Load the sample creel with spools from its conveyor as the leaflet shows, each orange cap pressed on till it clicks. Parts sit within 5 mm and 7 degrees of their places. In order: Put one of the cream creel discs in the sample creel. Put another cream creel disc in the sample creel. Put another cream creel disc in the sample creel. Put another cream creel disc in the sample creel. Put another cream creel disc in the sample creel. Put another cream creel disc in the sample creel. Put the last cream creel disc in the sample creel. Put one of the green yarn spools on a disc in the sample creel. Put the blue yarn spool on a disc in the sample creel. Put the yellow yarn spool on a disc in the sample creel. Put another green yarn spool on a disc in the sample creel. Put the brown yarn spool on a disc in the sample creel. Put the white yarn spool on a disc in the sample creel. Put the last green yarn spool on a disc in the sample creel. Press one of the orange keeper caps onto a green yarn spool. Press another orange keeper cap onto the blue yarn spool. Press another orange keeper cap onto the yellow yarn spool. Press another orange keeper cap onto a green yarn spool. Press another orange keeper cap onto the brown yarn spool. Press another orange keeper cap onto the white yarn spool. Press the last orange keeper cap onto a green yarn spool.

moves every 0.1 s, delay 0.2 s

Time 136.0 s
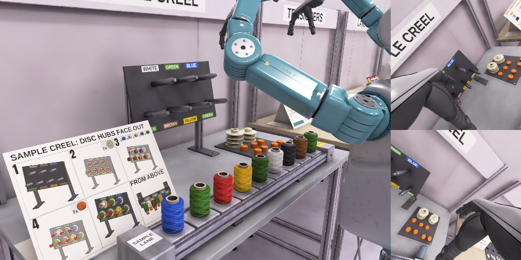C516 R606486579500600500449500586096t515488623i521606624m504606625e663487531 L532499517500600500551500414096t515512623i521394624m504394625e528506452

hold
Rt500506501i500494501m500494500
Rt500511501i500489501m500488500
Rt500511501i500488501m500488500
Rt500512500i500488500m500488500
Rt500512500i500489500m500488500
Rt500502500i500500499m500499500
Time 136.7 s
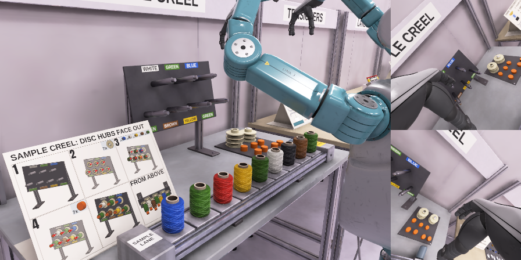C516 R606486579500600500449500586083t515498624i521595626m504596625e663487531 L532499517500600500551500414096t515512623i521394624m504394625e528506452

Rt500510500i500495500m500496500
Rt500503500i500497500m500497500
R500496499t500504500i500494500e500495498 L500496499e501496499
R501488498t500503500m500499500e499487493 L501488499e502489499
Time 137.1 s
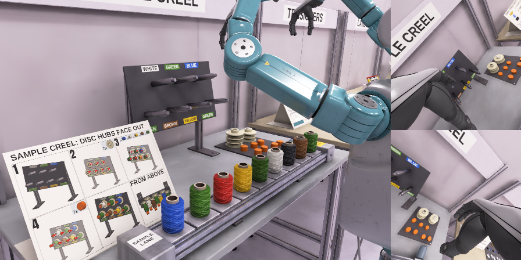C516 R606486579500600500449500586067t515506625i521588625m504589625e663487531 L532499517500600500551500414096t515512623i521394624m504394625e528506452

R501478498t500513499i500492500m500496500e494478486 L502479498e505481499
R501473498t500501500i500498500m500499500e481473473 L501474498e506477500
R500472499t500497500i500501500m500498500e482473473 L500471499e507475501
R501471498501501500500i500504500e493475483 L499473500e507476501
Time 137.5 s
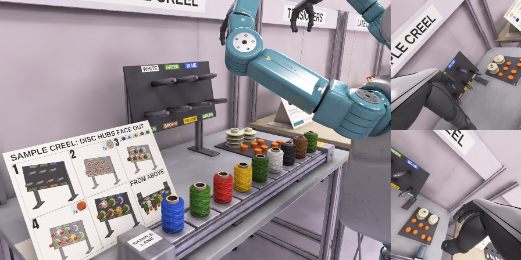C516 R606481579500600500449500586054t515514624i521581625m504584625e662482528 L532494517500600500551500414096t515512623i521394624m504394625e529501452

R503469497501501500500e502475491 L500476502e506477501
R504472495501500500500e504475494 L500480502e503480499
R502480496e503480497 L499487501e500486498
L498496501
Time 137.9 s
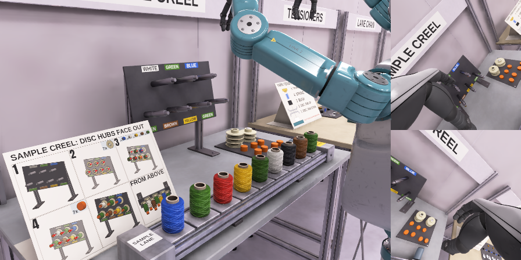C516 R607469577499600502450498586056t515511624i521582625m504583625e658471519 L532483516500600500551500414096t515512623i521394624m504394625e532491453

hold
hold
hold
hold
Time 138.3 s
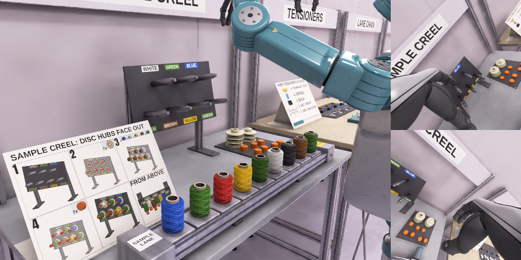C516 R607464576499600502449498586057t515511624i521583625m504583625e659466519 L532480517500600500551500414096t515512623i521394624m504394625e532488452

R500499499
B503503506
B510508518
B519516534
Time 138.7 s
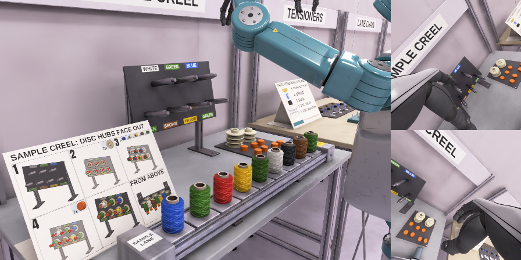C516 R608464576499600502449498586057t515511624i521583625m504583625e659466519 L532480517500600500551500414096t515512623i521394624m504394625e532487452

B527524549
B532529561
B535532567
B536534569
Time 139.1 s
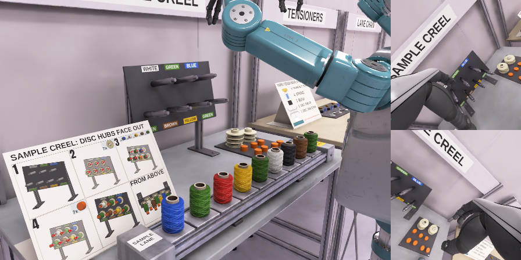C516 R587464575498600502442498581057t515511624i521583625m504583625e642466522 L517479509500600500559500419096t515512623i521394624m504394625e522487444

B535533567
B532529561
B527524550
B519517536
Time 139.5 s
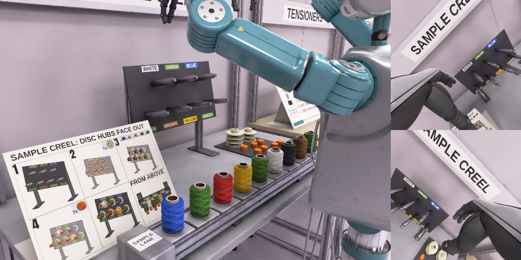C516 R539464564499600502426498568057t515511624i521583625m504583625e605466524 L484480485500600500574500433096t515512623i521394624m504394625e503487423

B510509521
hold
hold
hold
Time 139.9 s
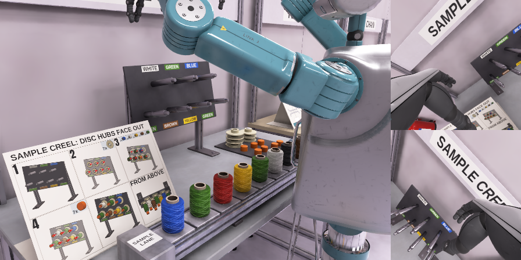C516 R512464553499600502419498558057t515511624i521583625m504583625e583466521 L467480468500600500581500442096t515512623i521394624m504394625e495487409

hold
hold
hold
hold
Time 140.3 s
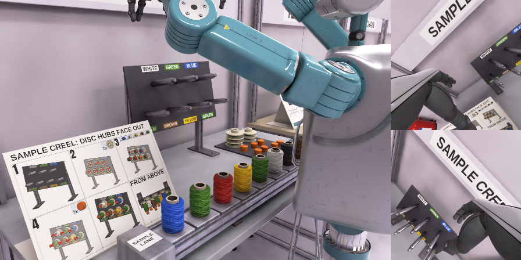C516 R514464554498600501419498559057t515511624i521583625m504583625e584465522 L469480469500600500581500442096t515512623i521394624m504394625e495487410

hold
R498501500499500501500
R493504500497499502500
R488509501493498504500e500506513
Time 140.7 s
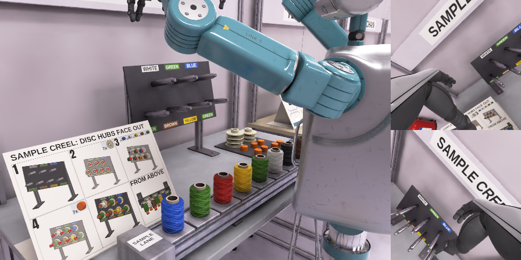C516 R514464553498600501419498558057t515511624i521583625m504583625e584466522 L469480469500600500581500442096t515512623i521394624m504394625e495487409

R482514502488497507500
R476517502484496510500
R472519499479496513500
R472519498473496515500
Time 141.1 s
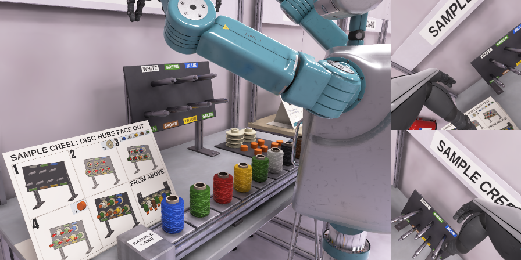C516 R509468553493599492418499557057t515511624i521583625m504583625e583468526 L469480468500600500581500442096t515512623i521394624m504394625e495487409

R475518499466497517500e508530544
R480514500461499518500e510535547
R487509503455501517500e515542548
R496501508449502517500e520548548
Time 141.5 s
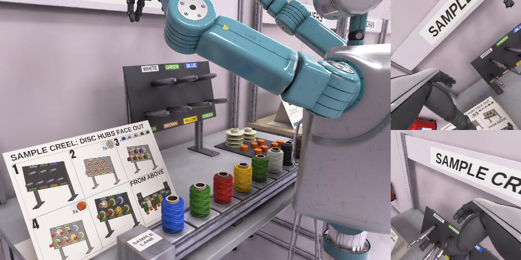C516 R497475551475586456414502552057t515511624i521583625m504583625e584477541 L469480468500600500581500442096t515512623i521394624m504394625e495487409

R508495516444503515500e527551546
R521490527441504513500e534553543
R533487537438504511500e542556537
R544488546436503509500e549556531
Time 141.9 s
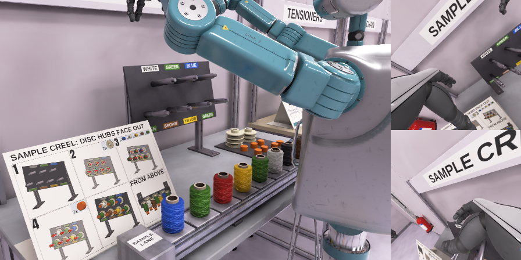C516 R494474552459531414414518547057t515511624i521583625m504583625e592496560 L469480468500600500581500442096t515512623i521394624m504394625e495487409

R553490553436501506500e555551523
R559495555436500504500e559545517
R562501553438498502500e563538510
R560508546440496500500
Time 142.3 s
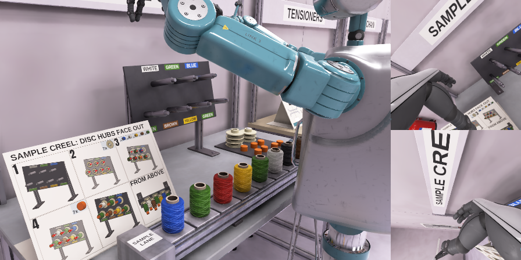C516 R510466571455449427412542524057t515511624i521583625m504583625e611518573 L469480469500600500581500442096t515512623i521394624m504394625e495487409

R555513538443495498500
R547520528445494495500
R533529520446495493500
R519540515448498491500
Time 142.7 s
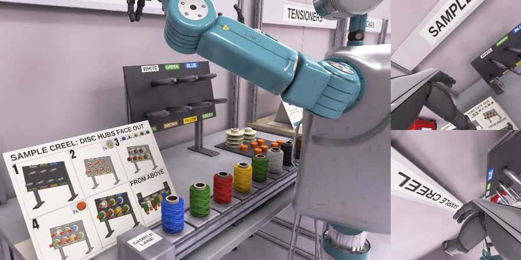C516 R535467593456411490413545481057t515511624i521583625m504583625e638530575 L469480469500600500581500442096t515512623i521394624m504394625e495487409

R511547510451500490500
R509550504454502490500
R509550498458503491500e524492492
R510549493463504491500
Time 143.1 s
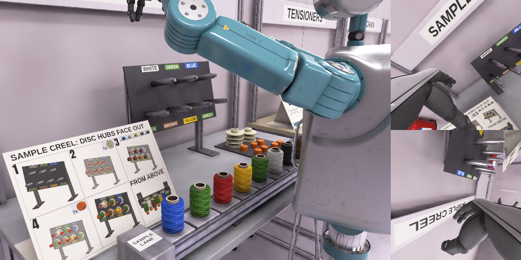C516 R545483602445433551419528449057t515511624i521583625m504583625e657530572 L469480468500600500581500442096t515512623i521394624m504394625e495487409

R510544491468505492500
R510540490473505493500
R509533490478504494500
R507526491483503495500
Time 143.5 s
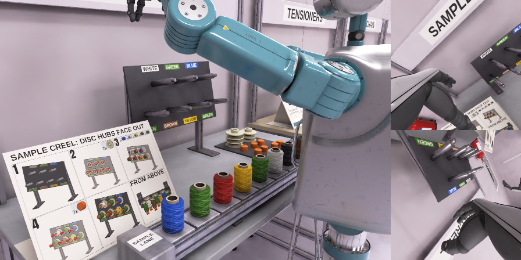C516 R549505601443477579418509444057t515511624i521583625m504583625e666526569 L469480468500600500581500442096t515512623i521394624m504394625e495487409

R505517494489503496500
R503510497494502497500
hold
hold
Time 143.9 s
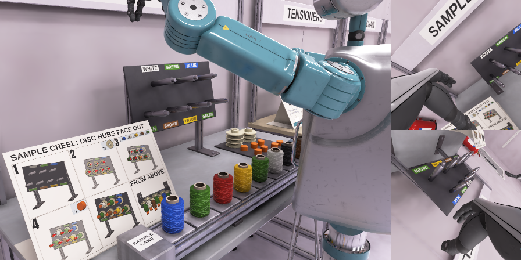C516 R552517598447502585415501447057t515511624i521583625m504583625e669523568 L469480468500600500581500442096t515512623i521394624m504394625e495487409

hold
R500500501
R501503506496502501500
R502511518489506502500
R502522533479512504500
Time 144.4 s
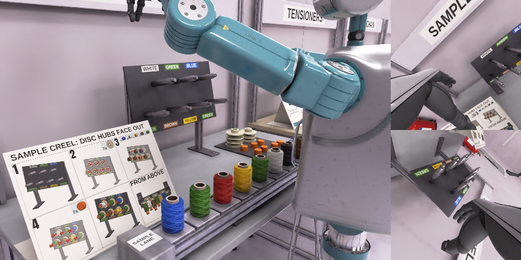C516 R552518598447505585415501447057t515511624i521583625m504583625e669522567 L469480468500600500581500442096t515512623i521394624m504394625e495487409

R503536544469517505500e483519506
R502549549461521506500e478522507
R501560546456525507500e473525507
R498570537452527507500e467526507
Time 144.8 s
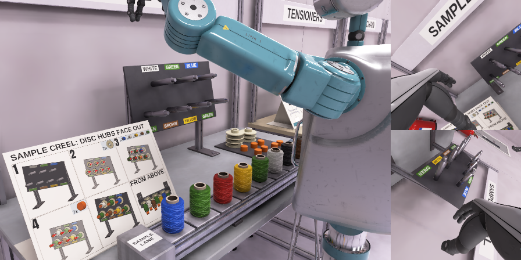C516 R554528610460527588408484463057t515511624i521583625m504583625e665528569 L469480468500600500581500442096t515512623i521394624m504394625e495487409

R494574525451528506500e463523506
R490573512452527504500e459520505
R487566500457526502500e459515504
R486556492463524500500e461511502
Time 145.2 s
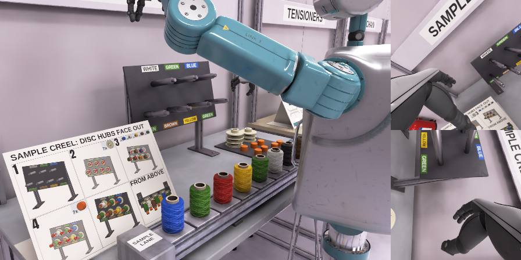C516 R553562625487582555408469524057t515511624i521583625m504583625e648540572 L469480469500600500581500442096t515512623i521394624m504394625e495487409

R487543488470521499500e466507501
R490530488477516498500e473504500
R493519490485511498500e482502500
R496509495492505499500
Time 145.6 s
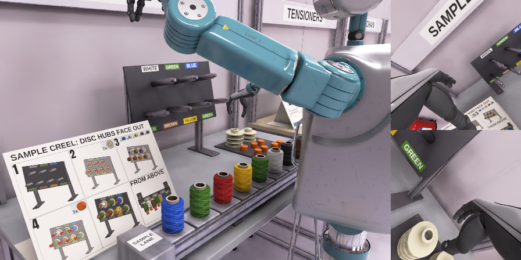C516 R548584620498599510423492563057t515511624i521583625m504583625e634543572 L469480468500600500581500442096t515512623i521394624m504394625e495487409

R499503498
R500500500500500500500
hold
hold
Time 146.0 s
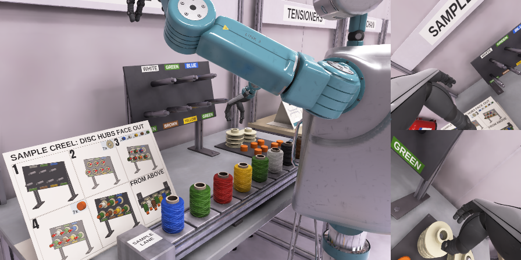C516 R547588618500600499427500568057t515511624i521583625m504583625e631543572 L469480468500600500581500442096t515512623i521394624m504394625e495487409

R500503500t500503500i500498500m500498500
R501507501t500506500i500495500m500495500
R501514501m500495500
R501519500t500505500i500495500m500495500
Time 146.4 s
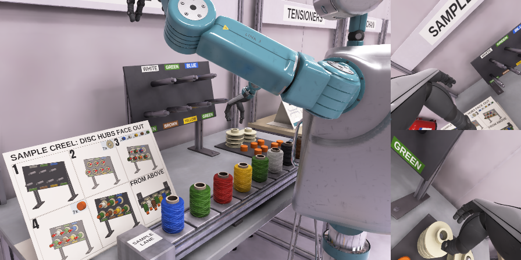C516 R547588618500600500427500568056t515511624i521582625m504582625e631543572 L469480468500600500581500442096t515512623i521394624m504394625e495487409

R501522500t500504500i500495500m500495500
R501521500t500504500i500495500m500495500
R501517500t500504500i500495500m500495500
R500511500t500504500i500495500m500495500
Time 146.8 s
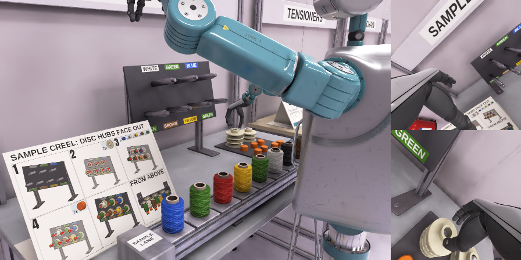C516 R547595618500600500427500568044t515517625i521576625m504576625e631546571 L469480468500600500581500442096t515512623i521394624m504394625e495487409

R500506500t500504500i500495500m500495500
Rt500501500i500495500m500495500
Rt500499500i500500499m500494500
Rt500507499i500497499m500498499
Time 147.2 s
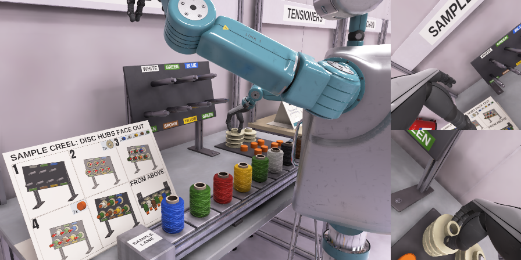C516 R547600618500600500427500568034t515521625i521571625m504570626e631548571 L469480468500600500581500442096t515512623i521394624m504394625e495487409

Rt501515497i500493498m500498498
Rt501518496i500491498m500498498
R500499500t501513498i500493499
R500496500t501512498i499492499m500495499
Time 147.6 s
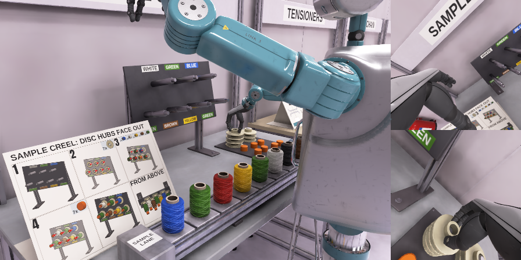C516 R548601618500600500427500568032t515522625i521569625m504568625e631548571 L469480468500600500581500442096t515512623i521394624m504394625e495487409

R500489500501500501500
R501482498502500502500t501512497i499491498
R502476494504500504500
R503473489507499505500t501513497
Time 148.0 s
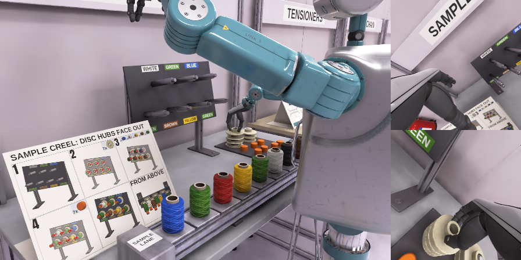C516 R548599618500600500427500568031t515523625i521569625m504569625e631547571 L469480468500600500581500442096t515512623i521394624m504394625e495487409

R504475484511498508500t501514497i500491498
R506479478513497510500
R506483473514497512500t501515496i500490497
R506485470514497513500t501516496i499489497m500495498
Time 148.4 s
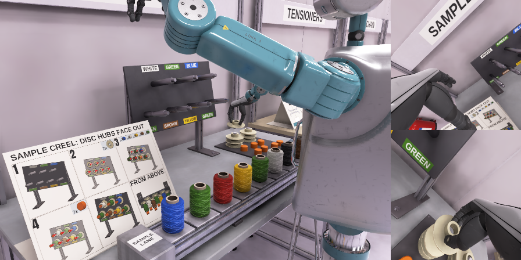C516 R548588614492599511427487567031t515523624i521569625m504568625e640545571 L469480468500600500581500442096t515512623i521394624m504394625e495487409

R505487469515497513500t501517496m500494498
R505487468515497512500
R504487467515497512500
R503487467515497512500
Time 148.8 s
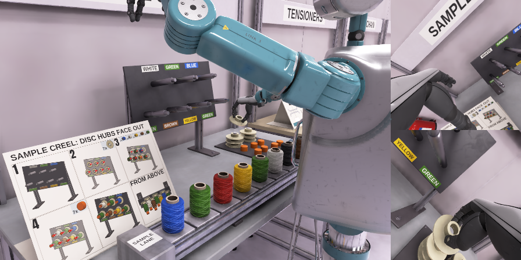C516 R550581603474592530429460558031t515523624i521568625m504568625e654544569 L469480468500600500581500442096t515512623i521394624m504394625e495487409

R502487467515497513500e512506493
R502485467515497513500e509509492
R500484466515497512500e506514491
R499483465515497512500
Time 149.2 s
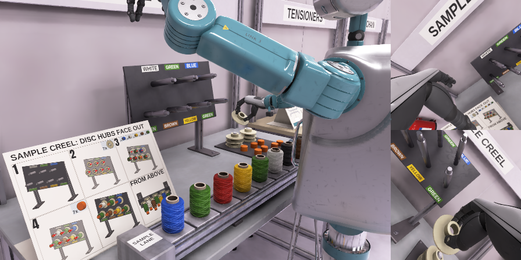C516 R551575590457577547436437544031t515523624i521568625m504568625e661546566 L469480468500600500581500442096t515512623i521394624m504394625e495487409

R497482465516497513500
R495480466516497513500
R491478469515497513500
R487477471515497512500
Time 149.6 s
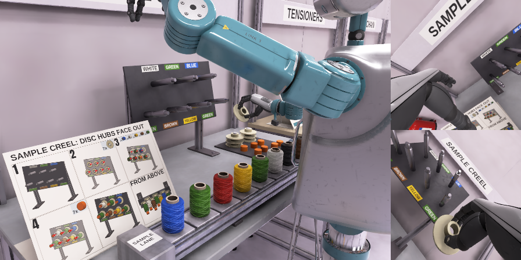C516 R551567576442556559448419526031t515523624i521568625m504568625e662554561 L469480468500600500581500442096t515512623i521394624m504394625e495487409

R484479477514497511500
R483482484512498509500e482517494
R486487491509498507500e484510498
R490492496505499505500
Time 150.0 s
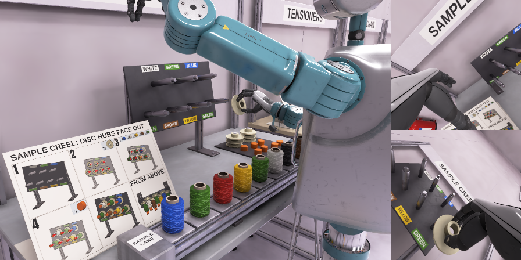C516 R546557564432531566462407505031t515523624i521568625m504568625e657565556 L469480468500600500581500442096t515512623i521394624m504394625e495487409

R494497499502499502500
hold
hold
hold
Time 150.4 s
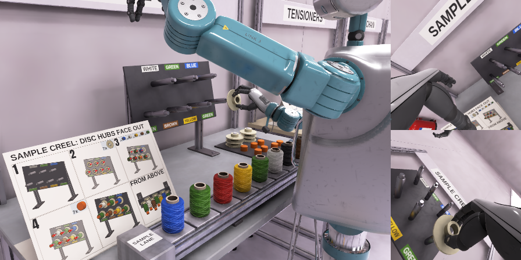C516 R541553562429521567469405497031t515523624i521568625m504568625e652568555 L469480468500600500581500442096t515512623i521394624m504394625e495487409

hold
R498500502
R496501504
R492501507
R489502510
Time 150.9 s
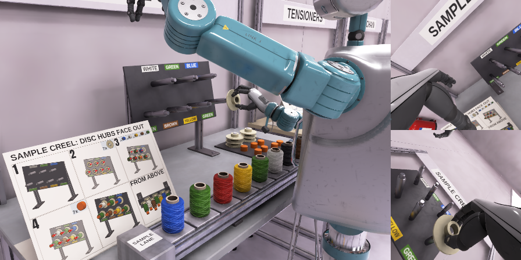C516 R540553562429521567469405496031t515523624i521568625m504568625e652568555 L469480468500600500581500442096t515512623i521394624m504394625e495487409

R488502512
R488503512
R487504512
R486504513
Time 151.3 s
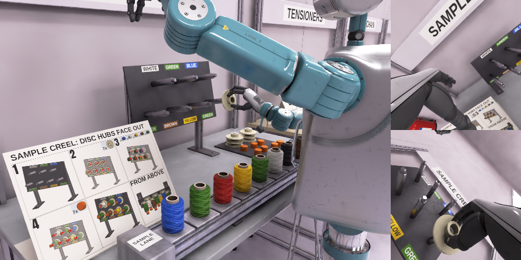C516 R536554566429521567469405496031t515523624i521568625m504568625e649569556 L469480468500600500581500442096t515512623i521394624m504394625e495487409

R486504514
R486504513
R489503510
R493502507
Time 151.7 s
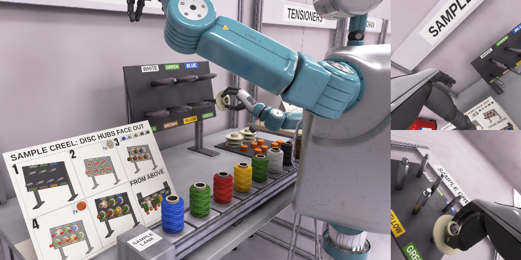C516 R530556572429521567469405496031t515523624i521568625m504568625e644570556 L469480468500600500581500442096t515512623i521394624m504394625e495487409

R496501504
hold
hold
hold
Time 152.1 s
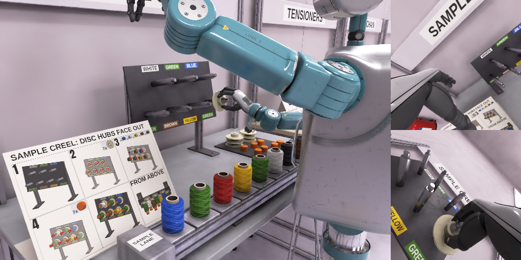C516 R527557575429521567469405496031t515523624i521568625m504568625e641570556 L469480468500600500581500442096t515512623i521394624m504394625e495487409

R500500500t500509499i500494499m500497500
R499501502500499500500t500499500i500499500m500499500
R497501504499496501500i500501500m500501500
R496502506498492501500t500499500i500502500m500502500e503490508
R495502507497487501500t500499500i500503500m500503500
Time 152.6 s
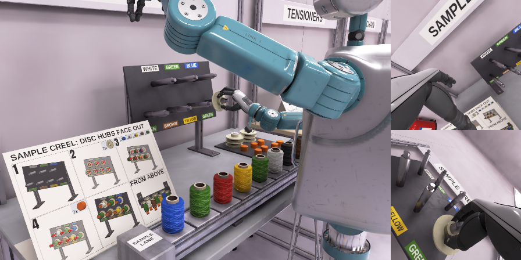C516 R527557575428521566469405496033t515521625i521569625m503568626e641570556 L469480468500600500581500442096t515512623i521394624m504394625e495487409

R494502509496484501500t500498500i500503500m500503500
R493502510496482502500t500492500i500508500m500510500
R492503511496483502500t500490500i500511500m500512500
R489505514496487500500t500493500
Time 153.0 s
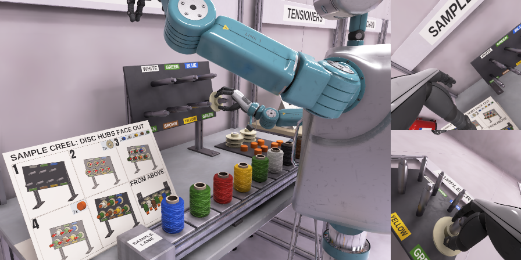C516 R524557577416522550472404495038t515519625i521572625m503572626e643565559 L469480468500600500581500442096t515512623i521394624m504394625e495487409

R485506517497491500500
R482505517
R483505515499498500500m501500500
R488503511
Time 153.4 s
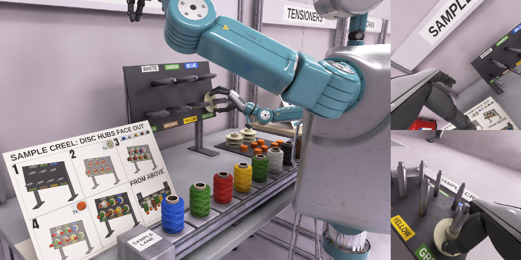C516 R518560583409523535474404494057t515511625i521582625m503583626e640561563 L469480468500600500581500442096t515512623i521394624m504394625e495487409

R493502507500500500500
hold
R499501502
hold
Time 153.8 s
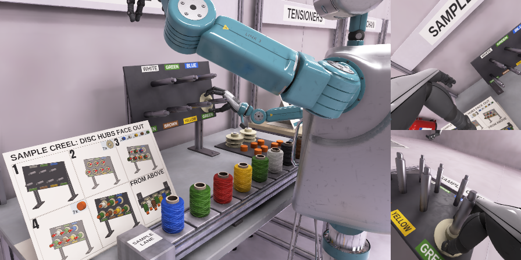C516 R514561587408522533474404494057t515511625i521583625m505582625e634560564 L469480468500600500581500442096t515512623i521394624m504394625e495487409

hold
R503500497m499501500
R509498492
R518495483
R527492475
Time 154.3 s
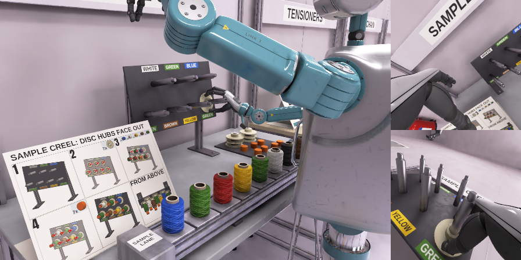C516 R515561586409523534474404495057t515511625i521583625m504583626e634560564 L468480468500600500581500442096t515512623i521394624m504394625e495487409

R534490468
R538489464m500499500
R538490466498501498500
R536491471496502496500e534479501
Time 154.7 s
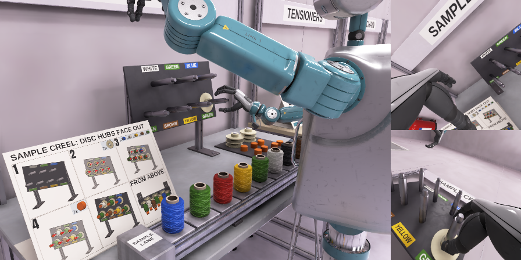C516 R527557575409523534474404495057t515511625i521583625m504583625e646560563 L469480468500600500581500442096t515512623i521394624m504394625e495487409

R531496482494504493500e528474504
R526501495492505490500
R519506509490506488500
R514510520489507486500
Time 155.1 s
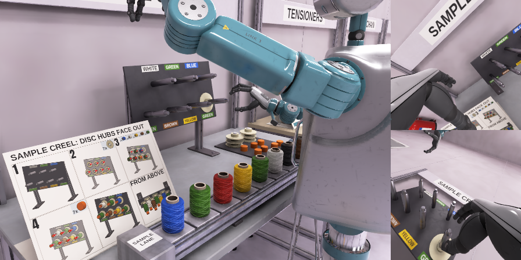C516 R541555565412532536466406502057t515511625i521583625m504583625e660552563 L469480468500600500581500442096t515512623i521394624m504394625e495487409

R508512527488508486500
R505513530488508486500
R502514532488508486500
R501515532488508485500
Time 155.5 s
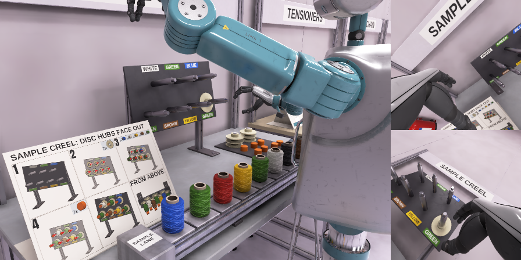C516 R547560574425554537450416521057t515511625i521583625m504583625e665541565 L469480468500600500581500442096t515512623i521394624m504394625e495487409

R500515532488508485500
R500515532488508486500
R499515532488508486500
R499516532488508486500
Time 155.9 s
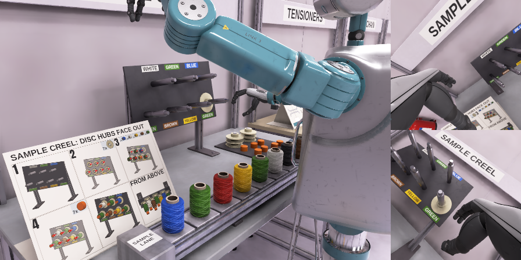C516 R548567587442574534437433540057t515511625i521583625m504583625e663537568 L469480468500600500581500442096t515512623i521394624m504394625e495487409

R499517532488508486500
R498518531488507486500
R498519531488507485500
R498521530488508485500
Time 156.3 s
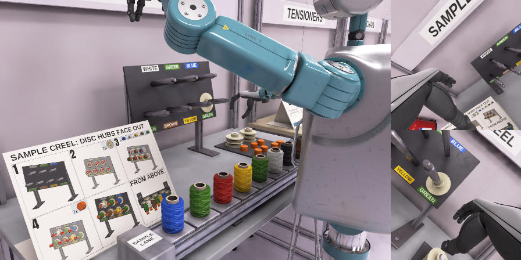C516 R548574601462589525432455557057t515511625i521583625m504583625e657538570 L469480468500600500581500442096t515512623i521394624m504394625e495487409

R498523528489508486500
R498524525489507486500
R498524521490507487500
R499522516492506489500
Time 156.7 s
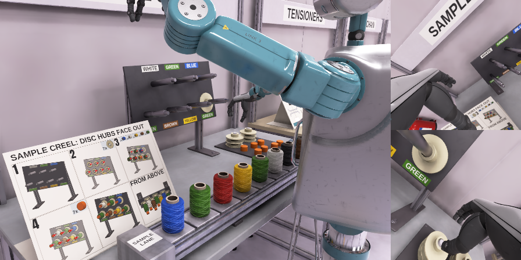C516 R548584612484598512432480570057t515511625i521583625m504583625e645540572 L469480468500600500581500442096t515512623i521394624m504394625e495487409

R499517510494504493500
R500510505496503496500
R500505502
R500502501500501499500
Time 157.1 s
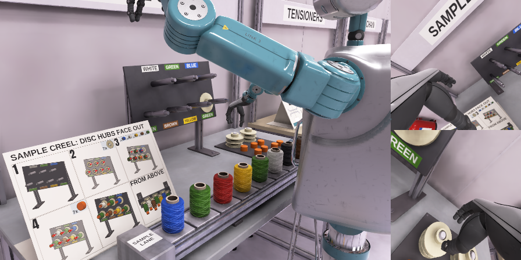C516 R547592618498600501435498576057t515511625i521583625m504583625e633542573 L469480468500600500581500442096t515512623i521394624m504394625e495487409

hold
hold
hold
R500503500t500505500i500495500m500495500
R500507500
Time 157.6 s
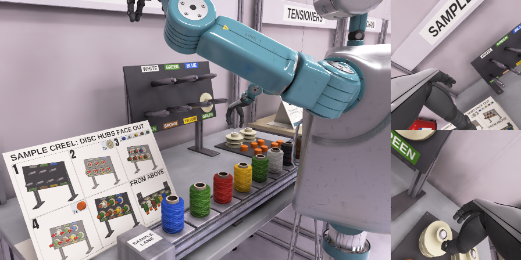C516 R548593618500600500436499577057t515511625i521583625m504583625e632542573 L469480468500600500581500442096t515512623i521394624m504394625e495487409

R500514500i500495500m500495500
R500518500t500504500i500495500m500495500
R500521500t500504500i500495500m500495500e498504499
R500522500t500504500i500495500m500495500
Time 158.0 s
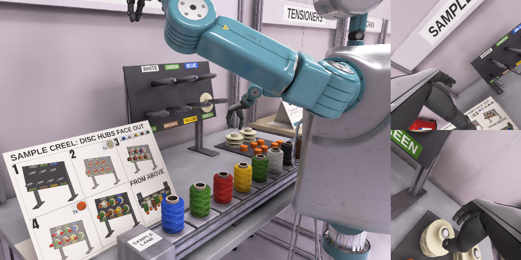C516 R548597618500600500436500577047t515515625i521578625m504577626e631544572 L469480468500600500581500442096t515512623i521394624m504394625e495487409

R500517501t500504500i500495500m500494500
R500512500t500505500i500495500m500494500
Rt500505500i500495500m500494500
R500502500t500505500i500498500m500494500
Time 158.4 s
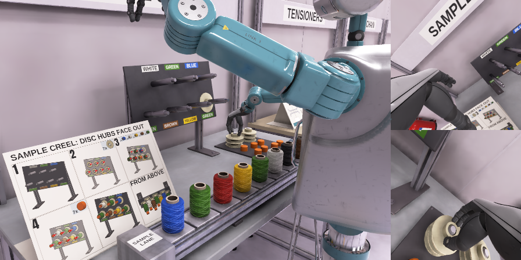C516 R547605618500600500436499577036t515520625i521571625m504571626e630546571 L469480468500600500581500442096t515512623i521394624m504394625e495487409

Rt500504499i500498499m500499499
Rt500510497i500494498m500498498
Rt501517496i500490498m501496498
Rt501517496i500489498m501494498
hold
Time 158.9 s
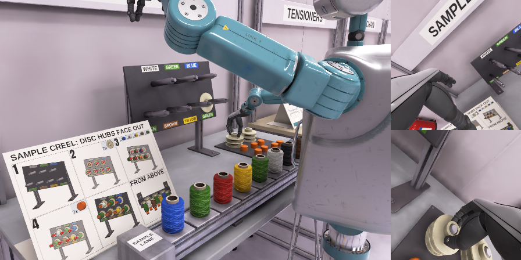C516 R548606618500600500436499577032t515522624i521569625m504568625e630546571 L469480468500600500581500442096t515512623i521394624m504394625e495487409

R500499500t501516496i499489497m500493498
R500494500i499489497
R500487500
R500478499
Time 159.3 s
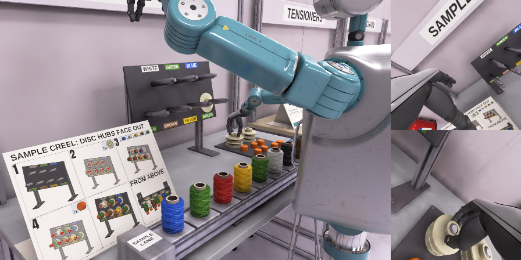C516 R548606618500600500436499577030t515523624i522569625m504568625e630546571 L469480468500600500581500442096t515512623i521394624m504394625e495487409

R501471498501499501500
R502466497504498503500
R502464495507498505500
R503466491511498508500
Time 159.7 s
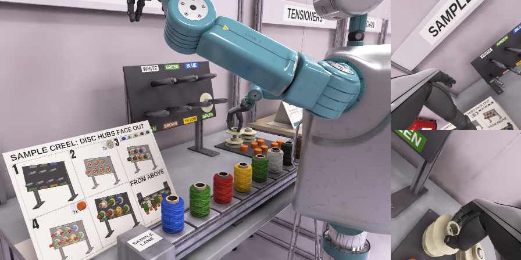C516 R548597618499600501436498577030t515523624i521568625m504567625e632544572 L469480468500600500581500442096t515512623i521394624m504394625e495487409

R504469487513497510500
R505471483514496511500
R504471481515496511500
R503472478515496511500
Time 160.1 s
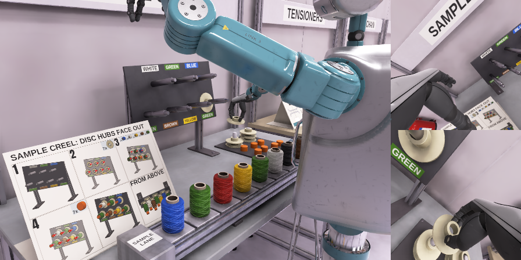C516 R548583615488598515435481573030t515523624i521568625m504567625e642540573 L469480468500600500581500442096t515512623i521394624m504394625e495487409

R502472477515496511500
R502473475515496511500
R501472474515496511500t502517496
R499472471514496512500
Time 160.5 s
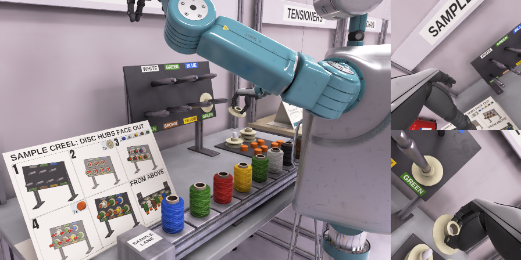C516 R549571607471589535436455562030t515523624i521568625m504567625e653538572 L469480468500600500581500442096t515512623i521394624m504394625e495487409

R497471469515496512500e506499498
R495471468515497511500
R493471467515497511500
R491472464515496511500
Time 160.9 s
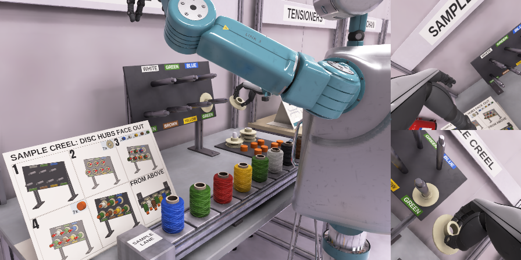C516 R549558595455574550442433547030t515523624i521568625m504567625e658537570 L469480468500600500581500442096t515512623i521394624m504394625e495487409

R488471462515496511500
R485471461514496511500
R481471460514496511500e470524498
R478472460514497510500e463524497
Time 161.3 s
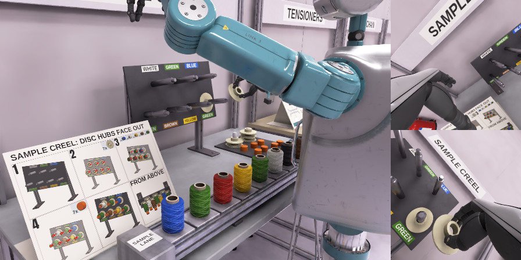C516 R545545581442553561453416527030t516523624i521568625m504567625e654542570 L469480468500600500581500442096t515512623i521394624m504394625e495487409

R475474461512497509500
R475478466510497507500
R477482472508498506500
R482488481506498504500
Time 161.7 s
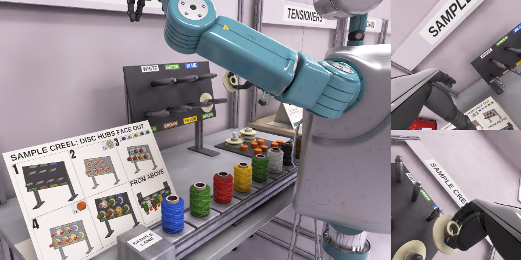C516 R536533564432531567465407509030t516523624i521568625m504567625e639553568 L469480468500600500581500442096t515512623i521394624m504394625e495487409

R488493488504499503500
R494496494
hold
hold
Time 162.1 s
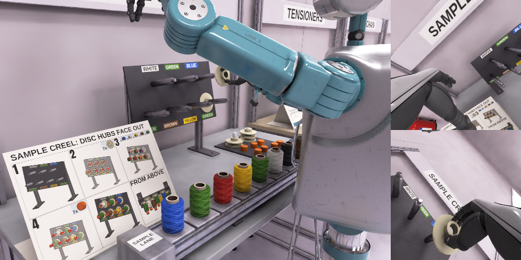C516 R528527556429521567471404499030t516523624i521568625m504567625e627558565 L469480468500600500581500442096t515512623i521394624m504394625e495487409

hold
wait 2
R501501501
hold
hold
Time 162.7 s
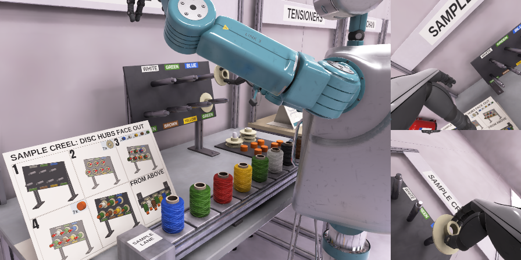C516 R527526555429520567472404499030t516523624i521568625m504567625e627558565 L469480468500600500581500442096t515512623i521394624m504394625e495487409

hold
R498500502
R495501504e498496502
R491501507
R489502509
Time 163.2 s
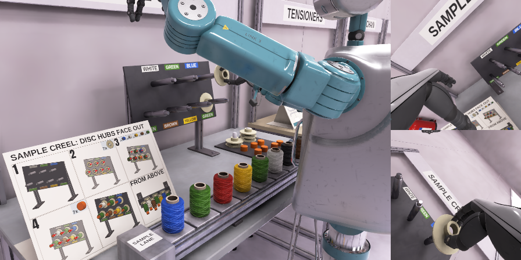C516 R527527556429520567472404499030t516523624i521568625m504567625e627558565 L469480468500600500581500442096t515512623i521394624m504394625e495487409

R487502511
R487503512
R487503513
R487504513
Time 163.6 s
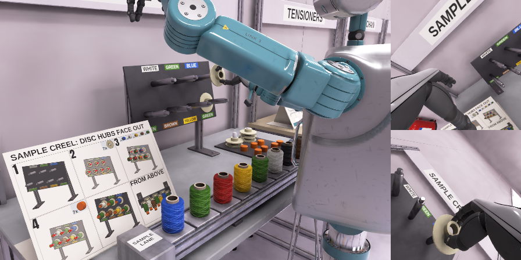C516 R523527559429520568472404499030t516523624i521568625m504567625e625557565 L469480468500600500581500442096t515512623i521394624m504394625e495487409

R486504513
R486504513
R489503511e495497502
R492502508
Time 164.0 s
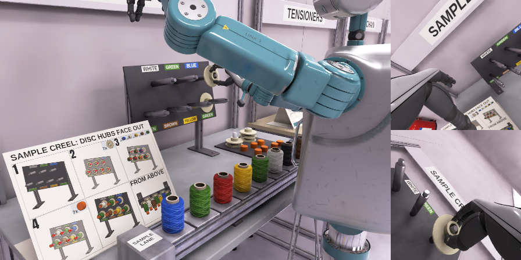C516 R517529565429520567472404499030t516523624i521568625m504567625e623557565 L469480468500600500581500442096t515512623i521394624m504394625e495487409

R496501504
hold
hold
hold
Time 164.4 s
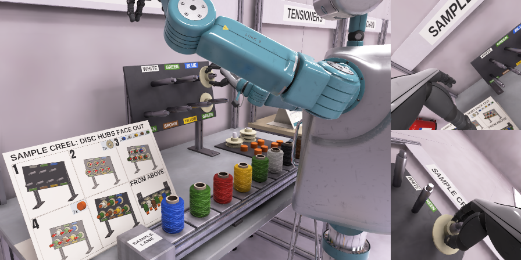C516 R513530568429520567472404499030t516523624i521568625m504567625e621557565 L469480468500600500581500442096t515512623i521394624m504394625e495487410

hold
R499500501t501509498i499494498m500497499
R498501502500499500500t500501500i500499500m500499500
R497501503499496500500t500499500i500501500m500501500
R496502505498492501500t500499500i500502500m500502500
R495503508497487502500t500498500i500502500m500503500
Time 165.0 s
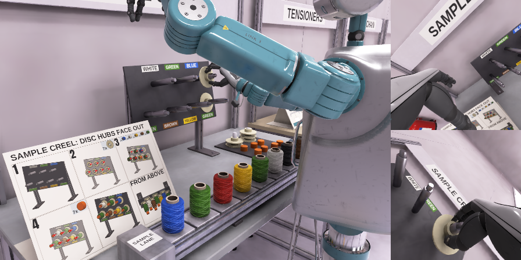C516 R513530568429520567472404499031t516522624i521569625m504567625e621556565 L469480468500600500581500442096t515512623i521394624m504394625e495487410

R494503509496483502500t500498500i500503500m500503500
R494503510496482502500t500492500i500509500m500511500
R492503511496482502500t500490500i500511500m500513500
R488504514497486501500t500493500i500509500e501498501
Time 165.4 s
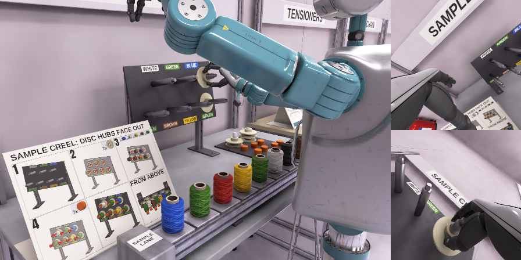C516 R511531571418521553474403498036t515520624i521571625m503570625e626555567 L469480468500600500581500442096t515512623i521394624m504394625e495487409

R484505517498491501500e492500499
R483506517m501501500
R484506516
R488503512500500500500
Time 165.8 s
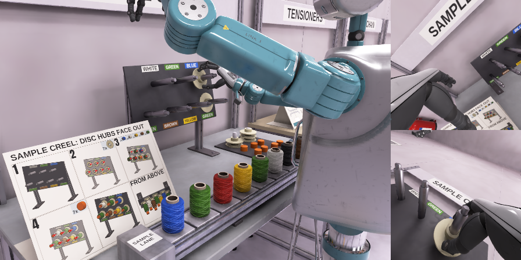C516 R505533576409521535476403497056t515511624i521582625m503583625e627554568 L469480468500600500581500442096t515512623i521394624m504394625e495487409

R493502507
R497501503
hold
hold
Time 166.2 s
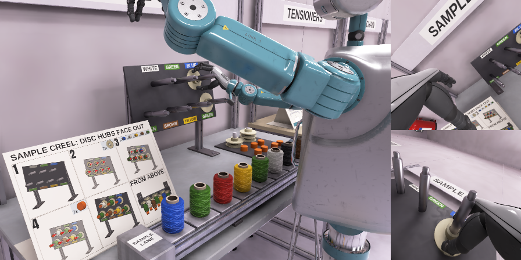C516 R500534580408521534477403497056t515511624i521582625m504583625e622555566 L469480468500600500581500442096t515512623i521394624m504394625e495487409

Rm499500500
hold
R501500499
R505498496
R513496488
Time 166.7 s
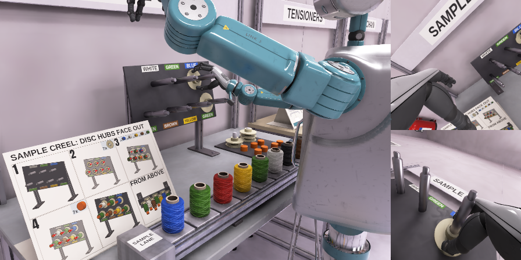C516 R500534580408521534477403497057t515511624i521582625m504583625e622555566 L469480468500600500581500442096t515512623i521394624m504394625e495487409

R522494479
R530492471e528492506
R536489466e531488507
R539491466499500499500e532487506
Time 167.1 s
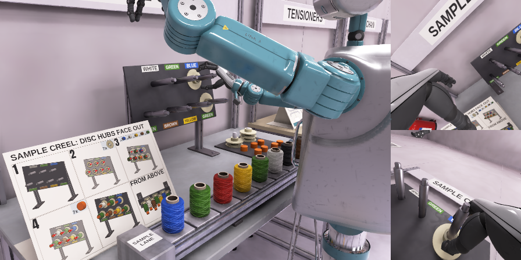C516 R507532574408521534477403497057t515511624i521582625m504583625e627555567 L469480468500600500581500442096t515512623i521394624m504394625e495487409

R539495471498501497500
R536501482496502494500
R533508496493503491500
R528516510491505488500
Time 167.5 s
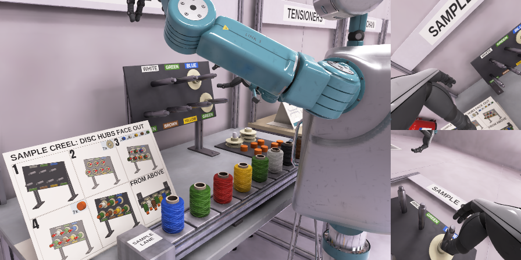C516 R523530562409525534474404500057t515511624i521582625m504583625e640550570 L469480468500600500581500442096t515512623i521394624m504394625e495487409

R522523522490506486500
R517527529490506485500
R515528532489506485500
R513529534489506485500
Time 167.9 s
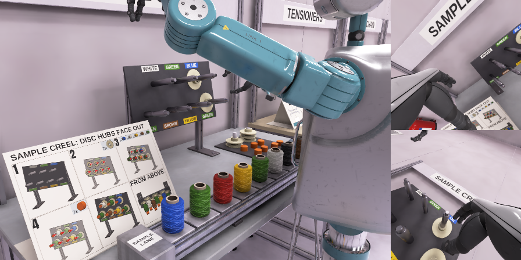C516 R534538567418545536458411514057t515511624i521582625m504583625e652541571 L469480468500600500581500442096t515512623i521394624m504394625e495487409

R511529534489506484500
R509529534489506484500
R509530534489506485500
R508531534489506485500
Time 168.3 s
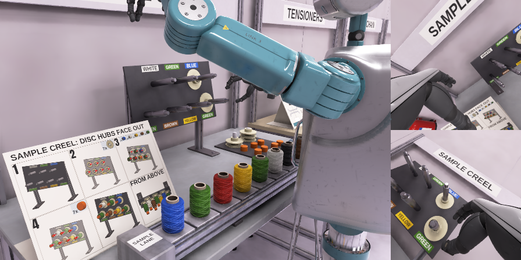C516 R540553583436569533439428533057t515511624i521582625m504583625e658534571 L469480468500600500581500442096t515512623i521394624m504394625e495487409

R507532534489506485500
R506532533489506485500e489497504
R505533532489507484500e485498505
R505533532489507484500
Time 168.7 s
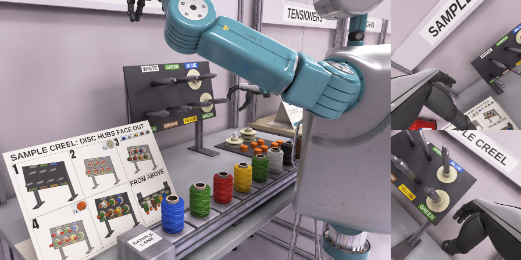C516 R543565595453584527430446547057t515511624i521582625m504583625e657533571 L469480468500600500581500442096t515512623i521394624m504394625e495487409

R504535531489506485500
R503536529489506485500
R502537527490506485500
R502536523490506486500
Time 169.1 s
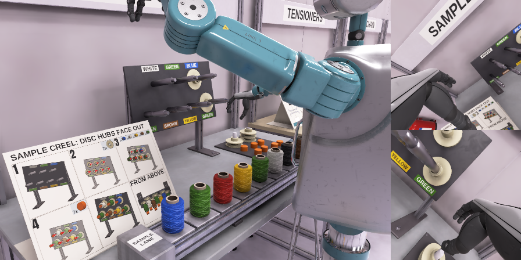C516 R546580608475595516426471560057t515511624i521582625m504583625e650533573 L469480468500600500581500442096t515512623i521394624m504394625e495487409

R501533519491505487500
R500527513493504490500
R500518508496503493500
R501511504
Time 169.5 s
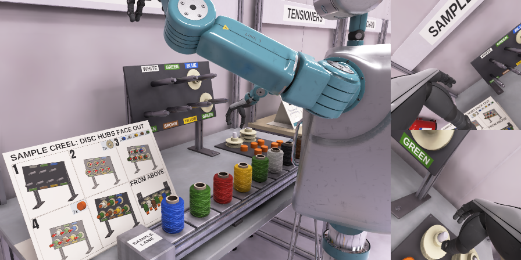C516 R547594617495600503427495568057t515511624i521582625m504583625e637536574 L469480468500600500581500442096t515512623i521394624m504394625e495487409

R500504501500501499500
hold
R500500500500500500500
hold
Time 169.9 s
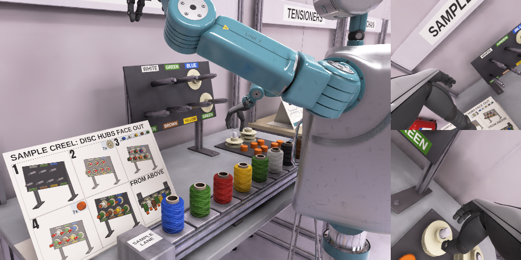C516 R548598618500600500429500570057t515511624i521582625m504583625e632538574 L469480468500600500581500442096t515512623i521394624m504394625e495487409

hold
R500503500t500503500i500497500m500497500
R500507500t500505500i500495500m500495500
R500514500t500505500i500495500
R499519501t500505500i500495500m500495500
R500523501t500504500i500495500m500495500
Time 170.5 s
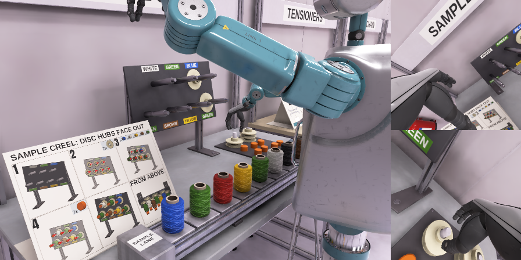C516 R548600618500600500429500570052t515513624i521580625m504580625e632539574 L469480468500600500581500442096t515512623i521394624m504394625e495487409

R500522500t500504500i500495500m500495500
R500516500t500504500i500495500m500495500e496503499
R500510500t500504500i500495500m500495500
R500504500t500504500i500495500m500495500
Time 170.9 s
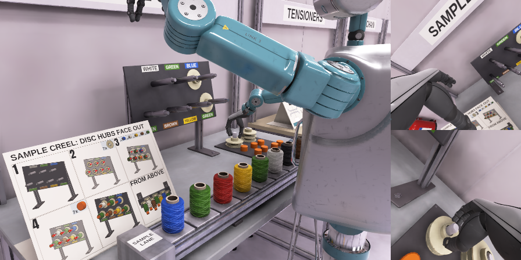C516 R548608618500600500429500570041t516518624i521574625m504574625e630542573 L469480468500600500581500442096t515512623i521394624m504394625e495487409

Rt499504500i500495500m500495500
Rt499499500i499500500m500495500
Rt500504499i500497499m500499499
Rt501511498i500493498m501498499
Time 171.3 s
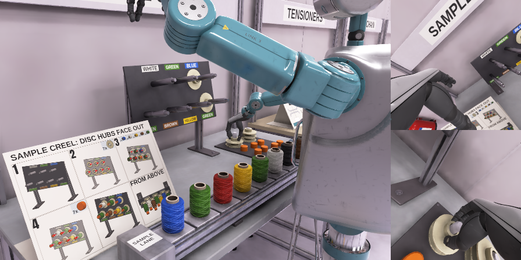C516 R548611618500600500429499570033t515521625i521570626m504569625e629542572 L469480468500600500581500442096t515512623i521394624m504394625e495487409

Rt502517496i500490497m501497498
R500499500t501513497i499493498m500497499
R500496500t501513498i499492499m500496499
R500488500i499491498
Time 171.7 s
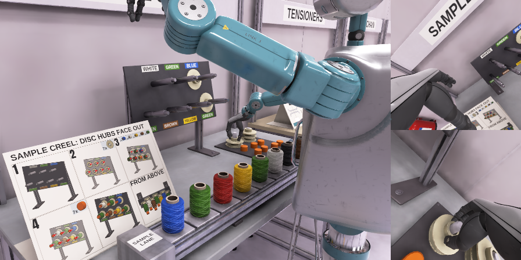C516 R548611618500600500429500570031t515522624i522568625m504568625e629542572 L469480468500600500581500442096t515512623i521394624m504394625e495487409

R500479500
R500469499t501513497
R500463496501500501500t501514497
R501464489504499503500i500491498
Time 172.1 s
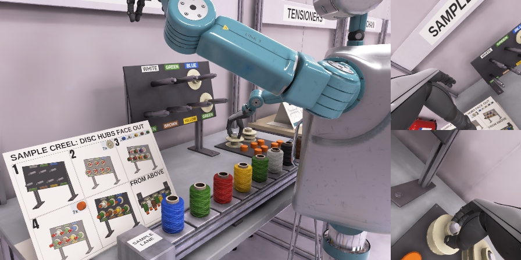C516 R548606618500600500429500570031t515522624i521568625m504568625e630541573 L469480468500600500581500442096t515512623i521394624m504394625e495487409

R501469481507498505500t501515497
R502476470510497507500i500490498m500495499
R502483462513497509500t502516496i499489497m500495498
R500487457514497511500t502517496m500494498
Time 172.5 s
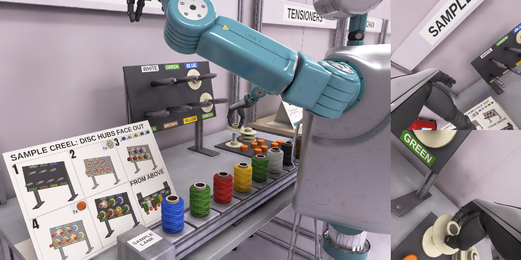C516 R548592614495600506428493569031t515522624i521568625m504568625e637536574 L469480468500600500581500442096t515512623i521394624m504394625e495487409

R498487454515496512500
R497487454515496512500
R496487454515496512500e507507497
R494486455516496513500
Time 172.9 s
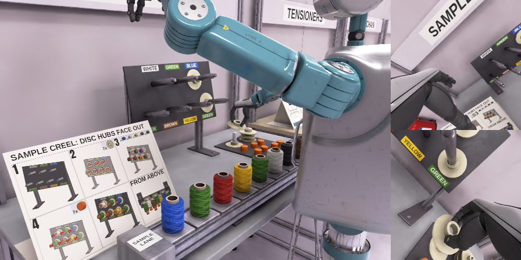C516 R548585598480595525428468562030t516523624i521568625m504568625e648537573 L469480468500600500581500442096t515512623i521394624m504394625e495487409

R492484455516496513500
R491484456515496512500
R489483457515496512500
R487482459516496512500
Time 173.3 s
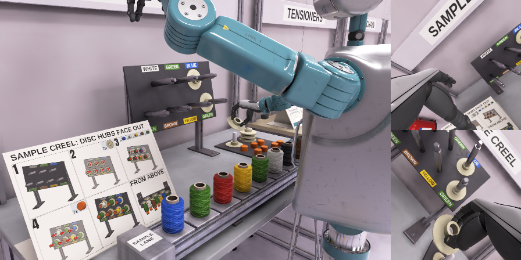C516 R545579579462581544433443548030t516523624i521568625m504568625e649542571 L469480468500600500581500442096t515512623i521394624m504394625e495487409

R485481460516497512500e474526492
R482479461516497512500e471524491
R480478462516496512500e469523489
R478478465516496512500e469520488
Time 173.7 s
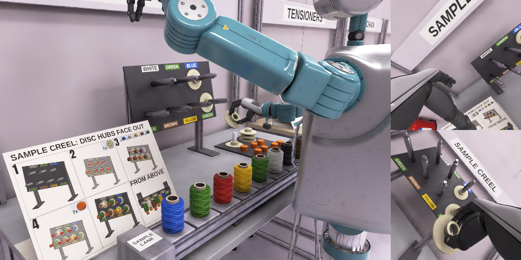C516 R539570562446562557443424529030t516523624i521568625m504568625e641552568 L469480468500600500581500442096t515512623i521394624m504394625e495487409

R476477468516496512500e468517488
R476477474514497511500e469511490
R477481479512497509500
R482487487509498507500
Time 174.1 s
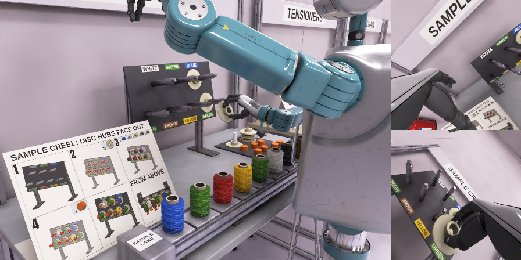C516 R530560548434537565457410508030t516523624i521568625m504568625e628561563 L469480468500600500581500442096t515512623i521394624m504394625e495487409

R488492493506498504500
R495496497
hold
R500500500500500501500
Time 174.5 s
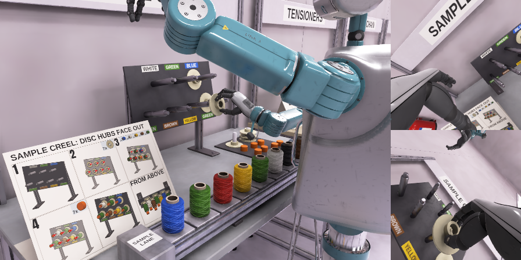C516 R522553542429521567466406494030t516523624i521568625m504568625e619563561 L469480468500600500581500442096t515512623i521394624m504394625e495487409

hold
R500500500
R499500501
R497500503
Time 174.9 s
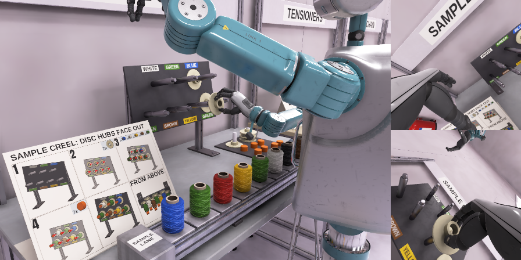C516 R522553541429520567467406493030t516523624i521568625m504568625e619563561 L469480468500600500581500442096t515512623i521394624m504394625e495487409

R494501505
R490501508
R488502511
R487502512
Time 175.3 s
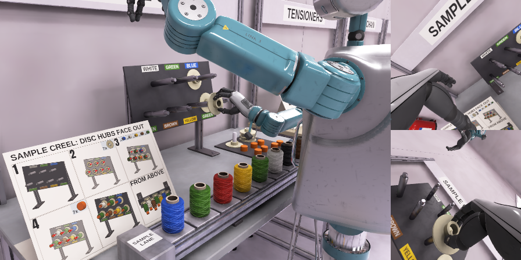C516 R521553542429520567467406493030t516523624i521568625m504568625e618563561 L469480468500600500581500442096t515512623i521394624m504394625e495487409

R487503513
R487504513e494494502
R487504513
R486504513
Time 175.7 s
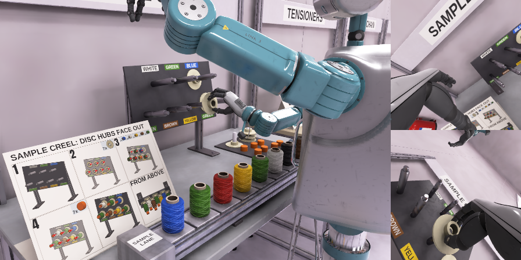C516 R515554547429520567467406493030t516523624i521568625m504568625e616562561 L469480468500600500581500442096t515512623i521394624m504394625e495487409

R487504512
R490503509
R494501506
hold
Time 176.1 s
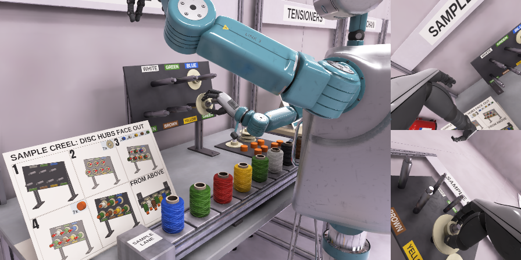C516 R509556553429520567467406493030t516523624i521568625m504568625e614560561 L469480468500600500581500442096t515512623i521394624m504394625e495487409

hold
hold
hold
R500501501t500513497i500492498m500496499
R499501502500499500500t500504499i500497499m500499499
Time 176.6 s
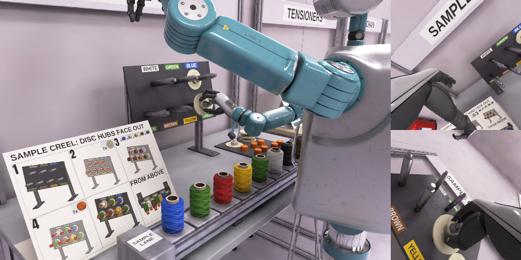C516 R508556554429520567467406493030t516523624i521568625m504568625e613560561 L469480468500600500581500442096t515512623i521394624m504394625e495487409

R497501503499496500500t500499500i500501500m500501500
R496501505497492500500t500499500
R495502508496487500500t500499500i500502500m500502500
R494503509496483501500t500498500i500503500m500503500
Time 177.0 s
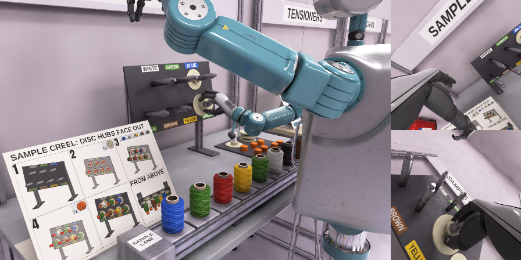C516 R507557555426521564467406493033t515521624i521569625m503569625e614560561 L469480468500600500581500442096t515512623i521394624m504394625e495487409

R493503510495482501500t500495500i500507500m500507500
R491504511495483501500t500490500i500511500m500512500e507486509
R488505515496487501500t500492500i500510500
R484506517497491500500
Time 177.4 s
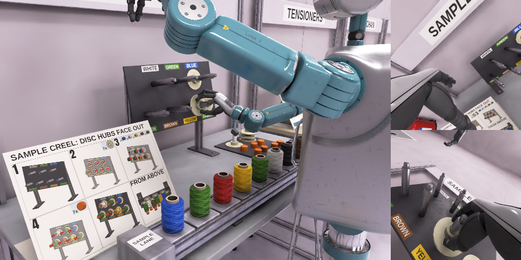C516 R504558558413524544470405492042t515517624i521574625m503574625e619556565 L469480468500600500581500442096t515512623i521394624m504394625e495487409

R483505517m501503500
R483504516500498500500
R488503512
R493502507
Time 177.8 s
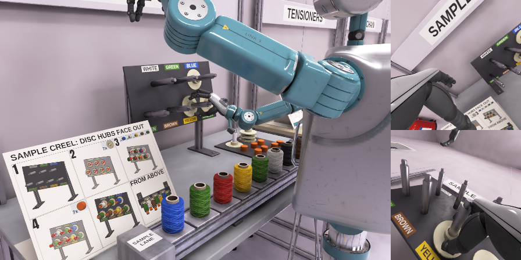C516 R497560564409525534471405492057t515511624i521582625m504582625e616552566 L469480468500600500581500442096t515512623i521394624m504394625e495487409

hold
hold
hold
R503500497
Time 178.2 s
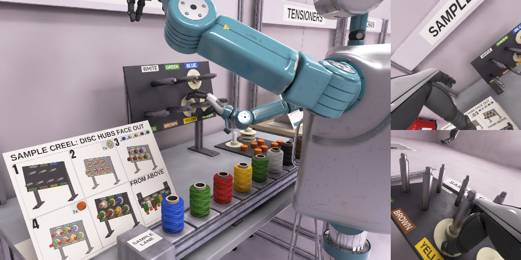C516 R495561566409524533472405491057t516511624i521582625m505583625e614552565 L469480468500600500581500442096t515512623i521394624m504394625e495487409

R509498492
R518495483
R527492475e521499506
R534490467e525498506
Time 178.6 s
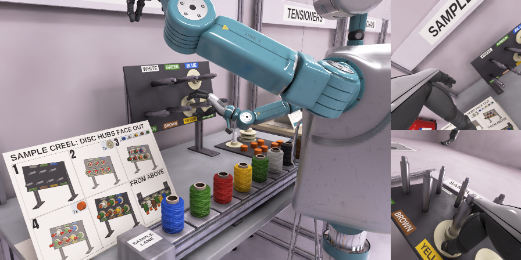C516 R497560564409524533471405491057t515510624i521582625m504583625e615553566 L468480469500600500581500442096t515512623i521394624m504394625e495487409

R539490464499501500500e527499505
R541491466498502498500e527499503
R542495471496503497500e526500502
R541501483493506495500e525499501
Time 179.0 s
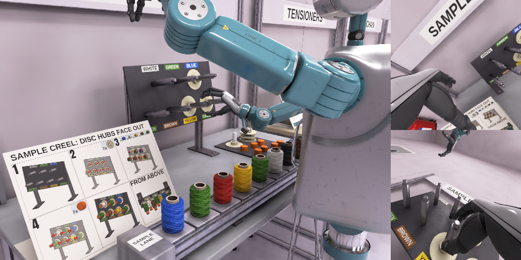C516 R512556551409525534471405493057t515510624i521582625m504583625e625552568 L469480468500600500581500442096t515512623i521394624m504394625e495487409

R539508496490508492500
R534514510489509490500
R529519522488510490500
R524522530487511489500
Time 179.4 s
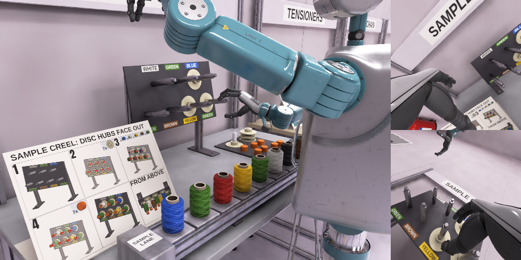C516 R530559547417540539460409509057t515510624i521582625m504583625e639551569 L469480468500600500581500442096t515512623i521394624m504394625e495487409

R520522534487511489500
R516521536487511489500e514485504
R514521537487511489500e510485504
R512520538487511489500e508486503
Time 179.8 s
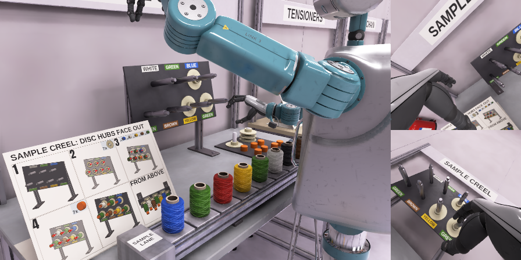C516 R539567559429557541451418529057t515510624i521582625m504583625e646548570 L469480468500600500581500442096t515512623i521394624m504394625e495487409

R510520538487511489500e506488502
R508519538487511489500e503490502
R507518538487511489500e500491503
R506518539487511489500e498491504
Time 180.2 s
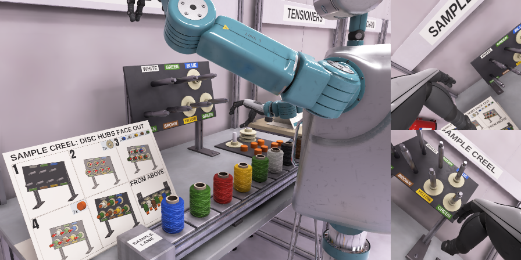C516 R544577575446575539445434551057t515510624i521582625m504583625e650542571 L469480468500600500581500442096t515512623i521394624m504394625e495487409

R505518539488511489500
R504518539487511489500
R503518538487511489500
R501518538487511489500
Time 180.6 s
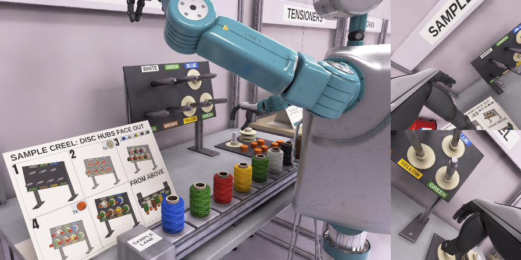C516 R547585590464588531446454570057t515510624i521582625m504583625e649538572 L469480468500600500581500442096t515512623i521394624m504394625e495487409

R500518538487511489500
R499519537487511489500
R499520534488511490500
R498520528489510491500
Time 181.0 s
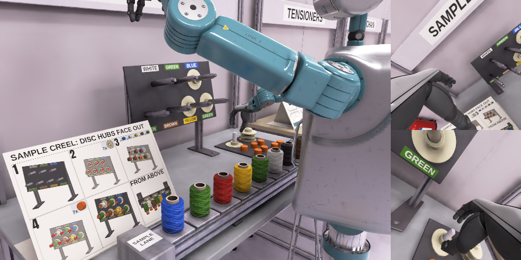C516 R548593606483597517453477585057t515510624i521582625m504583625e642538573 L469480468500600500581500442096t515512623i521394624m504394625e495487409

R498519523491508492500
R498515515493506494500
R499509509496504496500
R500504503
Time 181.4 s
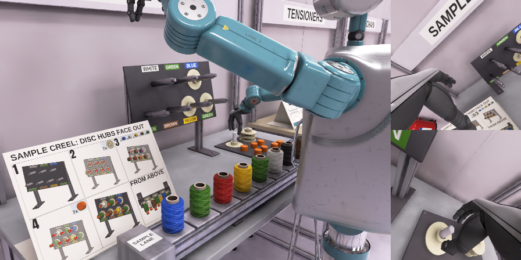C516 R548602617497600503463497593057t515510624i521582625m504583625e629540573 L469480468500600500581500442096t515512623i521394624m504394625e495487409

R501502501
R500501500500500500500
hold
hold
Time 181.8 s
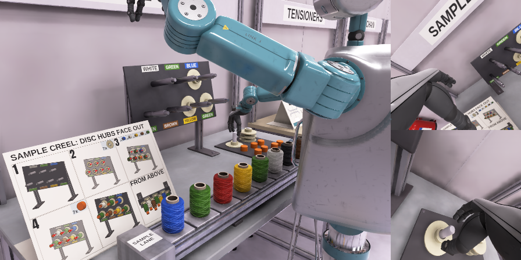C516 R548603618500600500465500594057t515510624i521582625m504583625e625541573 L469480468500600500581500442096t515512623i521394624m504394625e495487409

R500503500t500506500i500495500m500495500
R500507500
R500514500i500495500m500495500
R500519500t500504500i500495500m500495500e495504498
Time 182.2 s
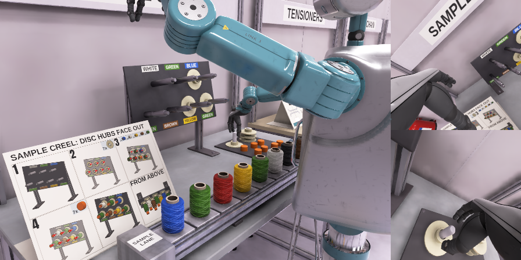C516 R548604618500600500465500594053t515513625i521580625m504581625e625541573 L469480468500600500581500442096t515512623i521394624m504394625e495487409

R500521500t500504500i500495500m500495500
R500521501i500495500m500495500
R500518500t500504500i500495500m500495500
R500512500t500504500i500495500m500495500
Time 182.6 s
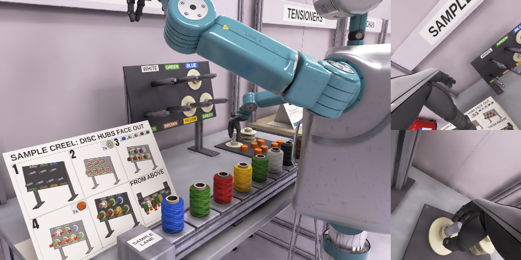C516 R548613618500600500465500594040t516519625i521573625m505574625e623544571 L469480468500600500581500442096t515512623i521394624m504394625e495487409

R500505500t500504500i500495500m500495500
R500502500t499500500i500494500m500495500
Ri500499500m500495500
Rt500506499i500497499m500500499
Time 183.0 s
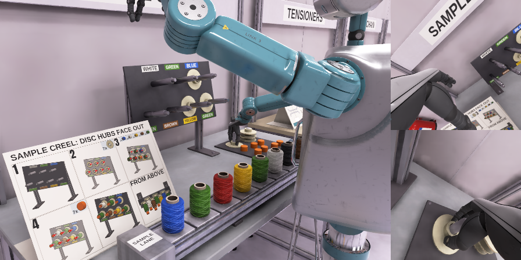C516 R548616618500600500465500594033t516521625i521570626m505569625e622545571 L469480468500600500581500442096t515512623i521394624m504394625e495487409

Rt501514497i499494498m500499499
Rt502519496i499491498m500498499
Rt502516497m500496499
R500499500t501516497i500489498m500495499
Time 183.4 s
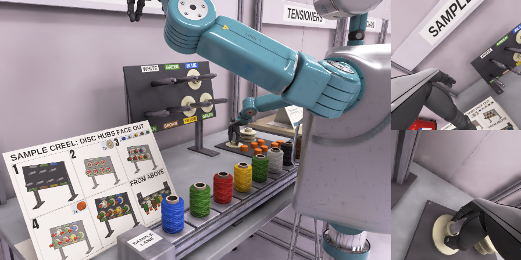C516 R548616618500600500465500594032t515522624i521569625m504568625e622545571 L469480468500600500581500442096t515512623i521394624m504394625e495487409

R500493500t501515497i500488497
R500486500
R500476500
R500468500
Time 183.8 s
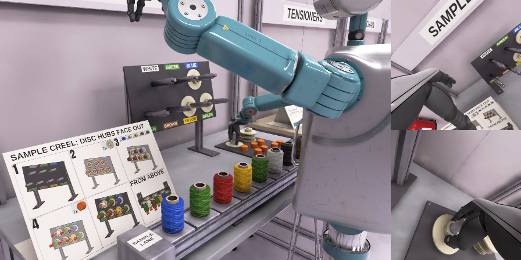C516 R547614618500600500465500594031t515523624i522569626m504568625e622545571 L469480469500600500581500442096t515512623i521394624m504394625e495487409

R500461500
R501458500501499500500
R501459497504498502500
R501460495507497504500e517484505
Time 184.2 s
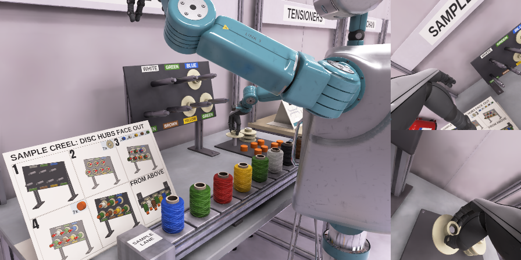C516 R548601618500600501465499594031t515522624i522568626m504568625e625540573 L469480468500600500581500442096t515512623i521394624m504394625e495487409

R502463492510495505500
R504465489513494506500
R504467485515493508500t502516496
R504468483516493508500t502518496i499488497m500495498
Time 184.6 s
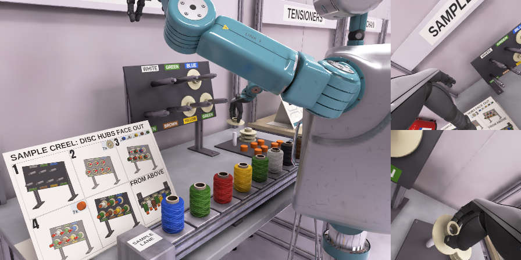C516 R548584616493599512460486591031t515522624i522568626m504568625e632534575 L469480468500600500581500442096t515512623i521394624m504394625e495487409

R503468480516492508500
R503469476516492508500
R502470473515493508500
R501470471515493508500
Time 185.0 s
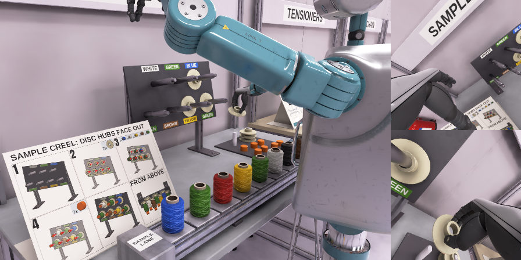C516 R549570609479592533454461580030t515523624i521568626m504567625e643532575 L469480468500600500581500442096t515512623i521394624m504394625e495487409

R499471469516492508500
R497471467516492508500
R494471464516493508500e499500501
R492471461516493508500e493501502
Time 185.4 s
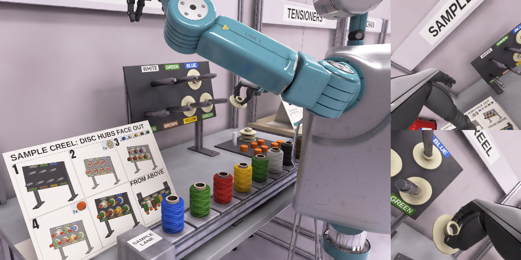C516 R549557597464579550452439563030t516522624i521568626m504567625e650531574 L469480468500600500581500442096t515512623i521394624m504394625e495487409

R489472459516493508500
R486474457515493507500
R482476456515493507500
R479477455514493507500
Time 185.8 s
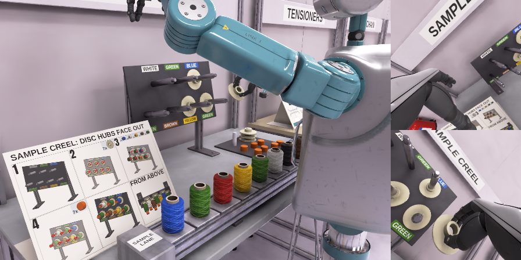C516 R545544581450561562455421542030t516522624i521568626m504567625e647532574 L469480468500600500581500442096t515512623i521394624m504394625e495487409

R475479455513494507500e457513499
R473482456512494506500e453511496
R469484457512495506500e450511493
R467486458510495505500e449511489
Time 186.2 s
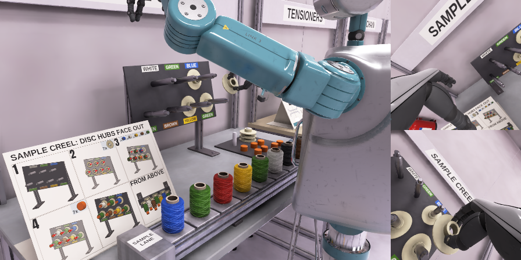C516 R535534563439542567461410521030t516522624i521568626m504567625e633538574 L469480468500600500581500442096t515512623i521394624m504394625e495487409

R464488460509496505500e449508485
R463491463508496504500e452506482
R464494468507497503500e459504482
R469496474505497502500e467502484
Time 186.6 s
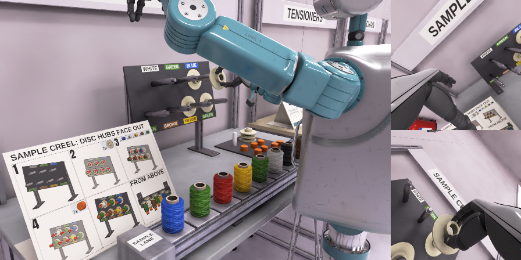C516 R521528545432528568467406506030t516522624i521568626m504567625e611542569 L469480468500600500581500442096t515512623i521394624m504394625e495487409

R477497482503498502500
R485499489502498501500
R492500495
R498500499
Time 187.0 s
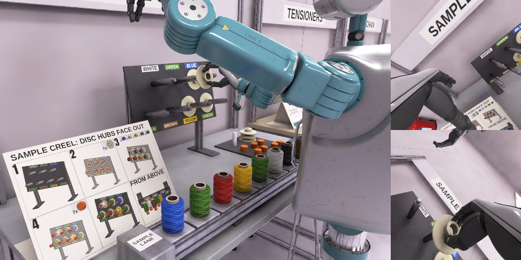C516 R509526536429521568470405498030t516522624i521568626m504567625e596543562 L468480468500600500581500442096t515512623i521394624m504394625e495487409

hold
hold
R500500500
R499500501
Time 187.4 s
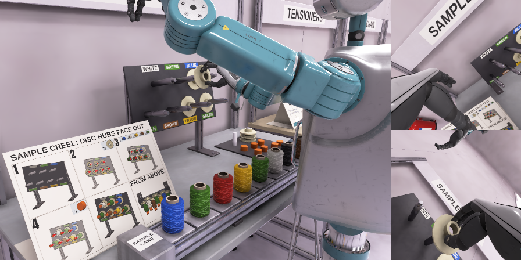C516 R508526535429521567470405498030t516522624i521568626m504567625e595543561 L469480468500600500581500442096t515512623i521394624m504394625e495487409

R497501503
R494501506
R491502508
R488503510
R487504512e500497501
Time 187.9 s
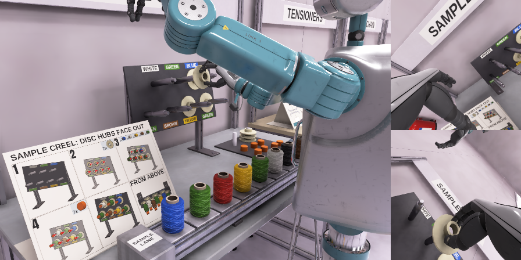C516 R507527536429521567470405498030t516522624i521568626m504567625e595543561 L469480468500600500581500442096t515512623i521394624m504394625e495487409

R487503513e499496501
R487503513e500497501
R487504513e499498500
R486504513
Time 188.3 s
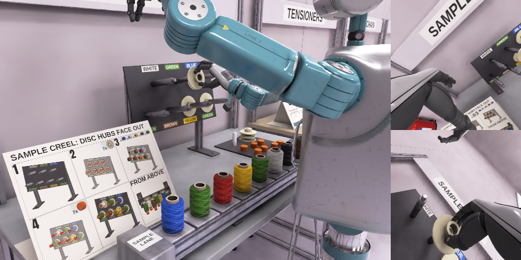C516 R502528541429521567470405498030t516522624i521568626m504567625e595542562 L469480468500600500581500442096t515512623i521394624m504394625e495487409

R487503512
R490503509
R495502505
R498501502
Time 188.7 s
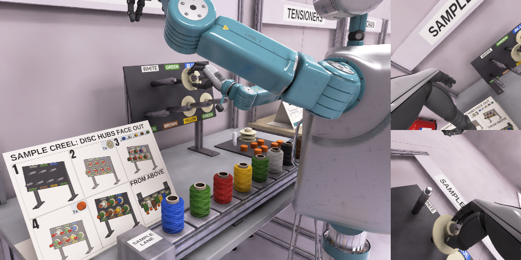C516 R496530546429521567470405498030t516522624i521568626m504567625e595542562 L469480468500600500581500442096t515512623i521394624m504394625e495487409

Rt501517496
hold
hold
R499500501t500509498i500494498m500498499
R498500502500499500500t501500500i500500501m500499500
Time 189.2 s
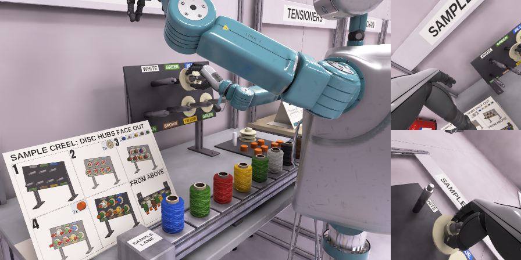C516 R494530548429521567470405498030t515523624i521568626m504567625e595542561 L469480468500600500581500442096t515512623i521394624m504394625e495487409

R497501503499496501500t500499500i500501500m500501500
R496502505498492501500t500499500i500502500m500502500
R495502508497487501500t500498500i500502499m500503500
R494502510496484502500t500498500i500503500m500503500e518492512
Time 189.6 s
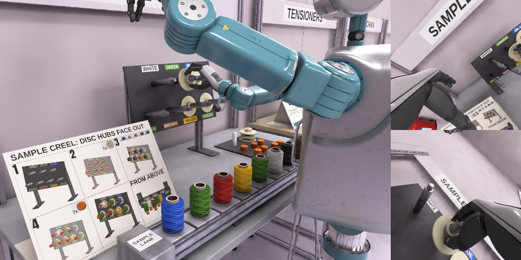C516 R493530548426521564471404497034t515520625i521570626m504569625e595542562 L469480468500600500581500442096t515512623i521394624m504394625e495487409

R493502510496482502500t500492500i500509500m500509500
R491503511496482502500t500490500i500512500m500512500
R487505514497486501500t500492500
R484506517498491501500t500497500
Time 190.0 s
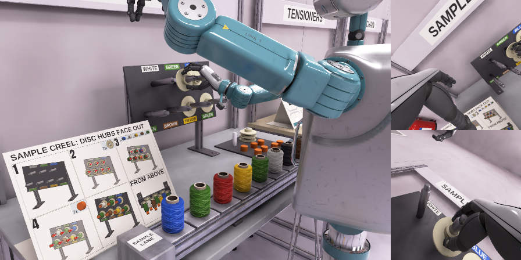C516 R490531552413522544474404496045t515516625i521576626m504575625e602540566 L469480468500600500581500442096t515512623i521394624m504394625e495487409

R483506517499496500500i500501500
R484505516
R488503511
R493502507e495497499
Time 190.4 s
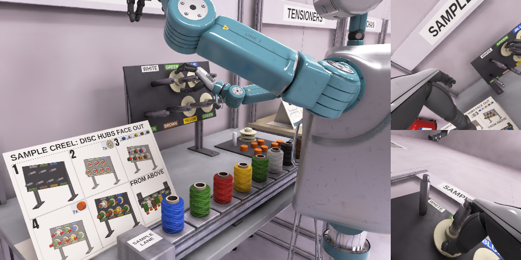C516 R483534558409522534475403496057t515511625i521583626m504583625e603540567 L469480468500600500581500442096t515512623i521394624m504394625e495487409

hold
R499500502500500500500
hold
hold
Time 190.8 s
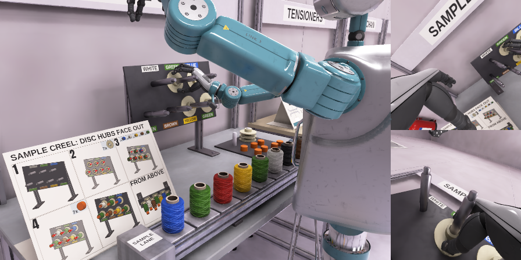C516 R481534560408522533475403495057t515511625i521583626m504583625e600539566 L469480468500600500581500442096t515512623i521394624m504394625e495487410

R503499498
R509498493
R517495483
R525492475
R533490469e517497508
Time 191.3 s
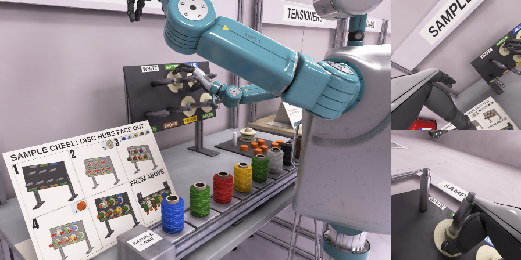C516 R482534559408522534475403495057t515511625i521583626m504583625e602539566 L468480469500600500581500442096t515512623i521394624m504394625e495487410

R537491466e518496508
R540493469498501499500e518498507
R542497475497503497500e519499506
R542504489494504494500
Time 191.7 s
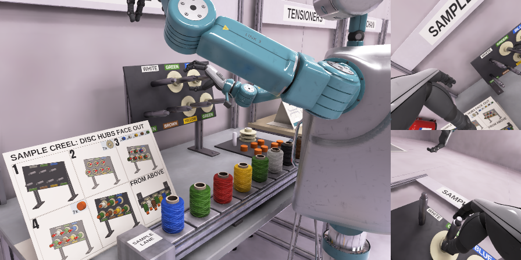C516 R495530547408522534475403496057t515511625i521583626m504583625e608539569 L469480468500600500581500442096t515512623i521394624m504394625e495487410

R541511503492506492500
R538518517490508490500
R535523527489508489500e536494507
R532525534489509489500e538490507
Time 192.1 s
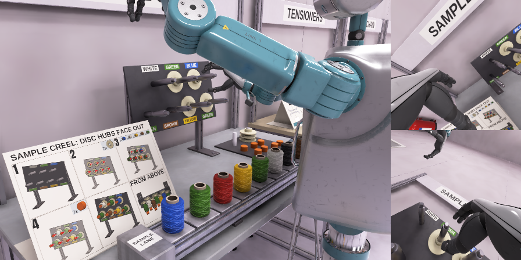C516 R513532542412532536468405505057t515511625i521583626m504583625e618539572 L469480468500600500581500442096t515512623i521394624m504394625e495487409

R530525538489509489500
R528524539488509489500
R527524540488509489500
R526524542489509488500
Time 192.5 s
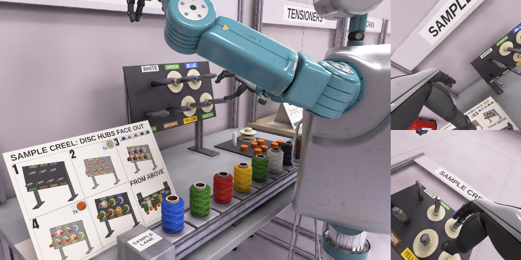C516 R528544557425553540454415526057t515511625i521583626m504583625e637535575 L469480468500600500581500442096t515512623i521394624m504394625e495487409

R525524543489508488500
R524524544488508489500
R524524544488509489500e522487496
R523523545489509489500e519486497
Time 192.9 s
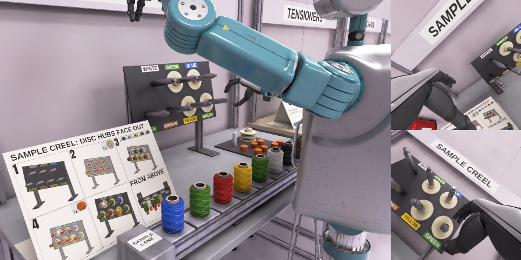C516 R538553572439569539446428543057t515511625i521583626m504583625e648531574 L469480468500600500581500442096t515512623i521394624m504394625e495487409

R522522545489509489500
R521523546489508489500
R520522547489508489500
R519522547489509489500
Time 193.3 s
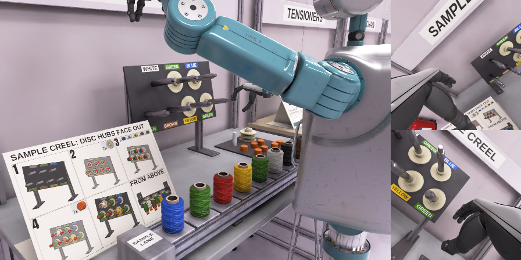C516 R548564591455583532442445561057t515511625i521583626m504583625e656526573 L469480468500600500581500442096t515512623i521394624m504394625e495487409

R519523547489509489500
R518524547489508489500
R517524548489508489500
R516525548489509489500
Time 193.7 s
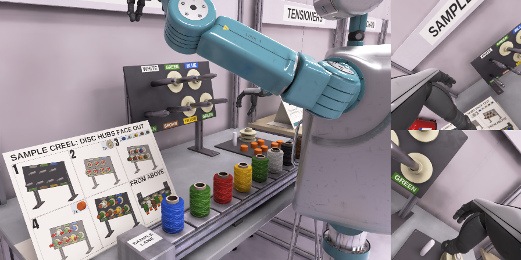C516 R557574610473594522444466575057t515511625i521583626m504583625e656525573 L469480468500600500581500442096t515512623i521394624m504394625e495487409

R514526545490508489500
R512525539491507490500e470503505
R510523533492506492500e469503504
R506518523495505494500
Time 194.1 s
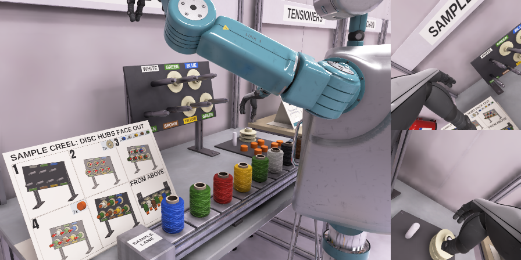C516 R564584630490599509449487585057t515511625i521583626m504583625e647527575 L469480468500600500581500442096t515512623i521394624m504394625e495487409

R504513514497504496500
R502506506
hold
R500500500
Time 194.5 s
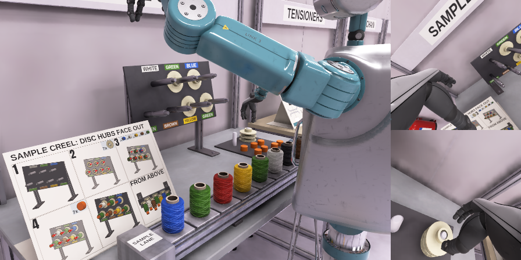C516 R568592640499600500455500589057t515511625i521583626m504583625e637528576 L469480469500600500581500442096t515512623i521394624m504394625e495487409

hold
hold
R500504500t500505500i500495500m500495500
R500508500
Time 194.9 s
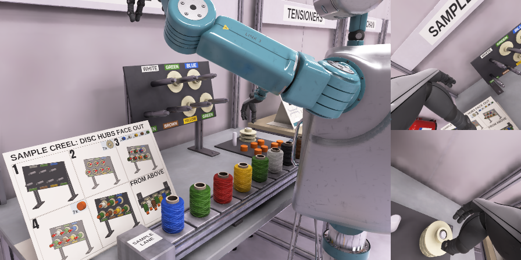C516 R568593640500600500455500589057t515511625i521583626m504583625e636529576 L469480468500600500581500442096t515512623i521394624m504394625e495487409

R500514501t500505500i500495500m500495500
R500519501t500504500i500495500m500495500
R500522501t500504500i500494500m500495500
R501522500t500504500i500494500m500495500
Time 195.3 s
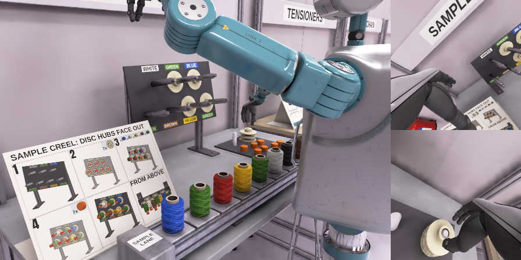C516 R568597640500600500455500589047t515516625i521578626m504578625e635530576 L469480468500600500581500442096t515512623i521394624m504394625e495487409

R500517500t500504500i500494500m500495500
R500512500t500505500i500494500m500495500
Rt500505500i500494500m500495500
R500502500t499500500i500499500m500495500
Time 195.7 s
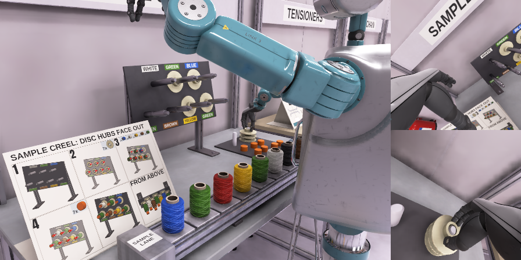C516 R568605640500600500455500589036t515520625i521571626m504571625e633534575 L469480468500600500581500442096t515512623i521394624m504394625e495487409

Rm500495500
Rt500505499i500495499m500499500
R500501500t501512498i499491498m500499499
Rt502519496i499487497m500497498
Ri499488497
R500499500m500496499
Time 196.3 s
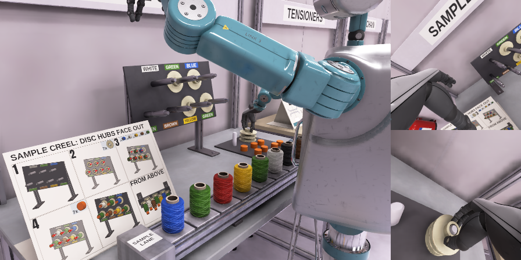C516 R568606640500600500455500589031t515522625i521568626m504567625e633534575 L469480468500600500581500442096t515512623i521394624m504394625e495487409

R500493500t502519496i499487497
R500485500i499487496
R500475498501499500500m500496498
R499469494502499501500i500486496
R497468486505498503500
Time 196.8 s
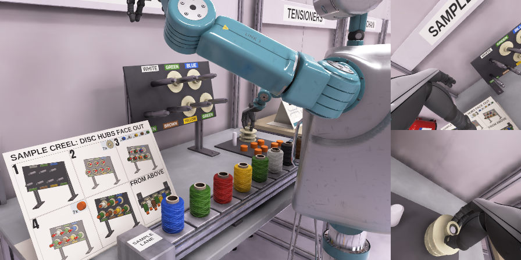C516 R568603640500600500455500589030t515522625i521568626m504567625e634533575 L469480469500600500581500442096t515512623i521394624m504394625e495487409

R496470477508496505500
R493476467512494506500
R491483458514494507500
R488489452516493508500e524498495
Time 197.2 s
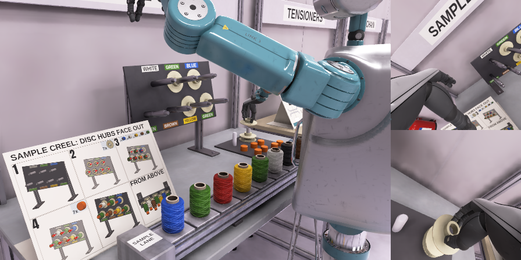C516 R567590635496600508452491587030t515522625i522568626m504567625e643528575 L469480469500600500581500442096t515512623i521394624m504394625e495487409

R486491449516492509500e516499496
R484491447516492509500e510503497
R484492447516492509500
R483492447516493509500
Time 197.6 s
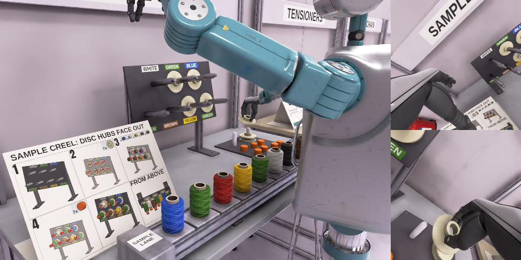C516 R562584617483594529446467578030t515522625i522568626m504567625e653527573 L469480468500600500581500442096t515512623i521394624m504394625e495487409

R481491446515493509500
R480490446515493508500
R479490447515493508500
R478490448515493508500e470522500
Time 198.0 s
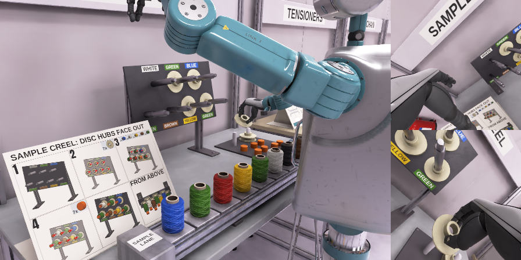C516 R555580595467582547445443562030t515522625i522568626m504567624e652532573 L469480468500600500581500442096t515512623i521394624m504394625e495487410

R478490448514493507500e466523498
R477488449514494507500e462524496
R476488450513494507500e459525492
R474487451513495506500e457523490
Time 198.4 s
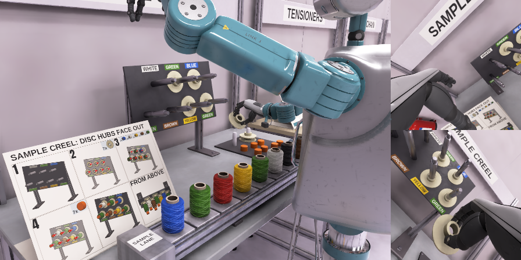C516 R545575574454567558447426542030t515522625i522568626m504567624e641541573 L469480468500600500581500442096t515512623i521394624m504394625e495487409

R473486452512495506500e456521487
R472485453511495506500e455518485
R471485454511495506500e456515482
R470483456511495506500e456511480
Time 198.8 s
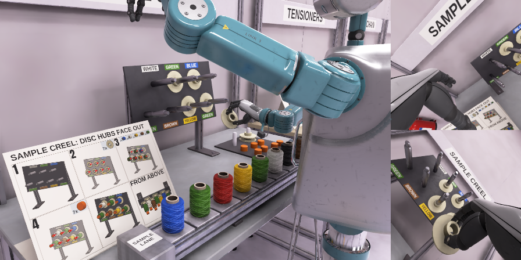C516 R534569553443550565453415524030t515522625i522568626m504567624e623551568 L469480468500600500581500442096t515512623i521394624m504394625e495487409

R468482457510495505500e457507479
R465482460509495504500e458503478
R463482465509496504500e461499478
R465484473508496504500e467496480
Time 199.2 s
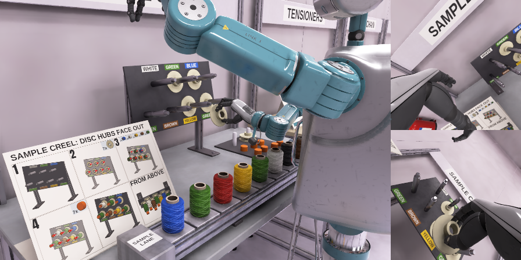C516 R522561534435535568459409507030t515522625i522568626m504567624e605556560 L469480468500600500581500442096t515512623i521394624m504394625e495487409

R468487480506497504500e474494484
R476491489504498503500
R483495495503498501500
R492498499
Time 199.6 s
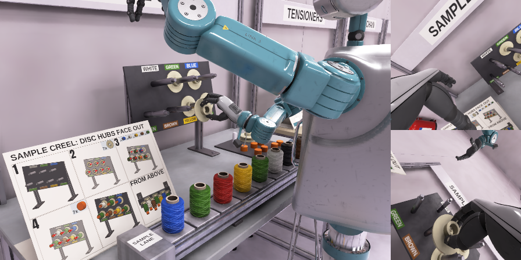C516 R507554522430523568464407495030t515522625i522568626m504567624e590555551 L469480468500600500581500442096t515512623i521394624m504394625e495487409

R498499500500499500500
hold
R500500500
hold
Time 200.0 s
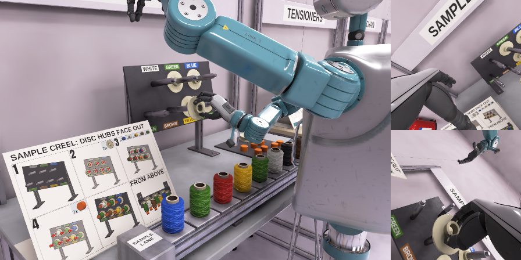C516 R502553521429521567465407492030t515522625i522568626m504567624e588554550 L469480469500600500581500442096t515512623i521394624m504394625e495487409

R499500501
R497500503
R494501506
R491502509
R489502510
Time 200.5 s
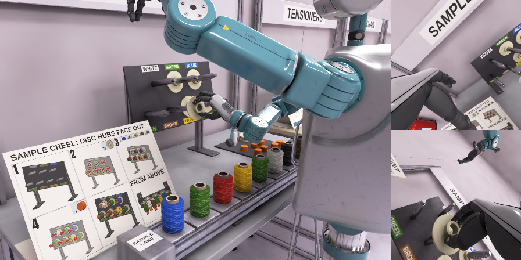C516 R502553522429521567465406492030t515522625i522568626m504567624e588554550 L469480468500600500581500442096t515512623i521394624m504394625e495487409

R488502512
R487503512
R487504513
R487504512e497495500
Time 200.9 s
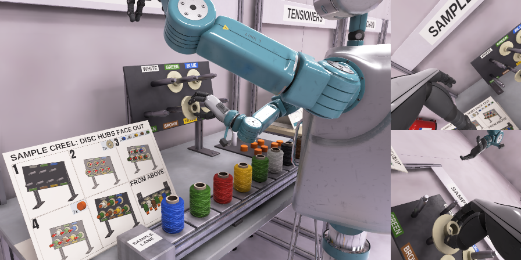C516 R497554526429521567466406492030t515522625i522568626m504567624e588553550 L469480468500600500581500442096t515512623i521394624m504394625e495487409

R486504513e496495500
R488503512e497497500
R491503509e498499500
R495501506
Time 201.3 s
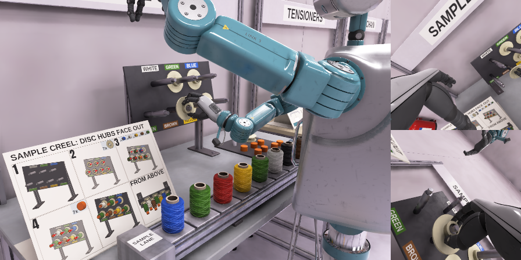C516 R491556532429521567465406492030t515522625i522568626m504567624e587552550 L469480468500600500581500442096t515512623i521394624m504394625e495487409

hold
R499500501
hold
hold
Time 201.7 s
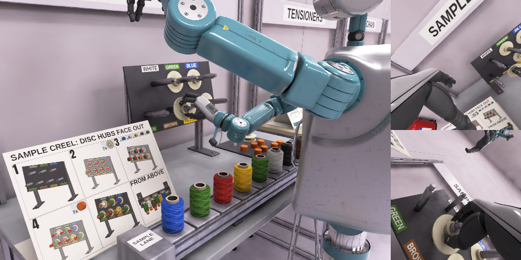C516 R489556534429521567465406492030t515522625i522568626m504567624e586552550 L469480468500600500581500442096t515512623i521394624m504394625e495487410

R500500500t501514497i499490498m501498500
R499500501500499500500t500505499i500496499m500499500
R497501503499496500500t500499500i500501500m500501500
R496502506498492500500t500499500i500501500
R495503508496487501500t500498500i500502500m500502500
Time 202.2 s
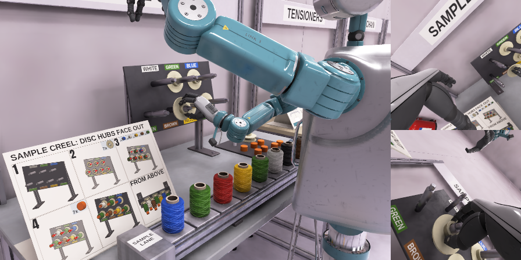C516 R489556534428521567465407492031t515522625i522568626m504567625e586552550 L469480468500600500581500442096t515512623i521394624m504394625e495487410

R493503509495484501500t500498500i500502500m500503500
R492503510495482501500t500495500i500507500m500506500
R491503512495483501500t500491499i500511499m500511500e510488513
R488505515496487500500i499511499m500512500
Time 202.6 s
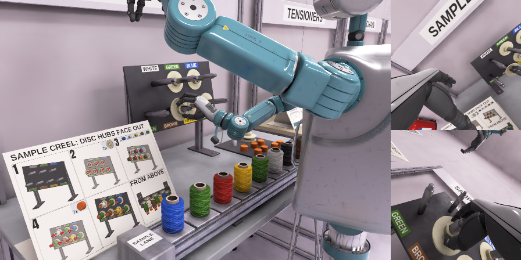C516 R486557536418523553468406491035t515519625i522570626m504569625e590550555 L469480468500600500581500442096t515512623i521394624m504394625e495487409

R484506517497491500500t500495500
R482506517
R483504516500498500500
R488503512
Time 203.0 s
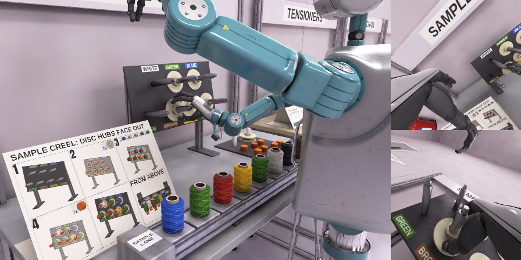C516 R481559541410525535470405490056t515511624i521582625m504581625e593546558 L469480468500600500581500442096t515512623i521394624m504394625e495487409

R493502507
hold
hold
hold
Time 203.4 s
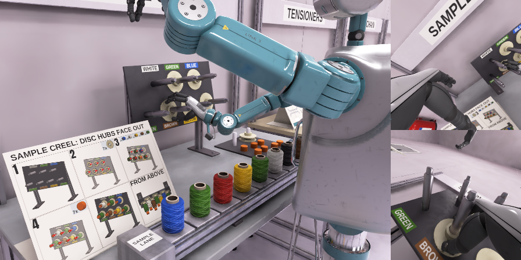C516 R475561546409525533470405490057t515510625i521583625m504583625e590546556 L469480468500600500581500442096t515512623i521394624m504394625e495487409

R503500498m500500501
R509498492
R518495482e509498508
R527492474e513498510
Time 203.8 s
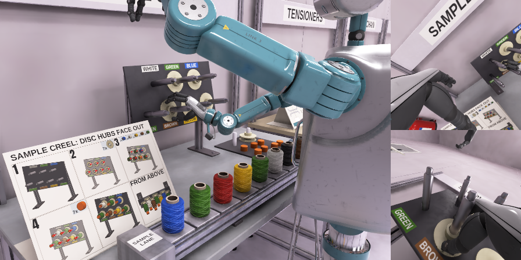C516 R476560546409525533470405490057t515511625i521583625m504583625e590546557 L469480468500600500581500442096t515512623i521394624m504394625e495487409

R534490468e516500510
R538489465499501500500e516502509
R539488470498502499500e515502508
R538488479496504497500e515502508
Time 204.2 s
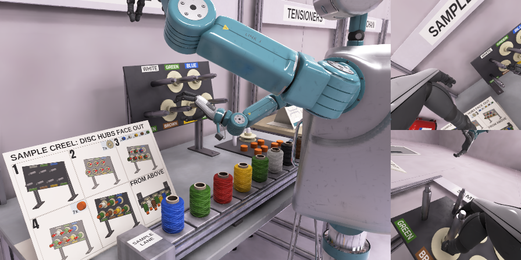C516 R486558536409525533470405490057t515510625i521583625m504583626e595546560 L469480468500600500581500442096t515512623i521394624m504394625e495487409

R535488494493507495500e516500508
R532490507490509493500e517497509
R530491519488510492500e519494511
R528492527487511491500e520492512
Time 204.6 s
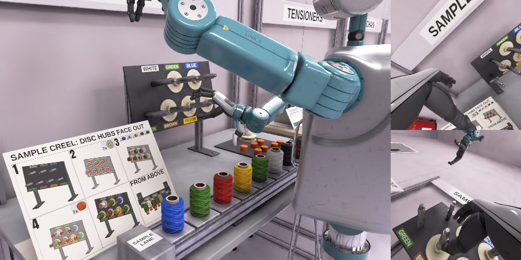C516 R502553528412531537466406498057t515510625i521583625m504583626e602546564 L469480468500600500581500442096t515512623i521394624m504394625e495487409

R526493532487512491500e520490511
R526494533487513491500e521489511
R526496535487512491500e523488510
R526497536487512491500e525486510
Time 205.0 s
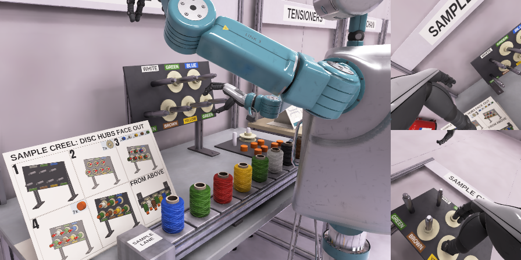C516 R514550538423549542456413520057t515510625i521583625m504583626e610543569 L469480468500600500581500442096t515512623i521394624m504394625e495487409

R526498539487512491500e526485509
R526500540487512490500e527484508
R527502542487512490500e530484507
R527502544487512491500e531484505
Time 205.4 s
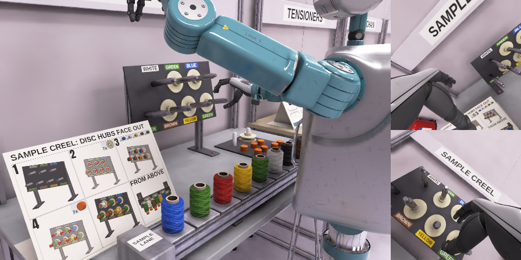C516 R526549553438566543450425544057t515510625i521583625m504583626e621537573 L469480468500600500581500442096t515512623i521394624m504394625e495487409

R527505546487512491500e531485503
R527507548487512491500e530486501
R526509549487512491500e528487500
R526512550488511491500
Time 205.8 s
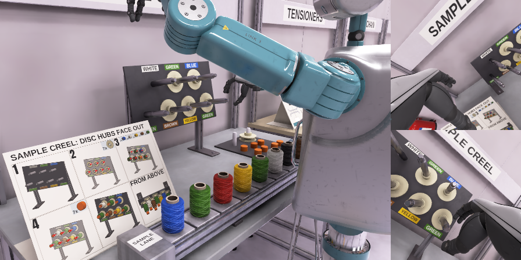C516 R537552572456581538451442565057t515510625i521583625m504583626e634531575 L469480468500600500581500442096t515512623i521394624m504394625e495487409

R525515550488511491500
R524517550489510492500
R523520549490509493500
R522522548490509493500
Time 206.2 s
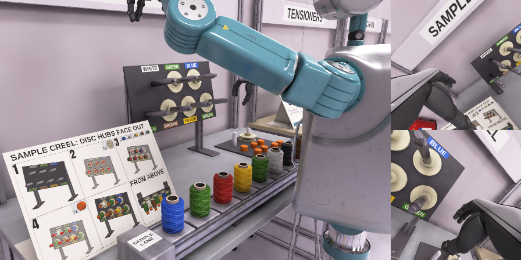C516 R549557592473592528456462582057t515510625i521583625m504583626e645527575 L469480468500600500581500442096t515512623i521394624m504394625e495487409

R521525548491509493500
R519528547492508494500
R517532545492507495500e493504501
R515535543493507495500e487504502
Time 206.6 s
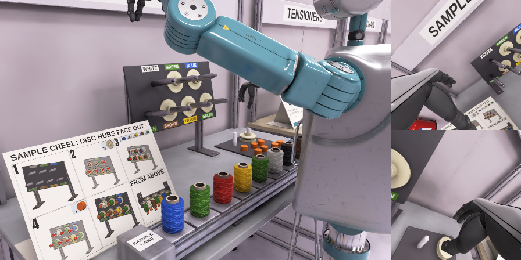C516 R558566612486598517465479591057t515510625i521583625m504583626e648527575 L469480468500600500581500442096t515512623i521394624m504394625e495487409

R513539540494507495500
R510541536495506495500
R508541529495505496500
R505537522496504497500
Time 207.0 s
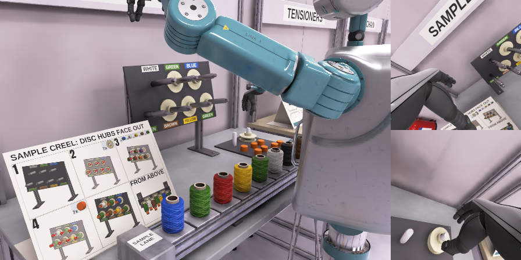C516 R565581630494600506473492596057t515510625i521583625m504583626e643529575 L469480468500600500581500442096t515512623i521394624m504394625e495487409

R503528514498502498500
R501518507499501499500
R500508503
hold
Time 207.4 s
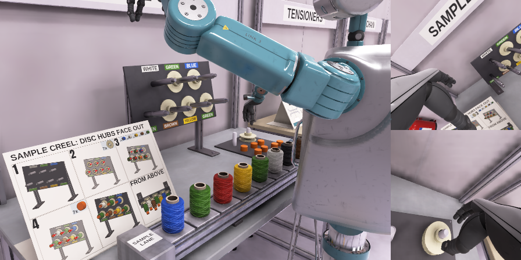C516 R568596639500600500478500598057t515510625i521583625m504583626e634534575 L469480469500600500581500442096t515512623i521394624m504394625e495487410

R500501500
hold
hold
R500503500t500505500i500494501m500494500
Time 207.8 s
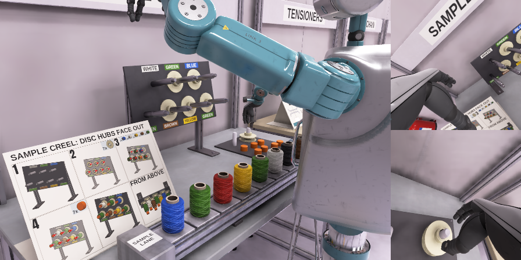C516 R568598640500600500479500598057t515510625i521583625m504583626e632535575 L469480468500600500581500442096t515512623i521394624m504394625e495487410

R500507500
R499513500i500495500m500494499
R499518500t500504500i500494500m500494500
R500522500t500504500i500494500m500494500
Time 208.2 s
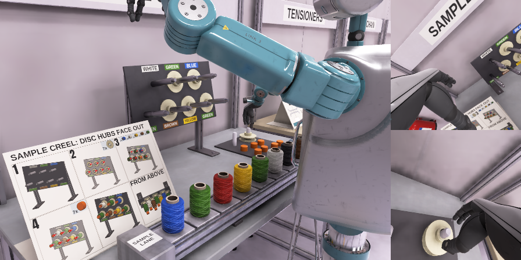C516 R568599640500600500479500598050t515514625i521579626m504579626e632536574 L469480468500600500581500442096t515512623i521394624m504394625e495487410

R500522501t500504500m500495500
R500517501t500505500i500494500m500494500
R500512500t500505500i500493500m500494500
R500506500t500505500i500493500m500495500
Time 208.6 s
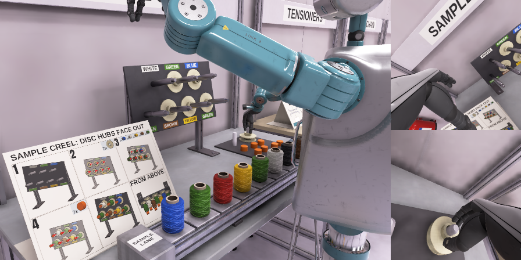C516 R568608640500600500479500598039t515518625i521572626m504572626e630540573 L469480468500600500581500442096t515512623i521394624m504394625e495487410

R500503500t500501499i500498499m500499499
Rt501508498i500495498m500498498
Rt501515496i500492497m500496498
Rt501519496i500489497m500495499
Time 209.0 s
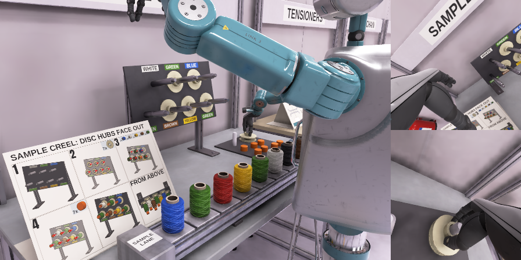C516 R568611640499600500479500598033t515520625i521568626m504568626e628541573 L469480468500600500581500442096t515512623i521394624m504394625e495487410

hold
R500500500
R500499500m501494498
R500494500
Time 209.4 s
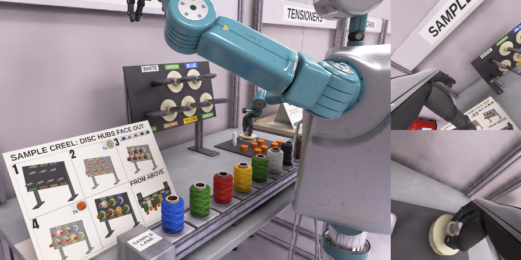C516 R568611640500600500479500598030t515522624i522567625m504567625e628541573 L469480468500600500581500442096t515512623i521394624m504394625e495487410

R500487500
R500477500e506487504
R499469499501500500500
R498465495502499500500
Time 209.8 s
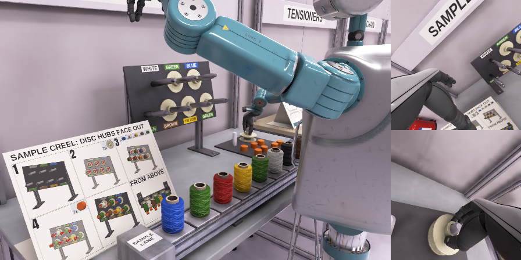C516 R568609640500600500479500598030t515522624i522567625m504567625e629540573 L469480469500600500581500442096t515512623i521394624m504394625e495487410

R496466489504498501500
R492472479507496502500
R488479470510493503500
R483486461513491504500
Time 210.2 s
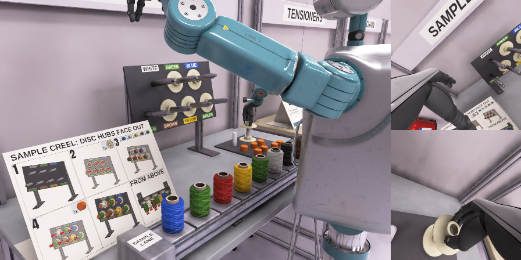C516 R567595638499600503478497597030t515522624i522567625m504567625e635534575 L469480469500600500581500442096t515512623i521394624m504394625e495487409

R481491455515491505500
R480494452515491505500t503517496i498489497
R479495451515490505500e502504499
R478494450515490505500
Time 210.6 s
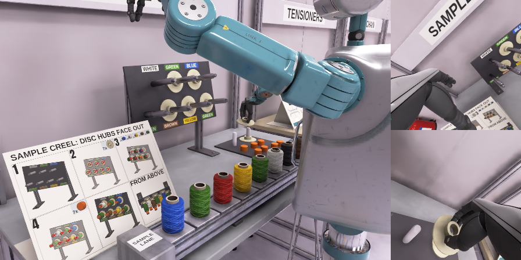C516 R561588624492597521468477592030t515522624i522567625m504567625e643534574 L469480468500600500581500442096t515512623i521394624m504394625e495487409

R477493450516490505500
R477493449515490505500
R477492449515490505500
R477492449515491505500
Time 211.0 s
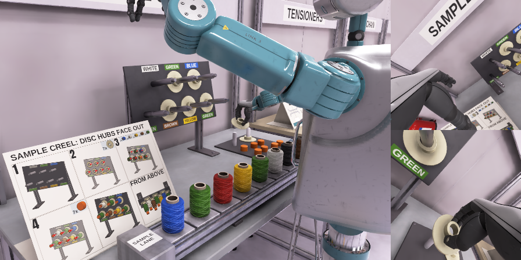C516 R551585604480589541458455579030t516522624i521567625m504567625e643537574 L469480468500600500581500442096t515512623i521394624m504394625e495487410

R476492449515491505500e473517495
R476491450514491505500e470516494
R476490450514491504500e468517492
R476490450513492504500t500517496m500495498e466518489
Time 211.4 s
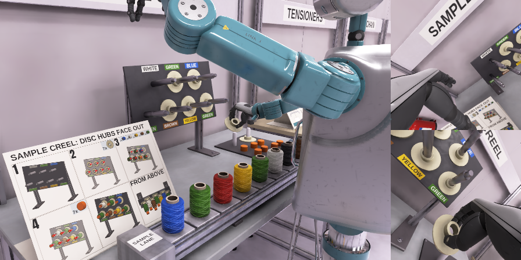C516 R541581583468577555453436561030t516522624i521567625m504567625e634545572 L469480468500600500581500442096t515512623i521394624m504394625e495487409

R475489451513492504500e464517487
R475489451512492504500e463515485
R475488452512493504500e462513483
R474487452511493504500e462510481
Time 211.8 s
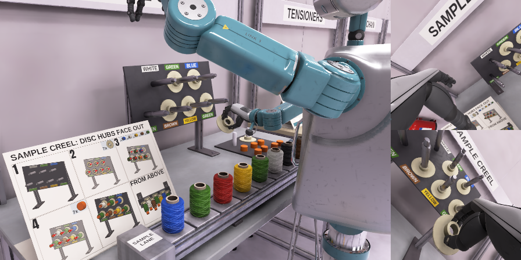C516 R531576562456563564451423541030t516522624i521567625m504567625e620552568 L469480468500600500581500442096t515512623i521394624m504394625e495487409

R474487452511493504500e462508479
R474486453511493503500e466511476
R473485454510494503500e470513473
R472485455509494503500e469509472
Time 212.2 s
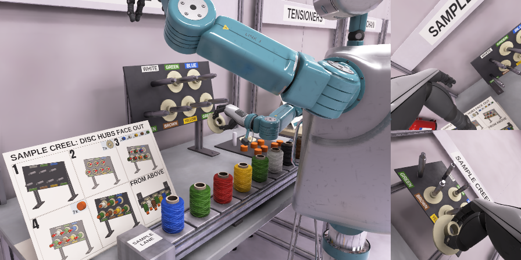C516 R520571542446549568453415523030t515522624i521567625m504567625e604556560 L469480468500600500581500442096t515512623i521394624m504394625e495487409

R472484455509494503500e467502473
R471484456509494503500e471503471
R469484457508494503500e475505468
R467484460507495503500e475500469
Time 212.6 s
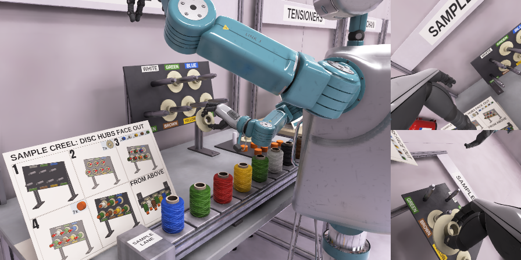C516 R508564523438536570455411507030t515522624i521567625m504567625e591560548 L469480468500600500581500442096t515512623i521394624m504394625e495487410

R465484465507495502500
R465486473506495502500
R468489481505496502500
R476493490504497501500e491499485
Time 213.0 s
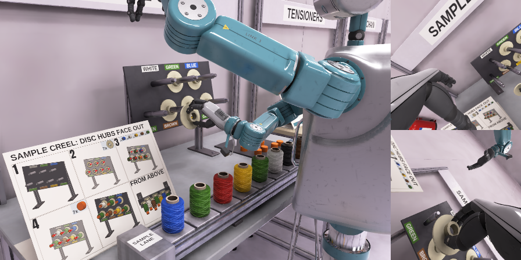C516 R494557506432526569459409494030t515522624i521567625m504567625e580560535 L469480468500600500581500442096t515512623i521394624m504394625e495487409

R484496496e497503491
R492499500
hold
hold
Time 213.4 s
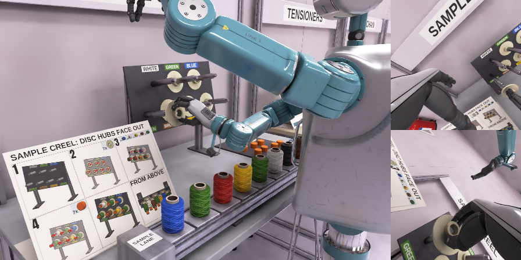C516 R484553500429521568460409487030t515522624i521567625m504567625e575559528 L469480468500600500581500442096t515512623i521394624m504394625e495487409

hold
R498501502
R496501504
R492501507
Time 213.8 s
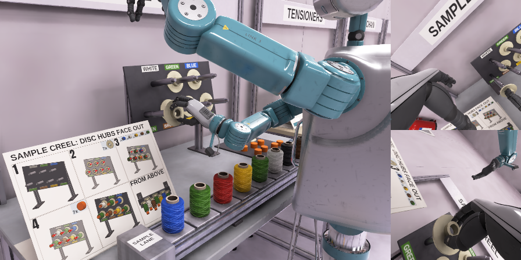C516 R483553501429521567460409487030t515522624i521567625m504567625e575559527 L469480468500600500581500442096t515512623i521394624m504394625e495487409

R489501510
R488502511
R488503512
R487503512
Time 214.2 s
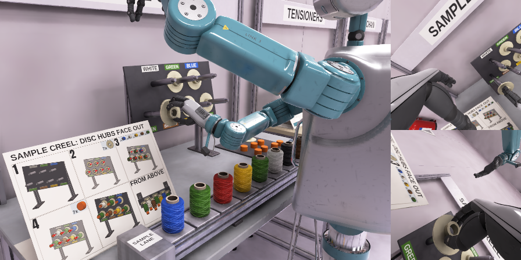C516 R479553504429521567461409487030t515522624i521567625m504567625e574558528 L469480468500600500581500442096t515512623i521394624m504394625e495487409

R486503513t500517496
R486504513
R487504513
R489503511
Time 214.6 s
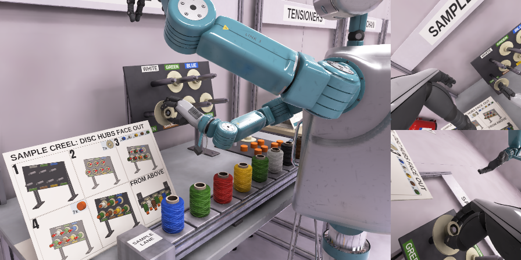C516 R474555509429521567461409487030t515522624i521567625m504567625e574557527 L469480468500600500581500442096t515512623i521394624m504394625e495487409

R492502508
R496501504
hold
hold
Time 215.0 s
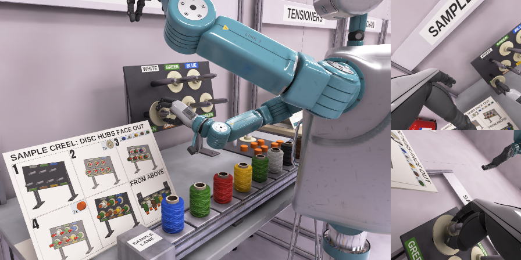C516 R470556513429521567460409487030t514522624i521567625m504567625e573556527 L469480468500600500581500442096t515512623i521394624m504394625e495487409

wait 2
Rt500508499i500495499m500497499
R499501501500499500500t500501500i500499500m500499500
R497501504499496500500t500499500i500501500m500501500
R495502506498492500500t500499500i500502500m500502500e503494513
R494502508496487500500t500499500i500503500m500503500
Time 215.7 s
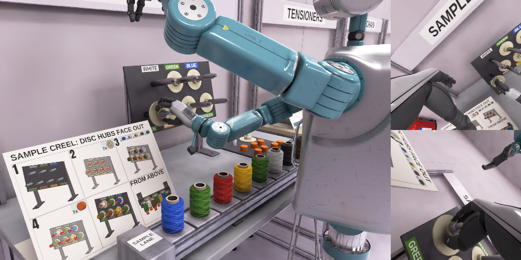C516 R469556513428521566461409486032t514520624i521568625m504568625e573556527 L469480468500600500581500442096t515512623i521394624m504394625e495487409

R494503509494484500500t500498500i500503500m500503500
R493503511493483500500t500492500i500509500m500510500
R491504512494483500500t501490500i500512500m500512500
R487505515496486499500t501493500
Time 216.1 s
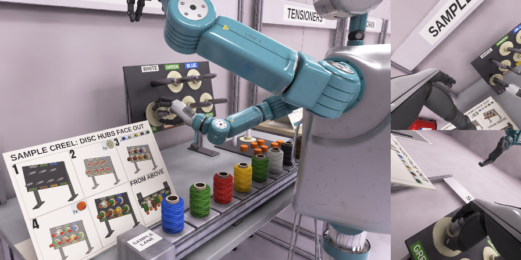C516 R466558516417525550463408485038t514519624i521571625m504571625e575554534 L469480468500600500581500442096t515512623i521394624m504394625e495487409

R484506518497491499500
R483505518m501502500
R484504515
R488503511
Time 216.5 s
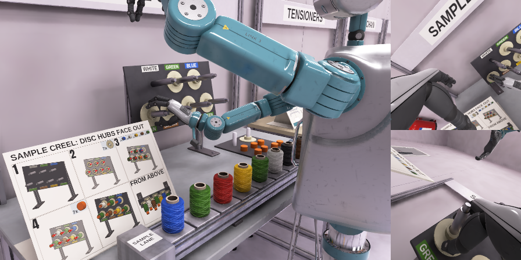C516 R460560522410528534465408485057t515511624i521582625m503582625e577551539 L469480469500600500581500442096t515512623i521394624m504394625e495487409

R493502507500500500500
R497501503
hold
Rt500501500
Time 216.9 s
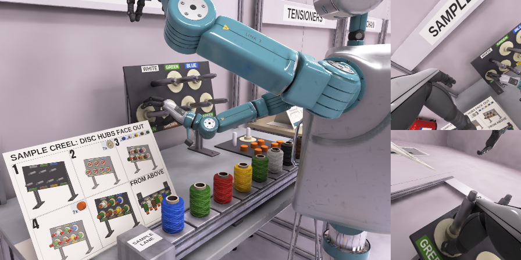C516 R456561526410528533466407484057t515510624i521582625m505582625e574550536 L469480468500600500581500442096t515512623i521394624m504394625e495487409

Rm499501501
hold
R501501500500500500500
R505499496
R513497489e507500511
R522493479
R530491471
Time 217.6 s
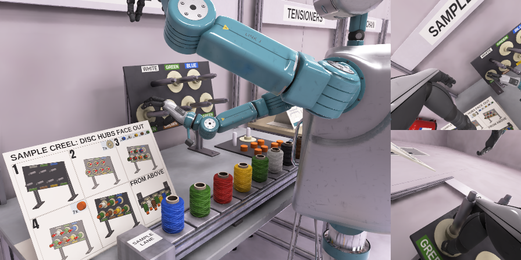C516 R457561525410528533466407484057t515511624i521582625m504583626e575550536 L468480468500600500581500442096t515512623i521394624m504394625e495487409

R536490465m500500499e514508513
R540490466499501499500e514508512
R543493470498502498500e514509510
R546497480496503496500e516510510
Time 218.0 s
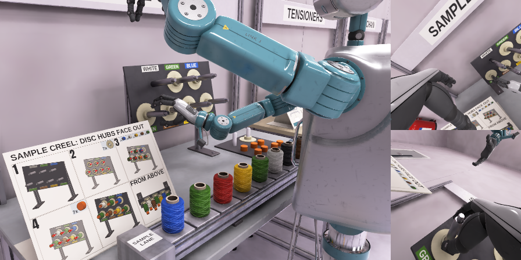C516 R468557514410528533466407485057t515511624i521582625m504583626e580552542 L469480468500600500581500442096t515512623i521394624m504394625e495487409

R548502492494505495500e520511511
R548506505492507493500e524511514
R547510517491508492500e528510517
R545512526491508491500e532508520
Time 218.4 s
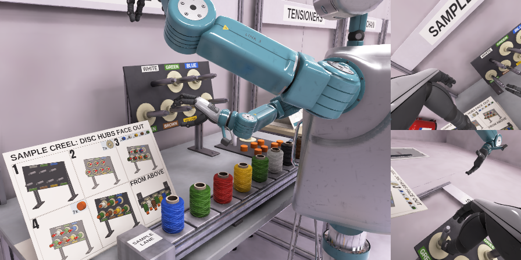C516 R488556506413535535460409491057t515511624i521582625m504583625e587556547 L469480468500600500581500442096t515512623i521394624m504394625e495487409

R543514533491508491500e536504521
R541514537491508491500e538500522
R539513539490508491500e539497521
R536513541490508491500e540494521
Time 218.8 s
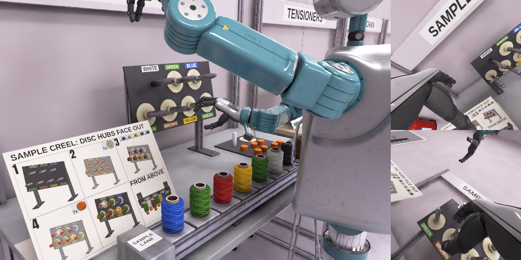C516 R507561515422550538449414508057t515511624i521582625m504583625e600559555 L469480468500600500581500442096t515512623i521394624m504394625e495487409

R534513543491508491500e541489520
R532512545491508491500e542485519
R531512546491508491500e543481517
R530512547491508491500e543478514
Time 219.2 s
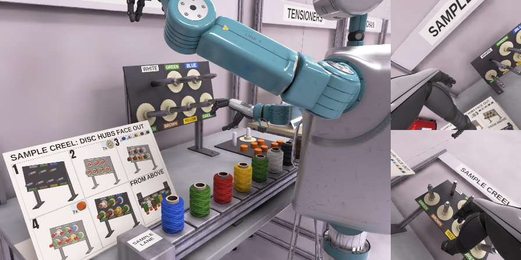C516 R523567532434564538440424525057t515511624i521582625m504583625e617557564 L469480468500600500581500442096t515512623i521394624m504394625e495487409

R528512547491508492500e542476512
R526512548491507492500e540474509
R525511550492507491500
R525511551492507491500
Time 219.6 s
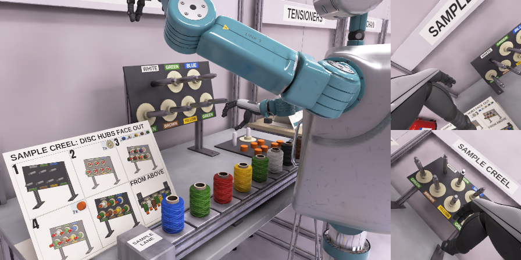C516 R536573551447577536435436541057t515511624i521582625m504583625e635548571 L469480468500600500581500442096t515512623i521394624m504394625e495487409

R523511551491507492500
R522511551491507492500
R521512552492507492500
R520512552492507492500
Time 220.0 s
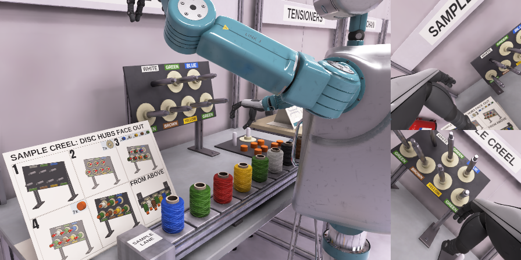C516 R546578572460587530432450554057t515511624i521582625m504583625e649537572 L469480468500600500581500442096t515512623i521394624m504394625e495487409

R519512553492507492500
R517512553492507492500
R517513554492507492500e498493502
R516515553492506493500e493496503
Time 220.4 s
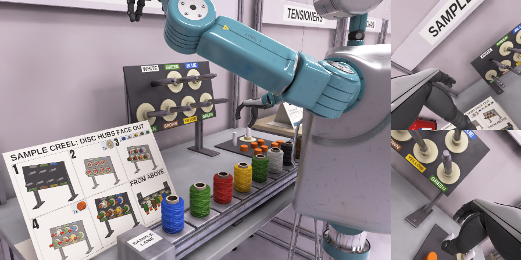C516 R555583594474594522434466566057t515511624i521582625m504583625e656532572 L469480468500600500581500442096t515512623i521394624m504394625e495487409

R515515553492506493500e487499504
R514518552492507492500
R512520551493507493500
R510524546494506493500
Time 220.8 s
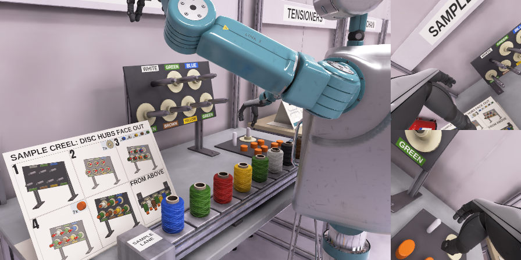C516 R562590616486598512437481575057t515511624i521582625m504583625e653530573 L469480468500600500581500442096t515512623i521394624m504394625e495487409

R508524540494505494500
R506521530495504495500
R504516519497503496500
R502510509
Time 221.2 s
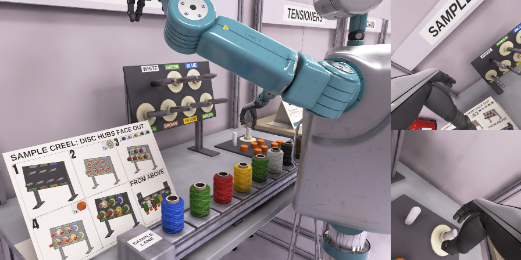C516 R567599635496600503443496582057t515511624i521582625m504583625e641534574 L469480468500600500581500442096t515512623i521394624m504394625e495487409

R501505503
hold
hold
hold
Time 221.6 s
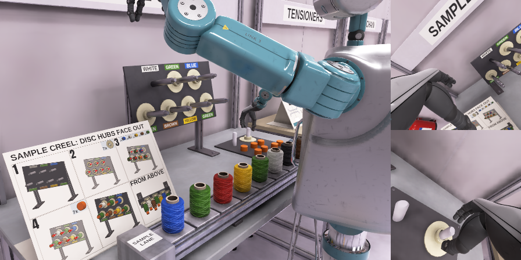C516 R568603640500600500445500583057t515511624i521582625m504583625e635536574 L469480468500600500581500442096t515512623i521394624m504394625e495487409

R500503500t500505500i500495500m500495500
R500507500
R500514500t500505500i500495500
R501519500t500504500i500495500m500495500
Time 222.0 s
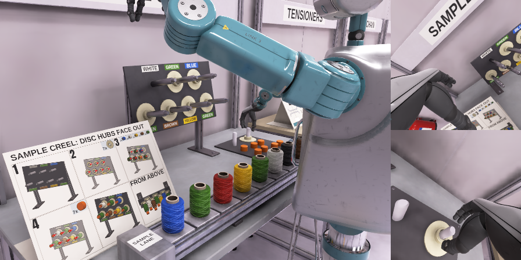C516 R568604640500600500445500583053t515513624i521580625m504581625e635536574 L469480468500600500581500442096t515512623i521394624m504394625e495487409

R500522500t500504500i500495500m500495500
R500522500t500504500i500495500
R500517500t499504500i500495500m500496500
R501511500t499504500i500495500m500496500
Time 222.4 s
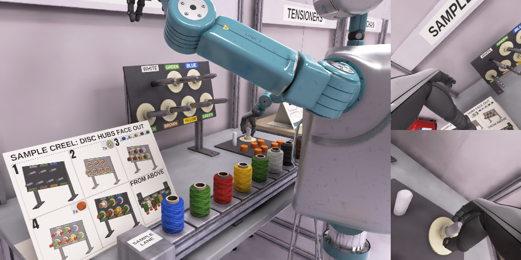C516 R568612640500600500445500583041t516518624i521574625m504575625e632540573 L469480468500600500581500442096t515512623i521394624m504394625e495487409

R500505500t500504500i500495500m500496500
Rt500501500i500499500m500496500
R500501500t500499500m500496501
R500501500i500501500m500496501
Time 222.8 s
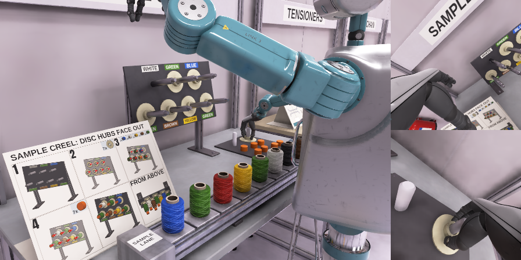C516 R568616640500600500445500583034t515521625i521570626m504570625e630542573 L469480468500600500581500442096t515512623i521394624m504394625e495487409

Rm500495500
Rt500502500i500498500m500499500
Rt501509499i500494499m500498499
R500499500t501516497i500490498m500497498
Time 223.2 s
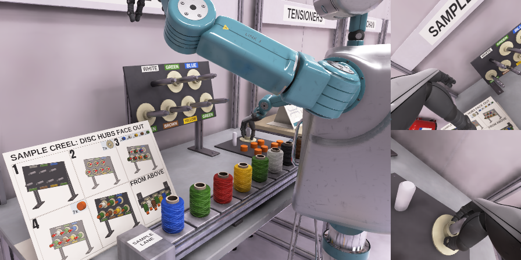C516 R568616640500600500445500583034t515519625i521571626m504566626e630542573 L469480468500600500581500442096t515512623i521394624m504394625e495487409

R500493500t502519496i500489497m501495498
R500485500t501513497i500493498m501496498
R500475500t501512498e509485505
R500467500
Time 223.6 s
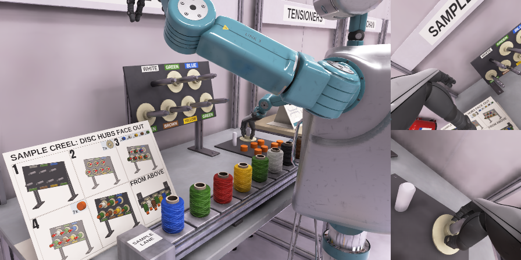C516 R568615640500600500445500583030t515522624i522569625m504567625e630542573 L469480469500600500581500442096t515512623i521394624m504394625e495487409

R500461499i499492498
R500457497501500500500
R499456490503499502500
R498457482506497503500
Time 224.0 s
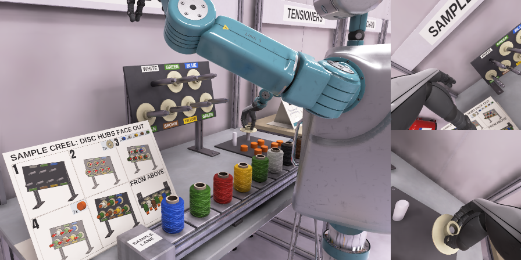C516 R568601640500600501445499583031t515522625i522569625m504567625e635535574 L469480468500600500581500442096t515512623i521394624m504394625e495487409

R496458473508496504500t501513497
R494460465510495505500t501515497i499491498m500495499
R492462460511494506500t501516496i499490498
R490465457512494507500t501517496i499489497m500494498
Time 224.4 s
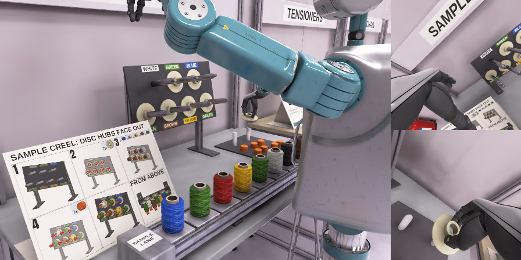C516 R567582632495599510442488580030t515522625i521569625m504567625e647529575 L469480468500600500581500442096t515512623i521394624m504394625e495487409

R488466455512494507500
R486468454512494506500
R485470454512494506500
R484472454512494506500
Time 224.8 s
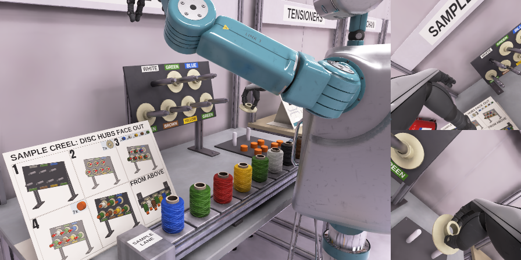C516 R562567614484595527437469571030t515523624i521569625m504566625e657525572 L469480468500600500581500442096t515512623i521394624m504394625e495487409

R482473454511494506500e494497503
R480473453511494506500e487499505
R479474454512495506500
R478476454512495506500
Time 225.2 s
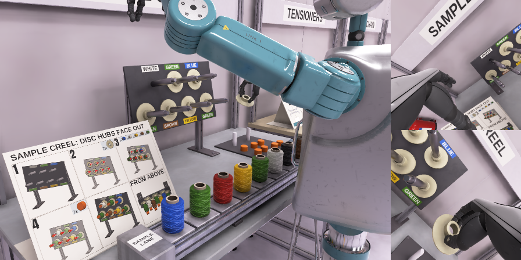C516 R555555596472587541436451559030t515523624i521569625m504566625e658524572 L469480468500600500581500442096t515512623i521394624m504394625e495487410

R476478454511495506500
R475479455511494506500t501514497i500491498m500496499
R473480455512494506500t500511497i500493498
R472481455512495506500e448508501
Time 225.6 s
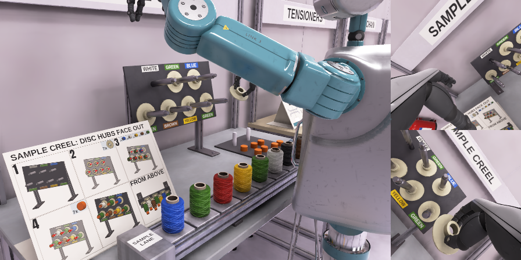C516 R544543574460574554437435543030t515523624i521569625m504566625e642528575 L469480468500600500581500442096t515512623i521394624m504394625e495487410

R471483455511495505500e444506497
R470484455511495505500e443506493
R468486456511495506500e443506488
R467486457512495506500e446504484
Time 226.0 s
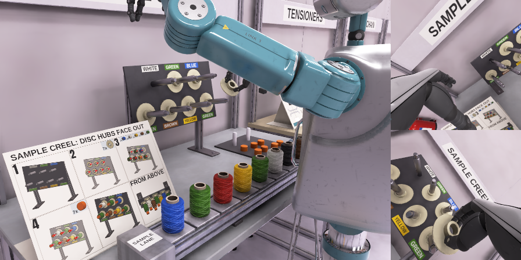C516 R533536558451563561440426529030t515522624i522568625m504566625e626530575 L469480468500600500581500442096t515512623i521394624m504394625e495487409

R466488457512495506500e449502481
R465489458511494506500e452501477
R463491459511494505500e456500476
R461493461511495505500t501513498e459499474
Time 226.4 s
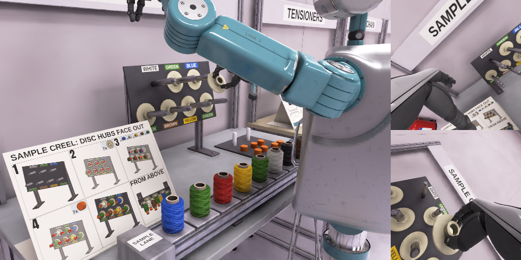C516 R517530538441545567446416509030t515522624i522568625m504566625e598532566 L469480468500600500581500442096t515512623i521394624m504394625e495487409

R460495463511495506500e463498473
R459497465510495506500t501515497i499491498e467498473
R461499470509495505500t501517496i499490498m501495498e473499475
R466500477508495504500e480499479
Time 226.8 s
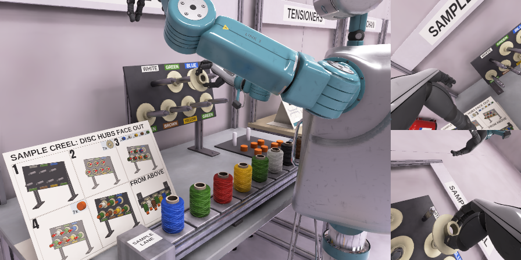C516 R503527524434532568452412494030t515522624i522569625m504566625e585532558 L469480468500600500581500442096t515512623i521394624m504394625e495487409

R476501485506496502500
R484501492503498501500
R492501497501499501500
Rt501512498i499493498m500496499
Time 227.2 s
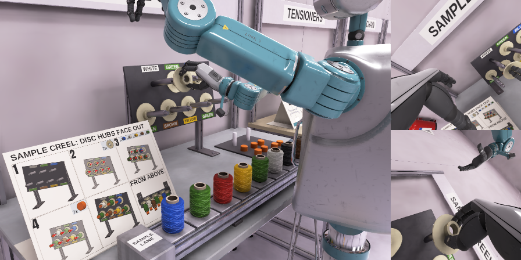C516 R490526515430521568457411483030t515522624i521569625m504567625e576531548 L469480468500600500581500442096t515512623i521394624m504394625e495487409

R500500501
hold
hold
hold
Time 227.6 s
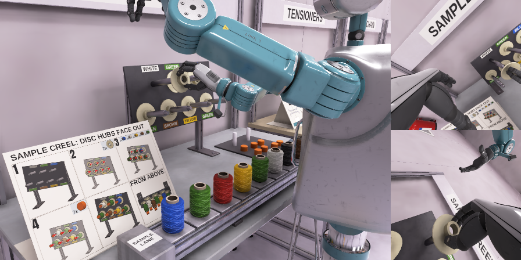C516 R488526515429520567458411482031t515522624i521569625m504567625e575532547 L469480468500600500581500442096t515512623i521394624m504394625e495487409

R498501502
R496501504
R493501508
R491502510
R489503512
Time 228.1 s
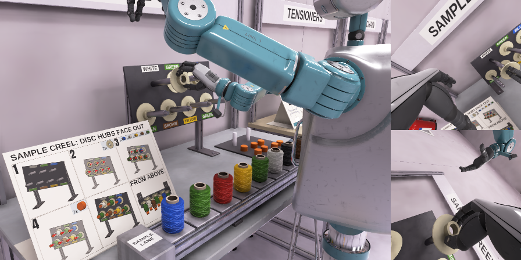C516 R488527515429521567458411482031t515522624i521569625m504567625e575532547 L469480468500600500581500442096t515512623i521394624m504394625e495487409

R488503512
R487503512e500497501
R487504512e499497500
R486504513e499498500
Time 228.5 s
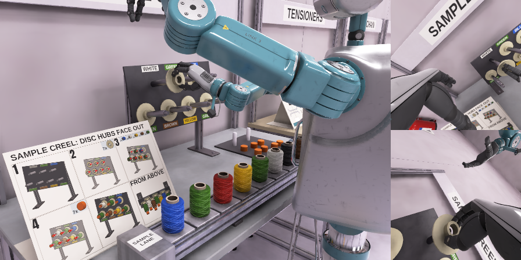C516 R483528520429521567458411482031t515522624i521569625m504567625e576532548 L469480468500600500581500442096t515512623i521394624m504394625e495487409

R487504513
R489503511
R492502507
R496501504
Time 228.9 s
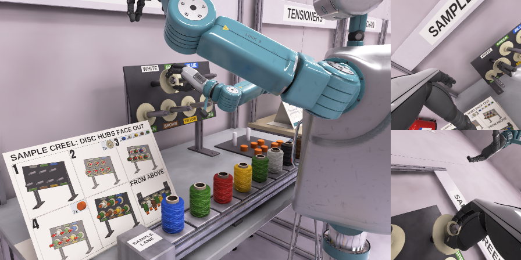C516 R478529525429520567458411482031t515522624i521569625m504567625e575531548 L469480468500600500581500442096t515512623i521394624m504394625e495487410

hold
hold
hold
hold
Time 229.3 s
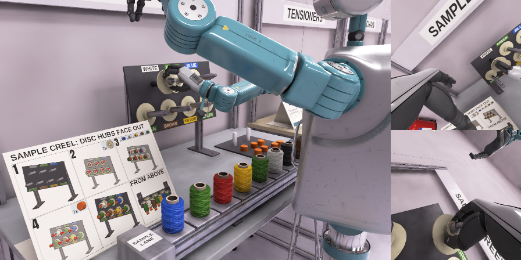C516 R475530527429521567458411482031t515522624i521569625m504567625e575532548 L469480468500600500581500442096t515512623i521394624m504394625e495487410

hold
R500500499
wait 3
Rt500506499i500496499m500498499
R499500501500499500500t500499500i500499500m500499500
R497501504499496500500i500501500m500501500
R495501507497492499500t500499500i500502500m500502500
R494502508495488499500t500498500i500503500m500503500
R493502509493484499500t500497500i500503500m500503500
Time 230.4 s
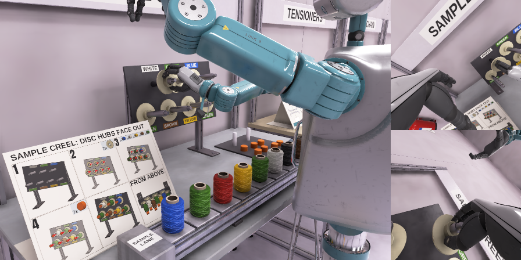C516 R475530528427521565458411482033t515520625i521570625m504567626e576532548 L469480468500600500581500442096t515512623i521394624m504394625e495487410

R492503511493482499500t500492500i500508500m500510500e515496516
R490503512493483499500t500491500i500510500m500513500e514495514
R487504515495487499500t500493500e507498507
R484505517497492499500i500505500e502501501
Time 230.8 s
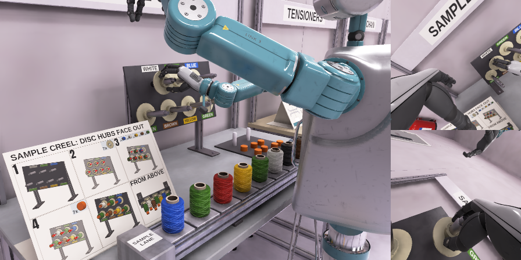C516 R471531531416527547460410481041t515517625i521574625m504572626e581531555 L469480468500600500581500442096t515512623i521394624m504394625e495487409

R483506518498496500500e498502497
R484506516499498500500
R488504511
R493501506
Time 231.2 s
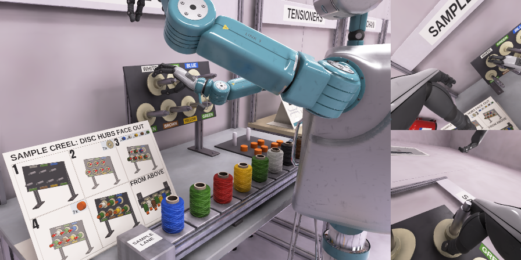C516 R465533537411530534462409481057t515510625i521582625m504583626e583530556 L469480468500600500581500442096t515512623i521394624m504394625e495487409

R497501502
Rt500501500
Rm500501500
hold
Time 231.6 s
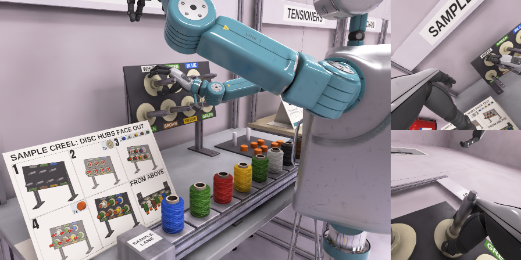C516 R462534540411530533462409480057t515510625i521583625m504582625e581531554 L469480468500600500581500442096t515512623i521394624m504394625e495487409

Rt501500500
R501500500t501494500i500506500m500507500
R505499496t501487499i500511500m501514500
R512496489t500489500
R521493480m500506500
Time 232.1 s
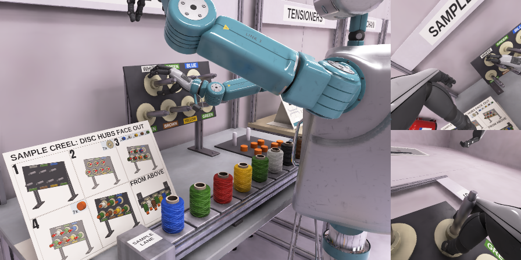C516 R462534540411530533462409480059t515510625i521584625m504584625e581531554 L469480468500600500581500442096t515512623i521394624m504394625e495487409

R529491472t500499500m499500500e511493511
R535490467e510492510
R538491467500500498500m500499500e511493510
R538494471499500496500e510492509
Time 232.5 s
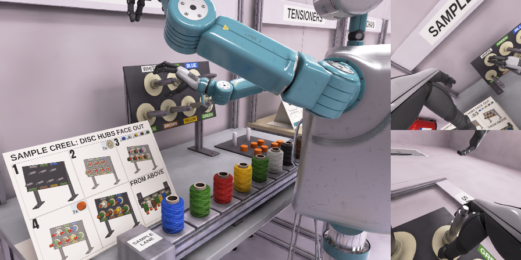C516 R472531530411530533462409481080t515500624i521593625m504595625e586529559 L469480468500600500581500442096t515512623i521394624m504394625e495487409

R536499481498500493500
R534505492497499489500
R532511502495499486500
R531515510494499483500
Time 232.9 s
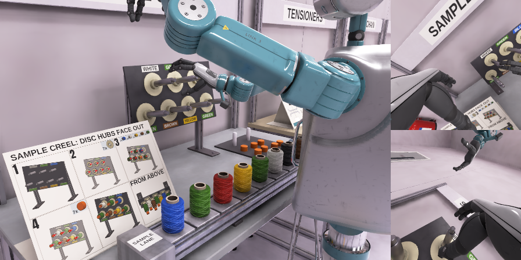C516 R485530521412535533457411482079t516500624i521594625m504594625e589527562 L469480468500600500581500442096t515512623i521394624m504394625e495487409

R530518514494499482500e528482516
R530520516494498482500
R530521516494499481500
R530522516494499481500
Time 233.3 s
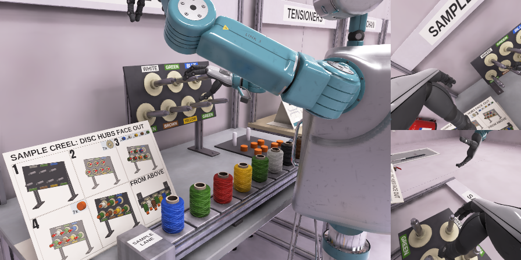C516 R499536523422556528439422487079t516500624i521594625m504594625e600522569 L469480468500600500581500442096t515512623i521394624m504394625e495487410

R531522516494498481500
R532523517494498481500e532484507
R533525517494499481500e532484506
R533526516494499481500
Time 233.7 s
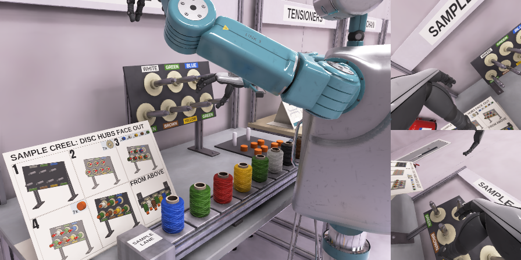C516 R512546530440577521421440491079t516500624i521594625m504594625e613517574 L469480468500600500581500442096t515512623i521394624m504394625e495487410

R534527515494499481500
R536528515494499481500
R537530514494499481500
R537532512494499481500
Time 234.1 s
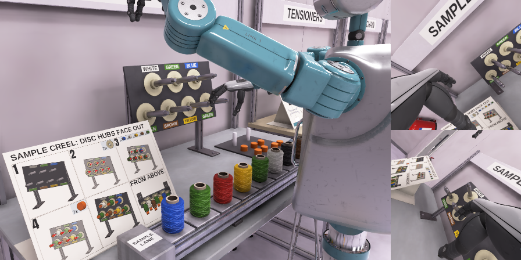C516 R527558537462592513407463494079t516500624i521594625m504594625e626512576 L469480468500600500581500442096t515512623i521394624m504394625e495487409

R534533509494499483500
R529531507495499485500
R521526505496499488500e506501500
R513518503497499492500e502499500
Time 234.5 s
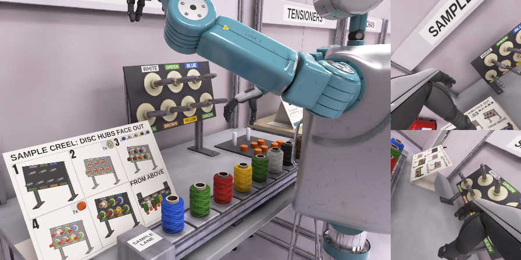C516 R543571541487599504401487494079t516500624i521594625m504594625e636512576 L469480468500600500581500442096t515512623i521394624m504394625e495487409

R507510501499500495500
R503505500
R500501500500500499500
hold
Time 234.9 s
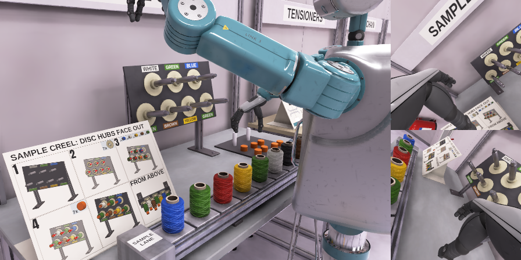C516 R550579543499600500400499494079t516500624i521594625m504594625e638512576 L469480468500600500581500442096t515512623i521394624m504394625e495487409

hold
B499501500
B496506498
B490516495
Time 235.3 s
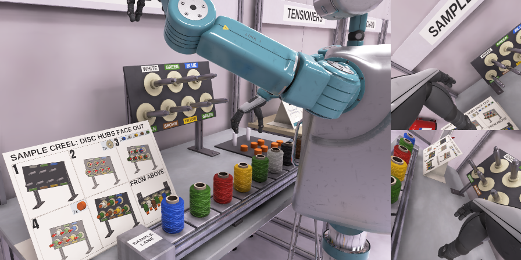C516 R550580543500600500400500494079t516500624i521594625m504594625e637512576 L469480468500600500581500442096t515512623i521394624m504394625e495487409

B483528492
B477539490
B472547488
B470552487
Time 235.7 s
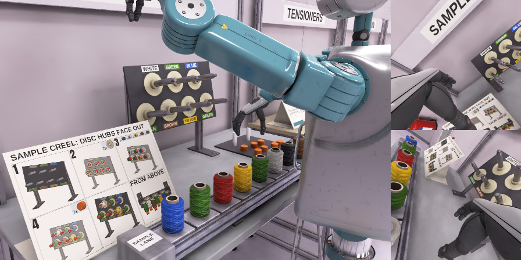C516 R552580534500600500400500495079t516500624i521594625m504594625e639512568 L468480462500600500580500440096t515512623i521394624m504394625e494487404

B469553487
B470551487
B473546488
B477539489
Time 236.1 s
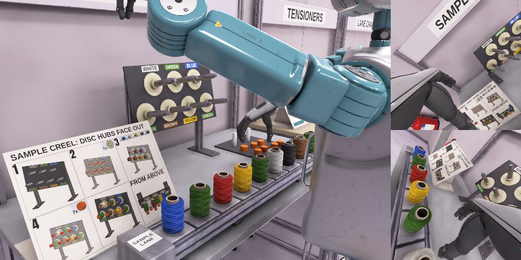C516 R552579510500600500400500499079t516500624i521594625m504594625e641512542 L466480440500600500578500437096t515512623i521394624m504394625e490487383

B482529492
B489518495
hold
hold
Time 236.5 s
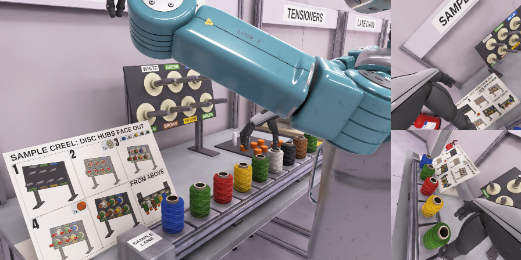C516 R553579493500600500400500502079t516500624i521594625m504594625e642512520 L465480426500600500576500435096t515512623i521394624m504394625e486487366

hold
hold
hold
hold
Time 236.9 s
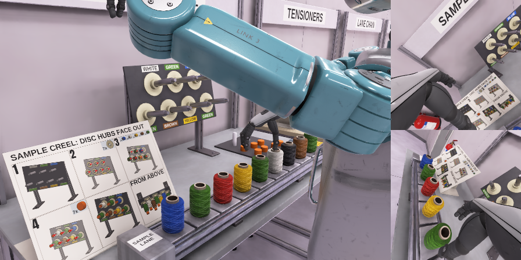C516 R553580493500600500400500502079t516500624i521594625m504594625e642512519 L465480427500600500576500435096t515512623i521394624m504394625e486487365

hold
hold
hold
Rt500502500i500499500m500499500
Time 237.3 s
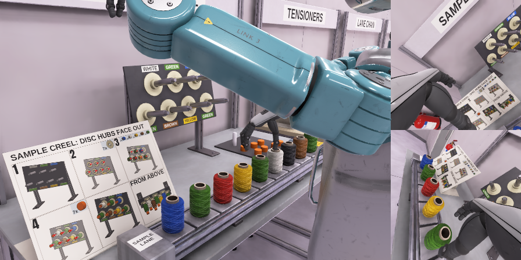C516 R553580493500600500400500502079t516500624i521594625m504594625e642512518 L465480426500600500576500435096t515512623i521394624m504394625e486487365

R500503500t500506500i500495500m500495500
R500507500
R501513500t499506500i500495500m500495500
R501519500t499506500i500495500m500495500
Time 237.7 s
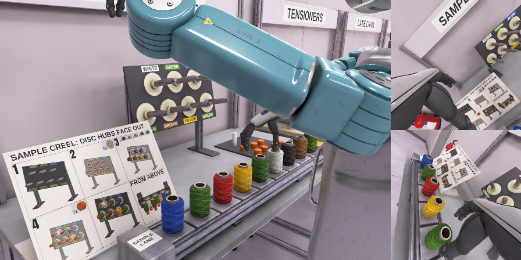C516 R553580493500600500400500502073t516503624i521591625m504592625e642512518 L465480426500600500576500435096t515512623i521394624m504394625e486487365

R501524500i500495500m500495500
R501525499t500505500i500495500m500495500
R501522499t500505500i500495500m500495500
R500517499i500495500m500495500
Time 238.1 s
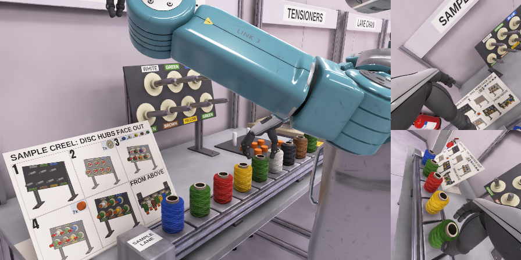C516 R553589493500600500400500502061t515509624i521585625m504586625e641516519 L465480426500600500576500435096t515512623i521394624m504394625e486487365

R500510500t500504500i500495500m500495500
R500504500t500504500i500495500m500495500
Rt500499500i500501500m500495500
Rt501507500i500496500m500499500
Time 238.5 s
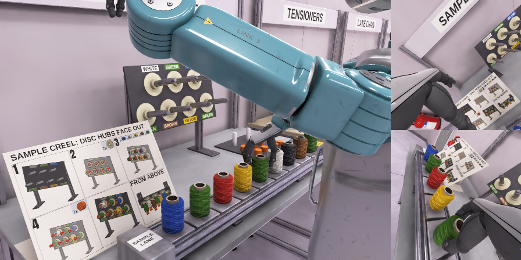C516 R553594492500600500400500502052t515513624i521580625m504580625e640519519 L465480426500600500576500435096t515512623i521394624m504394625e486487365

Rt501515498i500491499m500497499
Rt502523496i500486498m500495498
hold
R500499500t501522496i499485497m500492498
R500494500m500492499
R500487500
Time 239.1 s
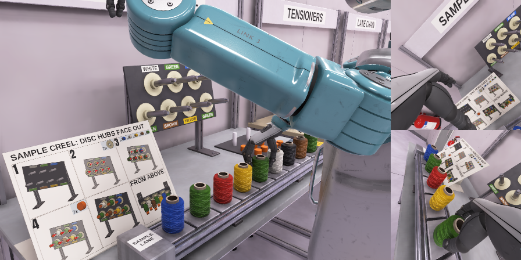C516 R553595492500600500400500502049t515515624i522579625m504579625e640520519 L465480426500600500576500435096t515512623i521394624m504394625e486487365

R499478500
R499471502500500501500e504484498
R496470508501500503500
R492475515503501505500
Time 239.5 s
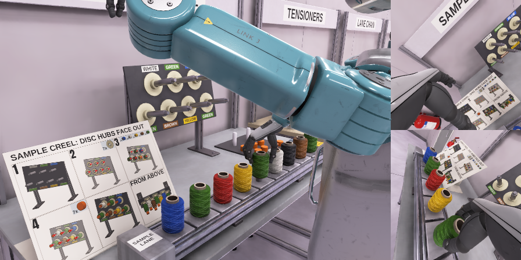C516 R553590492500600500400500502048t515515624i521579625m504578625e641517519 L465480426500600500576500435096t515512623i521394624m504394625e486487365

R487486525505503507500
R483495533507504511500
R482502540508504514500
R483506543509505515500
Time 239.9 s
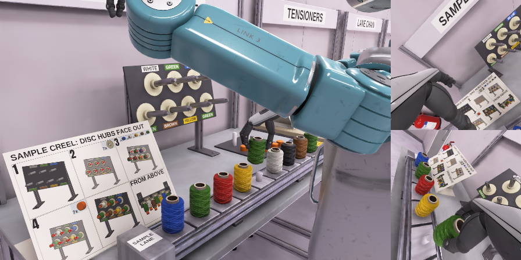C516 R550580499493600504400493504048t515515624i521579625m504578625e643513518 L465480426500600500576500435096t515512623i521394624m504394625e486487365

R486505544510505516500
R488503542510505516500
R491498541510505517500
R494494539511505517500
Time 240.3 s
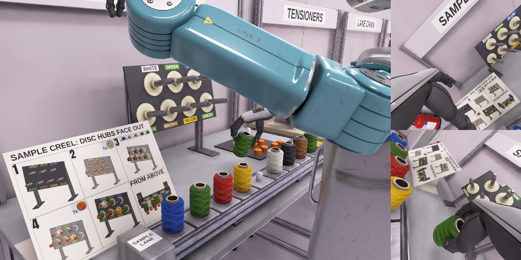C516 R542581516474595517404472508048t515515624i521579625m504578625e646520518 L465480426500600500576500435096t515512623i521394624m504394625e486487365

R498490536511505517500
R501487533510505516500
R505484530510505516500
R507481526510505516500e513517493
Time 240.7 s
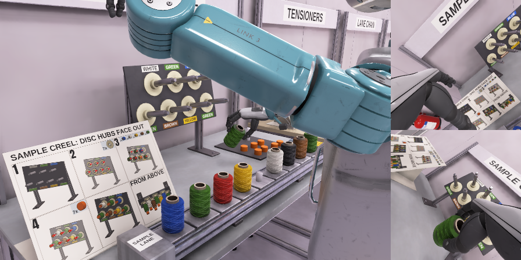C516 R538578533454583533414449509048t515515624i521579625m504578625e650529516 L465480426500600500576500435096t515512623i521394624m504394625e486487365

R509479522510505517500
R510477519511505517500
R512477516511505516500
R512475513510505516500
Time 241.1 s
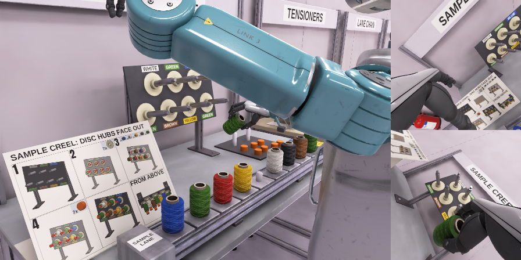C516 R540570545440565546429430506048t515515624i521579625m504578625e656537513 L465480426500600500576500435096t515512623i521394624m504394625e486487365

R512475510510505516500
R512477509510505516500
R511480507509504515500
R509483505508504512500
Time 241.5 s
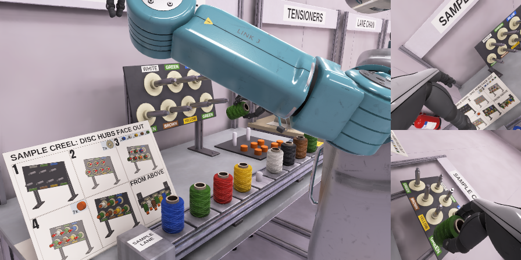C516 R545559551432543559447415500048t515515624i521578625m504578625e660541511 L465480426500600500576500435096t515512623i521394624m504394625e486487365

R506487503506503509500
R503492502503502506500
R501497501
R501499501
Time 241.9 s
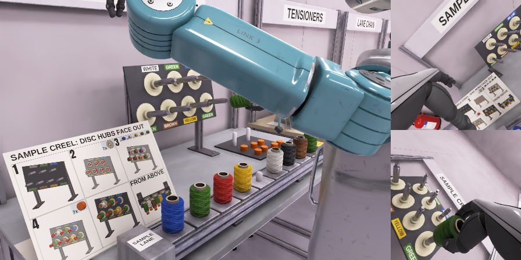C516 R549551554429523566463408492048t515515624i521578625m504578625e660543510 L465480426500600500576500435096t515512623i521394624m504394625e486487365

R501499500501500500500
hold
R500500500
hold
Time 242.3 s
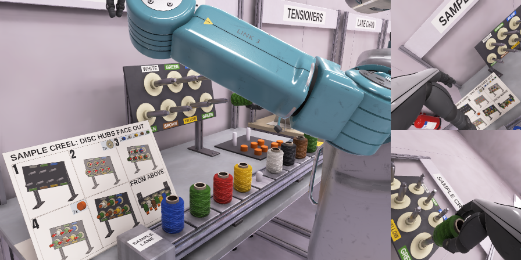C516 R549550554429521567465407492048t515515624i521578625m504578625e660543510 L465480426500600500576500435096t515512623i521394624m504394625e486487365

hold
hold
R499500501
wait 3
R498501501
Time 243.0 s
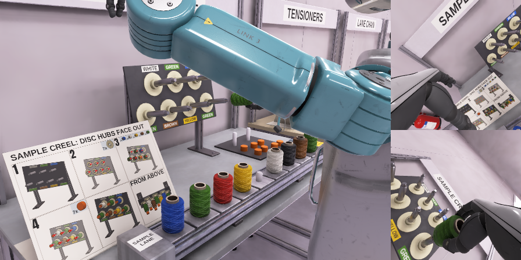C516 R549550554429521567465407491048t515515624i521578625m504578625e660543510 L465480426500600500576500435096t515512623i521394624m504394625e486487365

R495502503500501500500e494501502
R491503506500502500500
R488503509501502500500
R487504511
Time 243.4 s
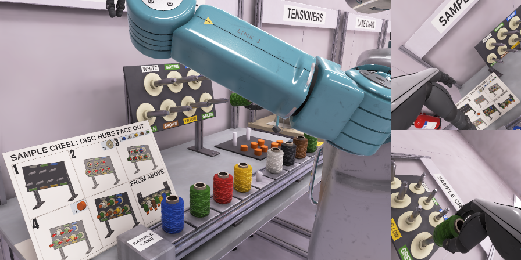C516 R547551555429521568465407492048t515515624i521578625m504578625e658543510 L465480426500600500576500435096t515512623i521394624m504394625e486487365

R487504512
R486504513
R484504515
R480506519
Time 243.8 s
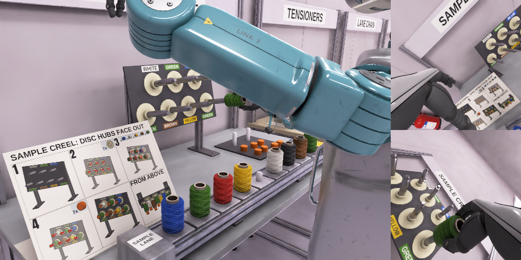C516 R542553560430520569465407491048t515515624i521578625m504578625e652547511 L465480426500600500576500435096t515512623i521394624m504394625e486487365

R477507522
R475507523
R476507523
R481506519
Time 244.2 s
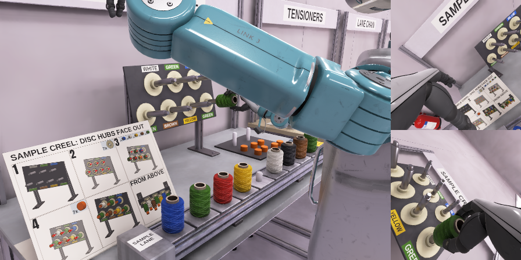C516 R533555568430520569465407491048t515515624i521578625m504578625e642550512 L465480426500600500576500435096t515512623i521394624m504394625e486487365

R487504513
R492502507
R496501504
R498500502
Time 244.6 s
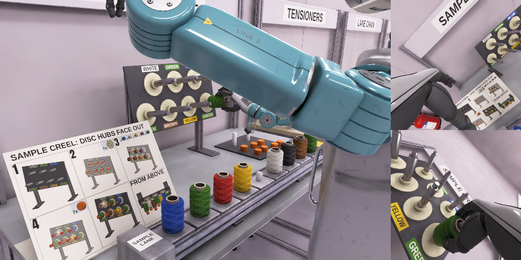C516 R526557575430520569465407491048t515515624i521578625m504578625e630551512 L465480426500600500576500435096t515512623i521394624m504394625e486487365

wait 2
R500500500t501511498i500493499m501496499
Rt501500500i500500501m500499500
R501500500t500499500i500501500m500501500
Rt500499500i500502500m500502500
Rt500499500i500502500m500503500
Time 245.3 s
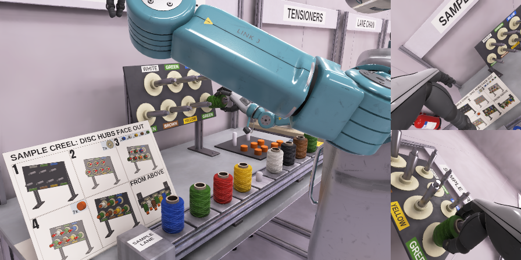C516 R525557576430520569465407491051t515513624i521579626m504579625e628551512 L465480426500600500576500435096t515512623i521394624m504394625e486487365

R500500499t500498500i500503500m500503500
R503499497t500492500i500508500m500508500
R507498493t500487500i500513500m500513500
R514496486t500489500i500510500m500511500
R520495478t500494500
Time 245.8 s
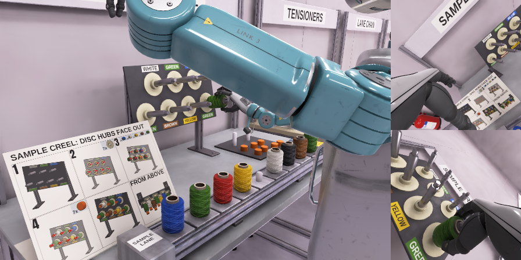C516 R526557575430520569465407491058t515510624i521583625m504583625e629551512 L465480426500600500576500435096t515512623i521394624m504394625e486487365

R521494469499499499500
R517496461499498497500e535492498
R506500455498497494500
R495504453497496492500
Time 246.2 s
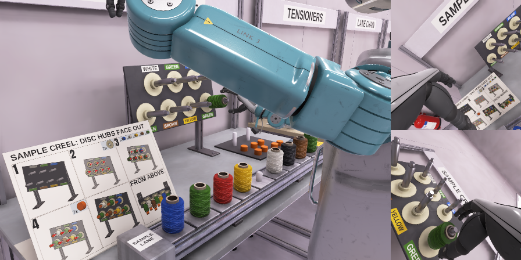C516 R533555567430521569464407492079t515499624i521593625m504594625e641551511 L465480426500600500576500435096t515512623i521394624m504394625e486487365

R485508451497494490500
R479509450496493490500
R477509449496493489500e490499503
R477508450496493488500e486496505
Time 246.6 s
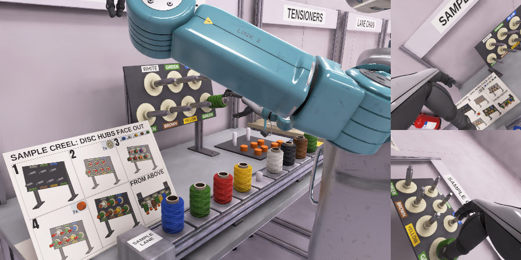C516 R532557547430531564455411493079t515499624i521593625m504594625e648550511 L465480426500600500576500435096t515512623i521394624m504394625e486487365

R477508450496493488500e482495506
R477509450495493488500
R478508450495493487500
R478507449495493487500
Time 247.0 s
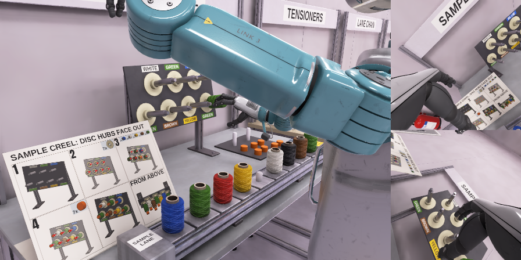C516 R523561526430546555441419493079t515499624i521593625m504594625e643549512 L465480426500600500576500435096t515512623i521394624m504394625e486487365

R478507449495493486500e465492504
R478508449495492486500e461490503
R478507449495492486500e459490500
R478507449495492486500e456491497
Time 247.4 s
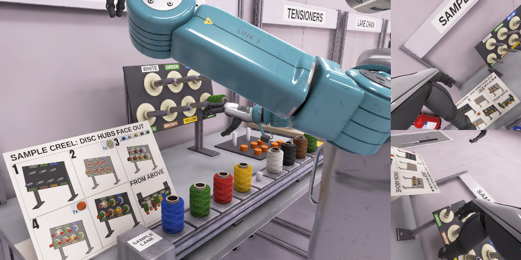C516 R514565504435562544428431492079t515499624i521593625m504594625e630547514 L465480426500600500576500435096t515512623i521394624m504394625e486487365

R479506449494492486500e454489494
R479507449494492485500e454488491
R479506449494492485500e452486486
R479507448494492485500e453486483
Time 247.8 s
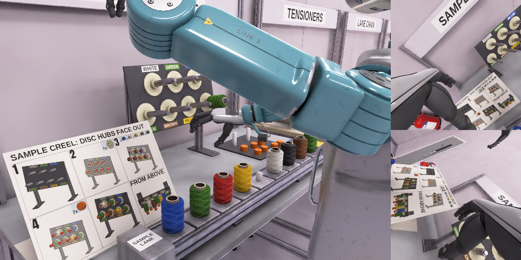C516 R505569482445577533417446487079t515499624i521593625m504594625e612544513 L465480426500600500576500435096t515512623i521394624m504394625e486487365

R479507448494491485500e454486479
R479506448494491485500e455486475
R479506448494491484500
R480506448494491484500
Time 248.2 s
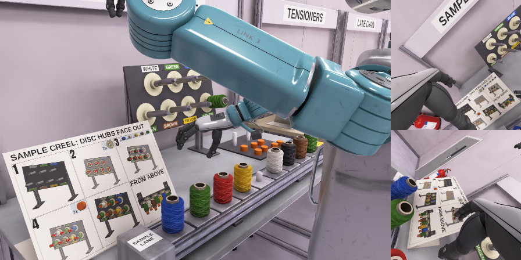C516 R497572460460590520409464481079t515499624i521593625m504594625e592538505 L465480426500600500576500435096t515512623i521394624m504394625e486487365

R480507448493491484500
R481508450493492485500
R483508455494492486500
R486507462495493488500
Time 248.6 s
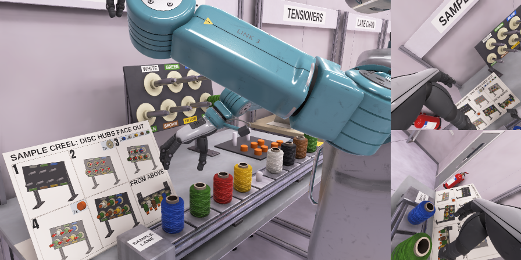C516 R489576435484598507406486469079t515499624i521593625m504594625e571533487 L465480426500600500576500435096t515512623i521394624m504394625e486487365

R491506473497495492500
R495505484498497495500
R497502493
hold
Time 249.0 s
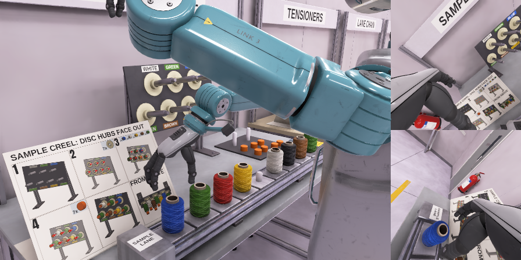C516 R484579421498600501407499462079t515499624i521593625m504594625e564532476 L465480426500600500576500435096t515512623i521394624m504394625e486487365

hold
hold
R500504501t501505500i500495500m500495500
R500508501
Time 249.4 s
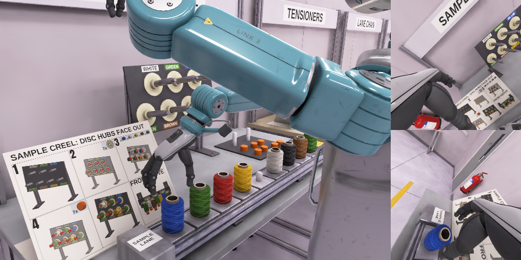C516 R484579420500600500408500461079t515499624i521593625m504594625e563532474 L465480426500600500576500435096t515512623i521394624m504394625e486487365

R501514501t500505500i500495500m500495500e501504500
R501520500t500505500i500495500m500495500
R501525501t500505500i500495500m500495500
R501526501t500505500i500495500m500495500
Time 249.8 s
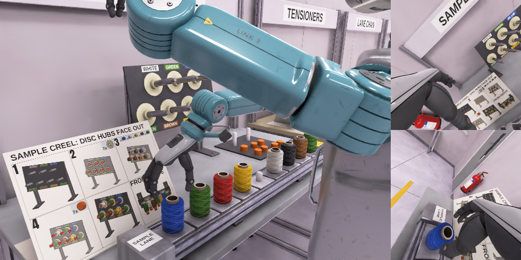C516 R484583420500600500408500461069t515504624i521588625m504589625e564534474 L465480426500600500576500435096t515512623i521394624m504394625e486487365

R501522501t500505500i500495500m500495500
R501516500t500505500i500495500m500495500
R501510500t500505500i500495500m500495500
R500505500t500504500i500495500m500495500
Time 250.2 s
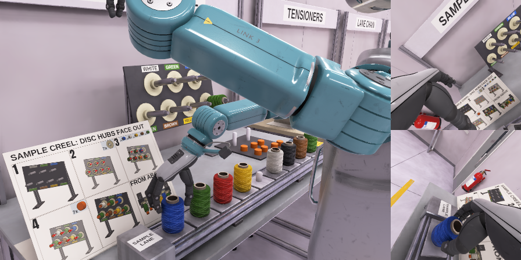C516 R484593420500600500408500461057t515510624i521582625m504583625e565539473 L465480426500600500576500435096t515512623i521394624m504394625e486487365

Rt500504500i500500499m500495500
Rt500499500i500501500m500495500
Rt500504500i500497500m500499500
Rt501513499i500491500m500497499
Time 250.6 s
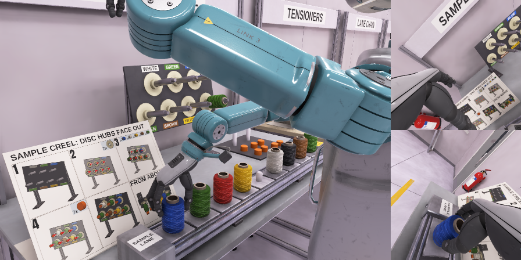C516 R484595420500600500408500461051t515512624i521580625m504578626e565540472 L465480426500600500576500435096t515512623i521394624m504394625e486487365

Rt501522497i499486498m500495498
R500499500t501522496i499487498m500494498
R500494500t501523496i499485497m500492498
R500486500
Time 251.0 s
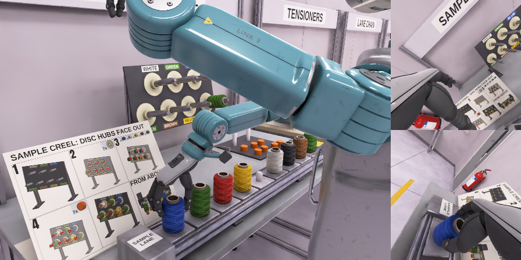C516 R484595420500600500408500461049t515514624i521578625m504577625e565540472 L465480426500600500576500435096t515512623i521394624m504394625e486487365

R500476500
R501468502
R503463508500502502500e502479515
R505462516501504505500
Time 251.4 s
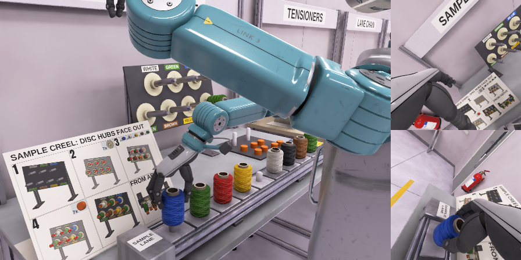C516 R484588420500600500408500461048t515514624i521578625m503577625e565538473 L465480426500600500576500435096t515512623i521394624m504394625e486487365

R510465528502507509500
R514469537502509512500
R517474545502510514500
R518477548502511515500
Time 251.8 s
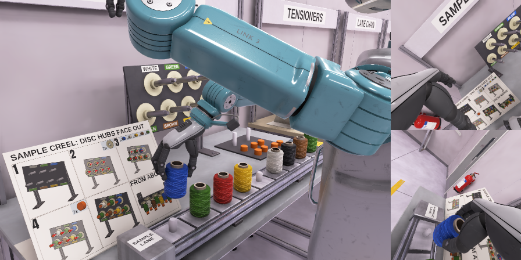C516 R487573429490599502406491468048t515514624i521578625m503577625e568530482 L465480426500600500576500435096t515512623i521394624m504394625e486487365

R519480550502511515500
R520481550503511516500e540504534
R521481550503511516500e541504530
R521482549503511515500e542507525
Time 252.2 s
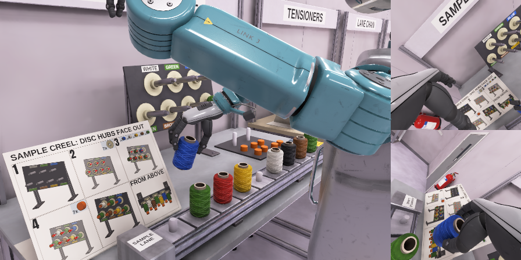C516 R494563449469595508406471482048t515514624i521578625m503577625e582530499 L465480426500600500576500435096t515512623i521394624m504394625e486487365

R521482550503511515500e543509521
R521482550503512515500e543509518
R522482549503512516500e543510514
R522482548503511516500e543510511
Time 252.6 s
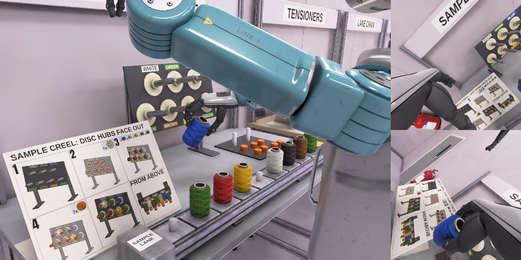C516 R502555471450585518413450495048t515514624i521578625m503577625e599533511 L465480426500600500576500435096t515512623i521394624m504394625e486487365

R522482548503511516500e542509508
R522482549502511515500e541508505
R522482549503512515500e539507503
R523482548503512516500e536507500
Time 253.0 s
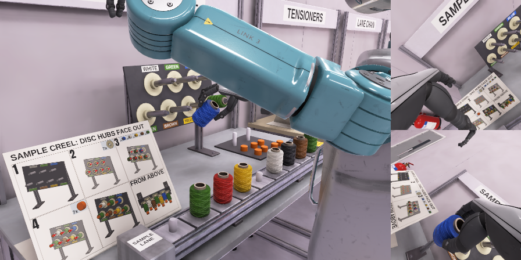C516 R510547491436571530427432506048t515514624i521578625m503577625e618537516 L465480426500600500576500435096t515512623i521394624m504394625e486487365

R523482547503511516500e533507498
R523482548503511516500e530506497
R522483548503512516500e526505497
R522482548503512516500e520505496
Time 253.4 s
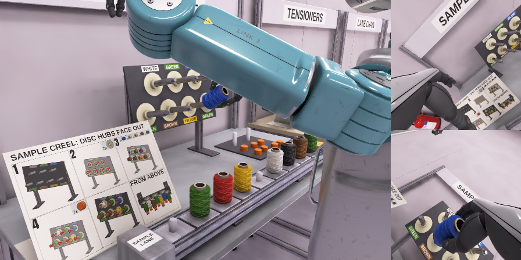C516 R520538512428554544446417514048t515514624i521578625m503577625e633540516 L465480426500600500576500435096t515512623i521394624m504394625e486487365

R523482548503512516500e518504496
R522482546503511516500e514503497
R520484542502510514500
R516486536502509512500
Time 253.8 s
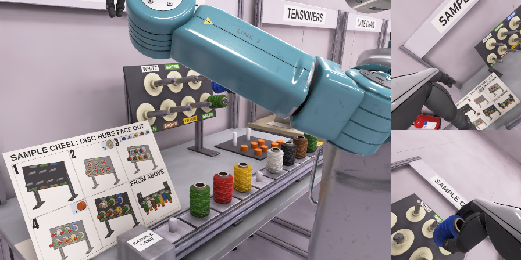C516 R529530533426535558470406518048t515514624i521578625m503577625e643542515 L465480426500600500576500435096t515512623i521394624m504394625e486487365

R511490527502507509500
R506494517501504506500
R503497508
R501498502500501501500
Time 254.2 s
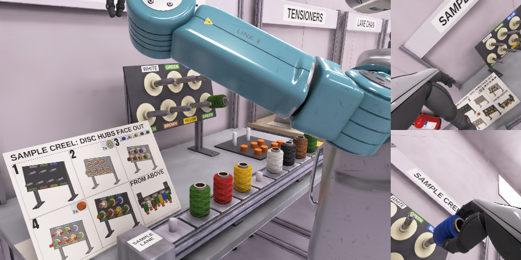C516 R535525547428522566486403518048t515514624i521578625m503577625e646543514 L465480426500600500576500435096t515512623i521394624m504394625e486487365

hold
hold
R500500500
R499500501
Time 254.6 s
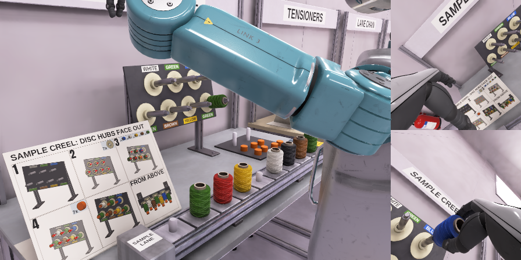C516 R535524548429521567488402518048t515514624i521578625m503577625e645543514 L465480426500600500576500435096t515512623i521394624m504394625e486487365

R497501503
R493501506
R490502509
R487503511
R487504513
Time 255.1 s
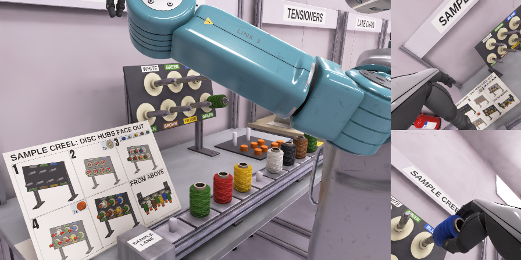C516 R533524550429521567488402518048t515514624i521578625m503577625e644544514 L465480426500600500576500435096t515512623i521394624m504394625e486487365

R486504513e486501501
R486504513
R483504516
R478507520
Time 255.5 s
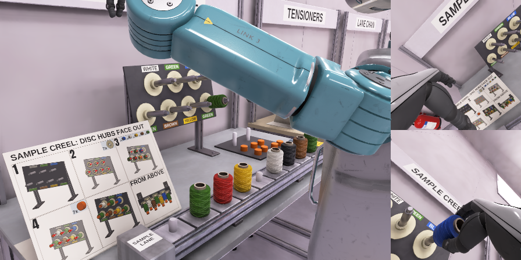C516 R528526555429521567488402518048t515514624i521578625m503577625e638545514 L465480426500600500576500435096t515512623i521394624m504394625e486487365

R475507524
R474508525
R478506522e472499498
R483504517
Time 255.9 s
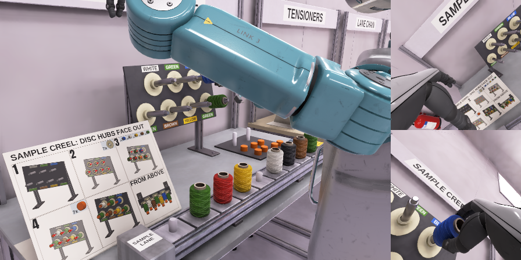C516 R518529564429521567488402518048t515514624i521578625m503577625e628547514 L465480426500600500576500435096t515512623i521394624m504394625e486487365

R489503511
R493502506
R497500503
hold
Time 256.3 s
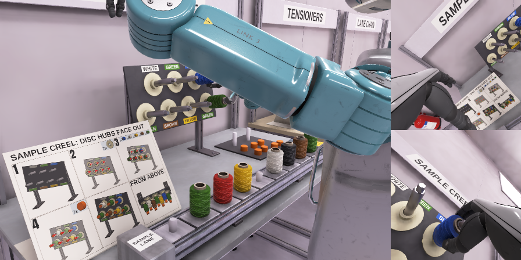C516 R512531570429521567488402518048t515514624i521578625m503577625e618547513 L465480426500600500576500435096t515512623i521394624m504394625e486487365

Rt501522496m501494499
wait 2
Rt500512499i500493500m500497500
R500501501t501500500i500500501m499500500
Rt500499500i500501500m500501500
Rt500499500i500501500m500502500
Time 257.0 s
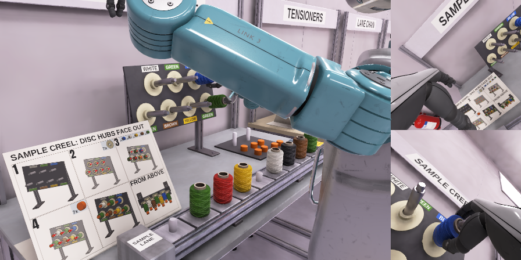C516 R511530570429521567488402518050t514513624i521578626m503577625e618547513 L465480426500600500576500435096t515512623i521394624m504394625e486487365

R499500500t500499500i500502499m500502500
R500499499t500498500i500503500m500503500
R502499497t500492500i500508500m500509500
R506498495t501486499i500513500m500514500
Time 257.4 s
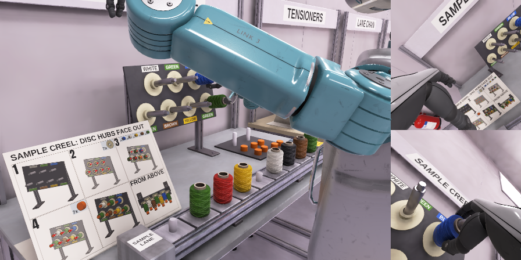C516 R511531571429521567488402518053t514511624i521580625m503579625e617547513 L465480426500600500576500435096t515512623i521394624m504394625e486487365

R513497488t501489500
R520495481500500499500t501495500i500507500m501507500
R526496471499499498500e536496505
R529497464497499496500e540491505
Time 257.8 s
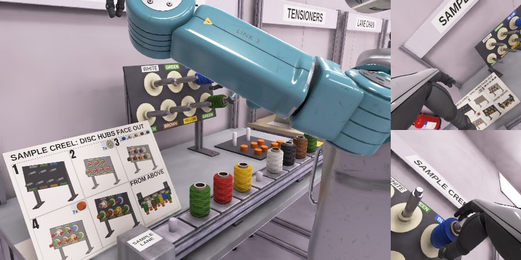C516 R515530567429521567488402518079t515499624i521592625m503592625e621547513 L465480426500600500576500435096t515512623i521394624m504394625e486487365

R526504460495498492500t500501500
R520510457493497489500
R513519456491496487500
R507524456490496485500
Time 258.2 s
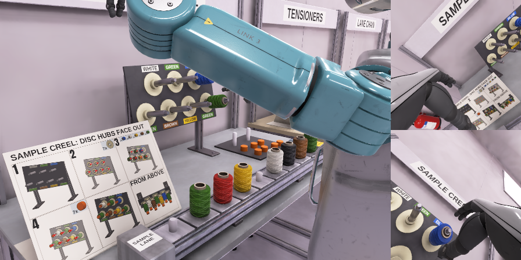C516 R526530552430530564480405523079t515499624i521594626m504593625e636545515 L465480426500600500576500435096t515512623i521394624m504394625e486487365

R504526457490496484500
R502526458490496484500e499493502
R501526459489496484500e495493503
R501525459489495484500
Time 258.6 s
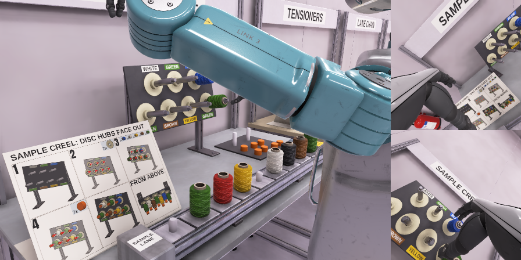C516 R530541533435553555459415533079t515500624i521594626m504593625e642542515 L465480426500600500576500435096t515512623i521394624m504394625e486487365

R501525460489495484500
R501525461490496484500
R501524462490496484500
R501523463489496484500
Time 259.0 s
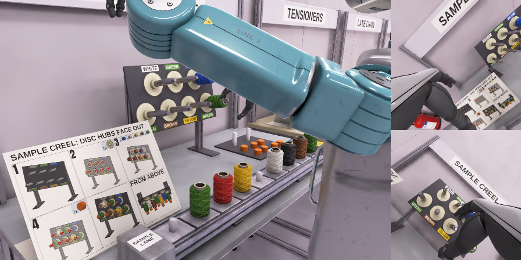C516 R531552516447574542439432542079t515500624i521594626m504593625e639541516 L465480426500600500576500435096t515512623i521394624m504394625e486487365

R502523463489496484500
R502522463489496484500e476500500
R502521464490495484500
R502521465490496484500
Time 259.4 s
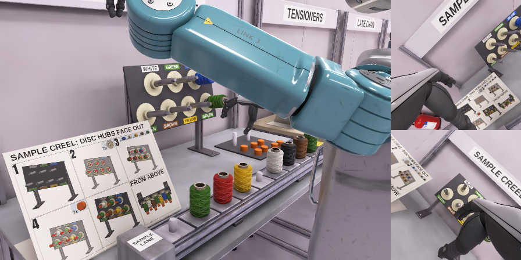C516 R532563500464589527424455546079t515500624i521594626m504593625e631542516 L465480426500600500576500435096t515512623i521394624m504394625e486487365

R502522466489496484500
R503522467489496485500
R503520471491496486500
R502517476492497488500
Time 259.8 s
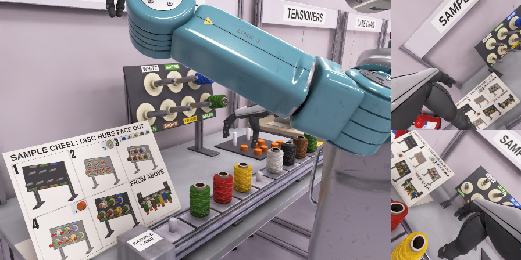C516 R534572484484598511413481546079t515500624i521594626m504593625e620543514 L465480426500600500576500435096t515512623i521394624m504394625e486487365

R501512484494498492500
R501509491496499495500
R501505496
hold
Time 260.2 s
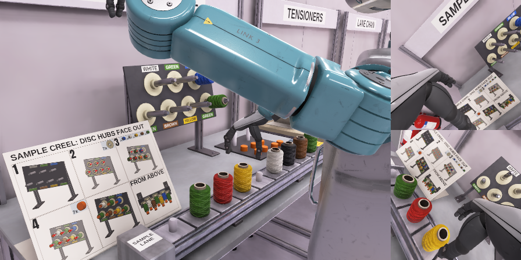C516 R536579475499600500410499544079t515500624i521594626m504593625e612546512 L465480426500600500576500435096t515512623i521394624m504394625e486487365

hold
hold
R500503500t500505500i500496500m500495500
R500507500
R500514500t500505500i500496500m500495500
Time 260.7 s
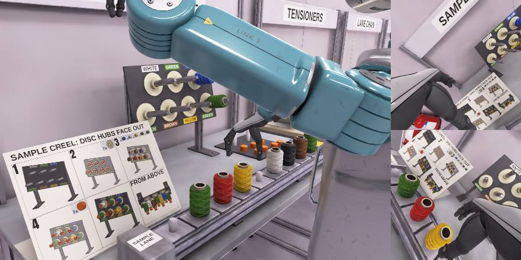C516 R536580474500600500410500543079t515500624i521594626m504593625e612546512 L465480426500600500576500435096t515512623i521394624m504394625e486487365

R500520501t500505500i500496500m500495500e505506499
R500525501t500505500i500496500m500495500
R500525501t500505500i500496500m500495500
R500522500500499500500t500504500i500496500m500495500
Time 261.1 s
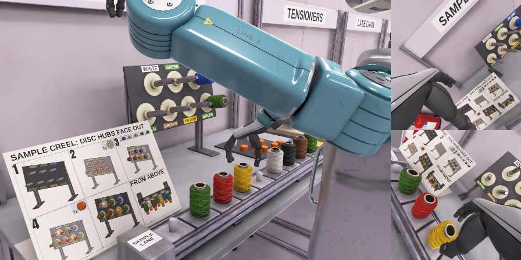C516 R536586475500600500410500544066t516506624i521588626m504587625e614549511 L465480426500600500576500435096t515512623i521394624m504394625e486487365

R500516500t499504500i500496500m500495500
R500509500500500500500t499504500i500496500m500495500
Rt500504500i500496500m500495500
R500501500t500504500i500495500m500495500
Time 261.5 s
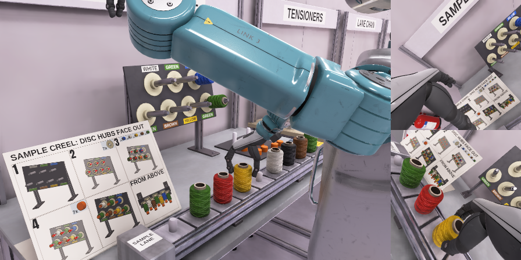C516 R536594475500600500410500543055t515512624i521583626m504580625e616553510 L465480426500600500576500435096t515512623i521394624m504394625e486487365

Rt500499500i500495500m499500500
Ri500495500m500501500
Rt500505500i500498500m500498500
Rt501515499i500494499m500494499
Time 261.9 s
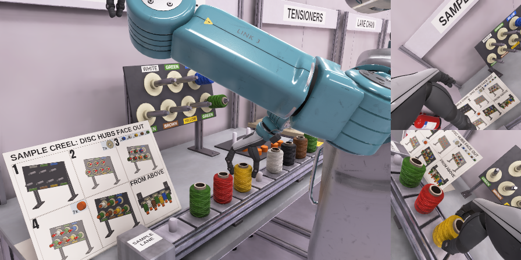C516 R536595475500600500410500543052t515511624i521579626m504579626e616553510 L465480426500600500576500435096t515512623i521394624m504394625e486487365

R500499500t502523497i500489498m500492498
R500493500t502523496i499487498
R500486500t502523496i499486498m500491498
R500476500i499485498
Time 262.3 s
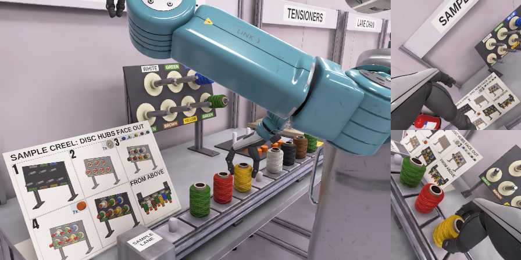C516 R536594475500600500410500543049t515514625i522579625m504577625e616553510 L465480426500600500576500435096t515512623i521394624m504394625e486487365

R499467502501500501500t501522496
R499464507502500503500e497481507
R499465514505500505500
R499470524508501508500
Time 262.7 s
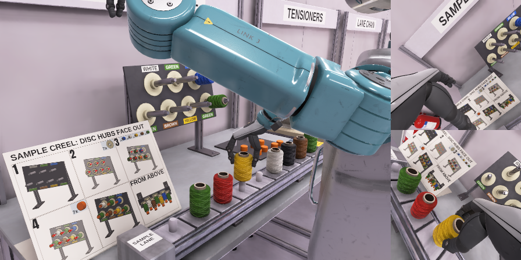C516 R536584475499600501410498543048t515514625i521578626m503577625e614549511 L465480426500600500576500435096t515512623i521394624m504394625e486487365

R499476531510501511500
R499482536512501514500
R499485536513501515500
R500487535513501515500
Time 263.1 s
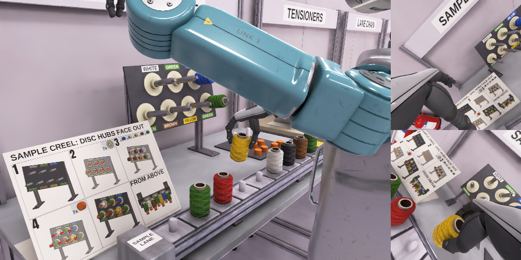C516 R535572486486598513412482543048t515514624i521578626m503577625e619543514 L465480426500600500576500435096t515512623i521394624m504394625e486487365

R500488533513501515500
R500488532514501515500
R500488530514501515500
R501488528513501516500e523500498
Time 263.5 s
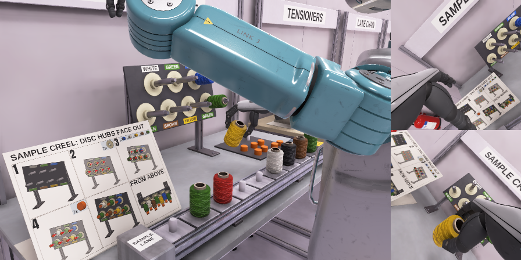C516 R533566501465589531419455538048t515514624i521578626m503577625e631542516 L465480426500600500576500435096t515512623i521394624m504394625e486487365

R500488527513501516500
R500488527513501516500
R500489525513501515500
R500489525514502515500
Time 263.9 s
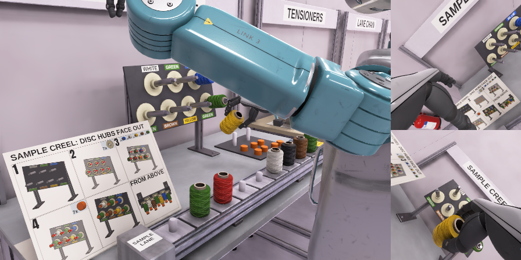C516 R533560514448571547432432528048t515514624i521578626m503577625e641543515 L465480426500600500576500435096t515512623i521394624m504394625e486487365

R499488524514502515500
R498489523514501516500
R497490522513501515500e499509496
R497493519512501514500e495509497
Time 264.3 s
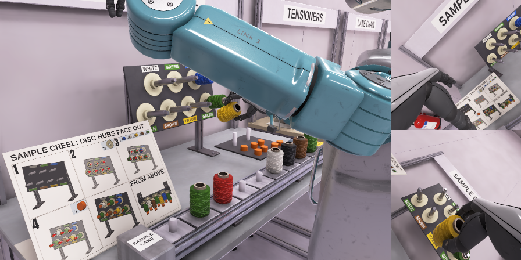C516 R532554525436548560450415515048t515514624i521578626m503577625e646546513 L465480426500600500576500435096t515512623i521394624m504394625e486487365

R496494516511501512500
R496497511508501508500
R497497507505500505500
R499498504502500503500
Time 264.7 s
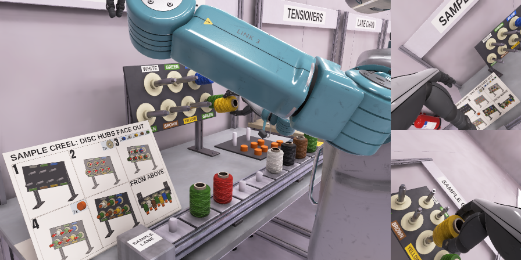C516 R530551533430525566467406500048t515514624i521578626m503577625e644550512 L465480426500600500576500435096t515512623i521394624m504394625e486487365

hold
hold
hold
R498500501
R496501504501500500500
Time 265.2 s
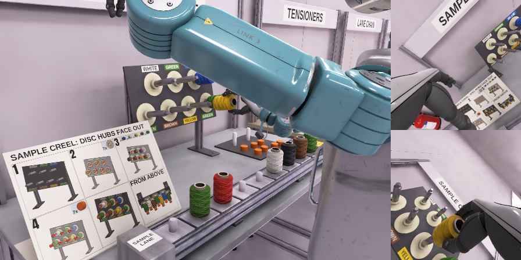C516 R530550534429521567470405498048t515514624i521578626m503577625e643552511 L465480426500600500576500435096t515512623i521394624m504394625e486487365

R492502507
R489502510
R487502512
R486503513
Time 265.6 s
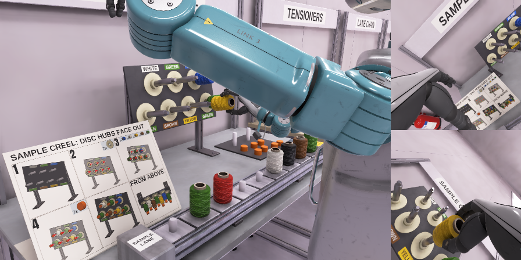C516 R527551537429520567470405497048t515514624i521578626m503577625e640553511 L465480426500600500576500435096t515512623i521394624m504394625e486487365

R486504514
R485505515
R481505518
R477506522
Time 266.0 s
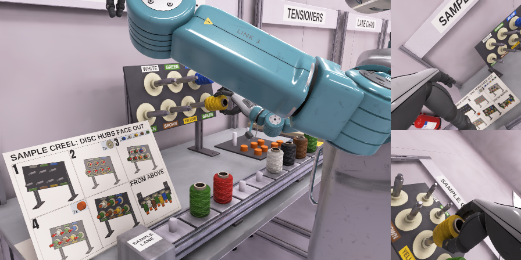C516 R521552542429520567470405497048t515514624i521578626m503577625e636554511 L465480426500600500576500435096t515512623i521394624m504394625e486487365

R475507524e470499499
R476507523
R480506519
R486505513
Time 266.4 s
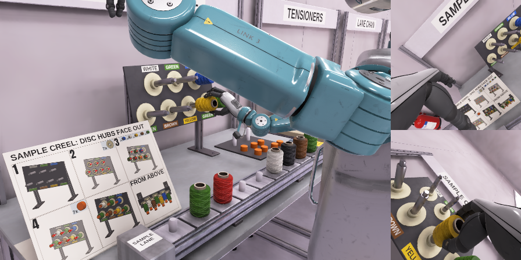C516 R511555551429520567470405497048t515514624i521578626m503577625e625555510 L465480426500600500576500435096t515512623i521394624m504394625e486487365

R492502508
R496501504
R498500502
hold
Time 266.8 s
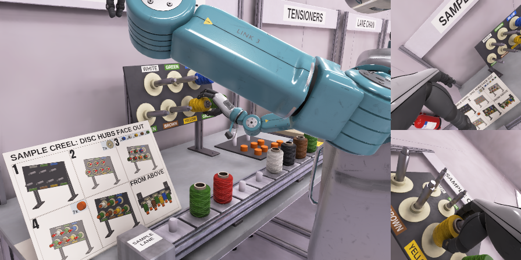C516 R506557556429520567470405497048t515514624i521578626m503577625e617554509 L465480426500600500576500435096t515512623i521394624m504394625e486487365

hold
R500501500t500517498i499489499m501494499
Rt500506500i500496500m500498500
Rt500499500i500501500m500501500
Ri500501500m500501500
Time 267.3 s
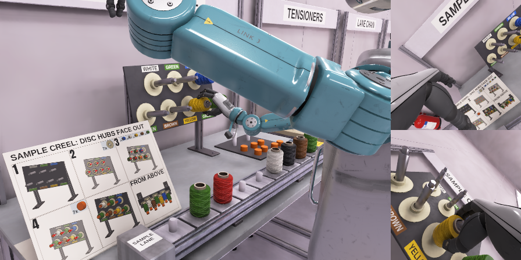C516 R506557556429520567470405497049t514514625i521578626m504577626e616554509 L465480426500600500576500435096t515512623i521394624m504394625e486487365

Rt501499500i500502500m500502500
R500500500t500498500i500502500m500503500
R504498496t500495500i500506500m500507500
R509497491t501489500i500511500m500512500
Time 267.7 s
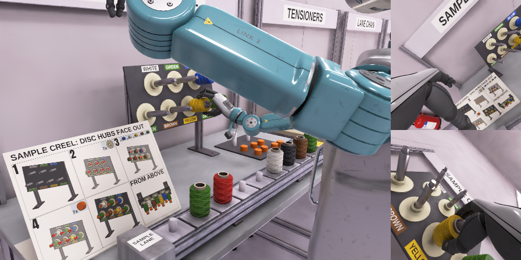C516 R506557556429521567470405497053t514511625i521580626m503579626e616554509 L465480426500600500576500435096t515512623i521394624m504394625e486487365

R517495484t501488500i500512500m501513500
R523494475t501492500
R525495466497499497500t500497499e534498504
R521497458495499494500e531495504
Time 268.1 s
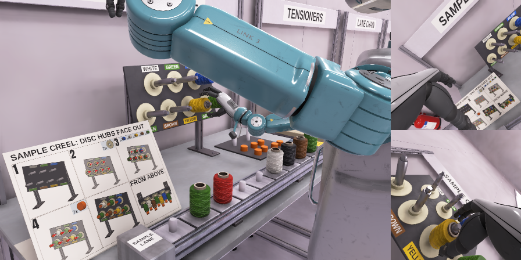C516 R511555551429521567470405497076t515500625i521592626m504591626e622555510 L465480426500600500576500435096t515512623i521394624m504394625e486487365

R512503453492499490500t500501500e520496502
R502508450490498488500e506498501
R494511449489498486500e494498501
R489513449488498485500e483499500
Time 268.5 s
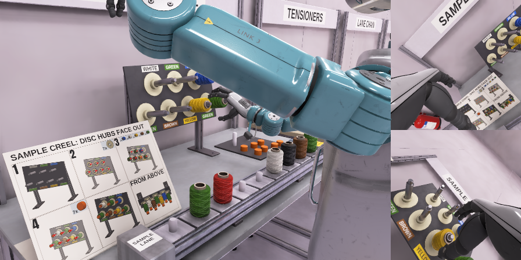C516 R518556534431534564460408505079t515499624i521594626m504594626e633554511 L465480426500600500576500435096t515512623i521394624m504394625e486487365

R486514449487497484500e475500499
R486515449487497484500e469502497
R486513448488498484500e464502495
R486512448487498484500e460502492
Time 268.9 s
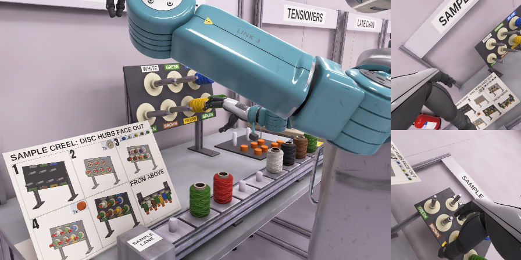C516 R514563509440561552439423520079t515500625i521594626m504594626e624554511 L465480426500600500576500435096t515512623i521394624m504394625e486487365

R486512448487498484500e458502488
R486513448487498484500e456502485
R486511448487498484500
R487511447487497484500
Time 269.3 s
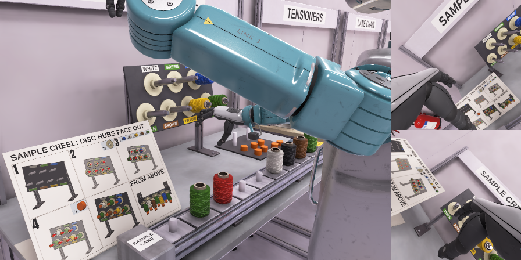C516 R509568490453579540425441529079t515500625i521594626m504594626e612555507 L465480426500600500576500435096t515512623i521394624m504394625e486487365

R488509447487497484500
R488510447487498484500e459499471
R489510447487498484500e461497468
R490509447488498485500e465498467
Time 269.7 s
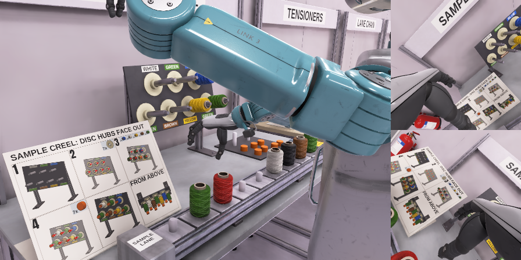C516 R505573467473594522413466535079t515500625i521594626m504594626e594556498 L465480426500600500576500435096t515512623i521394624m504394625e486487365

R492508452489498486500
R494508459490498488500
R495506471493499492500e484494483
R497504482496499495500e490490494
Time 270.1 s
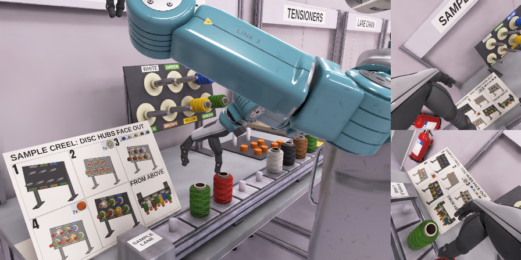C516 R502578445494600506407492536079t515500625i521594626m504594626e579555484 L465480426500600500576500435096t515512623i521394624m504394625e486487365

R499502491498500498500e495492499
hold
hold
hold
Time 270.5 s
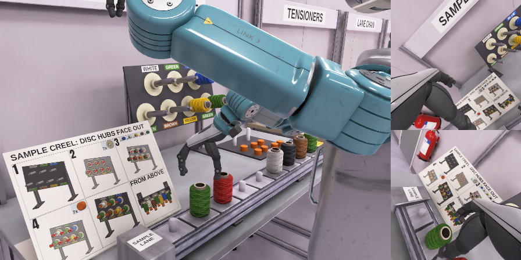C516 R501579438500600500407500535079t515500625i521594626m504594626e574552479 L465480426500600500576500435096t515512623i521394624m504394625e486487365

R500503501t500504500i500497500m500496500
R500507501e501497504
R500514501t500504500m500495500e502496507
R499518501t500504500i500497500m500495500e503500505
R500523500t500504500m500495500
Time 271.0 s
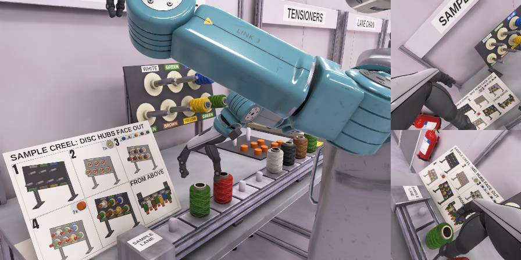C516 R501581438500600500407500536073t515503625i521591626m504591626e574552480 L465480426500600500576500435096t515512623i521394624m504394625e486487365

R500525500t500504500i500497500m500495500
R500523501t500504500i500497500m500495500
R500517501t500504500m500495500
R500510501t500504500i500497500m500495500
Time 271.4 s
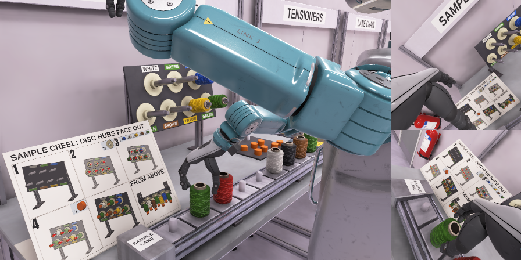C516 R501591438500600500407500535064t515507625i521588626m504585626e576554481 L465480426500600500576500435096t515512623i521394624m504394625e486487365

R500505500t500504500i500497500m500494500
Rt500504500i500497500m500494500
Rt500504500i500497500m500494500
Rt500499500i500496500m500500499
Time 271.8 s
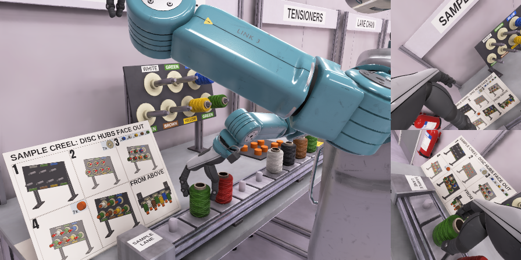C516 R501595438500600500407500535055t515511625i521585626m504579626e577556481 L465480426500600500576500435096t515512623i521394624m504394625e486487365

hold
Ri500496500
Ri500495500
R500498500i500494500
R500495500t500504500i500498499m500499500
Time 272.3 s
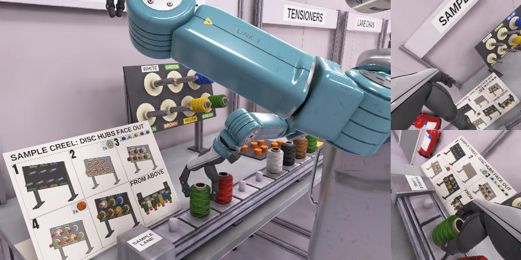C516 R501595438500600500407500536054t515511625i521580626m504578625e577556481 L465480426500600500576500435096t515512623i521394624m504394625e486487365

R500487500t500513499i500494499m500497500
R500479500t501522497i500490498m500494499
R500469502t501522497i500487498m500494499
R501463506501500502500t502522496i499484497m500491498e494482508
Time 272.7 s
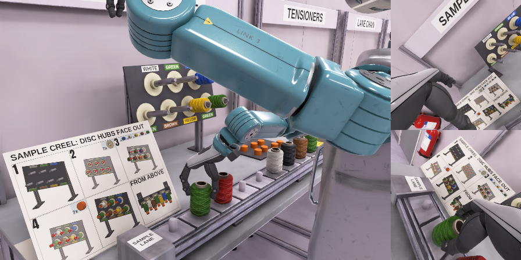C516 R501592439500600500407500536052t515511625i521578625m504578625e577556481 L465480426500600500576500435096t515512623i521394624m504394625e486487365

R502461513504500505500e498480513
R503463522507501507500e503482517
R503466532509501510500e510485523
R505470540511501512500e517487528
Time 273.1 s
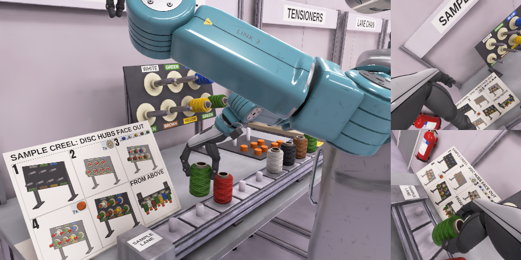C516 R502578441497600503407496535049t516513624i521578625m504577625e575549484 L465480426500600500576500435096t515512623i521394624m504394625e486487365

R506472544513501514500e523489530
R507473545513501515500e526492528
R508475545513501514500e529498526
R509475545513501514500e531498525
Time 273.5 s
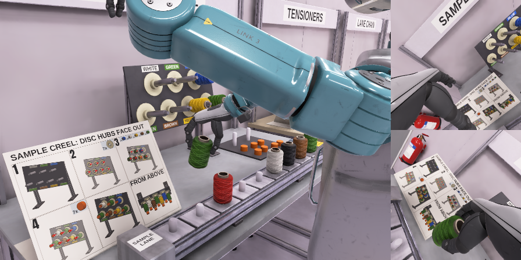C516 R503565457480596518410474534049t516513624i521578625m504577625e581543495 L465480426500600500576500435096t515512623i521394624m504394625e486487365

R509476545513501514500e533496524
R509476544513501515500e535494522
R510476543513501515500e536495519
R510476542513501515500e536496517
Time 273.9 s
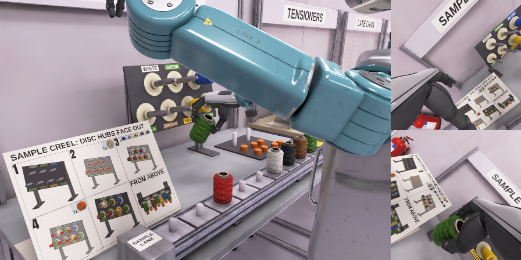C516 R505554477461585535418450528049t516513624i521578625m504577625e594542505 L465480426500600500576500435096t515512623i521394624m504394625e486487365

R510477542513502514500e536497515
R510477543513502514500e536498512
R511477542513501515500t500522496e536499509
R511477541513501515500e534500507
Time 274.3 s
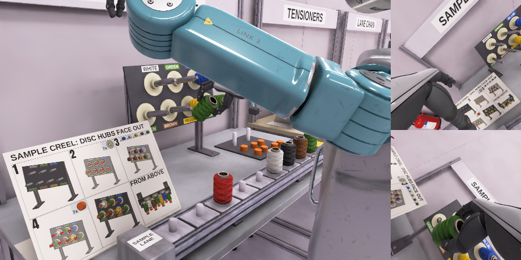C516 R509543495445567550431430519049t516513624i521577625m504576625e609540513 L465480426500600500576500435096t515512623i521394624m504394625e486487365

R511477541513501515500e530500505
R510478540512501514500
R509481536511501513500
R507484530510501511500
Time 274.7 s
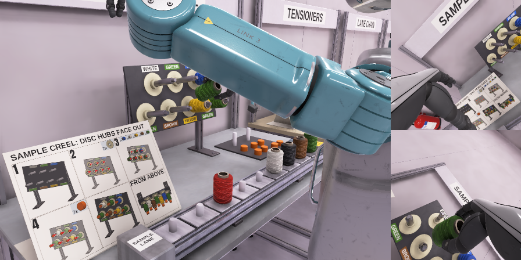C516 R513532513434543561448414505049t515513624i521577625m504576625e623539516 L465480426500600500576500435096t515512623i521394624m504394625e486487365

R505489521507500508500
R503493514504500505500
R501496506502500503500
hold
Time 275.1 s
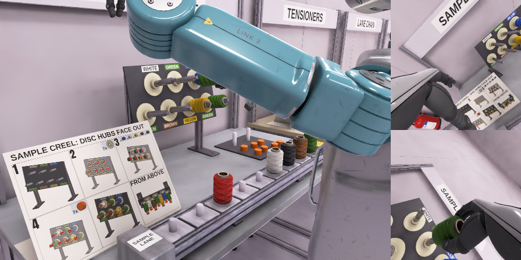C516 R516525526429524566462408493049t515513624i521577625m504576625e630541516 L465480426500600500576500435096t515512623i521394624m504394625e486487365

R500500500
R500500500
hold
R499500501500501500500
R496500502501503500500
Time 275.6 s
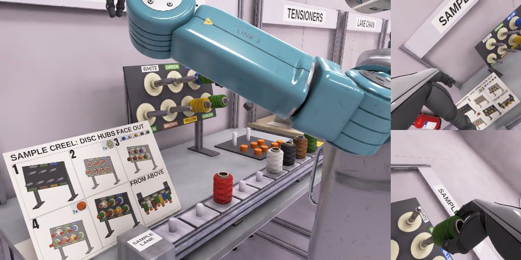C516 R516524528428521567465407491049t515513624i521577625m504576625e630541516 L465480426500600500576500435096t515512623i521394624m504394625e486487365

R493501505502504500500
R489502508502504500500
R488503510501504501500e486500499
R487503512
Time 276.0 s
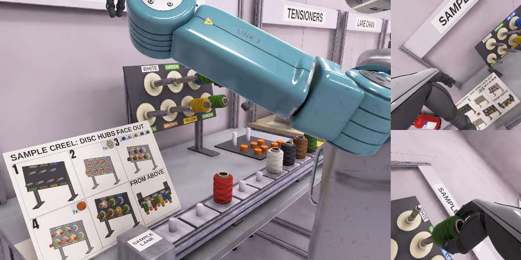C516 R514524529431520569464407491049t515513624i521577625m504576625e628542516 L465480426500600500576500435096t515512623i521394624m504394625e486487365

R486504513
R485504514500501500500
R482505516
R479506520
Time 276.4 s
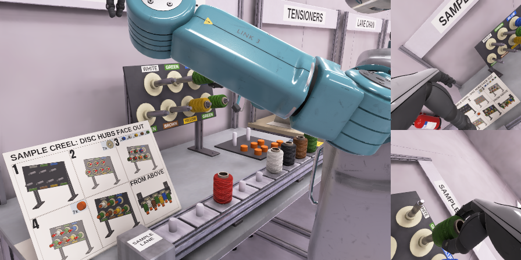C516 R509526534433519572465407492049t515513624i521577625m504576625e622542515 L465480426500600500576500435096t515512623i521394624m504394625e486487365

R476507523
R475507524e476499494
R478507521e478498494
R483505516e482497495
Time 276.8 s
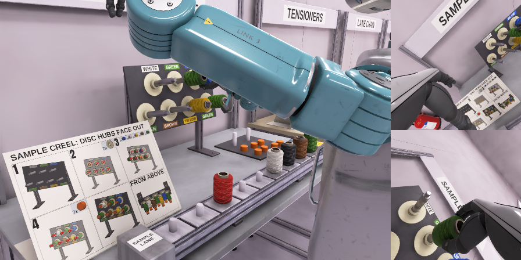C516 R500528542434519572465407492049t515513624i521577625m504576625e614544513 L465480426500600500576500435096t515512623i521394624m504394625e486487365

R489503511
R494501506
R497501503
hold
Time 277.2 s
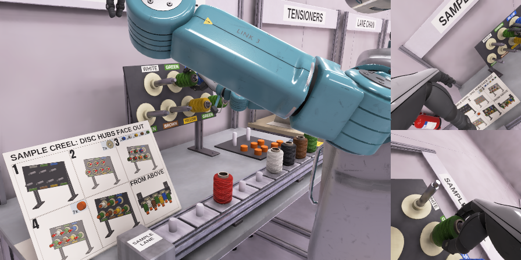C516 R493530549434519572465407492049t515513624i521577625m504576625e606543511 L465480426500600500576500435096t515512623i521394624m504394625e486487365

hold
hold
R500501500t501512499i500493499m500496499
R501500500t501500500i500500501m500499500
Rt500499500i500501500m500501500
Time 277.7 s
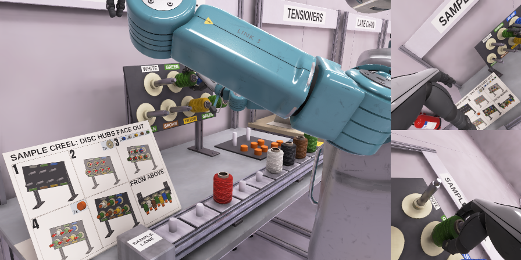C516 R492530550434519572465407492049t515513624i521577625m504576625e605543511 L465480426500600500576500435096t515512623i521394624m504394625e486487365

Rt500499500i500502500m500502500
Rt500499500m500503500
Rt500498500i500503500m500503500
R503500497t500492500i500509500m500509500
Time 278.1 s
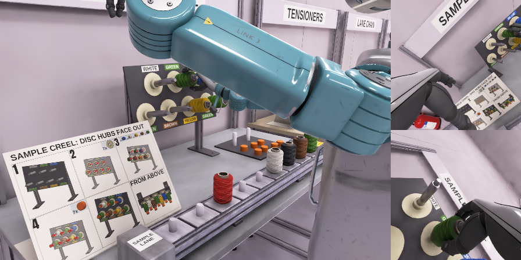C516 R492530550434519572465407492053t515510624i521579625m504578625e606543511 L465480426500600500576500435096t515512623i521394624m504394625e486487365

R507498493t500487500i500514500m500514500
R515496486t500491500
R523493479t500496500
R532493474498502500500e530499508
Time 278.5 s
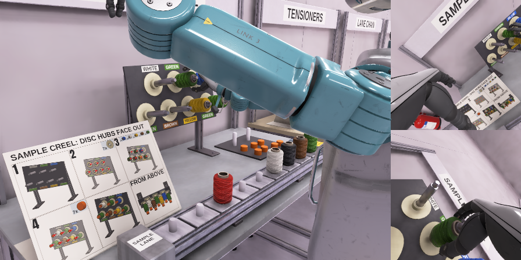C516 R494530548434519572465407492074t515501624i521590626m504589625e607543511 L465480426500600500576500435096t515512623i521394624m504394625e486487365

R538493474495504500500e531497508
R540496481491507500500
R540501490488509499500
R539507501486511499500
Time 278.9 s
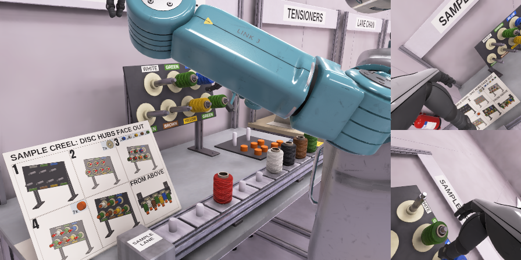C516 R508527538436522574465406498079t515499624i521594625m504593625e619543514 L465480426500600500576500435096t515512623i521394624m504394625e486487365

R539511509485513499500
R538515514484513500500e519498501
R536517516484513500500e518497501
R536518517485513500500e517498500
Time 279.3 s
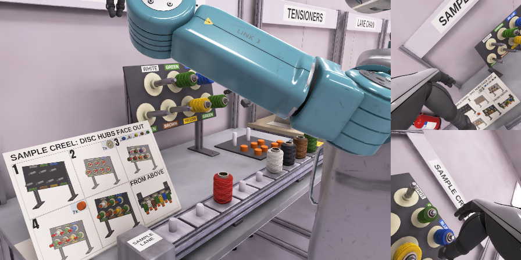C516 R525531539449538577465409522079t515499624i521594625m504593625e628543515 L465480426500600500576500435096t515512623i521394624m504394625e486487365

R535519516485513499500e516499500
R535519515484513499500e516498500
R534520513484513499500e515498499
R535519512485513500500e515497499
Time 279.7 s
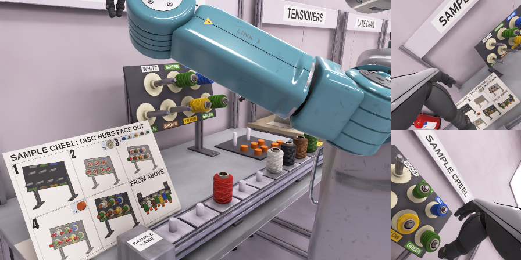C516 R541539546463556574471417548079t515499624i521594625m504593625e636542516 L465480426500600500576500435096t515512623i521394624m504394625e486487365

R535520510485513500500
R534519508484513500500
R534519507484513499500
R535520506484512499500
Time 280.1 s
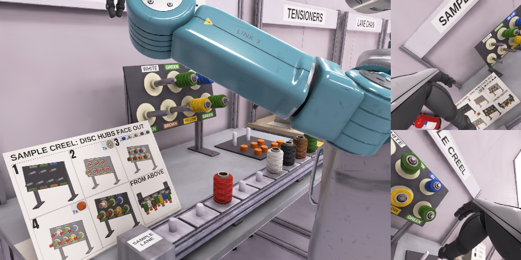C516 R556548550476572565482430569079t515499624i521594625m504593625e643541515 L465480426500600500576500435096t515512623i521394624m504394625e486487365

R535520505485512499500
R534519503485513500500
R534519502484513500500
R534520501484512499500
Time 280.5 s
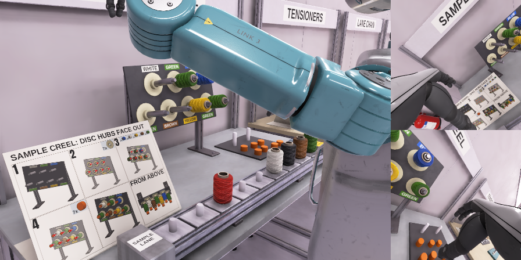C516 R571557552487585551495448585079t515499624i521594625m504593625e650539514 L465480426500600500576500435096t515512623i521394624m504394625e486487365

R534520500484512499500
R533520498485513499500
R533519497485513499500e516488496
R532520496484512499500
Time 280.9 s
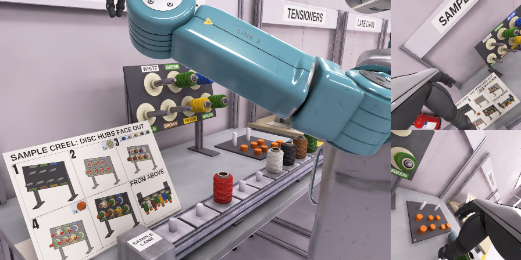C516 R585565551494595532511469594079t515499624i521594625m504593625e657537513 L465480426500600500576500435096t515512623i521394624m504394625e486487365

R531520496485512500500
R528520496486511500500
R523517496488510500500
R515513497491507499500
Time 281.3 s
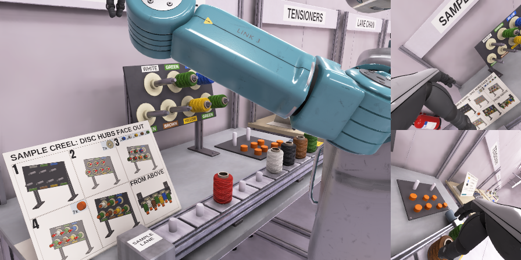C516 R599574549499599511528489595079t515499624i521594625m504593625e664532511 L465480426500600500576500435096t515512623i521394624m504394625e486487365

R509508498495504499500
R504504499
R501501500499501500500
R500500500
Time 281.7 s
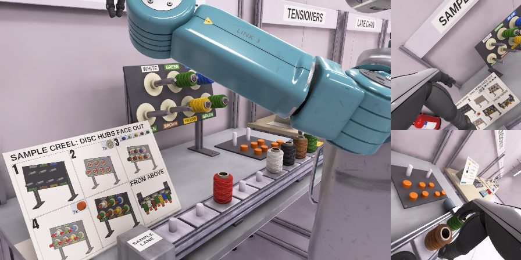C516 R604579547500600500536499593079t515499624i521594625m504593625e667530510 L465480426500600500576500435096t515512623i521394624m504394625e486487365

hold
hold
R500503500t500505500i500495500m500495500
R500507500
R500514500t500505500i500495500m500495500
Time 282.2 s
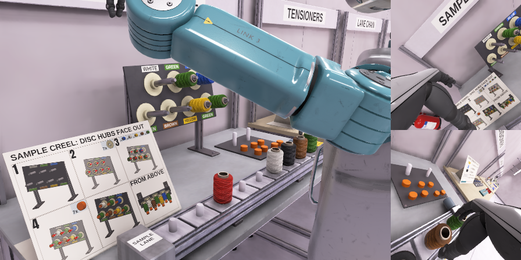C516 R605579547500600500537500593079t515499624i521594625m504593625e667530510 L465480426500600500576500435096t515512623i521394624m504394625e486487365

R500520500t500505500i500495500m500495500
R500524500t500505500i500495500m500495500
R500525500t500505500i500495500m500495500
R500522500t500505500i500495500m500495500
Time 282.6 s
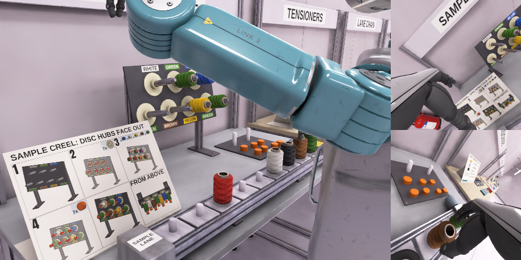C516 R605586547500600500537500593066t515506624i521587625m504587625e667531510 L465480426500600500576500435096t515512623i521394624m504394625e486487365

R500517500t500505500i500495500m500495500
R500510500t500505500i500495500m500495500
R500505500t500504500i500495500m500495500
Rt500499500i499500500m500495500
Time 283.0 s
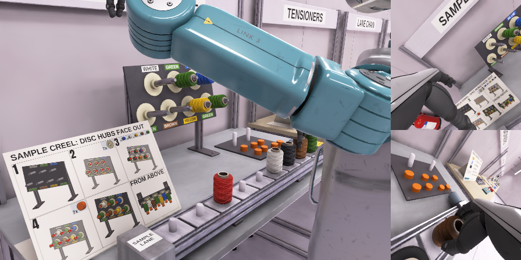C516 R605594547500600500537500593054t515511624i521581625m504581625e666534509 L465480426500600500576500435096t515512623i521394624m504394625e486487365

Rt500503500i500498500m500499500
Rt501512499i500493499m500498499
Rt501521497i500488498m500496499
Rt501522497i500487498m500494499
R500499500t501522497i499486498m500492499
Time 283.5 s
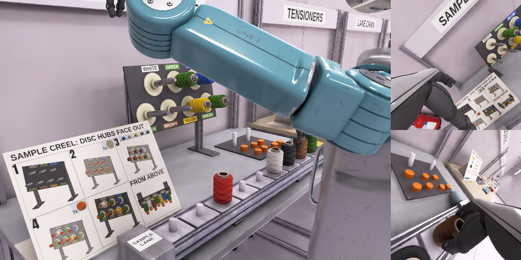C516 R604595547500600500537500593049t515514624i521578625m504578625e666535509 L465480426500600500576500435096t515512623i521394624m504394625e486487365

R500495500i499485498
R500488500t501522496
R500478501m501492498
R499470501501499501500
R494466502503499502500
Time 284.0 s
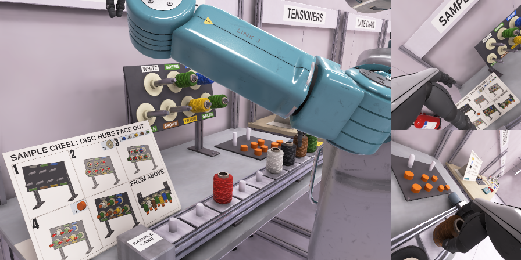C516 R605592547500600500537500593049t515514624i521578625m503578625e666534509 L465480426500600500576500435096t515512623i521394624m504394625e486487365

R487467503505498503500
R477472504508497505500
R469478506511496506500
R461484505514495508500
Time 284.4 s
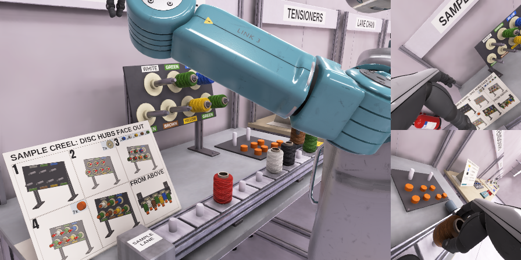C516 R601578548496600505535496594049t515514624i521578625m504578625e666531510 L465480426500600500576500435096t515512623i521394624m504394625e486487365

R457487504515494509500e479516506
R455488501516493510500e476516505
R454488499517493510500e474517504
R453489495517494510500e472518503
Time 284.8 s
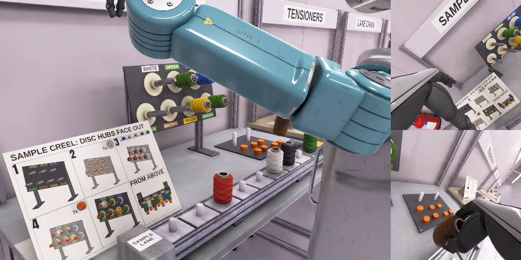C516 R584571551484596524529481594049t515514624i521578625m504577625e659537512 L465480426500600500576500435096t515512623i521394624m504394625e486487365

R453489493516494510500
R453489489516494510500
R454489486516494510500
R454489482516493510500
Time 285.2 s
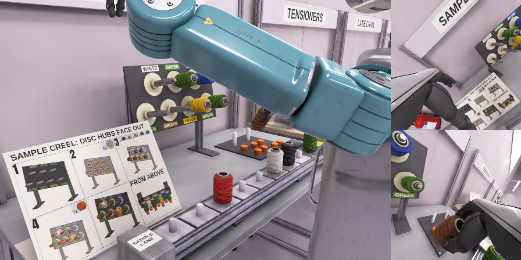C516 R564566550468584543525463590049t515514624i521578625m504577625e647544513 L465480426500600500576500435096t515512623i521394624m504394625e486487365

R455489480516493510500e468515496
R456489476516494510500e467513494
R457488473516494510500e466513492
R458488469516494510500e466513490
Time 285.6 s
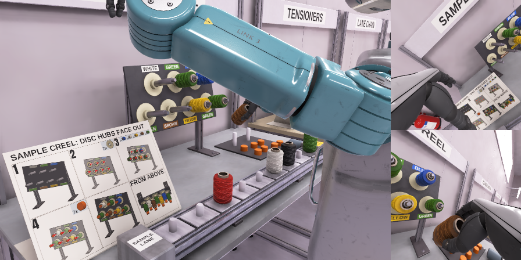C516 R544561542453567557523447582049t515514624i521578625m504577625e633552512 L465480426500600500576500435096t515512623i521394624m504394625e486487365

R460489467517494510500e466513488
R461489464517493510500e466511486
R462491463516493509500e467509485
R467492466514494508500e469507485
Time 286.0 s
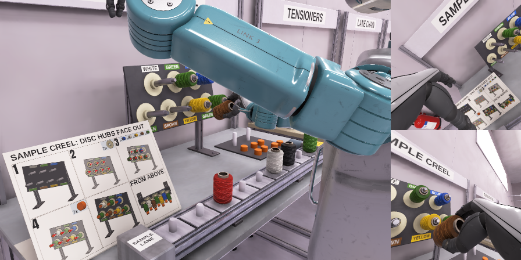C516 R526555530439545566525432569049t515514624i521578625m504577625e618557508 L465480426500600500576500435096t515512623i521394624m504394625e486487365

R472493471512495507500e474505486
R480495479508496506500e481503490
R487497487505498504500
R494499494
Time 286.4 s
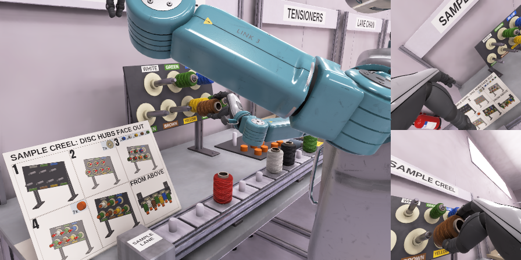C516 R513551516430525567528423557049t515514624i521578625m504577625e606560501 L465480426500600500576500435096t515512623i521394624m504394625e486487365

R498500498501499500500
hold
hold
hold
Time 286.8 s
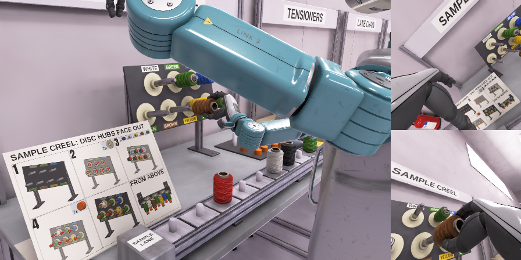C516 R510550514429521567529422555049t515514624i521578625m504577625e602561500 L465480426500600500576500435096t515512623i521394624m504394625e486487365

R498500502
R496500505
R492501509
R489502511
R487503512
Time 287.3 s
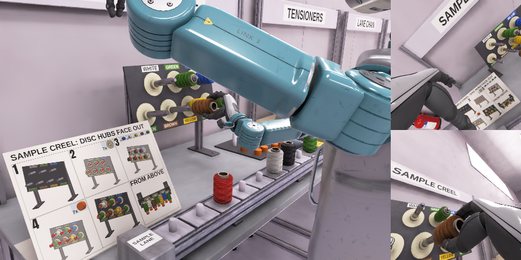C516 R509550514429521567529422555049t515514624i521578625m504577625e602561500 L465480426500600500576500435096t515512623i521394624m504394625e486487365

R487503513
R486503514
R485504515
R481506518e486493496
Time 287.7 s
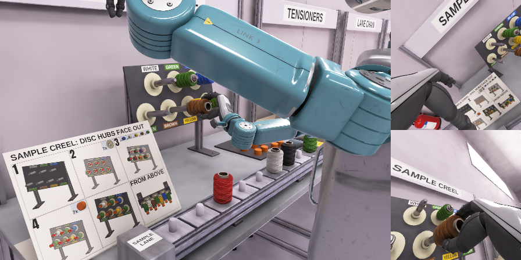C516 R504552520429521567529422555049t515514624i521578625m504577625e598560498 L465480426500600500576500435096t515512623i521394624m504394625e486487365

R477507522
R475507524
R476507523
R480505519
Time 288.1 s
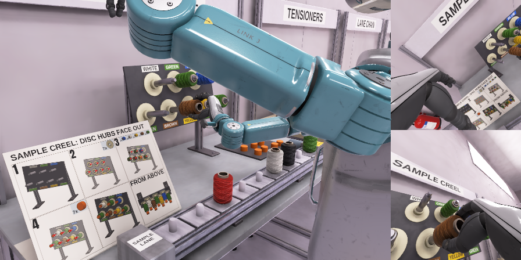C516 R496554527429521567529422555049t515514624i521578625m504577625e594558497 L465480426500600500576500435096t515512623i521394624m504394625e486487365

R486504514
R491502508
R495501504
hold
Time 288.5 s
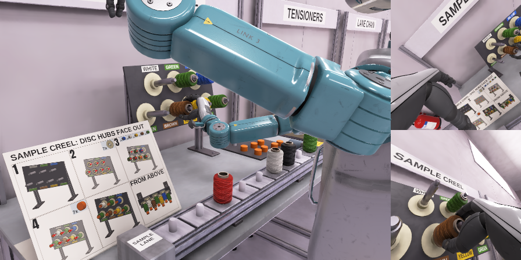C516 R488557535429521567529422555049t515514624i521578625m504577625e586555492 L465480426500600500576500435096t515512623i521394624m504394625e486487365

hold
hold
Rt502517498i500490499m500494499
Rt501506500i500496500m500498500
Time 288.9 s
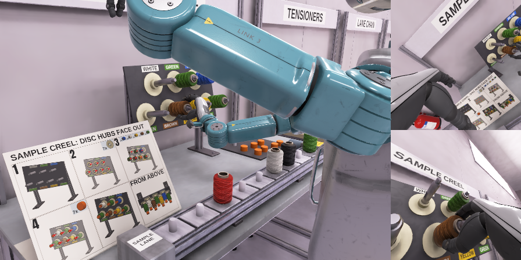C516 R487557536428521567529422555049t515514624i521578625m504577625e585555491 L465480426500600500576500435096t515512623i521394624m504394625e486487365

R500501500t500499500i500501500m500501500
Rt500499500i500501500
Rt500499500i500502500m500502500
Rt500498500i500502500m500503500
R502499498t500495500i500506500m500506500
R506498495t500490500i500511500m500511500
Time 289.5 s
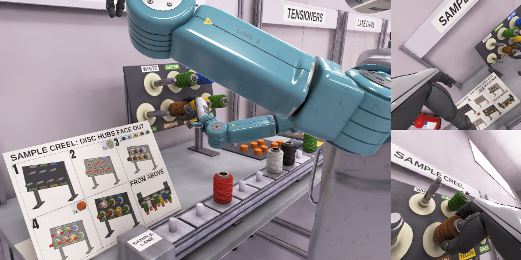C516 R487557536428521567529422556053t515511625i522580626m504579625e585555491 L465480426500600500576500435096t515512623i521394624m504394625e486487365

R514496488t500489500i500513500m500513500
R521494481t500493500e520504514
R527493476499499498500
R529492474498498495500
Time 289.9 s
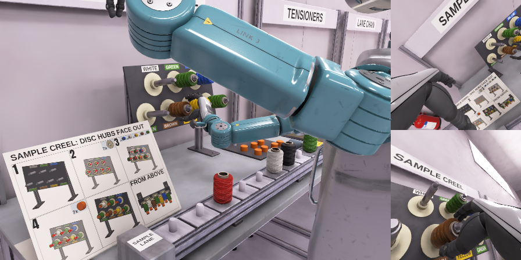C516 R491556532428521567529422556075t515501625i522592626m504591625e588556493 L465480426500600500576500435096t515512623i521394624m504394625e486487365

R529493477497496492500
R527495482496494489500
R525499489495493486500e531492520
R524501493495492484500
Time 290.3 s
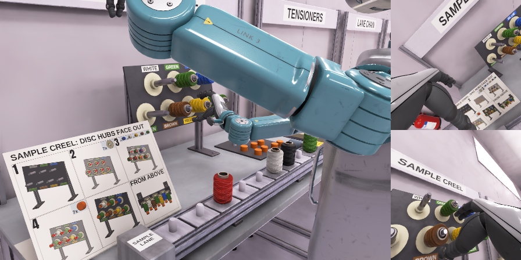C516 R502553523428529563520422559079t515500625i522594626m504594625e599558500 L465480426500600500576500435096t515512623i521394624m504394625e486487365

R524503495495492484500
R524504496494491484500
R524505497494491484500
R525506498494492484500
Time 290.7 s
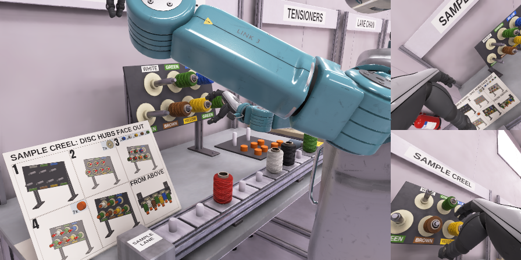C516 R513554519430550552495425566079t515500625i522594626m504594625e612554508 L465480426500600500576500435096t515512623i521394624m504394625e486487365

R525507498494492483500e529480512
R526508498494491483500e529478511
R527509498493491484500
R527510498493492484500
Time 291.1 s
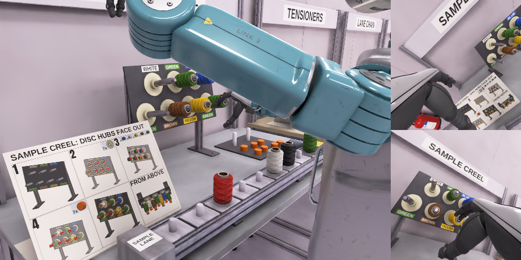C516 R524558518439569538470435570080t515500625i522594626m504594625e625548513 L465480426500600500576500435096t515512623i521394624m504394625e486487365

R527509499494492484500
R529511498494491483500
R530511497494491483500
R531512497494492484500
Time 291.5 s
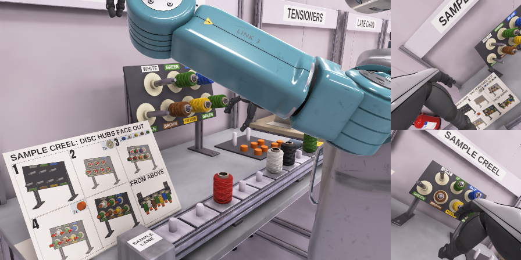C516 R536563516453585525448451570080t515500625i522594626m504594625e637540516 L465480426500600500576500435096t515512623i521394624m504394625e486487365

R532513496493492484500
R534515496493492483500
R535517495494491483500
R536518494494491484500
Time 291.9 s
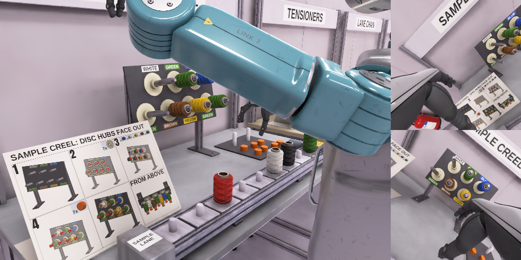C516 R550568514472595512430471566080t515500625i522594626m504594625e649533516 L465480426500600500576500435096t515512623i521394624m504394625e486487365

R534518494494493486500
R529517495495494488500
R521513496497496491500
R513509498498497494500
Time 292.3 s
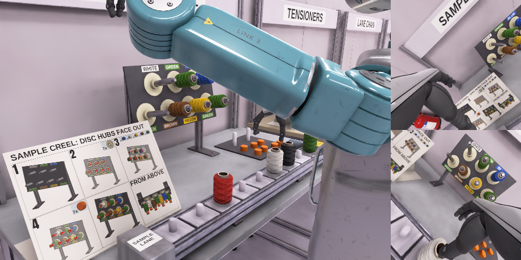C516 R565576512492600503419492558080t515500625i522594626m504594625e659528514 L465480426500600500576500435096t515512623i521394624m504394625e486487365

R506505499
R502502500
hold
hold
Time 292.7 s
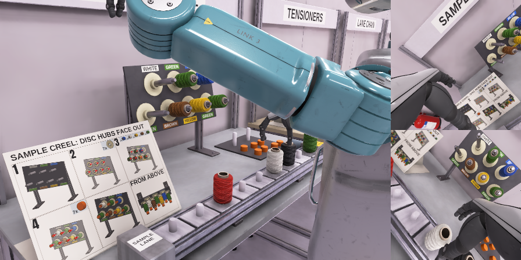C516 R570579511499600500417500555080t515500625i522594626m504594625e663527512 L465480426500600500576500435096t515512623i521394624m504394625e486487365

R500503500500500499500t501504500i500496500m500495500
R500507500
R500514500m500495500
R500519500t500503500i500496500m500495500
R500523500t500504500m500495500
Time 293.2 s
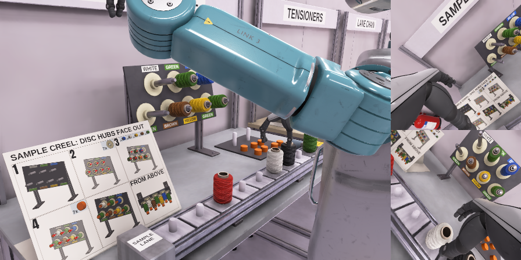C516 R570581511500600500417500555072t515503625i522591626m504590625e662527512 L465480426500600500576500435096t515512623i521394624m504394625e486487365

R500525500i500496500m500495500
R501522500t500504500i500496500m500495500
R501517500t500503500i500496500m500495500e498503500
R500510501t500504500i500496500m500495500e498500501
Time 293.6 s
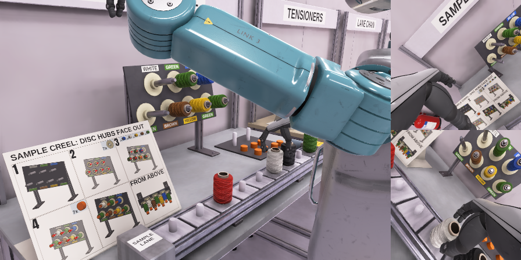C516 R570591511500600500417500555064t515507625i521587626m504584625e662530512 L465480426500600500576500435096t515512623i521394624m504394625e486487365

R499505500i500496500m500495500
R500502500t500504500i500496500m500495500
Rt500504500i500495500m500495500
Rt500504500i500495500m500495500
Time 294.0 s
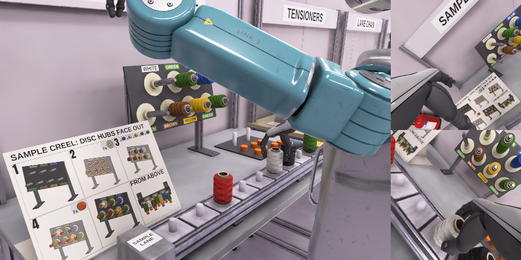C516 R570595511500600500417500555055t515510625i521582626m504579625e661531512 L465480426500600500576500435096t515512623i521394624m504394625e486487365

Rt500499500i500495500m501500500
Rt500503499i500498499m500498499
Rt500512499i499494499m500496499
R500499499t501520497i499489498m500493498
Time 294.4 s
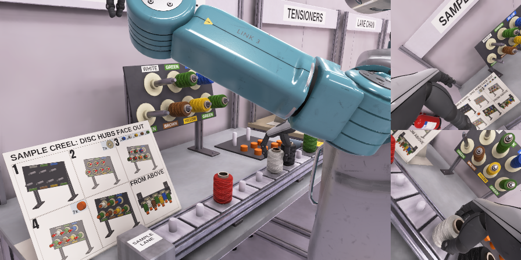C516 R570595511500600500417500555051t515511625i521578626m504576626e661531512 L465480426500600500576500435096t515512623i521394624m504394625e486487365

R500495499t501522497i499487498m500492498
R500488500t501522497i500485498m500491498
R500480500
R498471501500500501500m501491498
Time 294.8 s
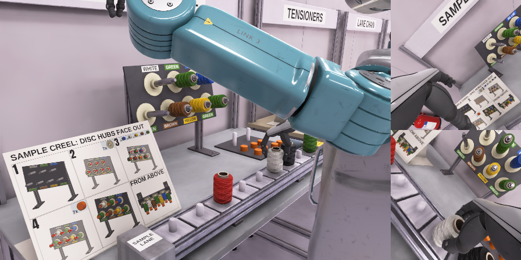C516 R570594511500600500417500555048t515514624i521577625m504576625e661531512 L465480426500600500576500435096t515512623i521394624m504394625e486487365

R495465502501500502500t501522496
R488463505504500504500
R480464508507500506500
R470468509509500510500
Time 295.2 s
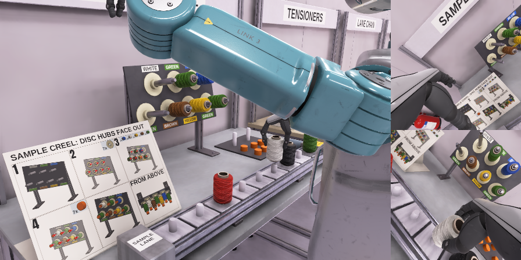C516 R569581512498600501417498555048t515513624i522577626m504575625e662528512 L465480426500600500576500435096t515512623i521394624m504394625e486487365

R463472510512500512500
R460474510513500514500
R460474508513500514500e473506507
R460474504514500515500
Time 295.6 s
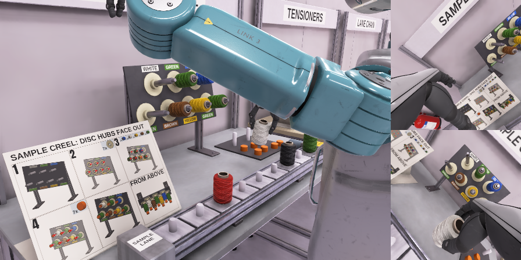C516 R555568516484597516419478554048t515513624i522577626m504575625e655528515 L465480426500600500576500435096t515512623i521394624m504394625e486487365

R461474502514500515500
R462475499514500514500
R463474497514500514500
R464474495514500515500t502523496
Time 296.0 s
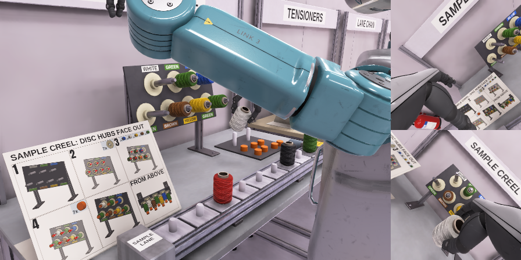C516 R538557518464587533426452547048t515513624i522577626m504575625e644532517 L465480426500600500576500435096t515512623i521394624m504394625e486487365

R466475494514500515500
R467475492514500514500e469509497
R468475490513500514500e468508495
R468474489513500515500e468509494
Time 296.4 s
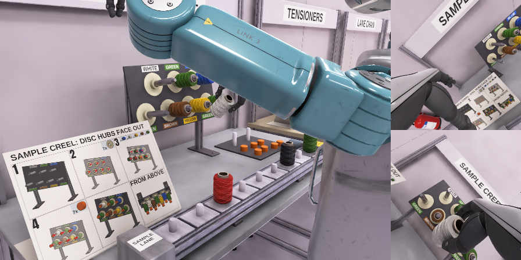C516 R522546517448570549438430535048t515513624i522577626m504575625e630537517 L465480426500600500576500435096t515512623i521394624m504394625e486487365

R469476488514500515500e469511492
R470476487514500514500e469510491
R472477487514500514500e470508489
R475480488512500513500e474506490
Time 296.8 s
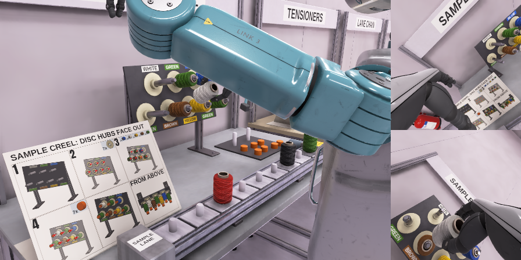C516 R509534513436547561455413520048t515513624i522577626m504575625e617541515 L465480426500600500576500435096t515512623i521394624m504394625e486487365

R479483490510500511500
R484488493507500508500
R490492496505500505500
R496497498
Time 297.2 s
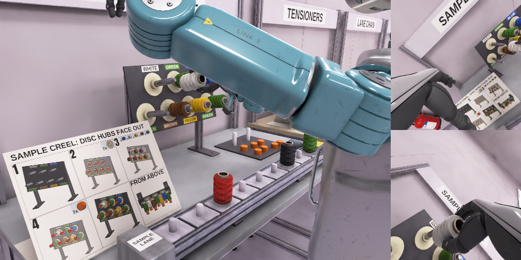C516 R498525508430525567471405505048t515513624i522577626m504575625e605543510 L465480426500600500576500435096t515512623i521394624m504394625e486487365

R499499500501499501500t503523496
hold
hold
hold
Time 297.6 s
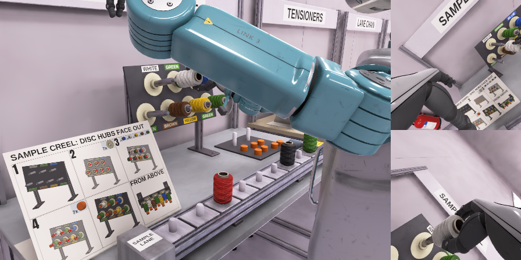C516 R497524507429521567474404502048t516513624i522577626m504575625e602544509 L465480426500600500576500435096t515512623i521394624m504394625e486487365

R498500502
R496500505
R493500508
R490501511
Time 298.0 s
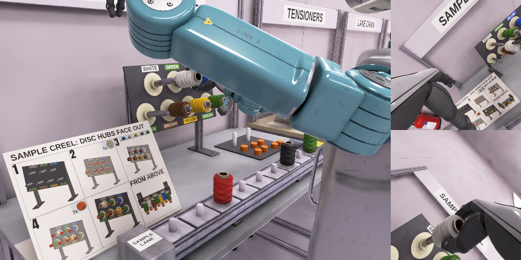C516 R496524508429521567474404502048t517513624i522577626m504575625e603544509 L465480426500600500576500435096t515512623i521394624m504394625e486487365

R488502512
R487503513
R486504514e492496498
R484504515
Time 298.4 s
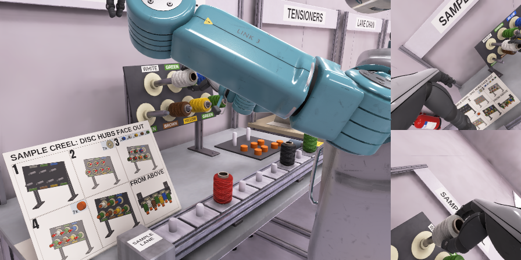C516 R492525513429521567474404502048t517513624i522577626m504575625e601544508 L465480426500600500576500435096t515512623i521394624m504394625e486487365

R481505518
R477507522
R475507524
R476507523t500523496e481494490
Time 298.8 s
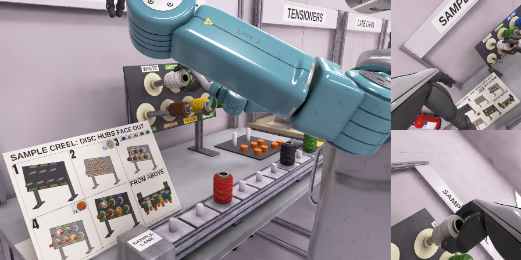C516 R484527520429521567474404502048t517513624i522577626m504575625e597543507 L465480426500600500576500435096t515512623i521394624m504394625e486487365

R480506519
R486503514
R492503508
R496501504
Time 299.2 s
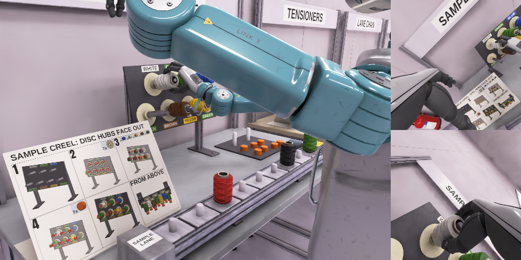C516 R475530529429521567474404502048t516513624i522576626m504575625e589541502 L465480426500600500576500435096t515512623i521394624m504394625e486487365

hold
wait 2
Rt501517498i499490498m500494499
R500500500t500506500i500497500m500498500
Rt500499500i500501500m500501500
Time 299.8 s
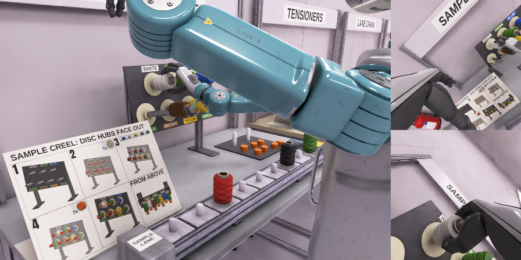C516 R473530530429521567474404502048t516513624i522577626m504575625e587541501 L465480426500600500576500435096t515512623i521394624m504394625e486487365

Rt500499500i500501500m500501500
Rt500499500i500502500m500502500
R500500499t500498500i500502500m500503500
R503499497t500495500i500506500m500507500
R507498493t500490500i500511500m500513500
R515496487t500488500i499514500m500515500
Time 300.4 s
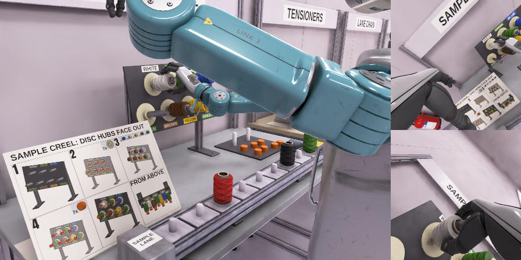C516 R473530530429521567474404502054t516509625i522579626m504578626e587541501 L465480426500600500576500435096t515512623i521394624m504394625e486487365

R523494481500501500500t500493500
R532494478498503500500t500498500e523504513
R538497480495505500500e524504512
R540503490492507500500
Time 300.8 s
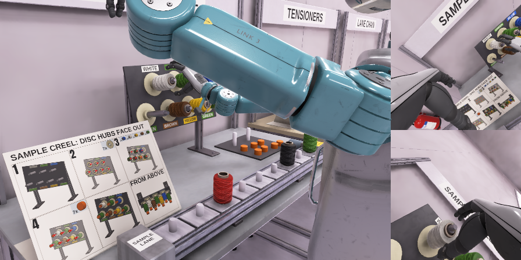C516 R481528524429521567474404503080t516498625i521593626m504593626e592543504 L465480426500600500576500435096t515512623i521394624m504394625e486487365

R540507503489510500500
R539513514487512500500
R538516520486513501500e518508504
R538517524485514501500e517506504
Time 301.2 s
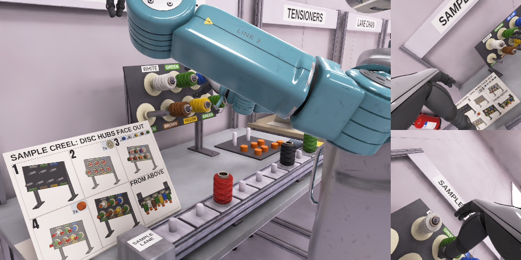C516 R498530521437530571475405518080t516499625i521594626m504594626e602545508 L465480426500600500576500435096t515512623i521394624m504394625e486487365

R537518525485514500500e517506504
R537518526485514500500e517506503
R537519526486514500500e518505503
R538518526486514500500e518503503
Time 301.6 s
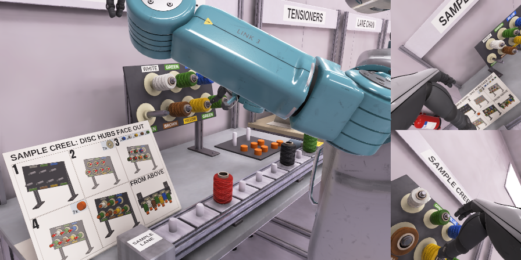C516 R514538531451545574481411542080t516499625i521594626m504594626e610548510 L465480426500600500576500435096t515512623i521394624m504394625e486487365

R539518525485514500500e519503503
R540518524485514500500e519502502
R540518524485514500500e520501502
R541518523486514500500e521500502
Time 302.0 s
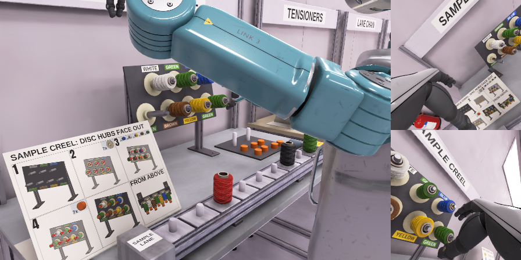C516 R531546542465561571492422562080t516499625i521594626m504594626e618550512 L465480426500600500576500435096t515512623i521394624m504394625e486487365

R542518522486514500500e522499502
R543518522485514500500e523498502
R544518521485513500500e524497502
R545517520485513500500
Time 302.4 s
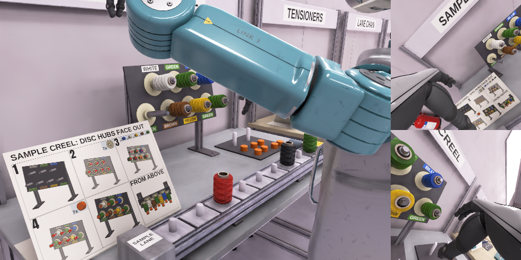C516 R548554551478575562506437577080t516499625i521594626m504594626e627550512 L465480426500600500576500435096t515512623i521394624m504394625e486487365

R546517518486514500500
R547517517486514500500
R548517516485513500500
R549516515485513500500
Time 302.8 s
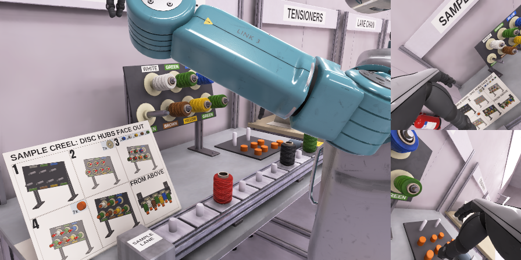C516 R568562559488587548522455586080t516499625i521594626m504594626e638549513 L465480426500600500576500435096t515512623i521394624m504394625e486487365

R550516513485514500500e529488498
R551516510486514500500e528484498
R552515509486514500500
R553515506485513500500
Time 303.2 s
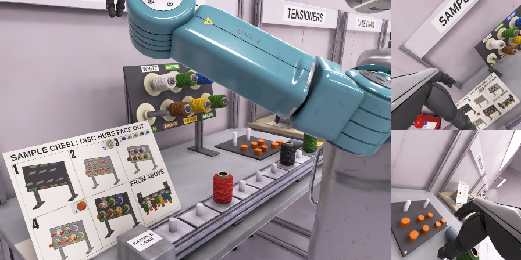C516 R589569564495595530539474588080t516499625i521594626m504594626e650546512 L465480426500600500576500435096t515512623i521394624m504394625e486487365

R553515504485513500500
R548513502487512500500
R540511500489510499500
R529508499492507499500
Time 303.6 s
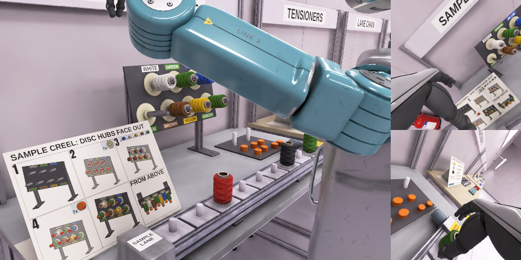C516 R611576566499599510555492583080t516499625i521594626m504594626e662538510 L465480426500600500576500435096t515512623i521394624m504394625e486487365

R518506499495504500500
R509503499498502500500
hold
R500500500
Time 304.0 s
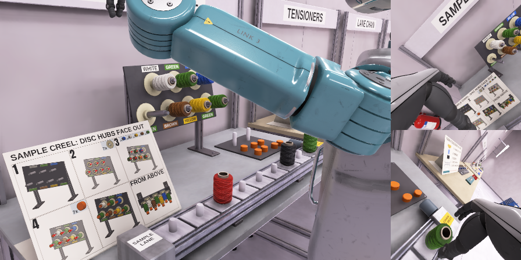C516 R622579565500600500563500578080t516499625i521594626m504594626e669532508 L465480426500600500576500435096t515512623i521394624m504394625e486487365

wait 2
R500503500t500504500i500496500m500496500
R500507500
R500514501m500495500
R499520501t499503500i500497500m500495500
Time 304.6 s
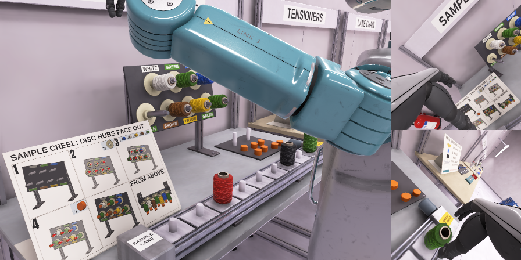C516 R622580565500600500563500578079t516500625i521593626m504593626e669532508 L465480426500600500576500435096t515512623i521394624m504394625e486487365

R499524501t499503500i500496500m500495500
R500525500t500503500m500495500
R500522500t500503500i500496500m500495500
R500517500t500503500i500496500m500495500
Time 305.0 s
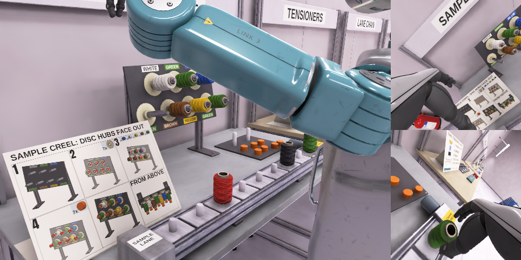C516 R622587566500600500563500578068t515504625i521589626m504587626e669535508 L465480426500600500576500435096t515512623i521394624m504394625e486487365

R499510501t500503500i500496500m500495500
R500505500t500503500i500496500m500494500
Rt500503500i500496500m500494500
R500500500t500503500i500496500m500494500
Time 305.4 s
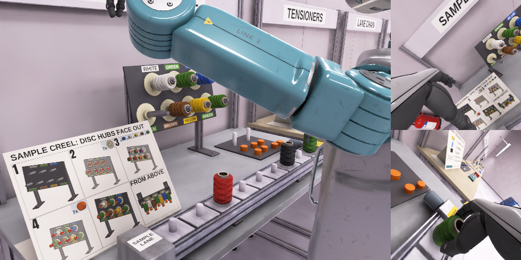C516 R622595566500600500563500578060t515507625i521584626m504581626e668538507 L465480426500600500576500435096t515512623i521394624m504394625e486487365

Rt500504500i500495500m500494500
Rt500499500i500495500m500499500
Ri500495500m500500499
Rt500501500i500499500m500498499
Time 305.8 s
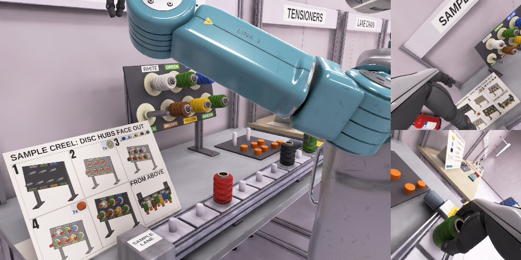C516 R622595566500600500563500578052t515510625i521579626m504576626e668538507 L465480426500600500576500435096t515512623i521394624m504394625e486487365

R500499500t500509499i500495499m500495499
R500497500t501518498i500490498m500492498
R500490500t501523497i500486497m500491498
R499482500
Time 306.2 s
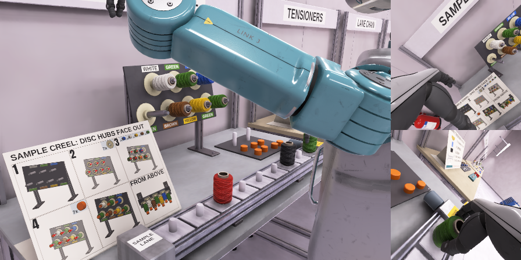C516 R622595566500600500563500578051t515510625i521577626m504575626e668538507 L465480426500600500576500435096t515512623i521394624m504394625e486487365

R498473500t501523497i500485497m501490498
R496468499501499500500
R489469499504497500500
R481475498507494501500
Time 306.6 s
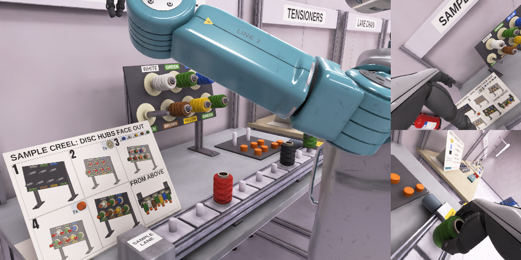C516 R621588566500600500563500578048t515511625i521575625m504574625e668536508 L465480426500600500576500435096t515512623i521394624m504394625e486487365

R472486496510491501500
R465494494512489501500
R460499492514488501500
R457500491515488501500
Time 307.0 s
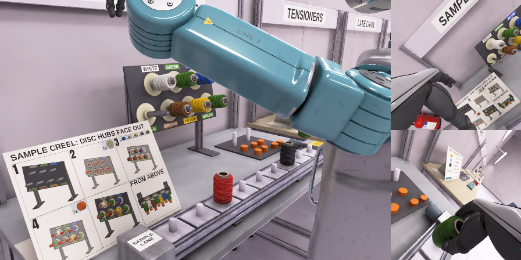C516 R614578565499600510556493582048t515511625i522575625m504574626e667536509 L465480426500600500576500435096t515512623i521394624m504394625e486487365

R456500489515488501500e482518502
R456500487515487501500
R456499486515487501500
R456499484515487501500
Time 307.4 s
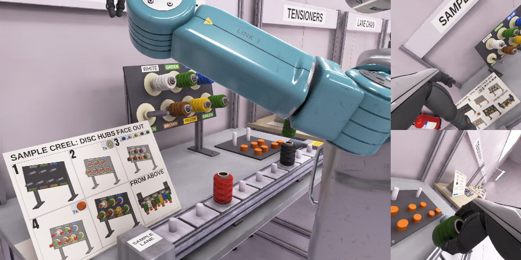C516 R596577562495595529542475587048t515511625i522575625m504574626e660543510 L465480426500600500576500435096t515512623i521394624m504394625e486487365

R456498483515487501500
R456498482515487502500
R455497480515487502500
R455496478515487501500t503523496e475515498
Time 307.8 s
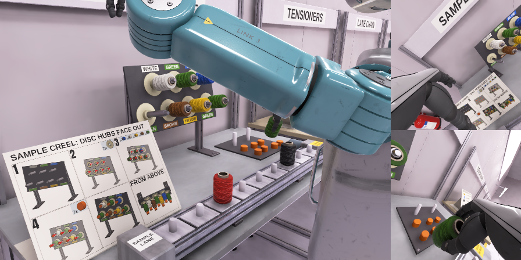C516 R578576556486587548526457586048t515511625i522575625m504574626e651552509 L465480426500600500576500435096t515512623i521394624m504394625e486487365

R455494477515488501500e474513498
R455493476515488501500e473512496
R454493474515487501500e473512494
R455492472515487501500e473511494
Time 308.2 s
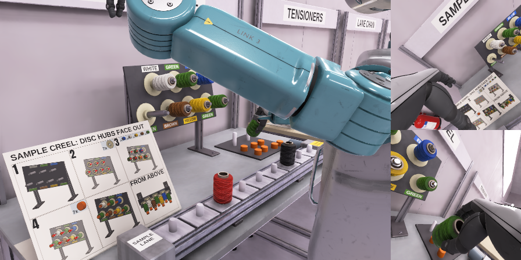C516 R559574548475575562511439578048t516511624i522575625m504574626e640559508 L465480426500600500576500435096t515512623i521394624m504394625e486487365

R455491470514487502500e472510494
R455489469514487502500e472508493
R457488468514488501500e471506492
R458487467514488501500t500523496m500491497e471503492
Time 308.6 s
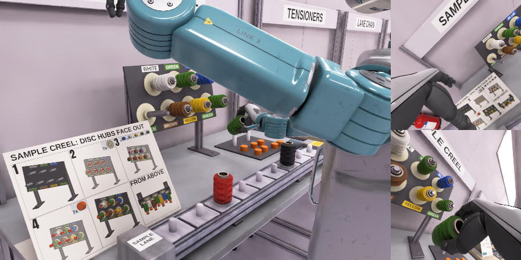C516 R539570536462560570500424565048t517511624i522575625m504573626e629563505 L465480426500600500576500435096t515512623i521394624m504394625e486487365

R459487466513488501500e471502492
R459486465513489501500e471501492
R461485464512489501500e471500491
R462484464512489501500e471498491
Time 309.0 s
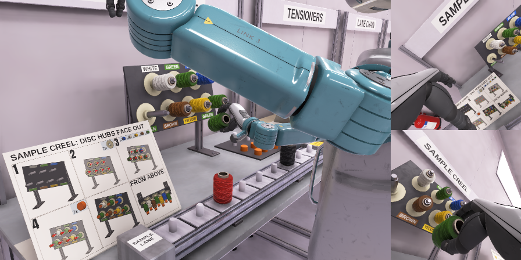C516 R521564523449544573491412547048t516511624i522574625m504573625e616565502 L465480426500600500576500435096t515512623i521394624m504394625e486487365

R463483463512490501500e471496490
R464483463511490501500e471495490
R468483466509491500500e475494490
R474486472508493500500e479494491
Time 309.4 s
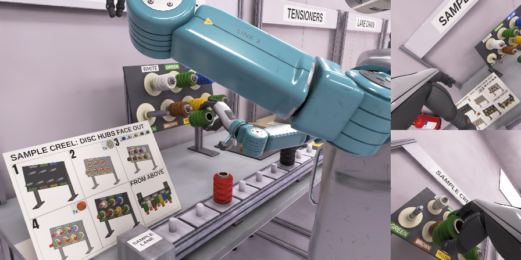C516 R504557507437531572487405529048t516511624i522574625m504573625e604565498 L465480426500600500576500435096t515512623i521394624m504394625e486487365

R482489480506495501500e485495494
R488494487504496500500
R494497494
hold
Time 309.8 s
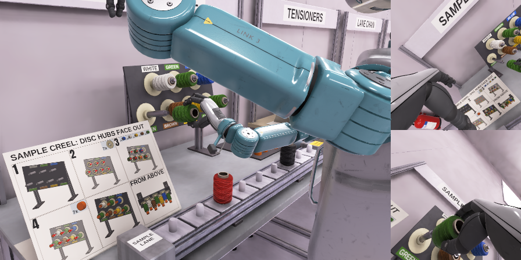C516 R493551495430522568485402516048t516511624i522574625m504573625e595562494 L465480426500600500576500435096t515512623i521394624m504394625e486487365

hold
hold
hold
R498500502
R495500504
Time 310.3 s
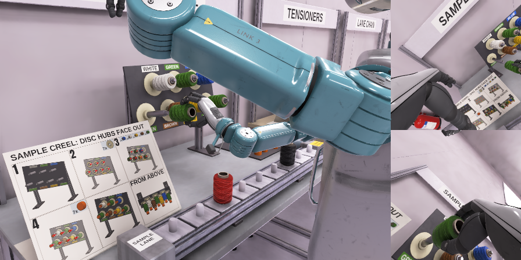C516 R491550493429521567484402514048t516511624i522574625m504573625e594562493 L465480426500600500576500435096t515512623i521394624m504394625e486487365

R492500508
R489501511
R487502512499500500500
R486503512
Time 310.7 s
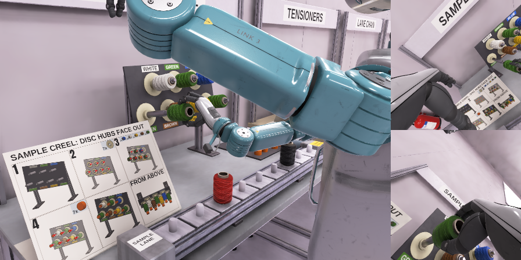C516 R488550497429521567485402514048t516511624i522574625m504573625e592561493 L465480426500600500576500435096t515512623i521394624m504394625e486487365

R486504514
R485504515
R481505518e486491495
R477506522
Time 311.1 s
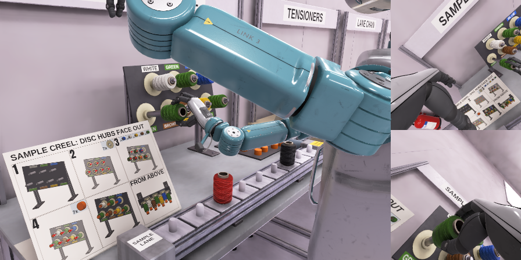C516 R483552502429522567485402515048t516511624i522574625m504573625e590560492 L465480426500600500576500435096t515512623i521394624m504394625e486487365

R475507524
R475508524t500524497i498487497
R480506519
R486504513
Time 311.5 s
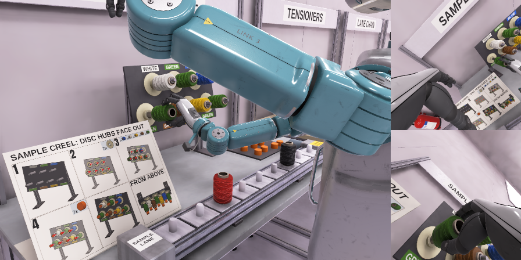C516 R473555511429521567485402515048t516511624i522574625m504573625e583556488 L465480426500600500576500435096t515512623i521394624m504394625e486487365

R491502508
R495501504
R498501502
hold
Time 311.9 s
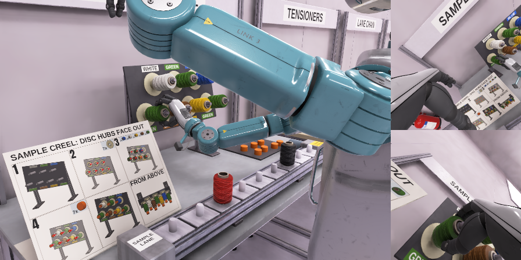C516 R467556516429521567485402515048t516510624i520574625m504573625e576553483 L465480426500600500576500435096t515512623i521394624m504394625e486487365

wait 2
R500501501t500512499i500494499m501495499
R500501500t501500500i500500501m500499500
Rt500499500i500501500m500501500
Rt500499500i500502500m500502500
Rt500499500m500503500
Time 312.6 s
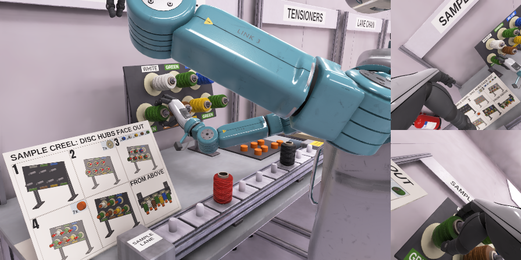C516 R467556516429522567485402515051t516509624i520575626m504573626e576553482 L465480426500600500576500435096t515512623i521394624m504394625e486487365

Rt500498500i500503500m500503500
R503499498t500494500i500509500m500511500
R506498495
R513497489t500498500
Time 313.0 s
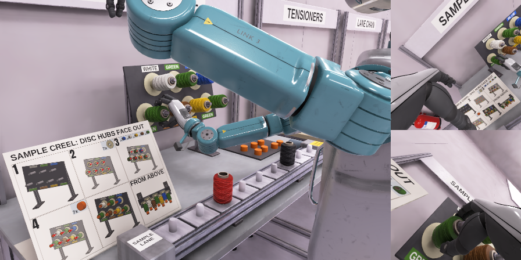C516 R467556516429522567484402515058t516506624i520579625m504579626e576553483 L465480426500600500576500435096t515512623i521394624m504394625e486487365

R520495482500501499500t500502500i501503500
R529495480498501498500t500505500e526510520
R536498482496501497500e530510521
R539504491493502495500e532510520
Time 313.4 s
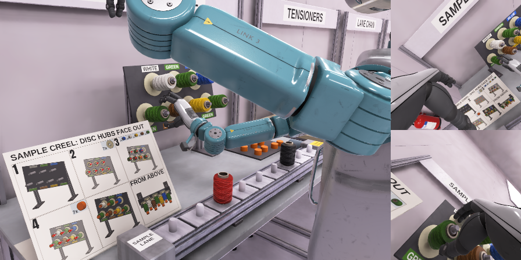C516 R474555510430523567484403516067t516504624i521586625m504586625e581556487 L465480426500600500576500435096t515512623i521394624m504394625e486487365

R540510502490503493500e533510519
R539516514488504491500e534507518
R538519522486504490500e534504517
R537521525485505490500e533501517
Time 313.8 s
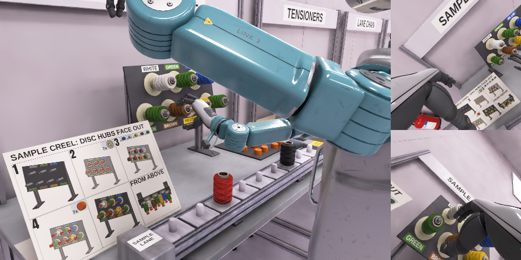C516 R492559509435539566475408530064t516507624i521586625m504586625e598561497 L465480426500600500576500435096t515512623i521394624m504394625e486487365

R537522525485505489500e532499516
R536521526485504489500e532496515
R536521526484504489500e531494513
R536521526485505489500e530492512
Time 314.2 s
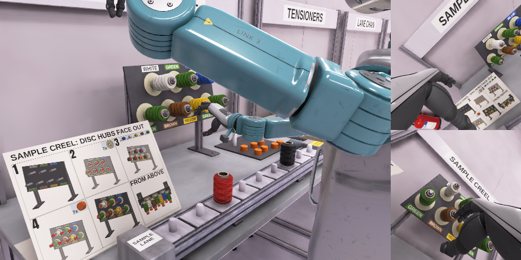C516 R506567518445559560465419548064t516507624i521586625m504586625e608561502 L465480426500600500576500435096t515512623i521394624m504394625e486487365

R535521526485505489500e528490512
R535521526485504489500e528489511
R535521526484504489500e527488510
R534521526484505489500e524487508
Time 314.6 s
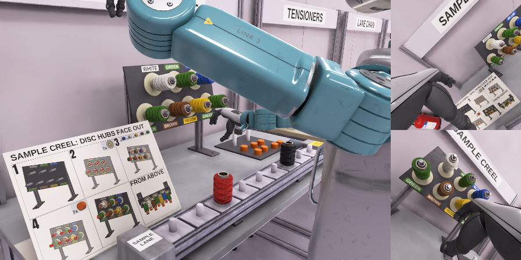C516 R523578530461580545457441568064t516507624i521586625m504586625e624557509 L465480426500600500576500435096t515512623i521394624m504394625e486487365

R534522525485505489500e522487507
R533522525485504489500
R533523525485504489500
R532524524485504489500
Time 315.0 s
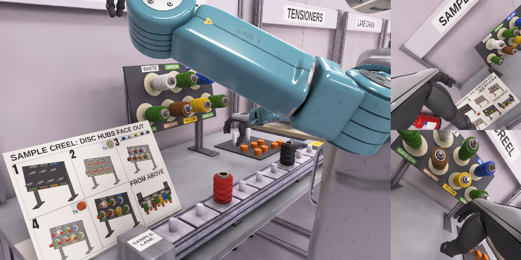C516 R536587539476592530454462580064t516507624i521586625m504586625e632553512 L465480426500600500576500435096t515512623i521394624m504394625e486487365

R531526522485504489500
R526525519486504491500
R520522516489504492500
R513517510492502494500
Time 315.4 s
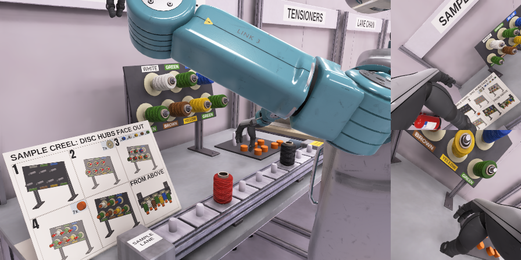C516 R551598548493599508455490589064t516507624i521586625m504586625e639548513 L465480426500600500576500435096t515512623i521394624m504394625e486487365

R508511505495501496500
R504506502
hold
hold
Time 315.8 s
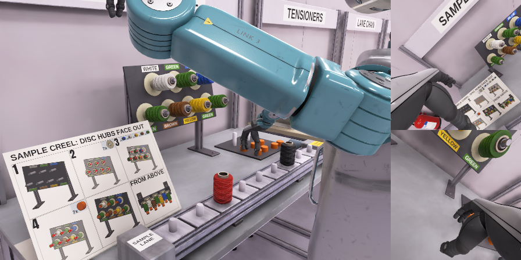C516 R555603551500600500457500590064t516507624i521586625m504586625e638548513 L465480426500600500576500435096t515512623i521394624m504394625e486487365

hold
B502497501
B506488502
B513476504
B519464506
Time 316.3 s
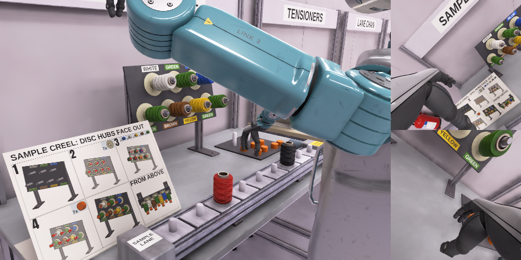C516 R555603552500600500457500590064t516507624i521586625m504586625e638548514 L465480426500600500576500435096t515512623i521394624m504394625e486487365

B524454508
R500501502 B527448509
B528446509
B527448509
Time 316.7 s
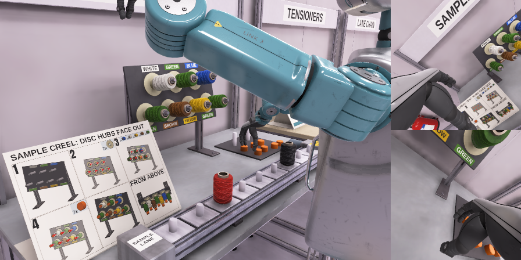C516 R557604573500600500455500589064t516507624i521586625m504586625e640549537 L469480445500600500578500437096t515512623i521394624m504394625e491487385

B525453508
B521461507
B515471505
B508483503
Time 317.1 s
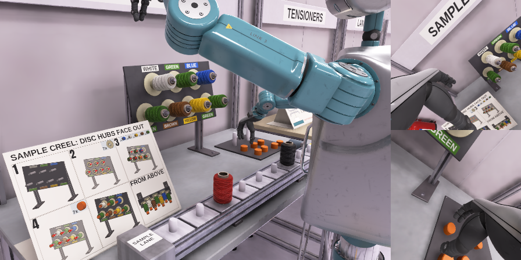C516 R557604593500600500453500588064t516507624i521586625m504586625e641548556 L473480464500600500579500439096t515512623i521394624m504394625e496487401

hold
hold
hold
hold
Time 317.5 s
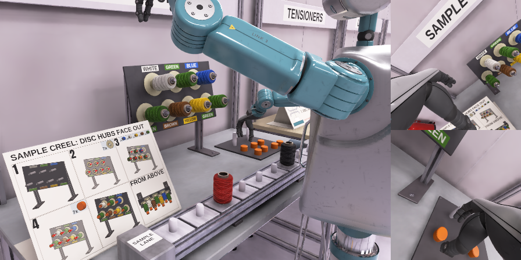C516 R557604599500600500452500588064t516507624i521586625m504586625e642548565 L474480469500600500579500439096t515512623i521394624m504394625e498487409

hold
hold
hold
R500503500t499502500i500498500m500498500
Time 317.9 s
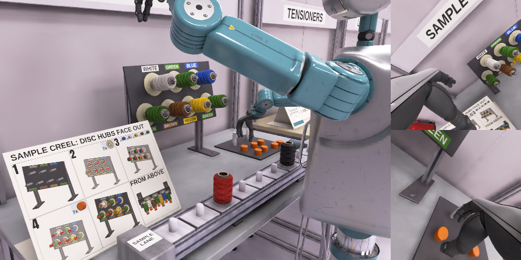C516 R557604599500600500452500588064t516507624i521586625m504586625e642548565 L474480469500600500579500439096t515512623i521394624m504394625e498487409

R500508500t499505500i500495500m500495500
R499514500
R499519500t500505500i500495500m500495500
R499521501t500504500i500495500m500495500
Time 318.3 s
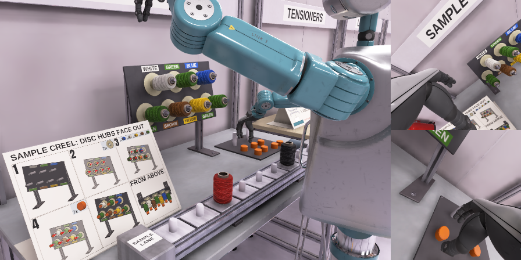C516 R557606599500600500452500588058t515510624i521583625m504583626e642549565 L474480469500600500579500439096t515512623i521394624m504394625e498487409

R499522500t500504500i500495500m500495500
R499517500t500504500i500495500m500495500
R500511500500500500500t500504500i500495500m500495500
R500505500t500504500i500495500m500495500
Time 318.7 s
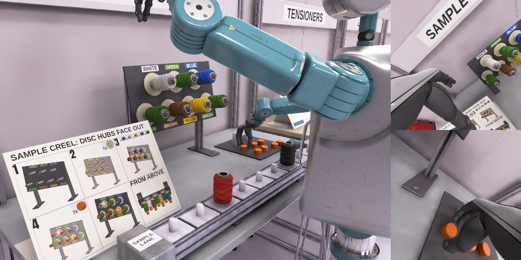C516 R557615599500600500452500588047t515515624i521577625m504577626e640553563 L473480469500600500579500439096t515512623i521394624m504394625e498487409

Rt500504500i500495500m500494500
Rt500504500i500495500m500494500
Rt500504500i500495500m500494500
Rt500504500i500495500m500494500
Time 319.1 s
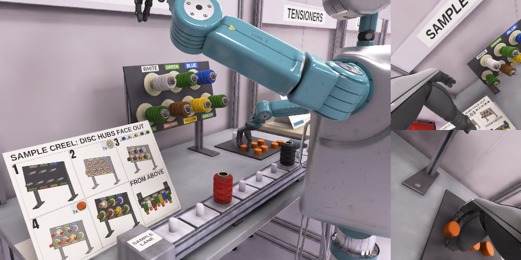C516 R557617599500600500452500588037t515519624i521571625m504571626e640554563 L474480469500600500579500439096t515512623i521394624m504394625e498487409

Rt500504500i500495500m500494500
Rt500501500i500495500m500494500
Rt500504499i500497499m500498499
Rt501514497i499493498m500497498
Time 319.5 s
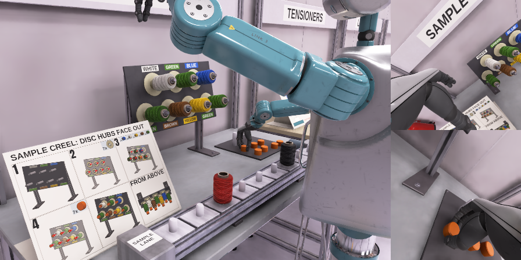C516 R557616599500600500452500588028t515522625i521566626m504564626e640554563 L473480469500600500579500439096t515512623i521394624m504394625e498487409

Rt502523494i499488496m501495497
Rt502525493i499486495m501493497
R500498500i499484495m501492497
R500492500
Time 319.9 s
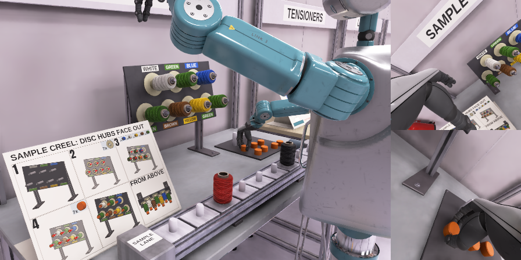C516 R557616599500600500452500588025t515524624i521565625m504563625e640554563 L473480469500600500579500439096t515512623i521394624m504394625e498487409

R499485499501500501500
R498478495503500503500
R496471490505500506500
R495468484509500509500
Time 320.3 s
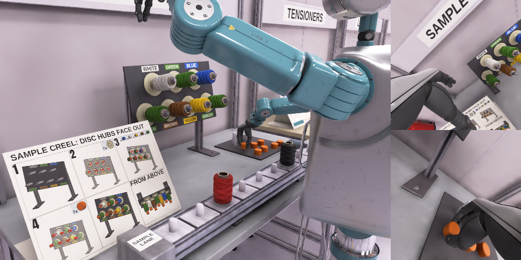C516 R556612598499600501452498588024t515525624i521565625m504563625e640553563 L473480469500600500579500439096t515512623i521394624m504394625e498487409

R493468480511500512500
R492469477512500513500e512498500
R492470476513500514500
R493470476514500515500
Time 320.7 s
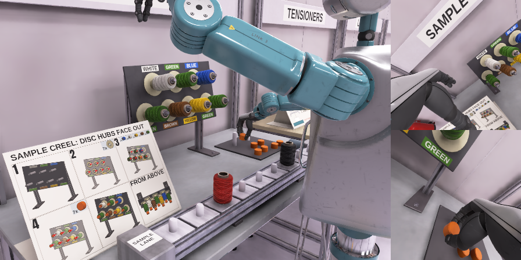C516 R554599592484598514454480586024t515525624i521565625m504563625e646551564 L474480469500600500579500439096t515512623i521394624m504394625e498487409

R493471477514501515500
R494473477513501514500
R494474477513500514500
R494474478514500514500
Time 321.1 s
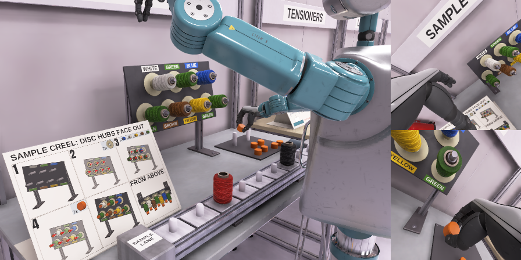C516 R550585582463586535462452579024t515525624i521565625m504563625e649554562 L474480469500600500579500439096t515512623i521394624m504394625e498487409

R494474479514500514500
R495475480514500514500e493511494
R495476480514500515500e492510494
R494476481514500515500
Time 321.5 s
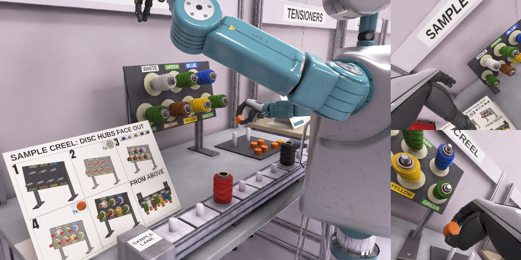C516 R547574574448571548473433569024t515525624i521565625m504563625e648558560 L474480469500600500579500439096t515512623i521394624m504394625e498487409

R494476482513500514500
R494476483513501514500
R494476485514501515500
R493480488513500513500
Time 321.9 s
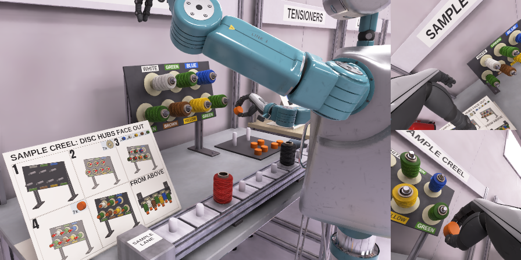C516 R545563567436548560489417555024t515525624i521565625m504563625e645562557 L474480469500600500579500439096t515512623i521394624m504394625e498487409

R493484492511500511500
R493488495508500508500
R495493498505500505500
Re496498502
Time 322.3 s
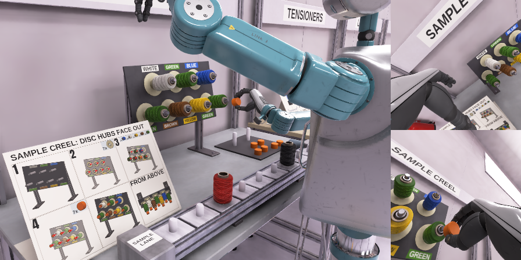C516 R542554563430525567505408540024t515525624i521565625m504563625e640567554 L473480469500600500579500439096t515512623i521394624m504394625e498487409

R499499500
hold
R500500500
hold
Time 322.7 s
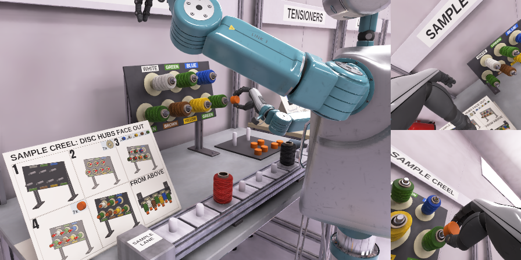C516 R540553562429521567508407537024t515525624i521565625m504563625e638567554 L473480469500600500579500439096t515512623i521394624m504394625e498487409

R499500502
R497501504500499501500
R494501506
R492501509501499501500
R491501510
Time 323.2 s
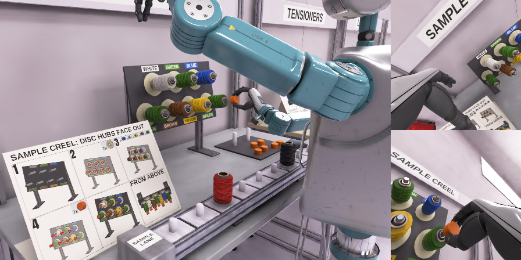C516 R540553563428521567508407537024t515525624i521565625m504563625e638567555 L474480469500600500579500439096t515512623i521394624m504394625e498487409

R492502509
R493502507
R493502506
R493502506
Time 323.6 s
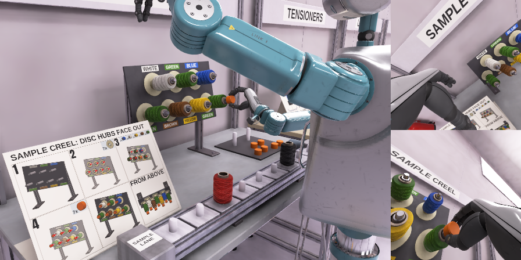C516 R536553567428519566508407536024t515525624i521565625m504563625e636566555 L473480469500600500579500439096t515512623i521394624m504394625e498487409

R494502506t504523493i500484495m500492497
R494502505
R494502506
R493502507
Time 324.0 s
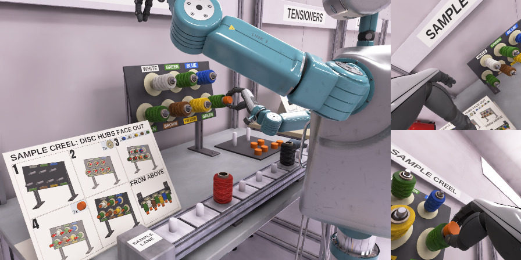C516 R534554569428519566508407536024t515525624i521565625m504563625e634566555 L474480468500600500579500439096t515512623i521394624m504394625e498487409

hold
R496501504t502524493i499485495
R498501502
R500500500
R501500498
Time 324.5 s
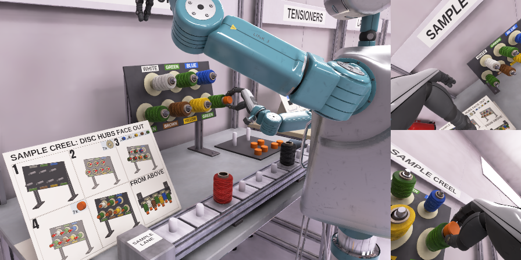C516 R534554569428519566509407536024t515524624i522564625m504562625e634566555 L474479468500600500579500439096t515512623i521394624m504394625e498487409

R502499498
hold
hold
hold
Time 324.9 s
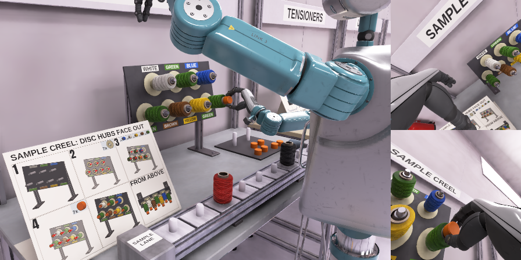C516 R534554569428519566508407536024t515524624i522564625m504562625e635566555 L473480469500600500579500439096t515512623i521394624m504394625e498487409

Rt501512498i499492498m500496499e500497502
R502499497t499500500i500499500m500499500
Rt500499500i500501500m500501500
R502500498t500499500i500502500m500502500
Rt500499499i500502499m500502499
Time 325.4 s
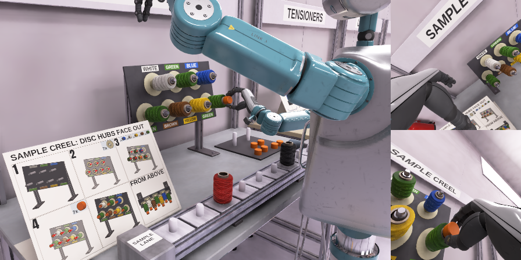C516 R534554569428519567509407536027t514522625i521565626m504563626e634566555 L473480469500600500579500439096t515512623i521394624m504394625e498487409

R502499498t500498499i500502499m500503499
R507499495499500499500t501493500i500509500m500512500
R513499491498500498500t501488500i500514500m500515500
R519500490496500496500t501491500m500513500
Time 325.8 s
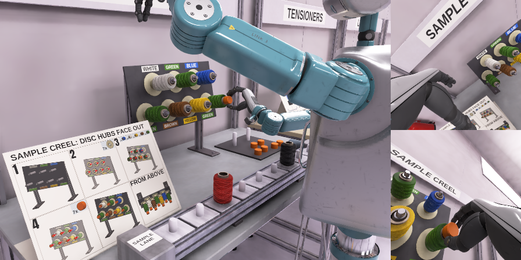C516 R535554568428520566508407536032t514520624i521568625m504566625e635566555 L474480469500600500579500439096t515512623i521394624m504394625e498487409

R522503493493501494500t500497500
R522508499490502491500i500502500
R520513506487502488500e518489507
R518516510486501487500
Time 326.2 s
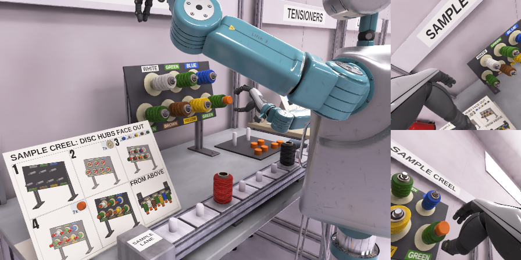C516 R543555565430530565502410544055t515511624i521581625m504581625e641565555 L474480469500600500579500439096t515512623i521394624m504394625e498487409

R517517513486501486500
R516519514486502486500
R515520514486502486500
R515521514486502487500
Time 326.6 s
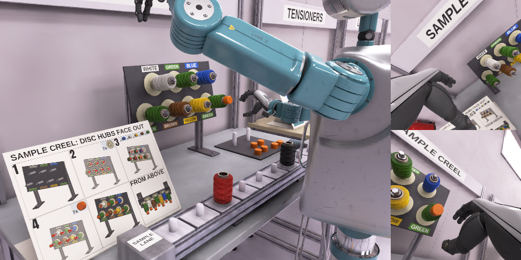C516 R551563569439555558487421560054t515512624i522581625m504581625e648560558 L474480469500600500579500439096t515512623i521394624m504394625e498487409

R515522514485502487500
R514522514485502486500
R514523515486501486500e509483507
R514524515486501486500e508484506
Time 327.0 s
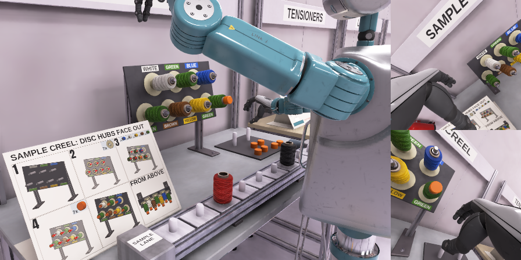C516 R557573574454576545475439576054t515512624i522581625m504581625e654555560 L474480469500600500579500439096t515512623i521394624m504394625e498487409

R514526515485502487500e506488504
R513527514485502487500e503491503
R512528514486502486500
R511529513486501486500
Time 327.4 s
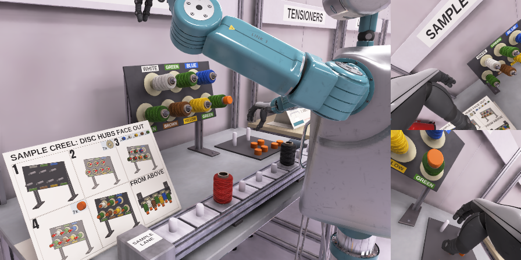C516 R564584580471591529467462586054t515512624i522581625m504581625e657549563 L474480469500600500579500439096t515512623i521394624m504394625e498487409

R510530512486501487500
R509528510487501488500
R506524508489501490500
R503518505493501493500
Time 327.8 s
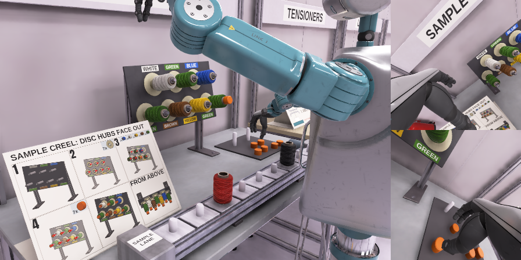C516 R569596585490599510464487592054t515512624i522581625m504581625e657548564 L474480469500600500579500439096t515512623i521394624m504394625e498487409

R502512503496501495500
R501506501
hold
hold
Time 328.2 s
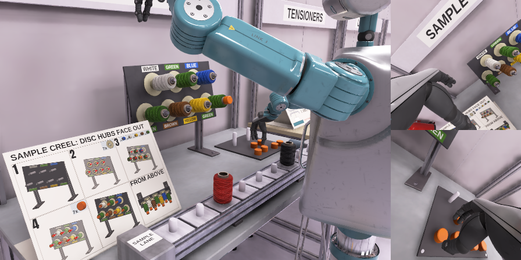C516 R571603586500600500464500593054t515512624i522581625m504581625e654549564 L473480469500600500579500439096t515512623i521394624m504394625e498487409

hold
R501503500t500506500i500495500m500495500
R501508500499500500500
R500515500i500495500
R500520500t500504500i500495500m500495500
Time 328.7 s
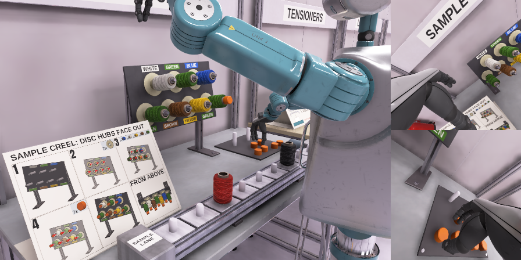C516 R571604586500600500464500593049t515515624i521579625m504579625e654550563 L473480469500600500579500439096t515512623i521394624m504394625e498487409

R500522500t500503500i500496500
R500522500t500503500i500496500m500496500
R500517500t500503500i500496500m500495500
R500511500t500504500i500496500
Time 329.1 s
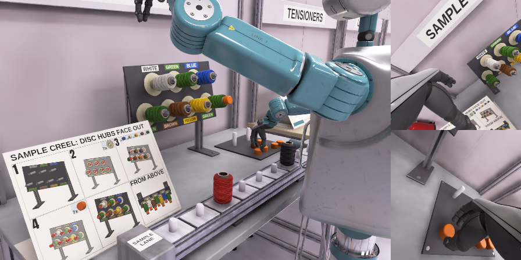C516 R571614586500600499464501593038t515520624i521573625m504573625e653553562 L473480469500600500579500439096t515512623i521394624m504394625e498487409

R500506500i500496500m500496500
Rt500504500i500496500m500495500
R500500500t500504500i500496500
Rt500501500i500501500m500496500
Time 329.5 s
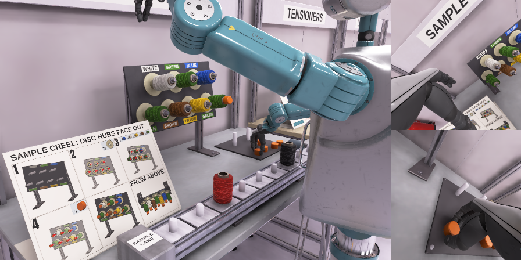C516 R571617586500600500464500593031t516523624i521569625m504569625e653555561 L473480469500600500579500439096t515512623i521394624m504394625e498487409

Rt500499500m500495500
Rt500501500i500499500m501500500
Rt500511498i499493499m500498499
R500498500t501519495i499488497m500497498
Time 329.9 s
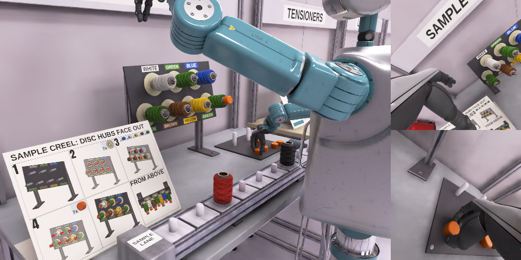C516 R571617586500600500464500593029t515523625i521569625m504564625e653555561 L473480469500600500579500439096t515512623i521394624m504394625e498487409

R500493500t501515496i499491497
R499486499501500501500t501516496i500489497m500495498e501492503
R496478495504500503500t501515496
R492470491506499505500
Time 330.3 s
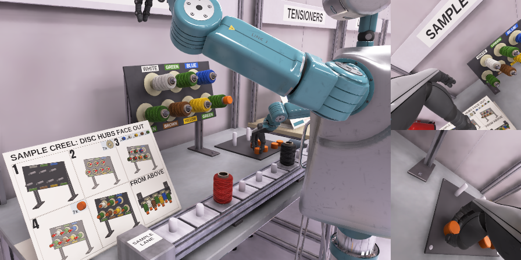C516 R571615586500600500464500593025t515526624i521567625m504565625e653554561 L473480469500600500579500439096t515512623i521394624m504394625e498487409

R488465486509499508500
R484463481512498510500
R481463477514498512500t502516496m501495498
R479462476514498513500t503518495i499487496m501494498
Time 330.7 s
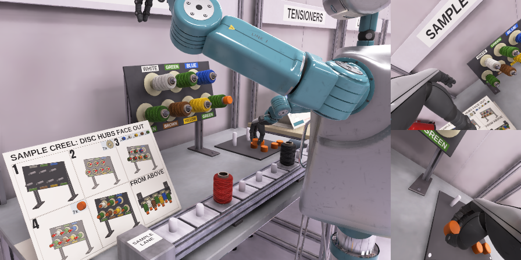C516 R567602582491599510464487592024t515527624i522567625m504564625e654551562 L473480469500600500579500439096t515512623i521394624m504394625e498487409

R478462476515498513500t503520494i499485496e486508499
R478462476515498513500t503521493m500493497
R479461476515498514500
R480460476515498514500i499485495
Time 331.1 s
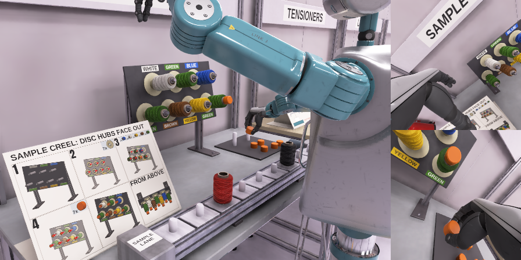C516 R558586573472591530466462586024t515527624i522567625m504564625e650554562 L474480469500600500579500439096t515512623i521394624m504394625e498487409

R480460478515498513500
R480460479515498513500e473507497
R480458480515498513500e472504497
R480457481515498513500e472502497
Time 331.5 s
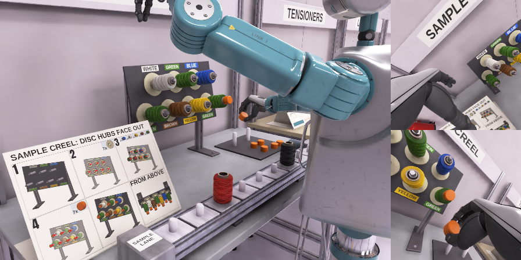C516 R549568564455576547473438574023t515527624i522567625m504564624e641559560 L474480469500600500579500439096t515512623i521394624m504394625e498487409

R481456482515498513500e473500496
R481455484515498513500e474498497
R480455488515498514500e475495499
R478456493515498513500e478492501
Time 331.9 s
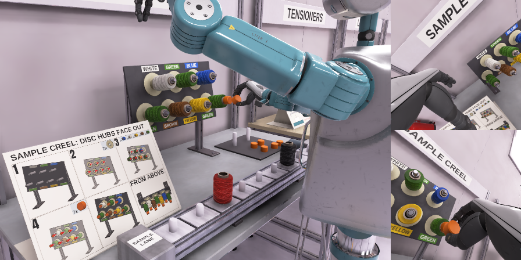C516 R540549556441554559485420558023t515527624i522567625m504564624e630560558 L474480469500600500579500439096t515512623i521394624m504394625e498487409

R478462499514498512500e482491501
R480469503512498510500e487491502
R485480505508498508500e493493502
R489488505505499505500
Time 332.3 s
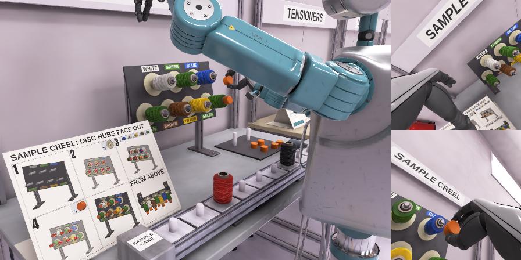C516 R531531554431530567499408540023t515527624i522567625m504564624e620557558 L473480469500600500579500439096t515512623i521394624m504394625e498487409

R495495503
hold
hold
R500500500500499500500
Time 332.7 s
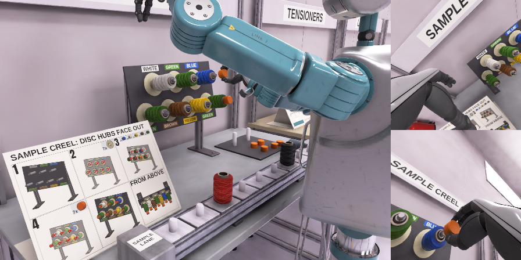C516 R527526556429521567505406534023t515527624i522567625m504564624e617555558 L473480469500600500579500439096t515512623i521394624m504394625e498487409

R499500501
R498501503501499501500
R496502505501499501500
R493504508500498501500
R491504510500497502500
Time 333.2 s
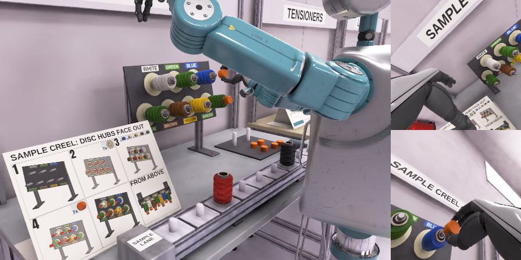C516 R527526557428520567505406534023t515527624i522567625m504564624e618555559 L473480469500600500579500439096t515512623i521394624m504394625e498487409

R491503509
R492503508
R493502507500499500500
R494502506
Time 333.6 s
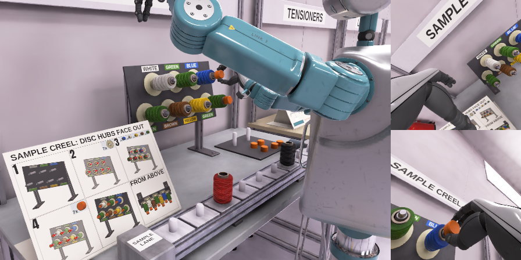C516 R523528560426519565506406534023t515527624i522567625m504564624e619555559 L473480469500600500579500439096t515512623i521394624m504394625e498487409

R494502506
R494502506
R494502505
R493502506m501495499
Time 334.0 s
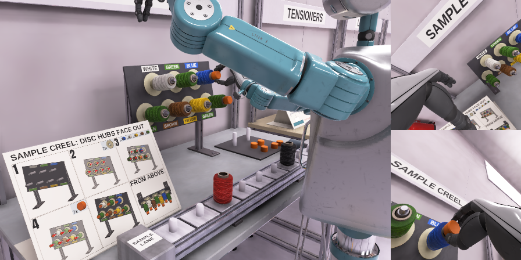C516 R520528563425519564505406534023t515527624i522567625m504564624e618555559 L474480469500600500579500439096t515512623i521394624m504394625e498487409

R493502506
Re498496502
R497502503
R499501501
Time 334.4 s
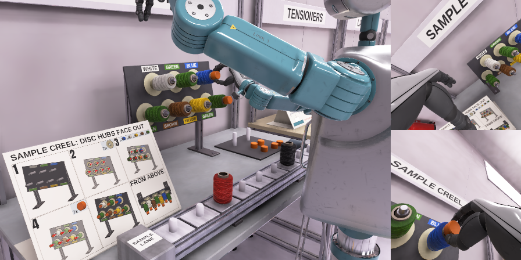C516 R520528563425518564506406534023t515526624i522566625m504563624e618555559 L474479468500600500579500439096t515512623i521394624m504394625e498487409

R500501499
R502500498
hold
R501500498
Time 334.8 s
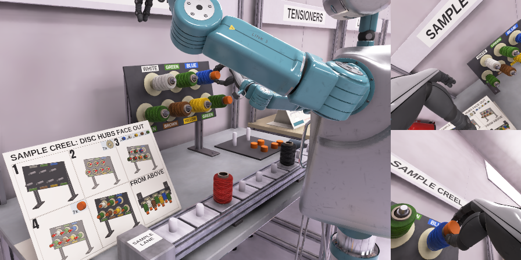C516 R520528563425518564506406534024t515526624i522566625m504563625e618554559 L474480469500600500579500439096t515512623i521394624m504394625e498487409

Rt504522494i498485495
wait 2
Rt502511497i500492498m500497499
R502500498t500500499i501500500m500499500
Rt500499500i501501500m500501500
Rt500498500i500501500m500502500
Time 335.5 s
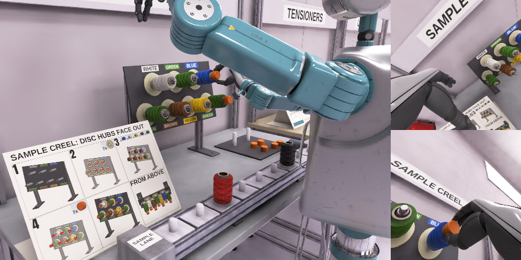C516 R520528563426519564505406533024t515526624i521567625m504564625e618554559 L473480469500600500579500439096t515512623i521394624m504394625e498487409

Rt500498500i500501500m500502500
R502500498t500498500i500502500m500502500
R508500495499500499500t500492500i500509500m500511500
R515502492498501498500t500489500i499515499m500513499
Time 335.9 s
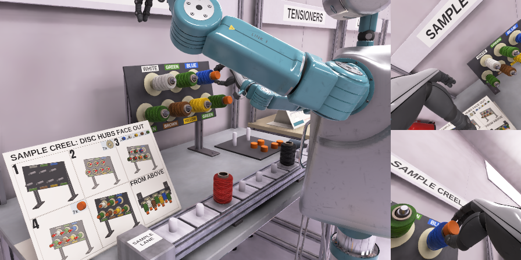C516 R521528562425519564505406534030t515523624i522570625m504567625e618554559 L473480469500600500579500439096t515512623i521394624m504394625e498487409

R523509493496501496500i499512499m500514499
R528518498493501493500i499504500m500507500e522501505
R530528507490502490500e529499506
R530535515488502488500i500498501e533498506
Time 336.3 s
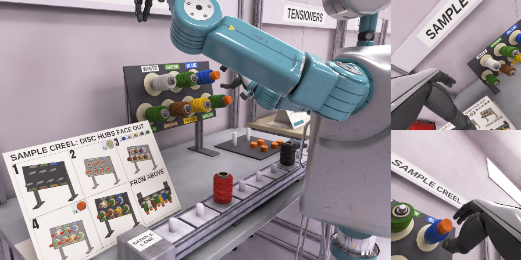C516 R528531560427525564502407538053t515513624i521583625m504581625e622556560 L473480469500600500579500439096t515512623i521394624m504394625e498487409

R528538520486502487500m500499500e536496506
R527539522485502486500e535493505
R526538522486502486500e533490505
R526538522486502486500e532488504
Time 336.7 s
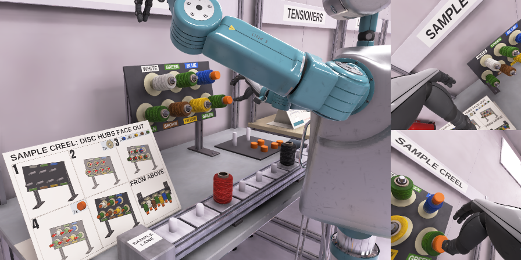C516 R540546566435548559487417554054t515512624i521582626m504582625e635555562 L474480469500600500579500439096t515512623i521394624m504394625e498488409

R526537522486502486500e530485503
R526536523486503486500e528484503
R525536522485503486500e524485502
R524535522485502486500e522484501
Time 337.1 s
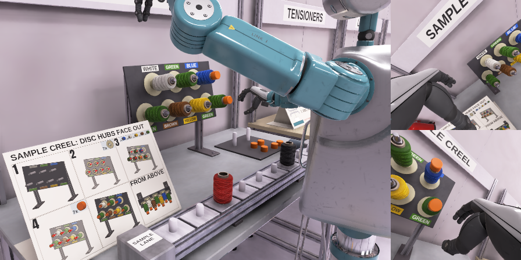C516 R552563575448571548474433569054t515512624i521581626m504581625e649550564 L474480469500600500579500439096t515512623i521394624m504394625e498487409

R524534522486502486500e520483501
R525534521486502486500
R525534521486502486500
R524533521486502487500
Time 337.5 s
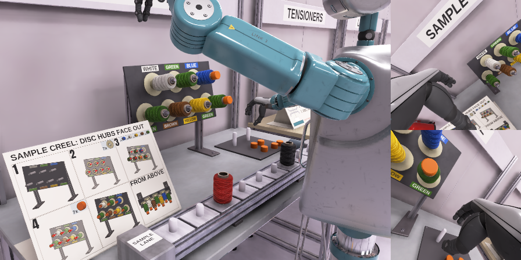C516 R563579584466588533465455582054t515512624i521581626m504581625e658543565 L474480469500600500579500439096t515512623i521394624m504394625e498487409

R523533521485502487500
R522532519486502486500
R520528517487502487500
R517524514489502490500
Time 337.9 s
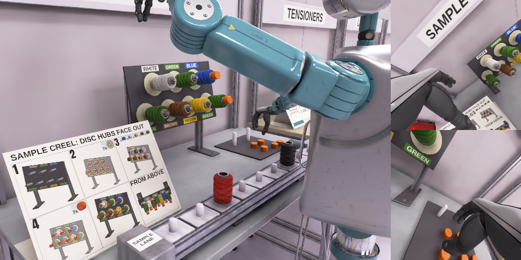C516 R574595593488598512461484591054t515512624i521581626m504581625e663539565 L474480469500600500579500439096t515512623i521394624m504394625e498487409

R512518510493501493500
R507512506496500495500
R503506503
R501501501499501499500
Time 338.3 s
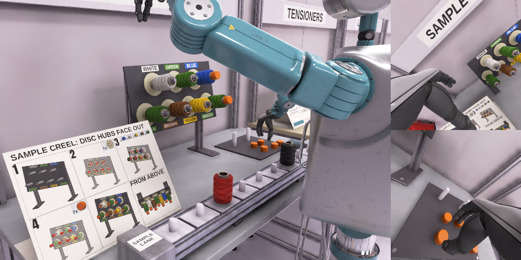C516 R580603596498600501461498592054t515512624i521581626m504581625e662539565 L474480469500600500579500439096t515512623i521394624m504394625e498487409

R500500500
hold
hold
R500503500t500506501i500495500m500495500
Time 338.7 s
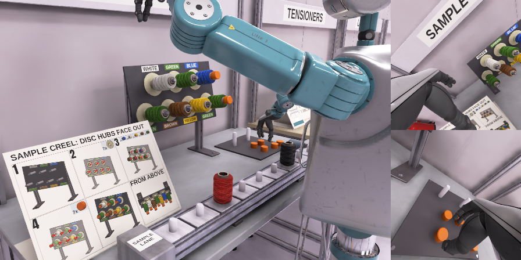C516 R580604597500600500462500592054t515512624i521581626m504581625e662539565 L474480469500600500579500439096t515512623i521394624m504394625e498487409

R500508500
R500515500i500495500m500495500
R500520500t500504500i500494500m500495500
R500522500t500504500i500494500m500495500
R500522499t500505500i500494500m500495500
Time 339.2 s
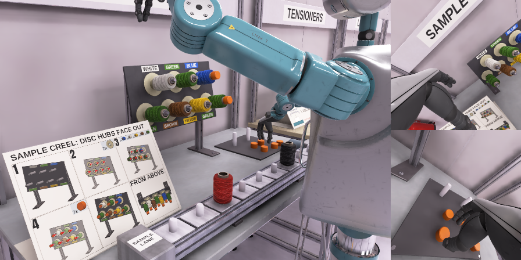C516 R580607597500600500462500592044t515517625i521577626m504577625e661541565 L474480469500600500579500439096t515512623i521394624m504394625e498487409

R500517500t500505500i500494500m500495500
R500511500t500505500i500494500m500495500
R500505500t500505500i500494500m500495500
Rt500500499i500499499m500495500
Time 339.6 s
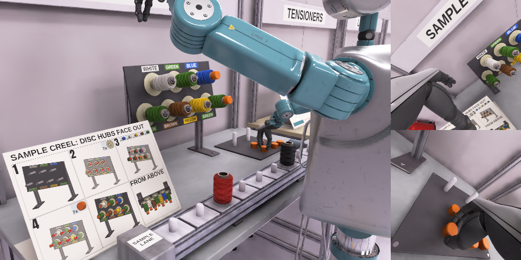C516 R580615597500600500462500592033t515522625i521570626m504571625e659545564 L473480469500600500579500439096t515512623i521394624m504394625e498487409

Ri500500499m500495500
Rm500495500
Rt501511498i500493499m500499499
Rt501519496i500489497m500498498
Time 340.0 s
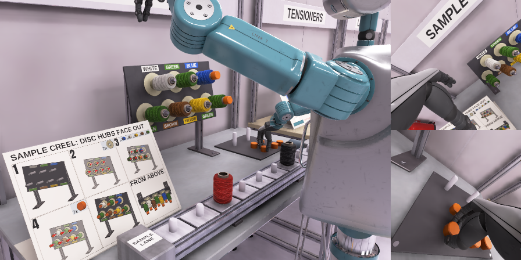C516 R580617597500600500462500592029t515522624i521567625m504565625e659545564 L474480469500600500579500439096t515512623i521394624m504394625e498487409

Rt501514498i500492499m500500499
R500499500t501514497i499491498m500497499
R500494500t502515496i499489497m500496498
R499487499501499501500t502516496i499487496m500495498
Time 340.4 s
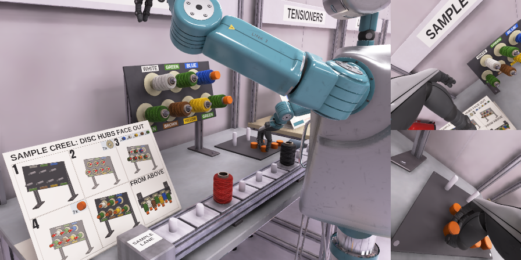C516 R580617597500600500462500592025t515525624i521566625m504565625e659545564 L474480469500600500579500439096t515512623i521394624m504394625e498487409

R494478495503499503500
R488471490505499505500t502517496i500486496e502491503
R480466483509499508500
R474465477512499510500t502518495
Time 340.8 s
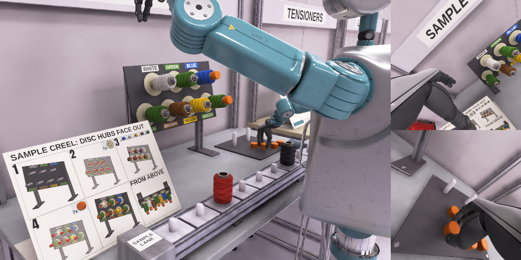C516 R579612596498600502461498592025t515526624i521567625m504565625e660543564 L474480469500600500579500439096t515512623i521394624m504394625e498487409

R469467472513499512500t502519494i499485495m501495498
R468469471514498513500t503522494i498484495m501494498
R468470470515498514500t503522493i498483494
R469471469515498514500
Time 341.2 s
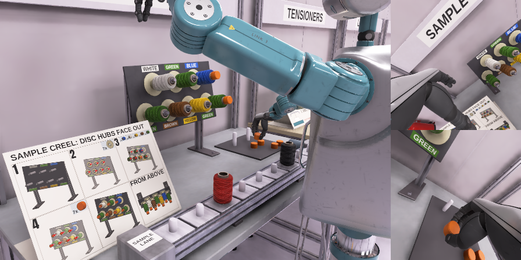C516 R569597588484597517461478590024t515526624i522566625m504565625e659544565 L474480469500600500579500439096t515512623i521394624m504394625e498487409

R469472469515498513500e474520496
R470473469515498513500e471520495
R470473469515498514500e469520493
R471474470515498514500
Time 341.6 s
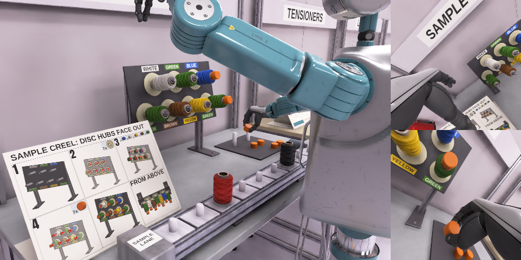C516 R555584576465587536466453581024t515526624i521566625m504564625e650552563 L474480469500600500579500439096t515512623i521394624m504394625e498487409

R472475470515498513500
R473476470515498513500
R474476471515498513500e467514487
R474476471515498514500e467510487
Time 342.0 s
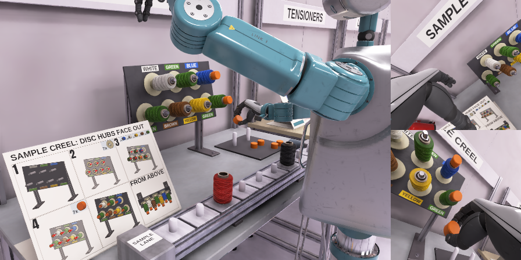C516 R543572563449569552475431568024t515526624i521566625m504564625e637560559 L474480469500600500579500439096t515512623i521394624m504394625e498487409

R474477472516498514500e467508486
R474478472515498513500e468507485
R476480475513498512500e471504487
R480483480511498511500
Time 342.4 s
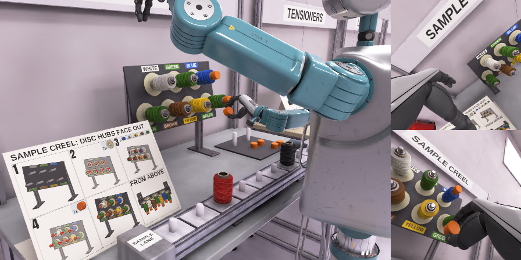C516 R530560550435541564491412547024t515526624i521566625m504564625e620566552 L474480469500600500579500439096t515512623i521394624m504394625e498487409

R486488486509499508500
R490492492506499505500
R495497496
hold
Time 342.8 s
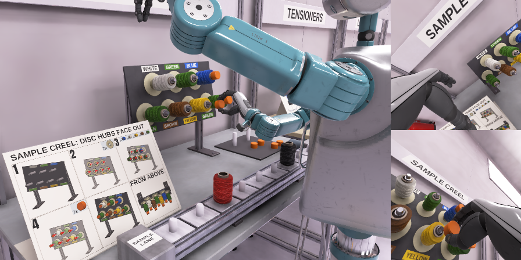C516 R523554543430523567502406535024t515526624i521566625m504564625e613566548 L473480469500600500579500439096t515512623i521394624m504394625e498487409

hold
hold
R498500503500499500500
R496501506500498500500
R493502509500498501500
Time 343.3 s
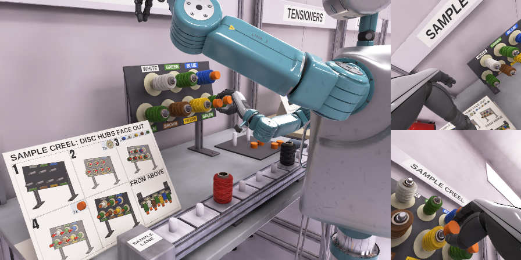C516 R521553542429521567504406533024t515526624i521566625m504564625e612567548 L474480469500600500579500439096t515512623i521394624m504394625e498487409

R491503510500497501500
R491503509
R492503508
R493502506
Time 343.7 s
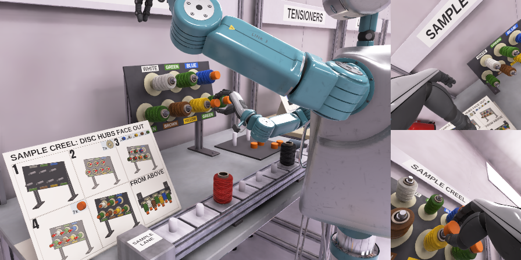C516 R519553545426520565503406533024t515526624i521566625m504564625e612566549 L474480469500600500579500439096t515512623i521394624m504394625e498487409

R493502506
R494502506
R494501506
R494501506e497496502
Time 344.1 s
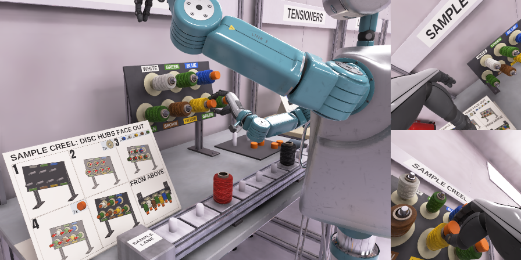C516 R515555548426520564503406533024t515526624i521566625m504564625e612565549 L473480469500600500579500439096t515512623i521394624m504394625e498487409

R493502507e496496502
hold
hold
R497502504
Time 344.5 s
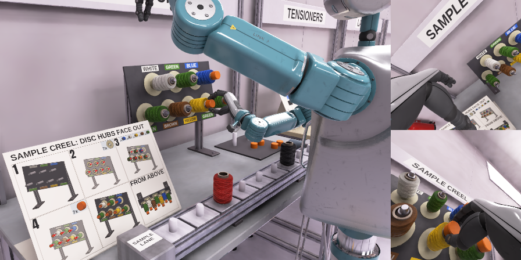C516 R514554549426519564504406533024t515525624i521565625m504563624e611564549 L474479468500600500579500439096t515512623i521394624m504394625e498487409

R500501501
R501501500
R502500498t504523494i500483495m500496499
hold
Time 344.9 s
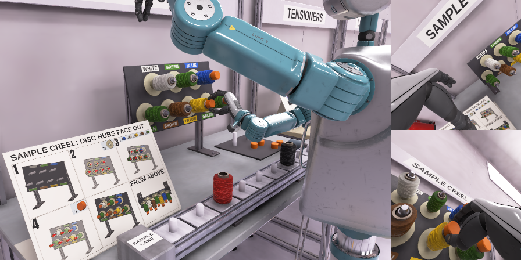C516 R514554549426520564503406533024t515525624i521565625m504564624e611564549 L474480469500600500579500439096t515512623i521394624m504394625e498487409

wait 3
R502500498t502512497i499491497m500498499
Rt500499500i500499500m500499500
Ri500501500m500501500
Rt500498500i500501500m500502500
Rt500499500i500502500m500502500
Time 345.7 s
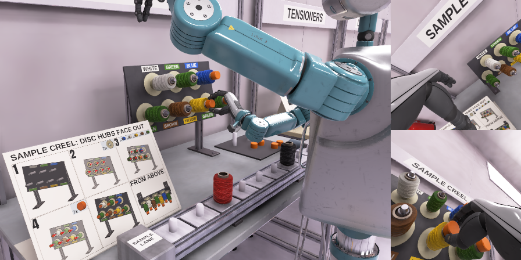C516 R515555549426520564503406533026t515525625i522567625m504564625e611565549 L473480469500600500579500439096t515512623i521394624m504394625e498487409

R503500498t500498500i500502500m500503500
R509499494499500500500t500493500i500508500m500510500
R516498490498500498500t500489500i499513500m500514500
R526499489495501496500i499510500e514502504
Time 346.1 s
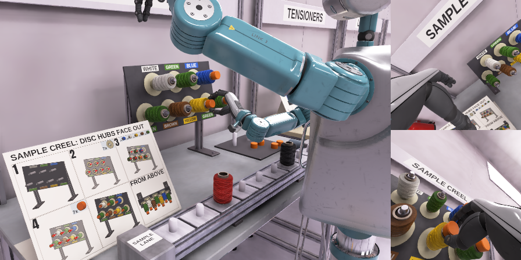C516 R515555548426520564503406533031t515523625i522570626m504567625e611565549 L473480469500600500579500439096t515512623i521394624m504394625e498487409

R534503493492502494500e520501506
R537510503489503491500t500498500e526501509
R536516514487503488500e531499511
R534520524486503487500e534495513
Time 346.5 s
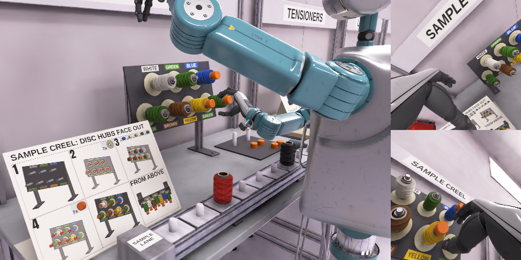C516 R526555544428528563499408539053t515512625i521581626m504581625e617566551 L473480469500600500579500439096t515512623i521394624m504394625e498487409

R531522530486504488500e536490514
R528523533485504488500e535486513
R525523535485504487500e534483513
R524524537485504487500e532481512
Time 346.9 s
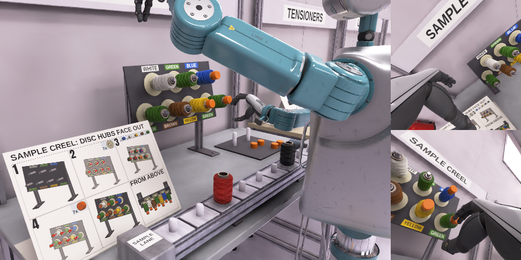C516 R540564553438552558485419556054t515512625i521581626m504581625e631564556 L474480469500600500579500439096t515512623i521394624m504394625e498487409

R523524538485503487500e530479511
R522524539485503487500e528478510
R521524539485504487500e524478508
R519523540485504487500e519479507
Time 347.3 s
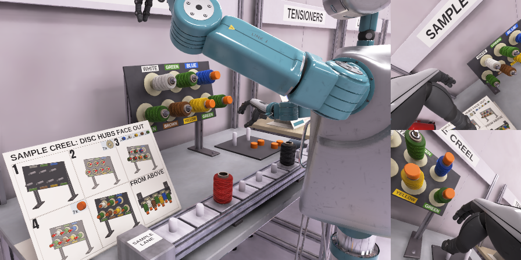C516 R551575568452574547475437573054t515512625i521581626m504581625e645556561 L473480469500600500579500439096t515512623i521394624m504394625e498487409

R518523541485503487500e515480506
R518524541485503487500e511484504
R517524541485503487500e506487503
R516525541486504488500e499491503
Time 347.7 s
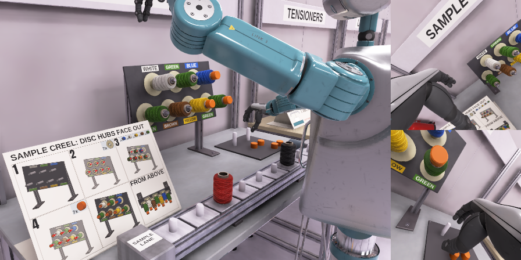C516 R560585584470590532469459586054t515512625i521581626m504581625e653547564 L473480469500600500579500439096t515512623i521394624m504394625e498488409

R515525540486504488500
R513524536487503489500
R510521530489502490500
R507516521492502493500
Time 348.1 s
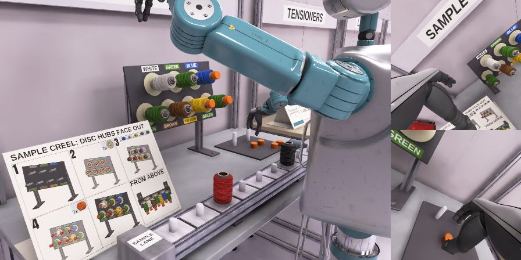C516 R567596600488598513469484594054t515512625i521581626m504581625e654543566 L474480469500600500579500439096t515512623i521394624m504394625e498487409

R504510513495501496500
R502505506
hold
hold
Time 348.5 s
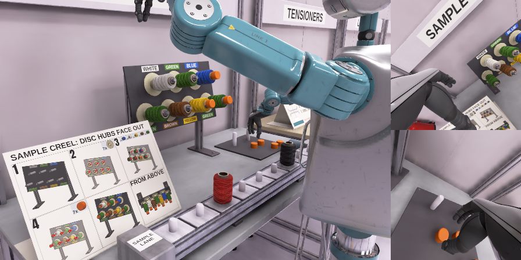C516 R571603610499600500470500595054t515512625i521581626m504581625e649544566 L473480469500600500579500439096t515512623i521394624m504394625e498487409

hold
hold
R500503500t500503500i500497500m500497500
R500508500t500505500i500495500m500495500
R500514500500500499500t500505500m500495500
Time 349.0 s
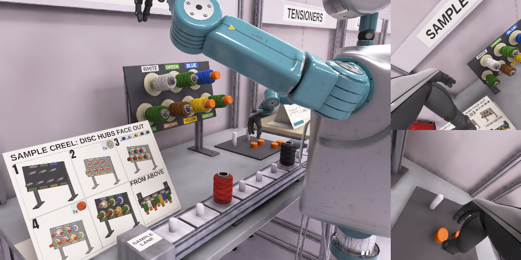C516 R571604610499600500470500595053t515512625i521581626m504581625e649544566 L473480469500600500579500439096t515512623i521394624m504394625e498487409

R500519500t500505500i500494500m500495500
R500522499t500504500i500494500m500495500
R500522500t500504500i500494500m500495500
R500518500t500505500i500493500m500495500
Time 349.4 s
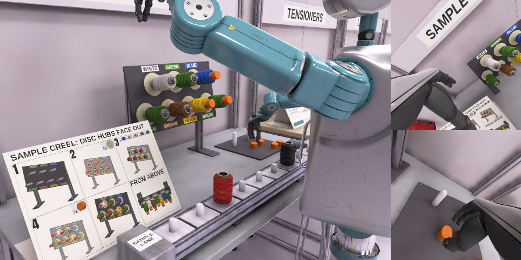C516 R571610610500600500470500595042t515517625i521575626m504575625e647546566 L473480469500600500579500439096t515512623i521394624m504394625e498487409

R500511500t500505500i500493500m500495500
R500506500t500505500i500493500m500495500
Rt500501499i500498499m500495500
Rm500495500
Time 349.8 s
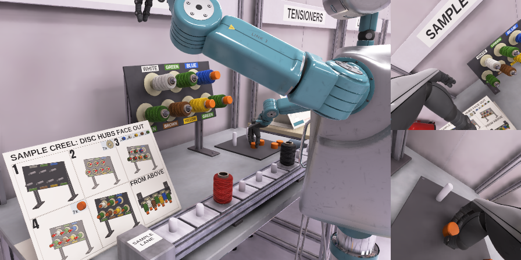C516 R571616610500600500470500595031t515522625i521567626m504569625e646549564 L473480469500600500579500439096t515512623i521394624m504394625e498487409

Rm500495500
Rt500501500m500495500
Rt500506499i500497499m500499499
Rt501515497i500492498m500497498
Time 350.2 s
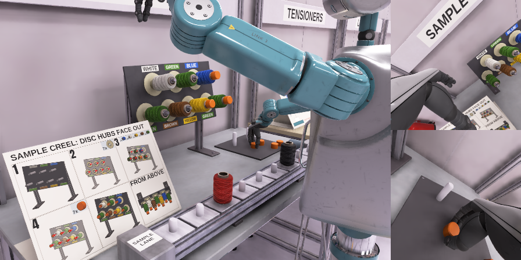C516 R571617610500600500470500595029t515521624i521567625m504564626e646550564 L473480469500600500579500439096t515512623i521394624m504394625e498487409

R500499500t501519496i500490498m500497498
R500496500t501517496m500495498
R500491499i499489497
R498483494502500502500m501494498
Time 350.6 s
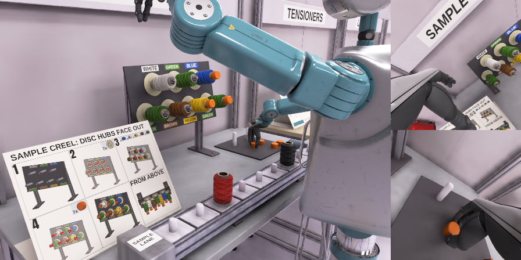C516 R571616610500600500470500595026t515524624i522566625m504564625e646550564 L473480469500600500579500439096t515512623i521394624m504394625e498487409

R496476488505499503500
R492471479508497505500
R487469470511495506500e511493502
R484469463514495508500t502517496i499487496e507496501
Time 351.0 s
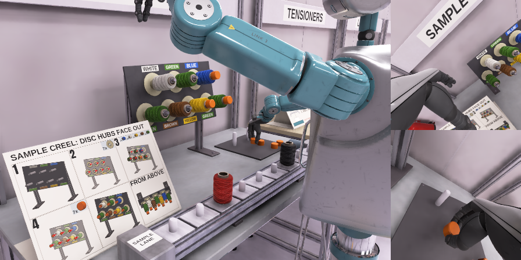C516 R569609607497600505469494595025t515524624i521566625m504564625e649548565 L473480469500600500579500439096t515512623i521394624m504394625e498487409

R481469459515494509500t503519495i499486496m500493497
R479470457515494509500t503522494i499485495m500492497
R478470457515494509500
R477469458516494509500i499485495
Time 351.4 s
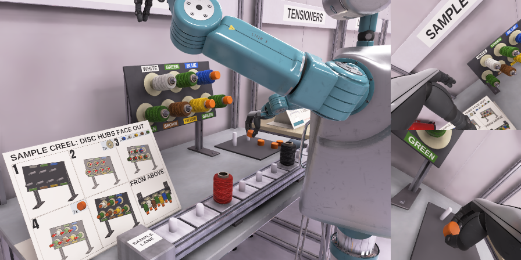C516 R562595592484596524463472589025t515524624i521566625m504563625e652546565 L473480469500600500579500439096t515512623i521394624m504394625e498487409

R477469459516494509500
R476468460515494509500e476513496
R475468461515494509500e472512495
R474467462515494509500e468512494
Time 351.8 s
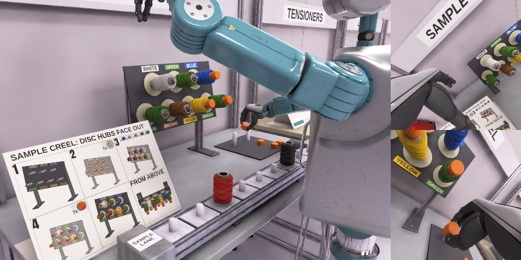C516 R552582575469585543462448576025t515524624i521565625m504563625e646552563 L473480469500600500579500439096t515512623i521394624m504394625e498487409

R474466463515494508500e466511493
R473465465515494508500e465508492
R473465467515494509500e465505492
R472465469514494509500e464502492
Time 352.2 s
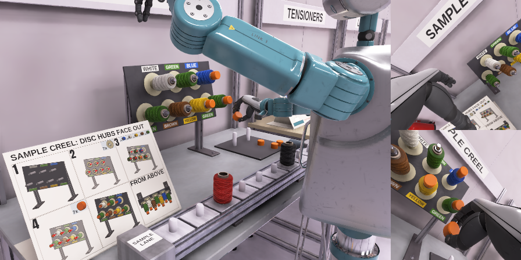C516 R541567560455569556464428560025t515524624i521565625m504563625e634557561 L473480469500600500579500439096t515512623i521394624m504394625e498487409

R471464470514495508500e464499491
R470462472514495508500e465495491
R470462474514494508500e467491492
R469462477513494508500e469489493
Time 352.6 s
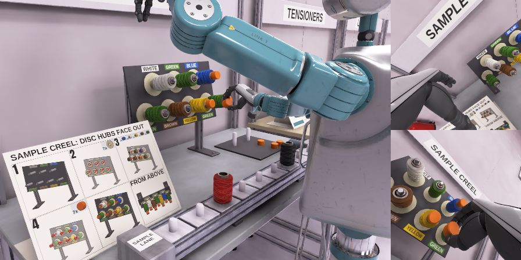C516 R529551547443550564470414541025t515524624i521565625m504563625e618558557 L473480469500600500579500439096t515512623i521394624m504394625e498487409

R468463481513495508500e471486493
R469466486511495507500e475485494
R473471490510496506500e481486496
R480480495507497504500
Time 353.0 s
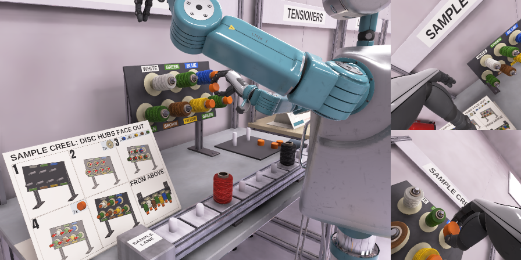C516 R514533537432529568479404519025t515524624i521565625m504563625e602552553 L473480469500600500579500439096t515512623i521394624m504394625e498487409

R487488498504498503500
R494495499502498501500
R498498500
hold
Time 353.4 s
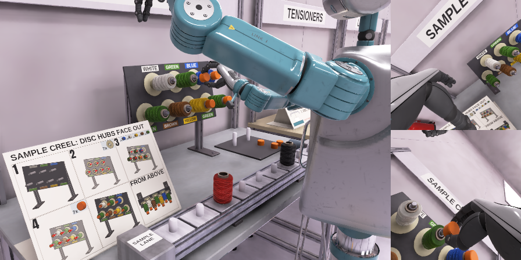C516 R508527536429521567483402512025t515524624i521565625m504563625e599549552 L473480469500600500579500439096t515512623i521394624m504394625e498487409

hold
R498501503
R495501505
R493501508500499500500
R491501509500498501500t504523494i499484495m500494498
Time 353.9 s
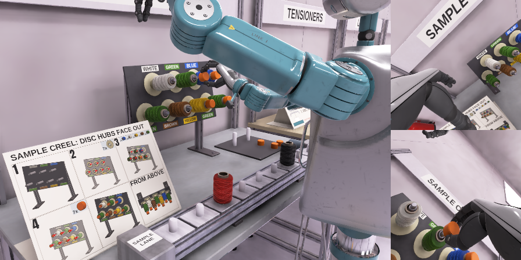C516 R507526536429521567482402511025t515524624i521565625m504563625e599549552 L473480469500600500579500439096t515512623i521394624m504394625e498487409

R491502509
R492502508
R493502506
R494502506
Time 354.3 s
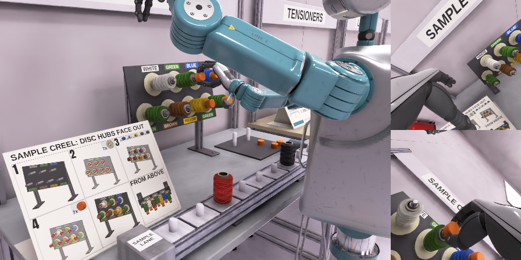C516 R504527540428520566483402511025t515525624i521566625m504563625e599548553 L474480469500600500579500439096t515512623i521394624m504394625e498487409

R494501506
R494501506
R494502505e497496501
R493503507
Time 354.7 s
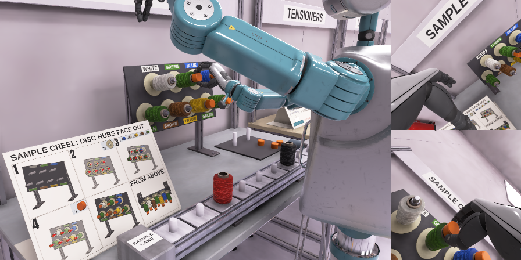C516 R501528542427520566483402511025t516525624i521566625m503563625e599548552 L474480469500600500579500439096t515512623i521394624m504394625e498487409

hold
hold
R497502504
R499501501
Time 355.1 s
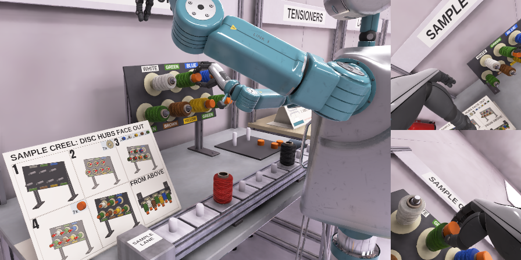C516 R500528542427520566483402511024t515524624i521565625m503562625e598547553 L474479468500600500579500439096t515512623i521394624m504394625e498487409

R501500500
R502500499
hold
Rt502522493
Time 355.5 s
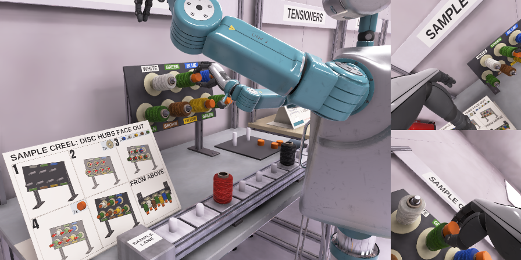C516 R501528542427520566483402511025t516524624i521565625m503563625e598548553 L473480469500600500579500439096t515512623i521394624m504394625e498487409

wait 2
R502500498t501511498i500492498m501497499
Rt500500501i500499500m500499500
Rt500499500i500501500m500501500
Rt500499500i500501500m500502500
Rt500499499i500502499m500502499
R502500498t500498500i500502500m500503500
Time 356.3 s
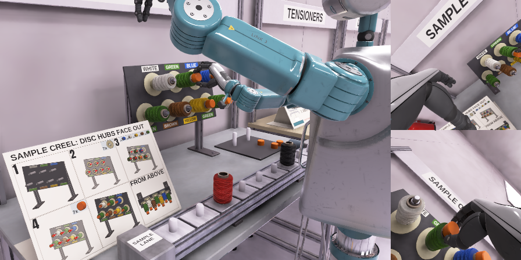C516 R501528542427520566483402511028t516523625i521567626m503564626e599548553 L473480469500600500579500439096t515512623i521394624m504394625e498487409

R509499494499501499500t500492500i500509500m500512500
R517498491497501498500t500488500i500513500m500515500
R528501493495502497500t500492500
R537505498492504496500i500505500e515504507
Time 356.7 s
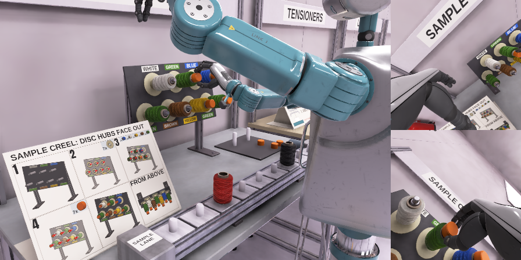C516 R503528541428521566482402512035t515520625i521571626m503569625e599548553 L473480469500600500579500439096t515512623i521394624m504394625e498487409

R541512509489505495500i500501500e522505510
R541518520487506493500m501501500e528506511
R539523529486507492500e533506512
R537524533486508492500e536504513
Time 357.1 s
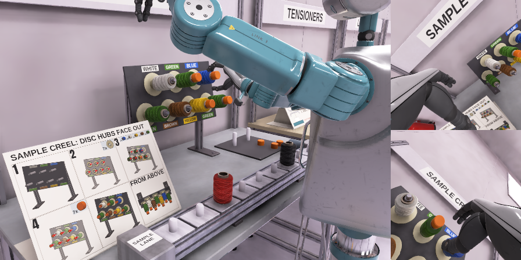C516 R517530540432532566478405523054t515512625i521581625m503581625e605550556 L474480469500600500579500439096t515512623i521394624m504394625e498487409

R535526536485508492500e538502512
R533527537485507492500e540499511
R532527538486507492500e541496510
R531527538486507492500e540493509
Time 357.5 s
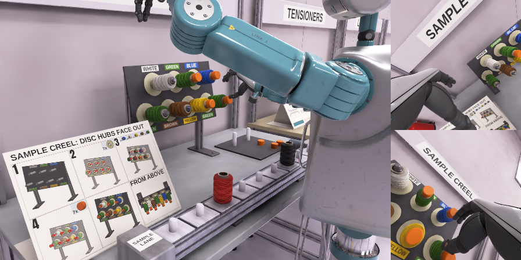C516 R533541554443553563471415544054t515512625i521581625m504581625e620552561 L473480469500600500579500439096t515512623i521394624m504394625e498487409

R530528539485507492500e539491507
R529529539485507492500e538489505
R529529540486507492500e537486504
R528529540486507493500
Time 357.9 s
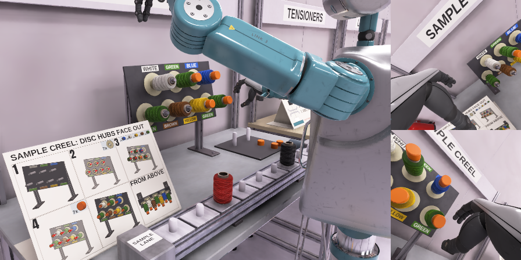C516 R548555571458573554467433566054t515512625i521581625m504581625e642548565 L473480469500600500579500439096t515512623i521394624m504394625e498487409

R527530540486507493500
R526531540486507492500
R526532540486506492500
R525532540486506493500
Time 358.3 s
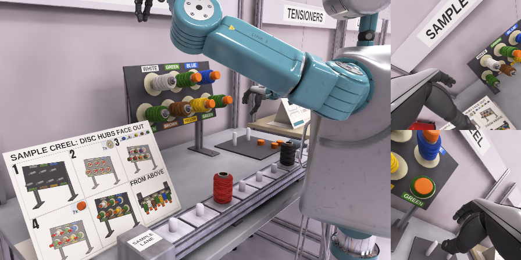C516 R558566586470585543467449579054t515512625i521581625m504581625e652544566 L474480469500600500579500439096t515512623i521394624m504394625e498487409

R525533540486507492500
R524534539486507492500
R523537538486506493500e499497501
R521538536486506493500
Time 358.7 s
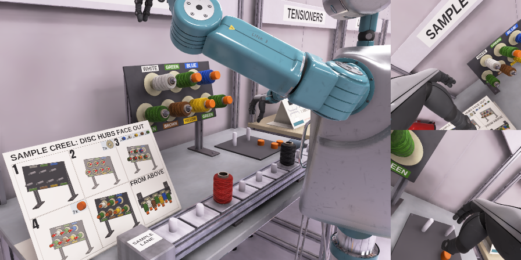C516 R569580602483595526471470591054t515512625i521581625m504581625e659540566 L474480469500600500579500439096t515512623i521394624m504394625e498487409

R518536531488506493500
R513533524490505494500
R508524516493504496500
R505515510496502498500
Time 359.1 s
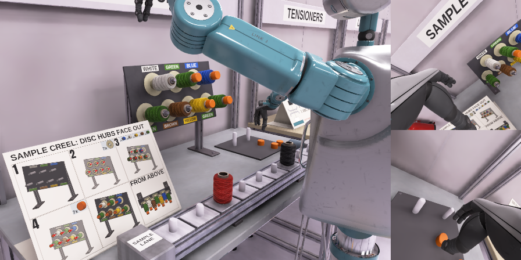C516 R579596616495600507477492597054t515512625i521581625m504581625e656541566 L474480469500600500579500439096t515512623i521394624m504394625e498487409

R503508504
R501503501
R500500500500500500500
hold
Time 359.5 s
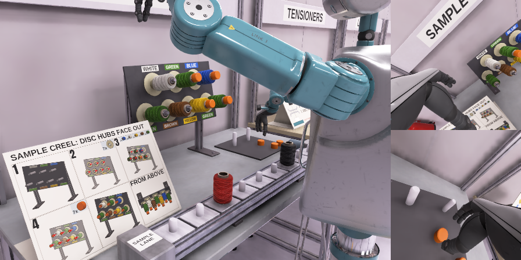C516 R581604621500600500480500598054t515512625i521581625m504581625e653544566 L473480469500600500579500439096t515512623i521394624m504394625e498487409

hold
R500503500t500505500i500495500m500495500
R500507500
R500514500t500505500i500495500m500495500
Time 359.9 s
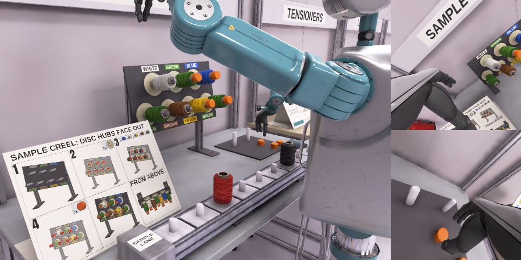C516 R581604621499600500480500598054t515512625i521581625m504581625e653544566 L473480469500600500579500439096t515512623i521394624m504394625e498487409

R500518500t500504500i500495500m500495500
R500522499t500504500i500495500m500495500
R500522499t500504500i500495500m500495500
R500517500t500505500i500495500m500495500
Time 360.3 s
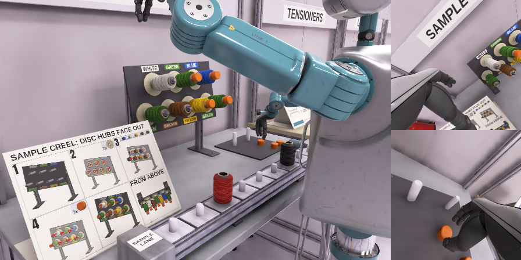C516 R581610621500600500480500598042t516518625i521574625m504574625e652546565 L473480469500600500579500439096t515512623i521394624m504394625e498487409

R500511500t499505500i500495500m500496500
R499506500t499505500i500495500m500496500
Rt500505500i500494500m500496500
Rt500500499i500500499m500496501
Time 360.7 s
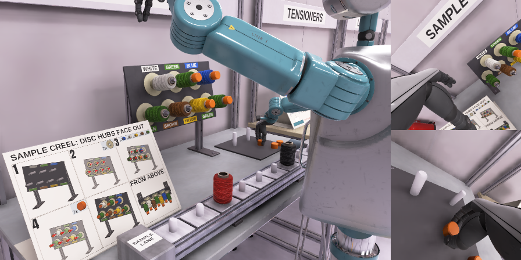C516 R581616620500600500480500598031t515523625i521568626m505569625e650549564 L473480469500600500579500439096t515512623i521394624m504394625e498487409

R501500500500500499500m500495500
Rt501508499i500495499m500499500
Rt501517497i500489498m500498498
Rt501517497
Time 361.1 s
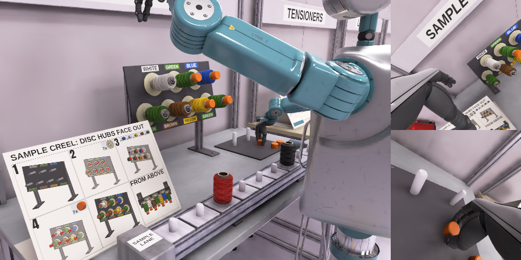C516 R581617621500600500480500598029t515522624i521568625m505565626e650549564 L474480469500600500579500439096t515512623i521394624m504394625e498487409

Rt501517496i499488497m500496498
R499497500t502517495i499487496m500495498
R499494499
R498487496502499501500t502516496
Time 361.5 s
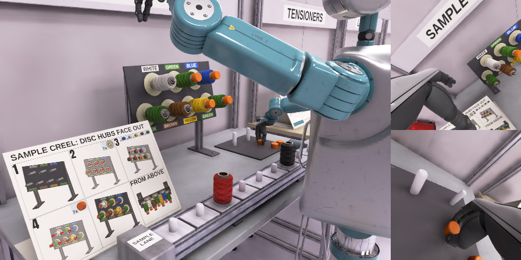C516 R581616620500600500480500598025t514526624i521567626m504566625e650549564 L473480469500600500579500439096t515512623i521394624m504394625e498487409

R495481491503499502500
R489477481506497502500
R482476472509495503500e509493501
R477478463512493505500t503518495i499486496
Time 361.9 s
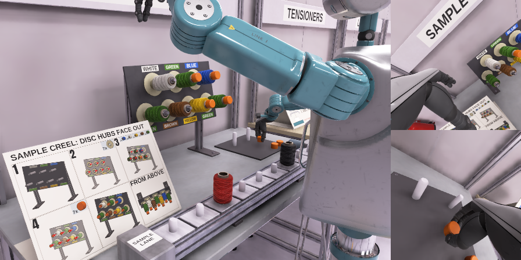C516 R579609617498600505478495597025t514526624i521566625m504565625e653547565 L474480469500600500579500439096t515512623i521394624m504394625e498487409

R473480458514492506500t503520494i499485495m500495498
R471482455514491505500t503522494i499483495m500494498
R470483454514491505500t503523493m500493498
R470482454515492506500
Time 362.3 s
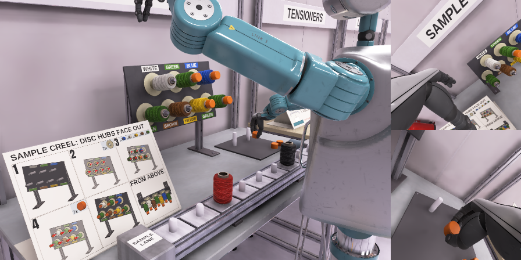C516 R570601603490597521470477593025t515526624i521566625m504565625e655547564 L474480469500600500579500439096t515512623i521394624m504394625e498487409

R470482455515492506500e482516495
R470481456515491506500e478516495
R470481456515491506500e476517494
R470481456515491506500t503521494i499484495m500495498e473518492
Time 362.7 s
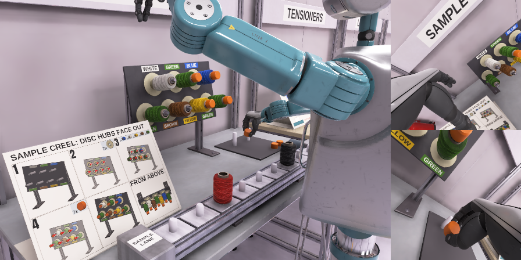C516 R557593585479589539462455581024t515526624i521566626m504565625e649553562 L474480469500600500579500439096t515512623i521394624m504394625e498487409

R470480457515491506500t503523493i499482494m500494497e471517490
R470479458515492505500t503521494i499484495m500495498e469516489
R470479459515492505500e468514488
R469478460515491506500t502516496i500487496m501497499e468511488
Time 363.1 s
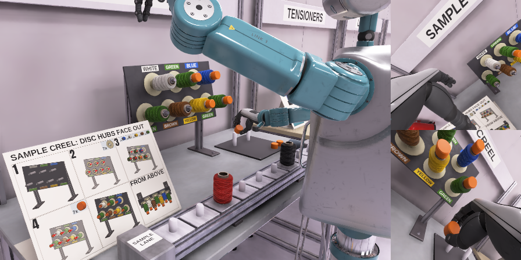C516 R544584567465577554458436564024t515526624i521566626m504564625e638560559 L474480469500600500579500439096t515512623i521394624m504394625e498487409

R469478460515491506500e468508487
R469477460515491506500e467506487
R469478461515491506500e467503487
R469477462515491506500e467501487
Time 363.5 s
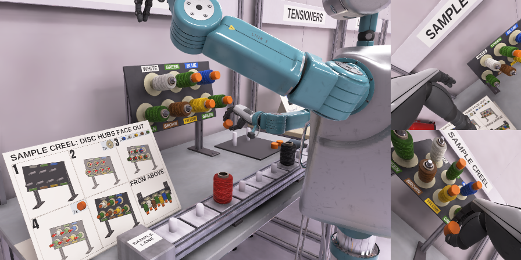C516 R531574550453560564457421543025t515526624i521566626m504565625e625565554 L474480469500600500579500439096t515512623i521394624m504394625e498487409

R468476463515491506500e468498486
R467476464515491506500e468495487
R467476467515492506500t503518496i499486496e469492487
R469479472513492505500e473492489
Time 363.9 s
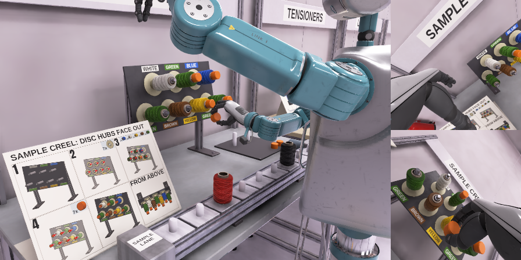C516 R517563534440541569461410519025t515526624i521566626m504565625e611566548 L473480469500600500579500439096t515512623i521394624m504394625e498487409

R472482478511493504500t503519495i499485495m500496498e478491491
R480487486508495503500t503520494i499484495m500495498
R487492492505497502500
R493497497502498501500t502520494
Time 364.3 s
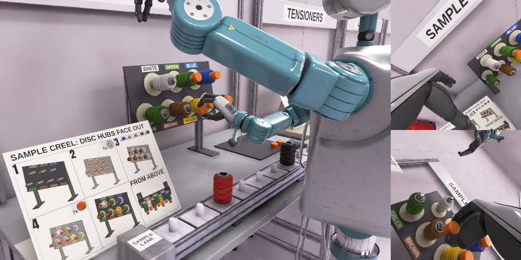C516 R504554523431524568466406499025t515526625i521566626m504565625e599562543 L473480469500600500579500439096t515512623i521394624m504394625e498487409

R497499499
hold
R501500500
hold
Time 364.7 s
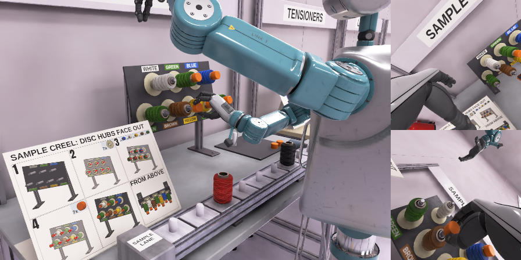C516 R502553522429521567468405495024t515526624i521566626m504565625e597561542 L473480469500600500579500439096t515512623i521394624m504394625e498487409

R499500501500499500500
R497501503499498500500
R495501506499497500500
R493502509499495500500
R492503510499496499500
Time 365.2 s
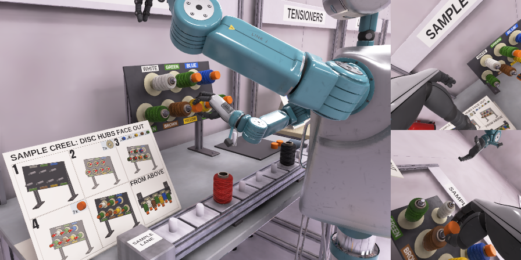C516 R501553523428521566468405495024t515526624i521566626m504565625e597561543 L473480469500600500579500439096t515512623i521394624m504394625e498487409

R492503508
R493502506499499500500
R493501505
R494502507
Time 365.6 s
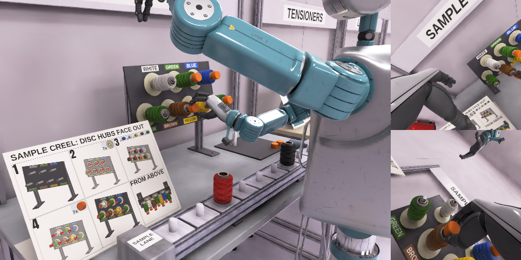C516 R498554526425523562467406495024t515526624i521566626m504565625e598560545 L474480469500600500579500439096t515512623i521394624m504394625e498487409

R494502507
R494502506
R495502505e496496500
R494502506t503522494i499482494
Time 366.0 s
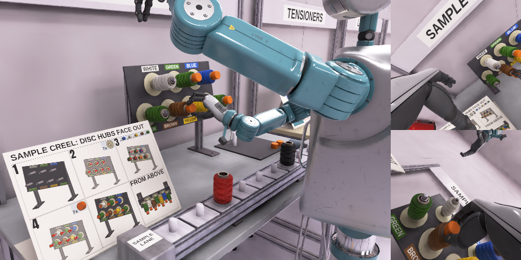C516 R495555528425522562468405495024t515526624i521566626m504565625e598559544 L474480469500600500579500439096t515512623i521394624m504394625e498487409

R495502505t503523493
R497502503
R500501501t504523493
R502501499
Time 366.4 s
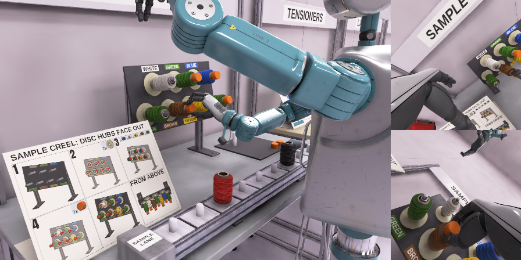C516 R495555528424522562468405495024t514526624i521566625m504564624e597558545 L474479468500600500579500439096t515512623i521394624m504394625e498487409

R503500498
R503500497
R503500497
hold
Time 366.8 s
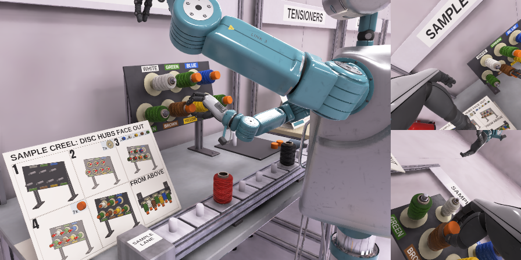C516 R495555528425522562468405495024t515526624i521566625m504565625e597559545 L473480469500600500579500439096t515512623i521394624m504394625e498487409

hold
R503500497500500500500t502512497i500490497m500497499
R504500497t500499500i500499500m500499500
Ri500501500m500501500
Rt500498500i499501500m500502500
Rt500498500i499501500
R503499497i500501499m500502499
R509499494499501499500t500493500i500508499m500509499
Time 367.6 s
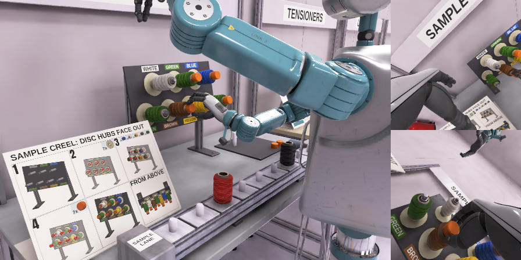C516 R496555528425522562468405495029t514524625i521569626m504567625e598559545 L473480469500600500579500439096t515512623i521394624m504394625e498487409

R516500492498502499500t501489500i500514499m500515500
R526503494495503498500i500514499m500512500
R533506500492505497500i500506500m500506501e516508505
R538512511488508495500i501500500e521509508
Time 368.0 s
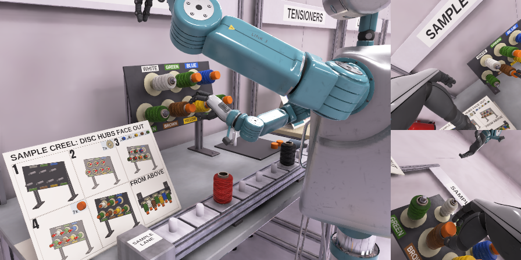C516 R500554526426524563467406497043t515518625i521577625m504576625e599560545 L473480469500600500579500439096t515512623i521394624m504394625e498487409

R538517521486510494500e525509509
R538520528484510494500i500498500e529509510
R537520532484510494500e531506510
R537521534484511494500e532503511
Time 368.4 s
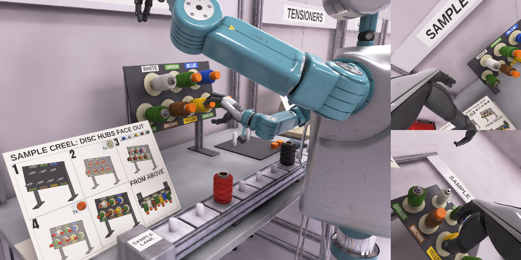C516 R515560529434539564461409515055t515512625i521582625m504582626e608564548 L473480469500600500579500439096t515512623i521394624m504394625e498487409

R536521535485511494500t500501500e532500511
R536521536485511493500e533498512
R536520537484511493500e534495512
R537519537484510494500e536491512
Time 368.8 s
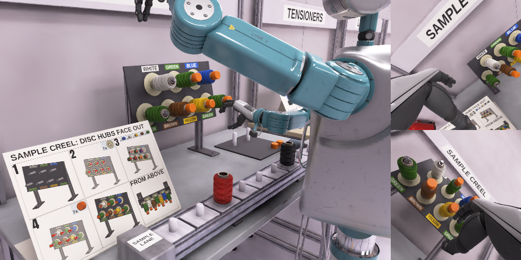C516 R531569543447558562458419541055t515512625i521581625m504582626e621565553 L474480469500600500579500439096t515512623i521394624m504394625e498487409

R537519538485510494500e537488512
R537519538485510493500e537485511
R537518539485510493500e536482510
R537518539485510494500e536479510
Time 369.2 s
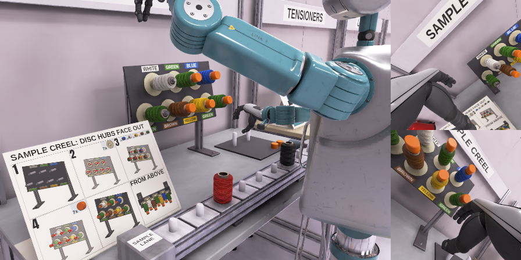C516 R547578559462576553458435563054t515512625i521581625m504582626e637562558 L474480469500600500579500439096t515512623i521394624m504394625e498487409

R537518540485510494500e535476508
R537517540485510494500e533474506
R537516540485510494500
R538517540485509494500
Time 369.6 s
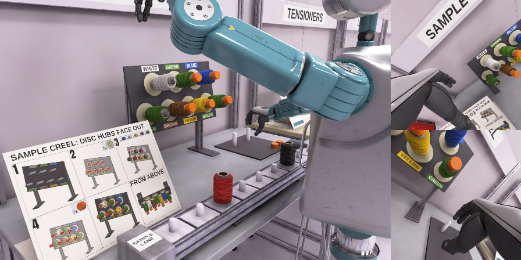C516 R562586575477589539463455581054t515512625i521581625m504582626e652553562 L473480469500600500579500439096t515512623i521394624m504394625e498487409

R538517541486509494500
R537517541486509494500
R536518539486509494500
R533518535488508495500
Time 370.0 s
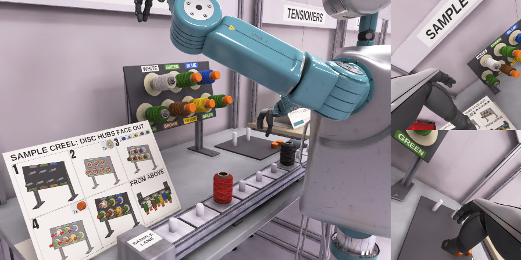C516 R579594591489597522472476593054t515512625i521581625m504582626e664543563 L473480469500600500579500439096t515512623i521394624m504394625e498487409

R528516530490507496500
R519512521493505497500
R512508513496503498500
R505504506498501499500
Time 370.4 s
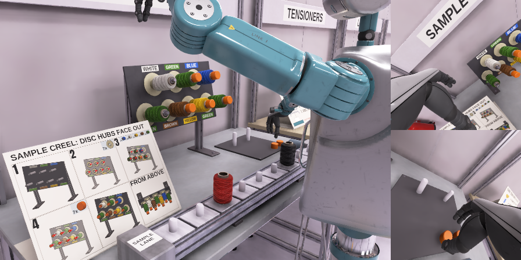C516 R592601605498600504482495598054t515512625i521581625m504582626e668538563 L474480469500600500579500439096t515512623i521394624m504394625e498487409

hold
R500500500
hold
hold
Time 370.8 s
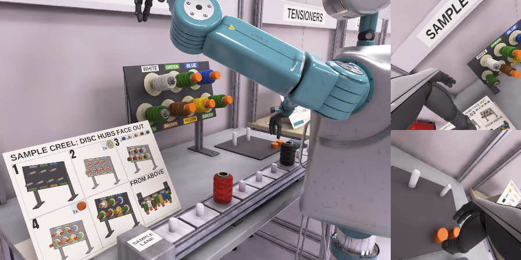C516 R596604609500600500485500599054t515512625i521581625m504582626e668537563 L473480469500600500579500439096t515512623i521394624m504394625e498487409

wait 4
R500504499t500505500i500495501m500494500
R500508499
R500514500i500495500m500494500
R500518500t500504500i500494500m500494500
R500522499t500504500i500494500m500494500
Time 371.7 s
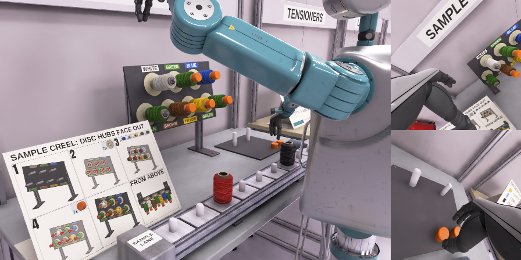C516 R596605608500600500485500599047t515515625i521578626m504577626e668538563 L474480469500600500579500439096t515512623i521394624m504394625e498487409

R500522500t500504500i500494500m500494500
R500518500t500504500i500494500m500494500e494505501
R500512500t500505500i500493500m500494500e497502501
R500505500t499505500i500494500m500494500
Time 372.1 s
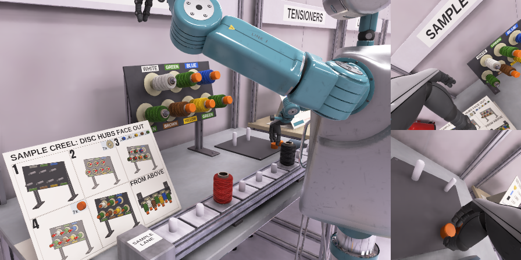C516 R596613608500600500485500599036t516520625i521571626m504570626e666542562 L474480469500600500579500439096t515512623i521394624m504394625e498487409

Rt499500500i500493500m500494500
Rt500501499i500497499m500499499
Rt501511498i500493498m500497499
Rt502522495i500489496m500496498
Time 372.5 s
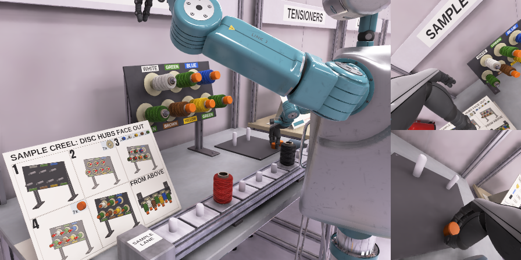C516 R596616608500600500485500599028t515522625i521566626m504564626e665543563 L473480469500600500579500439096t515512623i521394624m504394625e498487409

Rt503527492i499485495m500493497
hold
Ri499483494m501492497
R500497500t502524493i499482494
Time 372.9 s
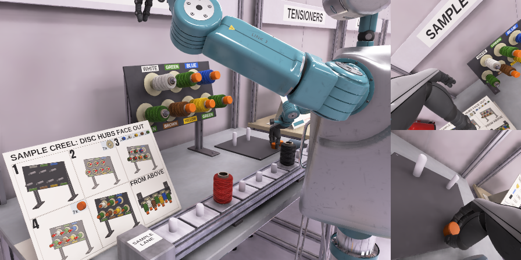C516 R596617608500600500485500599025t515524624i521565626m504563625e665543563 L474480469500600500579500439096t515512623i521394624m504394625e498487409

R500492500
R497483497502499500500
R494476493504498501500
R487469485507495502500
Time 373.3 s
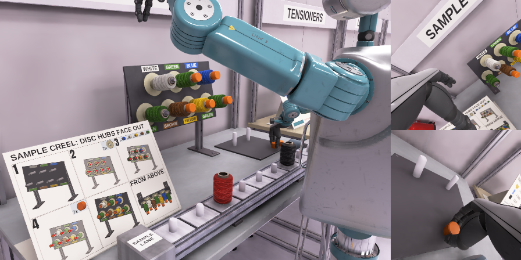C516 R596615608500600500485500599024t515525624i521565626m504563625e666542563 L473480469500600500579500439096t515512623i521394624m504394625e498487409

R481465478510493503500
R474466472512492504500
R470468468514491504500
R467470465515491504500
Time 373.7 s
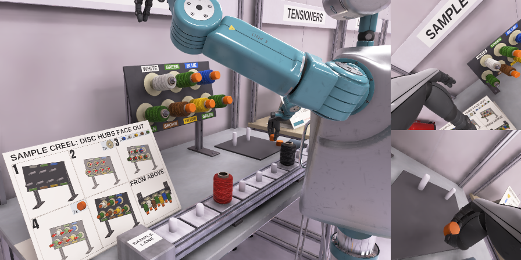C516 R591603603497599510479490597024t515525624i521565626m504563625e668539563 L474480469500600500579500439096t515512623i521394624m504394625e498487409

R466472464515490505500
R465473463515490505500
R465474464515491504500e473520501
R465474464514491504500
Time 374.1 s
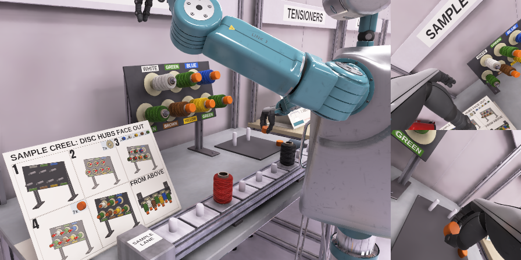C516 R577590589488595529468468589024t515525624i521565626m504563625e664543563 L473480469500600500579500439096t515512623i521394624m504394625e498487409

R464474465514491504500
R464475465514491504500
R464475465514491504500
R465475465514491504500e461513495
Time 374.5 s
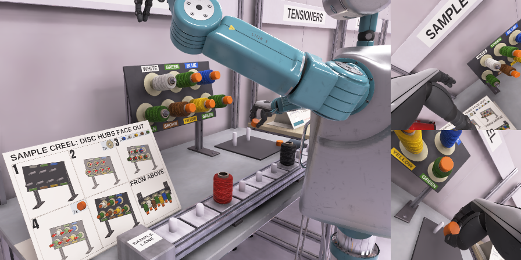C516 R562578575477586546459448575024t515525624i521565626m504563625e651552563 L473480469500600500579500439096t515512623i521394624m504394625e498487409

R465475465513491504500e460509494
R464474466513491504500e459507493
R464475467513491504500e459505491
R463475467513491504500e460502490
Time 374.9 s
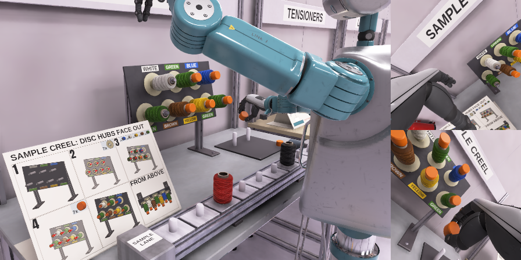C516 R545566559464572560454431556024t515525624i521565626m504563625e630559559 L474480469500600500579500439096t515512623i521394624m504394625e498487409

R463474467513492504500e461499489
R464474467513492504500e461497488
R464475468512492504500e463494488
R463475469512491504500e465492488
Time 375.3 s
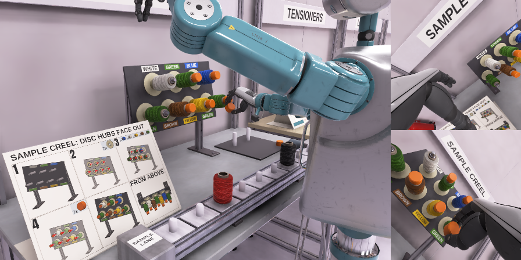C516 R531556547454559566453421538024t515525624i521565626m504563625e618559556 L474480469500600500579500439096t515512623i521394624m504394625e498487409

R462474469512491504500e466489487
R462474469512492503500e467488486
R462474470511492503500e469486485
R462474471511492504500e471484485
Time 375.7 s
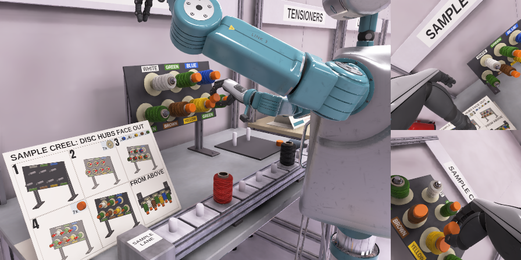C516 R516545534443544570454413518024t515525624i521565626m504563625e602556550 L473480469500600500579500439096t515512623i521394624m504394625e498487409

R462475473511492504500e473483485
R464477477510493503500e476484486
R469481482508494502500e481486488
R477487488506495502500e487489492
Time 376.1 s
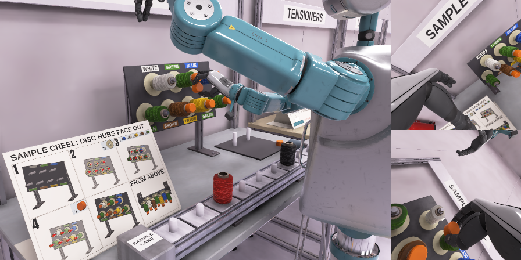C516 R499533521434529569458409498024t515525624i521565626m504563625e590550544 L474480469500600500579500439096t515512623i521394624m504394625e498487409

R486492494
R493496498
R498499500501499500500
hold
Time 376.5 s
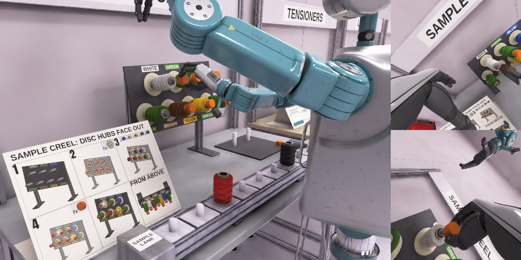C516 R489527515429521568461409487024t515525624i521565626m504563625e583545540 L473480469500600500579500439096t515512623i521394624m504394625e498487409

hold
hold
R497501502
R495501504499499500500
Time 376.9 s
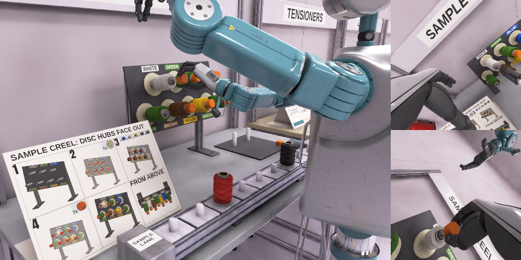C516 R488526515429520567461409486024t515525624i521565626m504563625e583545540 L474480469500600500579500439096t515512623i521394624m504394625e498487409

R492501507
R491501509499499500500
R491502509
R492502508
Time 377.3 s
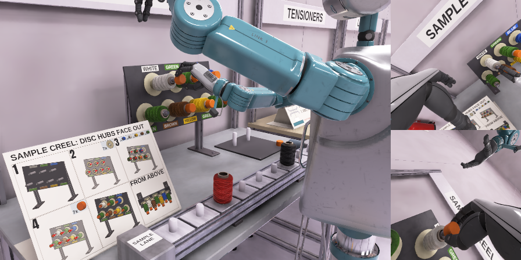C516 R486527517428521566461409487024t515525624i521565626m504563625e583545540 L474480469500600500579500439096t515512623i521394624m504394625e498487409

R493502507
R494501506
R494501506
R494502506
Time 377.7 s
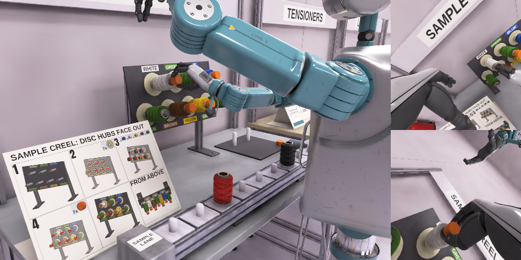C516 R483528521428521566461409487024t515525624i521565626m504563625e583544540 L473480469500600500579500439096t515512623i521394624m504394625e498487409

R494502505
R493502506500500499500
R494503507
R495503506
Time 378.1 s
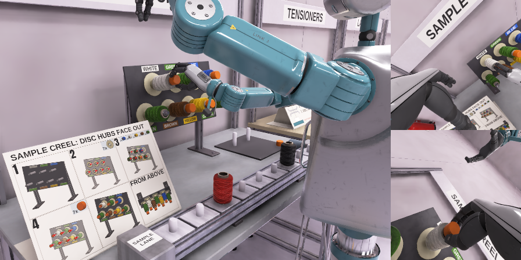C516 R481528522428521566461409487024t515524624i520564626m504563625e583544539 L474479468500600500579500439096t515512623i521394624m504394625e498487409

R497502503e499496501
R500501501
R501501499t504525493m500494498
R502500498
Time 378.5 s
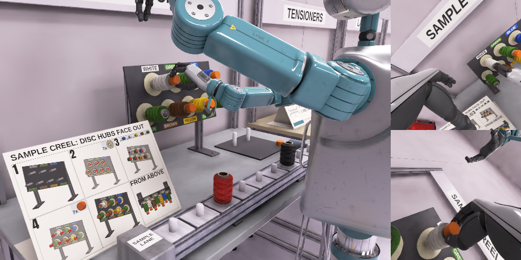C516 R481528522428522566461409487024t515524624i520564625m504562625e583544540 L474479468500600500579500439096t515512623i521394624m504394625e498487409

R502500498
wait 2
R502500498t501513497i500491497m500496498
Rt500499500i500499500m500499500
Ri500501500m500501500
Rt500498500i500501500m500502500
R502500498t500498500i500502500
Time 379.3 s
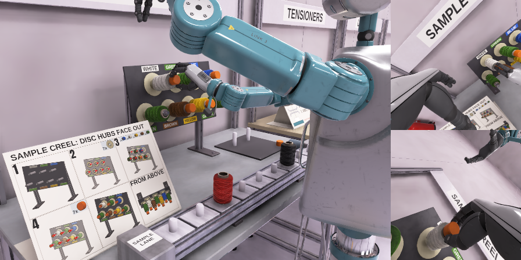C516 R482528522428522566460409487027t516523625i521566626m504564626e583544540 L473480469500600500579500439096t515512623i521394624m504394625e498487409

R503500498t500498500i500502500m500502500
R509499495499500500500t500493500i500509499m500510499
R517499492498501500500t500489500i500516499m501515499
R528501494496503499500t500491500i500515499m501515499
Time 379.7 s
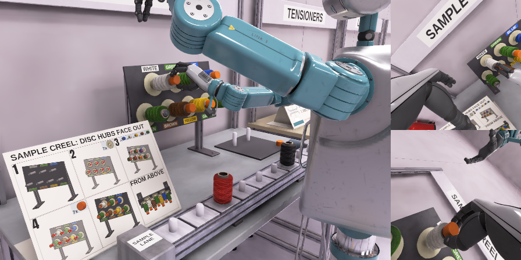C516 R483528521428522566460409487032t516521625i521569626m503567626e583544540 L473480469500600500579500439096t515512623i521394624m504394625e498487409

R536504499494505499500t500496500i500507500m500508500e512509509
R541510510492506498500i501500500m500502500e517510513
R543515520490508497500i500498500e523513515
R543518527489509497500i500498500e527515515
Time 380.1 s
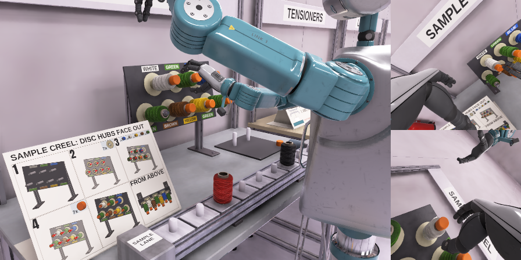C516 R495529519431527567459409495056t515512625i521584625m504582625e587547542 L473480469500600500579500439096t515512623i521394624m504394625e498487409

R542520530488509497500e529515515
R541522533488509497500e531514515
R540522534488510497500e533512515
R539522535488510497500e534510514
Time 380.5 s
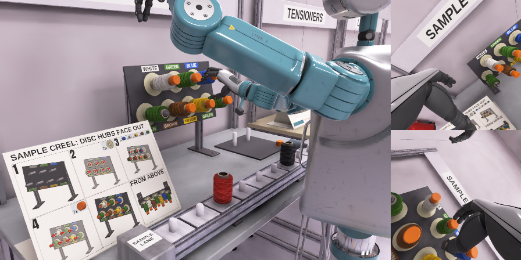C516 R513537531440541569455412514054t515512625i521581625m504582625e597552549 L474480469500600500579500439096t515512623i521394624m504394625e498487409

R539522535488510497500e536508513
R539523535487510497500e537507513
R538523535487510497500e538504512
R537524535488509497500e540502510
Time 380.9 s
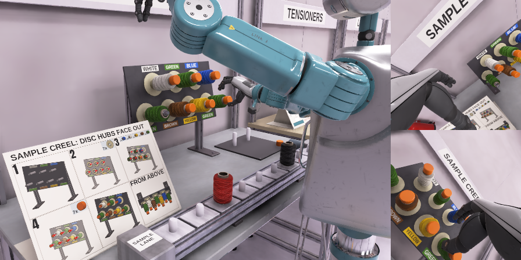C516 R532548547453557567455419538054t515512625i521581625m504582625e616557557 L474480469500600500579500439096t515512623i521394624m504394625e498487409

R537523535488509497500e542498509
R537523535487510497500e542495509
R536524536487510497500e541492507
R536525536487510497500e541490506
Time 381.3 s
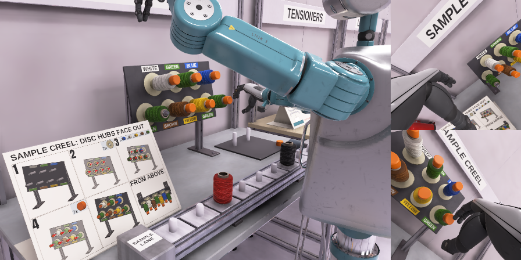C516 R546557560462569562458428555054t515512625i521581625m504582625e629558560 L474480469500600500579500439096t515512623i521394624m504394625e498487409

R536524536487510496500e541486505
R536524536487510496500e540483503
R535525536487510497500e538480502
R535526536487510497500
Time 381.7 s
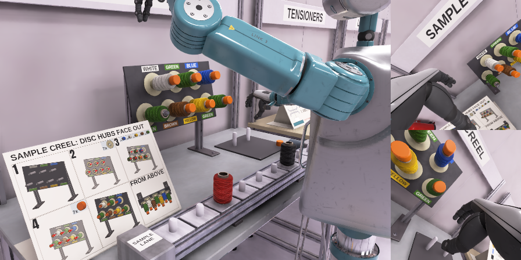C516 R561568574474582552463442573054t515512625i521581625m504582625e647553563 L473480469500600500579500439096t515512623i521394624m504394625e498487409

R535526537486510497500
R535526537486510497500
R535526537486510497500
R535526537486510496500
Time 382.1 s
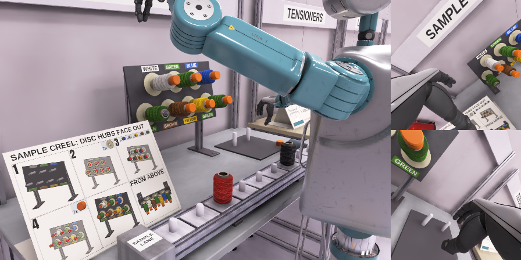C516 R576579589485591537473460587054t515512625i521581625m504582625e662545563 L473480469500600500579500439096t515512623i521394624m504394625e498487409

R535527536486510496500
R534528536486510497500
R533529536487510497500
R530527532488509497500
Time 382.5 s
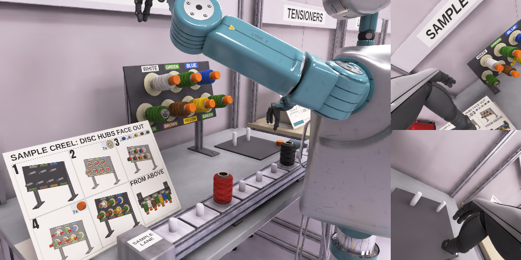C516 R591591604494598519485480597054t515512625i521581625m504582625e670537562 L473480469500600500579500439096t515512623i521394624m504394625e498487409

R525523527489508497500
R517517519492505498500
R510511512496503499500
R505506505
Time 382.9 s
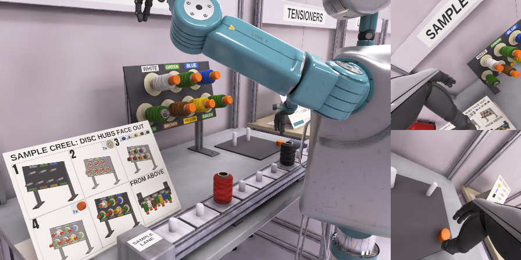C516 R603602616499600502497498600054t515512625i521581625m504582625e671536562 L474480469500600500579500439096t515512623i521394624m504394625e498487409

R502502501500501500500
hold
hold
hold
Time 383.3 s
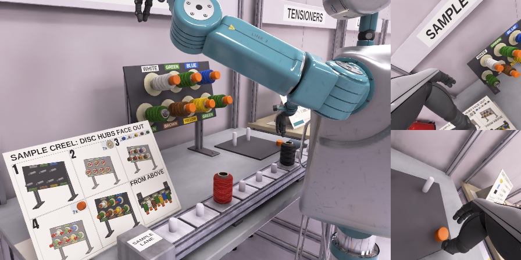C516 R605604618500600500499500600054t515512625i521581625m504582625e670537562 L473480469500600500579500439096t515512623i521394624m504394625e498487409

R499503500t500505500i500495500m500495500
R499507500
R500514500i500495500m500495500
R500519501t500504500i500495500m500495500
R500522501t500504500i500495500m500495500e493508501
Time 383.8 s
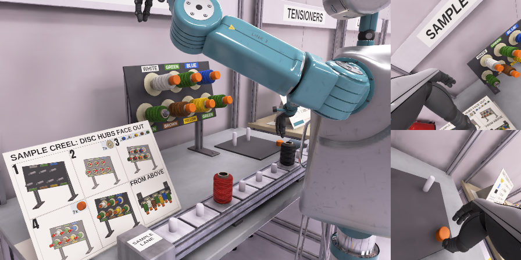C516 R605606618500600500499500600046t516516625i521577625m504577625e669538562 L473480469500600500579500439096t515512623i521394624m504394625e498487409

R499521500t499504500i500495500m500495500
R500516500t499505500i500495500m500495500
R500511500t500505500i500495500m500495500
R500505501t500505500i500495500m500495500
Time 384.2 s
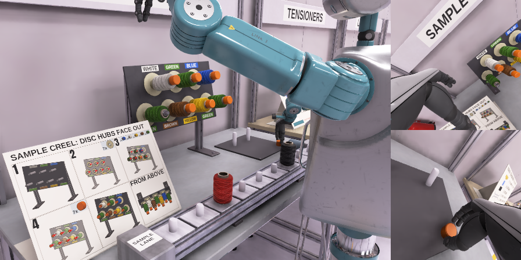C516 R604614618500600500499500600036t515520625i521571625m504572625e667541562 L473480469500600500579500439096t515512623i521394624m504394625e498487409

Rt500502500i500494500m500495500
Rt500500499i500499500m500495500
Rm500495500
Rt500503499i500497499m500501500
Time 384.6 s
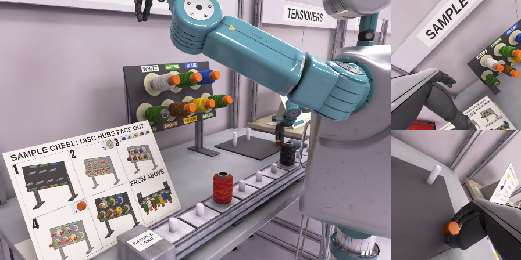C516 R604616618500600500499500600029t515523625i521567626m504566625e667543562 L474480469500600500579500439096t515512623i521394624m504394625e498487409

Rt501512498i500491498m500499499
Rt501520496i500488497m500497498
Ri499488497m500495498
R500497500t502518496m500495498
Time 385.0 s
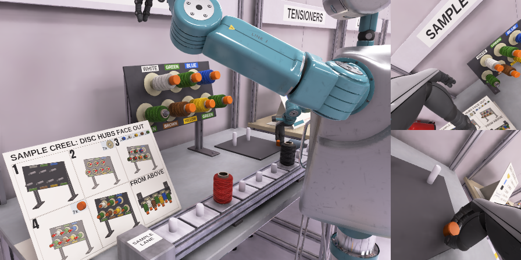C516 R604616618500600500499500600027t515523624i521566626m504565625e667543562 L473480469500600500579500439096t515512623i521394624m504394625e498487409

R500493499
R497486496501498500500i499487496
R492481492503497500500
R484477483506495500500
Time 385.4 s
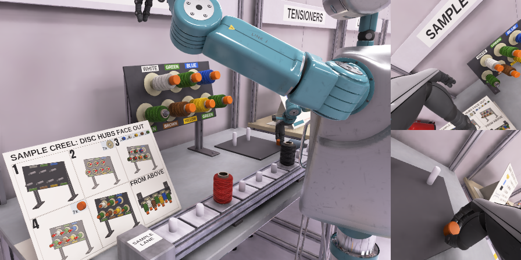C516 R604615618500600500498500600026t515524624i521566626m504565625e667542562 L473480469500600500579500439096t515512623i521394624m504394625e498487409

R477475475509492500500t502519495m501495498
R470477467512490500500t502520495i500486496m501494498
R465481462514488500500t502522494i500484495
R462483459514487500500t503524493i499483495m500493498
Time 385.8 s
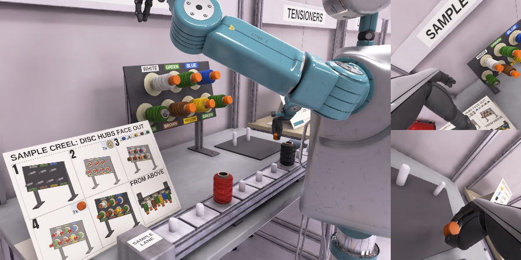C516 R597605610499599511489489599026t515524624i521566626m504564625e669540562 L473480469500600500579500439096t515512623i521394624m504394625e498487409

R462483459514487501500
R462484459514488501500e480521499
R462485459514488501500e475522499
R462484459514487500500
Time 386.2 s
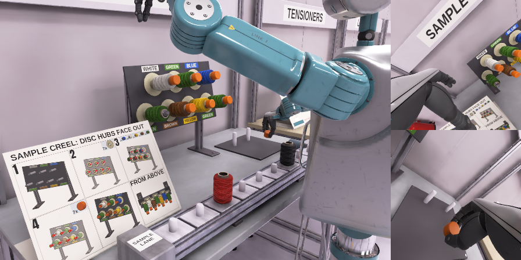C516 R581597594494595530472469591025t515524624i521566626m504564625e665546562 L473480469500600500579500439096t515512623i521394624m504394625e498487409

R462484460514487500500
R462484460514488501500
R462485460514488501500
R462485460514488500500e464518492
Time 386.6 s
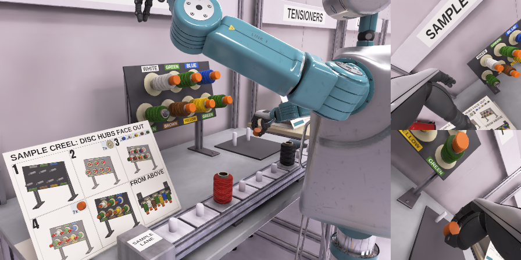C516 R565590578487587548457452576025t515524624i521566626m504564625e654555560 L473480469500600500579500439096t515512623i521394624m504394625e498487409

R462484461514488500500e463514492
R462484461514488501500e463512491
R463484461513488501500e464511489
R463484461513488501500e464508489
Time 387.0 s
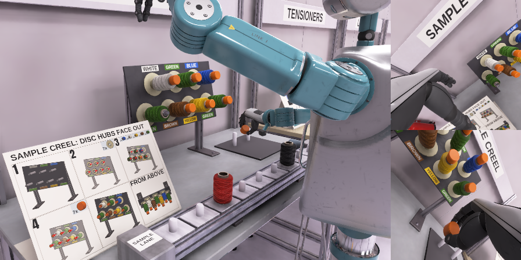C516 R549583562477576561446438557025t515524624i521566626m504564625e639563557 L473480469500600500579500439096t515512623i521394624m504394625e498487409

R463484461513488501500e464505488
R462484461514488500500e464502487
R462484462513488500500e464500487
R462483462513488501500e465498487
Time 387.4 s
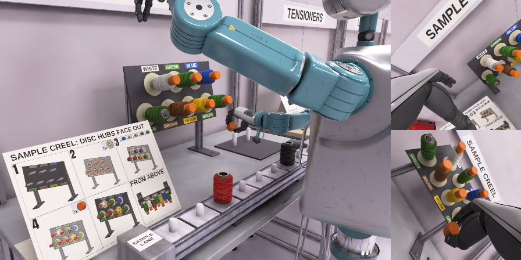C516 R531575543463560571439427530025t515524624i521566626m504564625e619567550 L474480469500600500579500439096t515512623i521394624m504394625e498487409

R462483463513488501500e466496487
R462483463513488501500e467493486
R462483463512488500500e468491486
R462483463512489500500e469489485
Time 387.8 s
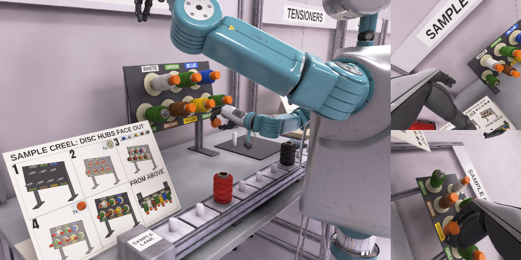C516 R515567528451546574436423505025t515524624i521566626m504564625e605566544 L473480469500600500579500439096t515512623i521394624m504394625e498487409

R462483464512489501500t501524493i500483494e470487485
R461483465513488501500e471485485
R461483468512488500500e473484485
R464485472511490500500e476485486
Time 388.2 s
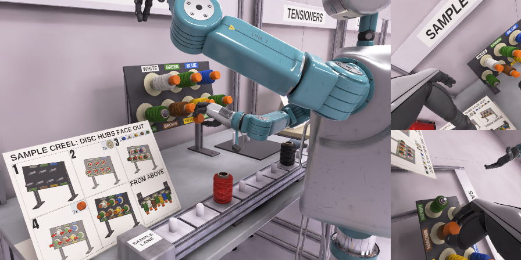C516 R500560514440534573438423484025t515524624i521565626m504564625e595562539 L473480469500600500579500439096t515512623i521394624m504394625e498487409

R468487477509491500500e480486487
R476491485506493500500e487489491
R485495492503496500500e492492495
R493498496501498500500
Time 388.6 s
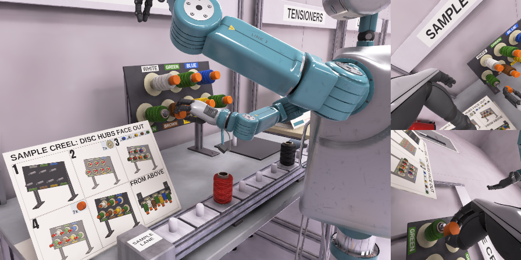C516 R485553502430522568442428464025t514524624i522565625m504564625e583555532 L473480469500600500579500439096t515512623i521394624m504394625e498487409

R498500499
Rt504524493
hold
hold
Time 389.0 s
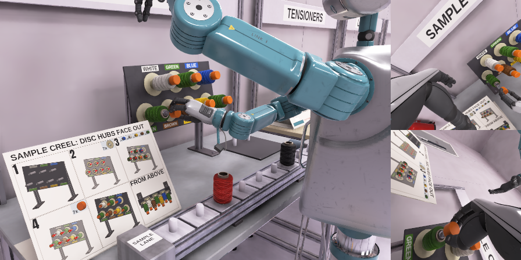C516 R483553501429521567442428462025t514524624i522565625m504564625e582554531 L473480469500600500579500439096t515512623i521394624m504394625e498487409

R498501502501501501500
R495501504t503521494i499486495m500494497
R492502506502502501500t502517495i499489496m500496498
R490502508502503501500
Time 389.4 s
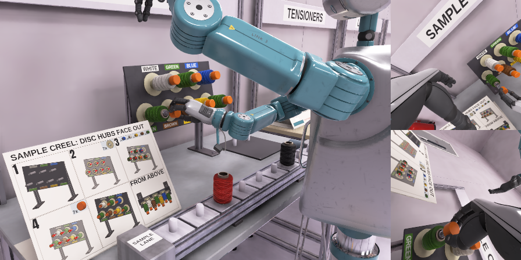C516 R482553502429520568442428462025t515524624i522565625m504564625e582554531 L474480469500600500579500439096t515512623i521394624m504394625e498487409

R490502508t502518496
R492502507
R493502507
R494502507
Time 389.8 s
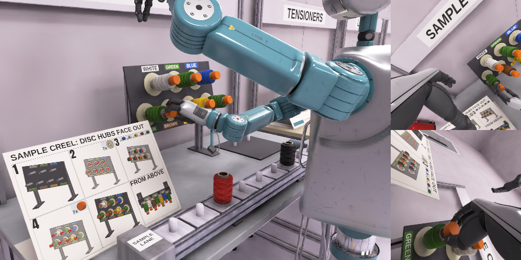C516 R478554505431518570442428462026t515524624i522565625m504564625e581554529 L473480469500600500579500439096t515512623i521394624m504394625e498487409

R494502506
R494502506
R494502505
R494502506t503520494i499487496m501495498
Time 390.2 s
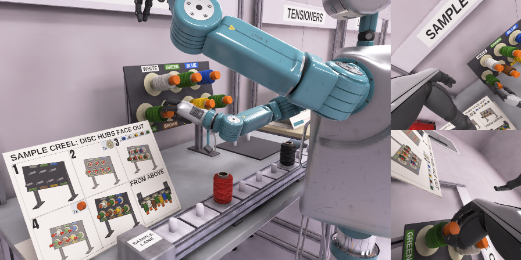C516 R476555507431518570442428462025t515524625i522565625m504564625e580553529 L474480469500600500579500439096t515512623i521394624m504394625e498487409

R494502507t503522494i499486496m501494498
R495502505t504525493i499484496m501493498
R498501503
R500501501i499485495
R501500499
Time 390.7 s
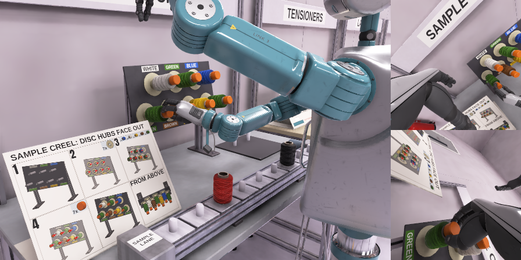C516 R476554508431518570442428462025t514524624i522564625m505564625e580553529 L474479468500600500579500439096t515512623i521394624m504394625e498487409

R502500498
R502500498501500500500
Rt503522494i498485495m500494497
Rt503524493i498483495m500492497
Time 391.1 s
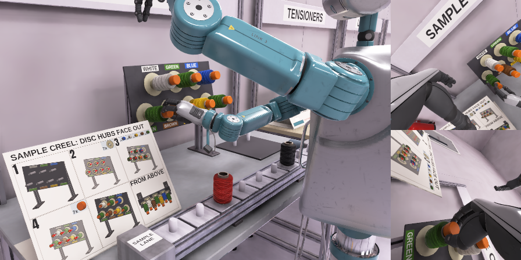C516 R476554507431518570442428462025t515524624i522565625m505564625e580554529 L473480469500600500579500439096t515512623i521394624m504394625e498487409

hold
Ri499483494
Rt502512497i500491497m500496498
R501500499t500499500i500500499m500500499
Ri500501500m500501500
Rt500499500i500501500m500502500
Rt500498500i500502500m500502500
R500500499t500497500i500502500m500503500
R502499497t500492500i499509500m500509500e499497500
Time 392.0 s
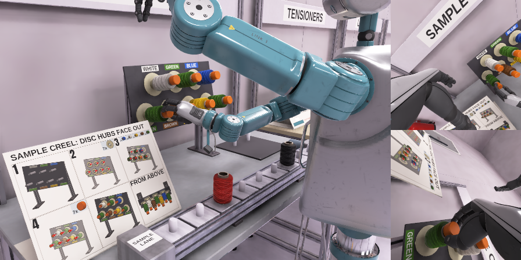C516 R476555507431518570442428462030t515523625i522568626m504567625e581554529 L473480469500600500579500439096t515512623i521394624m504394625e498487409

R507498493t500489500i499513500m500514500e500498501
R514495487t500486500i500516500m500516500e502502502
R521494480t500491500e503505501
R528492474i500505500e503506499
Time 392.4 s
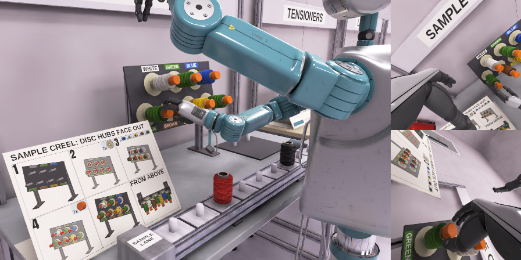C516 R478554505431518570442428461049t515514625i521579626m504578626e581553529 L473480469500600500579500439096t515512623i521394624m504394625e498487409

R533491469e502507496
R533490469m500501500e501508493
R529491473e499507492
R522494479e499505492
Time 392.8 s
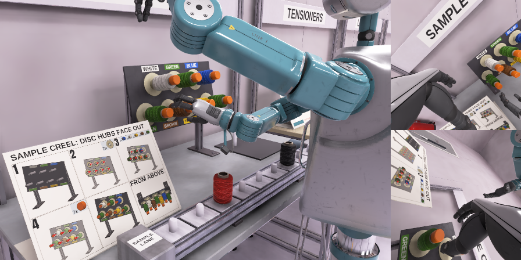C516 R490550494431518570442428461064t515507625i521586626m504586625e582556529 L474480469500600500579500439096t515512623i521394624m504394625e498487409

R515496485e499503493
R508497492e499501495
R503499497
hold
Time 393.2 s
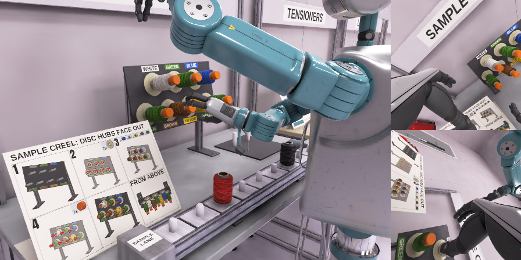C516 R499548486431518570442428461064t515507625i521586626m504586625e582558526 L474480469500600500579500439096t515512623i521394624m504394625e498487409

hold
hold
hold
hold
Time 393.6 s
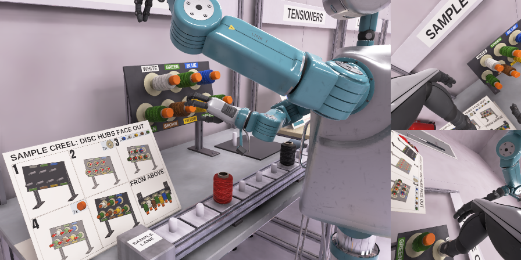C516 R499548486431518570442428462064t515507625i521586626m504586625e582558526 L473480469500600500579500439096t515512623i521394624m504394625e498487409

hold
hold
hold
hold
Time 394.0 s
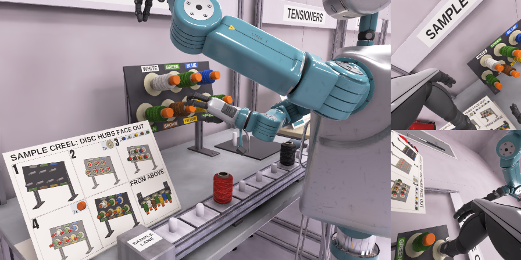C516 R499548486431518570442428462064t515507625i521586626m504586625e582558526 L473480469500600500579500439096t515512623i521394624m504394625e498487409

done
